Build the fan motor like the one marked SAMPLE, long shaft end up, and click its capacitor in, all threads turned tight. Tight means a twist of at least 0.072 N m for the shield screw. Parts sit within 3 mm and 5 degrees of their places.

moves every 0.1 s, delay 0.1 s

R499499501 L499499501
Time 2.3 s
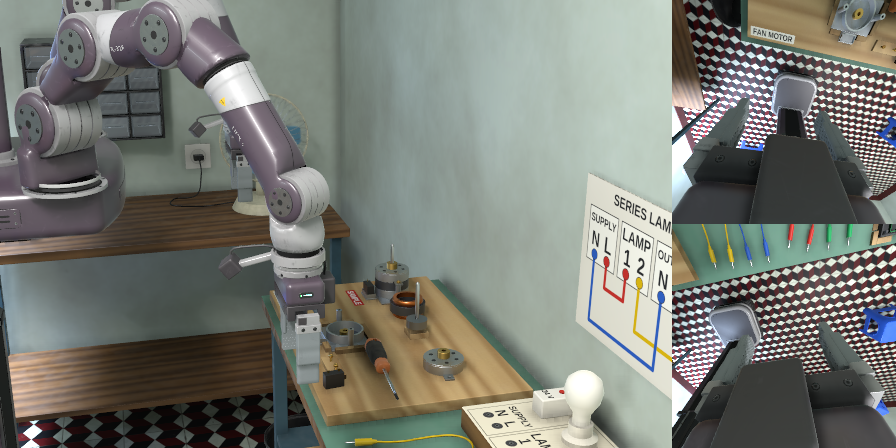C518 R486638519500600500524500403094e446531547 L449628688500600500524500403094e417508684

B504500500
B514499500
R500499501 B528499500
B540498501
B549498501
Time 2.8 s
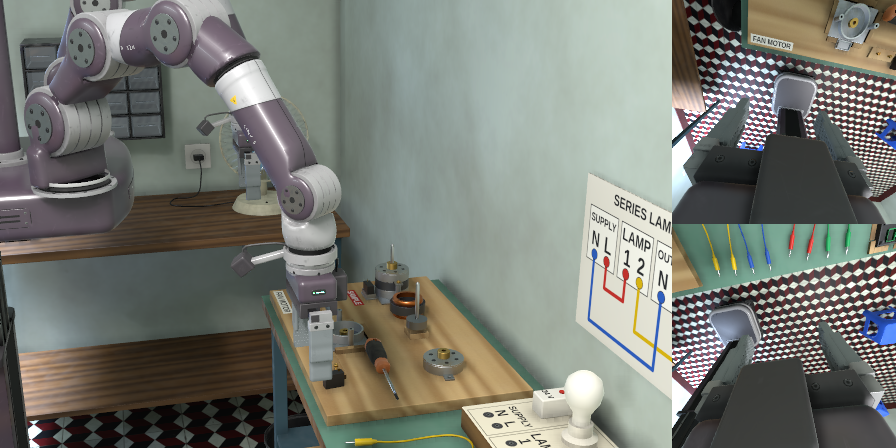C518 R495638521501600500524500403094e457531549 L458627690500600500524500403094e427509686

L504502502 B554497501
B553498500
B548498500
B540498500
B528498501
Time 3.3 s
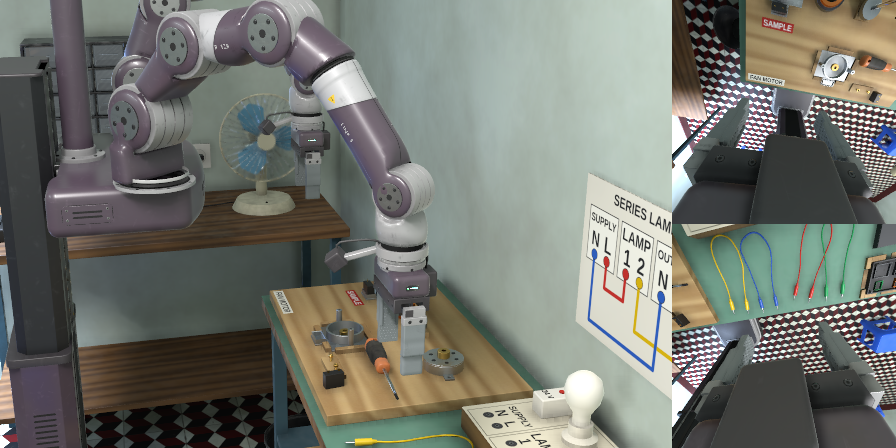C518 R522639526500600500524500403094e478531554 L485628695499600500524500403094e449508690

B513499501
hold
hold
hold
hold
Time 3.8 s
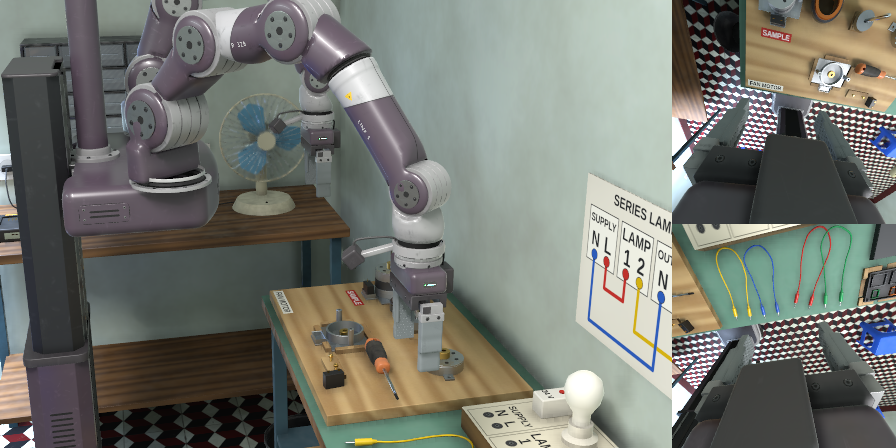C518 R525638527500600500524500403094e486531555 L488627696500600500524500403094e456508692

hold
hold
hold
hold
hold
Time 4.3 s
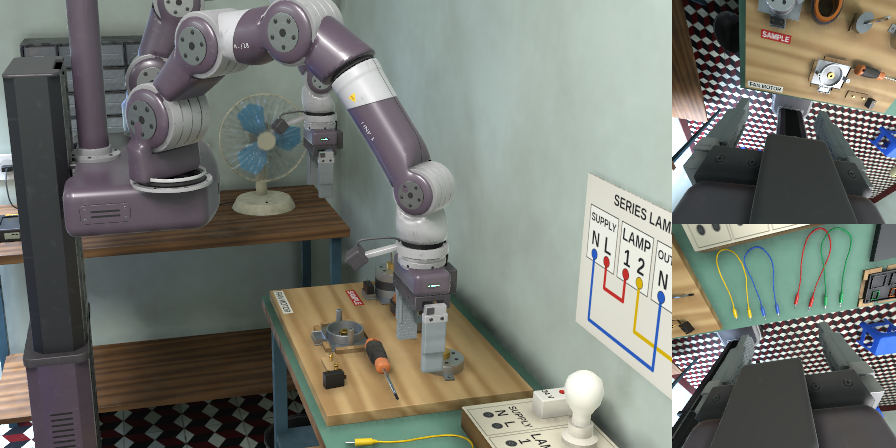C518 R527638527500600500524500403094e486531555 L489628696499600500524500403094e456508692

hold
R500502501 L500502501
R500507501e501509500 L500508501e501509500
R499514501e500516500 L499515501e499516500
R498521501e500522500 L498521501e500522500
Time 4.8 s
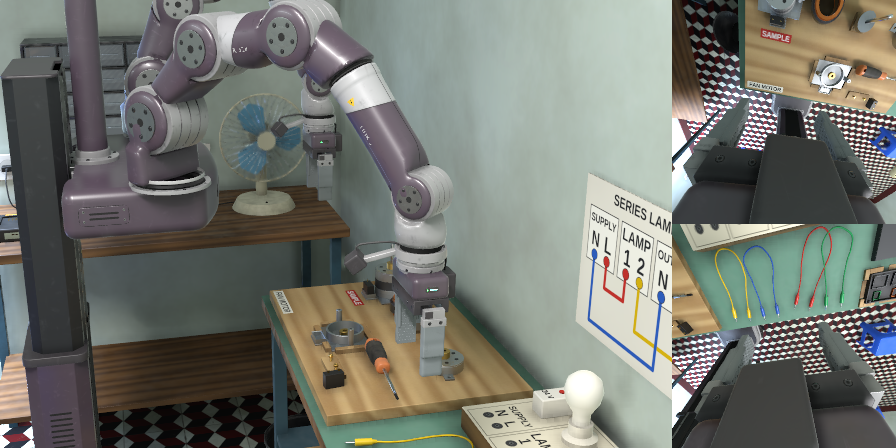C518 R527642527500600500524500403094e486535555 L489631696499600500524500403094e457512692

R498525500e501525499 L498526501e504525500
R499523501e501524499 L499524500e503524500
R499521501e501522500 L500521500e501522500
R499519501e500521500 L499520501e500521500
R499518501e500521500 L498520501e500521500
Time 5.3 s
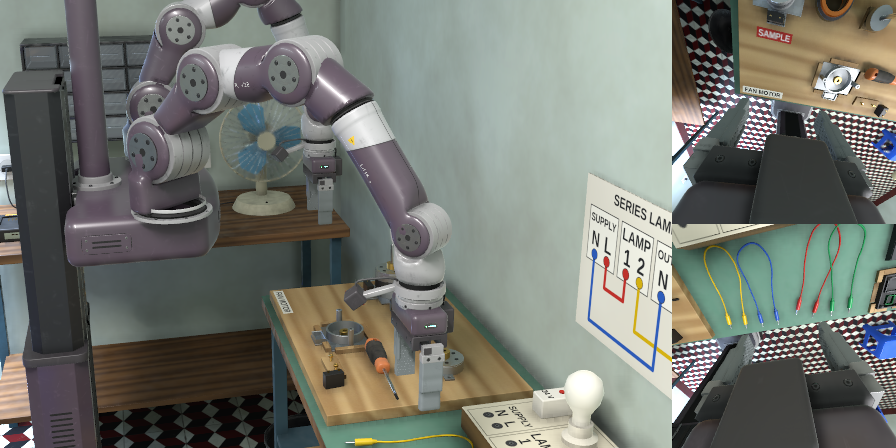C518 R526655527500600500524500403094e486547555 L489644696499600500524500403094e457525692

R499518501e500521500 L498519501e500520500
R498519500e500521500 L499519501e500520500
R499519500e500521500 L499519501e500521500
R499518501e500520500 L499519501e499521500
R499515501e499518501 L499516501e497518499
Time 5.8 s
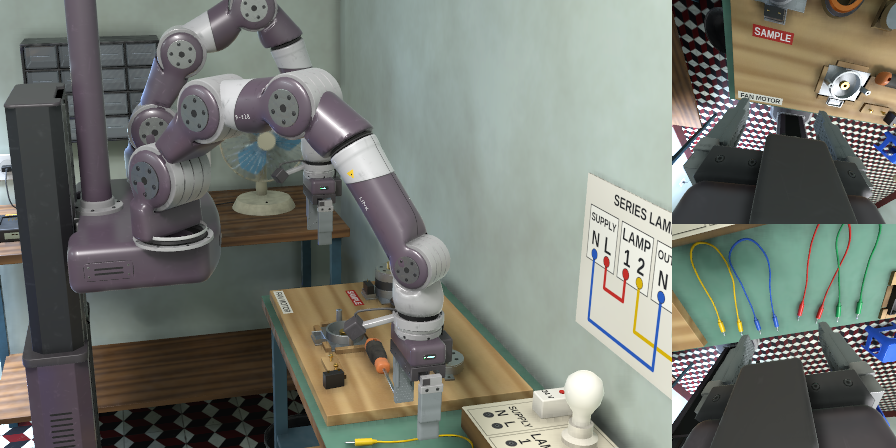C518 R526666527500600500524500403094e486558555 L489655696499600500524500403094e457536692

R499508501e499512501 L499509501e496512499
hold
hold
R499500500
hold
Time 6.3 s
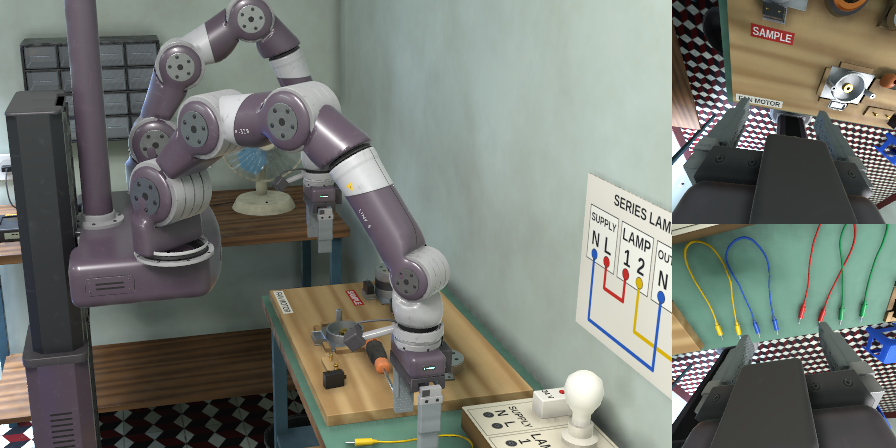C518 R526668527500600500524500403094e486561555 L489658696500600500524500403094e456539692

L499500500
R499499501500507500500 L504502499500498500500
R498499501500523500500 L514506498500494500500
R499499501500535500500 L526510497500489500500
R499499501500539500500 L537514495500485499500
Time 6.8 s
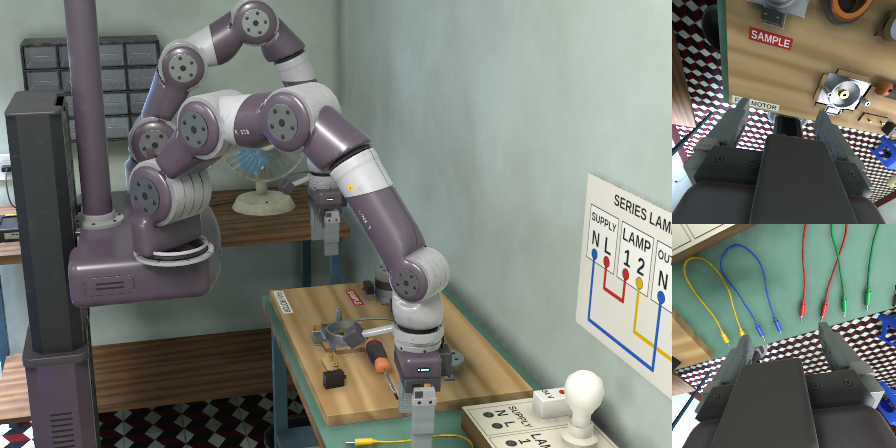C518 R526668527500600500494500400094e486561555 L495660695499600500533500406094e461542691

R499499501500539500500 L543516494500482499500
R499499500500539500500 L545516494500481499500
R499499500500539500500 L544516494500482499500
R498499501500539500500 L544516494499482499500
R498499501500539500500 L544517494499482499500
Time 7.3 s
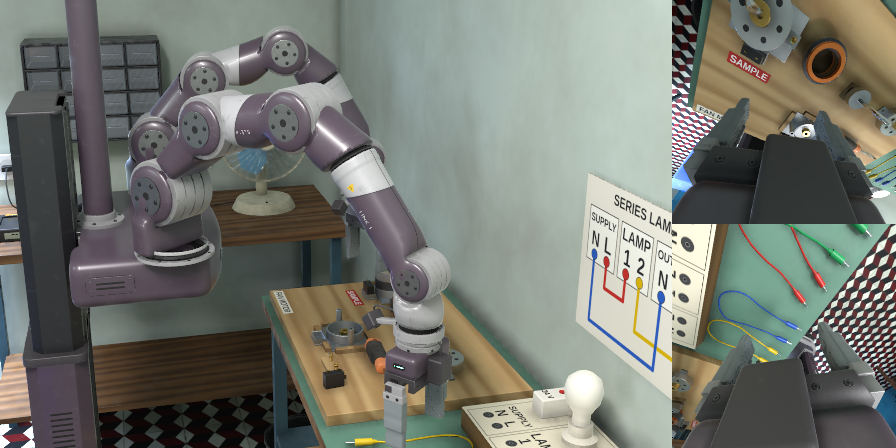C518 R526668527500600500429500429094e486561555 L519669692499600500562501422094e475558689

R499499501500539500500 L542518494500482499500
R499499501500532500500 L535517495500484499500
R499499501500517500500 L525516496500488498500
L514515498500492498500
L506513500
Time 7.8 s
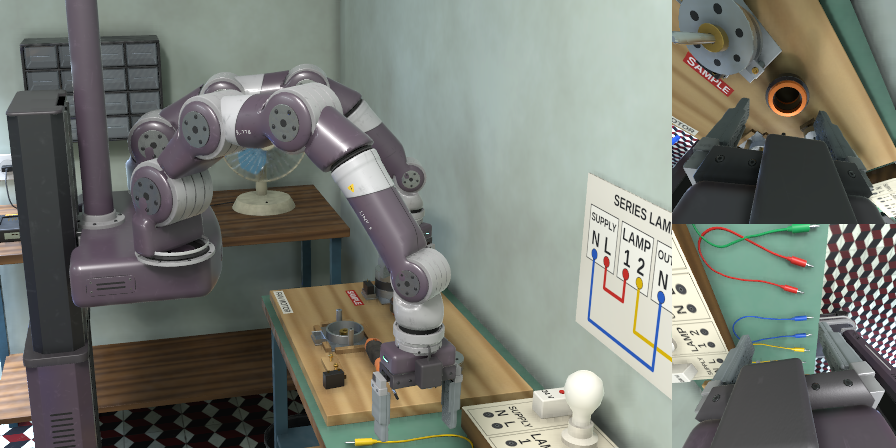C518 R527668527500600500406500467094e486561555 L536678689499600500580501440094e483575688

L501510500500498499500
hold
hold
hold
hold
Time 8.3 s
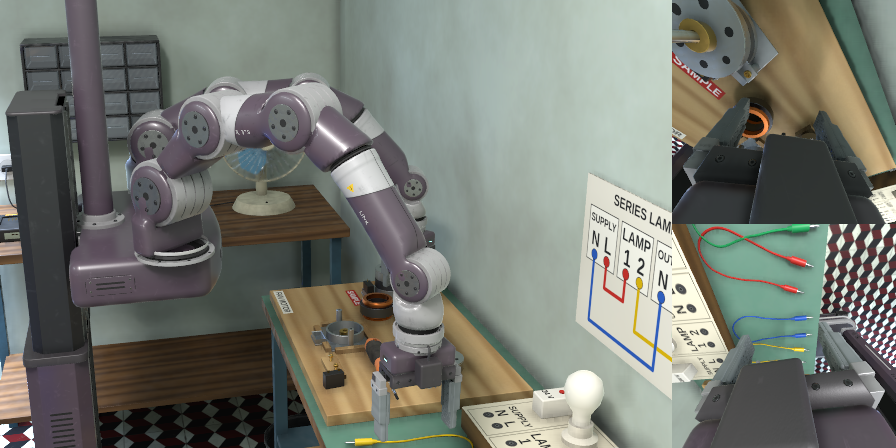C518 R526668527500600500406500466094e486561555 L536681689500600500581500441094e484577688

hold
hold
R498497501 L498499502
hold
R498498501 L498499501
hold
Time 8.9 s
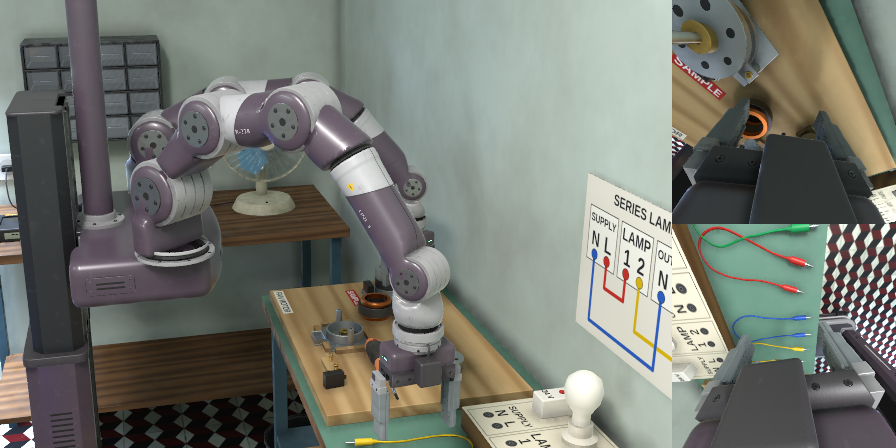C518 R526668528500600500406500466094e486561555 L536681689500600500581500441094e484577688

hold
L482499499500501500500
L465498497
L458497495500501500500
L460498496
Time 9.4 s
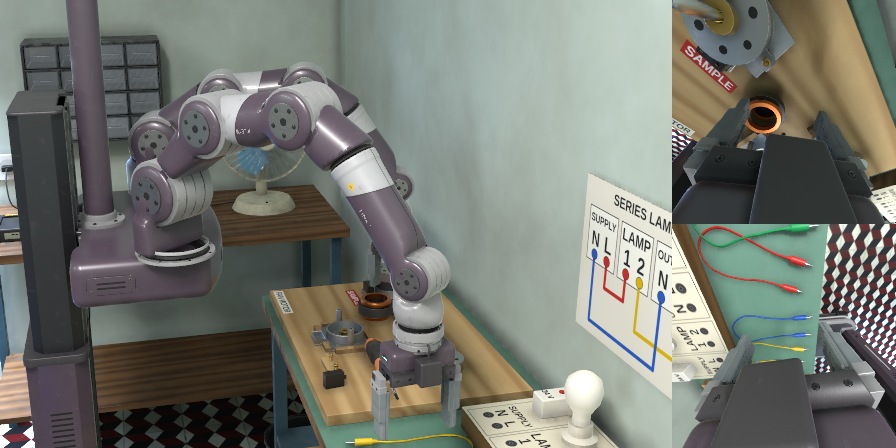C518 R526668528500600500406500466094e486561555 L525681688500600500580500440094e480569687

L475499498
hold
hold
hold
L498509501
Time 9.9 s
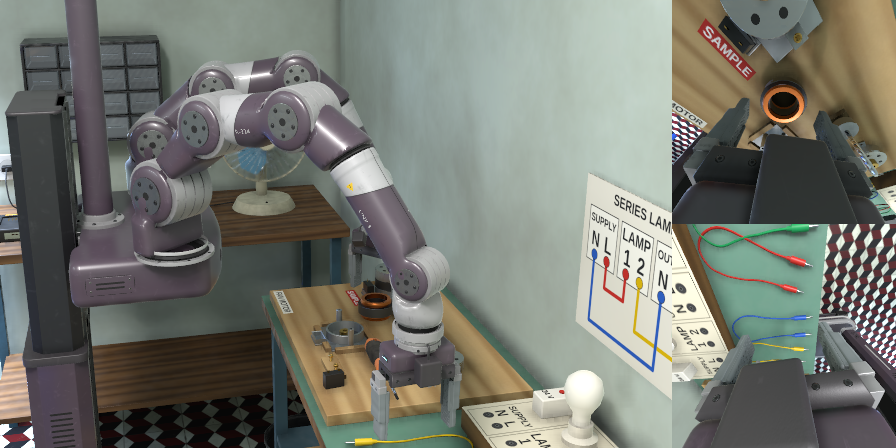C518 R526668528500600500406500466094e486561555 L519681687500600500580500440094e479566687

L498518501
L499523501
L500521501
R499499501 L499513500
hold
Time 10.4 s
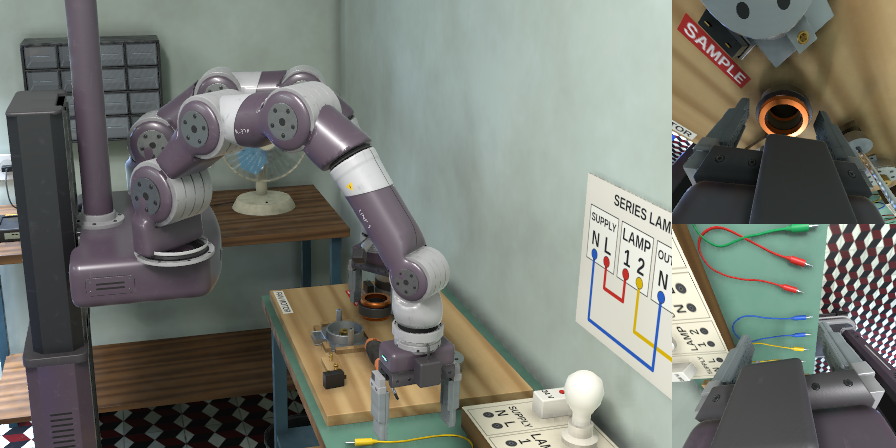C518 R526668528500600500406500466094e486561555 L519691687499600500580501440094e481574687

hold
hold
L499499501
L499499501499501500466
hold
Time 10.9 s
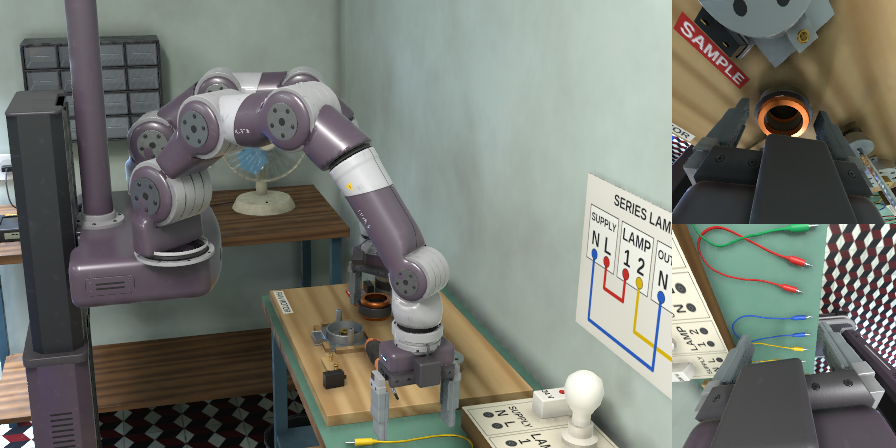C518 R526668528500600500406500466094e486561555 L519691687500600500580500440085e481574687

hold
hold
L499495501
L499488500500499500500
L498481498
L496477495500498499500
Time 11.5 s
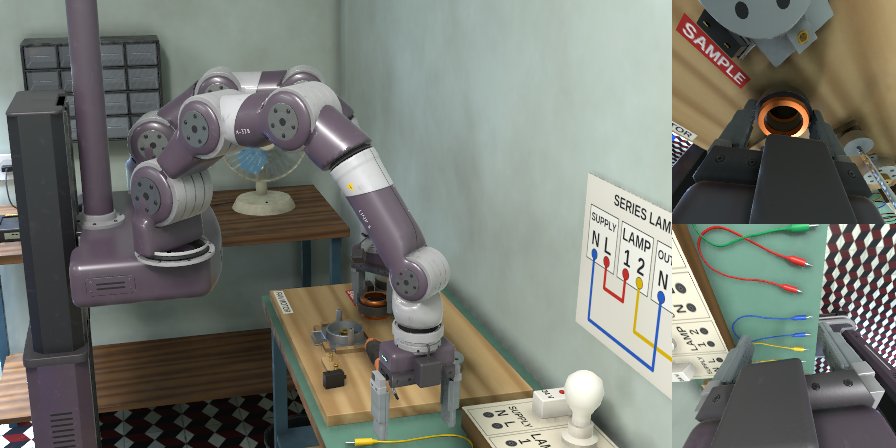C518 R526668528500600500406500466094e486561555 L518688687499600500580500440075e480571687

L492475490
L490477486500498500500
L487481480500498500500
L484484474500497500500
L480487468500497500500
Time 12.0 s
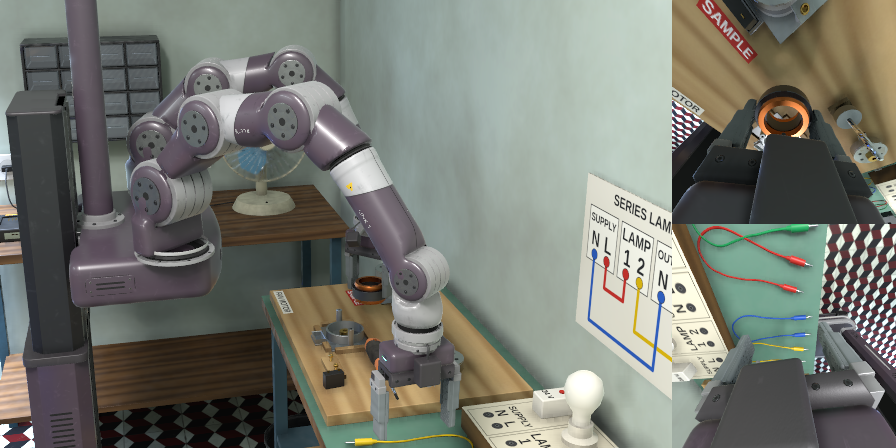C518 R526668528500600500406500466094e486561555 L514677679500600500582500443075e475560680

L477490463500497501500
L478495465499497501500
L482500472499497500500
L486504480
L491507487500499500500
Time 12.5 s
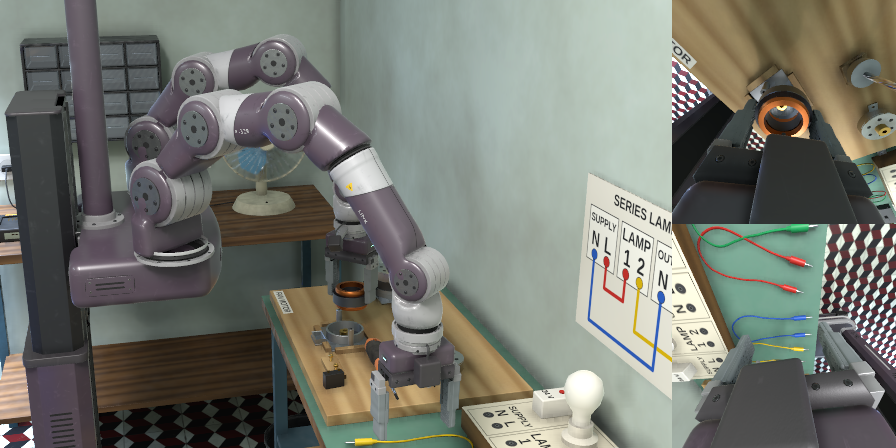C518 R526668528500600500406500466094e486561555 L504675662500600500585500448075e471557670

L494510493
L496511497499499500500
L498507499
L499502500
hold
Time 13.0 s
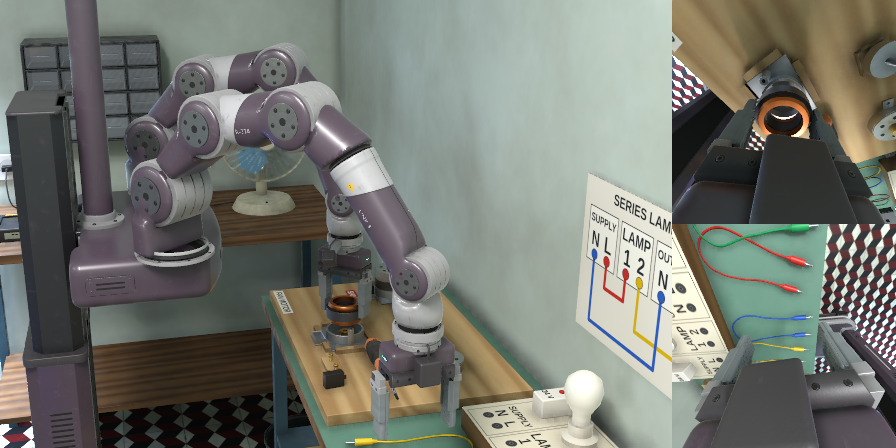C518 R526668528500600500406500466094e486561555 L502681659500600499586500449075e472561668

hold
hold
L499498501
L499499501
L499501502
L498502502
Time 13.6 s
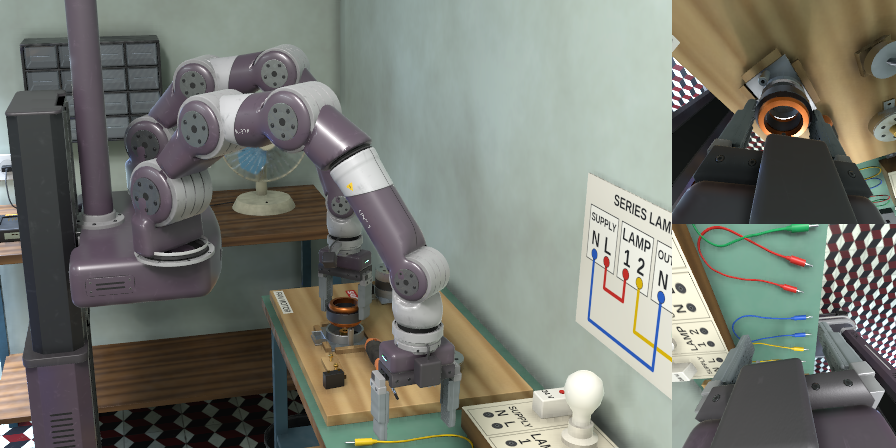C518 R526668528500600500406500466094e486561555 L502682659500600499586500449075e472561668

L498503501
L498503501499500500500
L498502501
L499502501
L499503500
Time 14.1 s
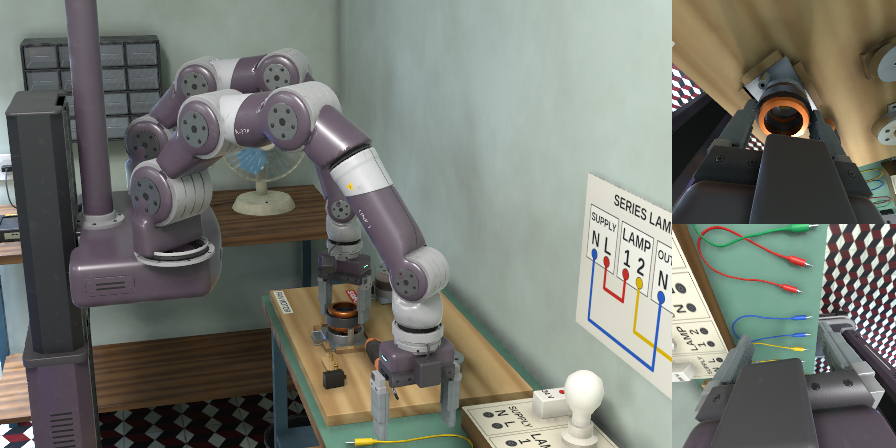C518 R526668528500600500406500466094e486561555 L502684659500600499586500449075e473563668

L499503500
L499503501
L499503501
L498503501
L498502500
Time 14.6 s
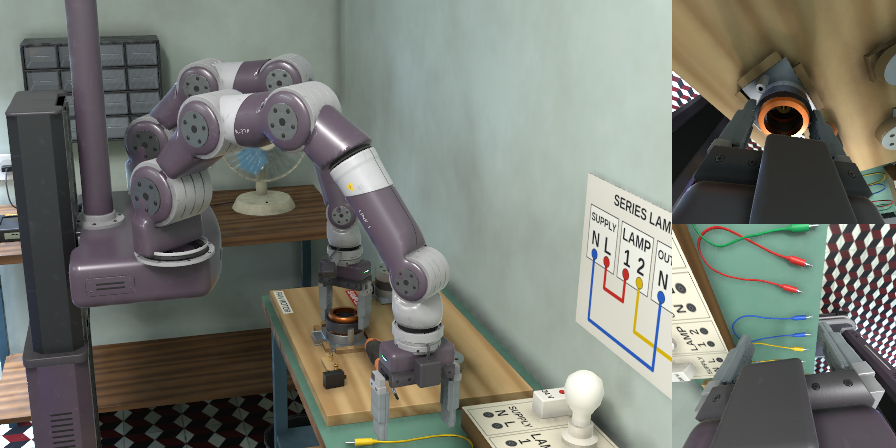C518 R526668528500600500406500466094e486561555 L502687659500600499586500449075e474565668

L499502500
L499498501
hold
hold
hold
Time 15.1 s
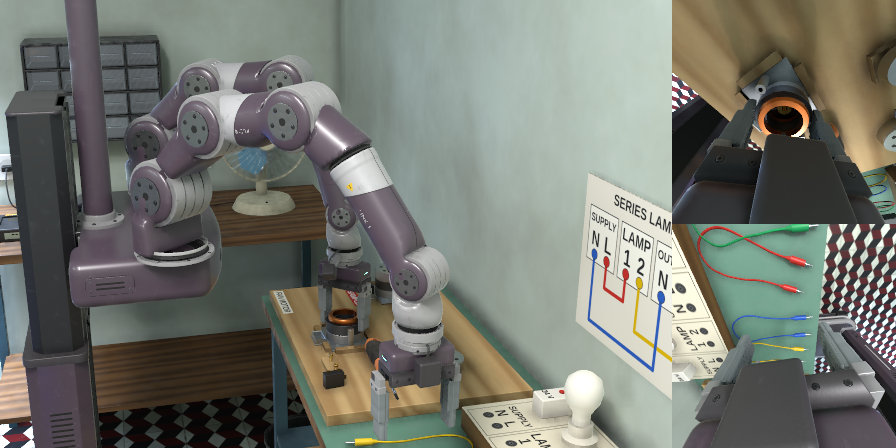C518 R526668528500600500406500466094e486561555 L502688659500600499586500449075e475566668

hold
hold
L499499500500500500518
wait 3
L499499501
L499491501
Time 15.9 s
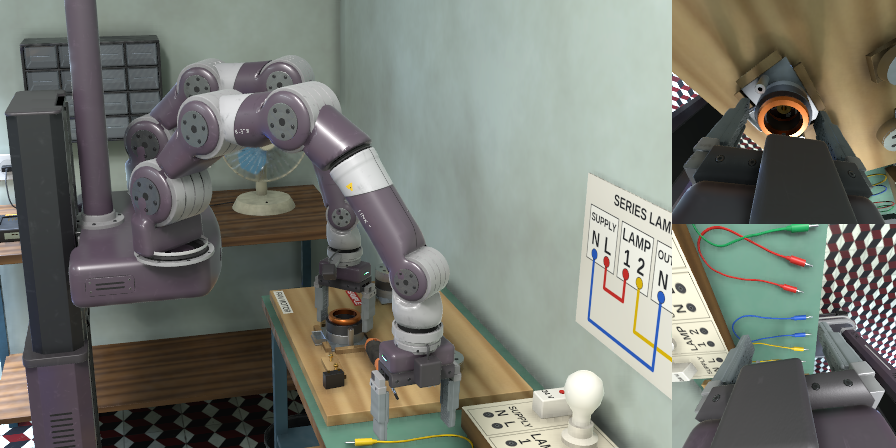C518 R526668528500600500406500466094e486561555 L502687659500600499586500449093e475566668

L499481501
L502472501
L506467502500500500460
L513467502501500500460
L519470502501500500460
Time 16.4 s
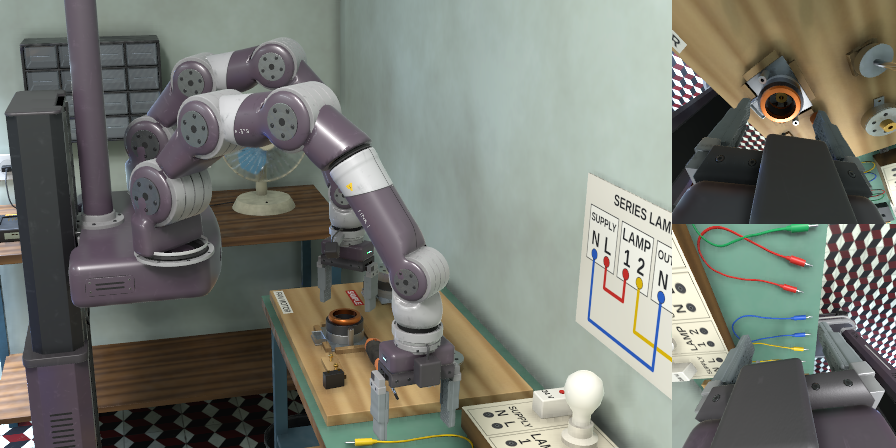C518 R526668528500600500406500466094e486561555 L504675660500600499586499449076e471558669

L526475502500500500485
L533478503500500500500
L541482504
L547486505501501500500
L545492504
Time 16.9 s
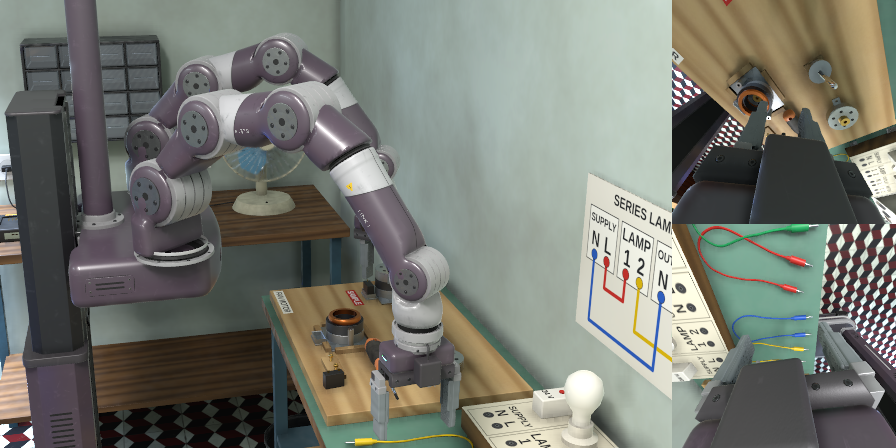C518 R526668528500600500406500466094e486561555 L525663661499600500586501449045e474558672

L538498503
L526504502
L516508502
L508511502
L502513501
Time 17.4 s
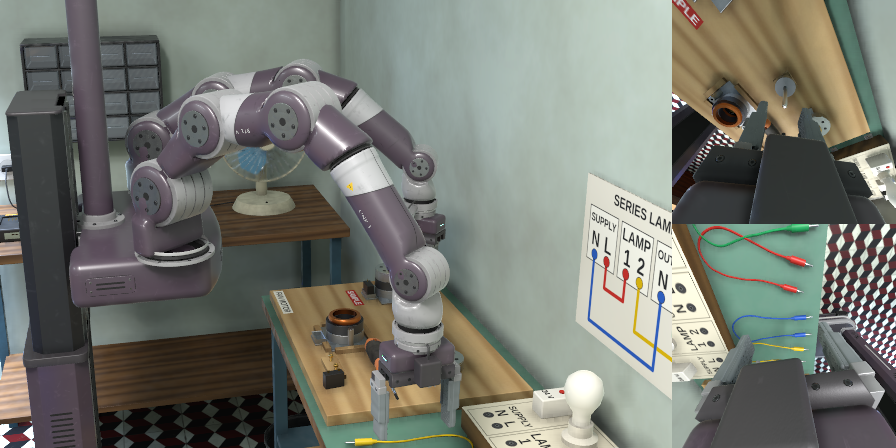C518 R526668528500600500406500466094e486561555 L538665662499600500586501448045e481570672

L500510500
hold
hold
L498499501
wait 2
L498505502
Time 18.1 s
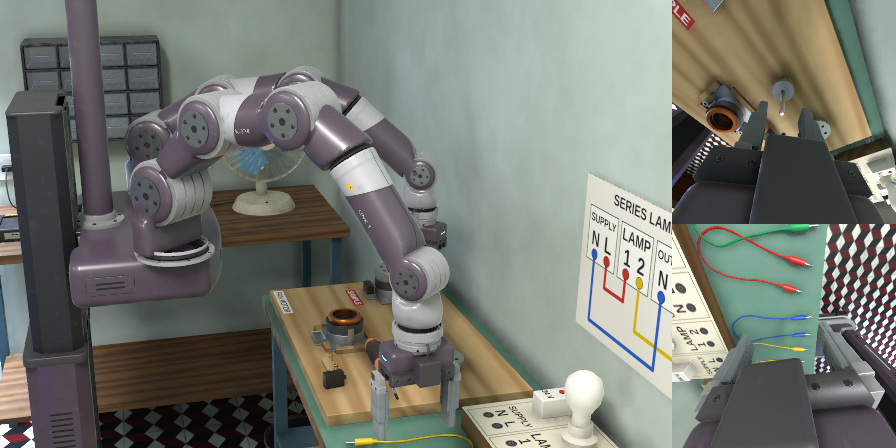C518 R526668528500600500406500466094e486561555 L539668662500600500586500448045e482571672

L498512502
L498519502
L498522502
L498520501
L499514501
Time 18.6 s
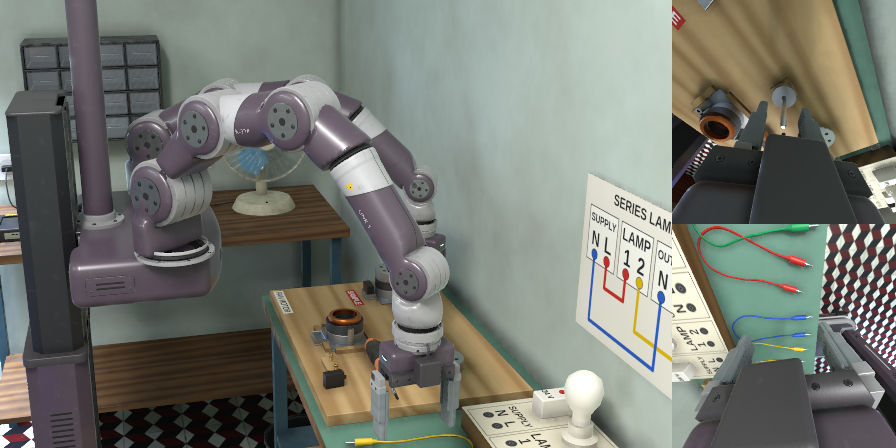C518 R526668528500600500406500466094e486561555 L538677663499600500586501448045e484578672

L499508501
hold
hold
L499498500500500499460
L499499500500500499460
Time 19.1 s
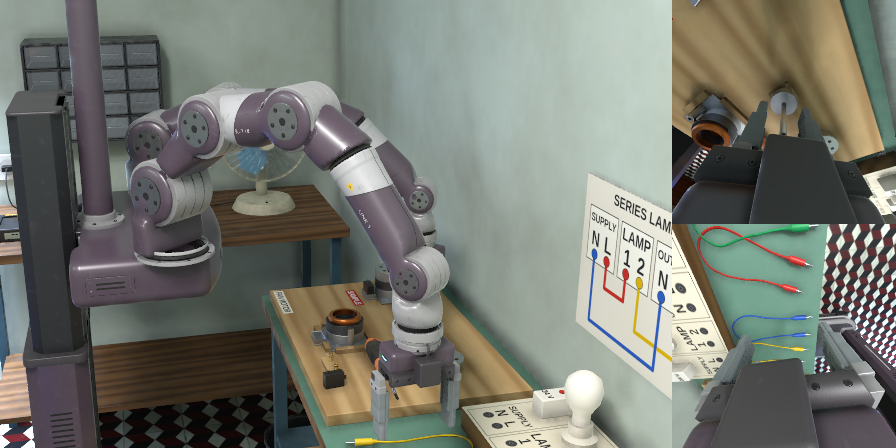C518 R526668528500600500406500466094e486561555 L538680663500600500586500448045e484580672

L498499501500500500463
hold
L499498501
L499491501
L499483500
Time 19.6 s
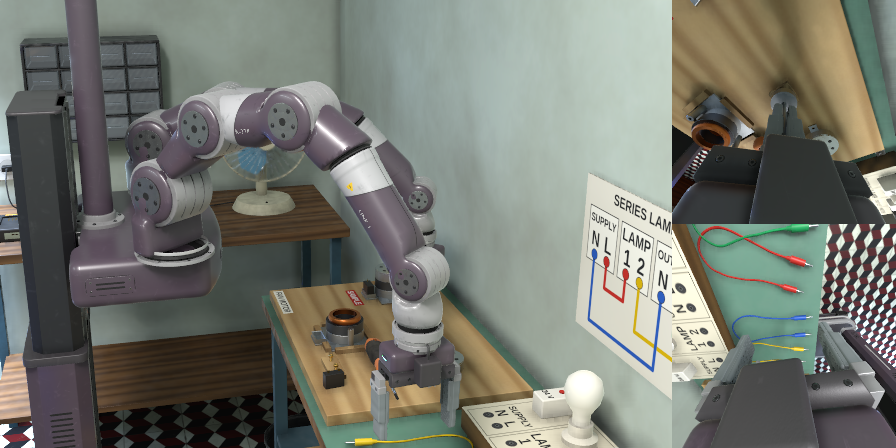C518 R526668528500600500406500466094e486561555 L538680663500600500586500448007e484579672

L496476500
L492473500
L487473500
L482476499
L474477498
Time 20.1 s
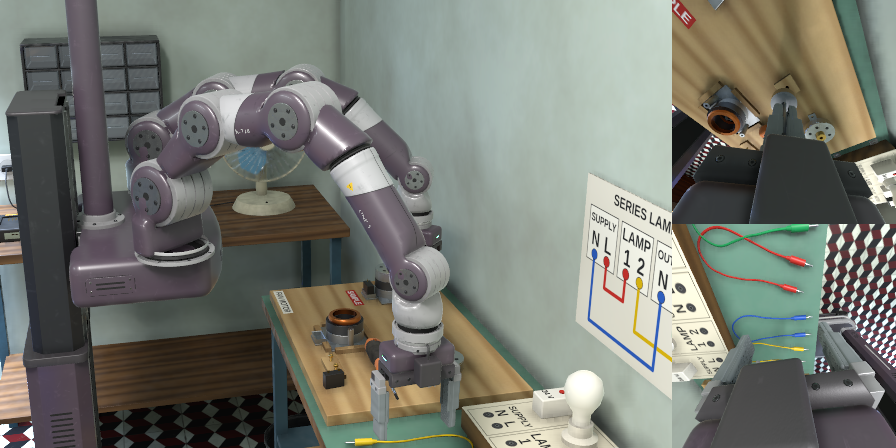C518 R526668528500600500406500466094e486561555 L536669662500600500586500448007e480569672

L467478498500499500500
L459481497
L454484497
L456489497
L462495497
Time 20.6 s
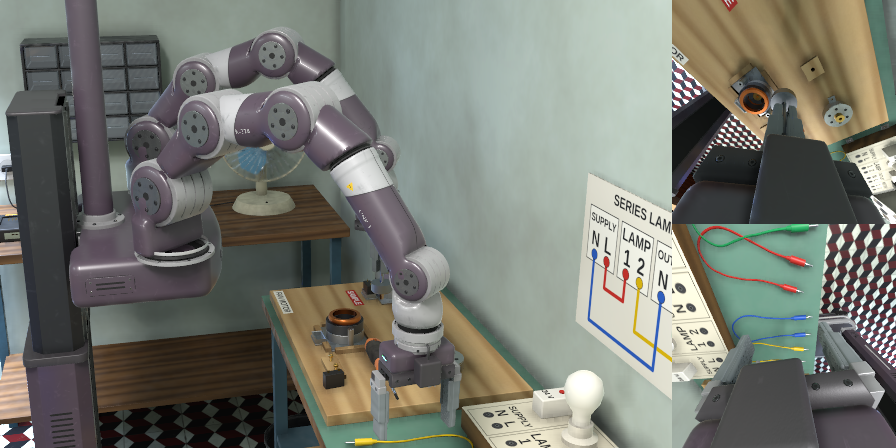C518 R526668528500600500406500466094e486561555 L515658661501600500586499449007e467549671

L470501498
L478505499
L484510499
L489513499
L492515500
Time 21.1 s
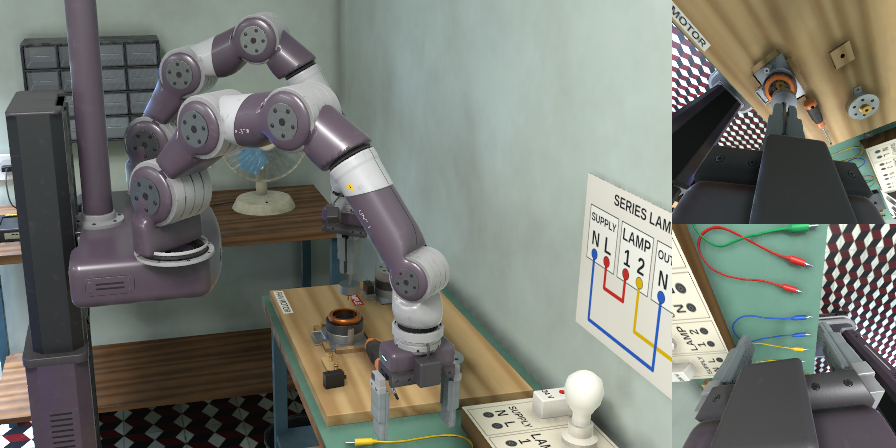C518 R526668528500600500406500466094e486561555 L503661659500600500586500449007e463547670

L496514501
L498508501
hold
hold
hold
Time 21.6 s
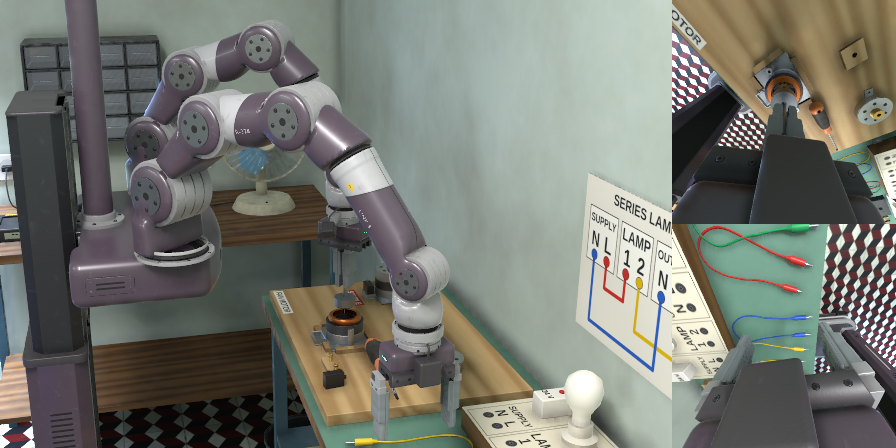C518 R526668528500600500406500466094e486561555 L502666659500600500586500449007e465550669

L499507501
L499515501
L499519500
L500517500
L499510501
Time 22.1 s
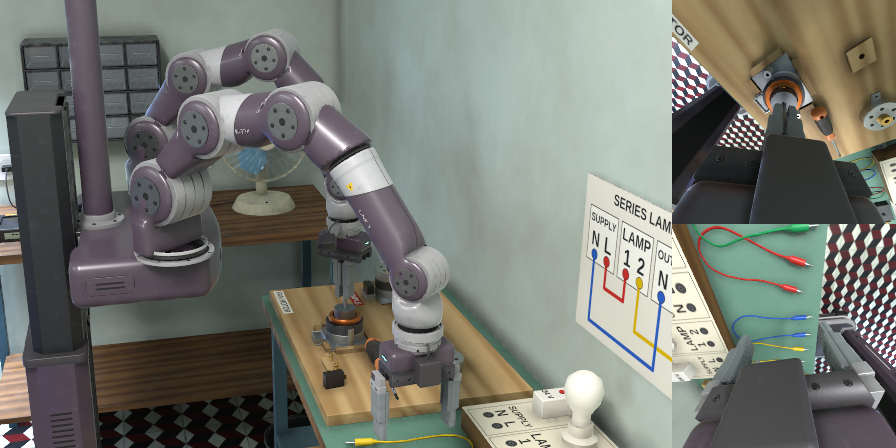C518 R526668528500600500406500466094e486561555 L502674659500600500586500449007e469555668

hold
hold
hold
hold
L499499500
L499500500
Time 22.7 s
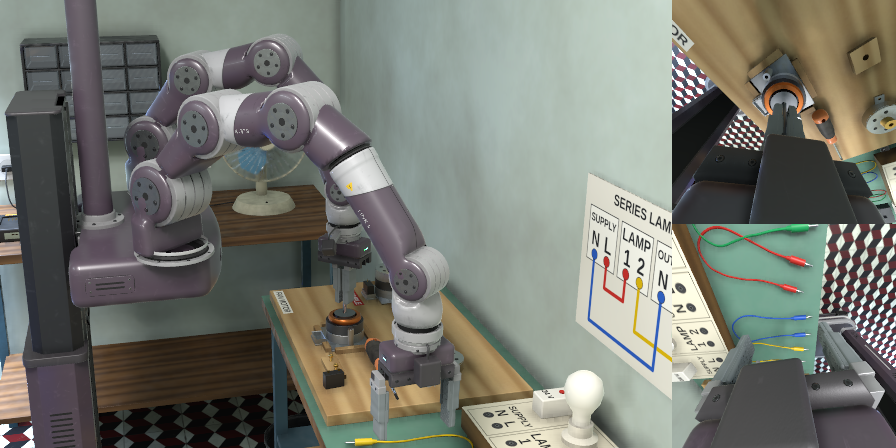C518 R526668528500600500406500466094e486561555 L502675659500600500586500449007e469556668

L499501500
L499503501
L499503501
L499503501
L499504501
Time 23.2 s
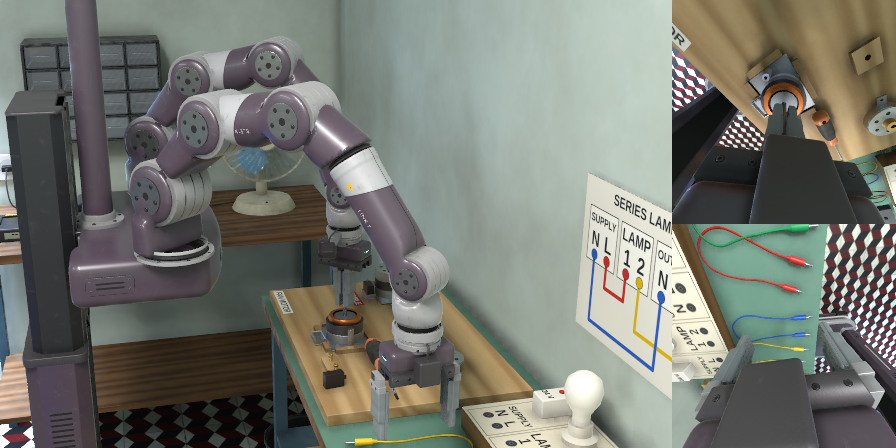C518 R526668528500600500406500466094e486561555 L502677659500600500586500449007e470558668

L499504501
L499503501
L499503501
L499499501
hold
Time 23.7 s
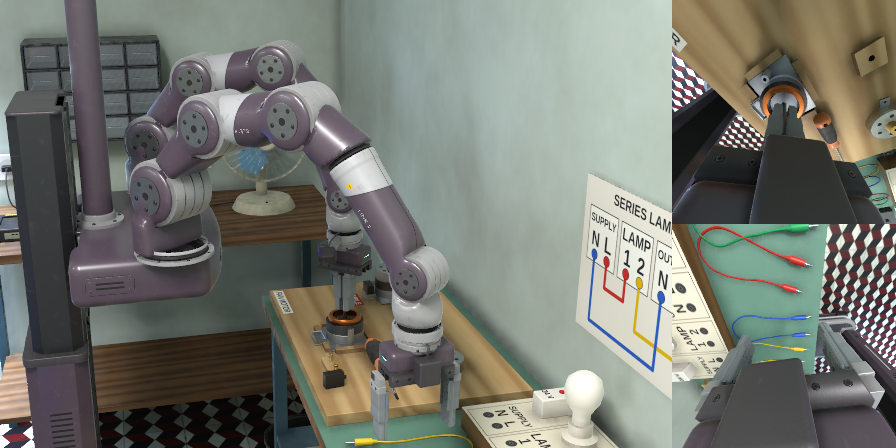C518 R526668528500600500406500466094e486561555 L502678659500600500586500449007e471559668

hold
hold
hold
hold
R499485502500501500500 L499499501500500500528
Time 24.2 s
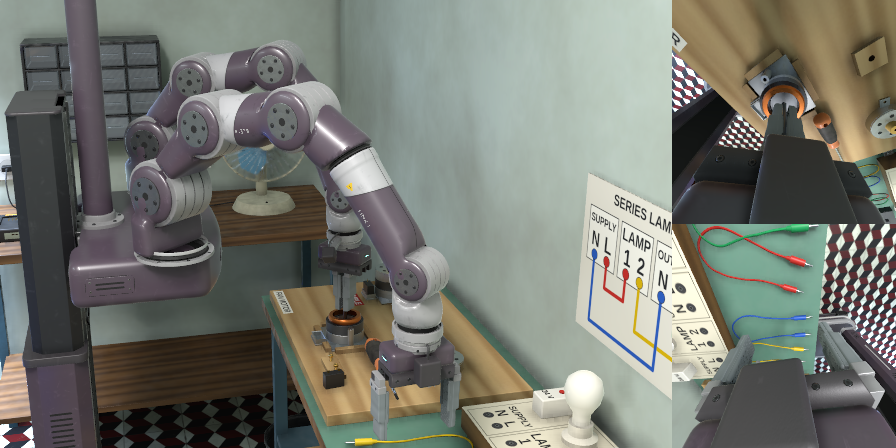C518 R526668528500600500406500466094e486561555 L502678659500600500586500449007e471559668

R500471503 L499497501
R500462507500502500500 L498488501
R501461511500502500500 L498475501500502500500
R502464516500502500500 L497460503500504500500
R503471520500502500500 L496450506500505500534
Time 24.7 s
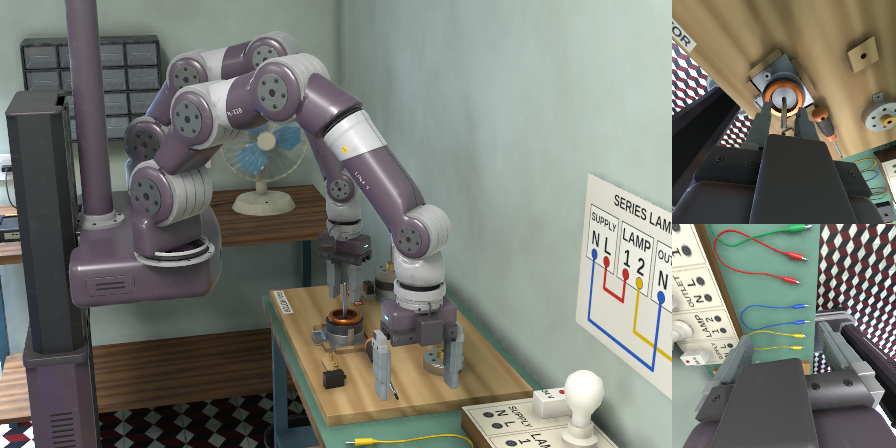C518 R527652531500600500405500469094e482552560 L502671659500600500585500448035e468555669

R504478524500502500500 L494451510500505500500
R506484529 L493457514500505500500
R508490535500502500500 L491468517500504501500
R509495541501503500500 L490476519500503501500
R509502547501503500500 L488485522500503501500
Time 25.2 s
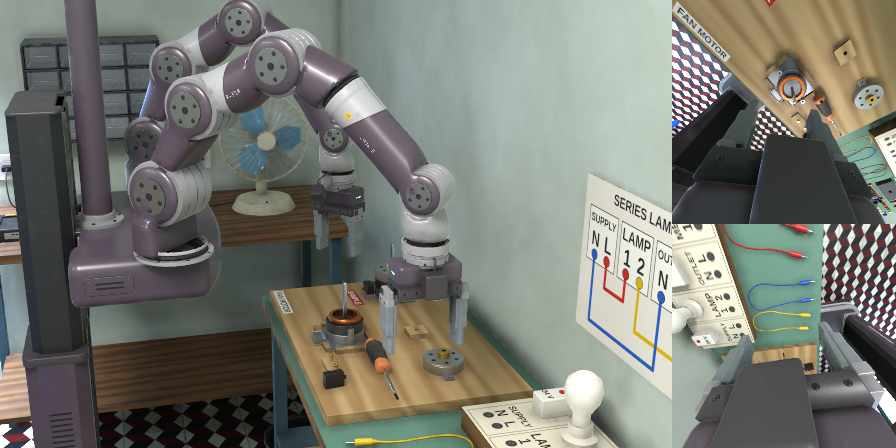C518 R531643549500600500404500473094e481543571 L498648667500600500580499440069e454537676

R510508551500502500500 L486491525500503500500
R511514552500502500500 L483498529501503500500
R511517551501503500500 L481505534501504501500
R510520550501503500500 L480514539500505500500
R510522550500503499500 L477520543500505500500
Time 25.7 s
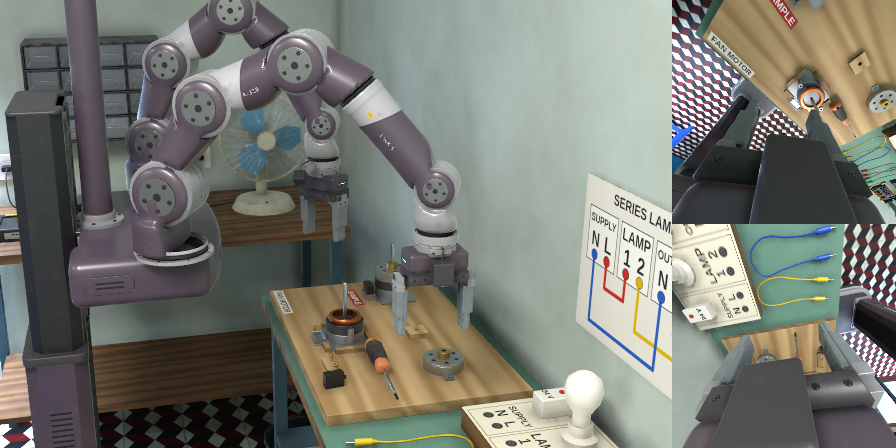C518 R537651576499600500402499478094e487547584 L489649683500600499576499435069e450534685

R511523549500503499500 L476523546501505500500
R511523549501503499500 L476523545501505500500
R510523549501503499500 L479522538501505500500
R511523549501503499500 L483521530501504500500
R511523548501502499500 L490517517501503500500
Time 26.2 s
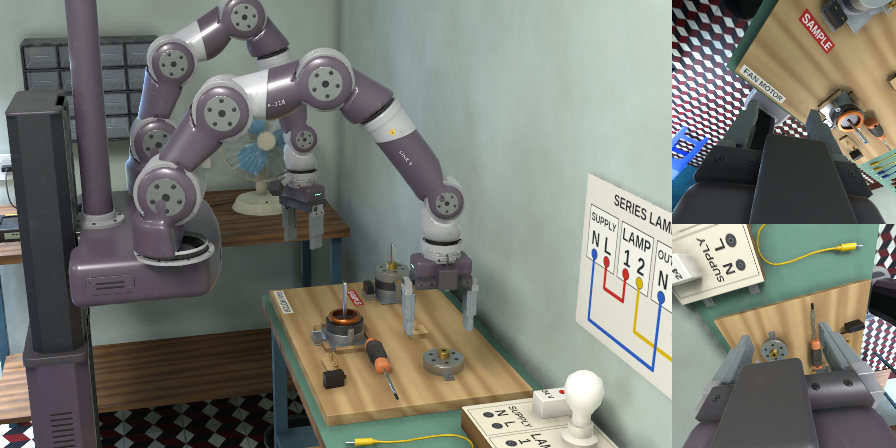C518 R543664603500600500401500484094e495556599 L478661704500600499570499428069e452539697

R511523548501502500500 L495512508
R511523547501503500500
R510524544501503499500
R507521533500502499500
R504519521
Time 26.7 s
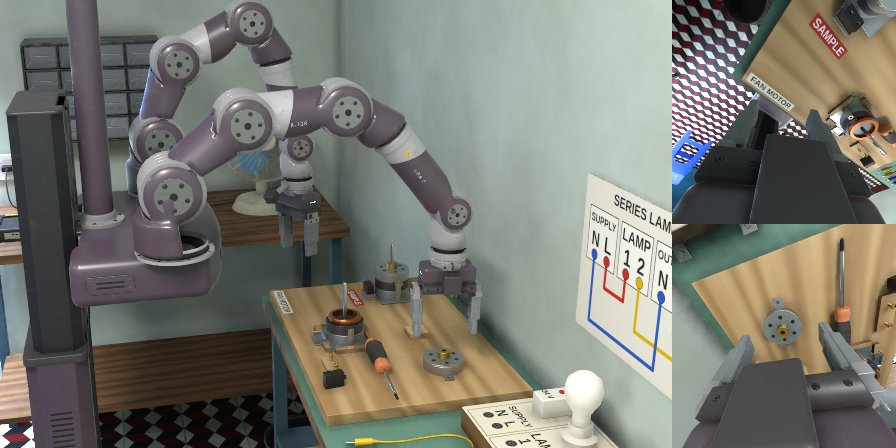C518 R548676626499600499401499489094e500570613 L477664706500600500569500427069e454541699

R503516510501501499500
R501513503
R500507500
L499500500
L499500500
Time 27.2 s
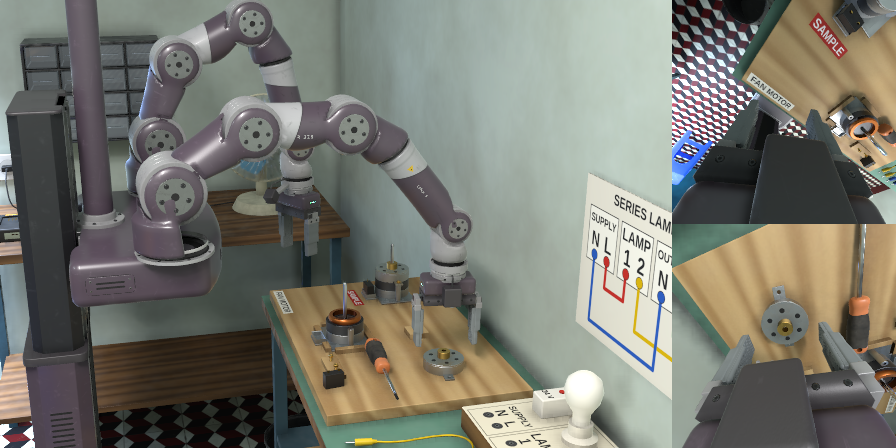C518 R549682629500600500401500489094e502576614 L477665706500600500569500427069e454541699

hold
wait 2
R499499499 L499499499
R500499498 L500499498
hold
hold
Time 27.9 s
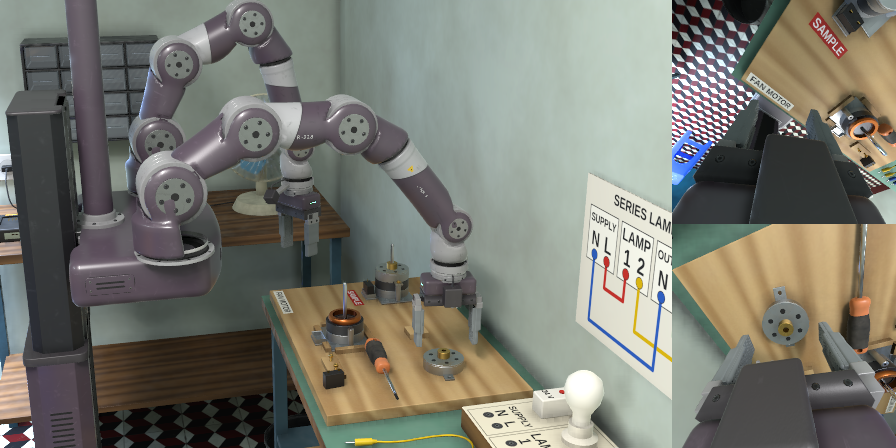C518 R549682628500600500401500489094e502576614 L478665706500600500569500427069e454541699

hold
R497509499
R496519498
R497524498
R498522499
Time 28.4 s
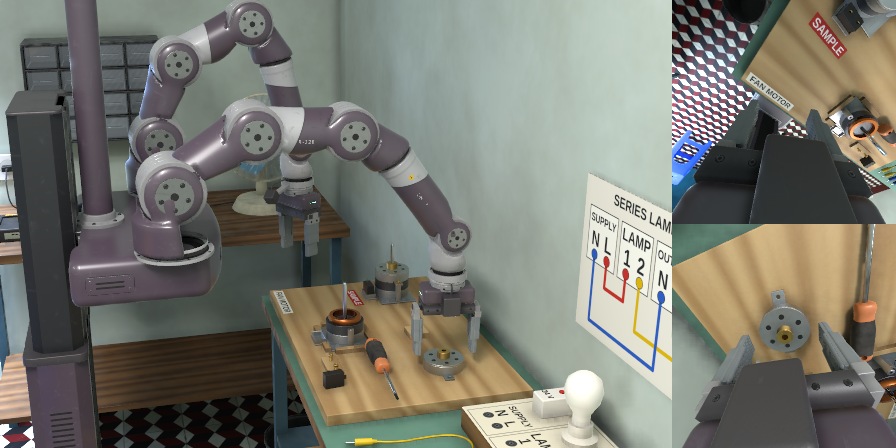C518 R548689628500600500401500489094e503581614 L478665706500600500569500427069e454541699

R499513500
hold
hold
R498499499500500500466
R499499499
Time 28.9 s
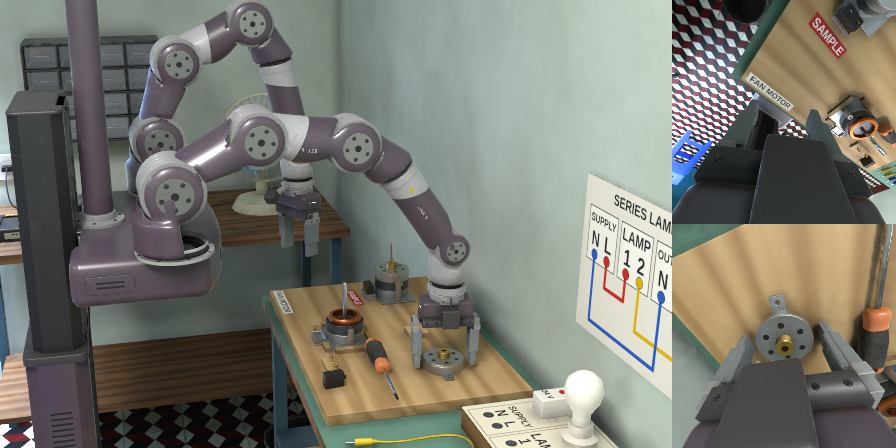C518 R548693628500600500401500489075e504584614 L478665706500600500569500427069e454541699

hold
hold
R499498500
R498493500
R497487501500499499500
R493481504
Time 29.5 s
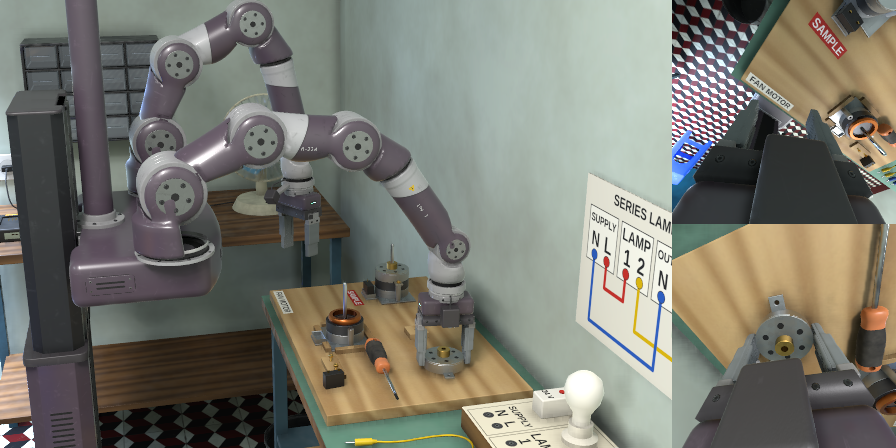C518 R548690628500600500401500489075e503581614 L478665706500600500569500427069e454541699

R488476508500499500500
R480472514500498501500
R472470520500497501500
R467470523500497500500
R464471525500498501500
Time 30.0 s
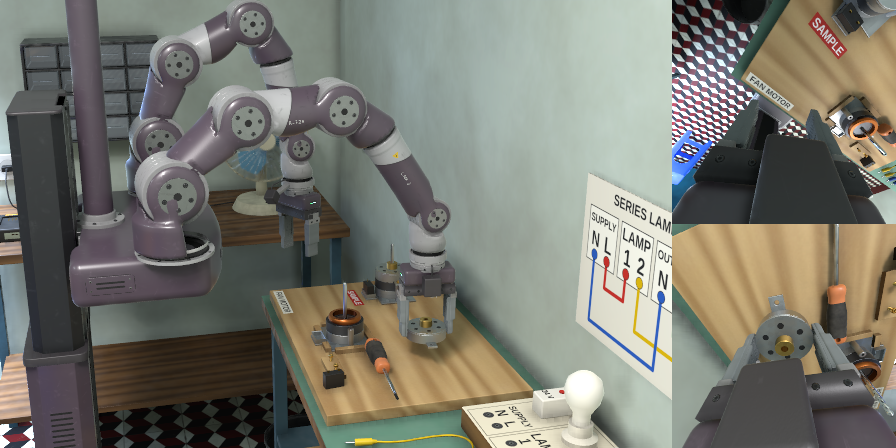C518 R537676636501600500401501485075e494565619 L478665706500600500569500427069e454541699

R464473526500498501500
R463474526500497501500 L499499500
R463475526500497501500
R462476526500497501500
R462479525500497501500
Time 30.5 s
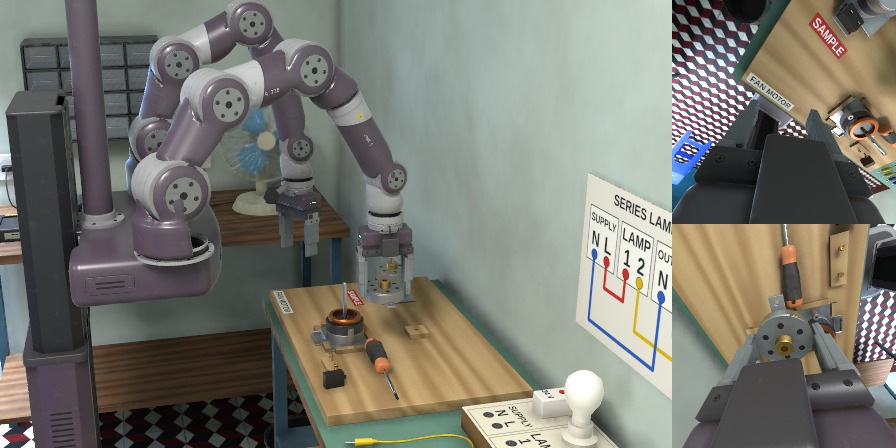C518 R517663650501600500402501480075e480551626 L478665706500600500569500427069e454541699

R465484523500497501500
R472492519
R480499514
R486504510501499500500
R491508506
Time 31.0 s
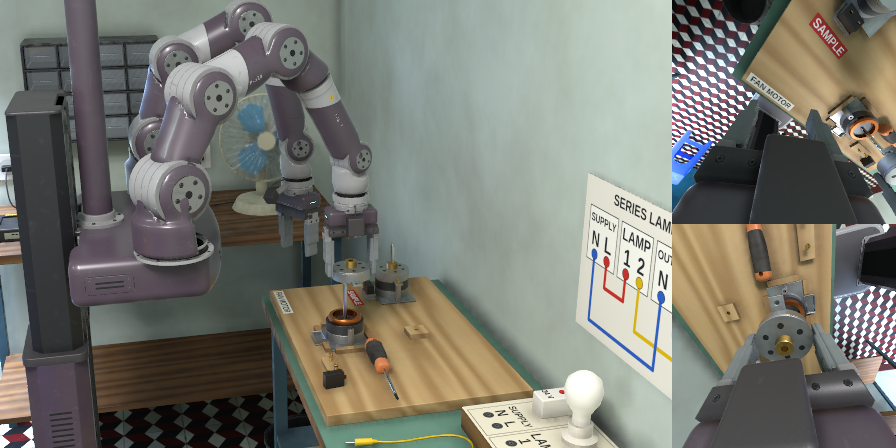C518 R504660660500600500403500477075e472547630 L478665706500600500569500427069e454541699

R495511503500499500500
R497511501
R498507499
R499502499
hold
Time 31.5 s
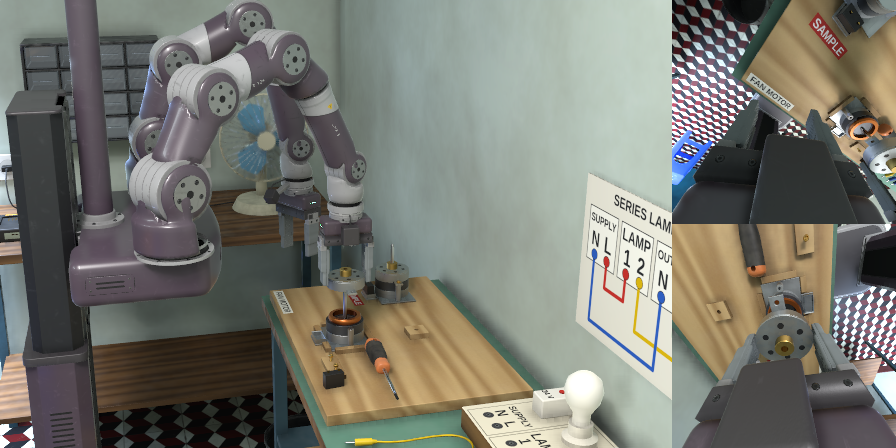C518 R503664661500600500403500476075e473550633 L478665706500600500569500427069e454541699

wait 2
R499500499
R499501498
R499502497
R498503497
R498504498501500501500
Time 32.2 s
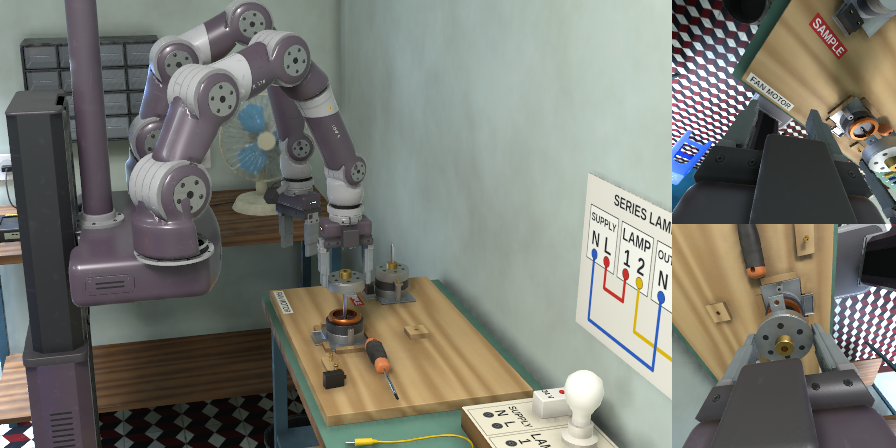C518 R502666660500600500403500476075e473551633 L478665706500600500569500427069e454541699

R499504499
R499504499
R499504499
R499503499
R499502499
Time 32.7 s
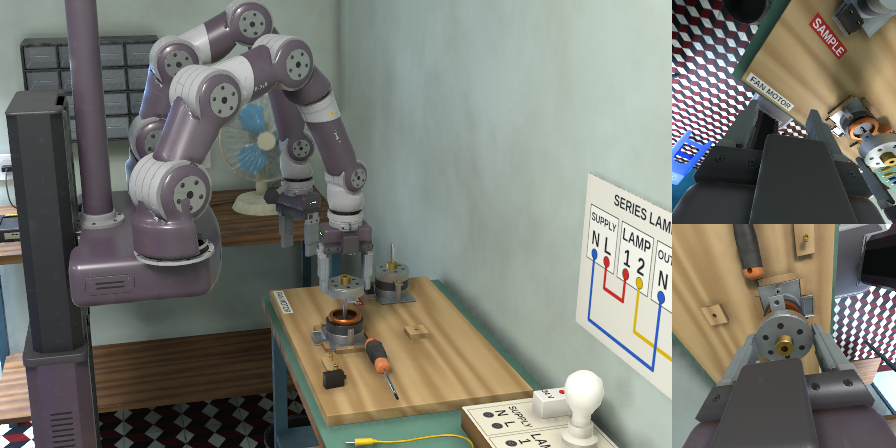C518 R502668660499600500403499476075e474553633 L478665706500600500569500427069e454541699

hold
hold
hold
R500505500
R500513499
R499521499
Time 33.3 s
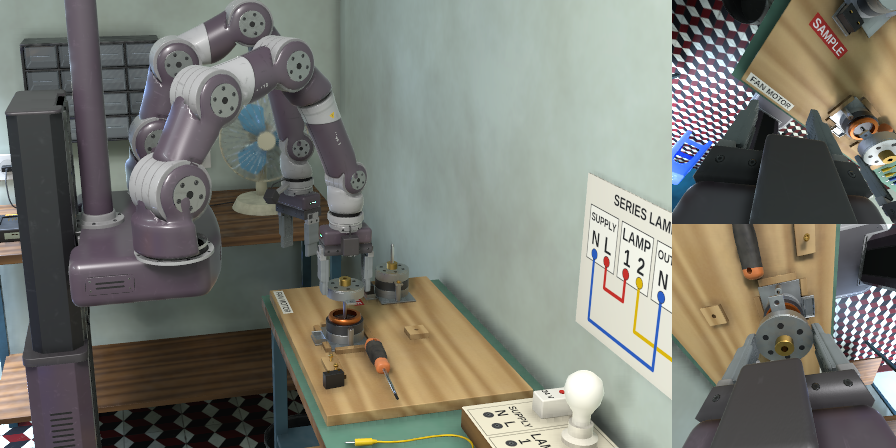C518 R502670660499600500403499476075e476555634 L477665706500600500569500427069e454541699

R499524499500500499500
R499521499
R499515500
R499510499
R499506499
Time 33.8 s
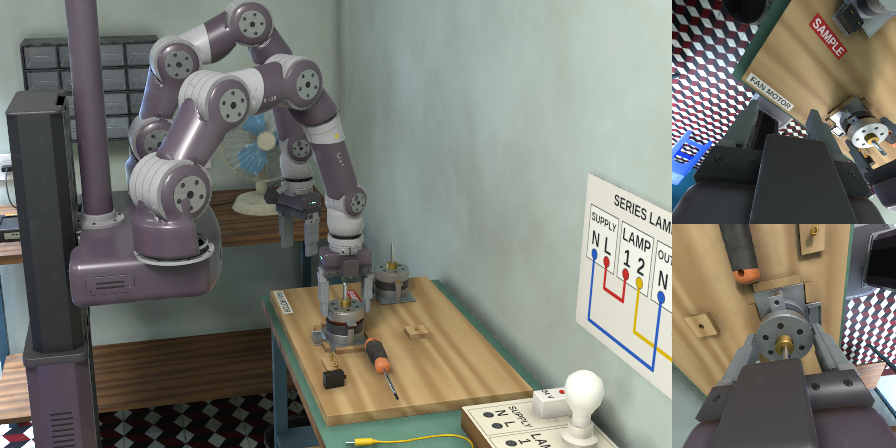C518 R502681660500600500403500476075e479563637 L478665706500600500569500427069e454541699

hold
hold
R499499499
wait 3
R500499499500500500519
hold
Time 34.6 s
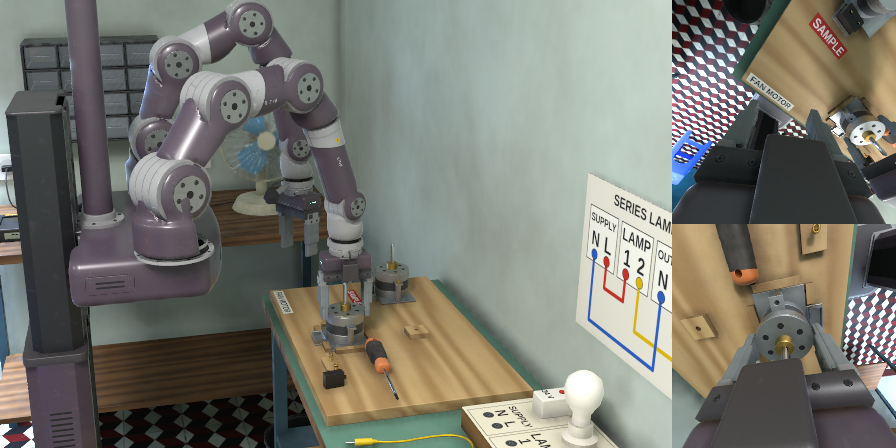C518 R502682660500600500403500476075e479563637 L477665706500600500569500427069e454541699

hold
hold
R499497500
R498490500
R498483498
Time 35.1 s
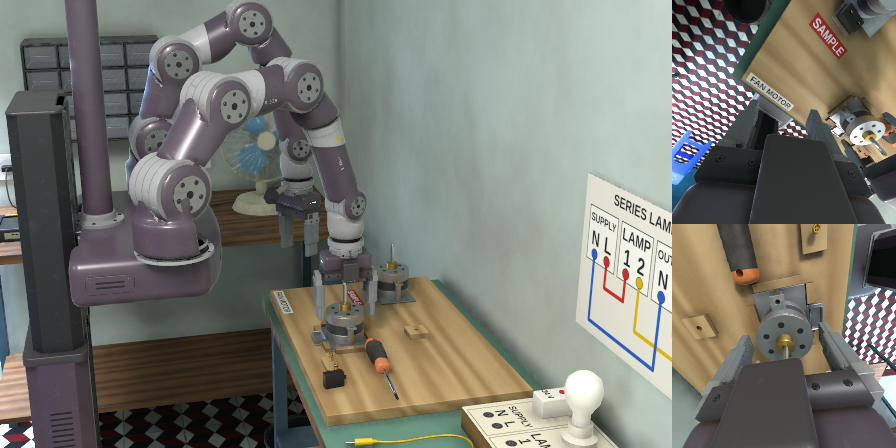C518 R502680660500600500403500476094e478562637 L478665706500600500569500427069e454541699

R499480495500499500500
R498480492
R497484488500499500500
R496489482500499500460
R495494475500499500460
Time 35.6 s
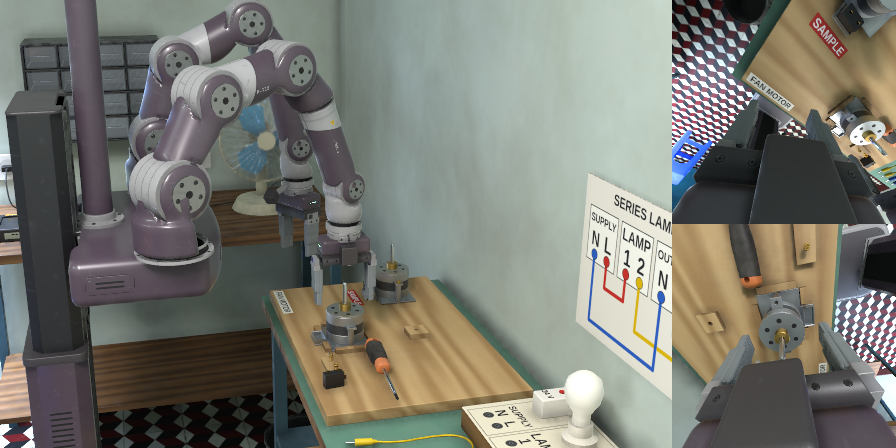C518 R501672655500600500403500475076e476554632 L477665706500600500569500427069e454541699

R493500468500499500460
R491507459499499500471
R490512455499499500500
R491516459500499500500
R494517468500499500500
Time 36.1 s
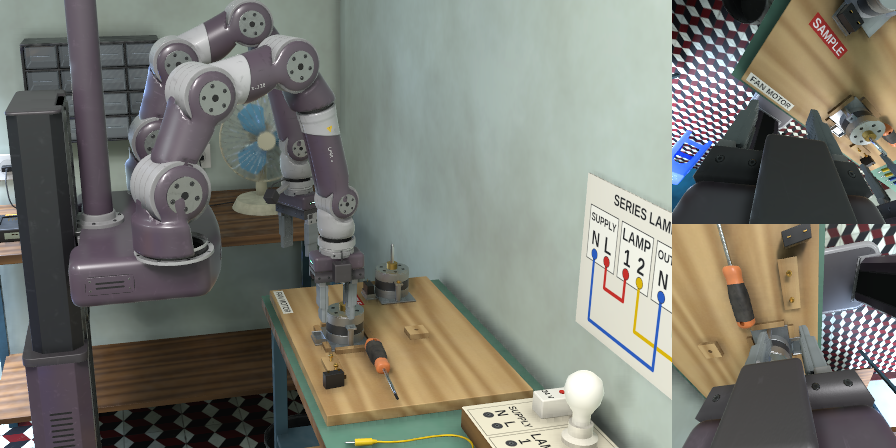C518 R498675637500600500404500473028e477552624 L477665706500600500569500427069e454541699

R495518478499499500500
R497517487499499500500
R498516494
R499513498
R499506499
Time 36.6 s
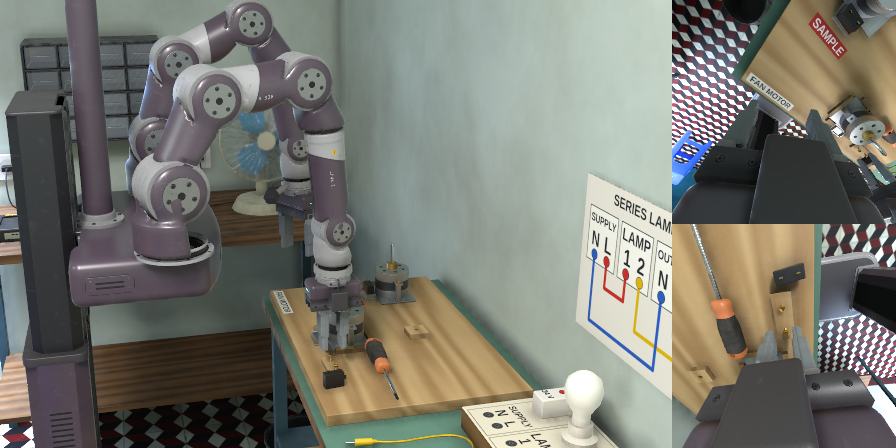C518 R496685628499600500404499472025e483560621 L478665706500600500569500427069e454541699

hold
hold
R499508500
R498515500
R498512500
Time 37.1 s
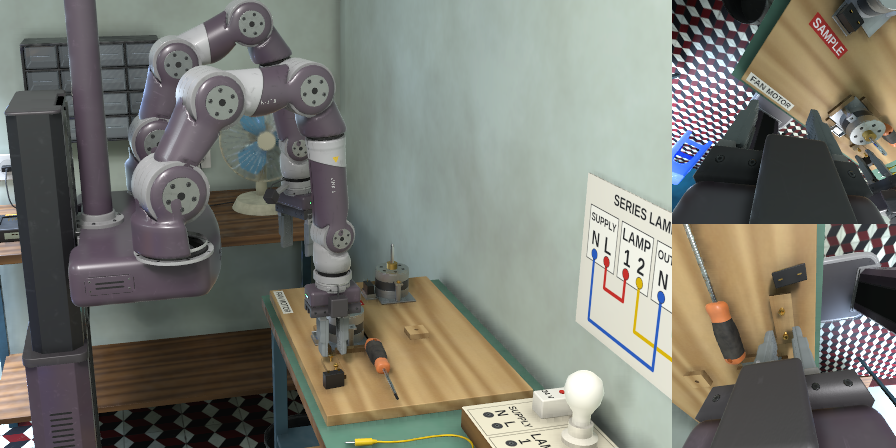C518 R496689628499600500404499472025e485563622 L477665706500600500569500427069e454541699

hold
hold
R499499499501500499475
hold
R500499500500500500500
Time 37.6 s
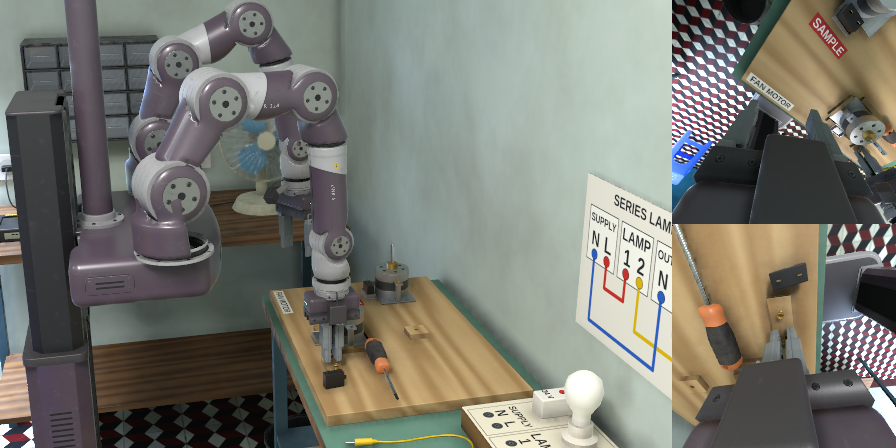C518 R496690628500600500404500472008e485564622 L477665706500600500569500427069e454541699

R500499500
R500498500
R500492500
R500485500
R501483503
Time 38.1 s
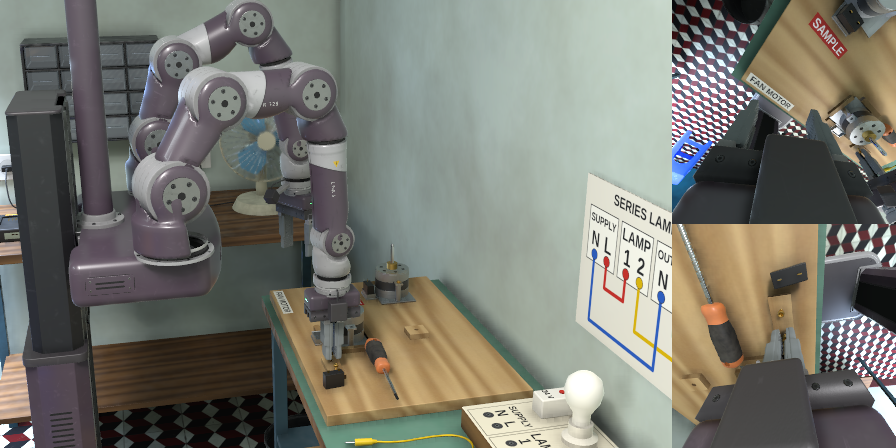C518 R496687628500600500404500472008e484561621 L478665706500600500569500427069e454541699

R503483508
R509481518500501500500
R515478528500502500500
R516481532500503500500
R515485530
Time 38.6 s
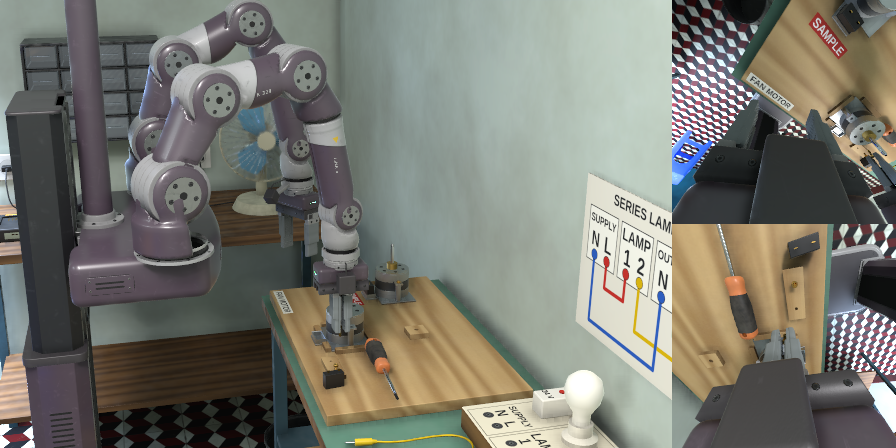C518 R502677639500600500403500474008e480555625 L478665706500600500569500427069e454541699

R511492522500501500500
R506499513501501500500
R503505505501501500500
R501507501
R499505500
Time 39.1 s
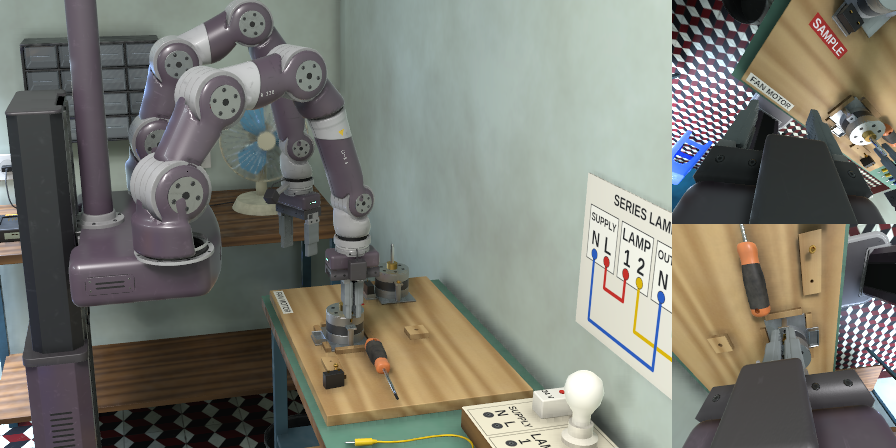C518 R506677646500600500403500476008e480556628 L477665706500600500569500427069e454541699

hold
hold
hold
R500500499
R500501499499500502500
R499502499499500503500
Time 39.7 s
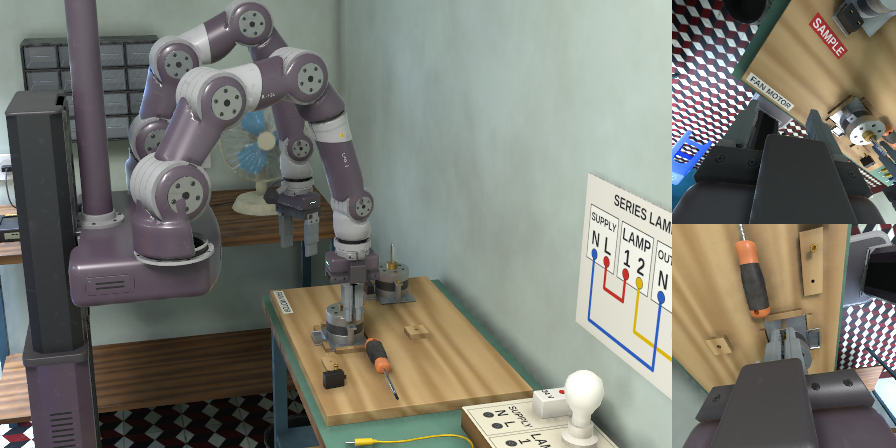C518 R506678646500600500403500476008e481558628 L477665706500600500569500427069e454541699

R499504500500500503500
R499505500
R499505499
R499505499
R500504499
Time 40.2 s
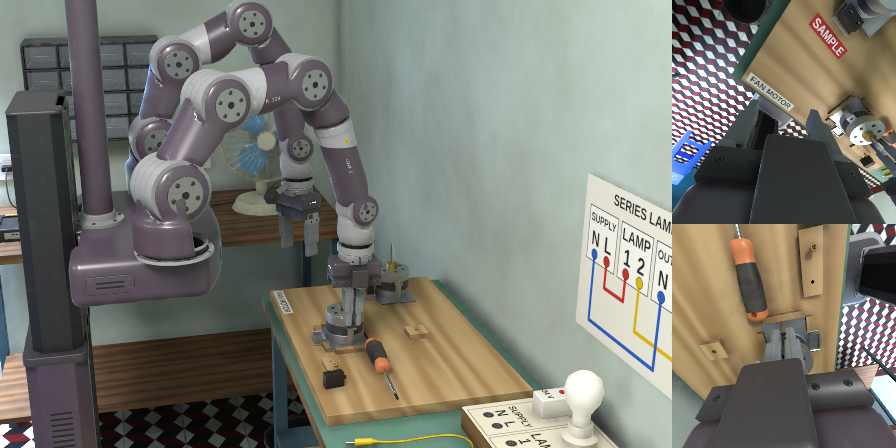C518 R506681646496600499403496476008e483561629 L477665706500600500569500427069e454541699

R500504499
R499505499
R499505500
R499504500
R499499500
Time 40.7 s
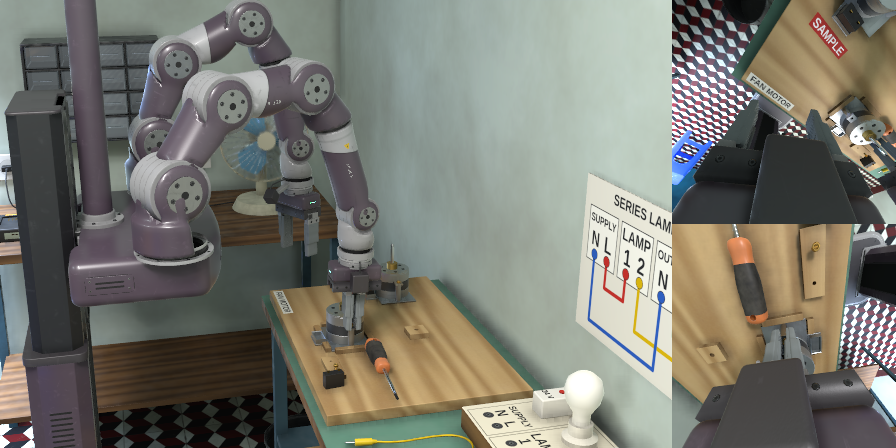C518 R506682646496600500403496476008e484562629 L477664706500600500569500427069e454541699

hold
hold
hold
hold
hold
R499499500500500500512
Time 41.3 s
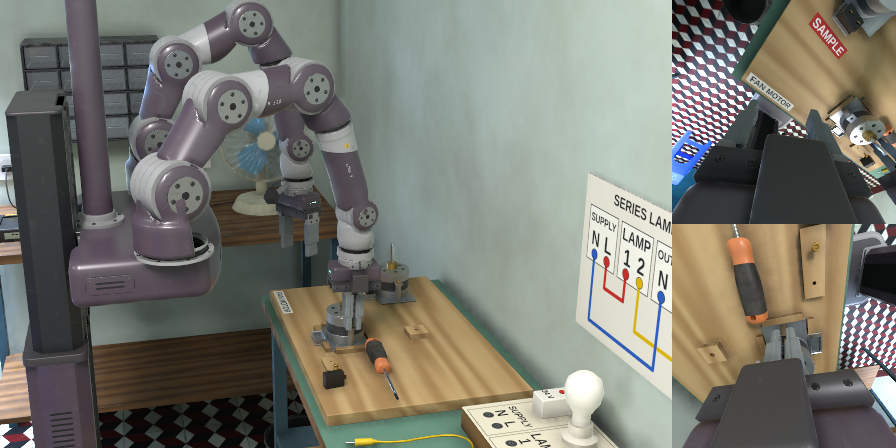C518 R506682646496600499403496476008e483562630 L478665706500600500569500427069e454541699

hold
hold
hold
R500496499
R500489499500499500500
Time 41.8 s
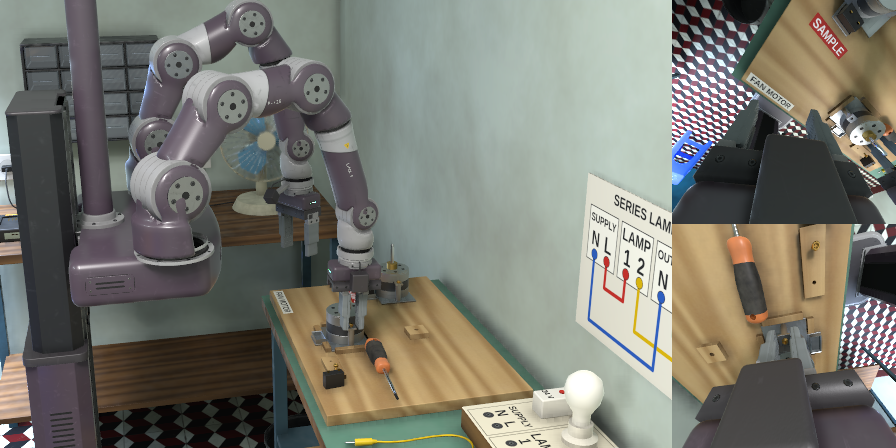C518 R506682646496600499403496476020e483561629 L478665706500600500569500427069e454541699

R499485499500494500500
R499487498501487500500
R498491497501483500500
R498492495500481500500
R498493494500481500500
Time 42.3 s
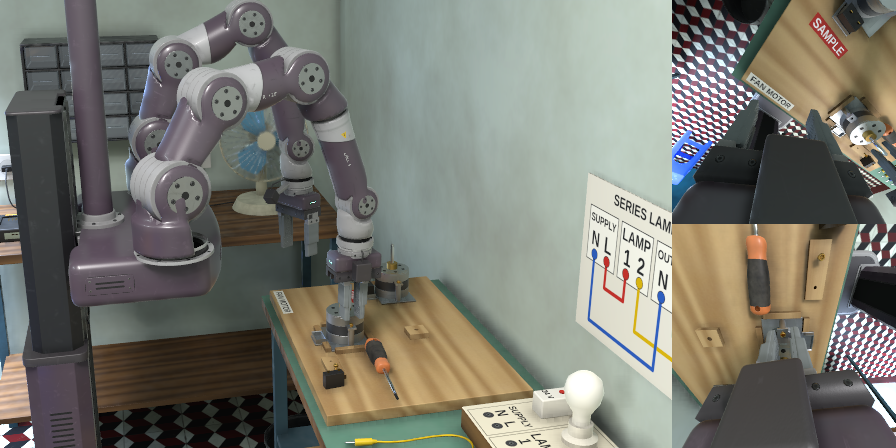C518 R505676645496600499411496454020e481557627 L477665706500600500569500427069e454541699

R498495493501481500500
R497497492501481500500
R496498491500481500500
R496498491500482500500
R497499491500482500500
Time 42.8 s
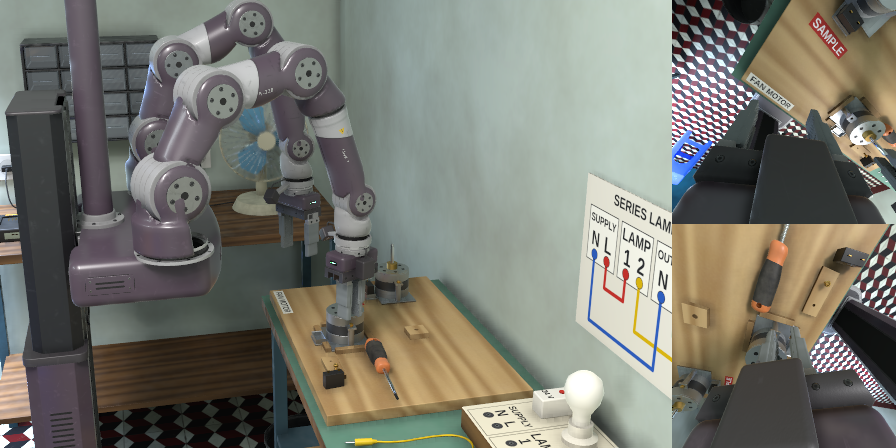C518 R504675641497600499433497426020e480554625 L478665706500600500569500427069e454541699

R497500491501481500505
R497501491501481500500
R497501491500481500500
R497501491500482500500
R497502492501481499500
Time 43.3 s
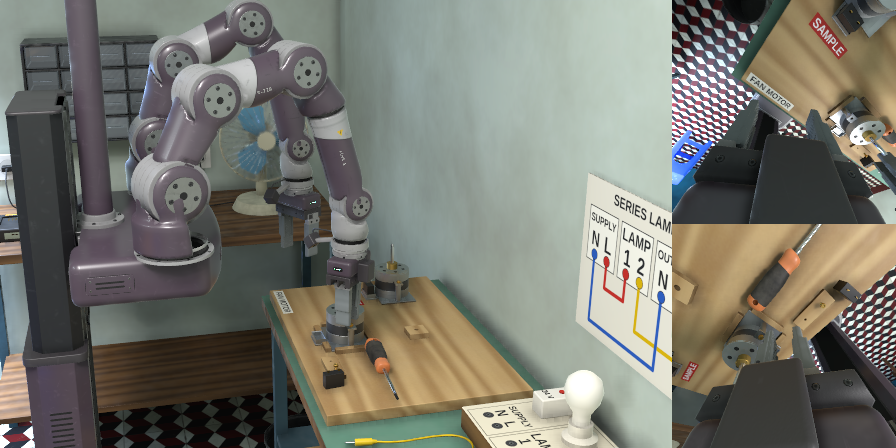C518 R503675637497600499463498407025e481554623 L478665706500600500569500427069e454541699

R497502492501481499500
R497502491500481500500
R497502491500482500500
R497502492500482500500
R497502492500482500500
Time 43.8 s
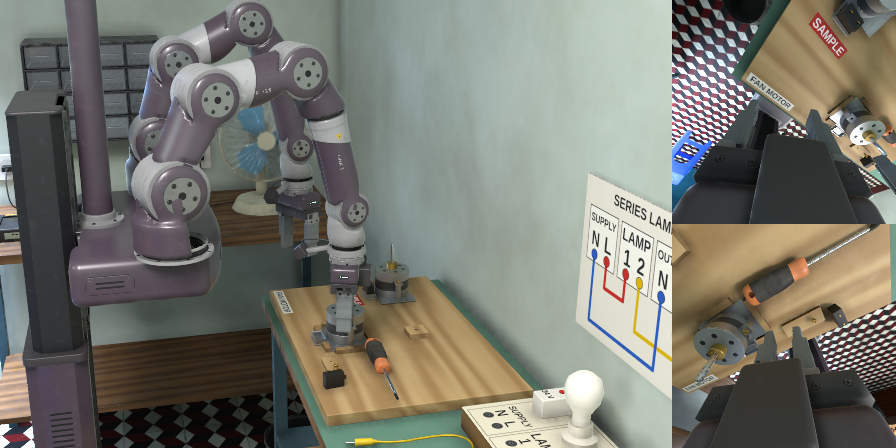C518 R502677632498600499497499400025e481554621 L478665706500600500569500427069e454541699

R497502492501481500500
R497502492501481499500
R497502491500481499500
R497502491500481500500
R496503492500482500500
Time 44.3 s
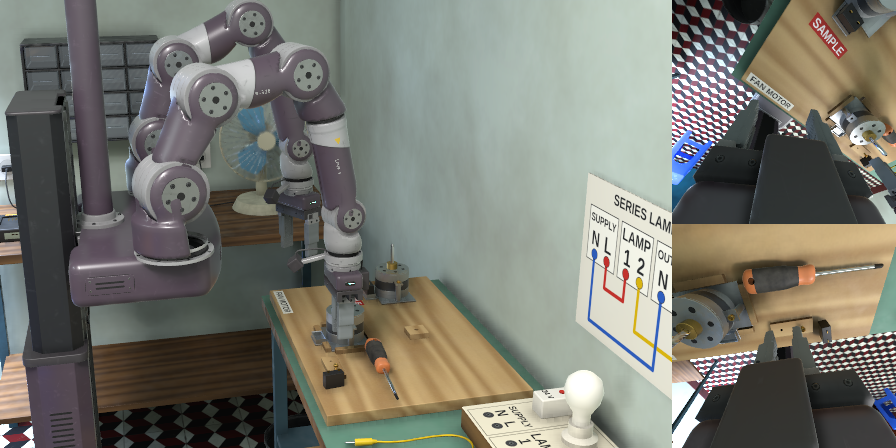C518 R501678628499600499533500405025e482555618 L477665706500600500569500427069e454541699

R496503493500482500500
R497503493501481500500
R497504492501481500500
R498504492500482499500
R498504493500482499500
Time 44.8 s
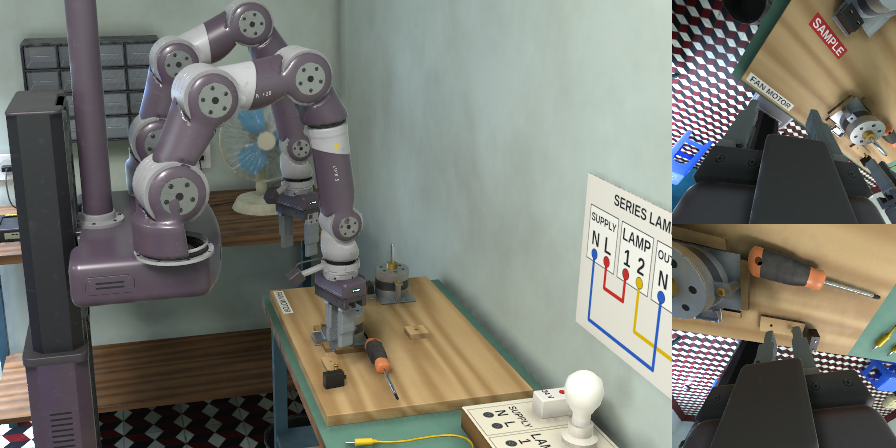C518 R500681624500600500563500422025e483556617 L478665706500600500569500427069e454541699

R497505494500481500500
R498506495500481500500
R499508496500484499500
R499509498500490499500
R498507499500495500500
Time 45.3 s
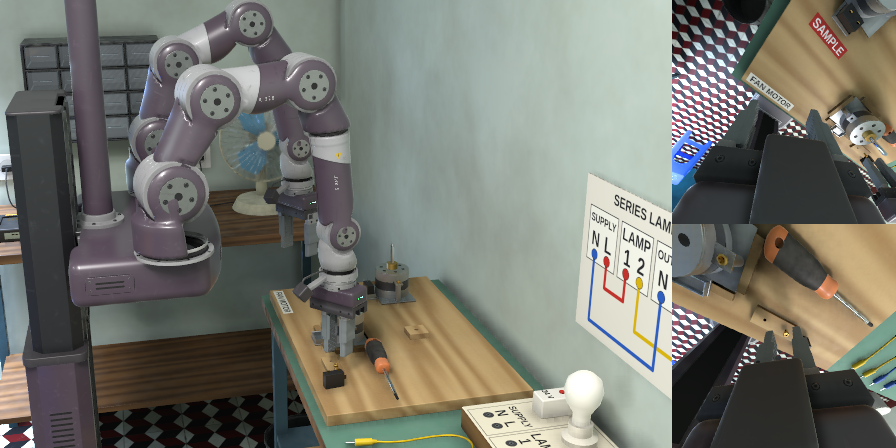C518 R499685622500600500583500444025e485559616 L478665706500600500569500427069e454541699

R498503499
hold
hold
R500508499
R500515498
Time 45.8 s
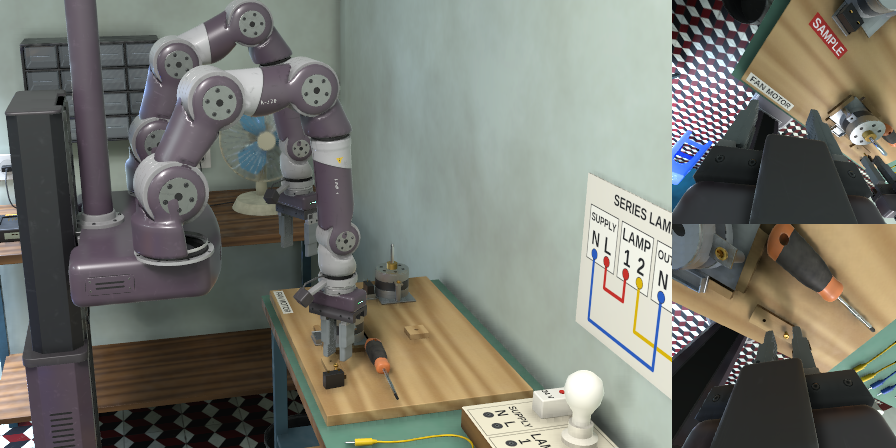C518 R499687622500600500584500446025e486561616 L477665706500600500569500427069e454541699

R499511498
R499503499
hold
hold
R499499499500500499475
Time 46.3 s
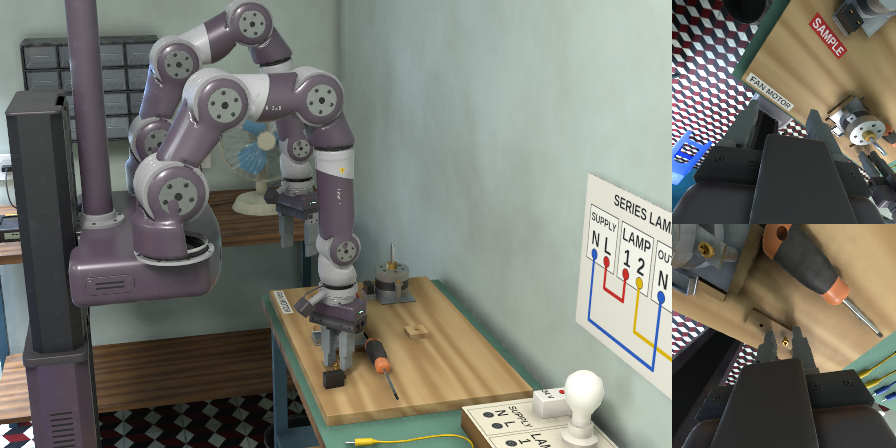C518 R499690621500600500584500446025e488564617 L477665706500600500569500427069e454541699

hold
hold
hold
R500498500
R499491500500500500500
R499484501500499500500
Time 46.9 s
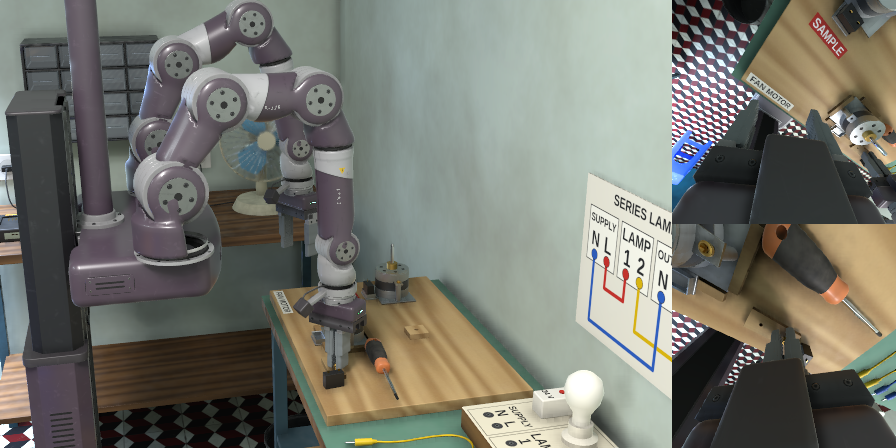C518 R499690621500600500584500446008e487563616 L478665706500600500569500427069e454541699

R499480506500496500500
R500478514500493500500
R499473526500489501500
R500469537500485501500
R499467543500483500500
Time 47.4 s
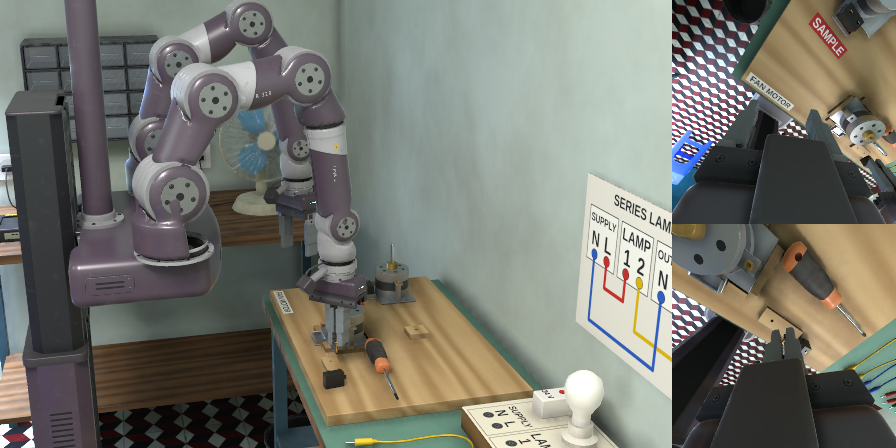C518 R499677630500600500590500457008e479552621 L478665706500600500569500427069e454541699

R499467546501482500500
R500467547501482501500
R500470546500483501500
R500477543500485501500
R500484539501486500500
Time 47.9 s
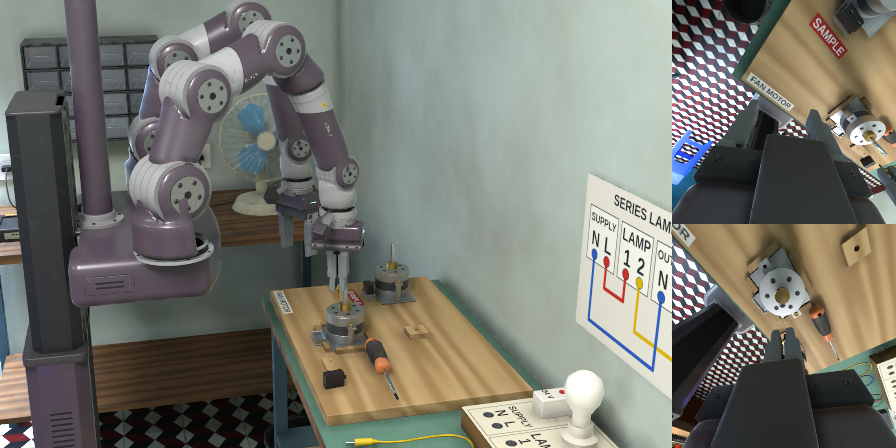C518 R499662652501600499599499485008e471546627 L477665706500600500569500427069e454541699

R500493533501489500500
R499502526501492500500
R500509520501492500500
R500516516501492500500
R500526513501490500500
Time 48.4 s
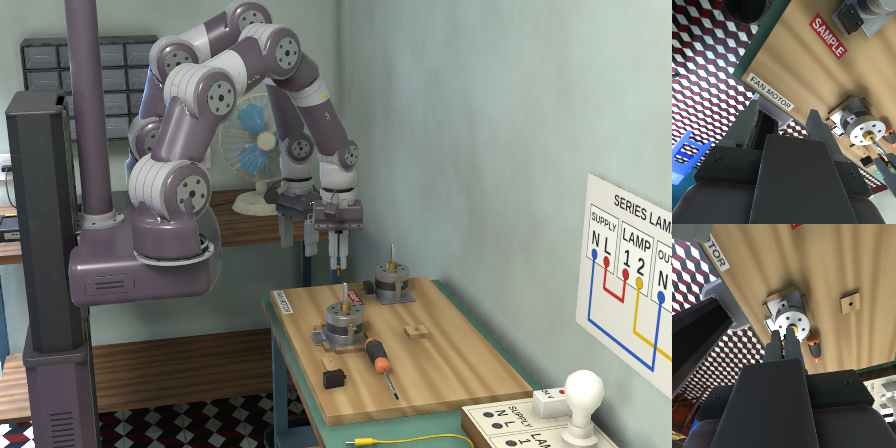C518 R499661669500600500600500507008e470551637 L477665706500600500569500427069e454541699

R499533510501489500500
R499534505500490500500
R499529502500492499500
R499518500501495499500
hold
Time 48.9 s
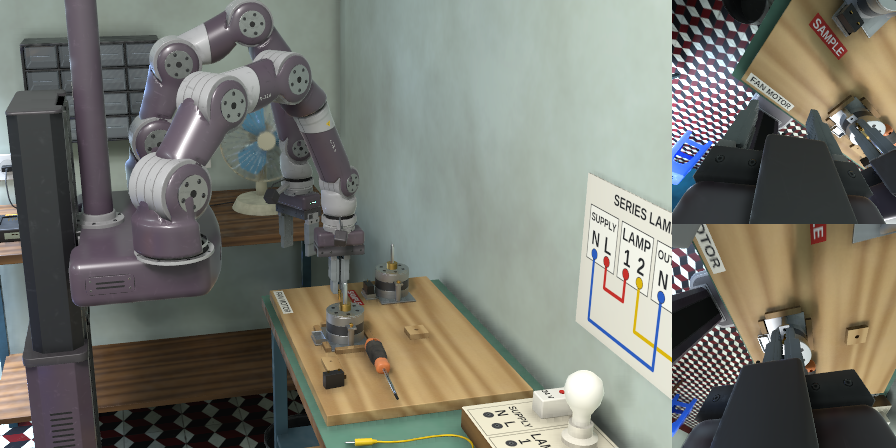C518 R499677674500600499597500524008e474562643 L478665706500600500569500427069e454541699

hold
hold
hold
R500500498
R499502497
R499504497501500500500
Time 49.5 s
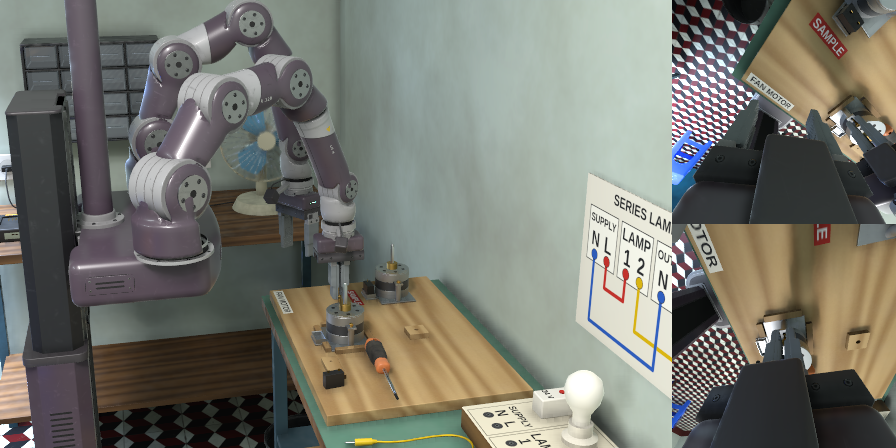C518 R499678673500600500597500524008e474563643 L477665706500600500569500427069e454541699

R499504498
R499504499
R499505499
R499505499
R500505499
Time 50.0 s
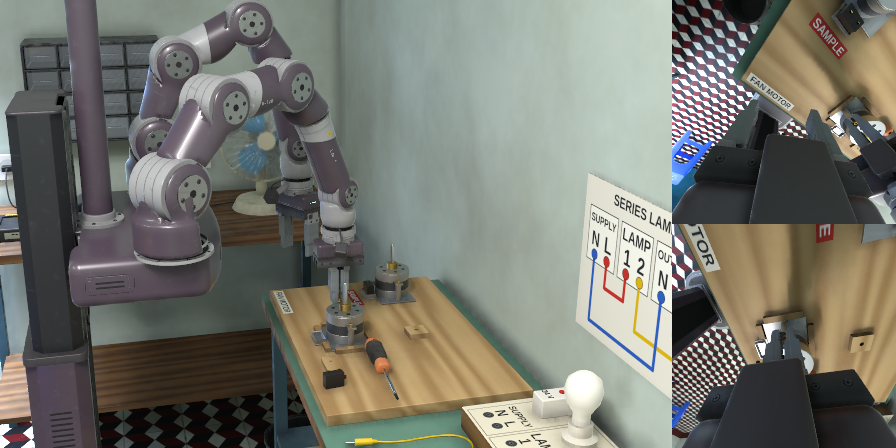C518 R499681673500600501597500524008e475565644 L477665706500600500569500427069e454541699

R500505499
R499505499
R499504499
R499504499
R499499499
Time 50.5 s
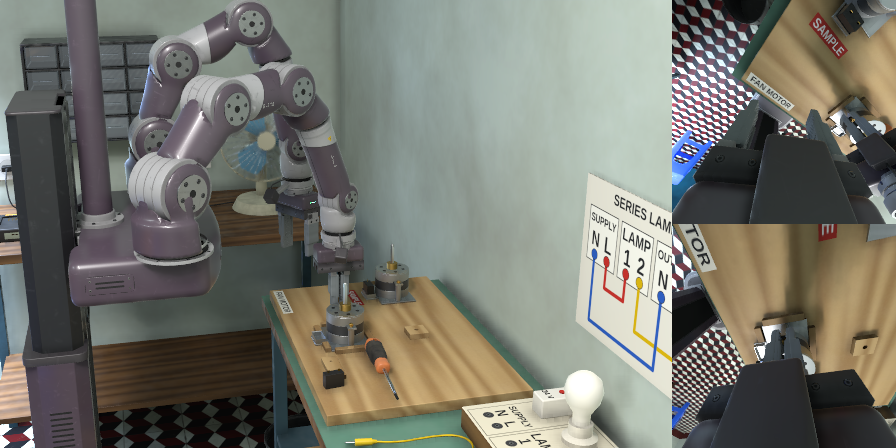C518 R499683673500600501597499524008e475566644 L477664706500600500569500427069e454541699

hold
hold
hold
hold
hold
R500499499500500500512
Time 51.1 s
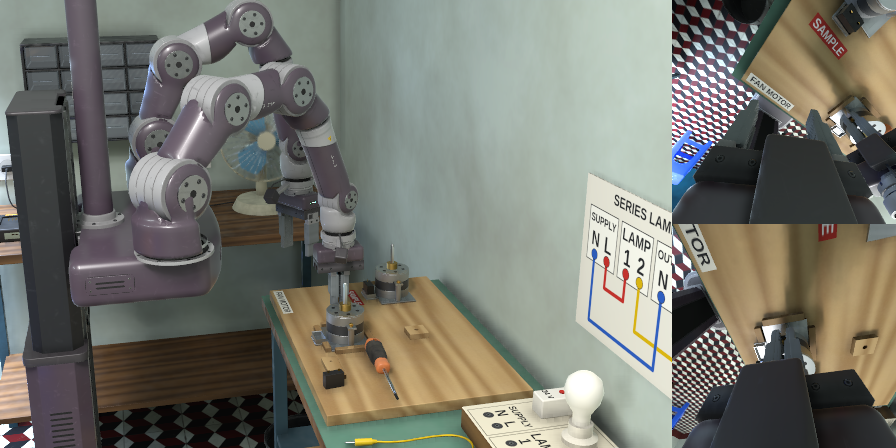C518 R499683673500600501597499524008e475566644 L477665706500600500569500427069e454541699

hold
hold
R499499499
R499494499
R499485499
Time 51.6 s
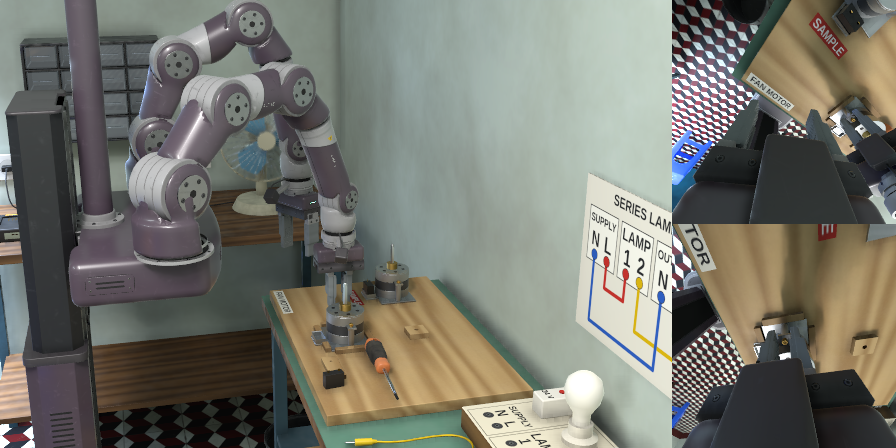C518 R499682673500600501597500524020e475565644 L478665706500600500569500427069e454541699

R500475498
R501468494500501500500
R503467490
R504471486
R506478482499501500526
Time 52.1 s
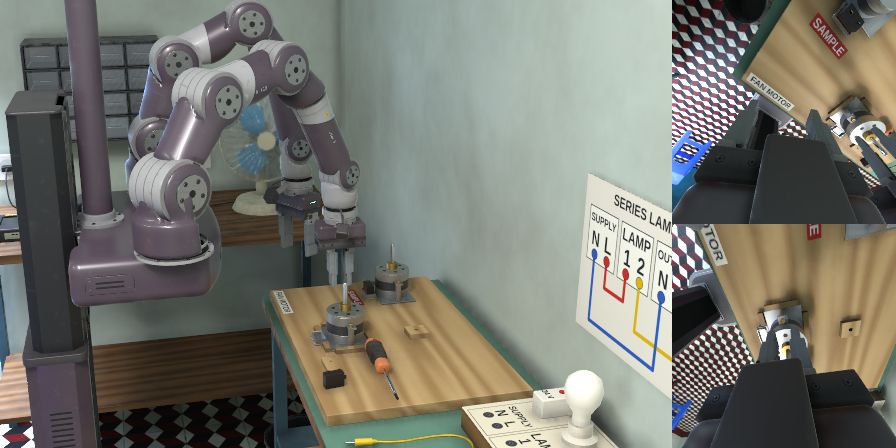C518 R500667669501600501597499523020e472553638 L477665706500600500569500427069e454541699

R509483477
R511489471
R513494464
R516500458500501500500
R518506452
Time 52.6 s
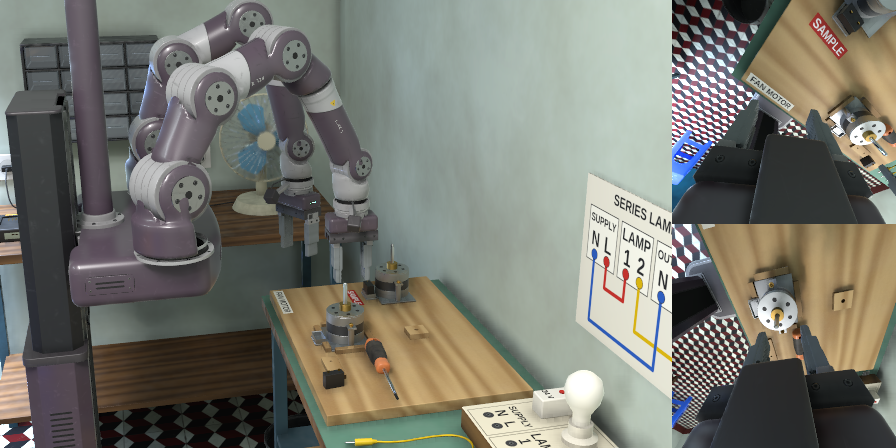C518 R506662655501600501597499522046e474548630 L477665706500600500569500427069e454541699

R519512449499501500500
R519516450499501500500
R517520454499501500500
R514521462499501500500
R510522472
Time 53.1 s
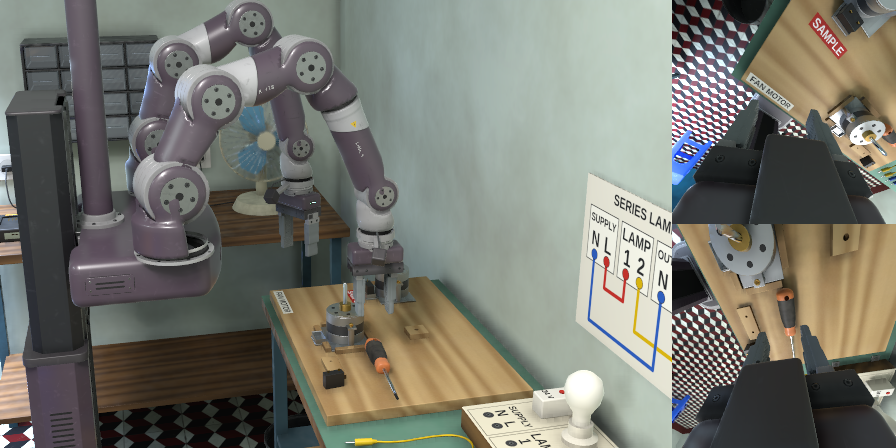C518 R517670630500600501598500521046e483551617 L478665706500600500569500427069e454541699

R507523481499501499500
R504522489
R502519495
R500514498
hold
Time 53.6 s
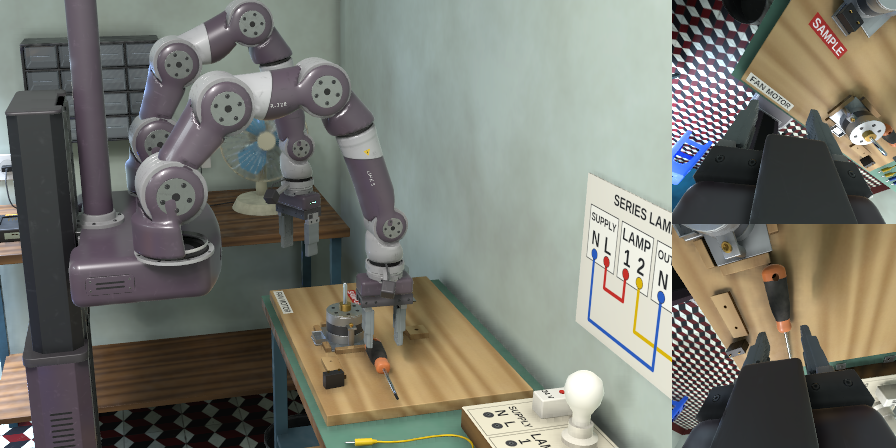C518 R520681623500600500598500520046e491560613 L478665706500600500569500427069e454541699

hold
hold
hold
R499510499500501500500
R499520498
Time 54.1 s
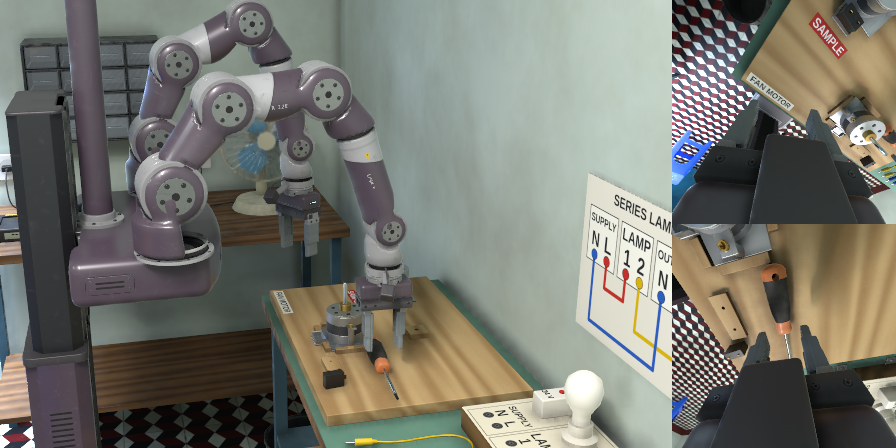C518 R520683623500600500598500519046e492563613 L477665706500600500569500427069e454541699

R499524498500501500500
R499521499
R498513499
hold
hold
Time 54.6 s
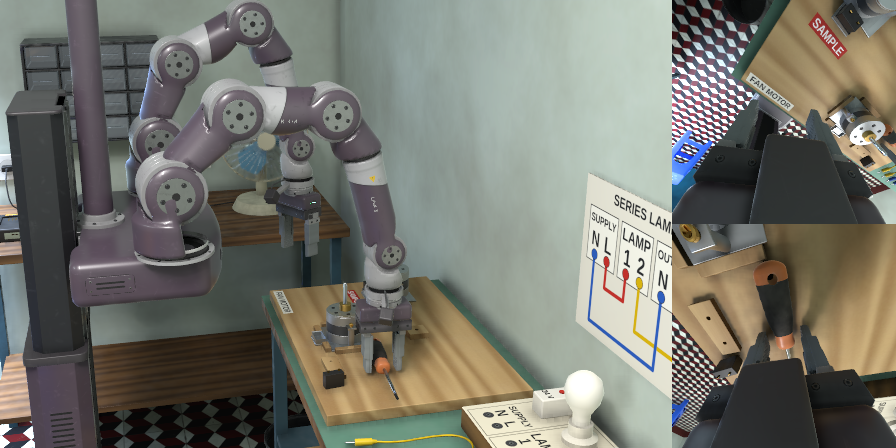C518 R519693622500600500598500518046e495570614 L478665706500600500569500427069e454541699

hold
R500499500500500500460
R500499500500500500460
R499499500500500500469
R499499500
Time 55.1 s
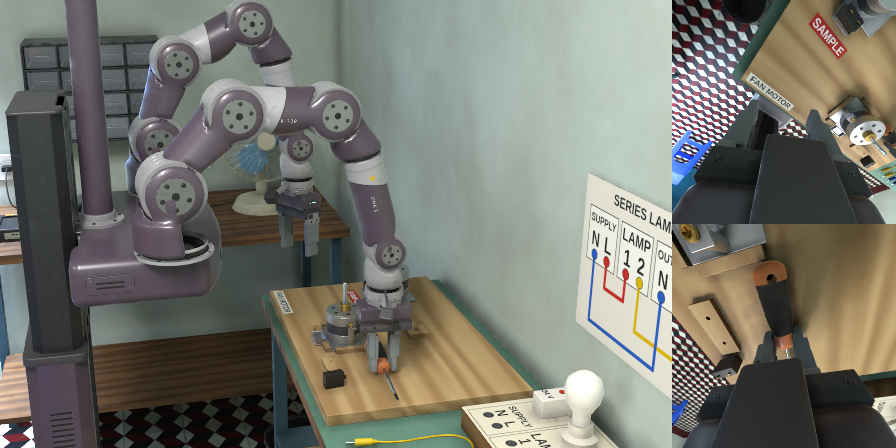C518 R520692622500600500598500518026e495570614 L478665706500600500569500427069e454541699

hold
R500494500501502498500
R500490500502505495500
R500488501503508492500
R501487502505511489500
R502487501506512487500
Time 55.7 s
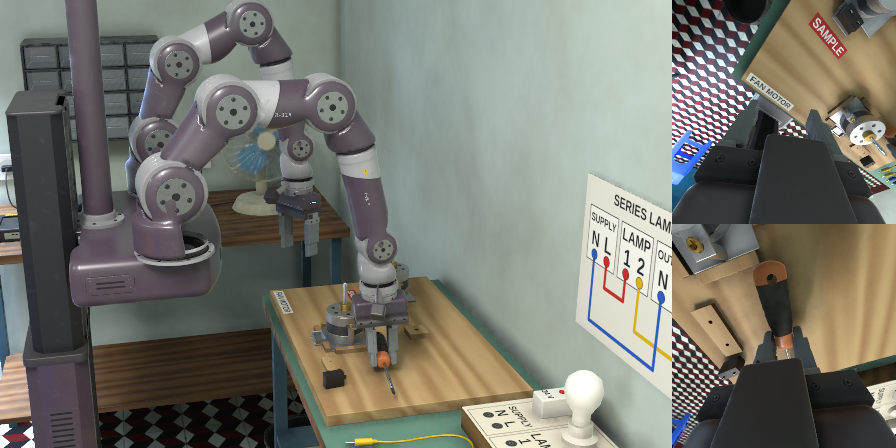C518 R520688623512599504599488506026e491565613 L478665706500600500569500427069e454541699

R501487501506513487500e492488498 Le500500500
R500487503507512488500
R500487503508512488500
R500487503509512488500
R500487503510511488500
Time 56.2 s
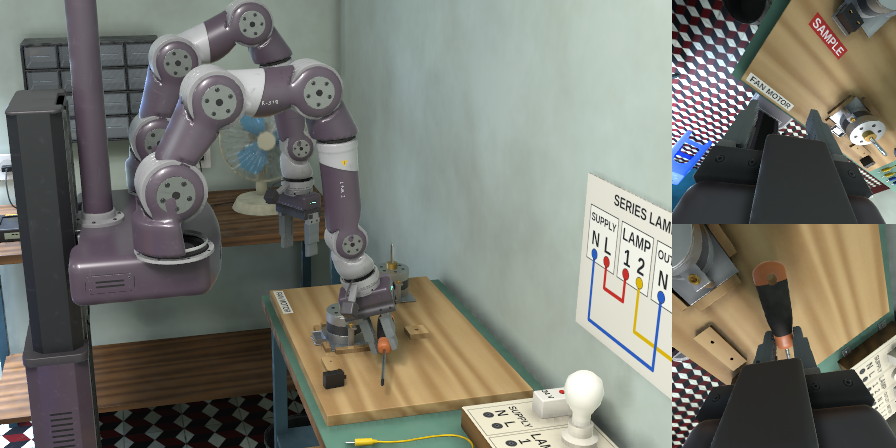C518 R521681624536592512592467480026e486560612 L478665706500600500569500427069e454541699

R499487502510511489500
R499487502511511489500 L499499498500501500500
R500486503511510489500 L502496490500505500500
R500486503512509489500 L505493480500509500500
R499485503514506489500 L507490470500514500500
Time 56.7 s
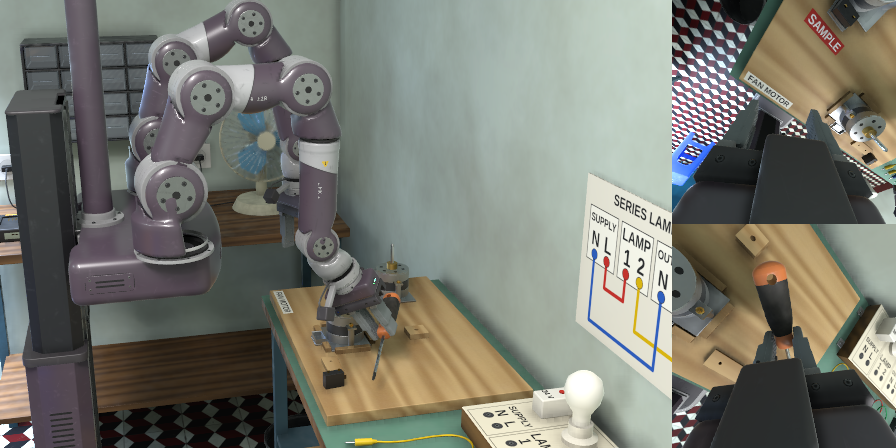C518 R521674626557579521578456455026e483559612 L479663702500600500563500423069e454541696

R498485504515503490500 L509489464500517500500
R498485504516500490500 L511488461500518500500
R498485505516497491500 L511487461500518500500
R497485505517495492500 L510487461499519500500
R497485505517494493500 L510488462499519500500
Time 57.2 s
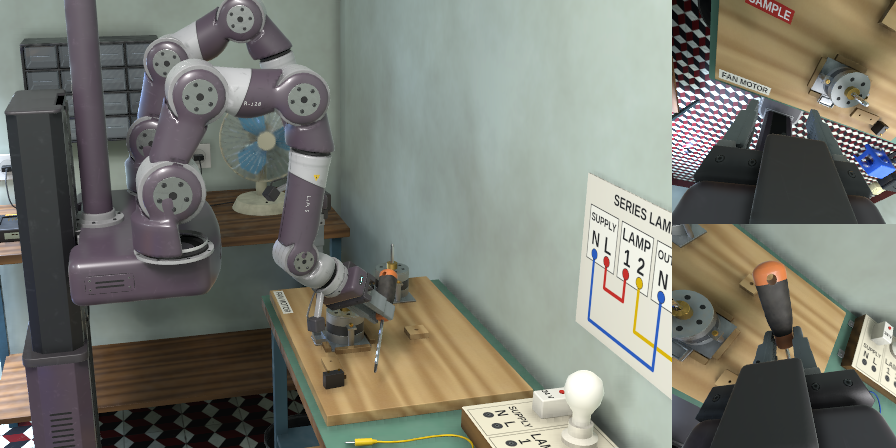C518 R520666628568560542571459443026e483563604 L484657682500600501535501406069e453537683

R497485506517493494500 L511488461499518500500
R496486505517493496500 L511488461499518500500
R496486505517492497500 L510487461499519500500
R495487505517491498500 L510487462499519500500
R495487505516490499500 L510488462499518500500
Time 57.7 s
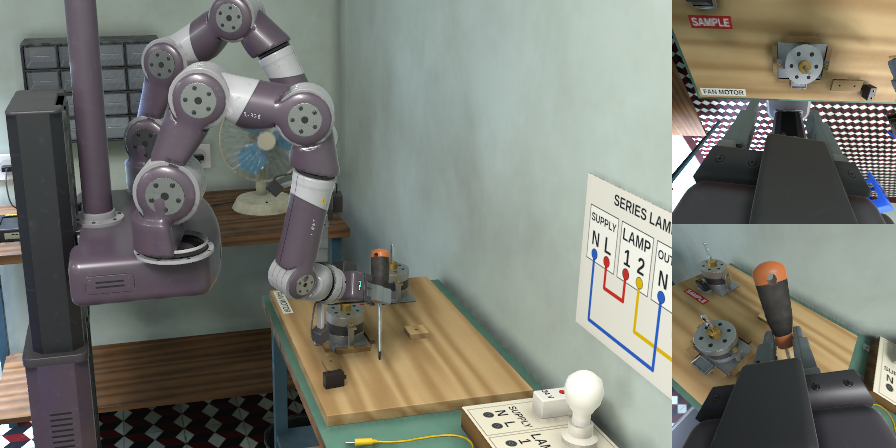C518 R518659631564537567577473442026e486569592 L491651662500600501501501400069e452536673

R495487504516489500500 L511488462499518500500
R495488504515489501500 L510487462499518500500
R495488504515489502500 L510487463499518500500
R494488504515489502500 L508490468500516500500
R494488504514489503500 L506492476500512500500
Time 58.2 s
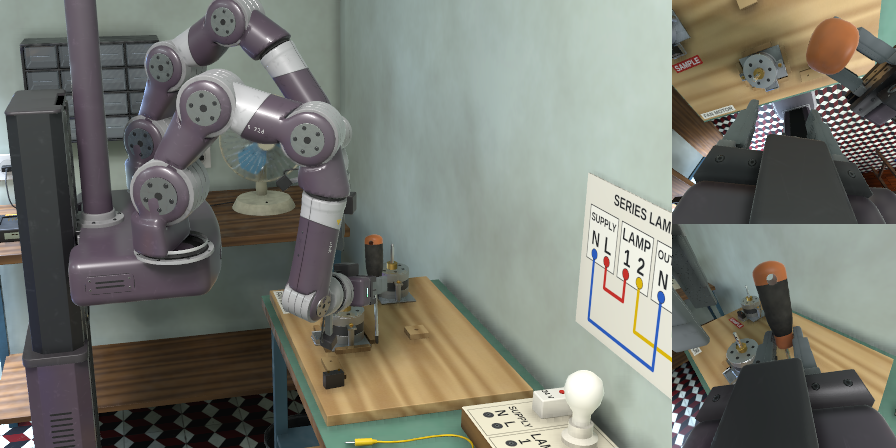C518 R516653633548517586588490453026e490574582 L496645642500600501469501405069e452538663

R495490504512490503500 L503495487499507500500
R496492503509492503500
R497495502505495501500
hold
hold
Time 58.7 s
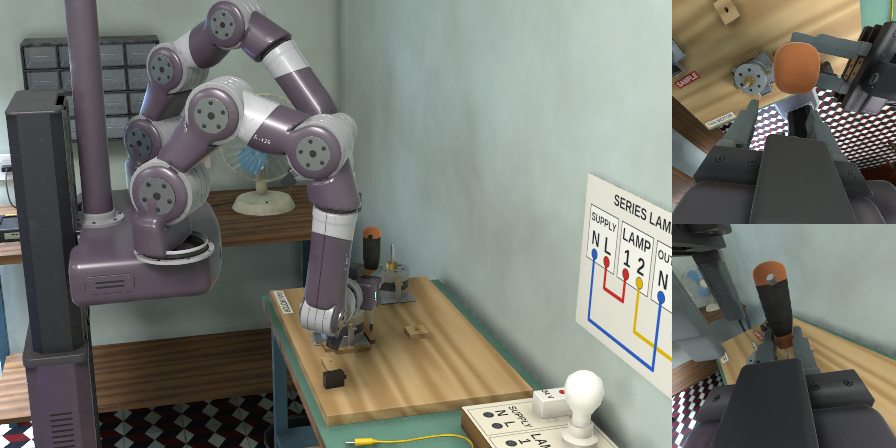C518 R515650634537506593593500463026e492577580 L497644639500600500463500407069e452538662

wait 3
R499499502 L499499502
hold
R498499502
hold
hold
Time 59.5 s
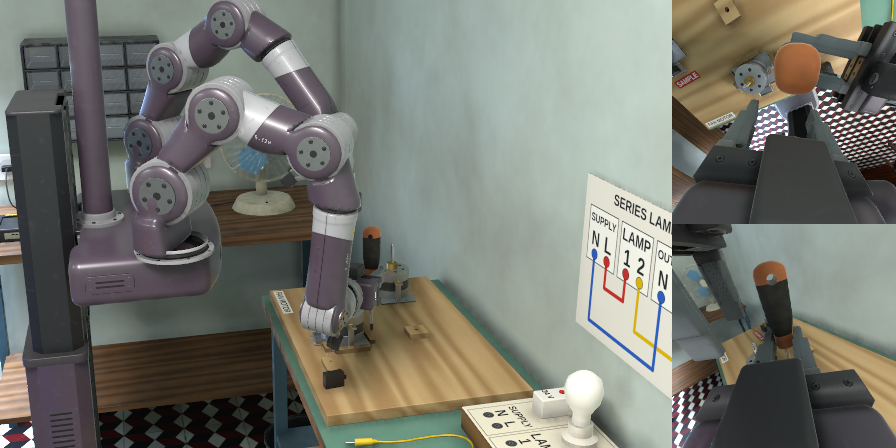C518 R515650635537506593593500463026e492578580 L498644639500600500463500407069e452538662

L507500498
L517500494500500499500
L526500491
L531500489
L528500491
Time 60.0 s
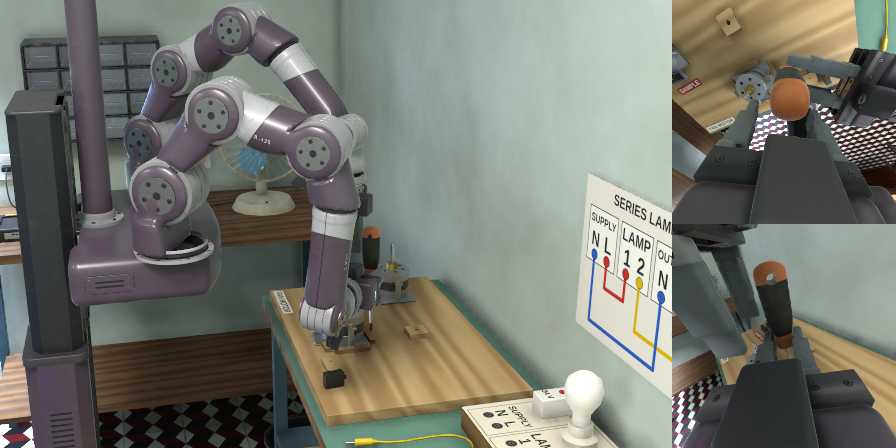C518 R515650635537506593593500463026e492577580 L506644636500600500463500407069e459544660

L521499493
L511499497
hold
hold
hold
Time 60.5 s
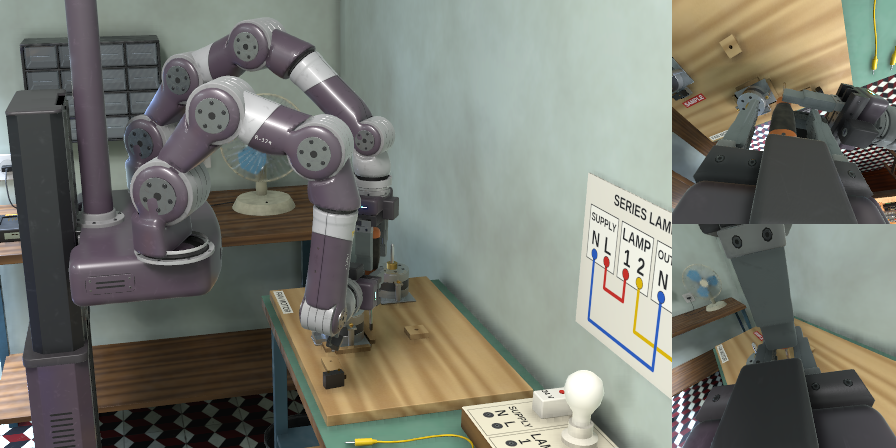C518 R515650635537506593593500463026e492577580 L514645633500600500463500407069e462547659

L499499500
L499499500500500500460
L499499501500500500460
L499499501500500499460
L499499501500500499490
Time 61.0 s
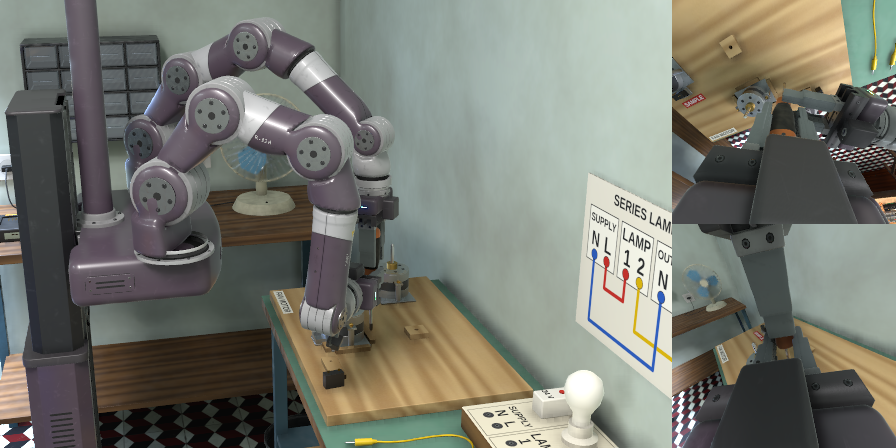C518 R515650635537506593593500463026e492578580 L514644633500600500463500407031e462547659

L498499501500500500490
L498499501500500500490
hold
hold
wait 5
R499499500500500500530
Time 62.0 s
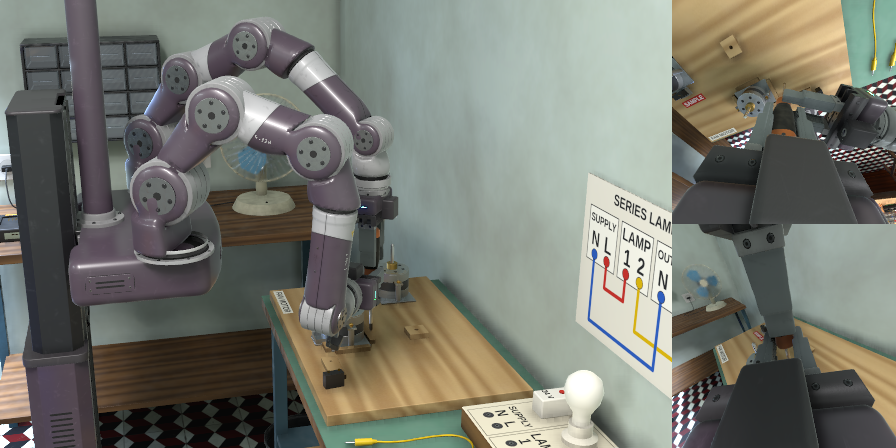C518 R515650635537506593593499463026e492578580 L514644633501600500464500407030e462547659

hold
R499499501
hold
R496499495
R491499483500499500500
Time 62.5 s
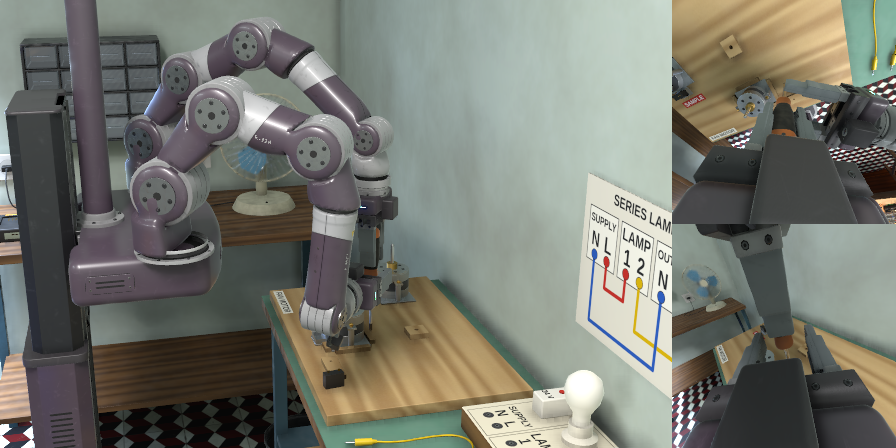C518 R514650634537506593593500463056e491577579 L514645633501600500463500407030e462547658

R486499469
R482499459
R481499458
R484499465500500500500
R489499478
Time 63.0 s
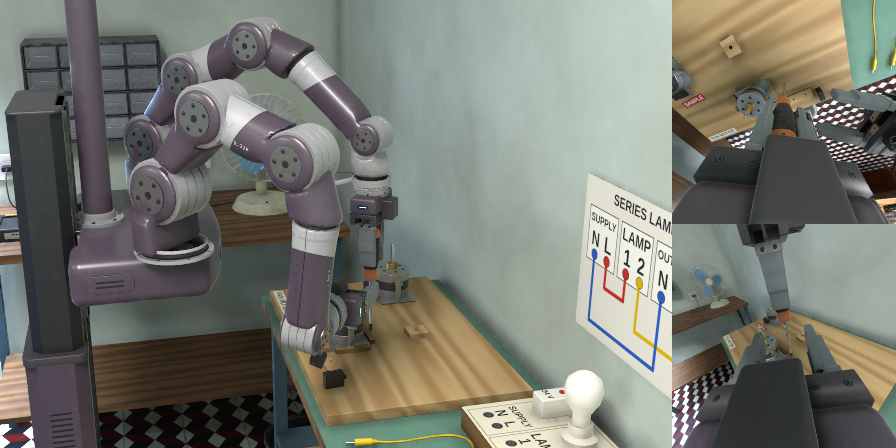C518 R506649614537506593593500463056e483577560 L514644633501600500463500407030e462547659

R495499491500500500500
hold
hold
hold
L496498505500496500500
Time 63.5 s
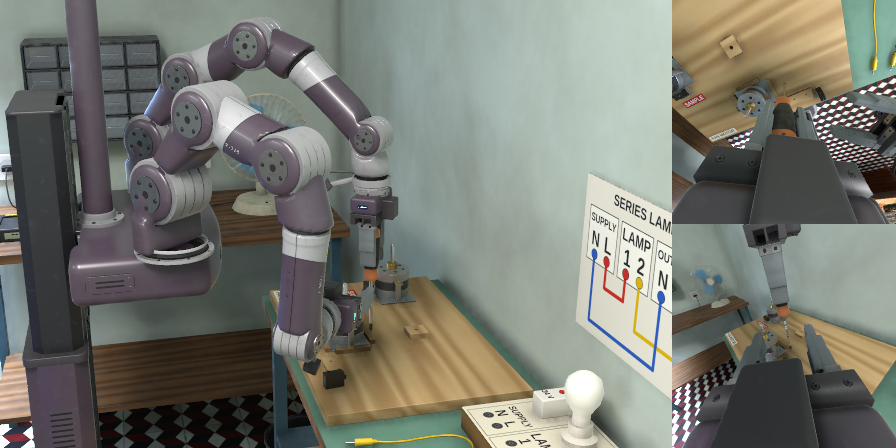C518 R505649611537506593593500463056e482577558 L514645633501600500463500407030e462547659

L492496511500491500500
L489495516500487500500
L487495519500484500500
L485496521500483501500
L486497521500483501500
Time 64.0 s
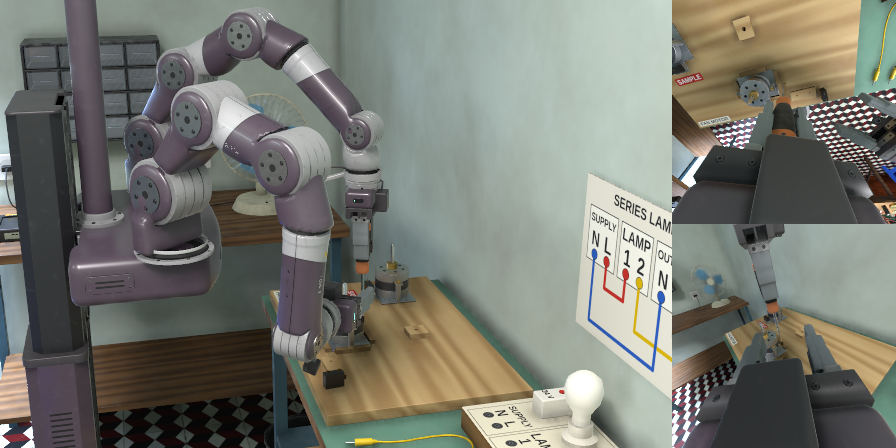C518 R505649611537506593593500463056e482577558 L509643641500600500487500401030e458542663

L488499517500485500500
L490501514500488500500
L493504510500491500500
L496504505500490500500
L498502502500476500500
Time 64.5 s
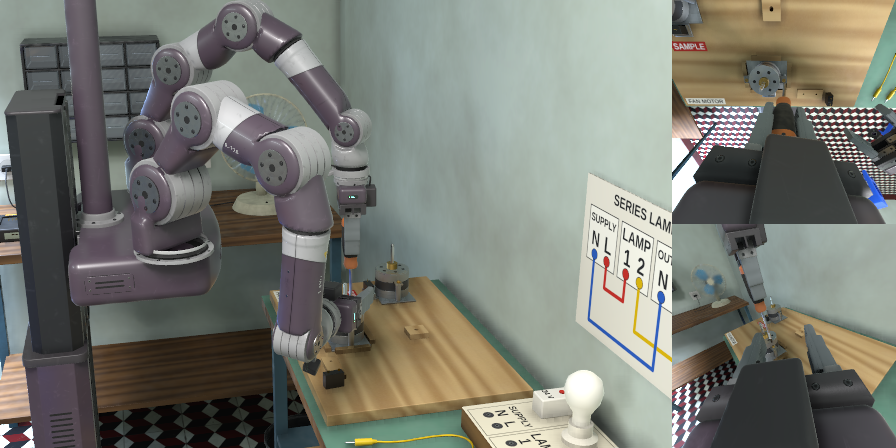C518 R505649611537506593593500463056e482577558 L505644647500600500510500401030e456540666

L498500501500459500500
L498499501500451500500
L498499500499449500500
L499499500499449500500
L499499501500449500500
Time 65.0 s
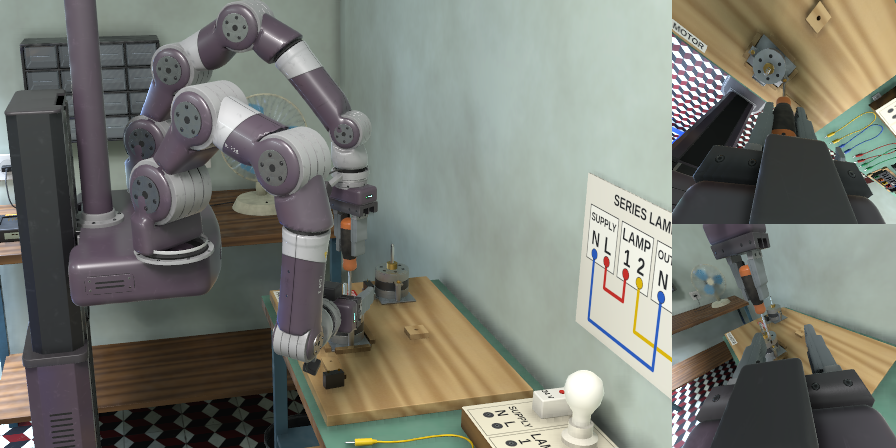C518 R505649611537506593593500463056e482577558 L505645647500600500582500443030e457540666

L499499501500448500500
L499499500500449499500
L499499500500448499500
L498499501500452500500
L498499501499470500500
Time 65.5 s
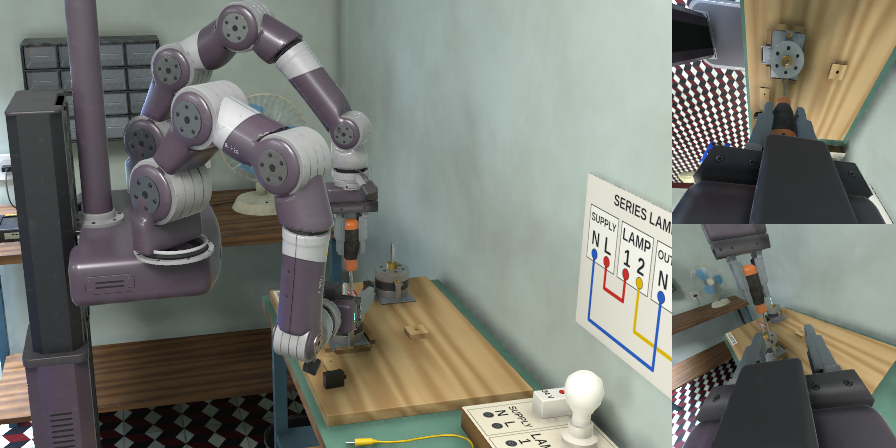C518 R505649611537506593593500463056e482577558 L505645647500600500597500525030e457540666

hold
L499499501500498500500
hold
hold
hold
L499500500
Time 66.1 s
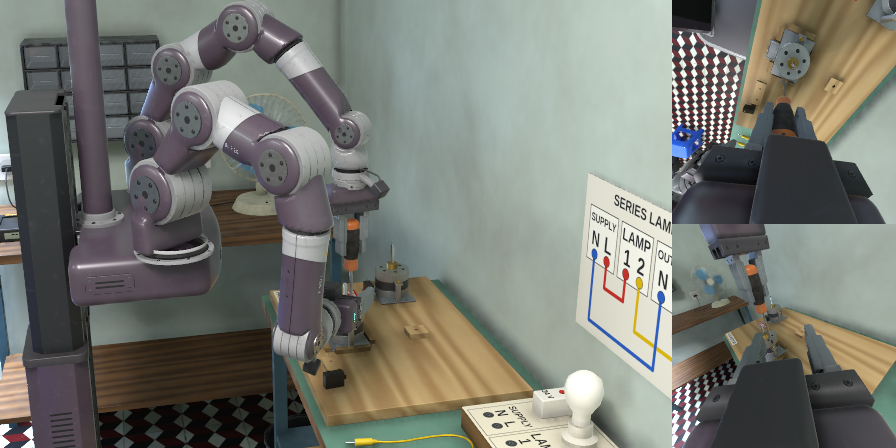C518 R505649611537506593593500463056e482577558 L505645647500600500591500542030e457540666

L499501501
L499502501
L499503501
L500504501
L500504501
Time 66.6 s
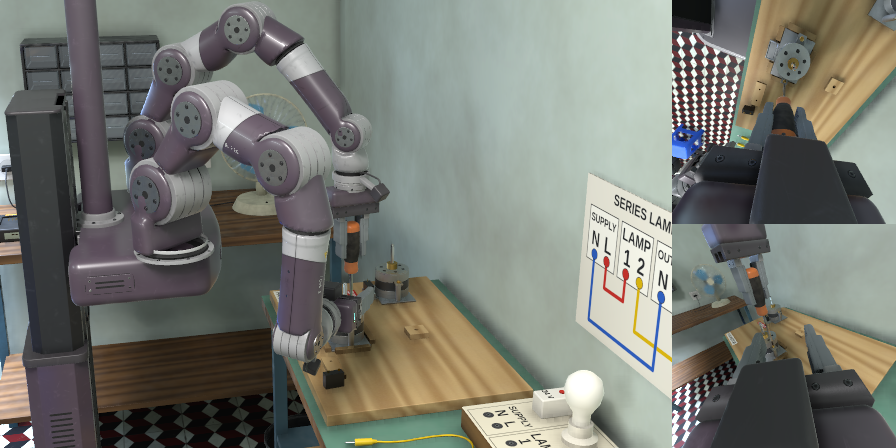C518 R505649611537506593593500463056e482577558 L505647648500600500591500542030e458541666

L499504501
L499499501
hold
hold
hold
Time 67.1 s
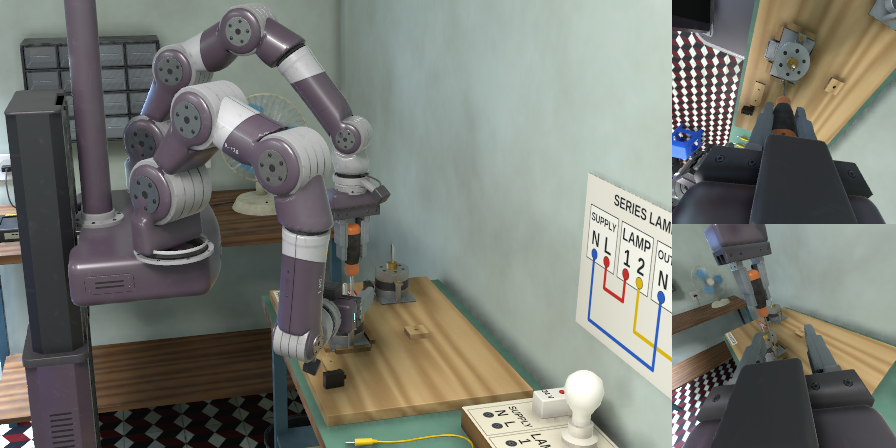C518 R505649611537506593593500463056e482577558 L505647648500600500591500542030e458542666

L498499500
hold
hold
L499499501500514500500
L499500501500536500500
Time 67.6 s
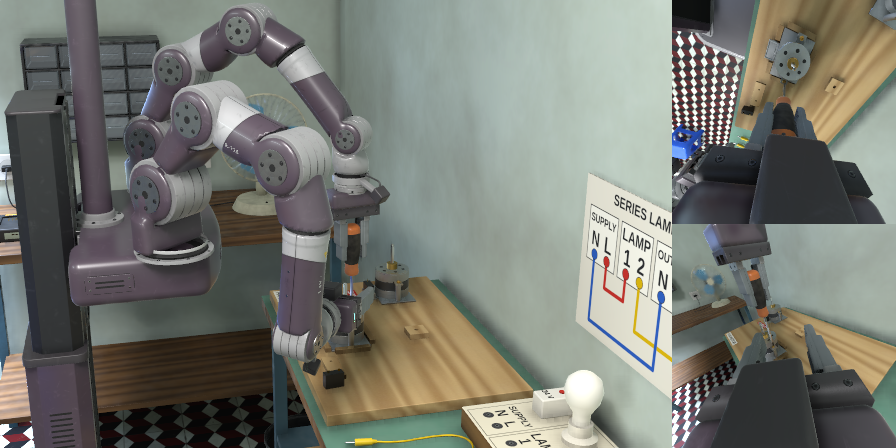C518 R505649611537506593593500463056e482577558 L505647647500600500594500535030e458542666

L498500501500551500500
L498501501500556500500
L498502501500556500500
L498502501500556500500
L498502501500556501500
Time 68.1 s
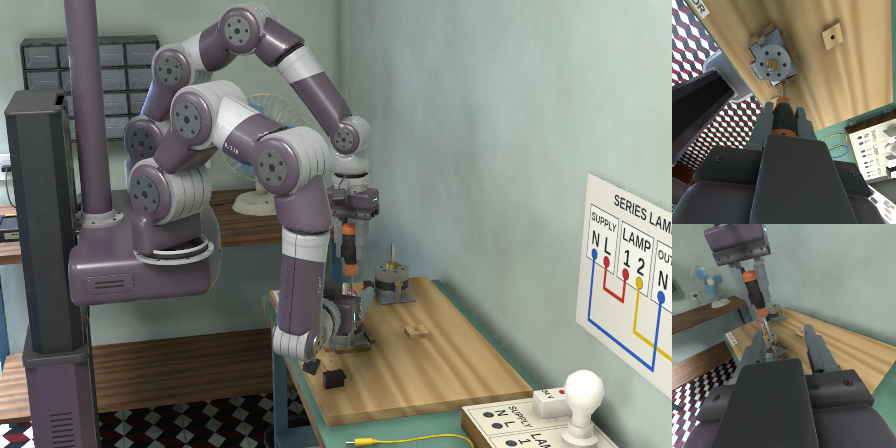C518 R505649611537506593593500463056e482577558 L505647648501600500580499440030e457541666

L498503501501556501500
L498503501501557501500
L498503501501556501500
L498503502501556501500
L497503502501556501500
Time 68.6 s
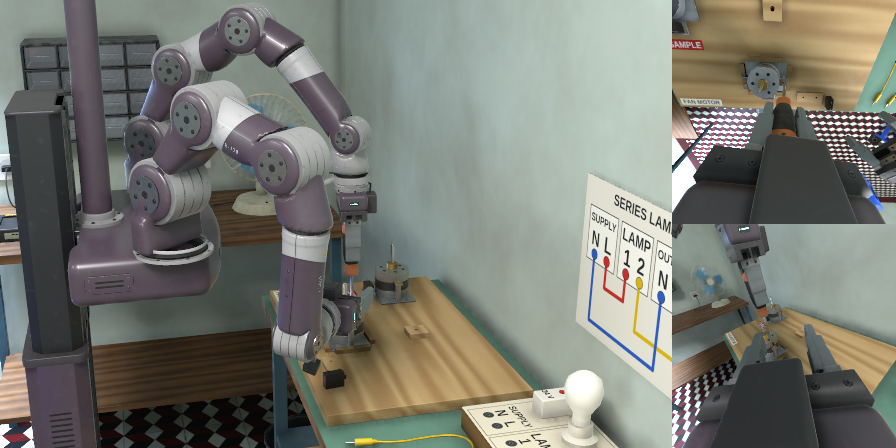C518 R505649611537506593593500463056e482578558 L505647647501600499487500401030e458542666

L497503502501556501500
L498503502502556501500
L498503502502556501500
L498503502501556500500
L497503502501556500500
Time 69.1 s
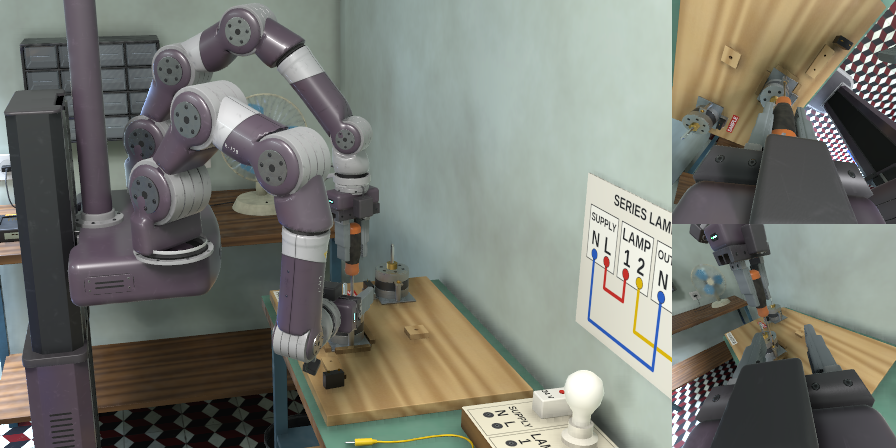C518 R505649611537506593593500463056e482578558 L505647647501600499413500451030e458542666

L498503502501556500500
L498503501501556500500
L498503502502556500500
L498503502502556500500
L498503502501556500500
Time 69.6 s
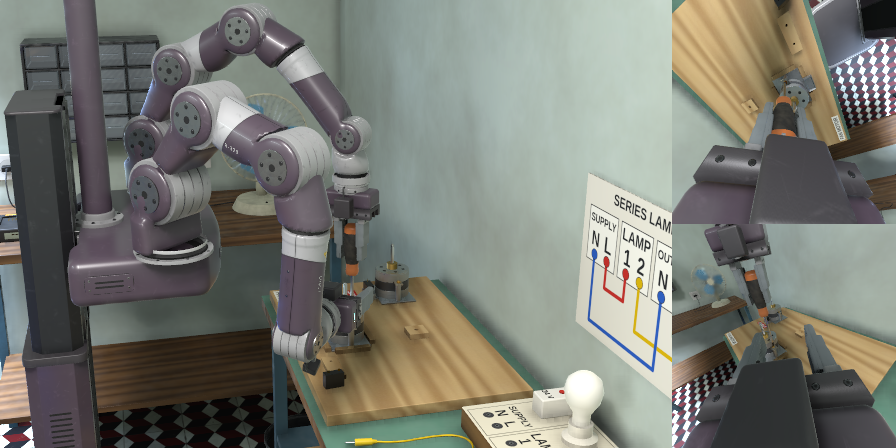C518 R505649611537506593593500463056e482577558 L505647647501600499420501559030e458542666

L498501502501547500500
L498497502501532500500
L499495502501503500500
L499496501500470500500
L499498500500450500500
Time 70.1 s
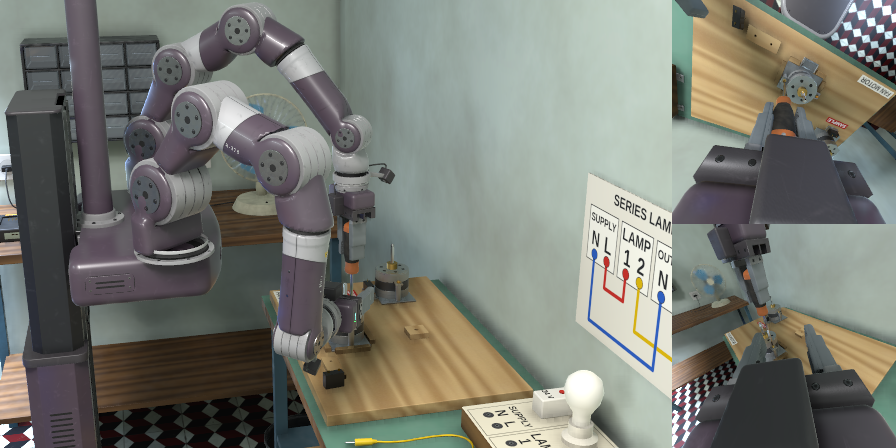C518 R505649611537506593593500463056e482577558 L505646648500600500439500579030e457541666

L499499500500444500500
L499499501500444500500
L499499501500445500500
L499499501500444499500
L498499501500444499500
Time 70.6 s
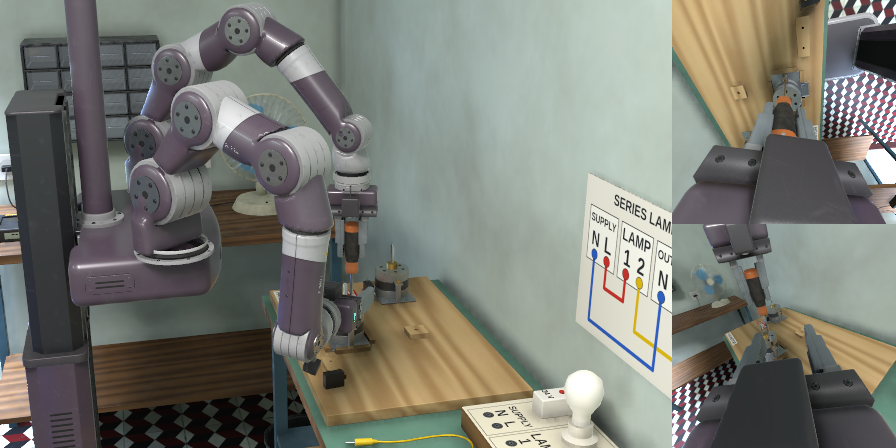C518 R505649611537506593593500463056e482577558 L505646648500600501401500487030e457541666

L498499501499444500500
L499499501499444500500
L499499501499444500500
L499499501500444500500
L499499501500444500500
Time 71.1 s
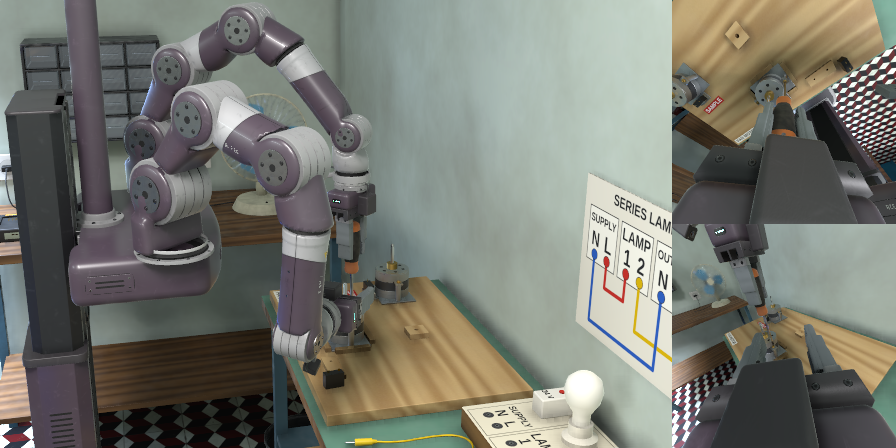C518 R505649611537506593593500463056e482577558 L505646648500600500461500408030e457541666

L498499500499444500500
L498499500499443499500
L499499501500444500500
L499499501500444500500
L499499501499444500500
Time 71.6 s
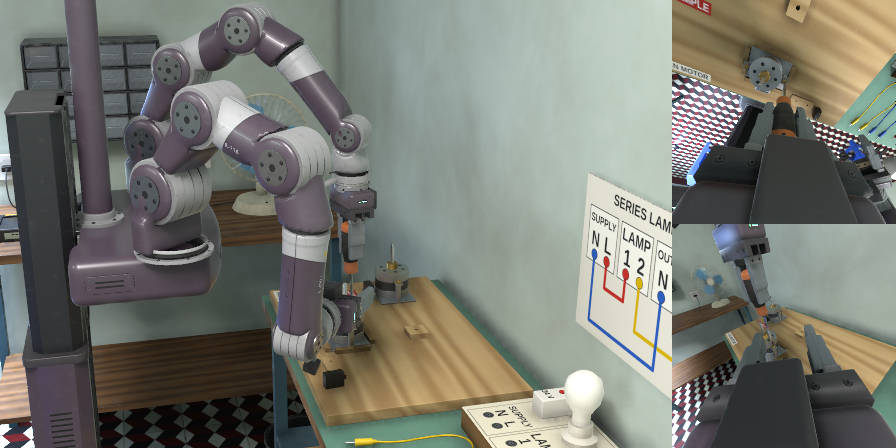C518 R505649611537506593593500463056e482577558 L505646648500600500560500420030e457542666

L498499500499444499500
L498499500500444499500
L499499501500444500500
L499499501499445500500
L499501501500454500500
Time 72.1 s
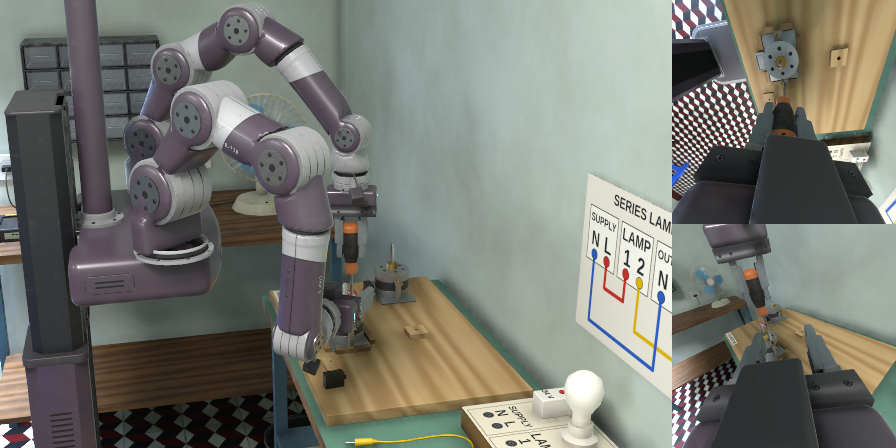C518 R505649611537506593593500463056e482577558 L505646648500600500599500512030e457541666

L499504501500468500500
L499504500500482499500
L499503500
hold
hold
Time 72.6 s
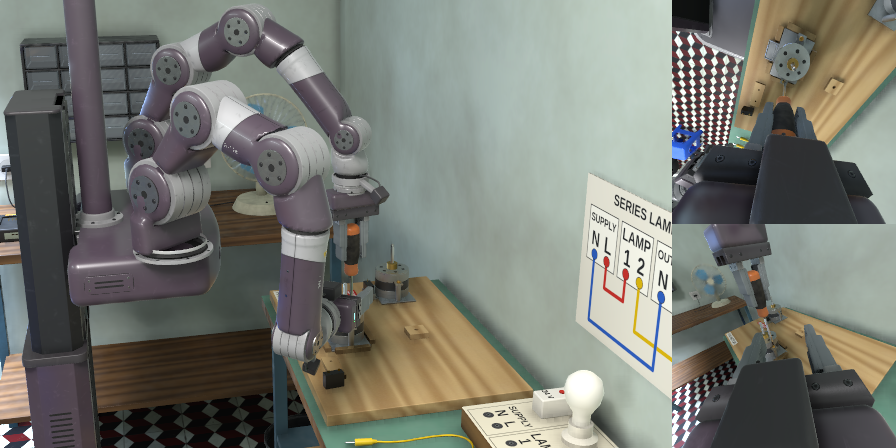C518 R505649611537506593593500463056e482578558 L505647647500600501591499542030e458542666

L499503501499523500500
L499503501500547500500
L499503501500557500500
L499503501500557500500
L499503501500557500500
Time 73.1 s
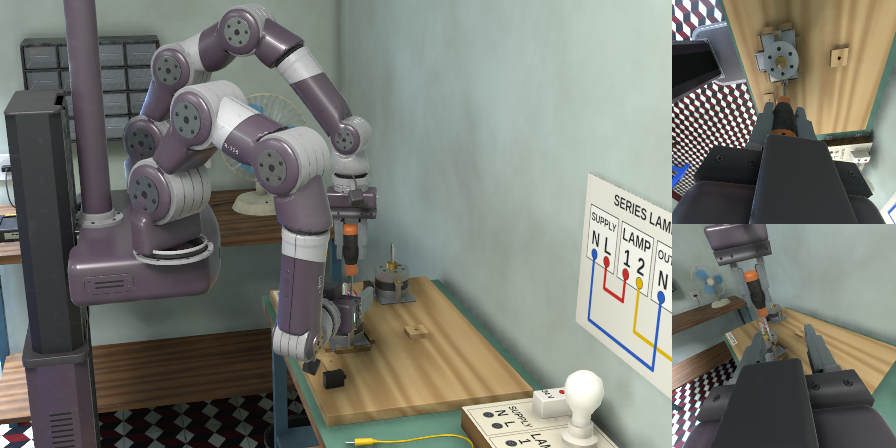C518 R505649611537506593593500463056e482578558 L505647647500600500595500470030e458542666

L499503501500557500500
L499503501500558500500
L499503501500557500500
L499503501500558500500
L499503501500557500500
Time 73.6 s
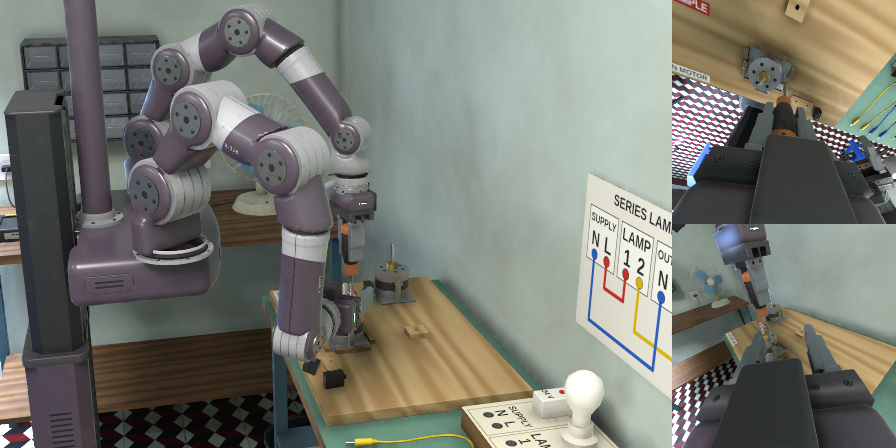C518 R505649611537506593593500463056e482578558 L505647647500600500522500402030e458542666

L499503502500558500500
L499503502501557500500
L498503501501557499500
L498503501501557500500
L498503501501557500500
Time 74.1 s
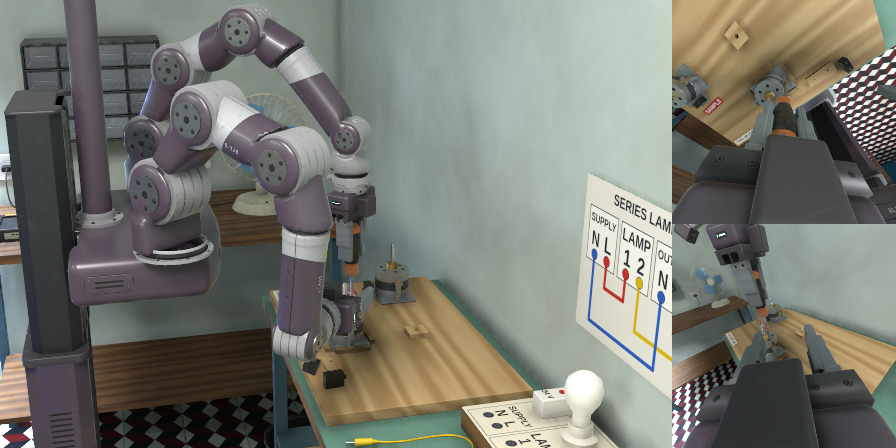C518 R505649611537506593593500463056e482578558 L505647648501600500427501432030e458542666

L498503501500557500500
L498503502500557500500
L498503502501557500500
L498503501501557500500
L498503501502557500500
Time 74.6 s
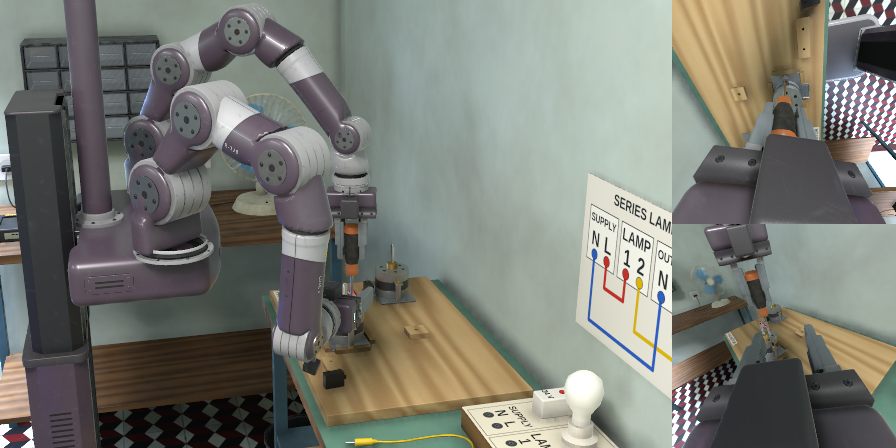C518 R505649611537506593593500463056e482577558 L505647647501600499402501519030e457542666

L498503502501557500500
L498503502501555500500
L498500502501542500500
L499497502501524500500
L499496502501491500500
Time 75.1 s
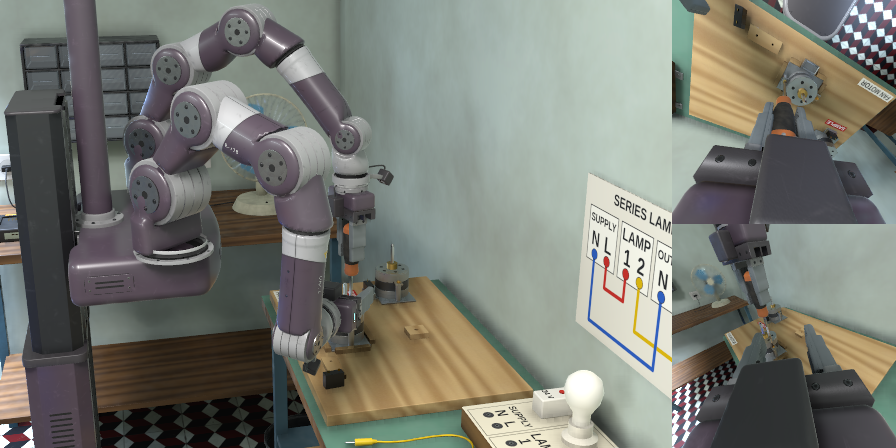C518 R505649611537506593593500463056e482577558 L505647648500600500455500589030e457542666

L499496501500461500500
L498498501500447500500
L499499501500444500500
L499499501500444500500
L499499501500444500500
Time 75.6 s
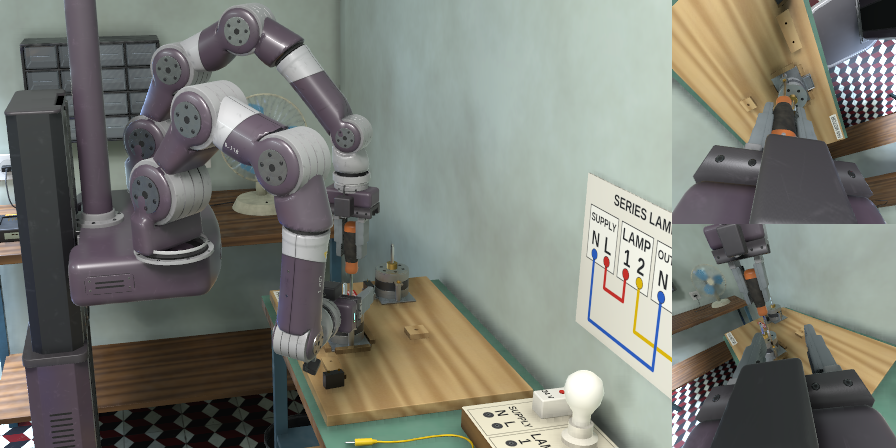C518 R505649611537506593593500463056e482577558 L505647648500600500402500520030e457542666

L498499501500445499500
L498499500500445499500
L499499500499444500500
L499499501499443500500
L499499501499445500500
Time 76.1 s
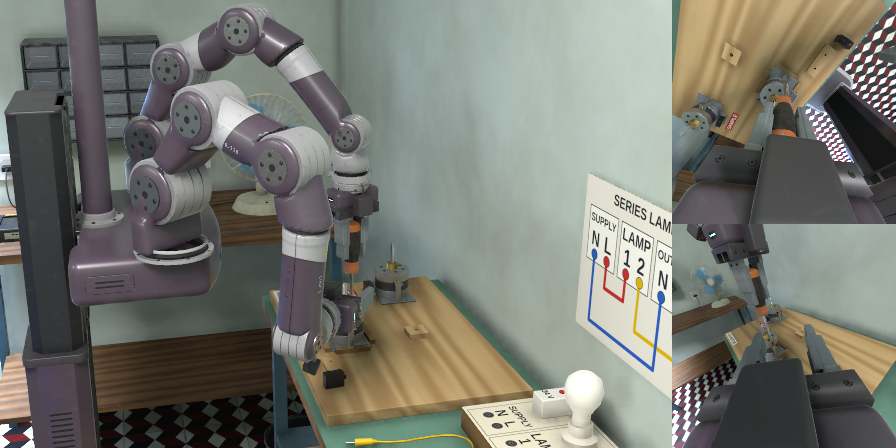C518 R505649611537506593593500463056e482577558 L505646648500600500426500433030e457542666

L498499501500445500500
L498499501500444500500
L499499501499443500500
L499499501499444500500
L499499501500444500500
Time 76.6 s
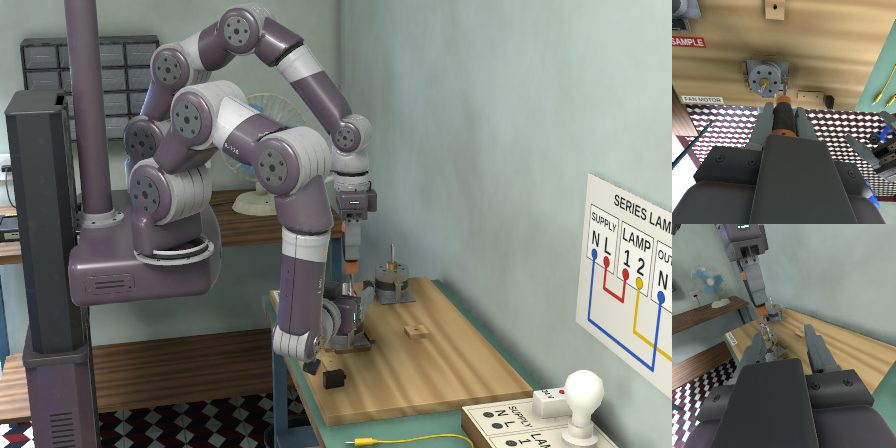C518 R505649611537506593593500463056e482577558 L505646648500600500530500405030e457542666

L498499500500444499500
L498499500500445499500
L498499501499444500500
L499499501499444500500
L499499501500444500500
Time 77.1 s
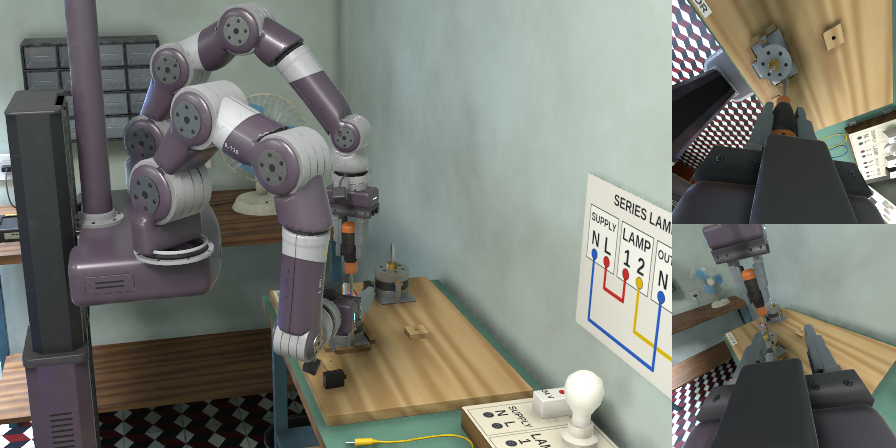C518 R505649611537506593593500463056e482577558 L505646648500600500595500468030e457542666

L499500500500447500500
L499503500500459499500
L499505501500473499500
L498504501500487500500
hold
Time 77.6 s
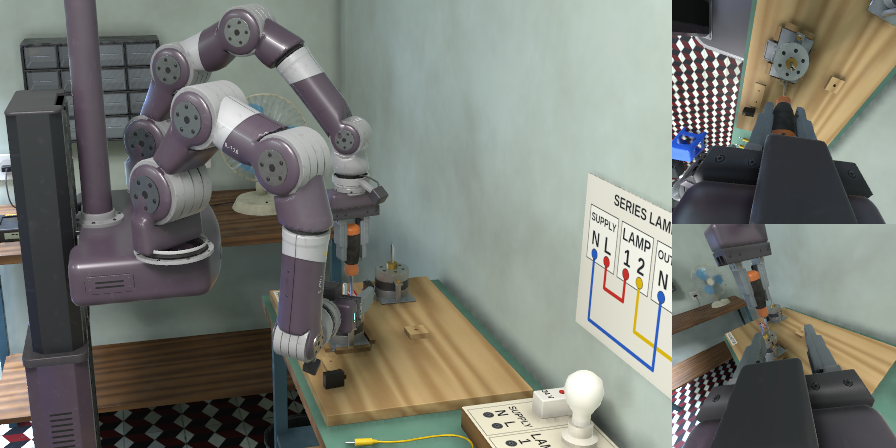C518 R505649611537506593593500463056e482577558 L505647648500600500591500542030e457542666

hold
L499503501500523500500
L499503501500547500500
L499503501500556500500
L499503501500557500500
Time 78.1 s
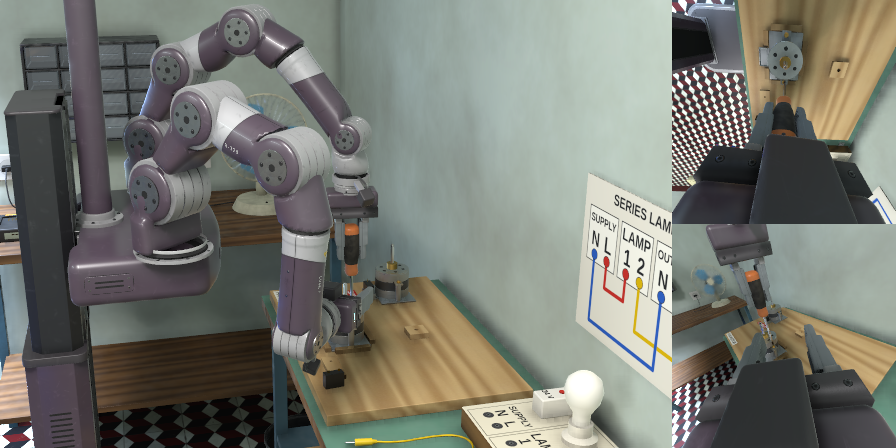C518 R505649611537506593593500463056e482578558 L505647648500600500600500491030e458542666

L498503501500558500500
L498503502500557500500
L498503502500557500500
L499503502501557500500
L499503501501557500500
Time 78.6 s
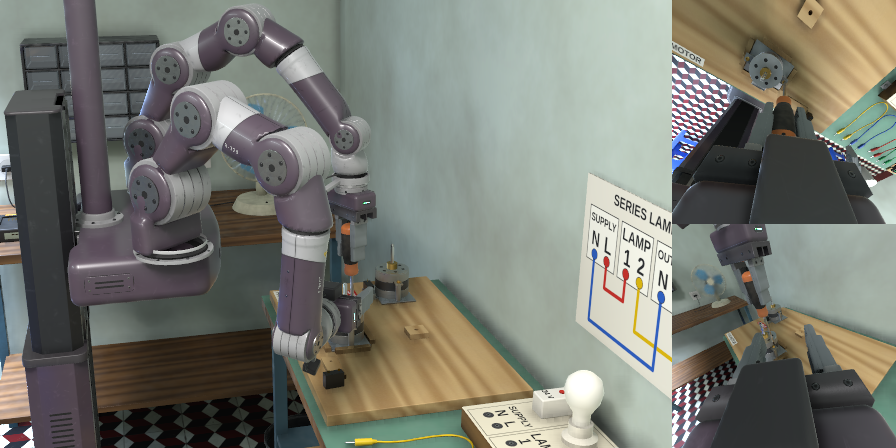C518 R505649611537506593593500463056e482578558 L505647648501600499542499409030e457542666

L499503501501558500500
L499503502501557500500
L499503502501557500500
L499503502501557500500
L499503502502558499500
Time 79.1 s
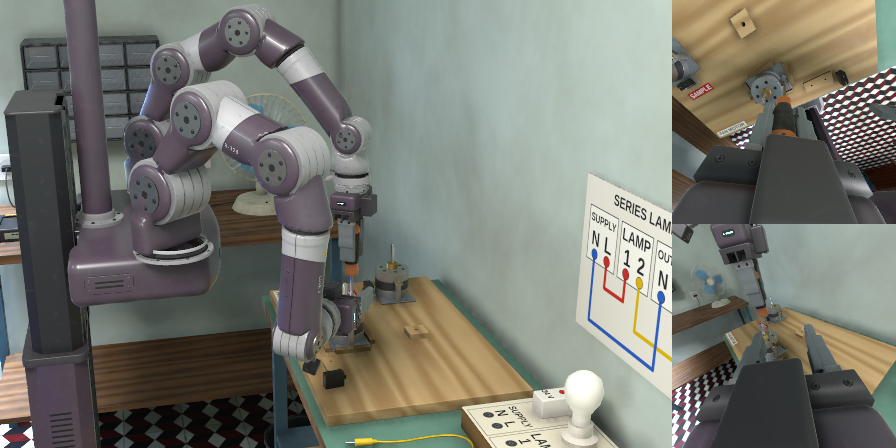C518 R505649611537506593593500463056e482577558 L505647647500600499443499418030e458542666

L499503502502558499500
L499503502501557499500
L499504503501557499500
L499504502501557499500
L498504502502558500500
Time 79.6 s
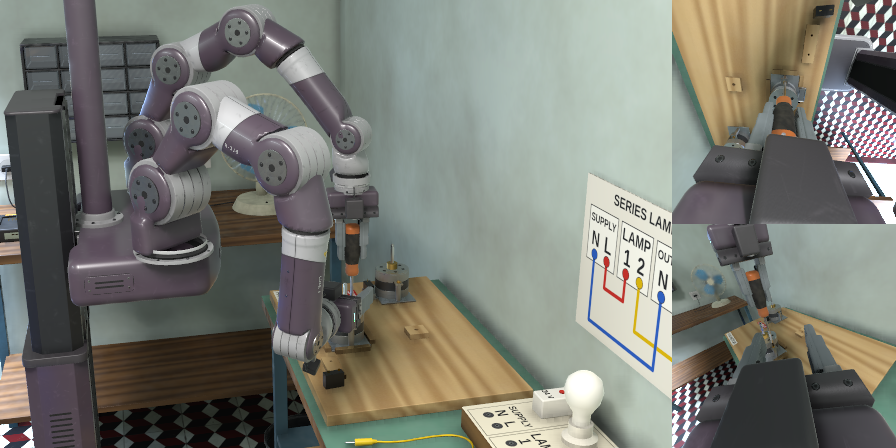C518 R505649611537506593593500463056e482577558 L505647647500600499400501509030e458542666

L498504502502557500500
L498504502501557500500
L498503503501554500500
L498500503501542500500
L498497503502524500500
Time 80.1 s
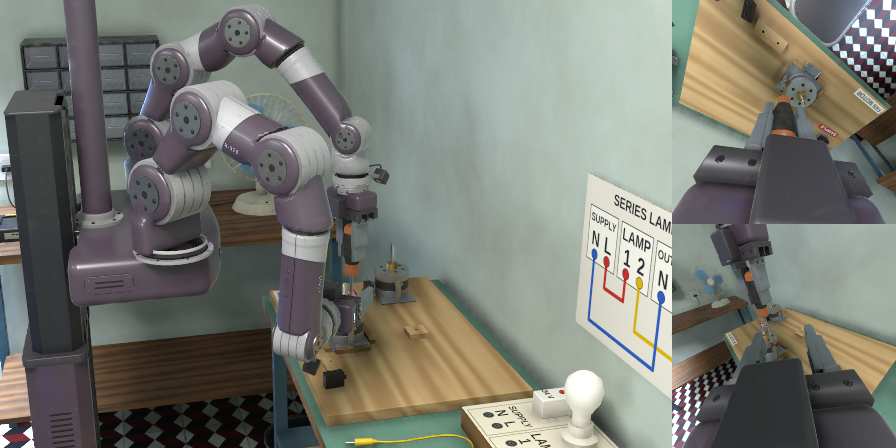C518 R505649611537506593593500463056e482578558 L505647648500600499450501586030e458542666

L499496501501491500500
L499497500500461500500
L498498501500448500500
L498499501500444500500
L499499501500444500500
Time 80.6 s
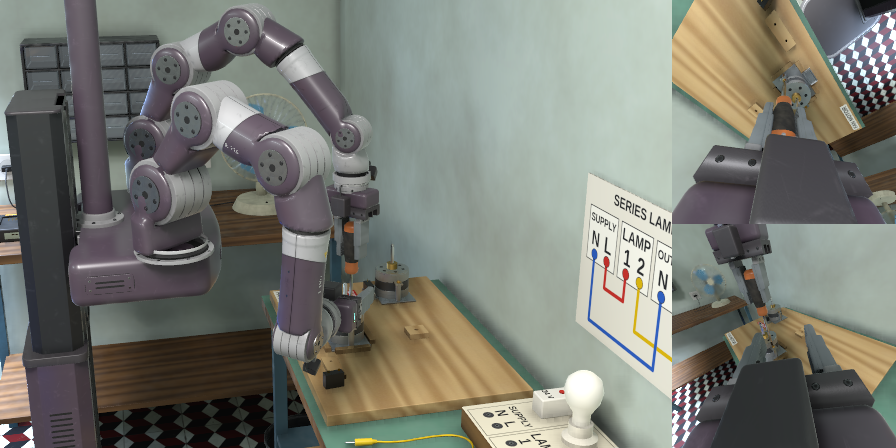C518 R505649611537506593593500463056e482577558 L505647648500600500409500541030e457542666

L499499501500444500500
L499499501500444500500
L499499501499444499500
L499499501499444499500
L498499501500444500500
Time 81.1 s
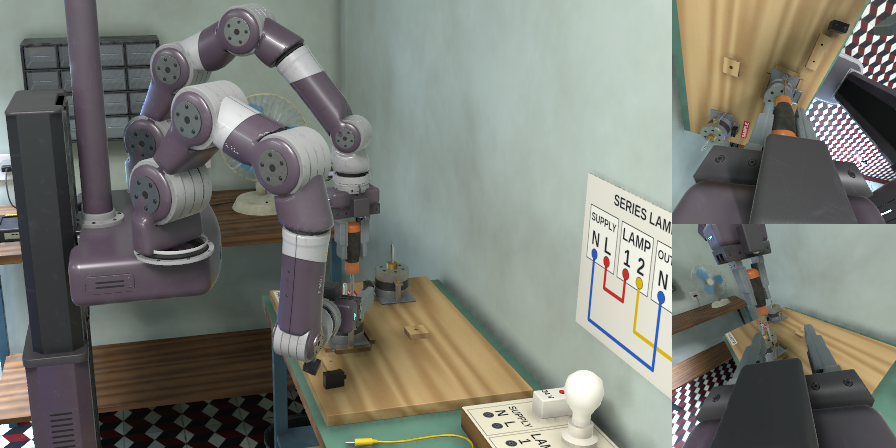C518 R505649611537506593593500463056e482577558 L505647648500600500419500441030e457542666

L499499500500444500500
L499499500499443500500
L499499501499444500500
L498499501499445500500
L498499501500444500500
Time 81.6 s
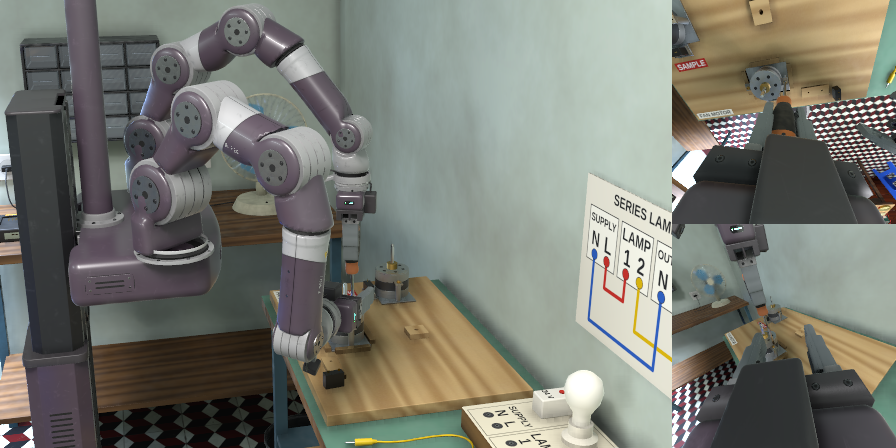C518 R505649611537506593593500463056e482577558 L505647648500600500509500400030e457542666

L499499501500443500500
L499499500500444499500
L499499500499444499500
L498499501499444500500
L499499501499444500500
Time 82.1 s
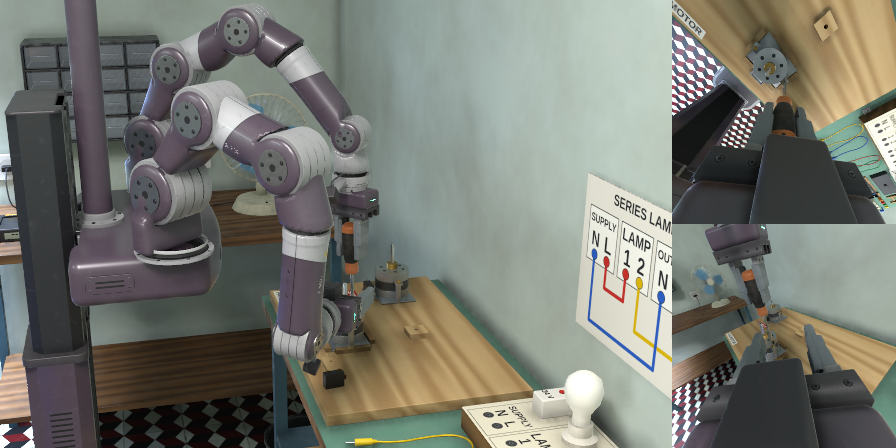C518 R505649611537506593593500463056e482577558 L505647648500600500591500458030e457542666

L499499501500444500500
L499499501500446500500
L499502500500459499500
L499505500500474499500
L498504501500487500500
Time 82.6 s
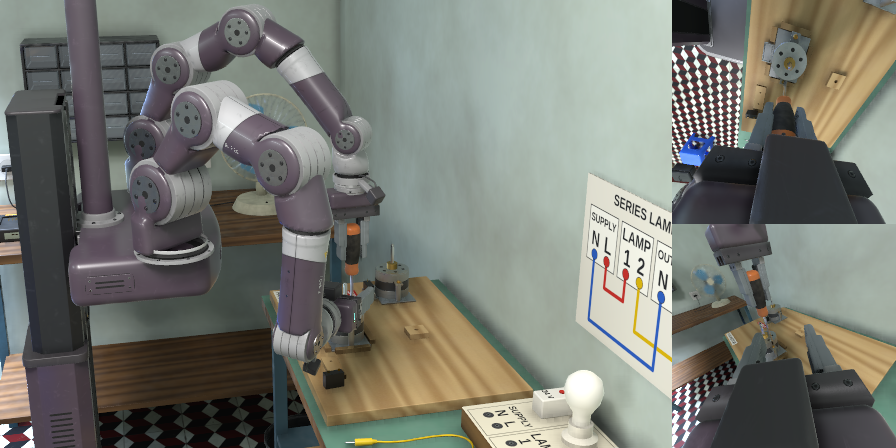C518 R505649611537506593593500463056e482577558 L505648648501600500592499539030e457543666

hold
hold
hold
L499493500
L499488500
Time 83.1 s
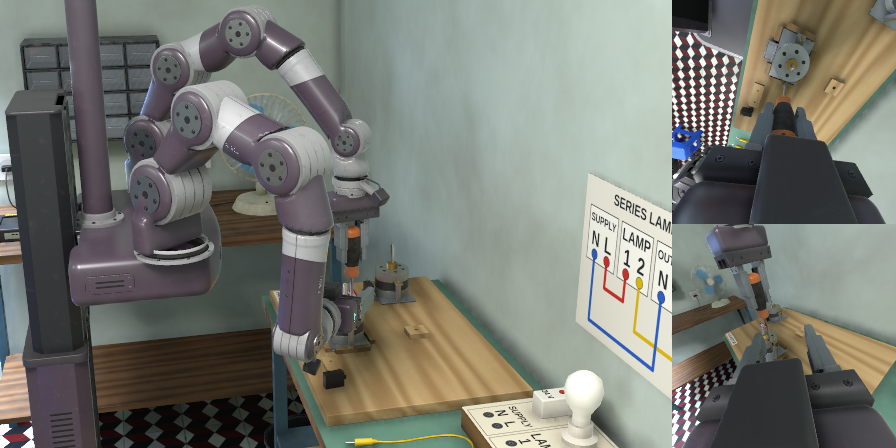C518 R505649611537506593593500463056e482577558 L505648648500600500591500542030e457542666

L500487498500502500500
L502489495500505501500
L506493489500509501500
L510497483500512501500
L512500478500514501500
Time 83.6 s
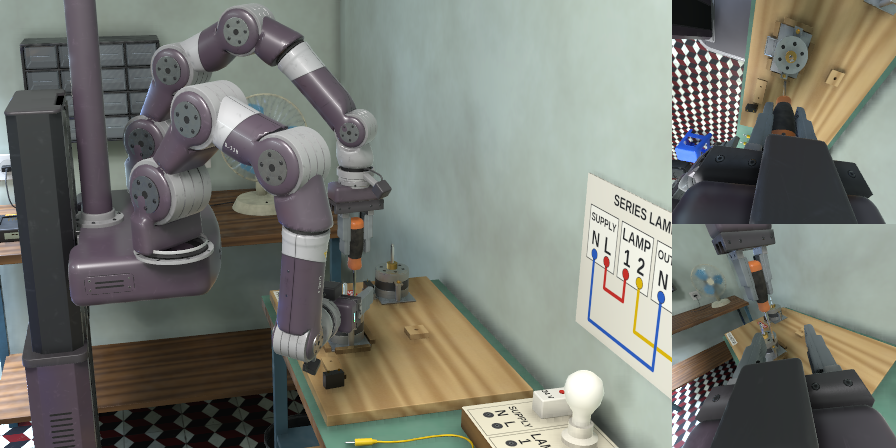C518 R505649611537506593593500463056e482577558 L508643643499600501595501531030e458543664

L513502476500515501500
L512502479500513500500
L509502485499514500500
L504501492499529500500
L500499498499545500500
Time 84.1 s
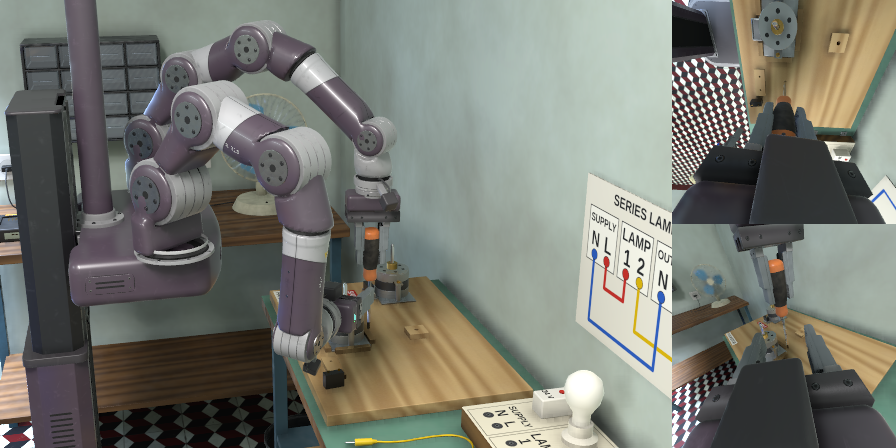C518 R505649611537506593593500463056e482577558 L514645633497600501600503496030e463549658

L499498501499552500500
R499499502 L499499501499554501500
R502499509 L499499501499554501500
R506499517 L499499501499555501500
R509499526 L499499501499554501500
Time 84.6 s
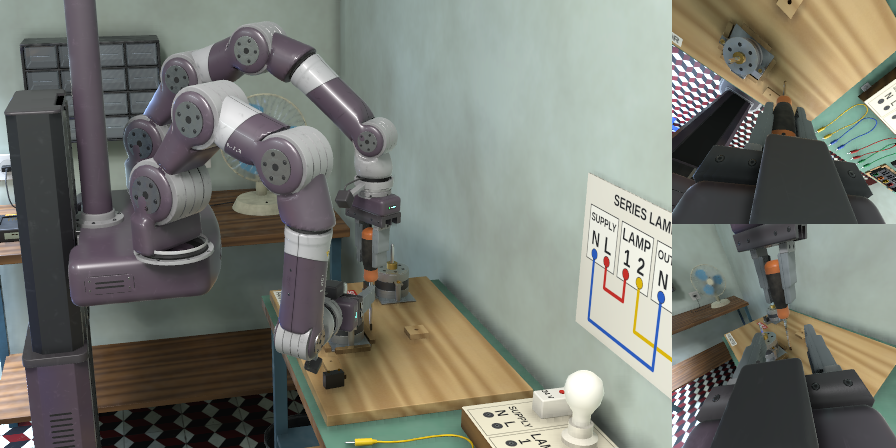C518 R507649615537506593593500463056e484577561 L514645633498600502550502414030e463549658

R511499532 L499499501499554501500
R512499535 L499498501498555501500
R512499534 L498498501498551501500
R510499528 L498499501499532500500
R507499521 L498499500500512500500
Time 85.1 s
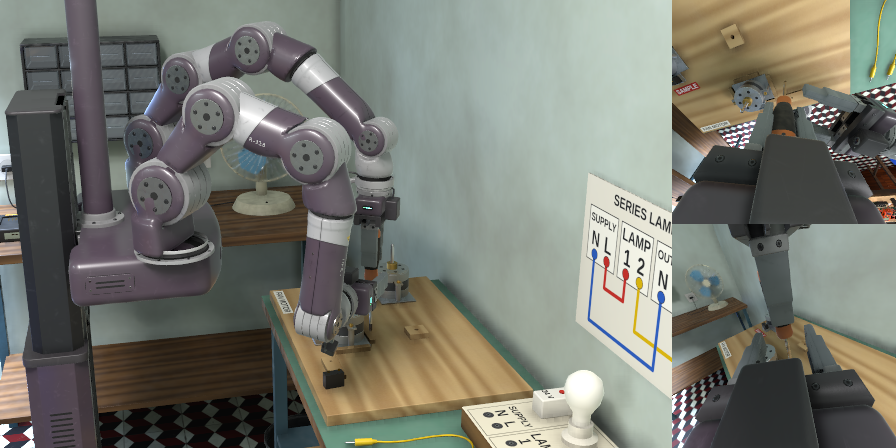C518 R513650632537506593593500463056e491577577 L514645633497600501466500406030e463549658

R503499511 L499499500
R500499504
hold
hold
R499499501500500500460
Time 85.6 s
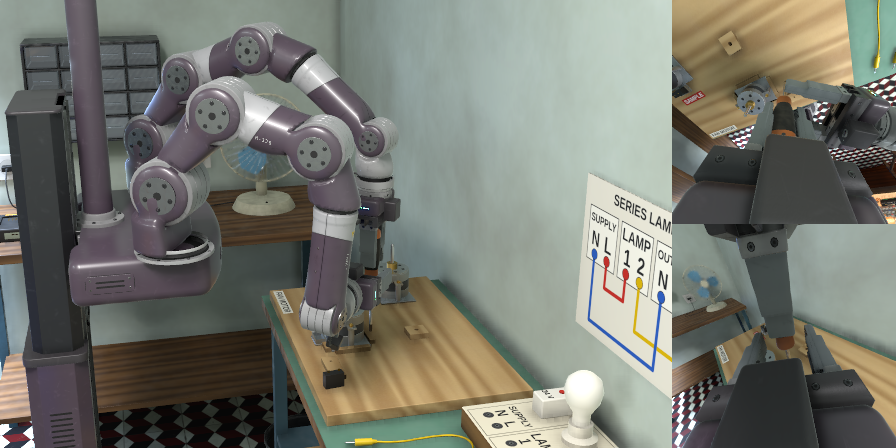C518 R515650635537506593593500463056e492578580 L514645633497600501464500407030e463549658

R499499501500500500460
R499499500500500500460
R499499500500500500473
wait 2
L498499501500500499510
hold
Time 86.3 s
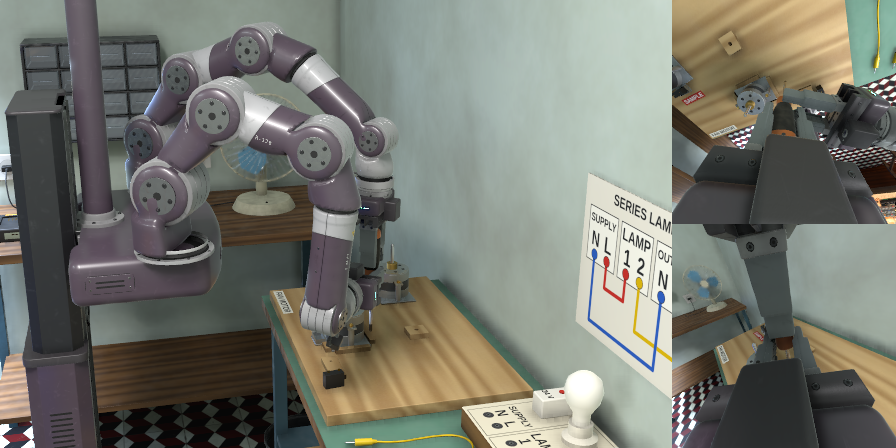C518 R515650635537506593593500463026e492578580 L514645633497600501464500407030e463549658

hold
hold
L499499501
L499498501499501498500
L499498500499501497500
L499499500499500498500
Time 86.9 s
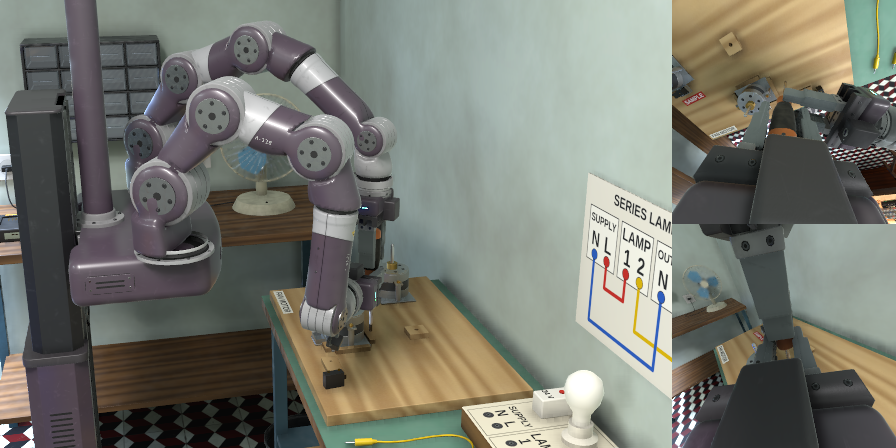C518 R515650635537506593593500463026e492578580 L514645633500600500463500407040e462548659

L499499501
hold
hold
L499499501500500500460
hold
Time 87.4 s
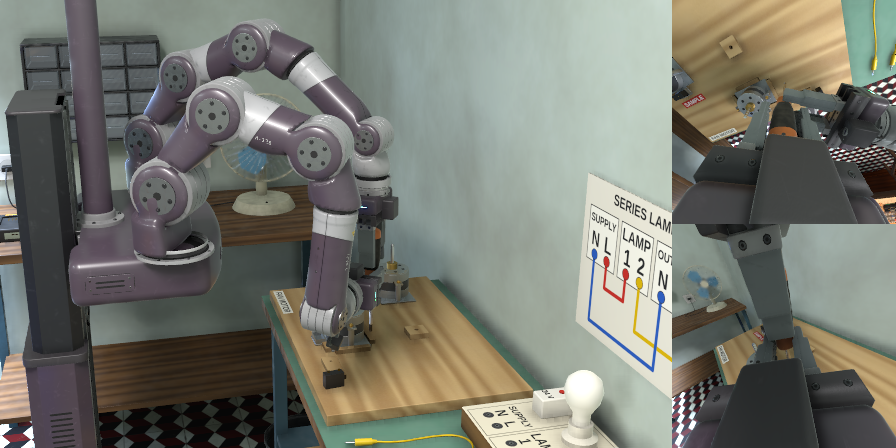C518 R515650635537506593593500463026e492578580 L514645633500600500463500407032e462548659

hold
hold
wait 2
R498499501500499499529
hold
hold
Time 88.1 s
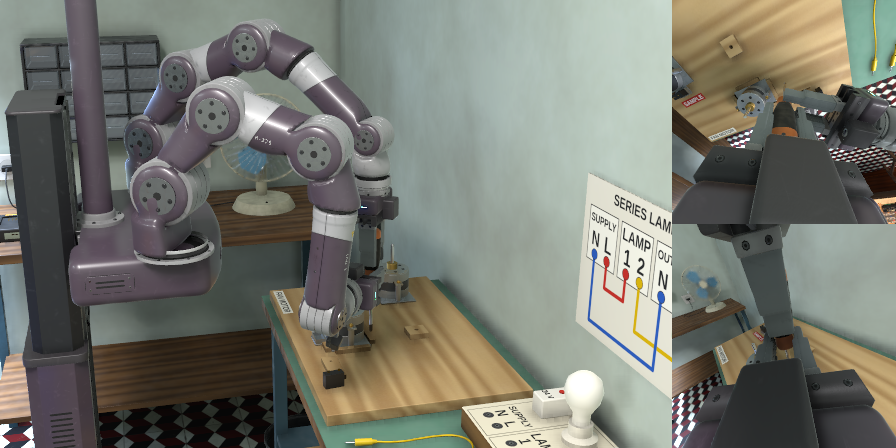C518 R515650635537506593593500463052e492578580 L514645633500600500463500407030e462548659

hold
R496499494
R491499483500499500500
R486499470
R482499459
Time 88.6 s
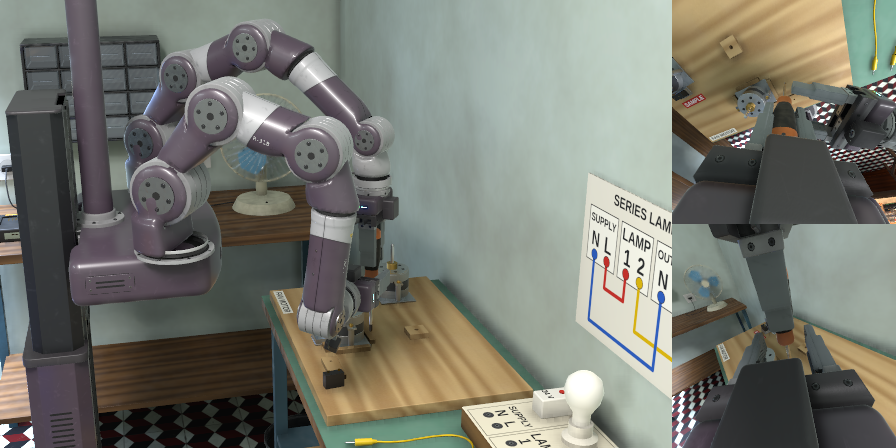C518 R512650629536506593593500464055e490578573 L514645633500600500463500407030e462548659

R482499457
R484499464
R489499477499500500500 L499499501
R495499491
R498499499500500500500
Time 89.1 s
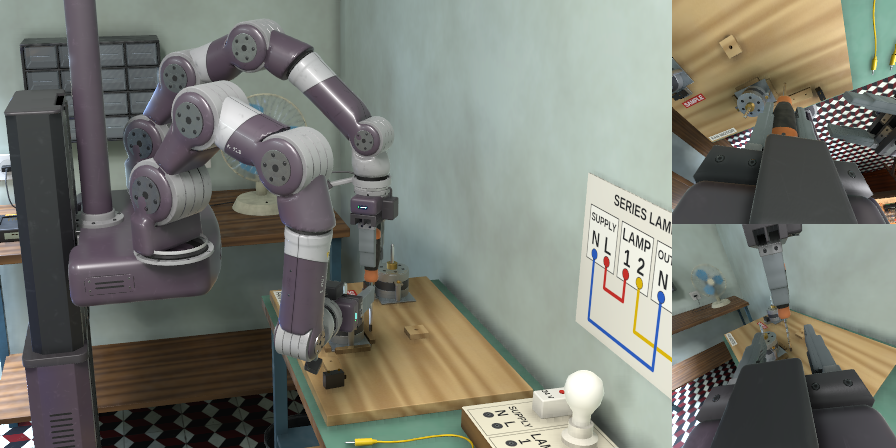C518 R505649611537506593593500463055e482577558 L514645633500600500463500407030e462548659

R499499501
hold
L496498503500498500500
L493497508500494500500
L491496514500489500500
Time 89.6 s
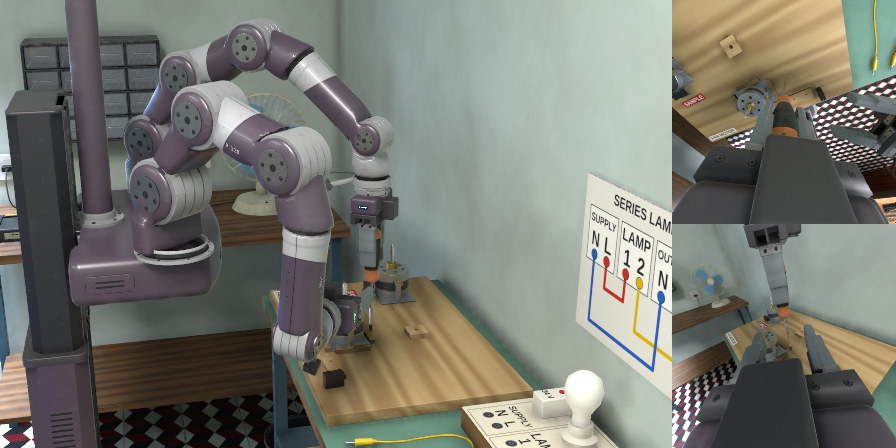C518 R505649611537506593593500463055e482577558 L514644634500600500465500406030e461547660

L488496519500485500500
L486496521500483500500
L485496521500483500500
L487498519500484500500
L489501516500487501500
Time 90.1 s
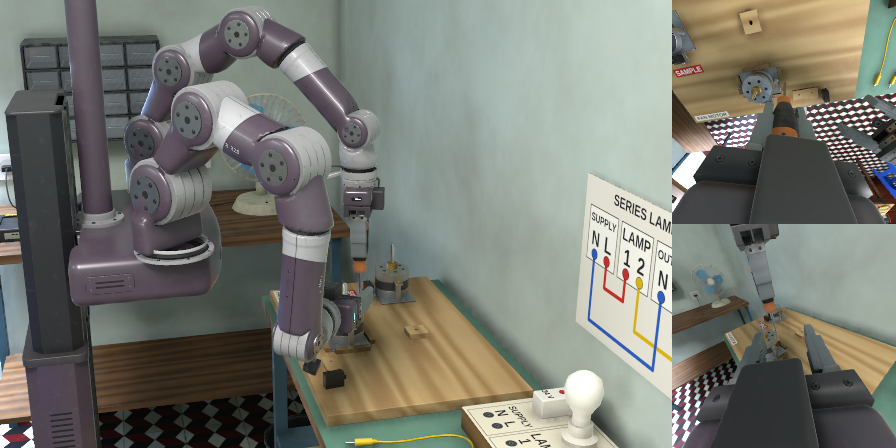C518 R505649611537506593593500463055e482577558 L507643644501600500493500400030e456541665

L492503512500490501500
L495504507500492500500
L497504503500484500500
L498502501500467500500
L498499501500454500500
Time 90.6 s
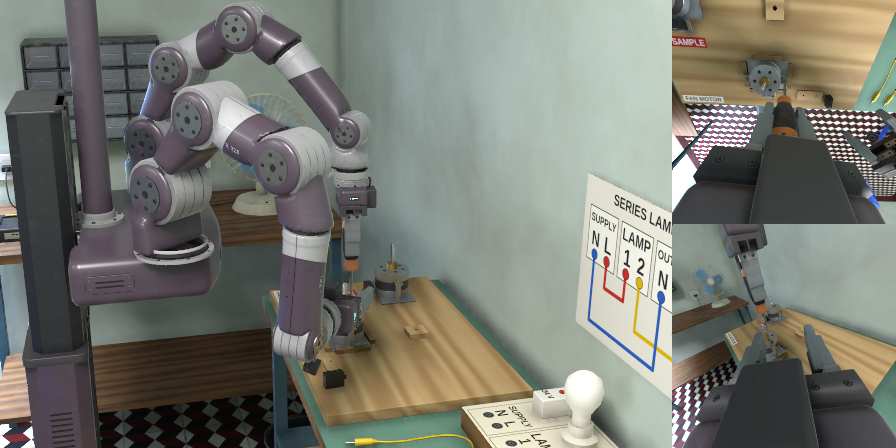C518 R505649611537506593593500463055e482577558 L505645648500600500521500402030e456541667

L498498501500449500500
L498499500500449500500
L498499500499448499500
L499499500499449499500
L499499500500449500500
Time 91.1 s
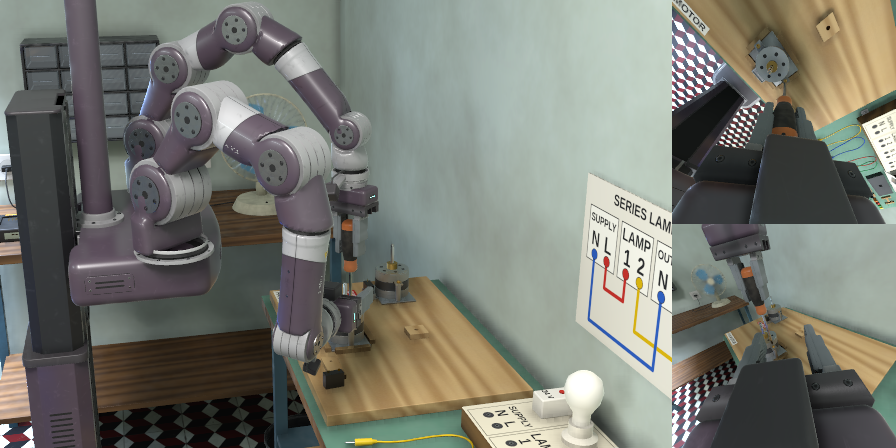C518 R505649611537506593593500463055e482577558 L505645648500600500592500460030e456541667

L499499500500449500500
L499499500500449499500
L498499500499461499500
L498499501499481500500
hold
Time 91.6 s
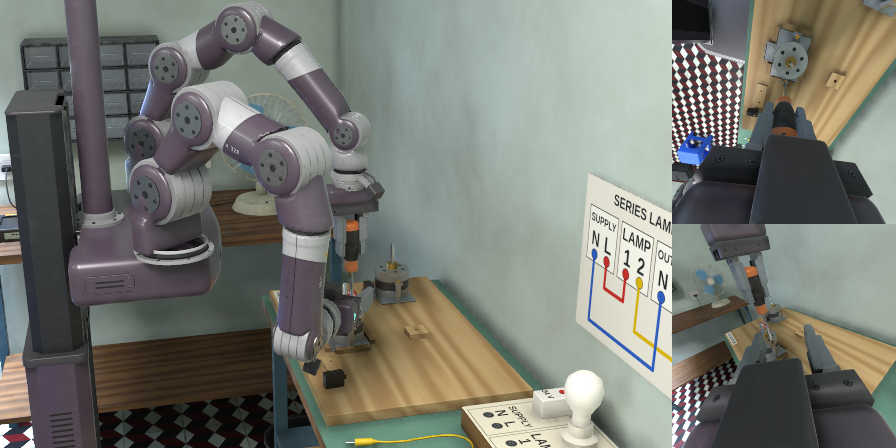C518 R505649611537506593593500463055e482577558 L504645647501600500592500540030e456541667

hold
L499499500500500500500
hold
hold
hold
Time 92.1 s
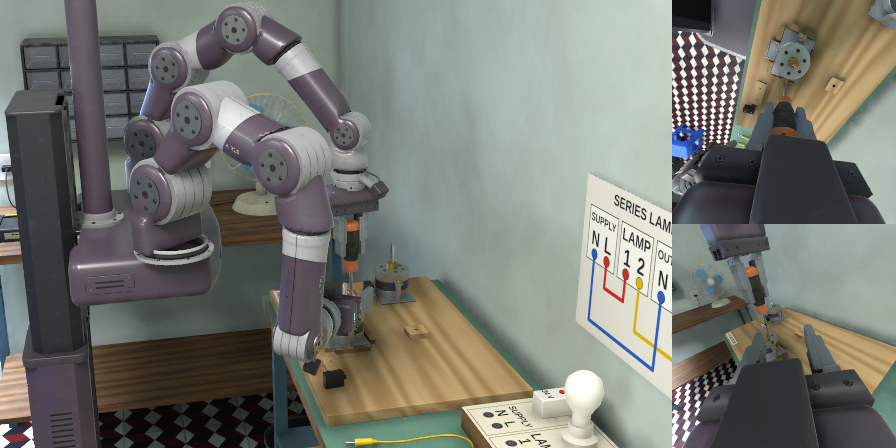C518 R505649611537506593593500463055e482577558 L505645647500600500591500542030e456541666

L498500501
L498502501
L499503501
L499503500
L499503500
L499504501
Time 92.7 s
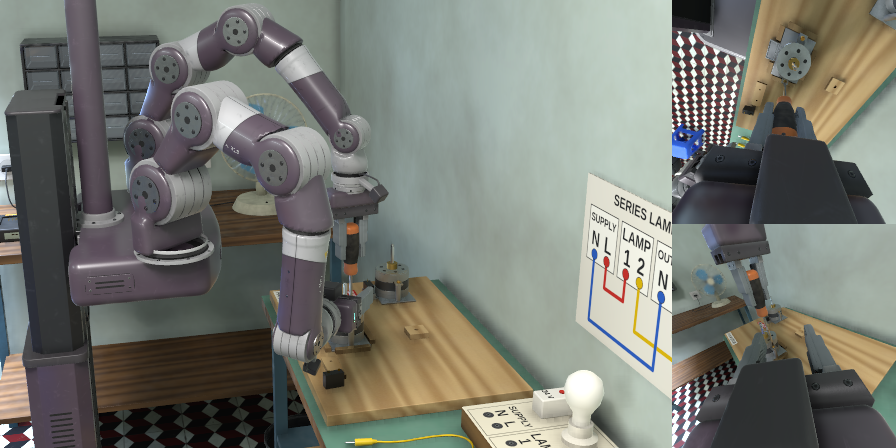C518 R505649611537506593593500463055e482577558 L504647647500600500591500542030e457542666

L499504501
L499503500
L499499501
L499499501500500500500
hold
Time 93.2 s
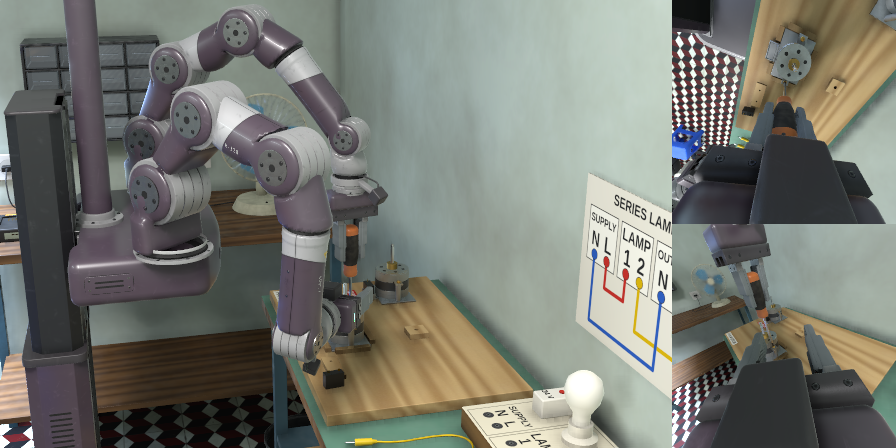C518 R505649611537506593593500463055e482578558 L504648647500600500591500542030e457542666

hold
hold
hold
L499500501500523500500
L499500501500546500500
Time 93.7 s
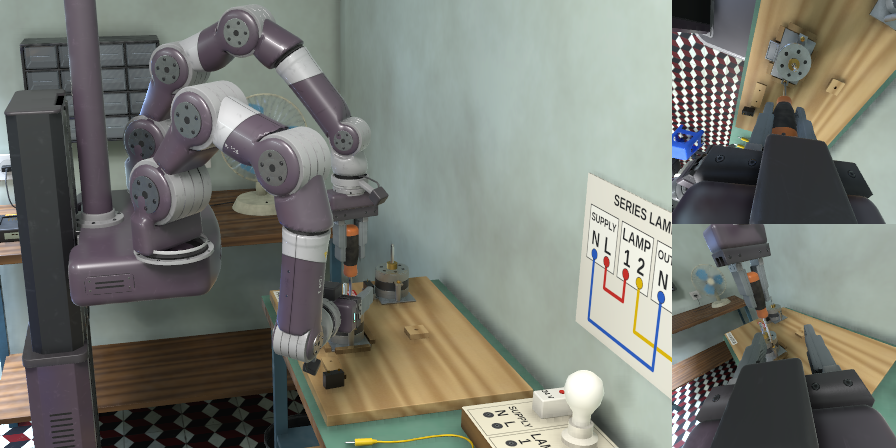C518 R505649611537506593593500463055e482577558 L504648647500600500596500530030e457542666

L499501501500555500500
L499501501500556500500
L499501501500556500500
L499501501500556500500
L499501501500556500500
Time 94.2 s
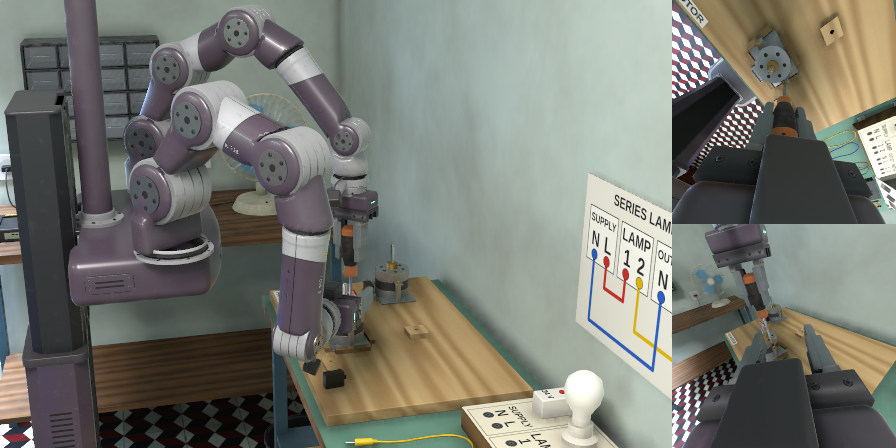C518 R505649611537506593593500463055e482577558 L505648648500600501581500441030e457542666

L499501501500555500500
L499501501500555500500
L499501501500556501500
L499501501500556501500
L499501500500557500500
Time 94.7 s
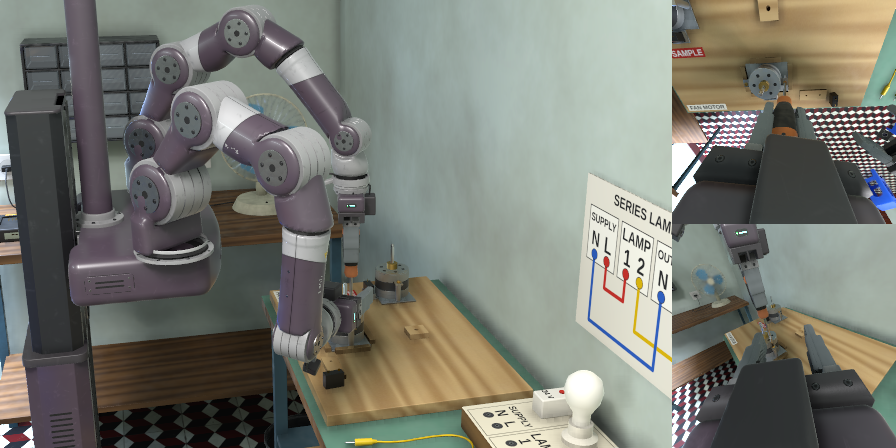C518 R505649611537506593593500463055e482578558 L505648648500600500479500402030e457543666

L499501500500556500500
L499501500501556500500
L499501501500555500500
L498501501500556500500
L498501501501556500500
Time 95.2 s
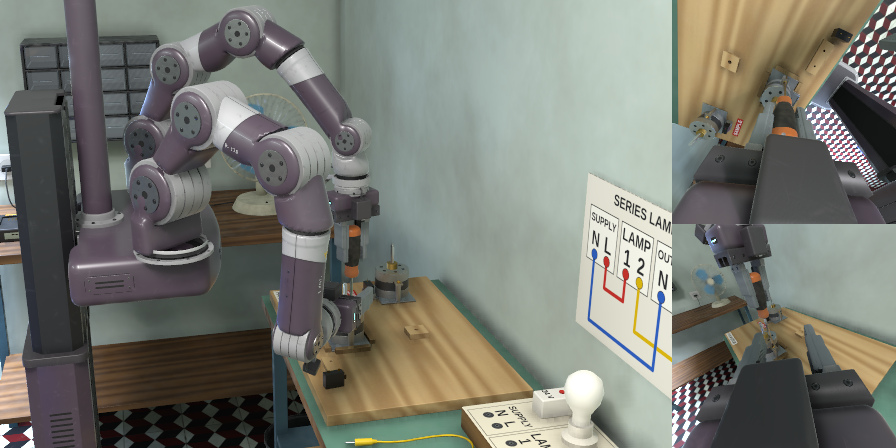C518 R505649611537506593593500463055e482577558 L505648647500600500409500459030e458543666

L498501500501556500500
L498502501501556500500
L498502501501556500500
L498502501501556500500
L498501501501553500500
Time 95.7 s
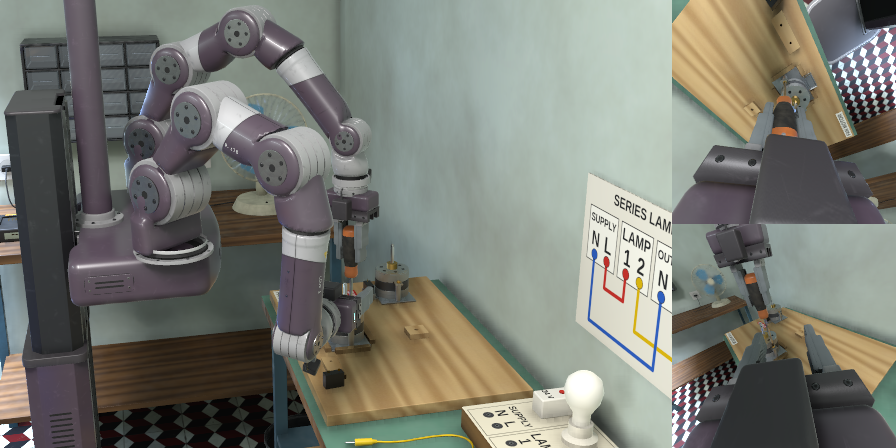C518 R505649611537506593593500463055e482577558 L505648647500600500419500559030e457543666

L498498501501541500500
L499495502501522500500
L499494502500490500500
L499496501500460500500
L499498501500447500500
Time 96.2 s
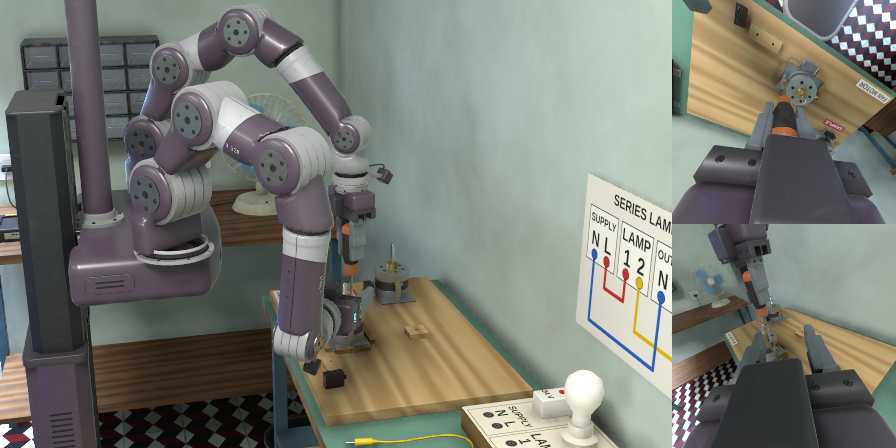C518 R505649611537506593593500463055e482577558 L505647647500600500441500581030e457542666

L499499501500444500500
L499499501500444499500
L499499501500444499500
L499499501499445500500
L499499502499444500500
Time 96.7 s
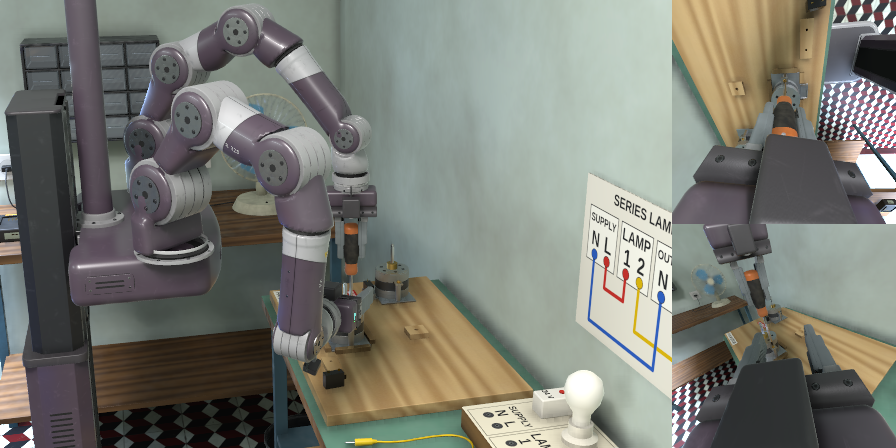C518 R505649611537506593593500463055e482577558 L505647647500600500402500479030e457542666

L499499502500444500500
L499499501500444500500
L498499501499444500500
L498499501499444500500
L498499501500444500500
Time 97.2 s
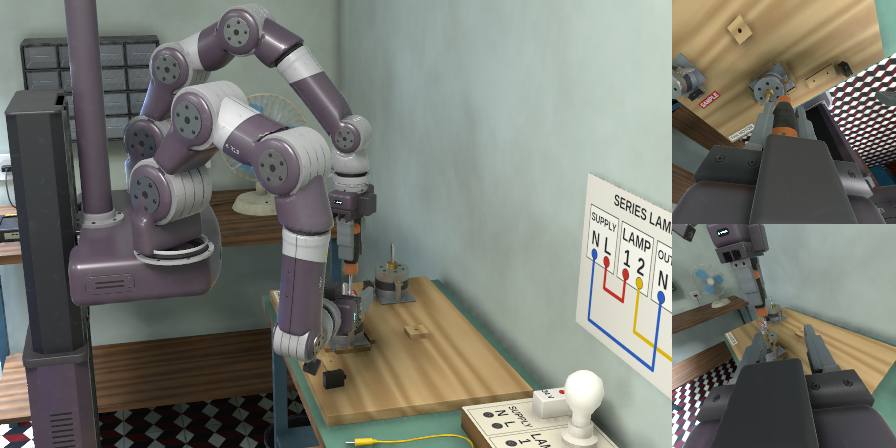C518 R505649611537506593593500463055e482577558 L505647648500600500469500405030e457542666

L498499501500444500500
L498499501500444499500
L498499501499444499500
L498499501499444500500
L498499501500444500500
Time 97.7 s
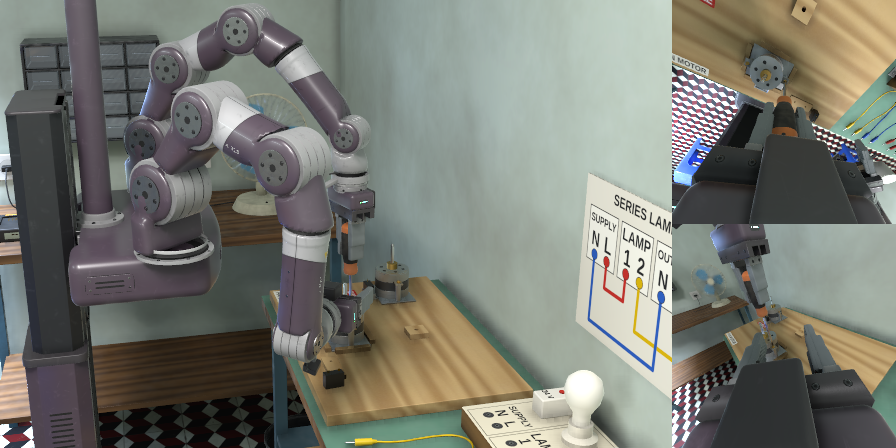C518 R505649611537506593593500463055e482577558 L505647648500600500566500425030e457542667

L498499500500444500500
L498499499500444499500
L499499500500444499500
L499500500499446500500
L498503500499459500500
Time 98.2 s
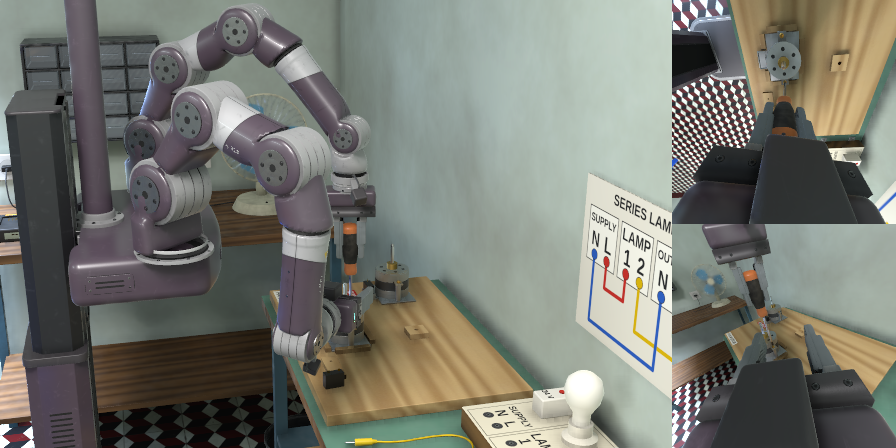C518 R505649611537506593593500463055e482577558 L504647647500600500598500518030e457542666

L498505501500474499500
L499503501500487499500
L499502501500496500500
hold
hold
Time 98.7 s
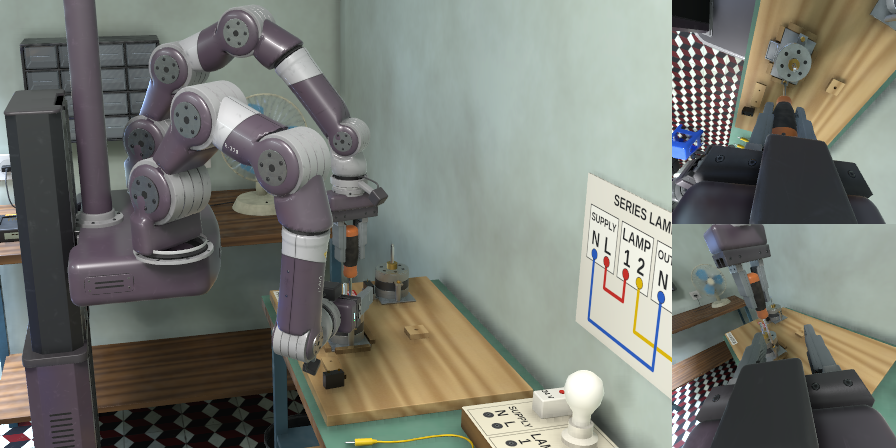C518 R505649611537506593593500463055e482578558 L504648647500600500591500542030e457543666

L499502501500524500500
L499502501500547500500
L499502502500556500500
L499502502500557500500
L499502501500558500500
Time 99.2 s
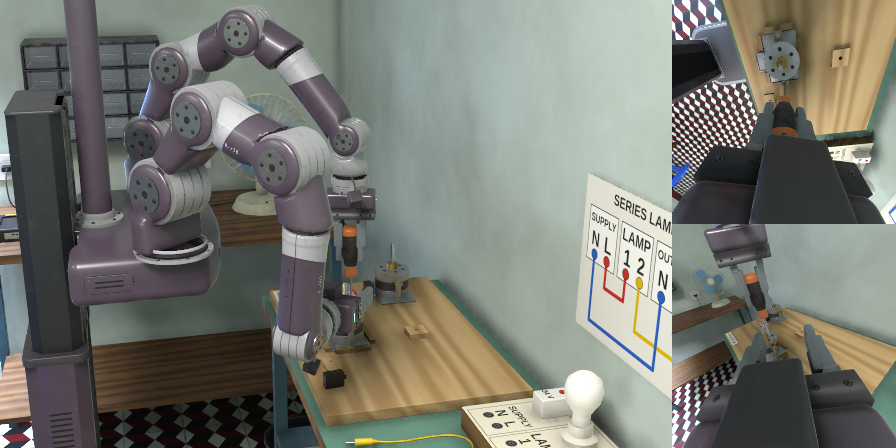C518 R505649611537506593593500463055e482578558 L504648648500600500595500469030e457543666

L499502501501557500500
L499502501501557500500
L499502501500557500500
L499502501500557500500
L499502501500557500500
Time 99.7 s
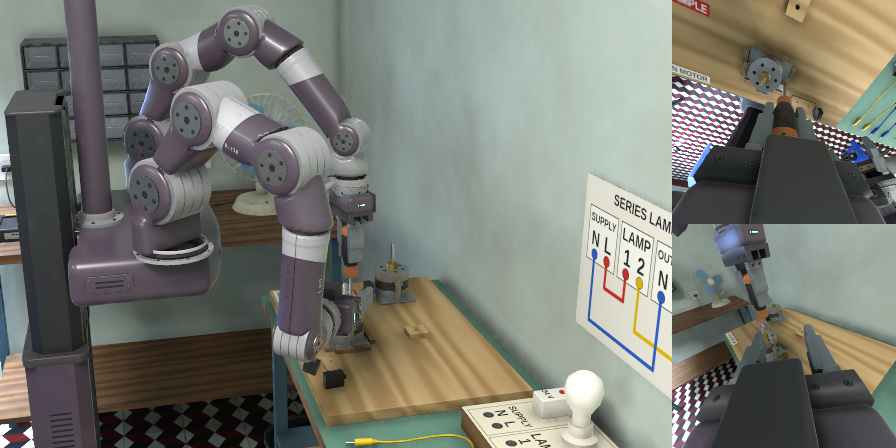C518 R505649611537506593593500463055e482578558 L505648648501600500521500402030e457543666

L499502501501557500500
L499502501501557500500
L499502501501557500500
L499502501501557501500
L499502501501557500500
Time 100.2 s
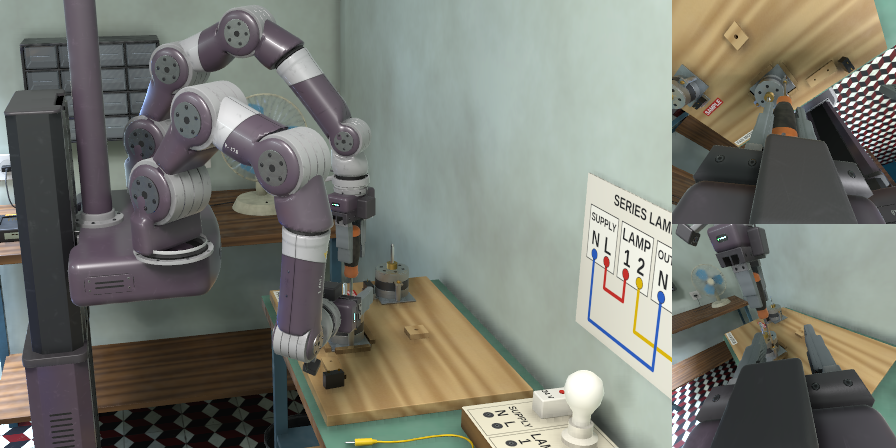C518 R505649611537506593593500463055e482577558 L505648648500600500426500433030e458543666

L498502501501557500500
L498503501501557500500
L498503501501557500500
L498503501501557500500
L498503501501557500500
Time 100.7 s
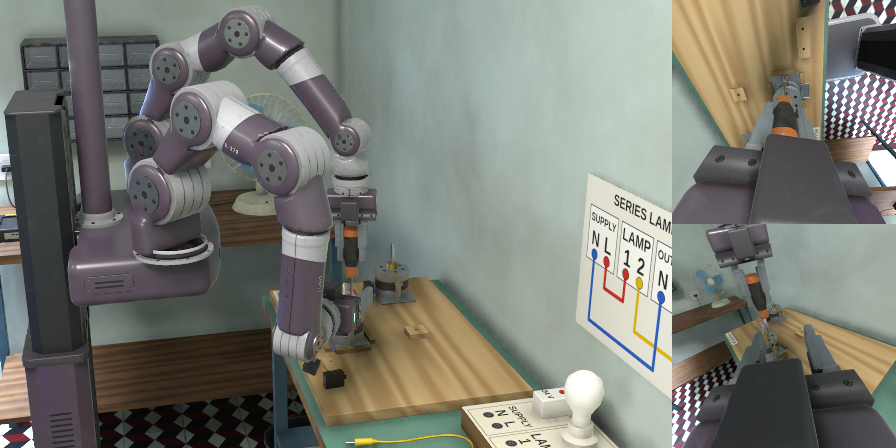C518 R505649611537506593593500463055e482577558 L505648647500600500405501530030e458543666

L498503501501557500500
L498502501501554500500
L498499502501542500500
L499496502501525500500
L499495502501491500500
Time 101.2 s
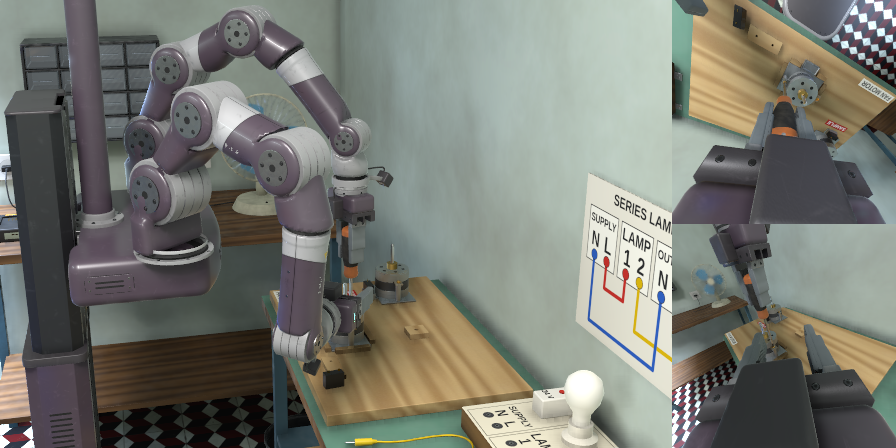C518 R505649611537506593593500463055e482577558 L505648647500600500456500590030e457543666

L499496501500461500500
L499498501500447499500
L499499501500444500500
L499499501500444500500
L500499501500444500500
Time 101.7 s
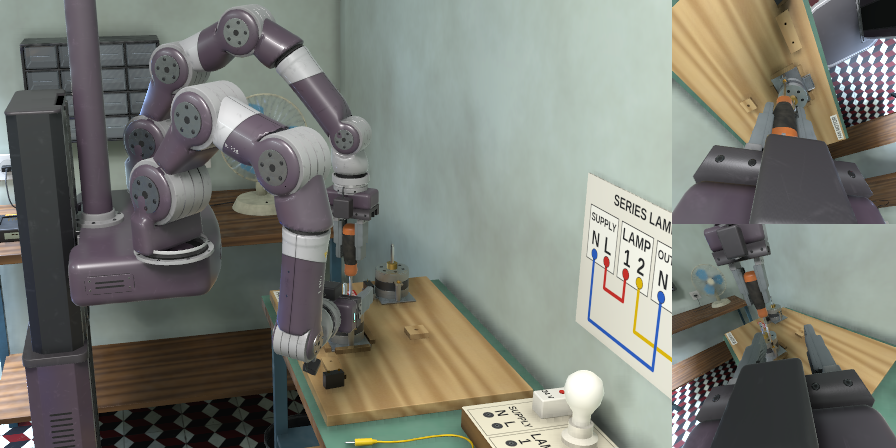C518 R505649611537506593593500463055e482577558 L505647647500600500402500521030e457542666

L499499501499444500500
L499499502499444500500
L498499502500444500500
L498499501500443500500
L498499501500444499500
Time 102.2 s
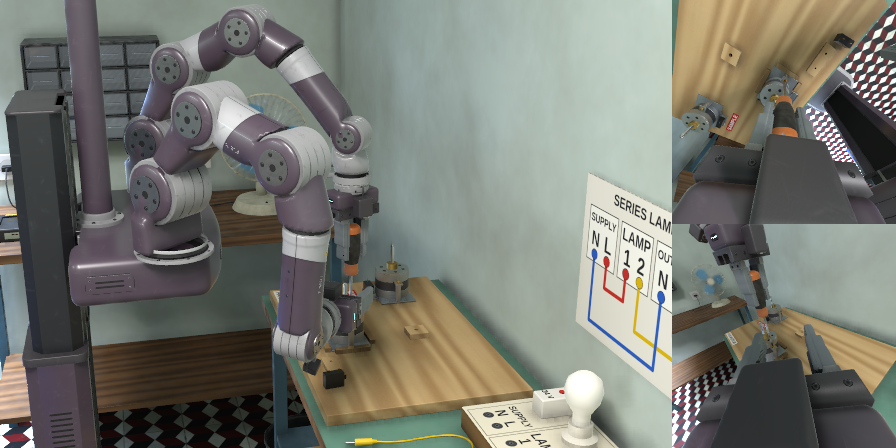C518 R505649611537506593593500463055e482577558 L505647648500600500433500426030e457542666

L499499501500444499500
L498499501499444500500
L498499501499444500500
L498499501499444500500
L498499501500444500500
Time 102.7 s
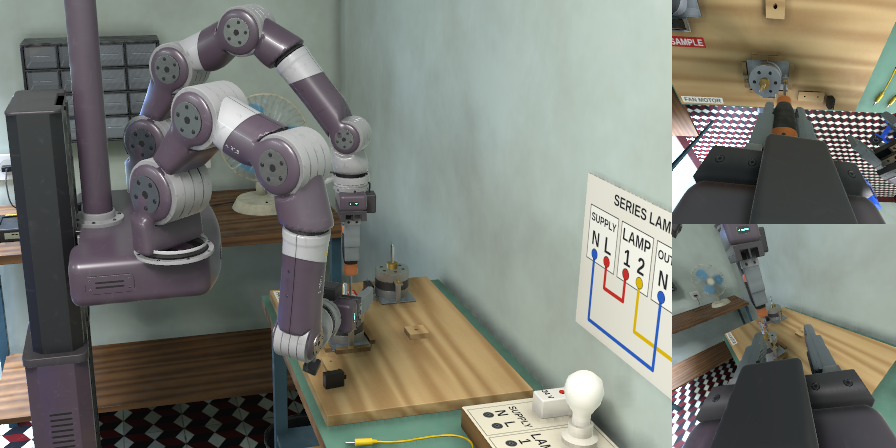C518 R505649611537506593593500463055e482577558 L505647648500600500530500405030e457542666

L498499501500444500500
L498499500500444499500
L498499500499444499500
L498499500499444499500
L499499500500445500500
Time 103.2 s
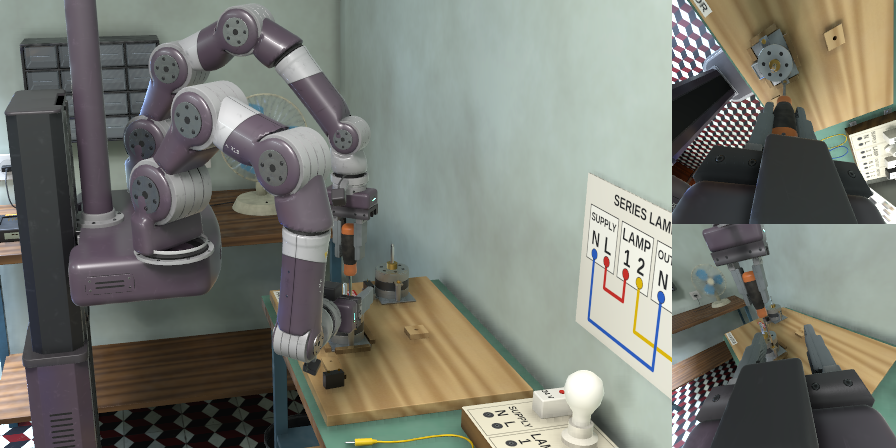C518 R505649611537506593593500463055e482577558 L504647648501600500598499478030e456542666

L499500500500446500500
L499503500500459500500
L498505500500474500500
L498504501500487500500
hold
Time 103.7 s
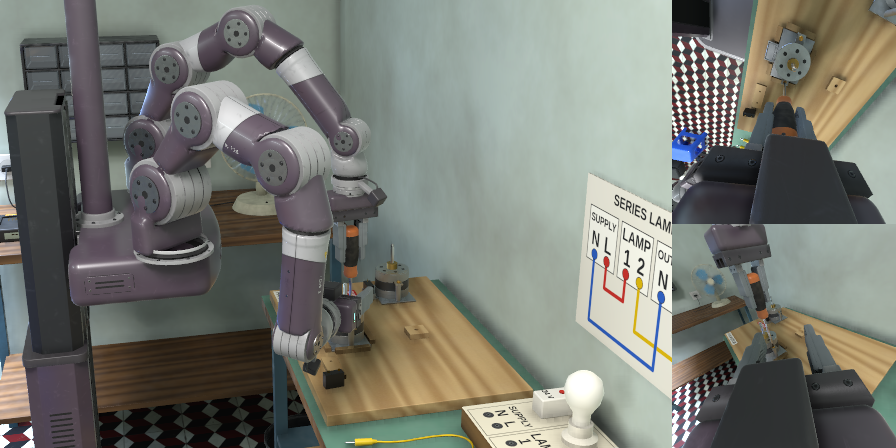C518 R505649611537506593593500463055e482577558 L504648647500600500591500542030e457543666

hold
L499502502500524500500
L499502502500547500500
L499502502500556500500
L499502501501557500500
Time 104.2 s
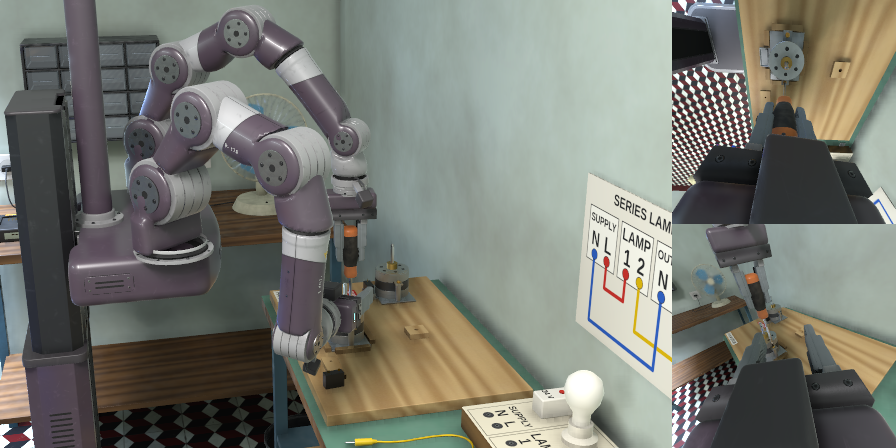C518 R505649611537506593593500463055e482578558 L504648648500600500599500489030e457543666

L499502501501557500500
L499502501500557500500
L499502502500557500500
L499502502500558500500
L499502501501558500500
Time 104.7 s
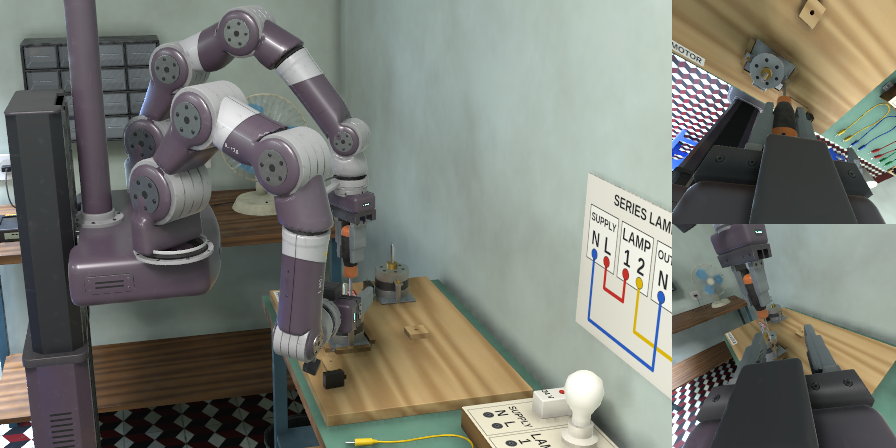C518 R505649611537506593593500463055e482578558 L505648648501600500541499409030e457543666

L499502501501557500500
L499503501501558500500
L499503501501557500500
L499503501501557500500
L499503501501557500500
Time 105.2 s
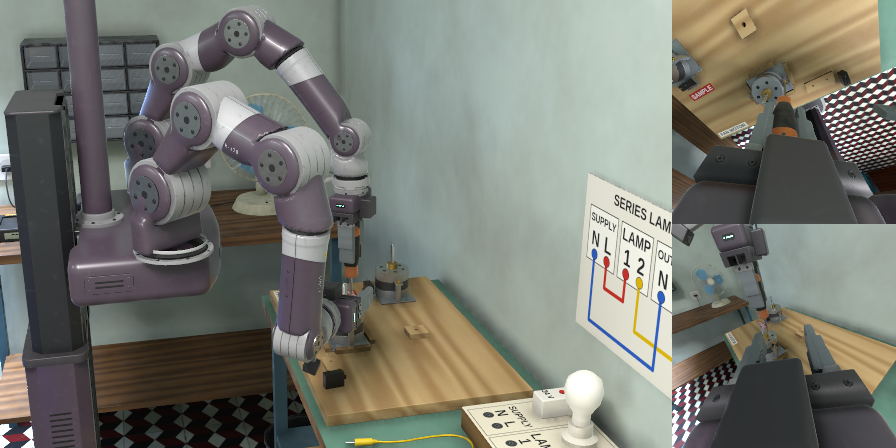C518 R505649611537506593593500463055e482577558 L505648648501600500442500418030e457543666

L499503501501558500500
L499503501501557500500
L499503501501557500500
L498503501501558500500
L498503501501558500500
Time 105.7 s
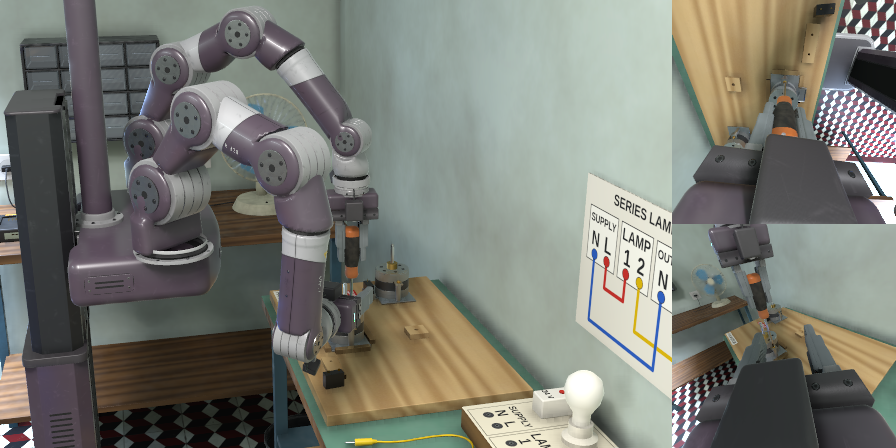C518 R505649611537506593593500463055e482577558 L505648647500600500400500509030e458543666

L498503501501558500500
L498503501501557500500
L498503501501554500500
L498503501501543500500
L498503502500528500500
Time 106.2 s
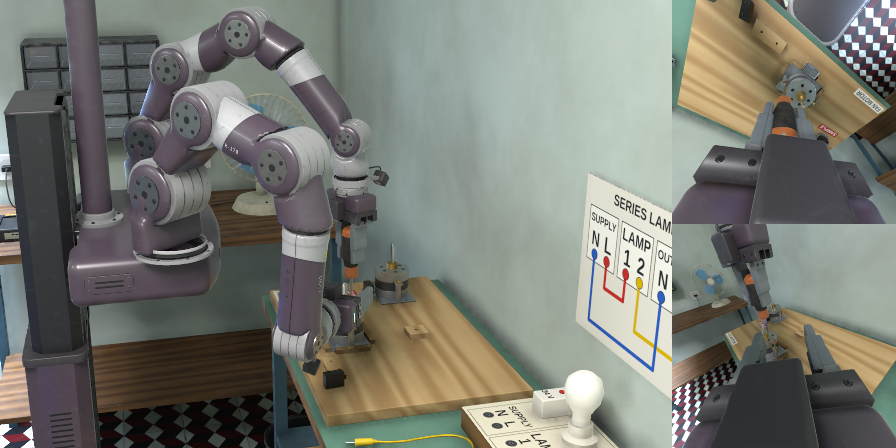C518 R505649611537506593593500463055e482577558 L505648647500600500450500587030e458543666

L499503502500514500500
hold
hold
L498499501
L498496501500498499500
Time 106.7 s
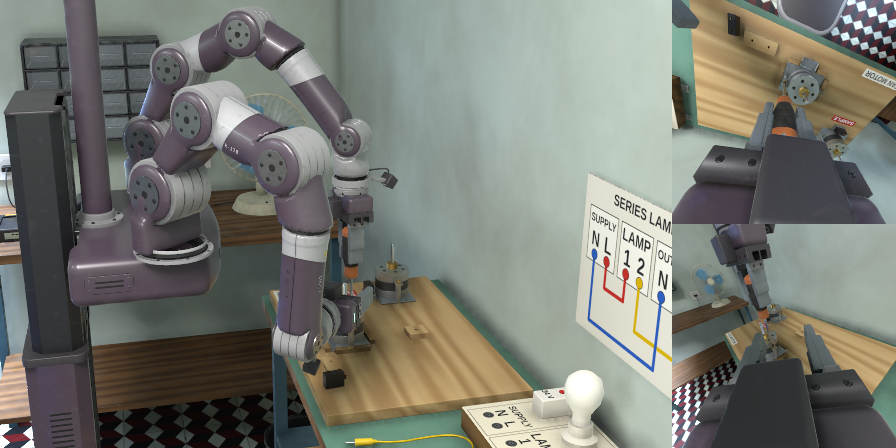C518 R505649611537506593593500463055e482578558 L505648647500600500461500592030e458543666

L499495501500480500500
L499496501500460500500
L499499501500450500500
L499499501500448500500
L500499501500449500500
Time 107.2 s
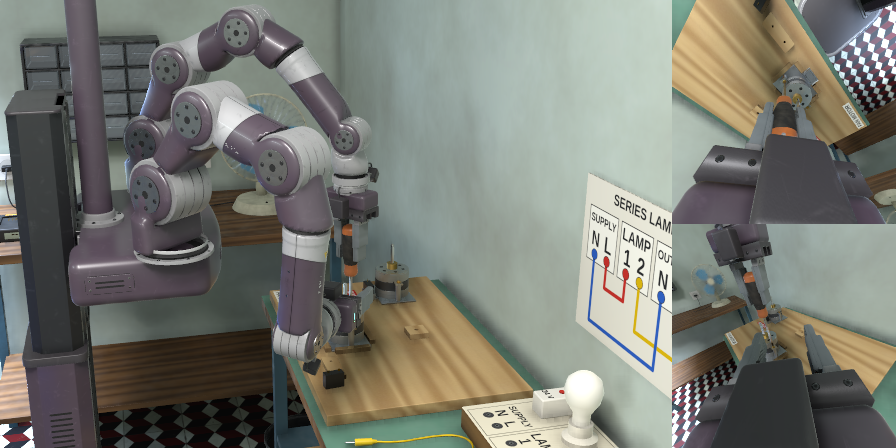C518 R505649611537506593593500463055e482577558 L505647647500600500412500547030e457542666

L500499502500449500500
L499499502500449500500
L498499501500449500500
L498499501500449500500
L498499501499449499500
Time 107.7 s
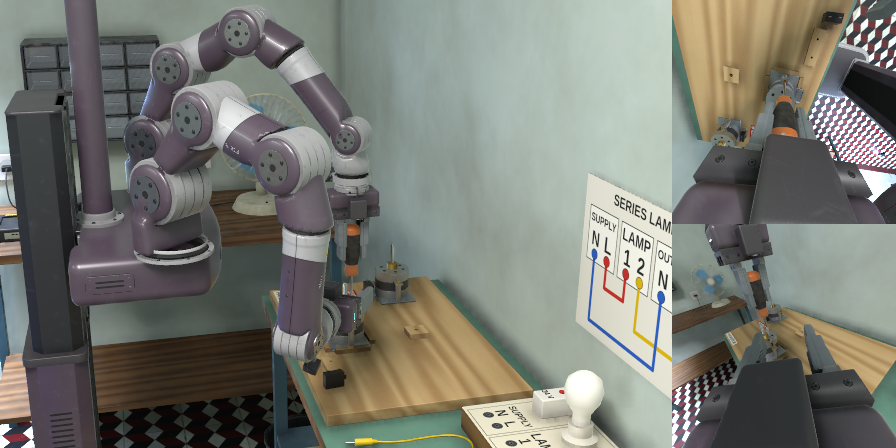C518 R505649611537506593593500463055e482577558 L505647648500600501411500455030e457543666

L499499501499449499500
L499499501500449500500
L498499501500449500500
L498499501499449500500
L498499501499448500500
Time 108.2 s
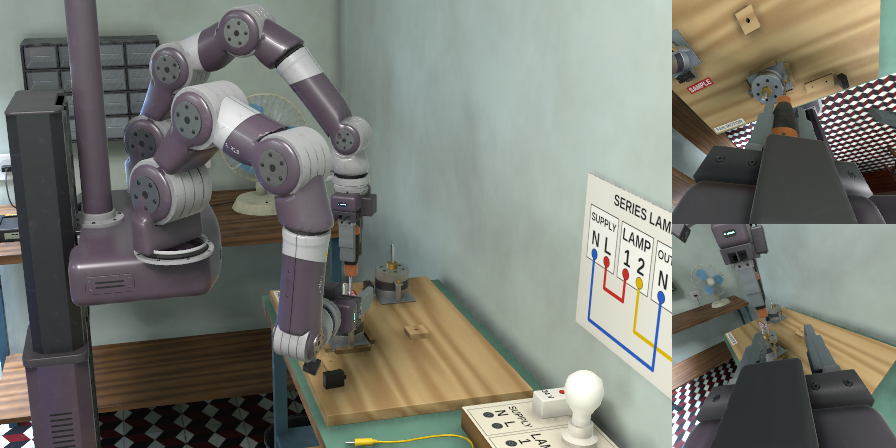C518 R505649611537506593593500463055e482577558 L505647648500600500485500401030e457542666

L498499501500451500500
L499502501500463500500
L499505501500476499500
L498505501500487500500
L498503501
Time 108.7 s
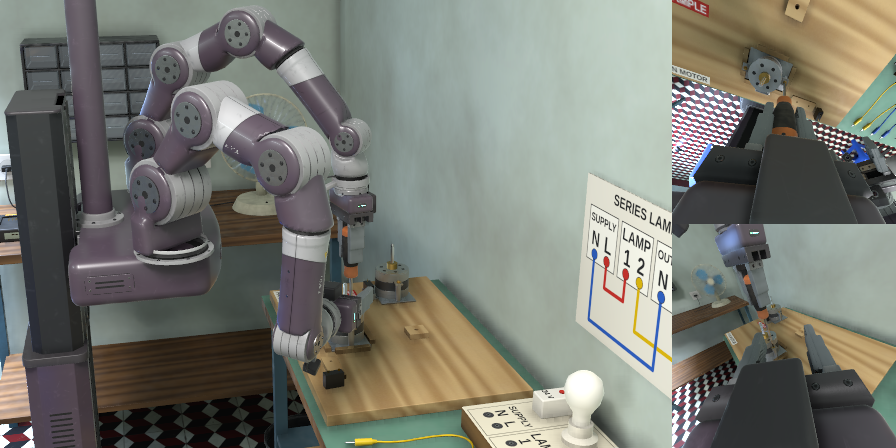C518 R505649611537506593593500463055e482577558 L505648648500600500544500410030e457543666

hold
hold
L498503501500524500500
L498503501500547500500
L499503501500556500500
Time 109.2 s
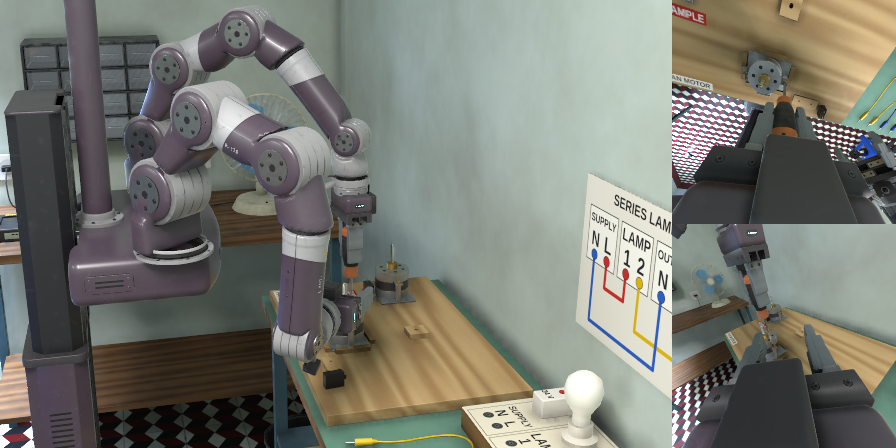C518 R505649611537506593593500463055e482578558 L505648648501600500513500401030e457543666

L499503501500557501500
L499503500501557500500
L498503500501557500500
L498503501500557500500
L499502501500558500500
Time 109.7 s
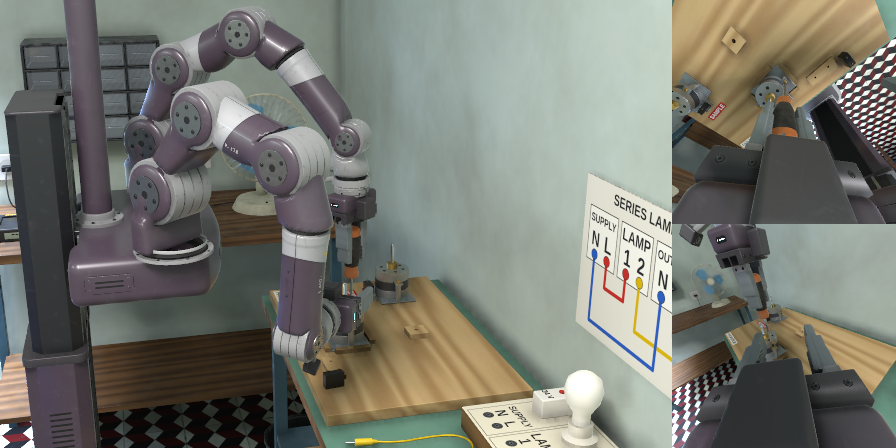C518 R505649611537506593593500463055e482578558 L505648647500600500421500439030e458543666

L498502501501557500500
L498502500501558500500
L498502500501557500500
L498502501501557500500
L498502501500558500500
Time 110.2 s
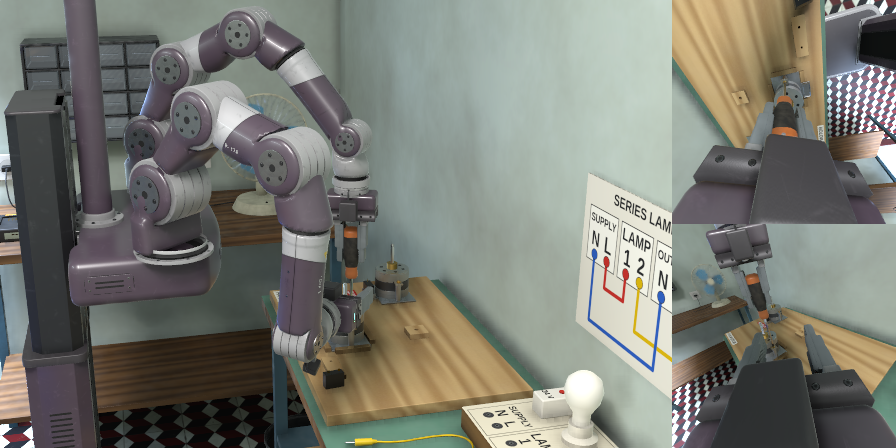C518 R505649611537506593593500463055e482577558 L505648647500600500408500538030e458543666

L498502501500557500500
L498502501501557500500
L498502501501553500500
L498502501500533500500
L498502501500513499500
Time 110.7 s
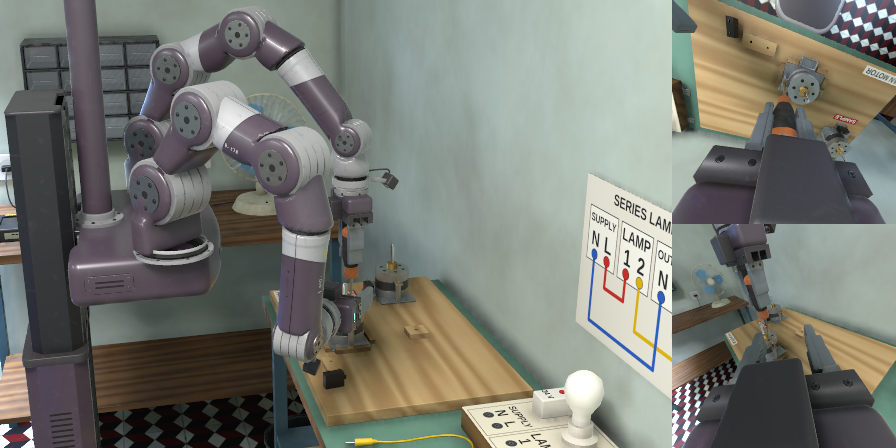C518 R505649611537506593593500463055e482577558 L505648647500600500472500596030e458543666

hold
hold
L499499501500501500500
L499496501500497500500
L499495501500478500500
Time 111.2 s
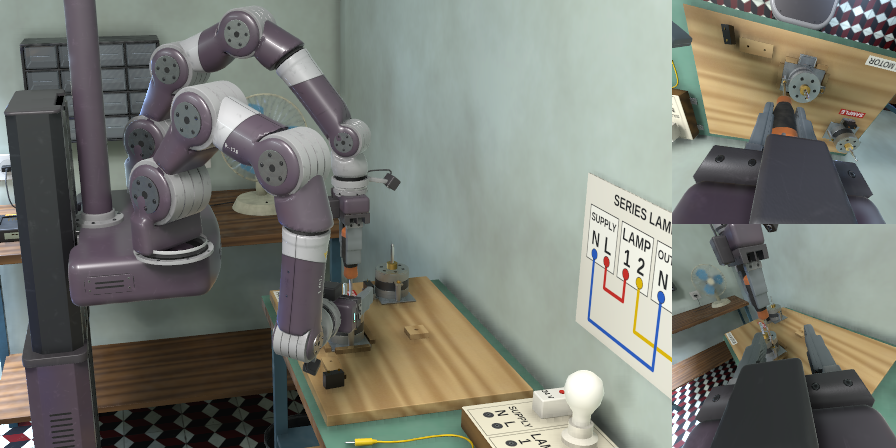C518 R505649611537506593593500463055e482578558 L505648647500600500474500596030e457543666

L499496501500457500500
L499498501500446500500
L499499501500444500500
L500499501500444500500
L499499501500444500500
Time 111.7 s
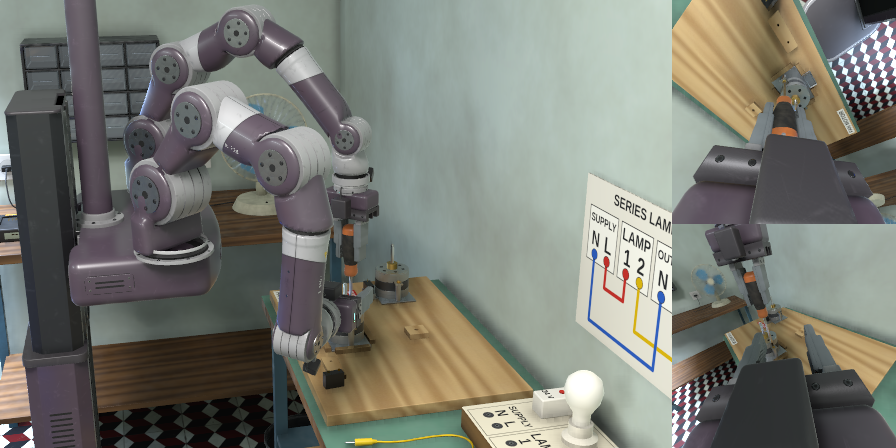C518 R505649611537506593593500463055e482577558 L505647647500600500406500535030e457543666

L499499502500445499500
L498499502500444499500
L499499501499444500500
L499499501499444500500
L499499501500444500500
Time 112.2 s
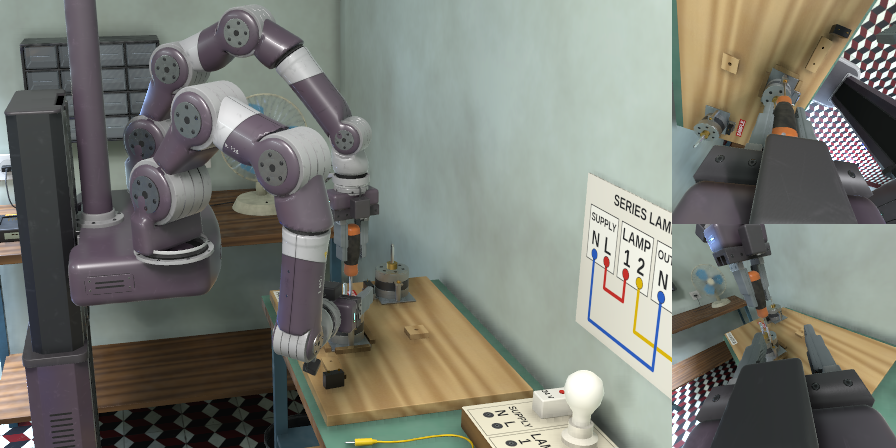C518 R505649611537506593593500463055e482577558 L505647648500600500417500445030e457542666

L498499501500445500500
L498499501499444500500
L498499502499444499500
L498499501500444500500
L498499501500444500500
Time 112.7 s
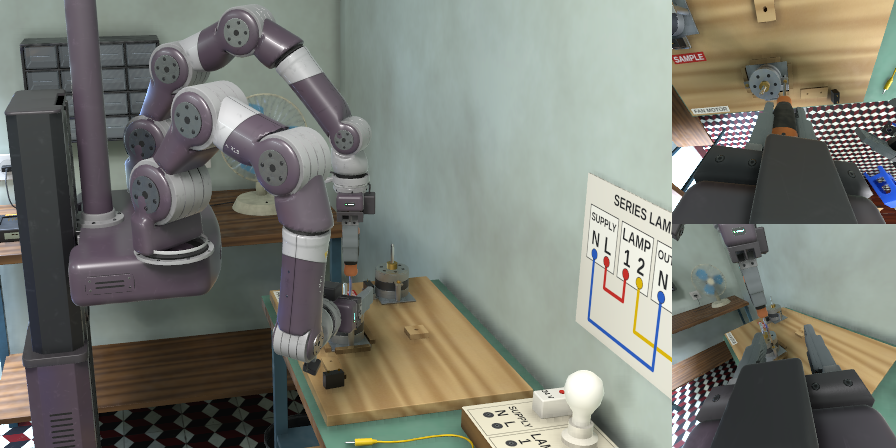C518 R505649611537506593593500463055e482577558 L505647648500600500516500401030e457542666

L498499500500444500500
L498499500499444499500
L498499500499444499500
L498499501500445500500
L498499501500445500500
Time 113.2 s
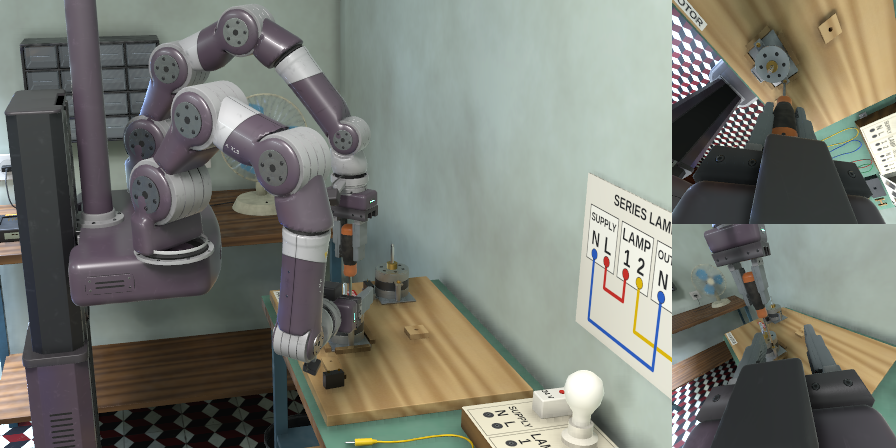C518 R505649611537506593593500463055e482577558 L504647648500600500593500464030e457542666

L499499500500446499500
L499503500500459499500
L499506500499474500500
L499504500499487500500
hold
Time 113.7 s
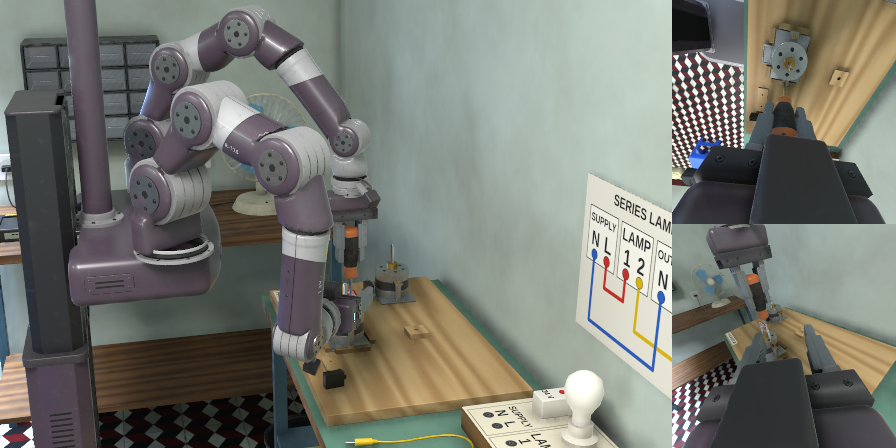C518 R505649611537506593593500463055e482577558 L504648647500600500596500527030e457543666

hold
L499503501500524500500
L499503501500547500500
L499503502500556500500
L499503502500554500500
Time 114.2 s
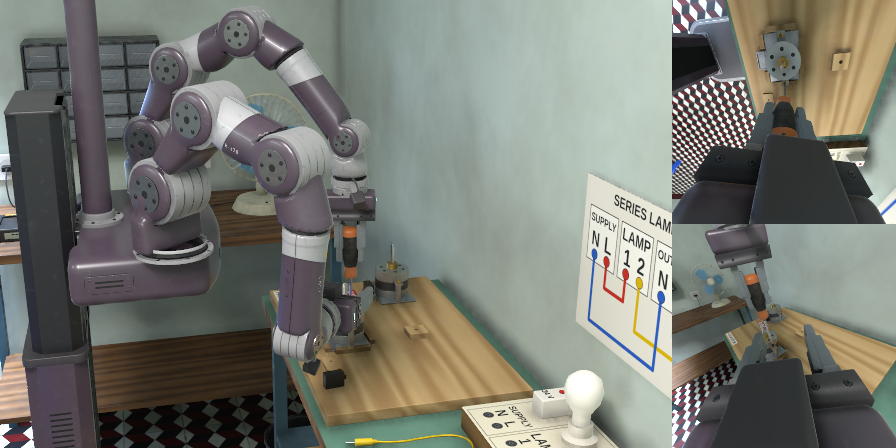C518 R505649611537506593593500463055e482578558 L504648648500600500597500476030e457543666

L499503501500542500500
L499499501500492500500
hold
hold
hold
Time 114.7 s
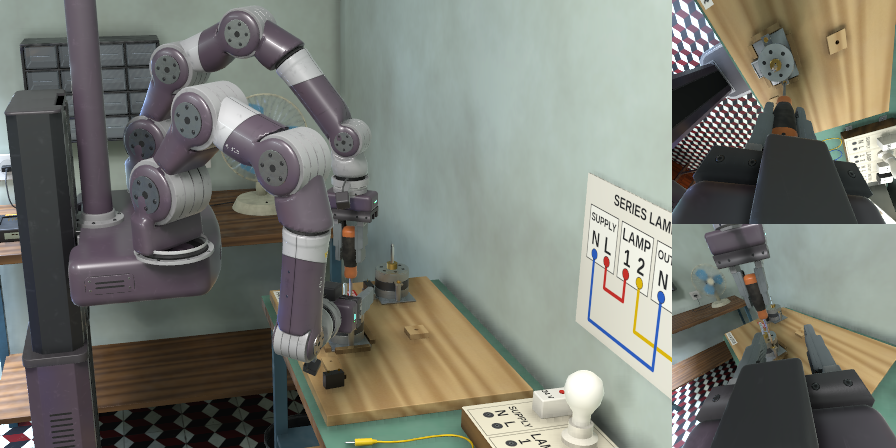C518 R505649611537506593593500463055e482577558 L505648648500600500594500465030e457543666

hold
L499500501500507500500
L499500501500513500500
L499501501500516500500
L499502501500515500500
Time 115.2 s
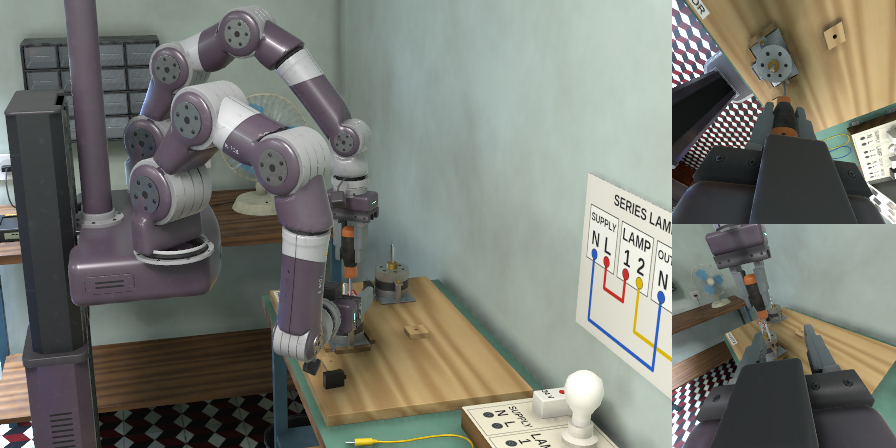C518 R505649611537506593593500463055e482577558 L505648648500600500589500454030e457543666

L499502501500510500500
hold
hold
L499501501500500499500
L499500501500496499500
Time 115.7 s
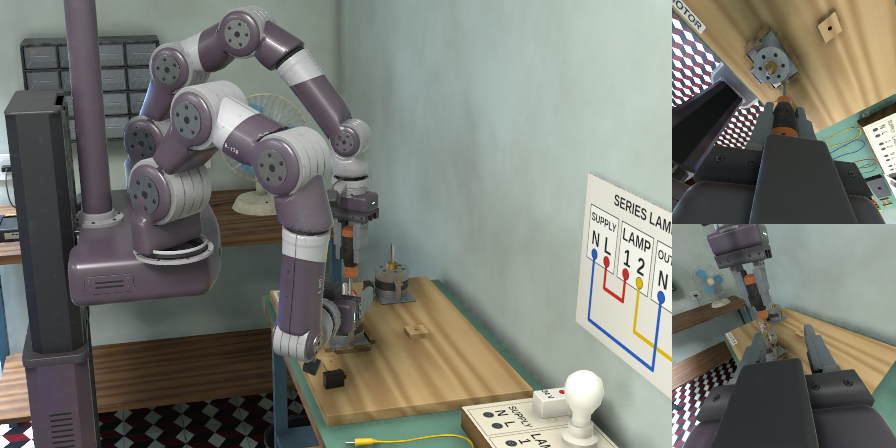C518 R505649611537506593593500463055e482578558 L505648648500600500583500444030e457543666

L499497501500493500500
L499495501500494500500
L499493500
L498494500
hold
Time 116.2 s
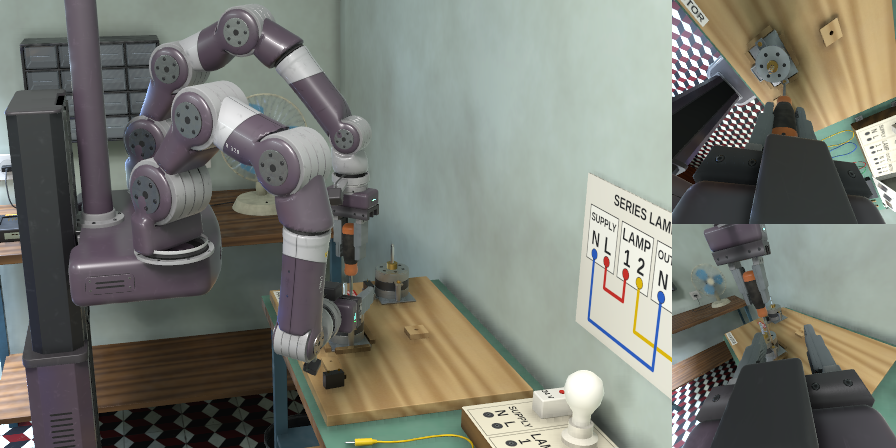C518 R505649611537506593593500463055e482577558 L505646648500600500587500451030e456542666

hold
hold
L499491501500496500500
L499481502500492500500
L498472503500488500500
L497468504500484500500
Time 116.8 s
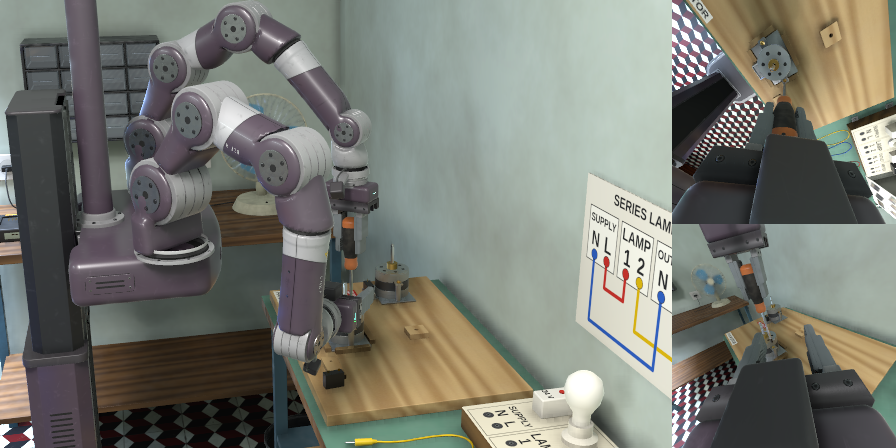C518 R505649611537506593593500463055e482577558 L505641648500600500591500458030e454538668

L496468507500483500500
L496471511500483500500
L496477514500485500500
L496484516500488500500
L495491519500488500500
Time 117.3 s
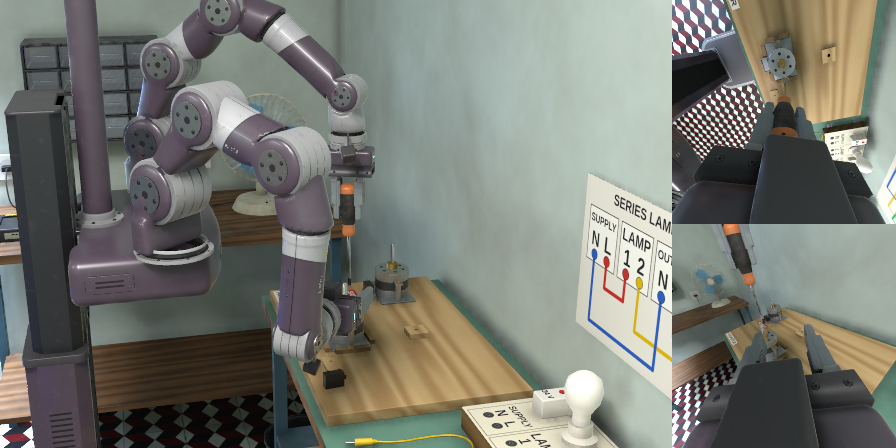C518 R505649611537506593593500463055e482577558 L503627653500600500599500486030e447532672

L494498522500488500500
L493505525500486500500
L492511526500485500500
L493516523500484500500
L495520519501484500500
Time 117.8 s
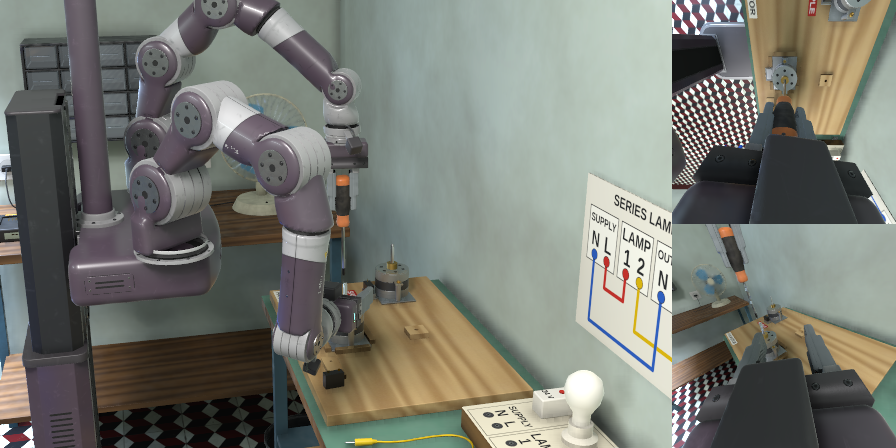C518 R505649611537506593593500463055e482577558 L500629665500600499599500512030e445531678

L495526515501483500500
L497529510500483500500
L497526506500485500500
L498520503500486499500
L498511502500482499500
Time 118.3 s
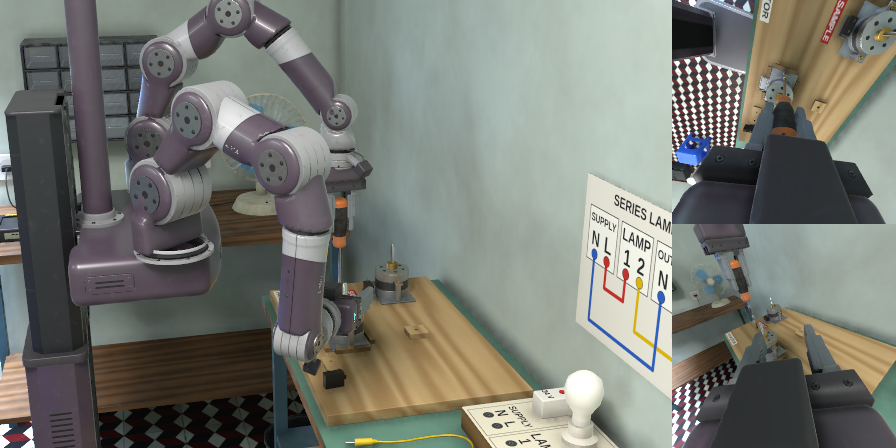C518 R505649611537506593593500463055e482577558 L499643671500600500591500541030e451536678

L498503501500478500500
L498499500500485500500
hold
hold
hold
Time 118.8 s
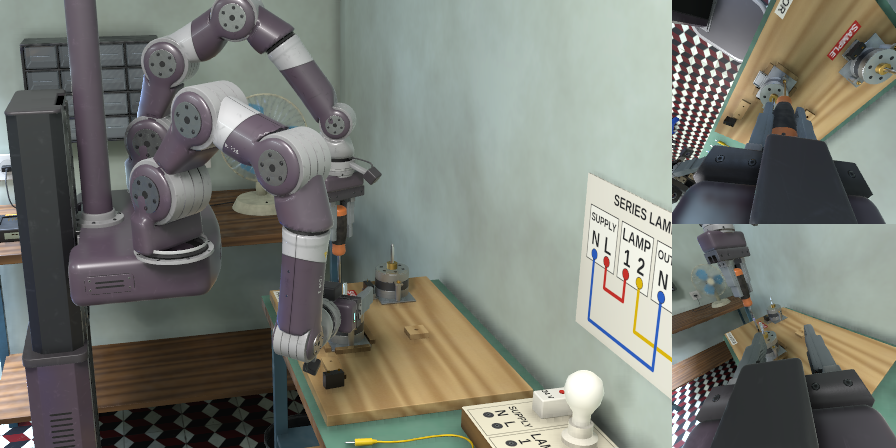C518 R505649611537506593593500463055e482577558 L499645671500600500579500561030e452537678

hold
L499501501
L498502501
L498503500
L498504500
L499504501
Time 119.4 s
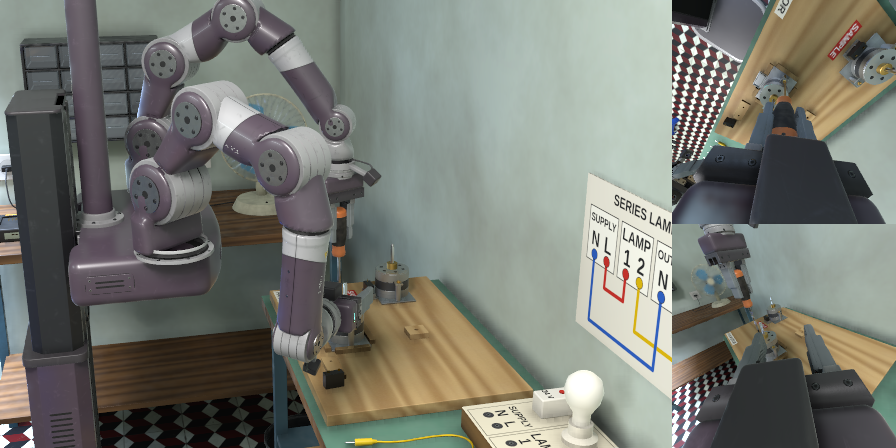C518 R505649611537506593593500463055e482577558 L499647671500600500579500561030e453537678

L499503501
L499499501
hold
hold
hold
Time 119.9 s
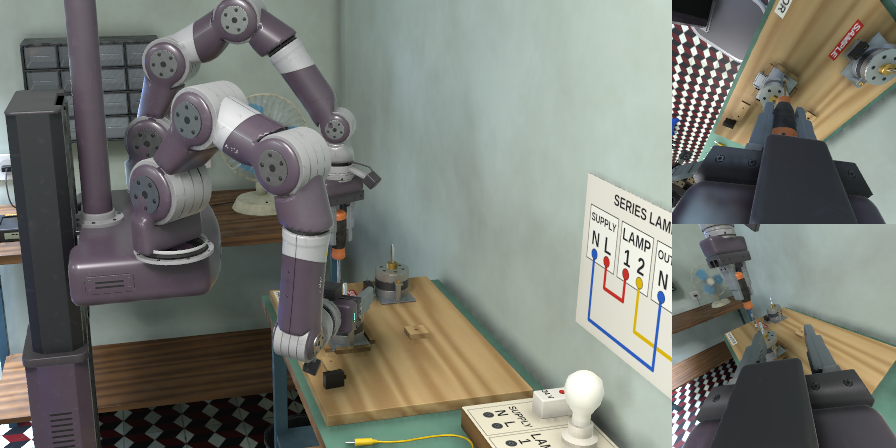C518 R505649611537506593593500463055e482578558 L499647671500600500579500561030e453538678

hold
hold
L499500501500523500500
L499500501500546500500
L499501501500555500500
L499501501500556500500
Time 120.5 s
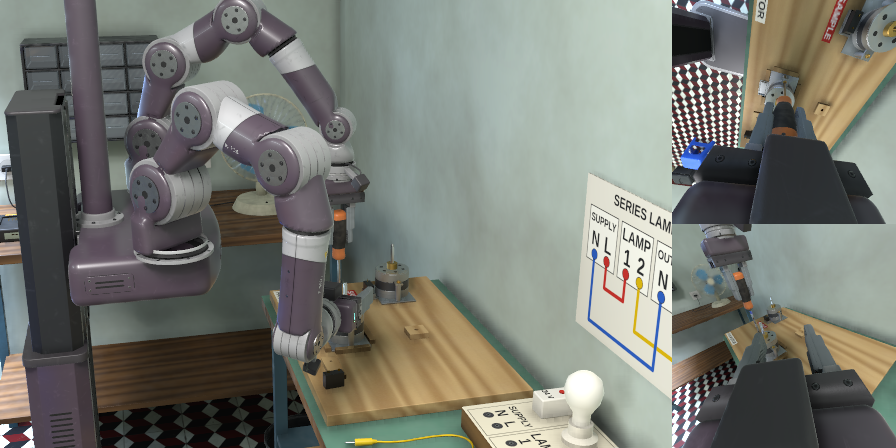C518 R505649611537506593593500463055e482578558 L499647671500600500599500512030e453538678

L499502501500556500500
L499502501500556500500
L499502501500556500500
L499502501500556500500
L499501501500556500500
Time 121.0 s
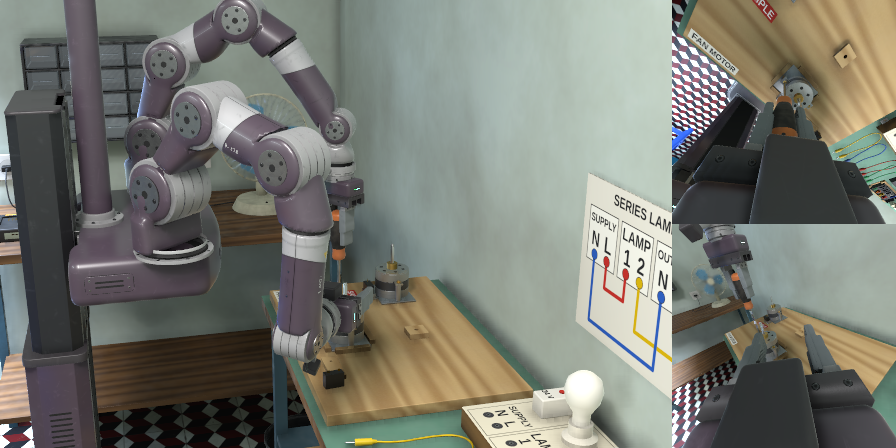C518 R505649611537506593593500463055e482578558 L499648671500600500560500420030e453538678

L499501501500556500500
L499501501500556500500
L499501501500556500500
L499501500500555500500
L499501500501555500500
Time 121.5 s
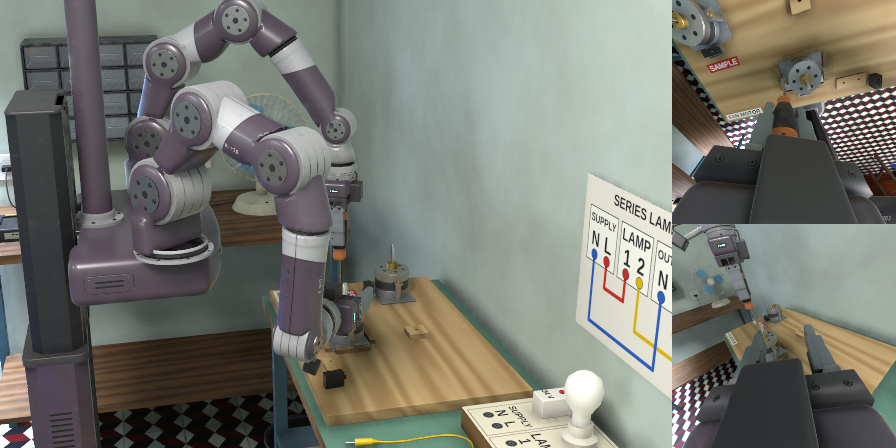C518 R505649611537506593593500463055e482578558 L499648671500600500461500408030e453538678

L499502500501556500500
L499502500500556500500
L499502500500556500500
L498502500500556500500
L498502500500556500500
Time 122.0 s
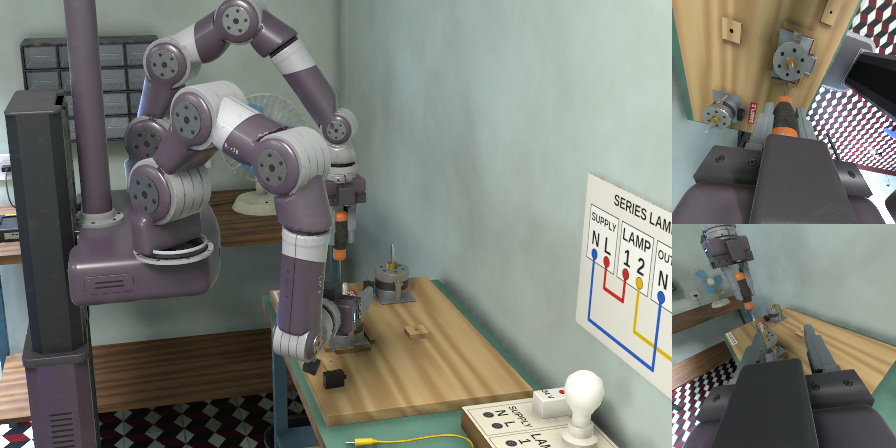C518 R505649611537506593593500463055e482578558 L499648670500600500401500488030e454538678

L498502500500556500500
L498502501500556500500
L498501501500554500500
L498498501500541500500
L498495501500523500500
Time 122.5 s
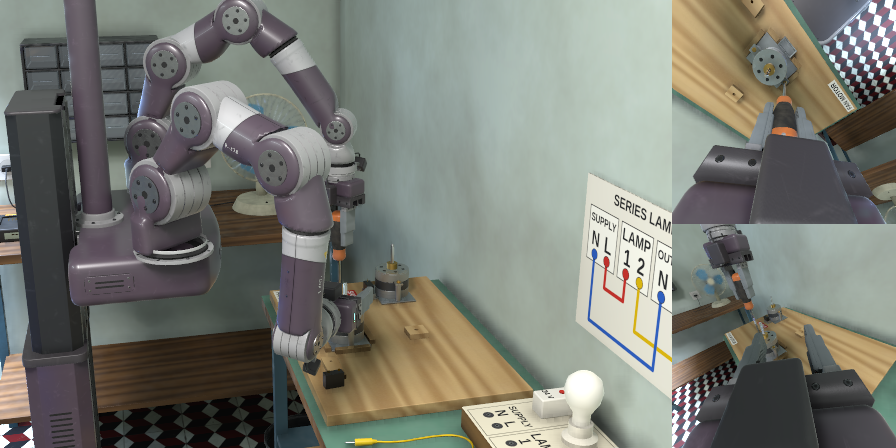C518 R505649611537506593593500463055e482578558 L499648670500600500433500574030e453538678

L499495501500490500500
L499497501500460500500
L499498501500447500500
L499499501500444500500
L499499501500444500500
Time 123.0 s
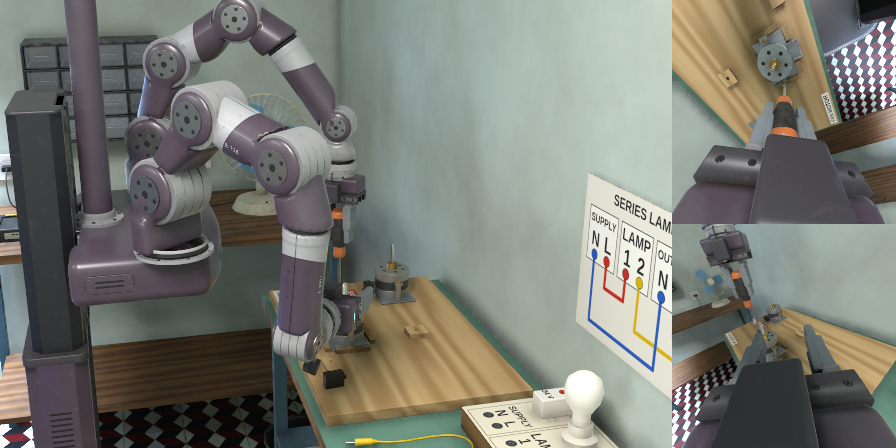C518 R505649611537506593593500463055e482577558 L499646670500600500402500519030e453537678

L499499501500445500500
L499499501500444500500
L499499501499444499500
L499499502499444499500
L498499502500444500500
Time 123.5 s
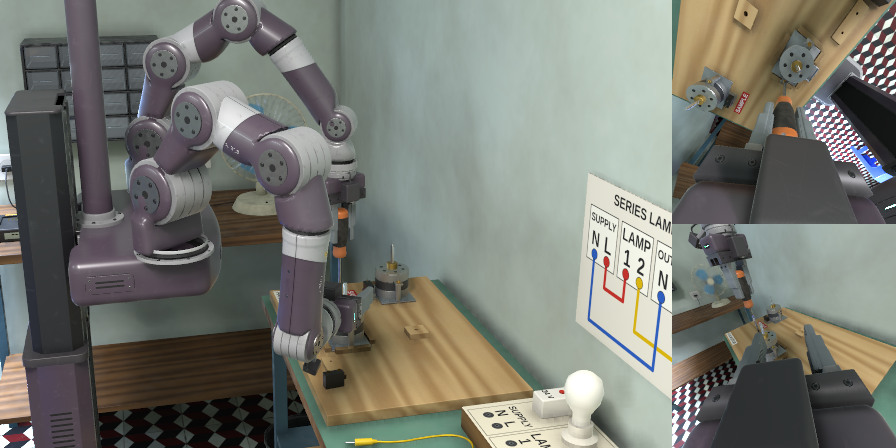C518 R505649611537506593593500463055e482577558 L500646671500600500434500425030e453537678

L498499501500444500500
L499499501499443500500
L498499501499444500500
L498499501500444500500
L498499501500444500500
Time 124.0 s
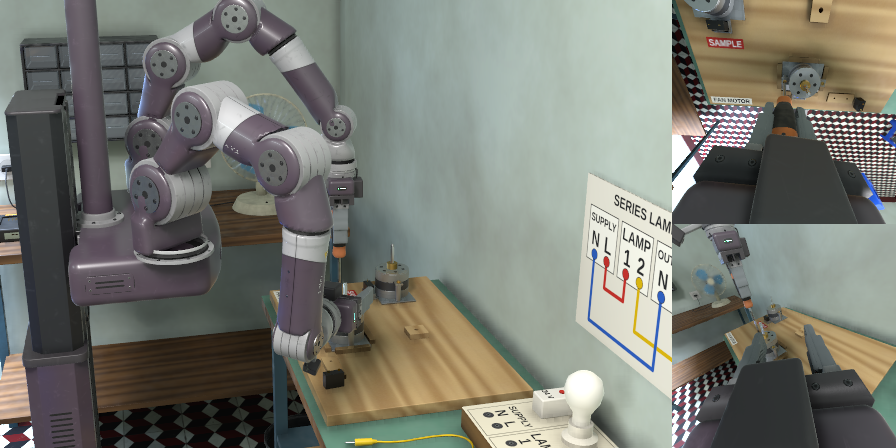C518 R505649611537506593593500463055e482577558 L499646671500600500531500405030e453537678

L498499500499444500500
L498499500499444500500
L498499501500444500500
L499499501500444500500
L499499500500445499500
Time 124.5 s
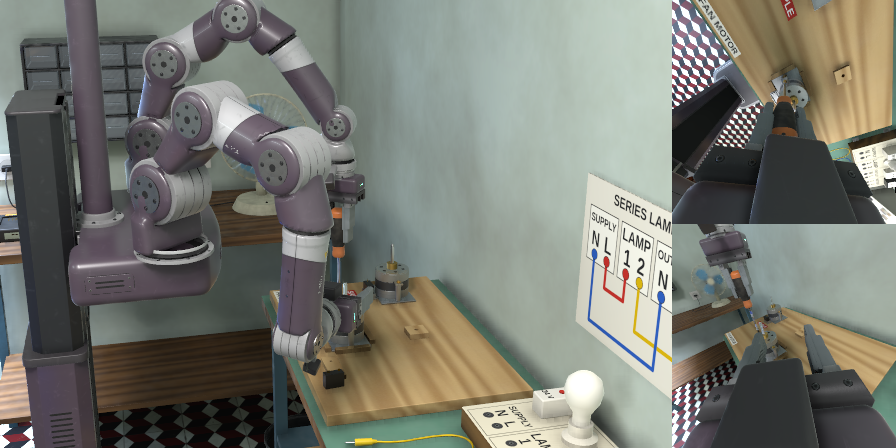C518 R505649611537506593593500463055e482577558 L499646671500600500598500479030e453537678

L498499500500444499500
L498500500500446500500
L499503500499459500500
L499505500500474499500
L499504501500487500500
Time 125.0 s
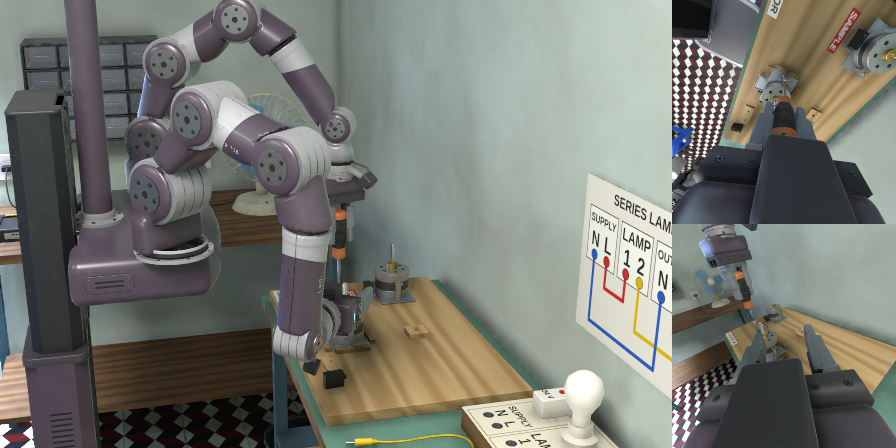C518 R505649611537506593593500463055e482577558 L499647671500600500582500558030e453538678

hold
hold
L498502501500500499500
hold
hold
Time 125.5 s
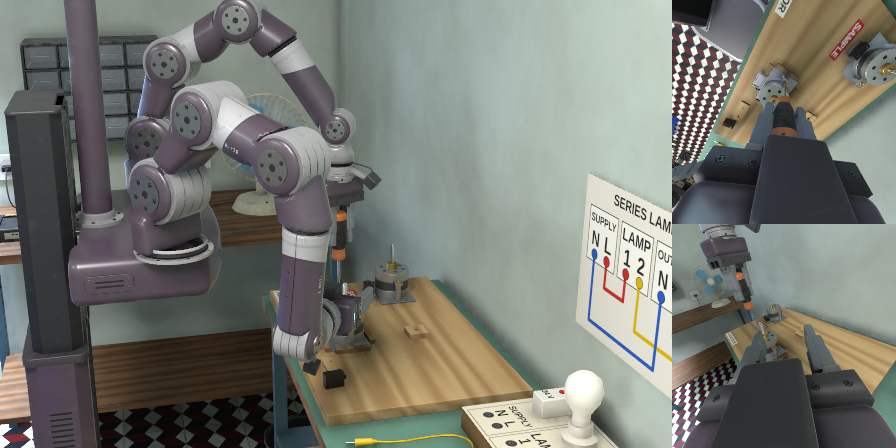C518 R505649611537506593593500463055e482578558 L499648671500600500579500561030e453538678

L499502501500524500500
L499502501500547500500
L499502501500556500500
L499502501500557500500
L499502501500557500500
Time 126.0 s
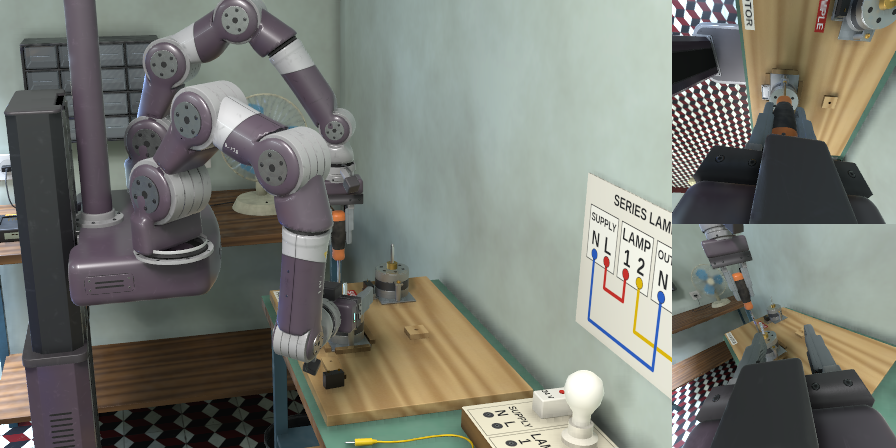C518 R505649611537506593593500463055e482578558 L499648671500600500600500502030e453538678

L499502501500557500500
L500502501500557500500
L500502501500557500500
L499502501500556500500
L499502501500557500500
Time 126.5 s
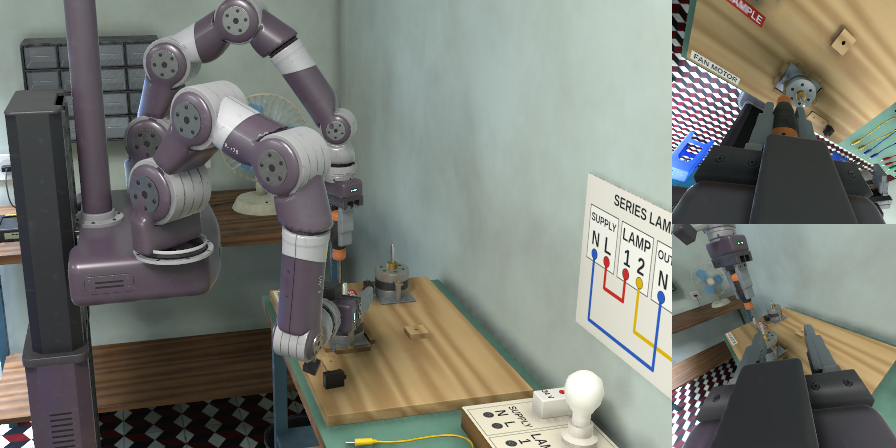C518 R505649611537506593593500463055e482578558 L499648671500600500543500410030e454538678

L499502500500558500500
L499502500500558500500
L499502500500558500500
L499502500500557500500
L499502500500558500500
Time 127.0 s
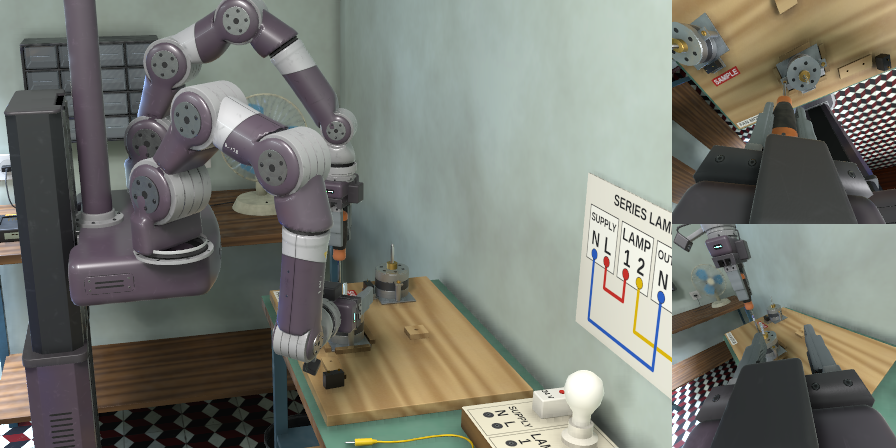C518 R505649611537506593593500463055e482578558 L500648671500600500443500418030e454538678

L499502500500558500500
L498502500500558500500
L498502500500558500500
L498502500500557500500
L498502501500557500500
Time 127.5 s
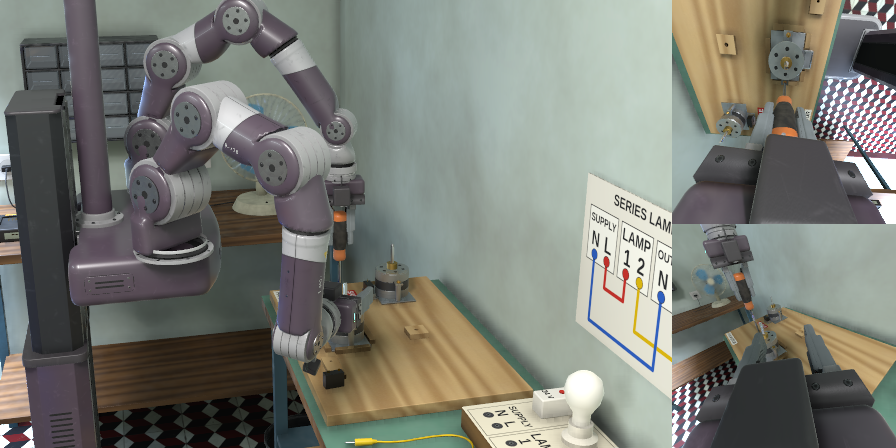C518 R505649611537506593593500463055e482578558 L499648670500600500400500508030e454538678

L498502501500557500500
L498502501500555500500
L498499501500543500500
L498496501500525500500
L499495501500491500500
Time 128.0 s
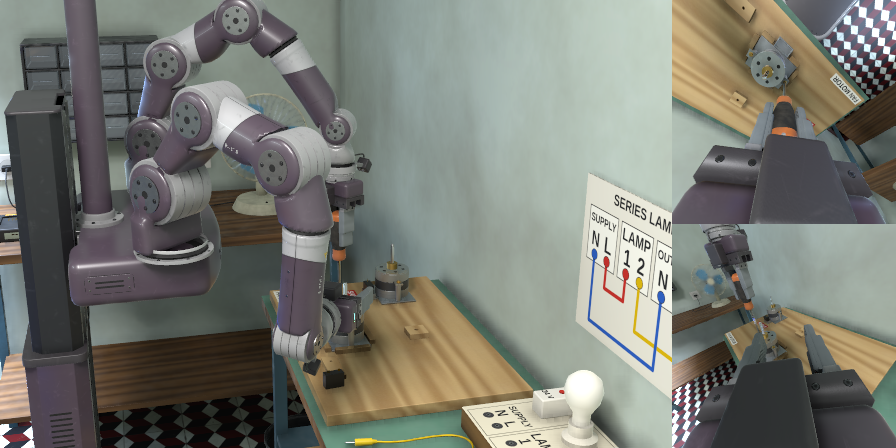C518 R505649611537506593593500463055e482578558 L499647670500600500437500578030e453538678

L499496501500460500500
L499498501500447500500
L499499501500445500500
L499500501500445500500
L499500501499445500500
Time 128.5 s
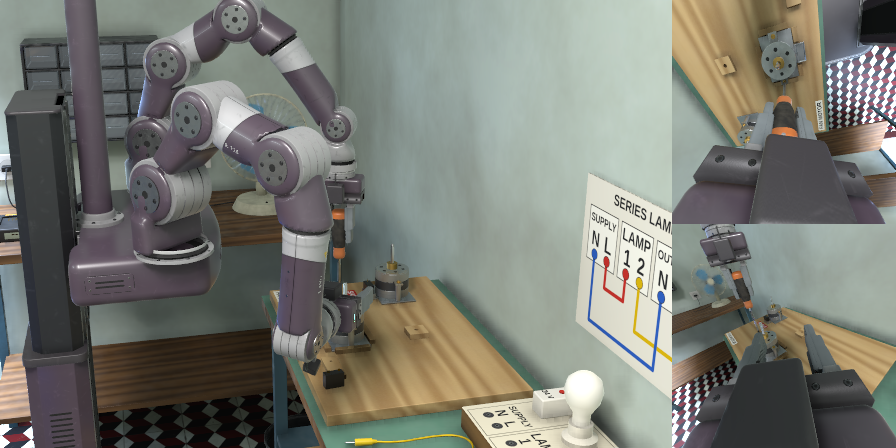C518 R505649611537506593593500463055e482577558 L499647670500600500400500499030e453538678

L499499501499444500500
L499499501500444500500
L499499501500444500500
L499499501500444500500
L498499502500445500500
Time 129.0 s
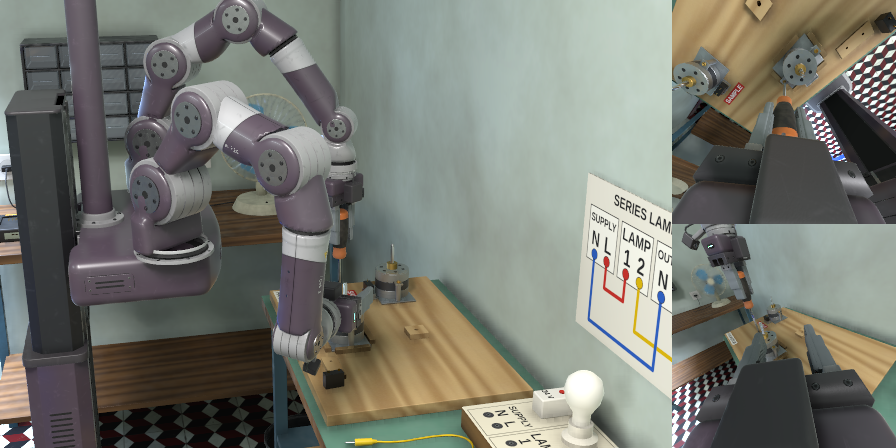C518 R505649611537506593593500463055e482577558 L500647671500600500451500413030e453538678

L498499501500444500500
L498499501499444499500
L498499501499444499500
L498499501500444500500
L499499501500444500500
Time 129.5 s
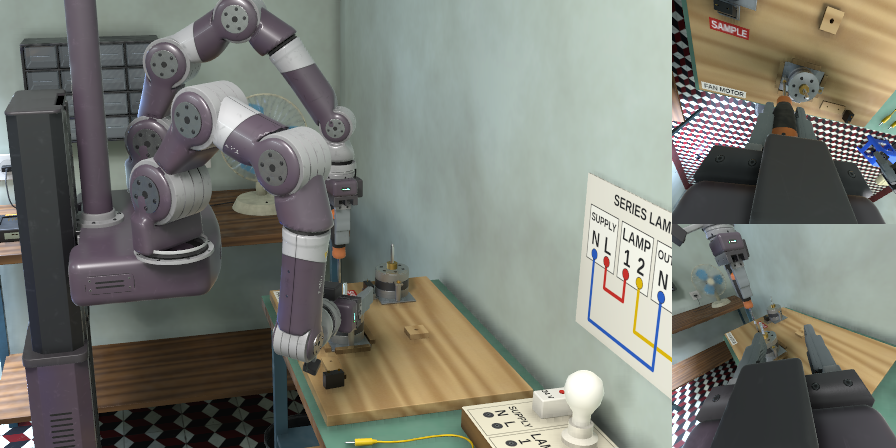C518 R505649611537506593593500463055e482577558 L499647671500600500550500413030e453537678

L499499500499444500500
L498499500499444500500
L498499501500443500500
L498499501500444500500
L498499500500444499500
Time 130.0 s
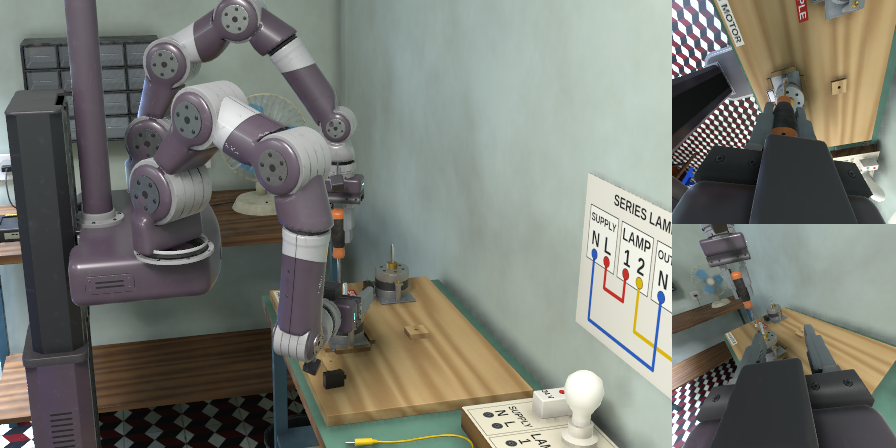C518 R505649611537506593593500463055e482577558 L499647671500600500600500500030e453537678

L499500500500447499500
L499503500500459500500
L499505500500474500500
L499504500500487500500
L498503501
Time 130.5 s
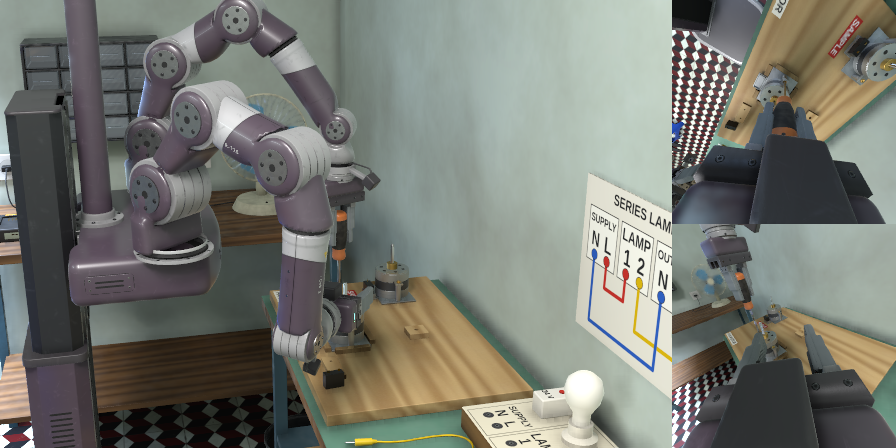C518 R505649611537506593593500463055e482578558 L499648670500600501580500560030e454538678

hold
hold
L499502501500523500500
L499502501500547500500
L499502502500557500500
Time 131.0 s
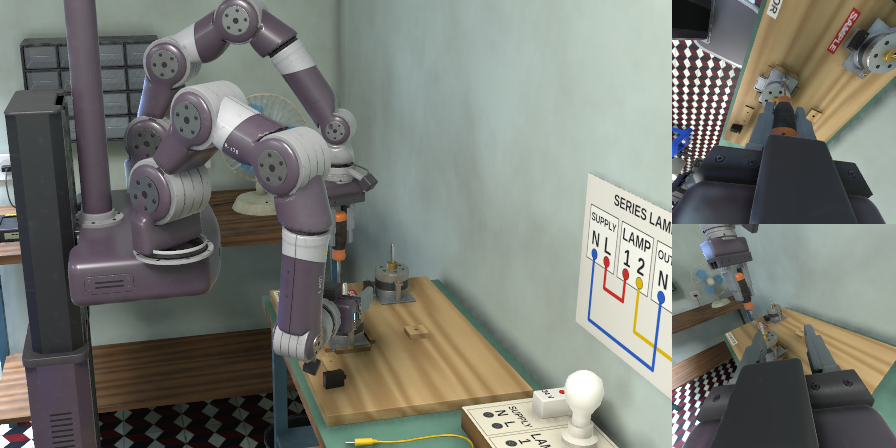C518 R505649611537506593593500463055e482578558 L499648671500600500595500532030e454538678

L499502502500557500500
L499502502500557500500
L499503501500557500500
L499503501500557500500
L499503501500557500500
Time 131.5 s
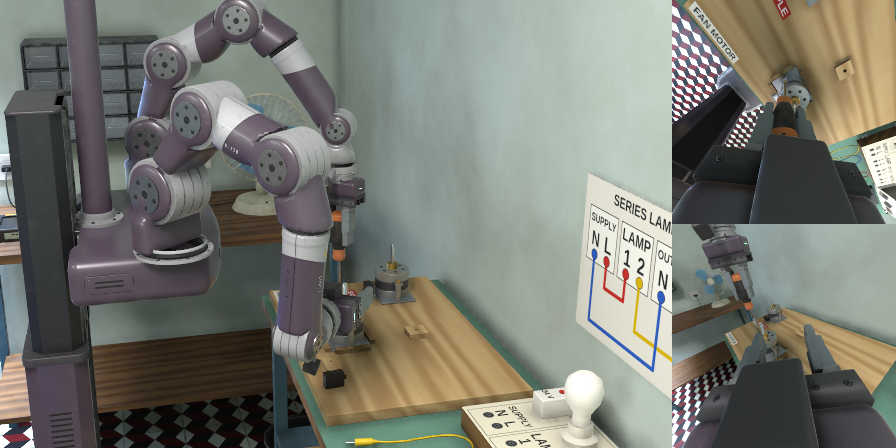C518 R505649611537506593593500463055e482578558 L499648671500600500576500435030e454538678

L499503501500558500500
L499503501500557500500
L499503501500557500500
L499503500500558500500
L499503500500557500500
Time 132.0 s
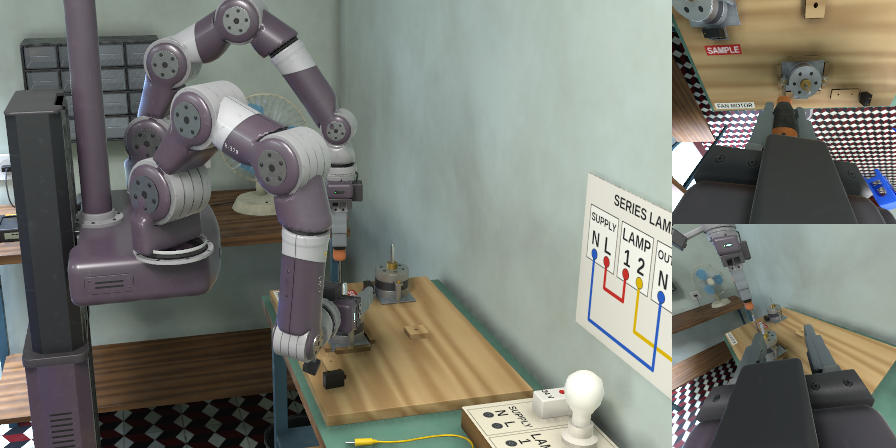C518 R505649611537506593593500463055e482578558 L499648671500600500481500402030e454538678

L499503500500557500500
L499503500500557500500
L499503500500558500500
L499503500500557500500
L498503500500557500500
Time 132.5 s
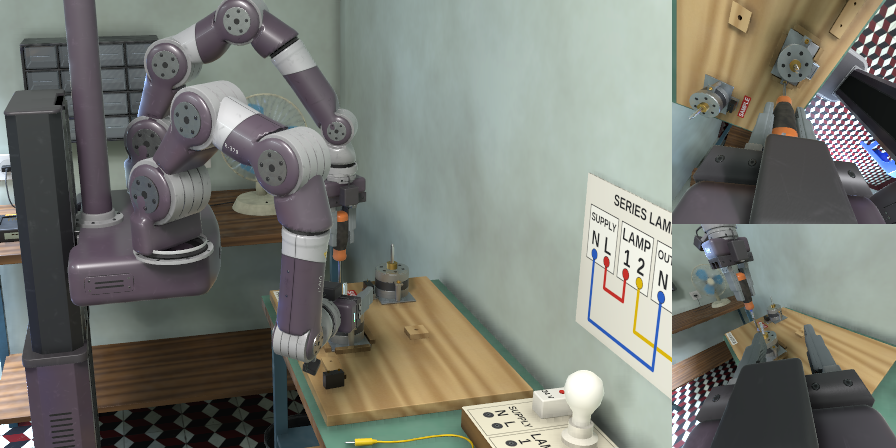C518 R505649611537506593593500463055e482578558 L500648670500600500409500458030e454538678

L498503500500557500500
L498503501499557500500
L498503501499558500500
L498502501500555500500
L498499500500543499500
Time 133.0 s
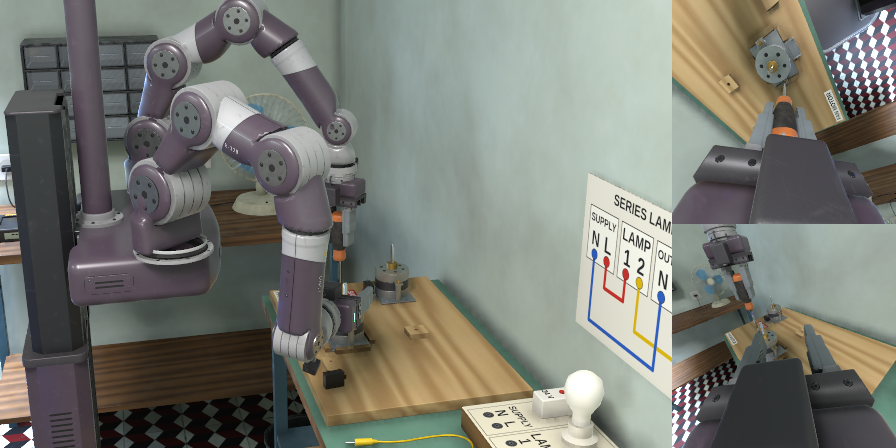C518 R505649611537506593593500463055e482578558 L499648670500600500423500564030e454538678

L499496501500524499500
L499495501500491500500
L499497501499461500500
L499499501499447500500
L499499501500444500500
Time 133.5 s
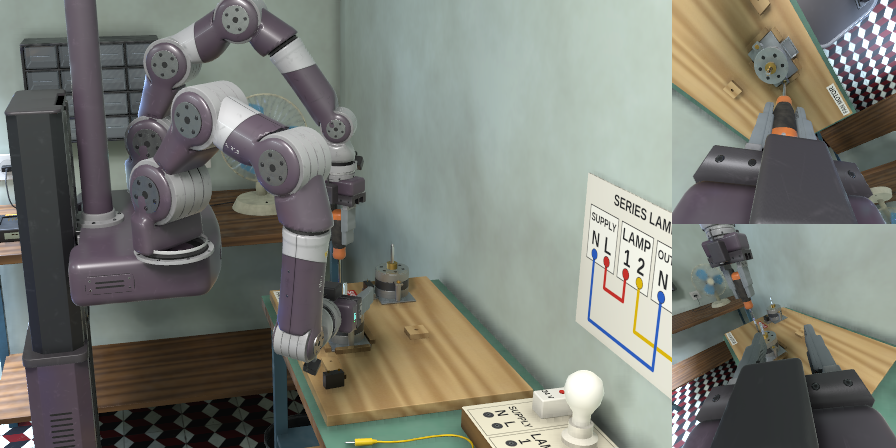C518 R505649611537506593593500463055e482577558 L499647670500600499408500539030e453538678

L499499501500445500500
L499499501500444500500
L499499501500444500500
L499499501500443500500
L499499501499444500500
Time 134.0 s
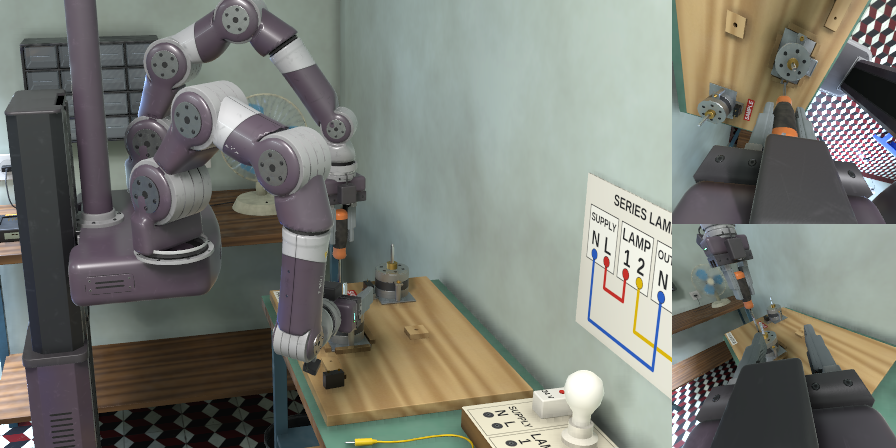C518 R505649611537506593593500463055e482577558 L500647671500600500419500441030e453538678

L499499501499444500500
L498499502500445500500
L498499501500444500500
L498499501500444500500
L498499501499443500500
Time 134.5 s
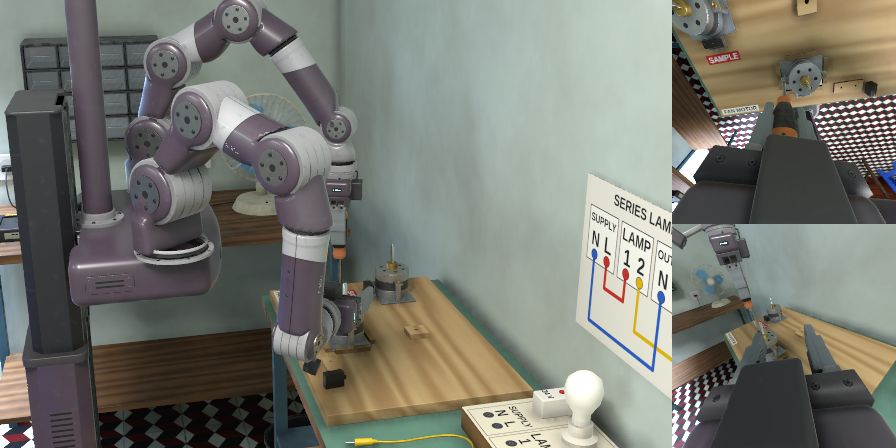C518 R505649611537506593593500463055e482577558 L499647671500600500511500401030e453538678

L499499501499444499500
L499499501500444500500
L498499500500444500500
L498500500500444500500
L498499500499445500500
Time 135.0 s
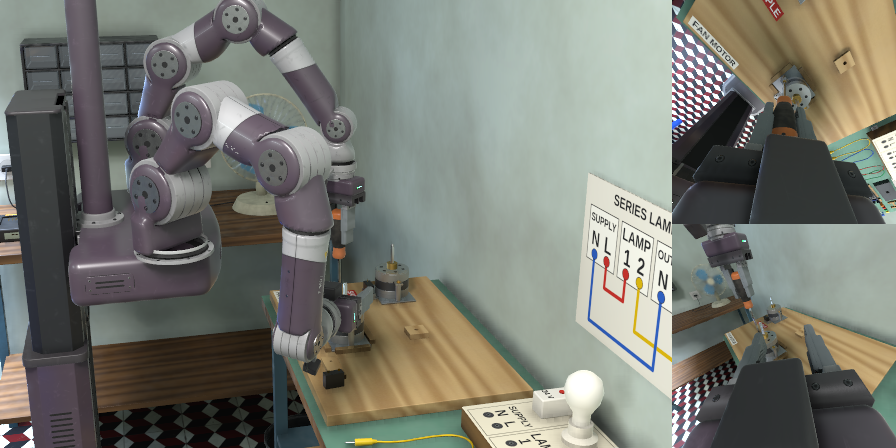C518 R505649611537506593593500463055e482577558 L499647671500600500592500460030e453537678

L498499501499444499500
L498499501500444499500
L499500500500447500500
L499503500500459500500
L499505500500473500500
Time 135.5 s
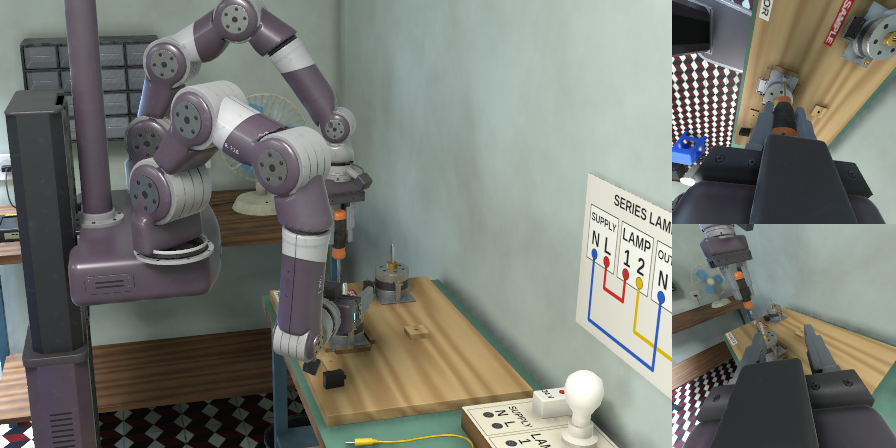C518 R505649611537506593593500463055e482577558 L499648671500600500586500551030e453538678

L499504500500487500500
hold
hold
L498503501499524499500
L498503502499547500500
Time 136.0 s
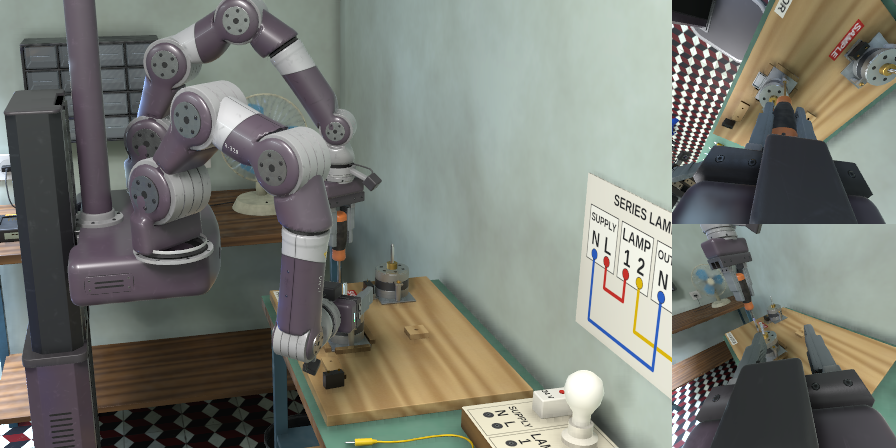C518 R505649611537506593593500463055e482578558 L499648671500600500586500551030e454538678

L499503502500557500500
L499503501500557500500
L499502501500557500500
L499502501500557500500
L500502501500557500500
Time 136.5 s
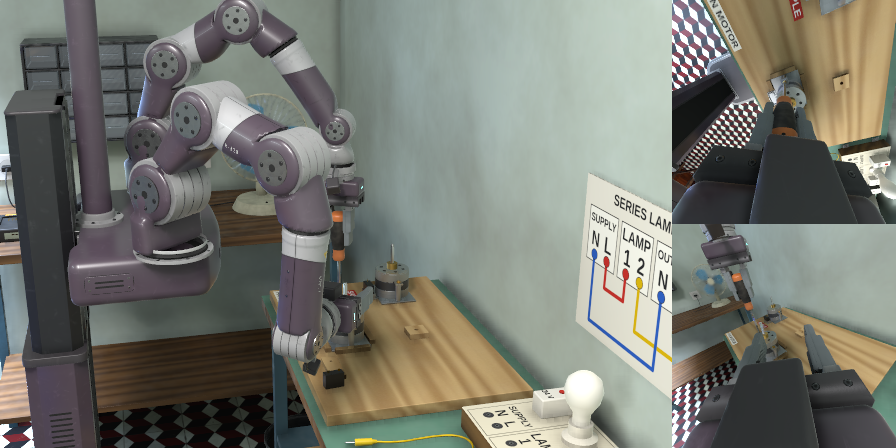C518 R505649611537506593593500463055e482578558 L499648671500600500588500452030e454538678

L500502501500558500500
L499502501500557500500
L499502501500557499500
L499502500500558499500
L500502500500557500500
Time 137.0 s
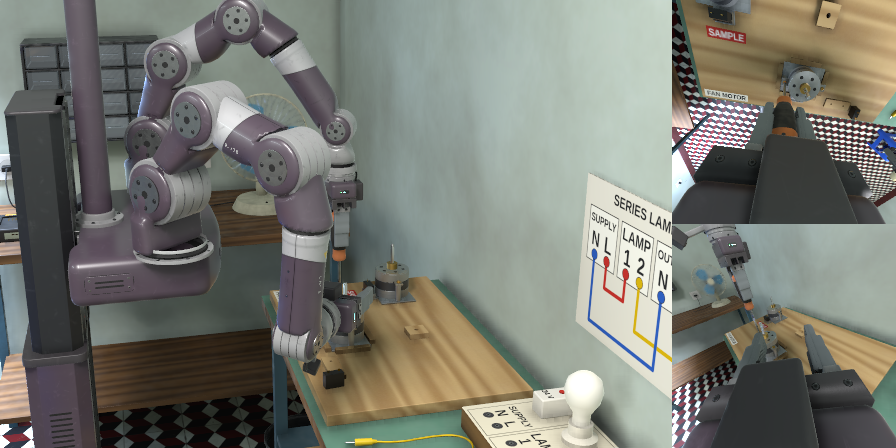C518 R505649611537506593593500463055e482578558 L499648671500600500501500400030e454538678

L500503500500557500500
L499503500500558500500
L499503500500558499500
L499503500500557499500
L499503500500557500500
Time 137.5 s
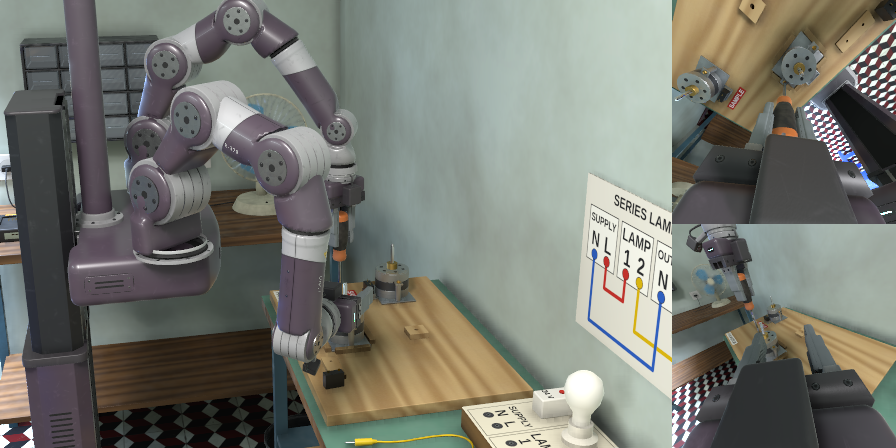C518 R505649611537506593593500463055e482578558 L499648671500600500414500448030e454538678

L499503500500557500500
L499503500499557500500
L498503500499558499500
L498503500499558499500
L498502500500555499500
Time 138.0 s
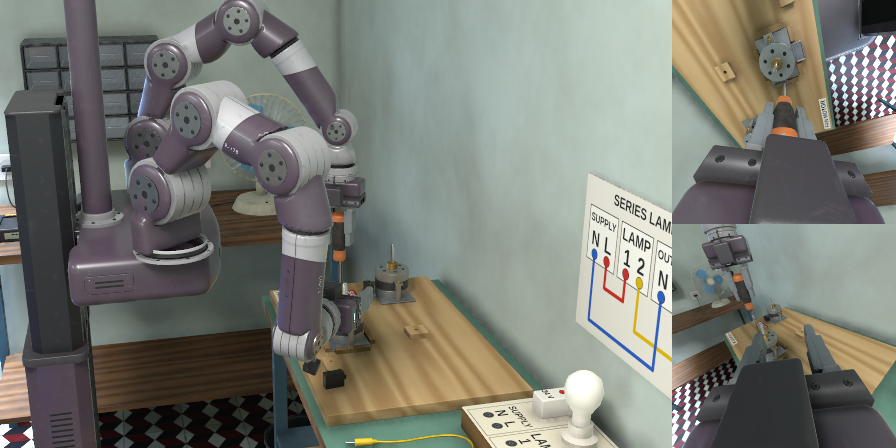C518 R505649611537506593593500463055e482578558 L499648670500600500412500548030e454538678

L499499500500542500500
L499496501499524500500
L499495501499491500500
L499497501499460499500
L499498501500447500500
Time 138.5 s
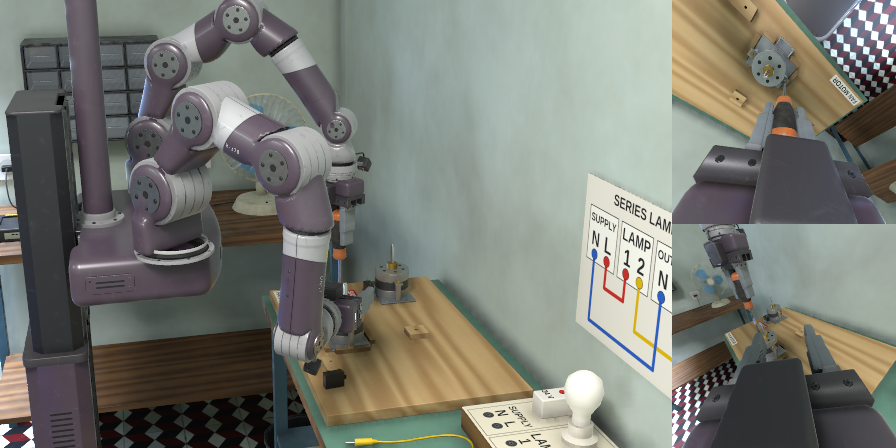C518 R505649611537506593593500463055e482577558 L499647670500600500418501558030e453538678

L499499501500444500500
L500499501500444500500
L499499501500445500500
L499499501500444500500
L498499501499444500500
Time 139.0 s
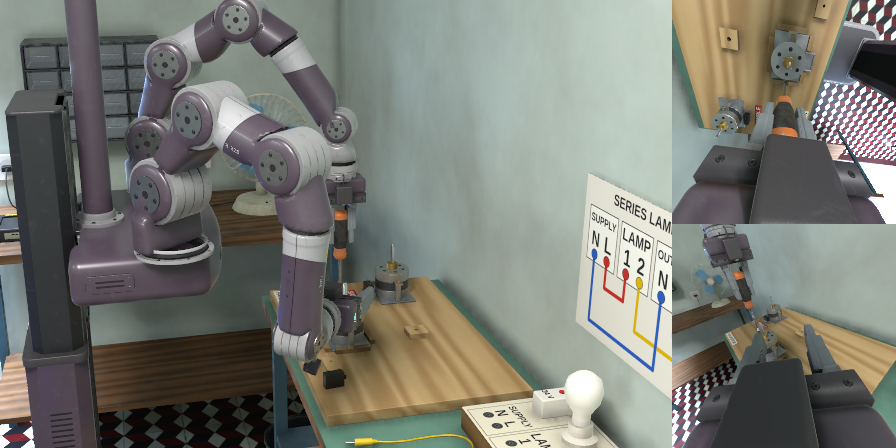C518 R505649611537506593593500463055e482577558 L500647670500600500405500468030e453538678

L498499501499444500500
L499499502500444500500
L499500502500444500500
L499500501499444500500
L498499501499444500500
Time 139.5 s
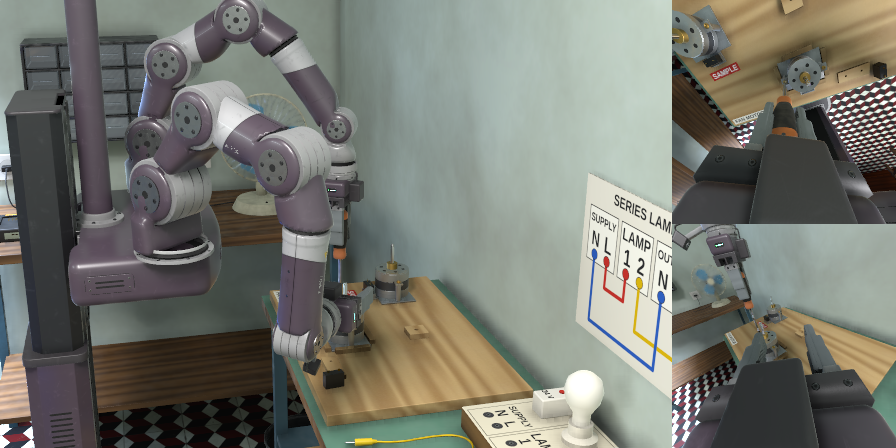C518 R505649611537506593593500463055e482577558 L500647671500600500490500401030e454538678

L498498501500444500500
L498499501500444500500
L498499500500443500500
L498499500499443499500
L498499500499444499500
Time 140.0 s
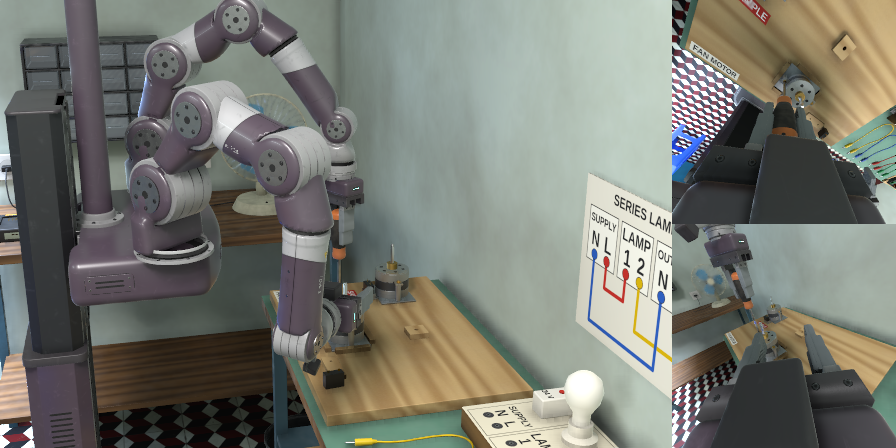C518 R505649611537506593593500463055e482577558 L499647671500600500581500442030e453537678

L498499501500444500500
L498499501500444500500
L499499500500444500500
L499500500499447500500
L499503500500459500500
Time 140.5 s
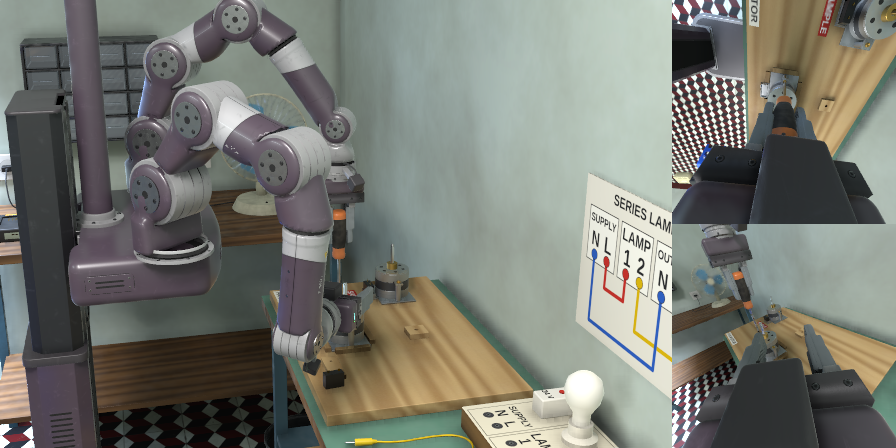C518 R505649611537506593593500463055e482577558 L499647671500600500592500539030e453538678

L498506500500473500500
L498504500500487499500
hold
hold
L499503501499500500500
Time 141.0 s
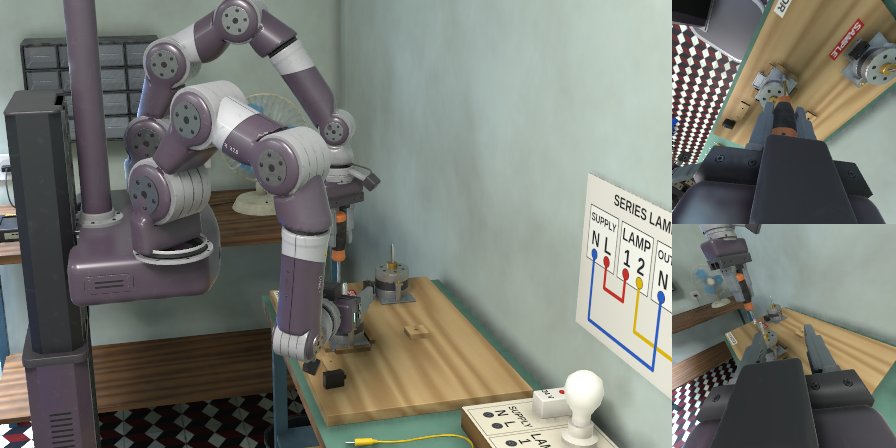C518 R505649611537506593593500463055e482578558 L499648670501600501579499561030e454538678

hold
hold
L499503501500524500500
L499502501500547500500
L499502502500556500500
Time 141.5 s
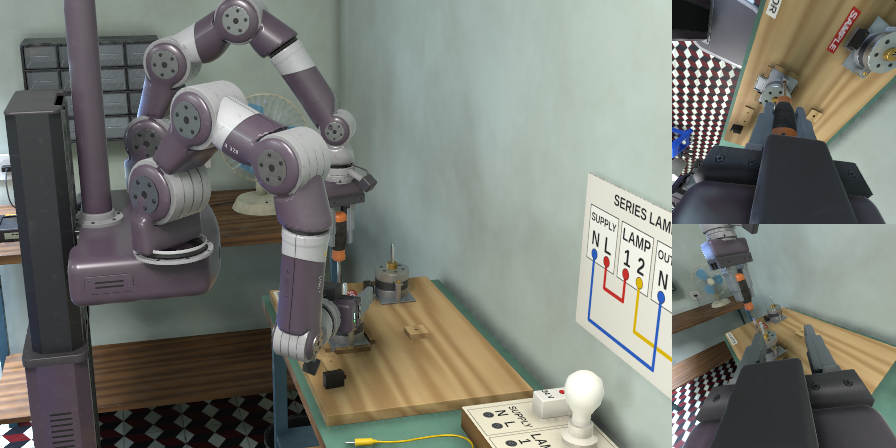C518 R505649611537506593593500463055e482578558 L499648671500600500595500532030e454538678

L499502502500557500500
L499502501500558500500
L499502501500557500500
L500502501500557500500
L500502501500557500500
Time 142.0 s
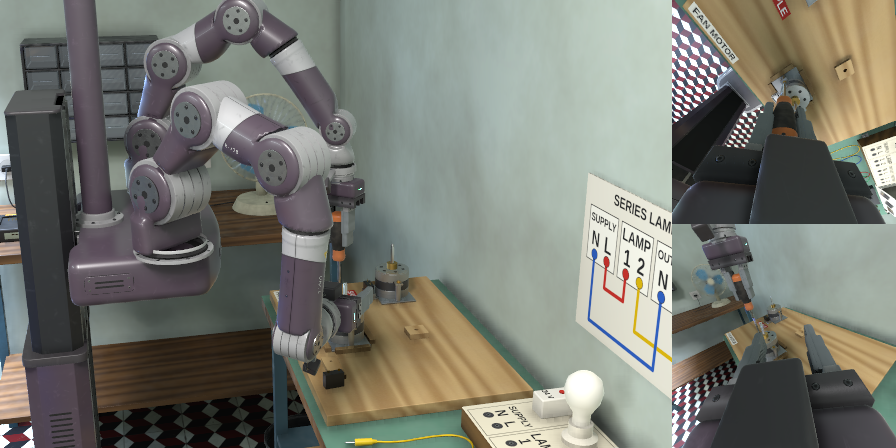C518 R505649611537506593593500463055e482578558 L499648671500600500575500434030e454538678

L499502501500557500500
L499502501500557499500
L499502501500557499500
L500502500500558500500
L500502500500557500500
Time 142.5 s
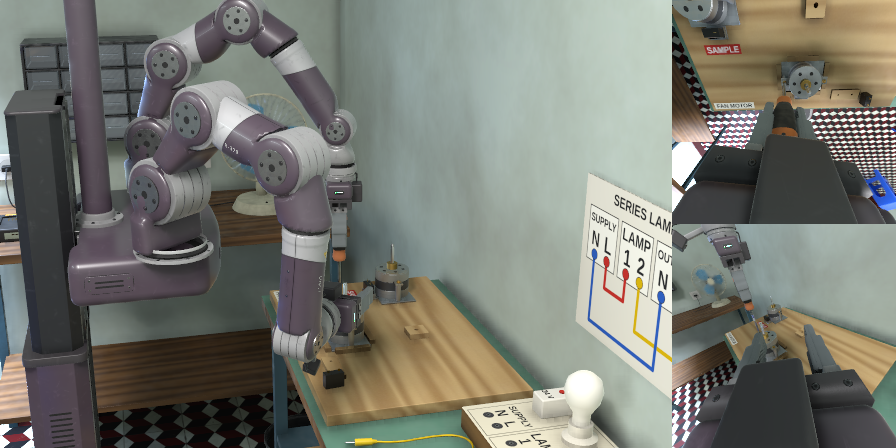C518 R505649611537506593593500463055e482578558 L499648671500600500482500402030e454538678

L499502500500558500500
L499502500500557499500
L499502500500557499500
L499502500500557500500
L499502500500557500500
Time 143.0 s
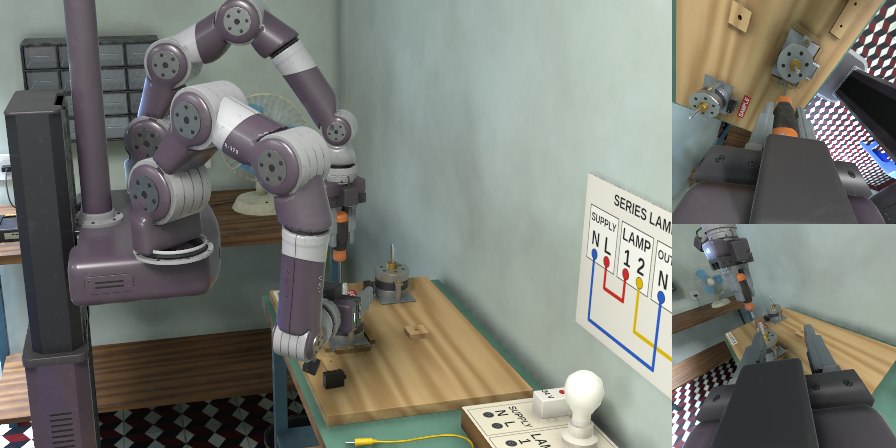C518 R505649611537506593593500463055e482578558 L500648670500600500406500467030e454538678

L499502500500557499500
L498502500500557499500
L498503500500557500500
L498502501499555500500
L499499501499543500500
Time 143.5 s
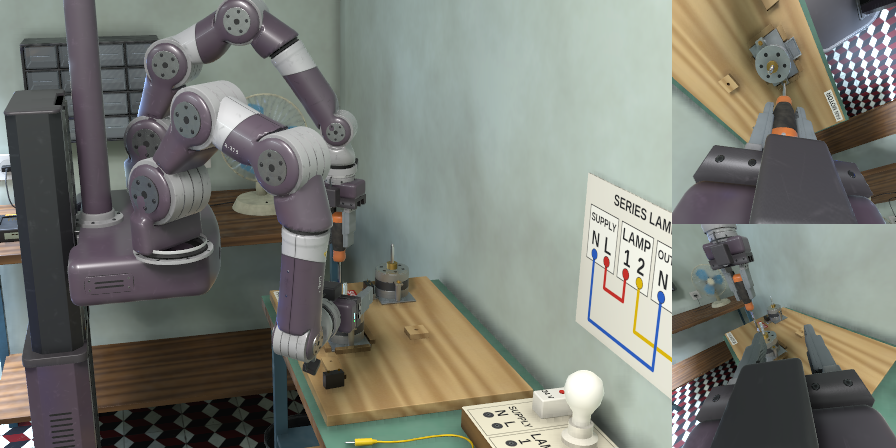C518 R505649611537506593593500463055e482578558 L499648670500600500423500564030e454538678

L499496501499525500500
L499495500500491499500
L499496500500460499500
L498498501500446500500
L499499502499445500500
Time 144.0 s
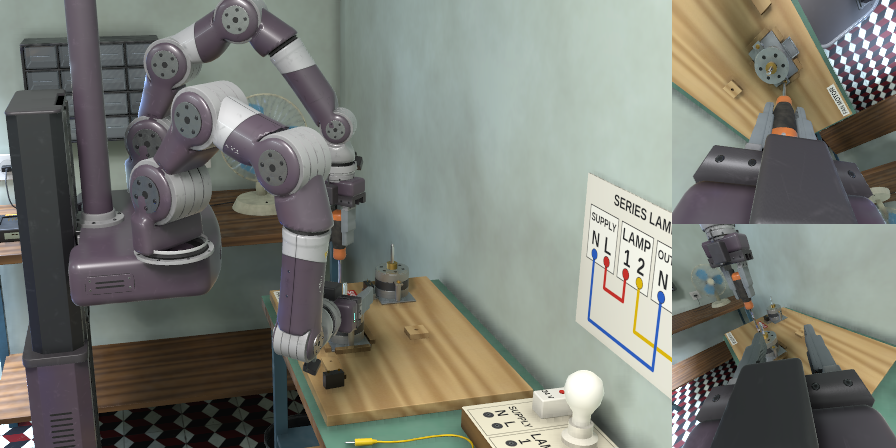C518 R505649611537506593593500463055e482577557 L499647670500600500408500539030e453538678

L500500501499445500500
L500499501500445500500
L499499501500444500500
L498499501500444500500
L498499502499445500500
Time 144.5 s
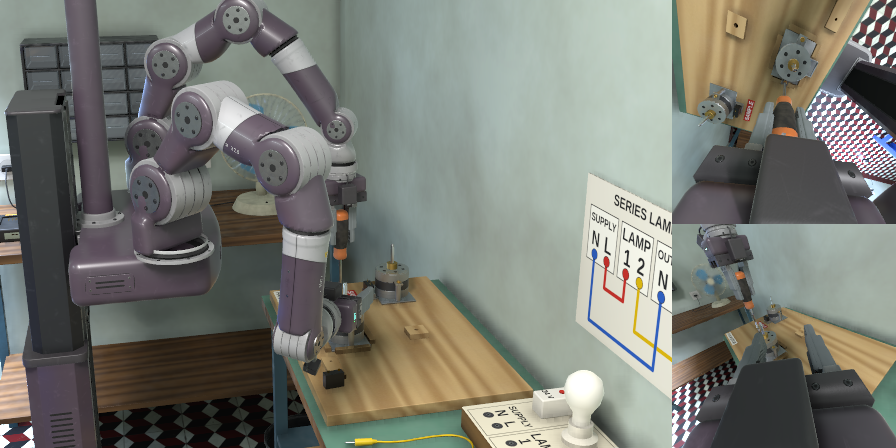C518 R505649611537506593593500463055e482577557 L500647670500600500419500441030e454538678

L499499502499444500500
L499499501500444500500
L498499501500443500500
L498499501499444500500
L498499501499445500500
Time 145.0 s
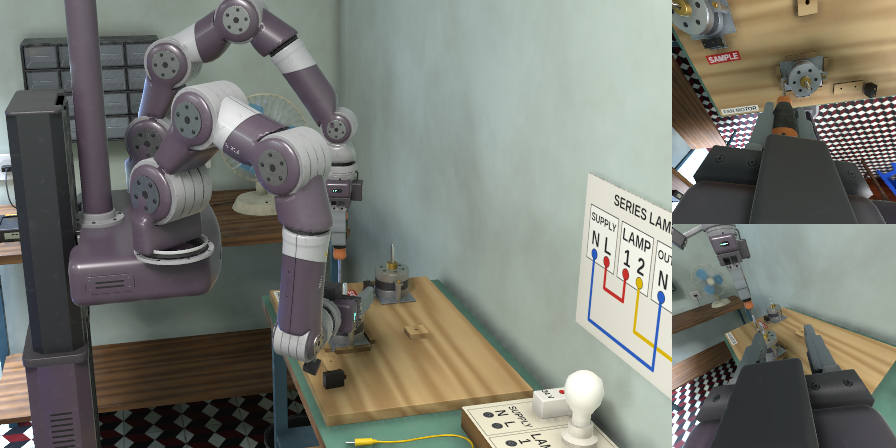C518 R505649611537506593593500463055e482577558 L499647671500600500511500401030e453538678

L498499501500444500500
L498499501500444500500
L498499500500444500500
L498499500500444499500
L499499500500443499500
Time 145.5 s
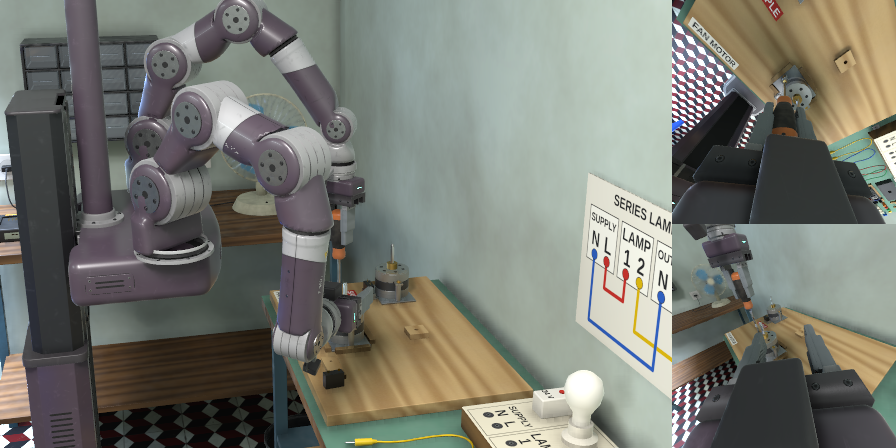C518 R505649611537506593593500463055e482577558 L499647671500600500591500459030e453537678

L499499500499443500500
L498499500499444500500
L498500501500447500500
L499503501500460500500
L499506500500474499500
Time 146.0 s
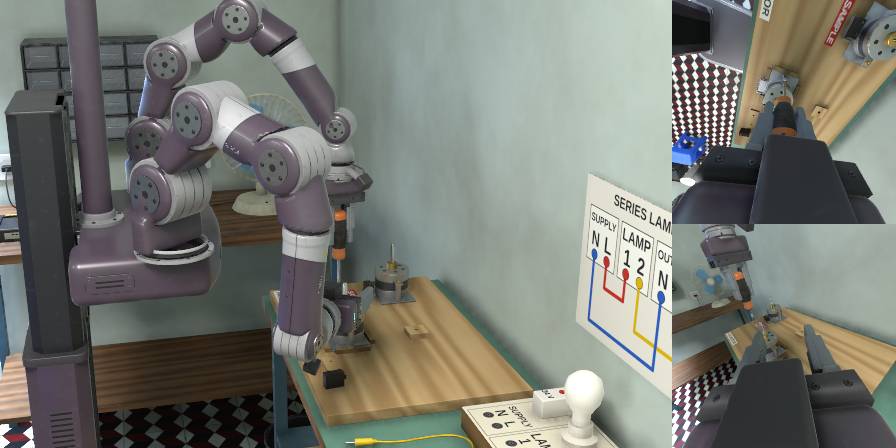C518 R505649611537506593593500463055e482577558 L499648671500600500586500551030e454538678

L499504500500487499500
hold
hold
L499502501500523500500
L499502501500546500500
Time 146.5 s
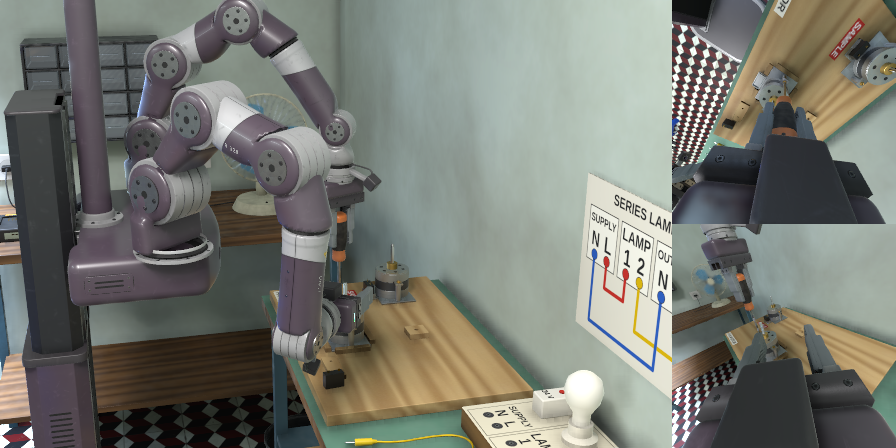C518 R505649611537506593593500463055e482578558 L499648670500600500586500550030e454538678

L499503502500556500500
L499503502500558500500
L499503502500558500500
L499503501500558500500
L499503501500558500500
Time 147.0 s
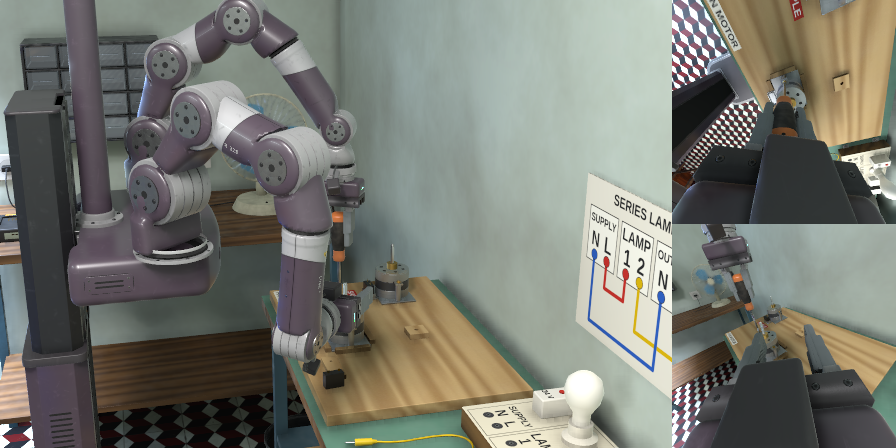C518 R505649611537506593593500463055e482578558 L499648671500600500588500452030e454538678

L499503501500557500500
L499503501500557500500
L500503501500557500500
L500503501500558500500
L499503501500557499500
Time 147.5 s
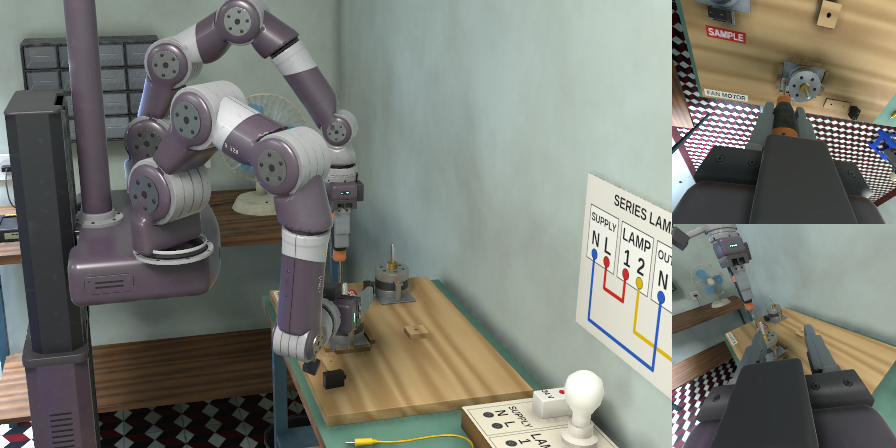C518 R505649611537506593593500463055e482578558 L500648671499600500502500400030e455538678

L499503500500557499500
L499503500500557499500
L500503500500557500500
L499503500500558500500
L499503500500558499500
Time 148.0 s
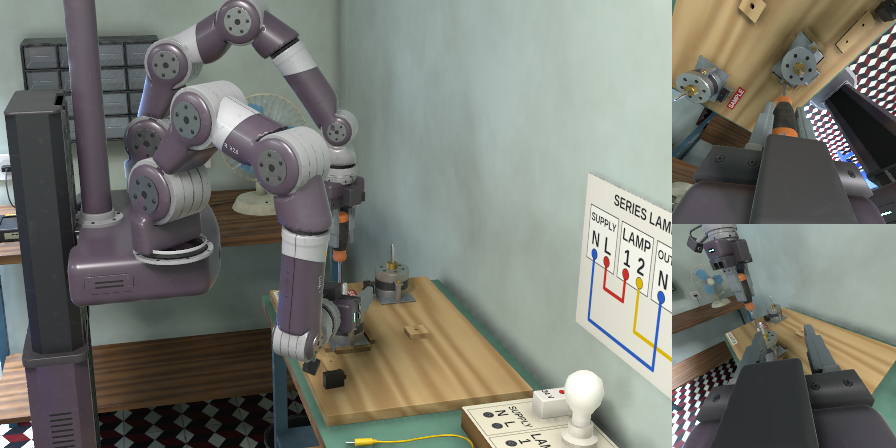C518 R505649611537506593593500463055e482578558 L500648671500600500415500448030e455539678

L499499501500496500500
hold
hold
hold
hold
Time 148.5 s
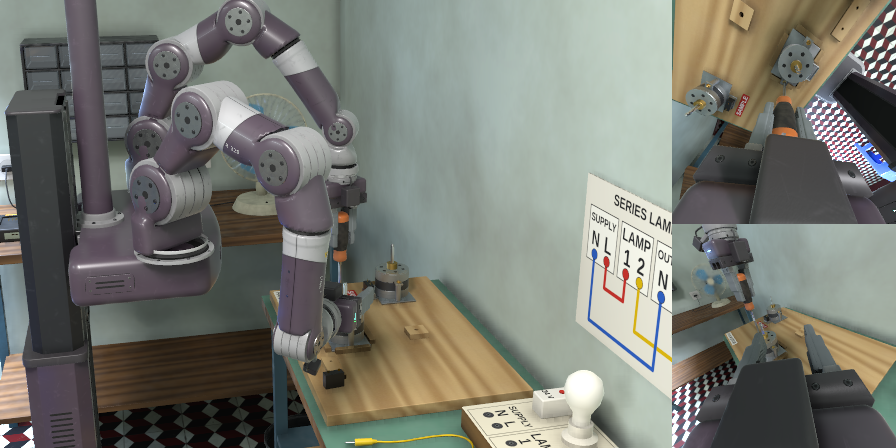C518 R505649611537506593593500463055e482577558 L500648671499600500417499445030e455539678

hold
L499499501500503500500
L499499501500507500500
L499497501500506500500
L499495500500503499500
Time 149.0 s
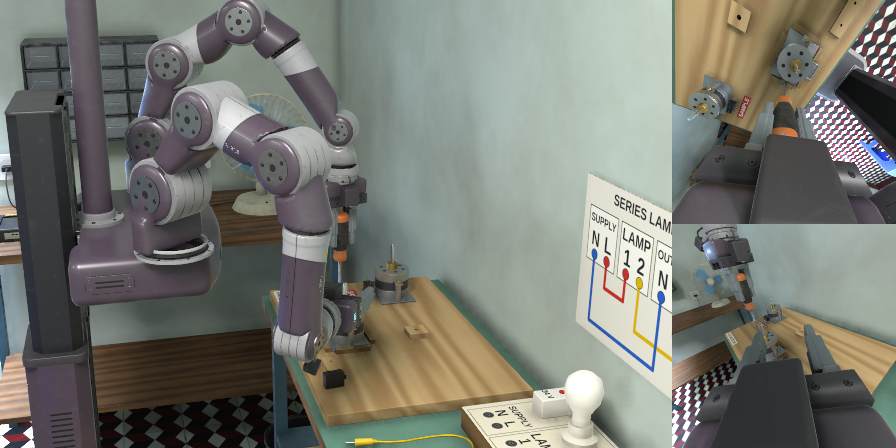C518 R505649611537506593593500463055e482577558 L500648671499600500413499450030e454538678

L499494500
hold
hold
hold
L499491501500498500500
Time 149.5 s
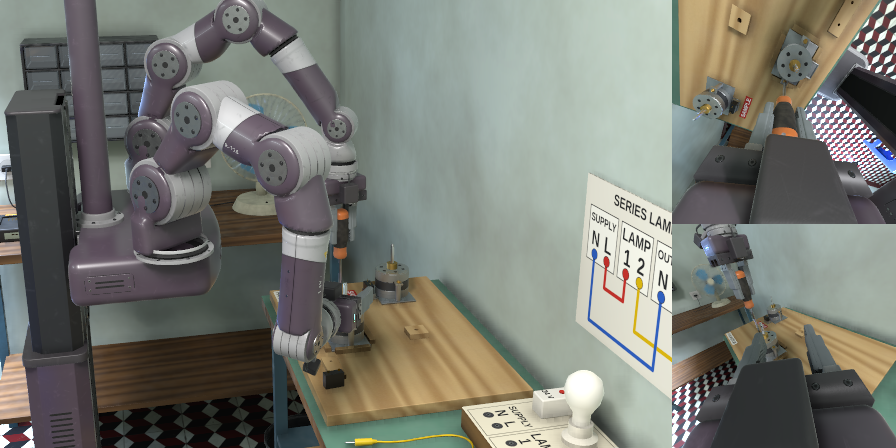C518 R505649611537506593593500463055e482577558 L500647670500600500413500451030e454538678

L500483501500496500500
L503480500500494500500
L507482499500494500500
L512487497500493500500
L517494496500493500500
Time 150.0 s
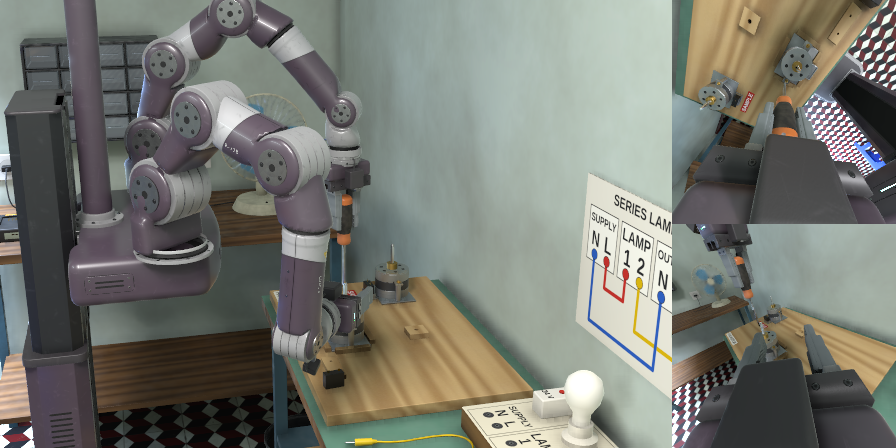C518 R505649611537506593593500463055e482577558 L503638670500600500418500442030e452535678

L525501495500491500500
L530506493500489500500
L528509490500489499500
L522510487499490499500
L516507483499490498500
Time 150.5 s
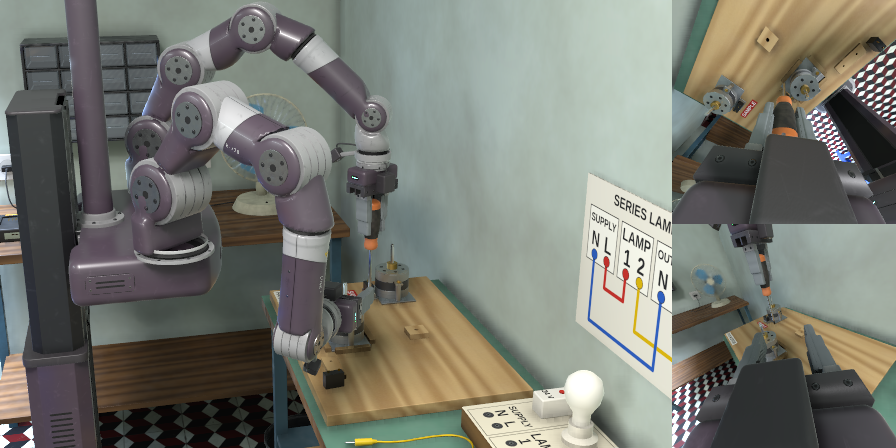C518 R506649611537506593593500463055e482577558 L518642665499600500430499428030e462543675

R499499502 L510506478500491499500
R502499509 L503504472500490499500
R505499517 L498503466499488499500
R509499526 L491501458499485499500
R512499532 L486500453499483500500
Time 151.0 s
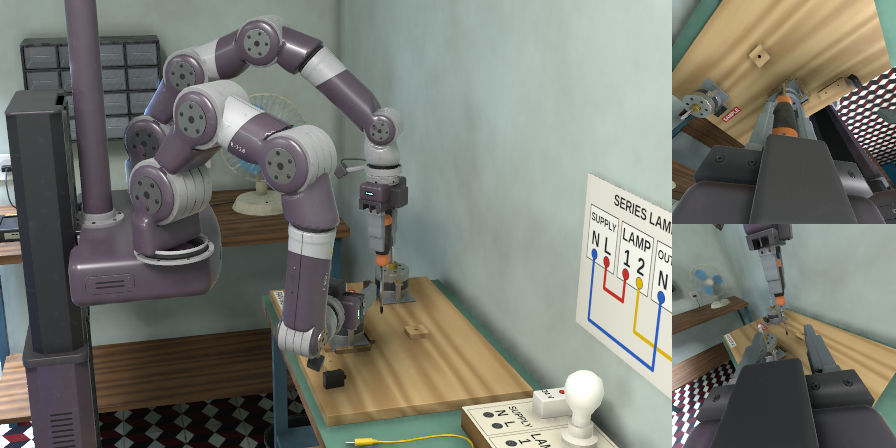C518 R508649618537506593593500463055e486577564 L519644648500600500448500415030e464548666

R513499535 L485499457499485500500
R512499533 L487499467499489499500
R510499529 L491499481500493499500
R507499522
R503499512
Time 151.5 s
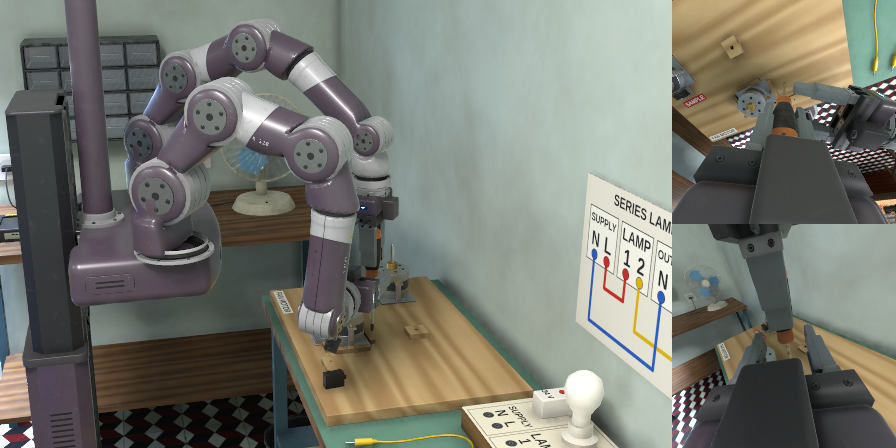C518 R514649634537506593593500463055e492578579 L514645633501600501464501407030e462548658

hold
hold
R499499500500500500460
R499499501500500500460
R499499501500500500460
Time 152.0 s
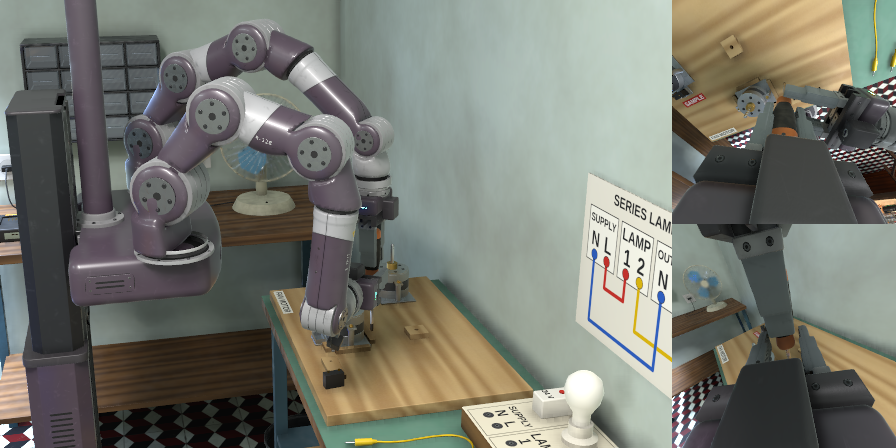C518 R515649634537506593593500463027e492578580 L514645633501600501464501407030e462548659

hold
hold
hold
L499499500499500500540
hold
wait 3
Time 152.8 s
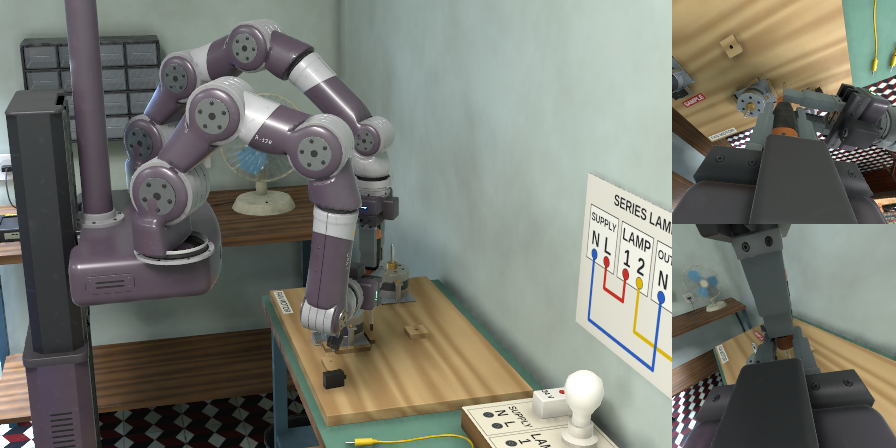C518 R515650634537506593593500463026e492577580 L514645633500600500464500407030e462548659

hold
hold
hold
L490499504
L474498509
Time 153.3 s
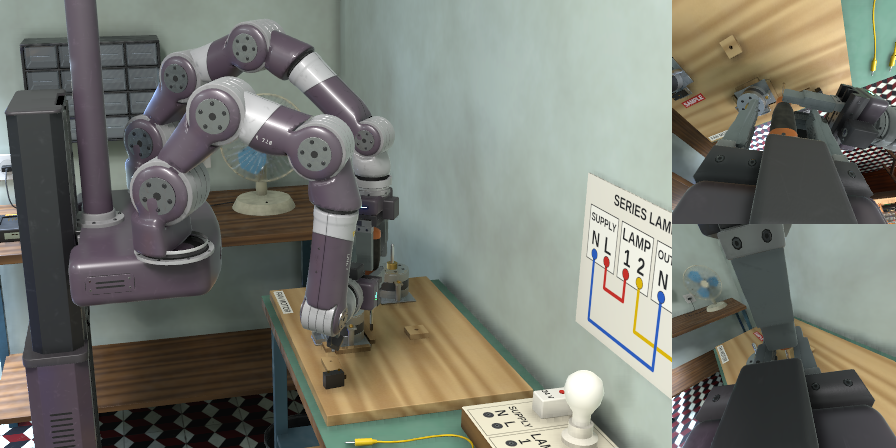C518 R515650634537506593593500463026e492578580 L513645633501600500464500407070e461547659

L462498513
L458498515
R499500501498502499500 L469499519500498500500
R501503500495505498500 L489499526500494501500
R503506499491508497500 L503499537500490501500
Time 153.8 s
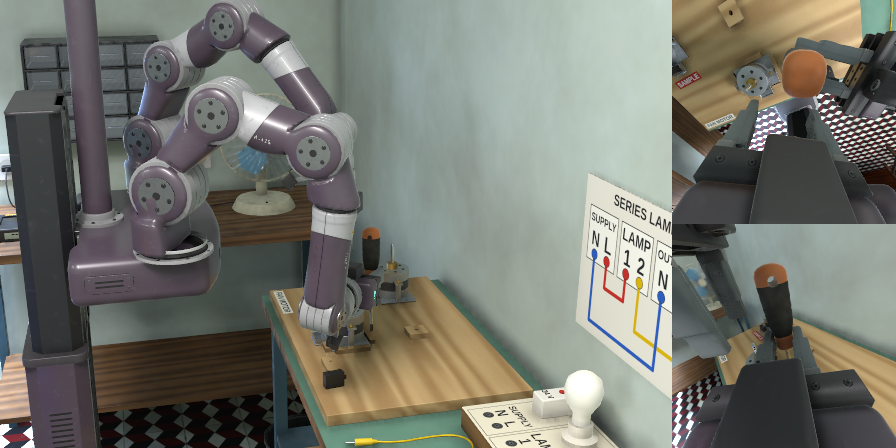C518 R515650634540508591592497460026e492577581 L498644643501600499468500405070e452539665

R504508498487510497500 L508500549500487501500
R503509497486511497500 L509500555501485500500
R502509497485511497500 L509499557501484500500
R503509497484511497500 L510499556500484500500
R503510496484510499500 L511499556500484500500
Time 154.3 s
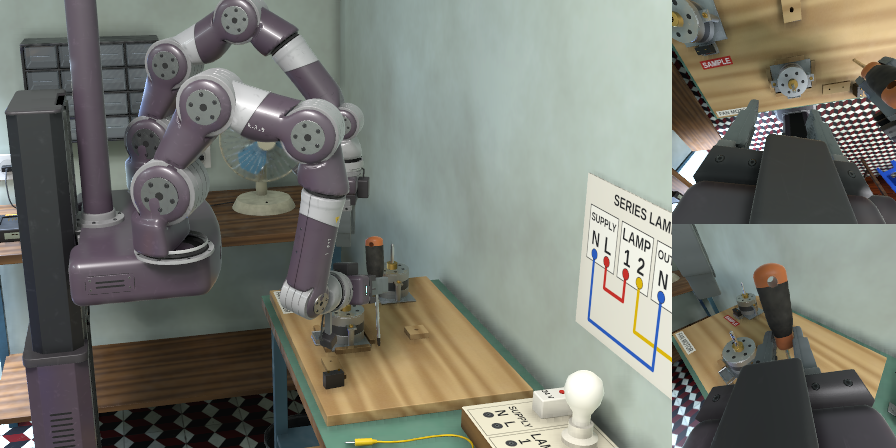C518 R518655633558528577582480446026e488571587 L504644670500600499495499400070e454538678

R503511496484510500500 L510499551501486500500
R503511496484510501500 L508499543501488500500
R503510496483509501500 L505499529501492500500
R502510495483508502500 L501499513
R502511494483507504500
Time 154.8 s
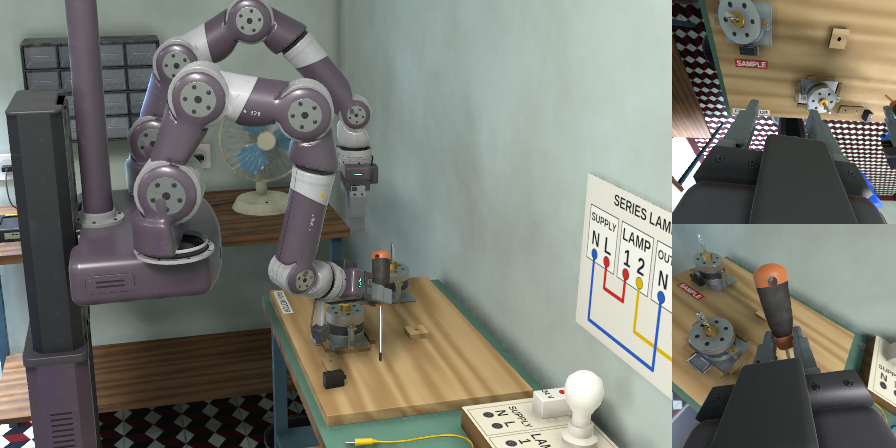C518 R520662630568549554573463442026e484565598 L508644689500600499512499401070e457539687

R502511494483507505500
R501512495483506507500
R501512496484504508500
R501513495484503509500
R501513495484501510500
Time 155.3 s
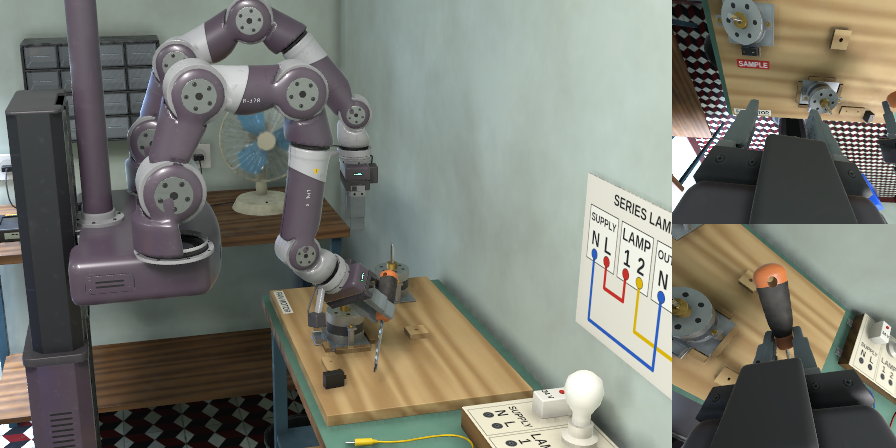C518 R521669627564571530573455448026e481559609 L507644689500600499512499401070e457539687

R500512496485497510500
R499510497486493510500
R499510497488490511500
R499510496489490511500
R499510496489489511500
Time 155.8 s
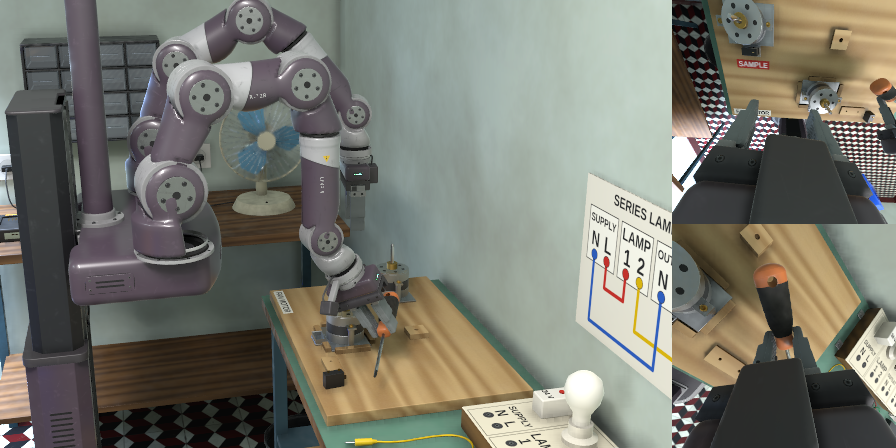C518 R521676625546587517587460469026e483557612 L507644689500600499512499401070e457539687

R498511497490489511500
R498510497491489511500
R498509497491488511500
R498509497492488512500
R498510498493488512500
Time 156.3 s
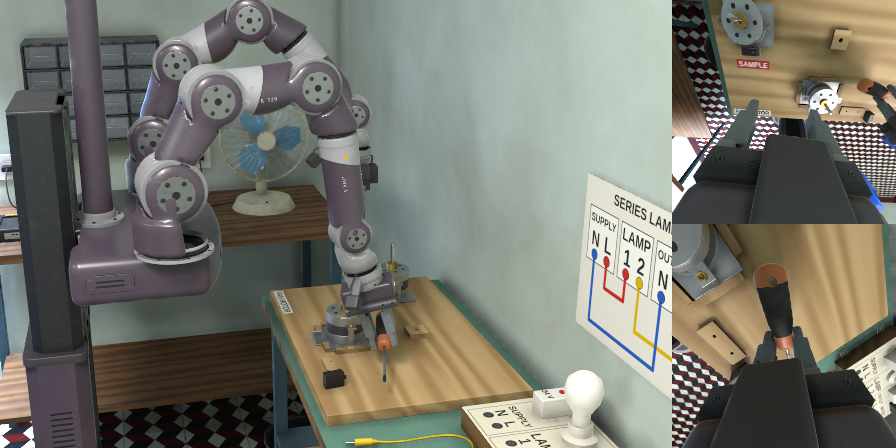C518 R520682624523597508597477496026e488559613 L507644689500600499512499401070e457539687

R498510498493488512500e508512502 Le501500500
R497509498494488512500
R497509498496489511500
R497509498497492508500
R498509499498496505500
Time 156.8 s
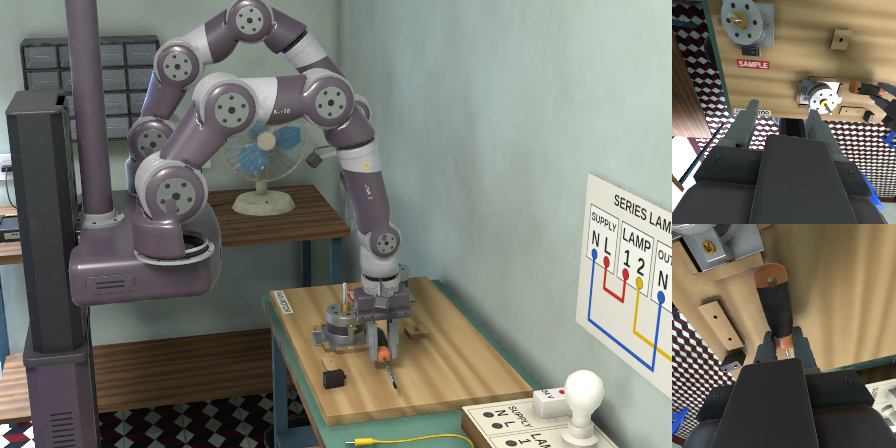C518 R520688623502600501599498517026e493566614 L507644689500600499512499401070e457539687

R499509500
R499509500500499500500
R499508500
R499506500
hold
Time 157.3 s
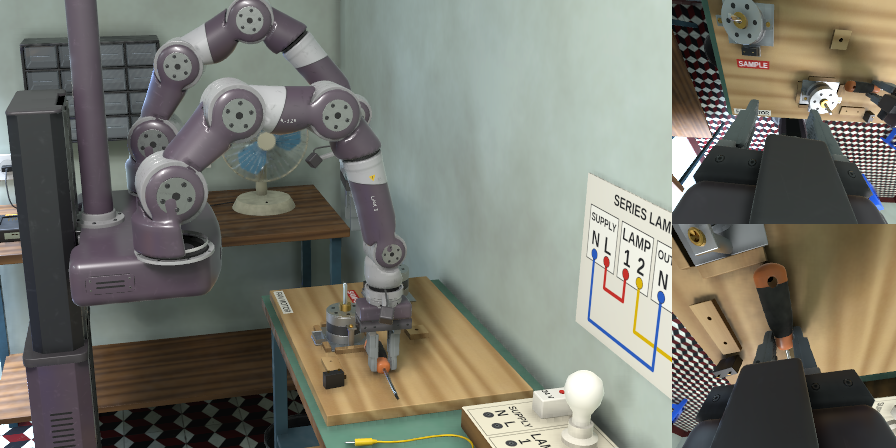C518 R519692623500600500598500519026e495570614 L507644689500600499512499401070e457539687

hold
hold
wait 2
L500499499
hold
hold
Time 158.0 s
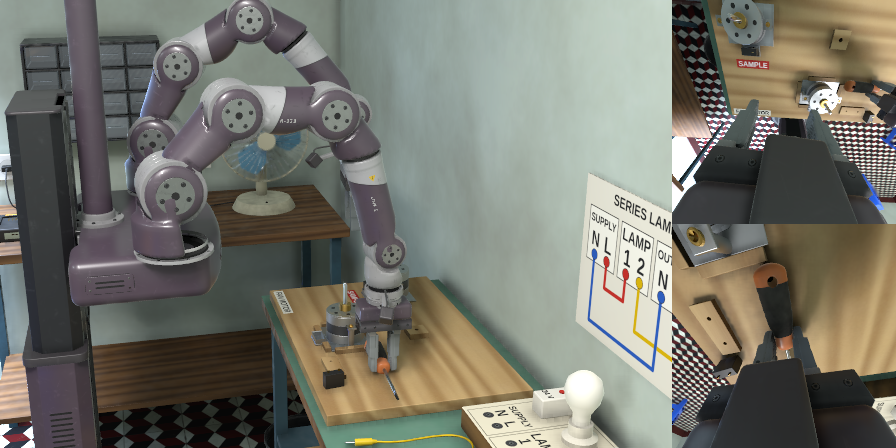C518 R519692623500600500598500519026e495570614 L508644689500600499512499401070e457539687

hold
R499499500
hold
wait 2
R499499500500500500517
hold
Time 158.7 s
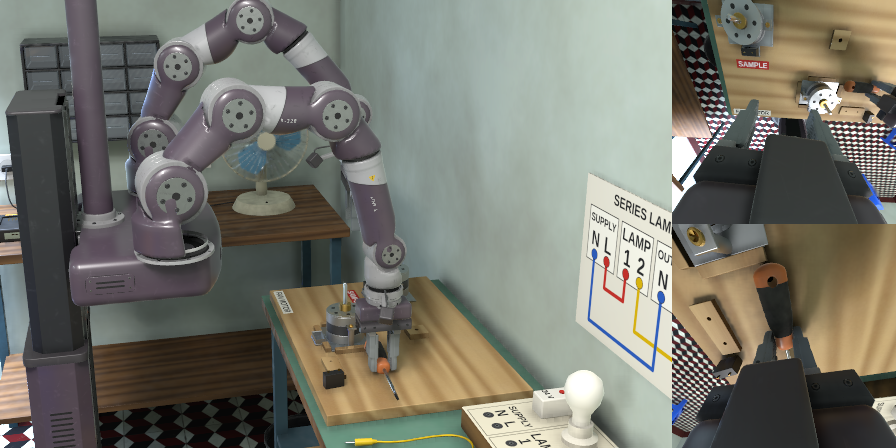C518 R519692623500600500598500519026e495570614 L508644689500600499512499401070e457539687

hold
hold
R500497500
R500490500
R498484499
R495481497500498500500
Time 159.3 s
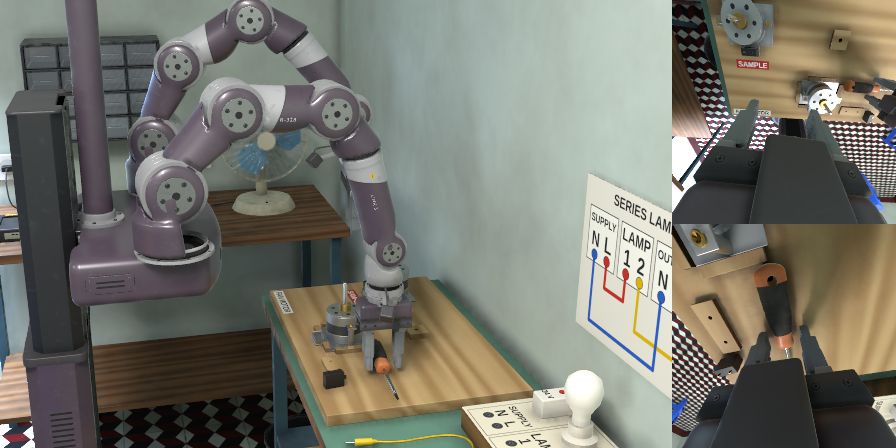C518 R520690623500600500598500519043e494567614 L508644689500600499512499401070e457539687

R491481495500497500514
R486481492500496500500
R479482488500495500500
R471483482500494500500
R466485478500493500500
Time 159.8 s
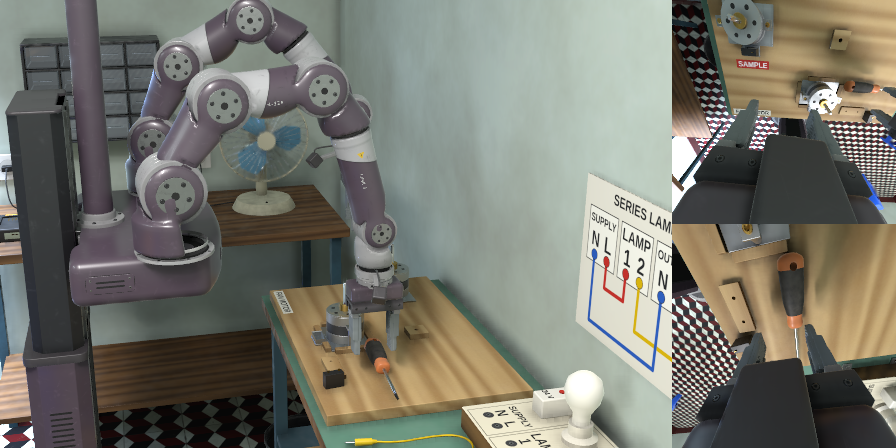C518 R513680618501600500597499526057e487556610 L508644689500600499512499401070e457539687

R465490478500493500500
R470495482500494501500
R480500488499496501500
R490505494499498500500
R496509498500499500500
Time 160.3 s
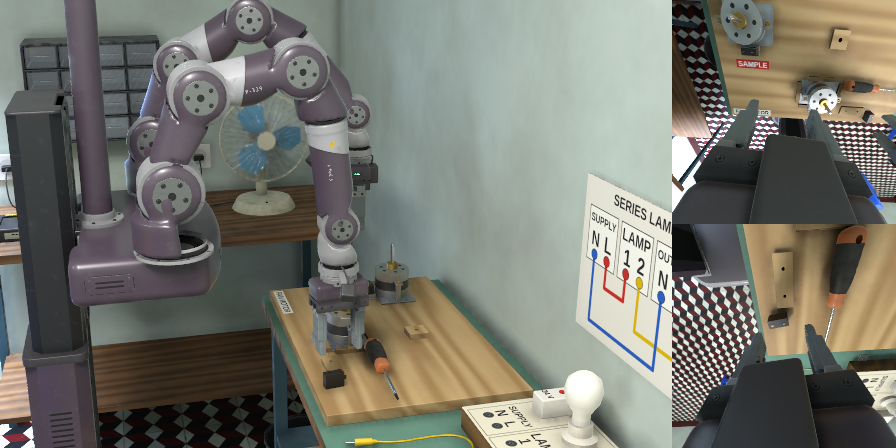C518 R498677609501600500593499536057e483552605 L508644689500600499512499401070e457539687

R497509499
hold
hold
R499499500
hold
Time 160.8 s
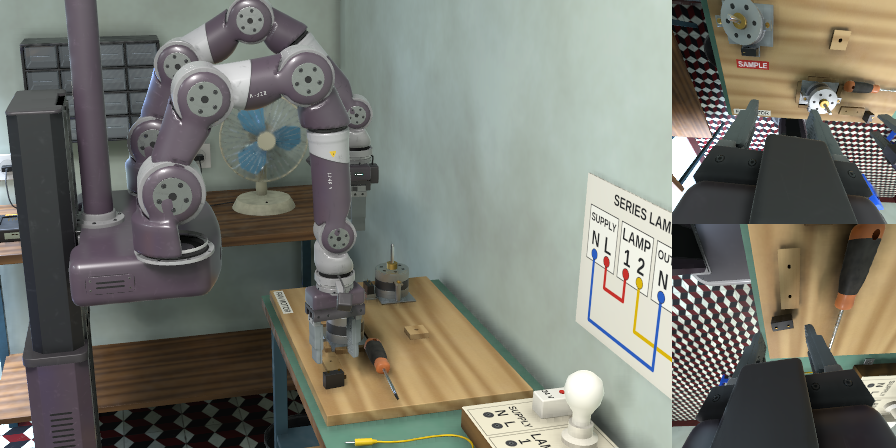C518 R498680609500600500593499536057e484554605 L508644689500600499512499401070e457539687

hold
hold
R500499500
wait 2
R498510499
R497520498e505520500 Le501499500
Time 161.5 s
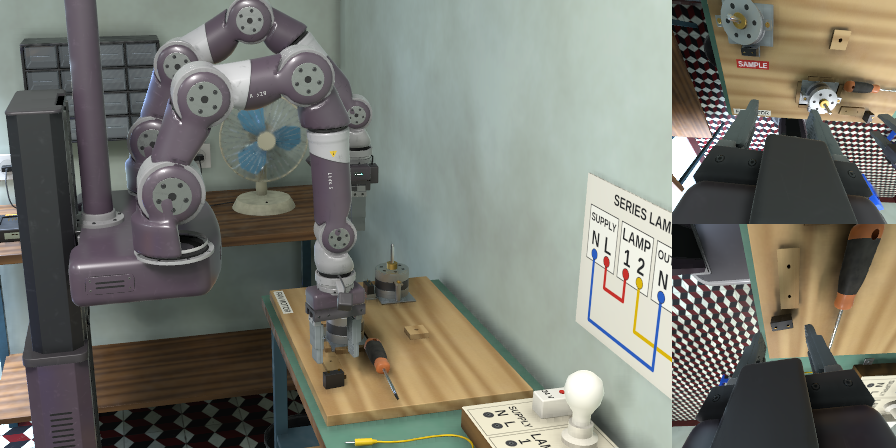C518 R498682608500600500593500536057e485556605 L508644689500600499512499401070e457539687

R498524499e502524500 Le501498500
R499521500500500500500e502522500 Le501498500
R499512500e502512501
R499503500e501504501
Re500500500
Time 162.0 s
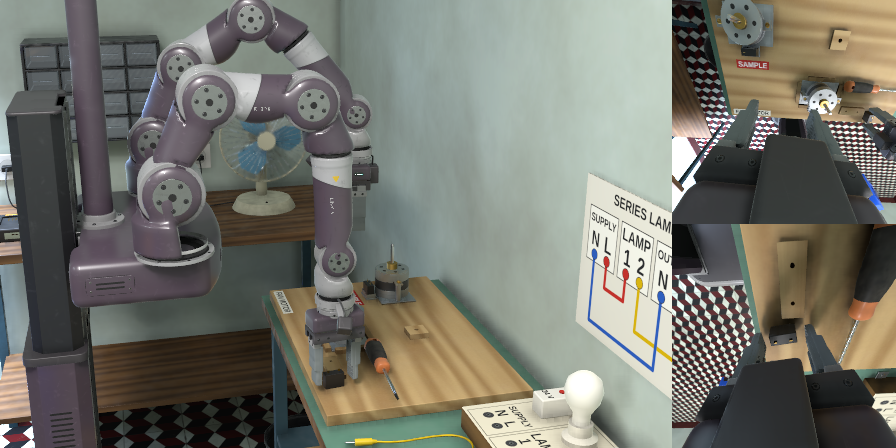C518 R497690608500600500593500536057e487564606 L508644689500600499512499401070e457538687

hold
hold
R499499500500500500460
R499499500500500500460
R499500500500500500460
R499500500500500500490
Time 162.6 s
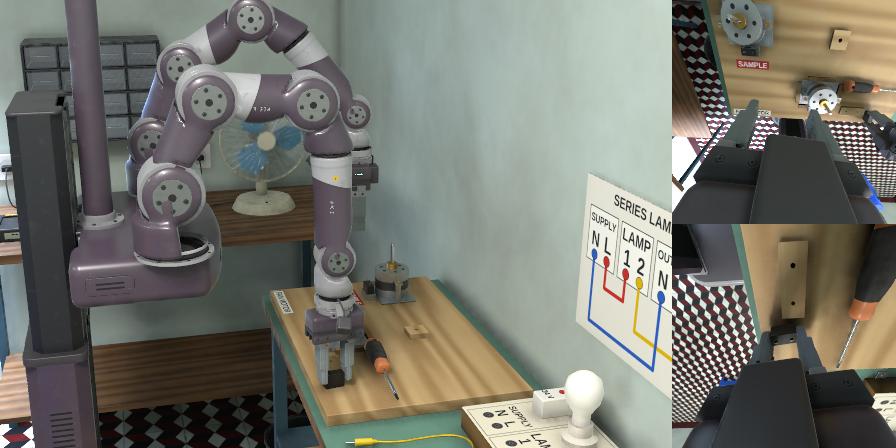C518 R497690608500600500593500536035e486564606 L508644689500600499512499401070e457538687

R499499500500500500490
R499495500500502500490
R499490502500505500500e491493500 Le501499500
R498488507500510500500e488491503
R497489512500514500500e490491507
R496490515500517500500e492492510
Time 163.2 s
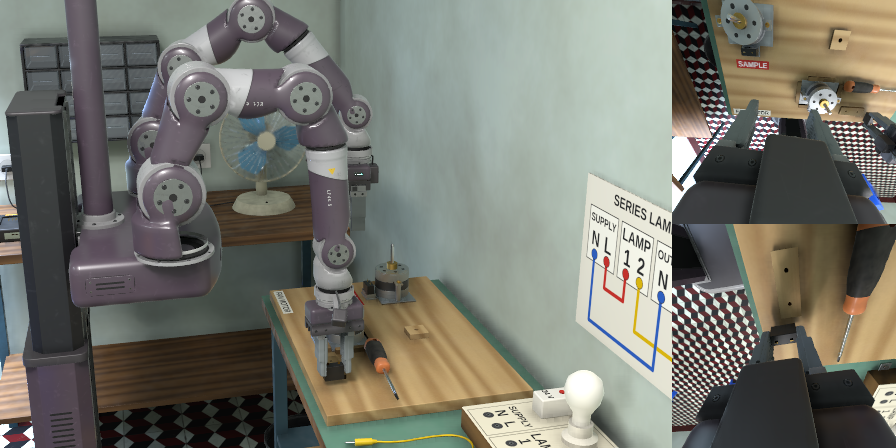C518 R497687610500600500597500526035e483561606 L508644689500600500512500401070e457538687

R496492517500518500500e492494512
R495494519500518500500e493496514
R495494520500519500500e493497513
R496494519500519500500
R495495519500518500500
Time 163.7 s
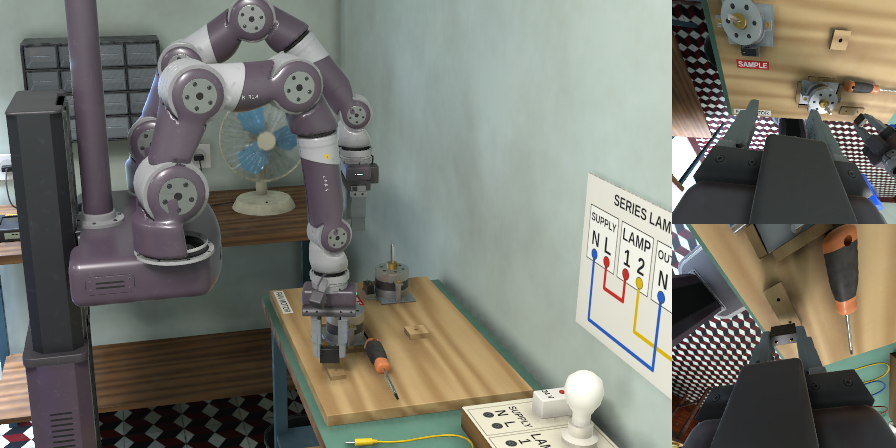C518 R495683621500600499599500488035e478558614 L508644689500600499512500401070e458538687

R495496519501518500500
R495496519501519500500
R495495519500519500500
R495495519500518500500
R495495519501518500500
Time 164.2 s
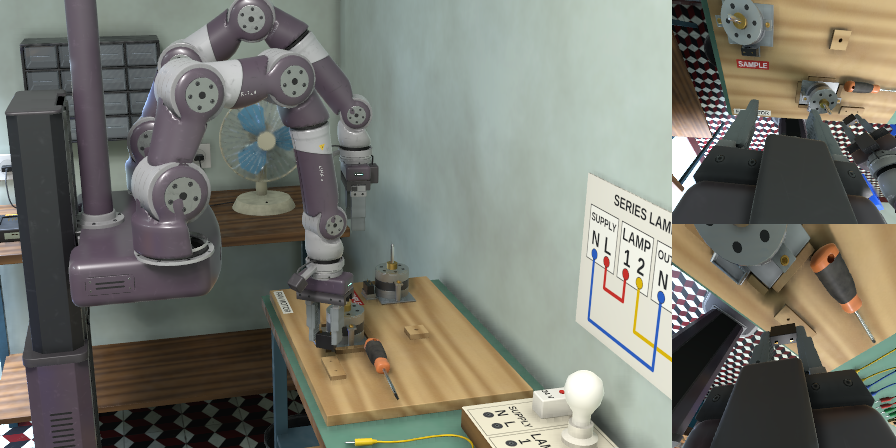C518 R493681631500600499589499455035e475557620 L508644689500600499512500401070e458538687

R495496519501519500500
R496496519500519500500
R496495519500518500500
R495495519500518500500
R495495519501519500500
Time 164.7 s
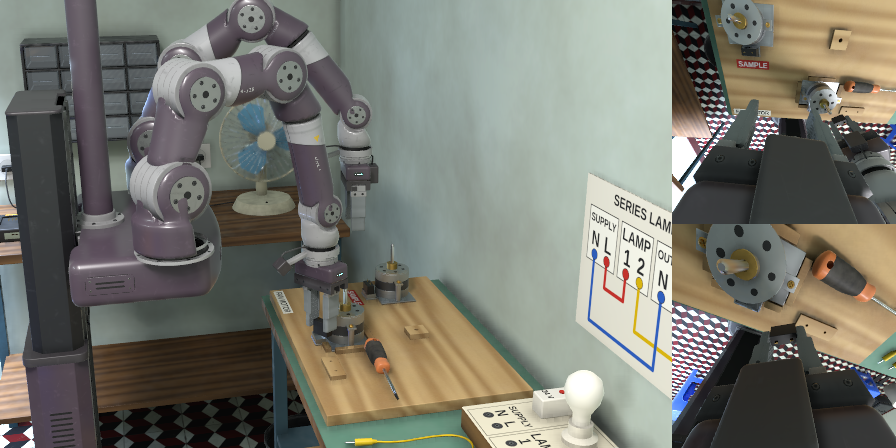C518 R490679642500600499569499427035e471556626 L508644689500600499512499401070e458538687

R496495519501519500500
R496496519500518500500
R495497519500518500500
R495498519501518500500
R496501516501516500500
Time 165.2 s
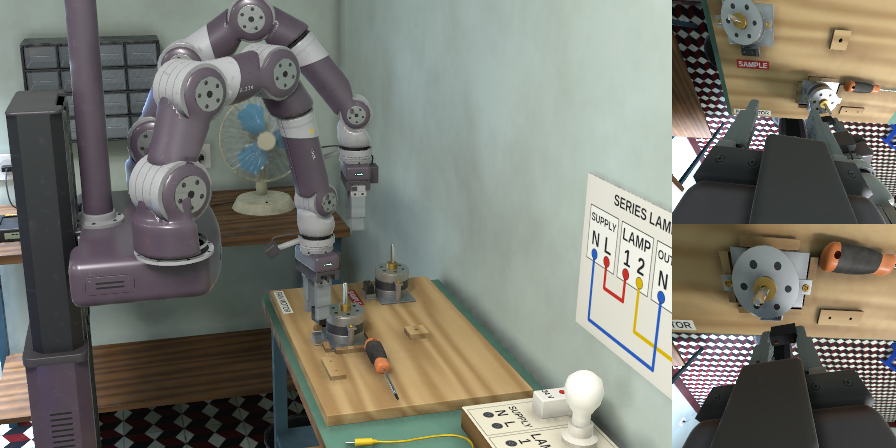C518 R488677652500600500540499408035e468556632 L508644689500600499512499401070e457538687

R497504512500514500500
R498507507500510500500
R499507503501506500500
R499505501
hold
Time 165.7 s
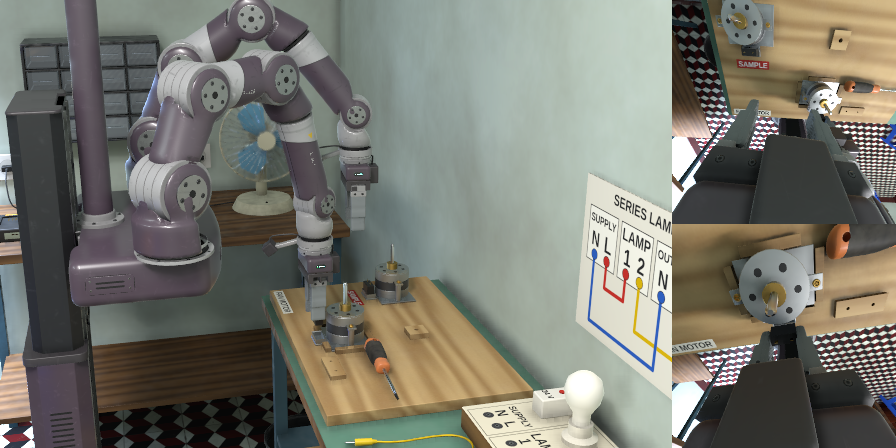C518 R488680656500600500524500403035e468559635 L508644689500600499512499401070e457538687

hold
hold
R499499499
hold
R499499498
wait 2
R499499500
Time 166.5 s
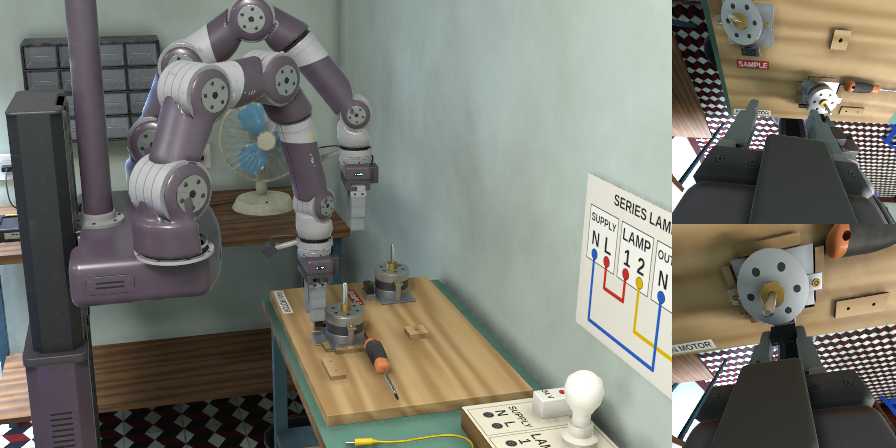C518 R487680656500600500525500403035e468559634 L508644689500600499512499401070e457538687

hold
R499500500
R501505500
R503511500
R502514500
R501514500
R499511500
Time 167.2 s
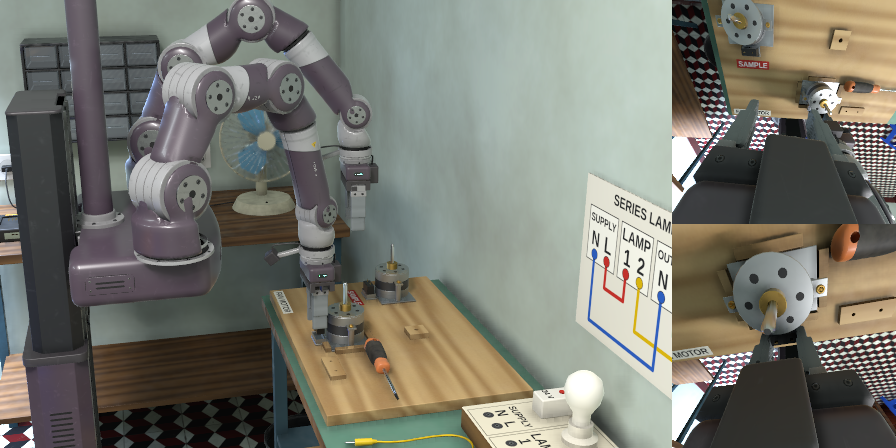C518 R489686656500600500525500403035e471564636 L508644689500600499512499401070e457538687

R499507499
R500506499
R499509499
R500511499
R500511499
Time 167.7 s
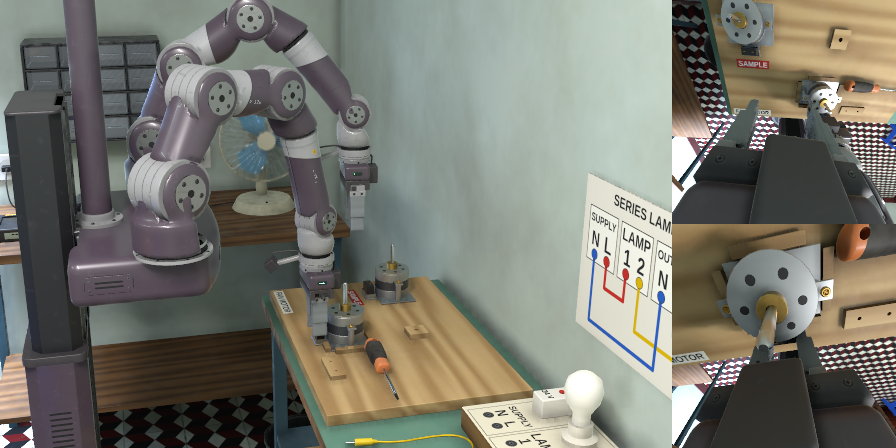C518 R488689656500600500525500403035e472567637 L507644689500600499512499401070e458538687

hold
hold
R499503499
R499499499
R499498499
hold
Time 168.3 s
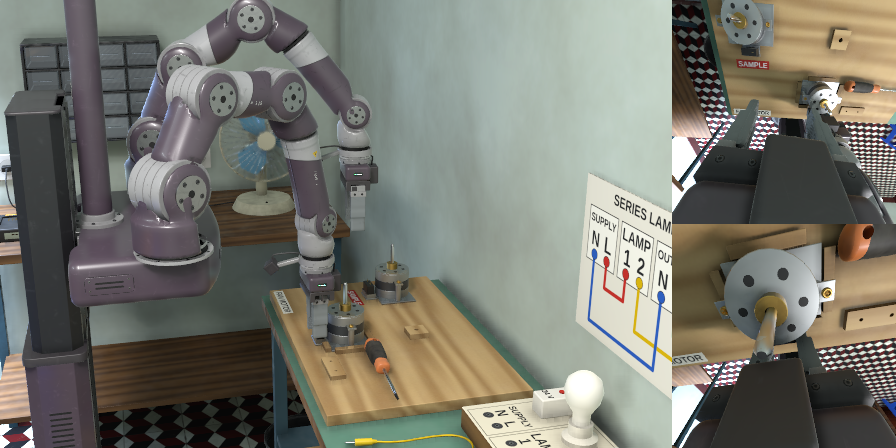C518 R488689656500600500525500403035e471567637 L508644689500600499512499401070e458538687

hold
hold
R499498499499500500517
hold
hold
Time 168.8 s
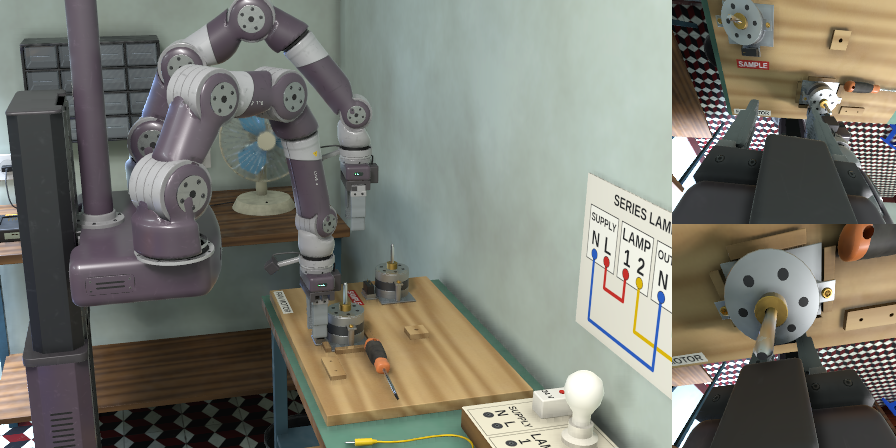C518 R488689656500600500525500403052e471567637 L508644689500600499512499401070e457538687

hold
R500498500
R500491500
R499482499
R498473496
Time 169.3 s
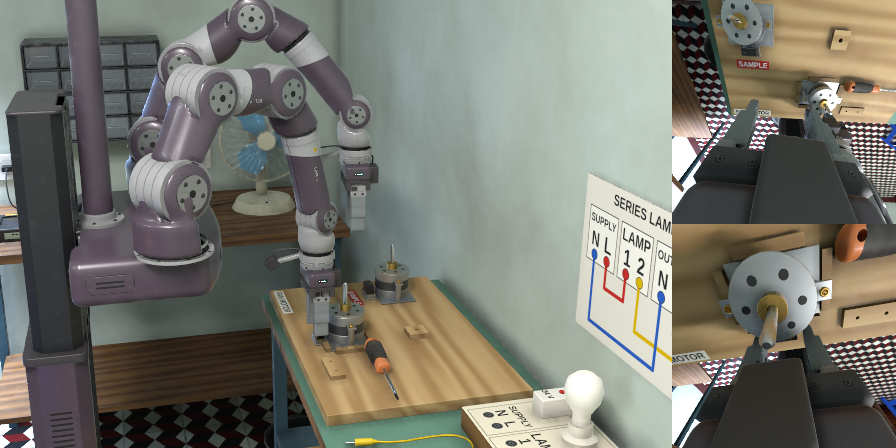C518 R488685656500600499525499403052e470563636 L508644689500600499512499401070e457538687

R497466493500500500540
R495464489500500500540e494484493 Le498503500
R494464484500500500537e489469481
R492464477e485470474
R490466472
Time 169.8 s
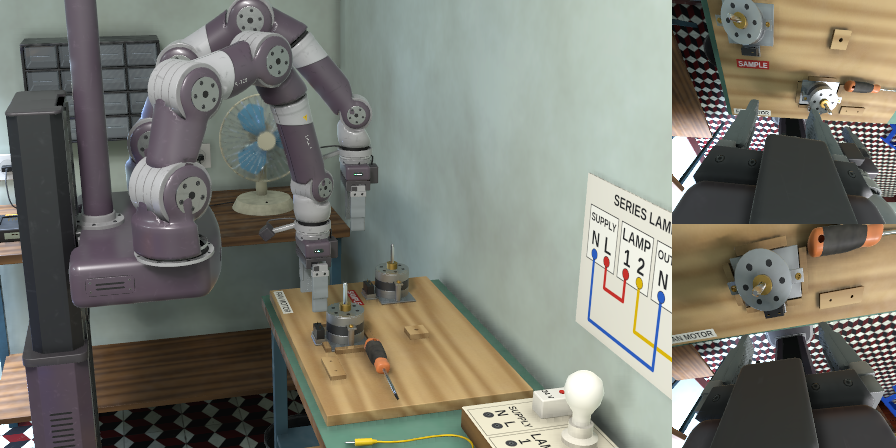C518 R486667649501600500525500403094e464547626 L508644689500600499512499401070e457538687

R489474471
R491480475
R495489486
hold
R499500499
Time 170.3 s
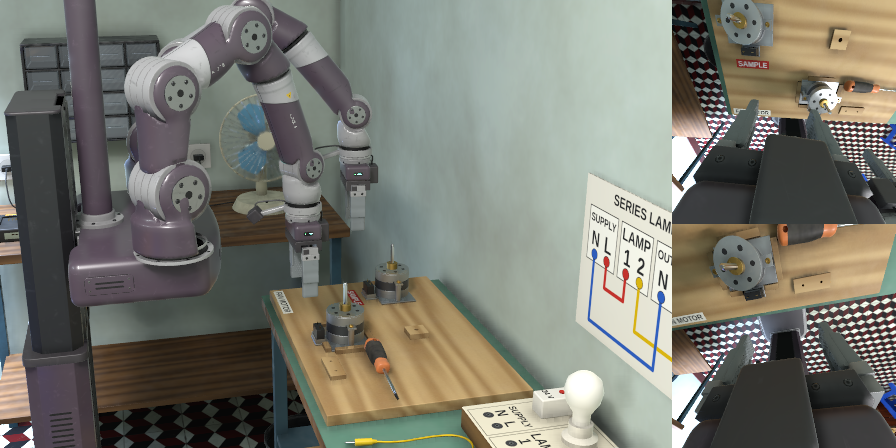C518 R483658639500600500525500403094e458539617 L508644689500600499512499401070e457538687

hold
hold
hold
hold
hold
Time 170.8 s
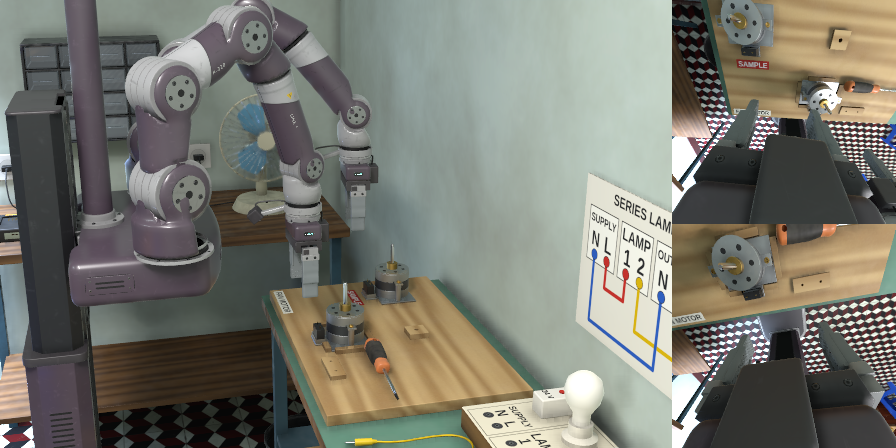C518 R483658639500600500525500403094e458539617 L508644689500600499512499401070e457538687

hold
hold
R499499500
hold
hold
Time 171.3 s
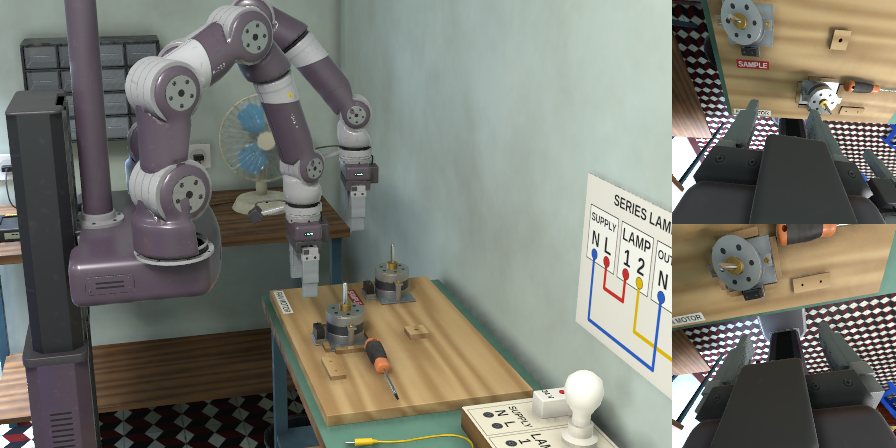C518 R483658639500600500525500403094e458539617 L508644689500600499512499401070e457538687

hold
hold
hold
hold
hold
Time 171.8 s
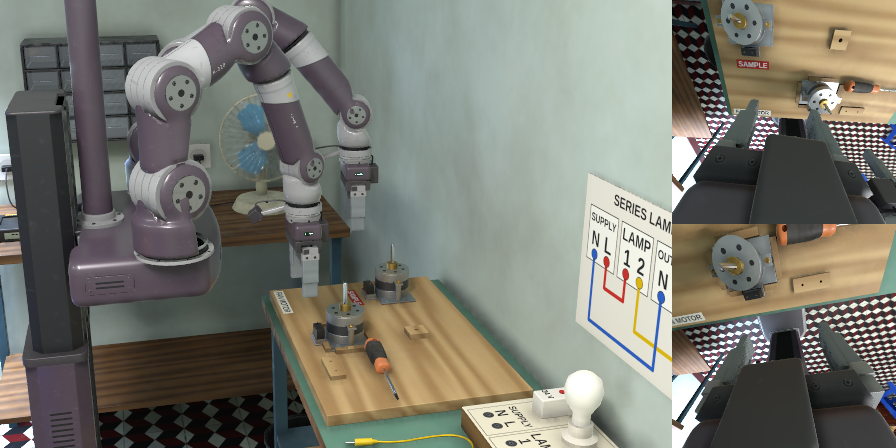C518 R483658639500600500525500403094e458539617 L508644689500600499512499401070e457538687

done
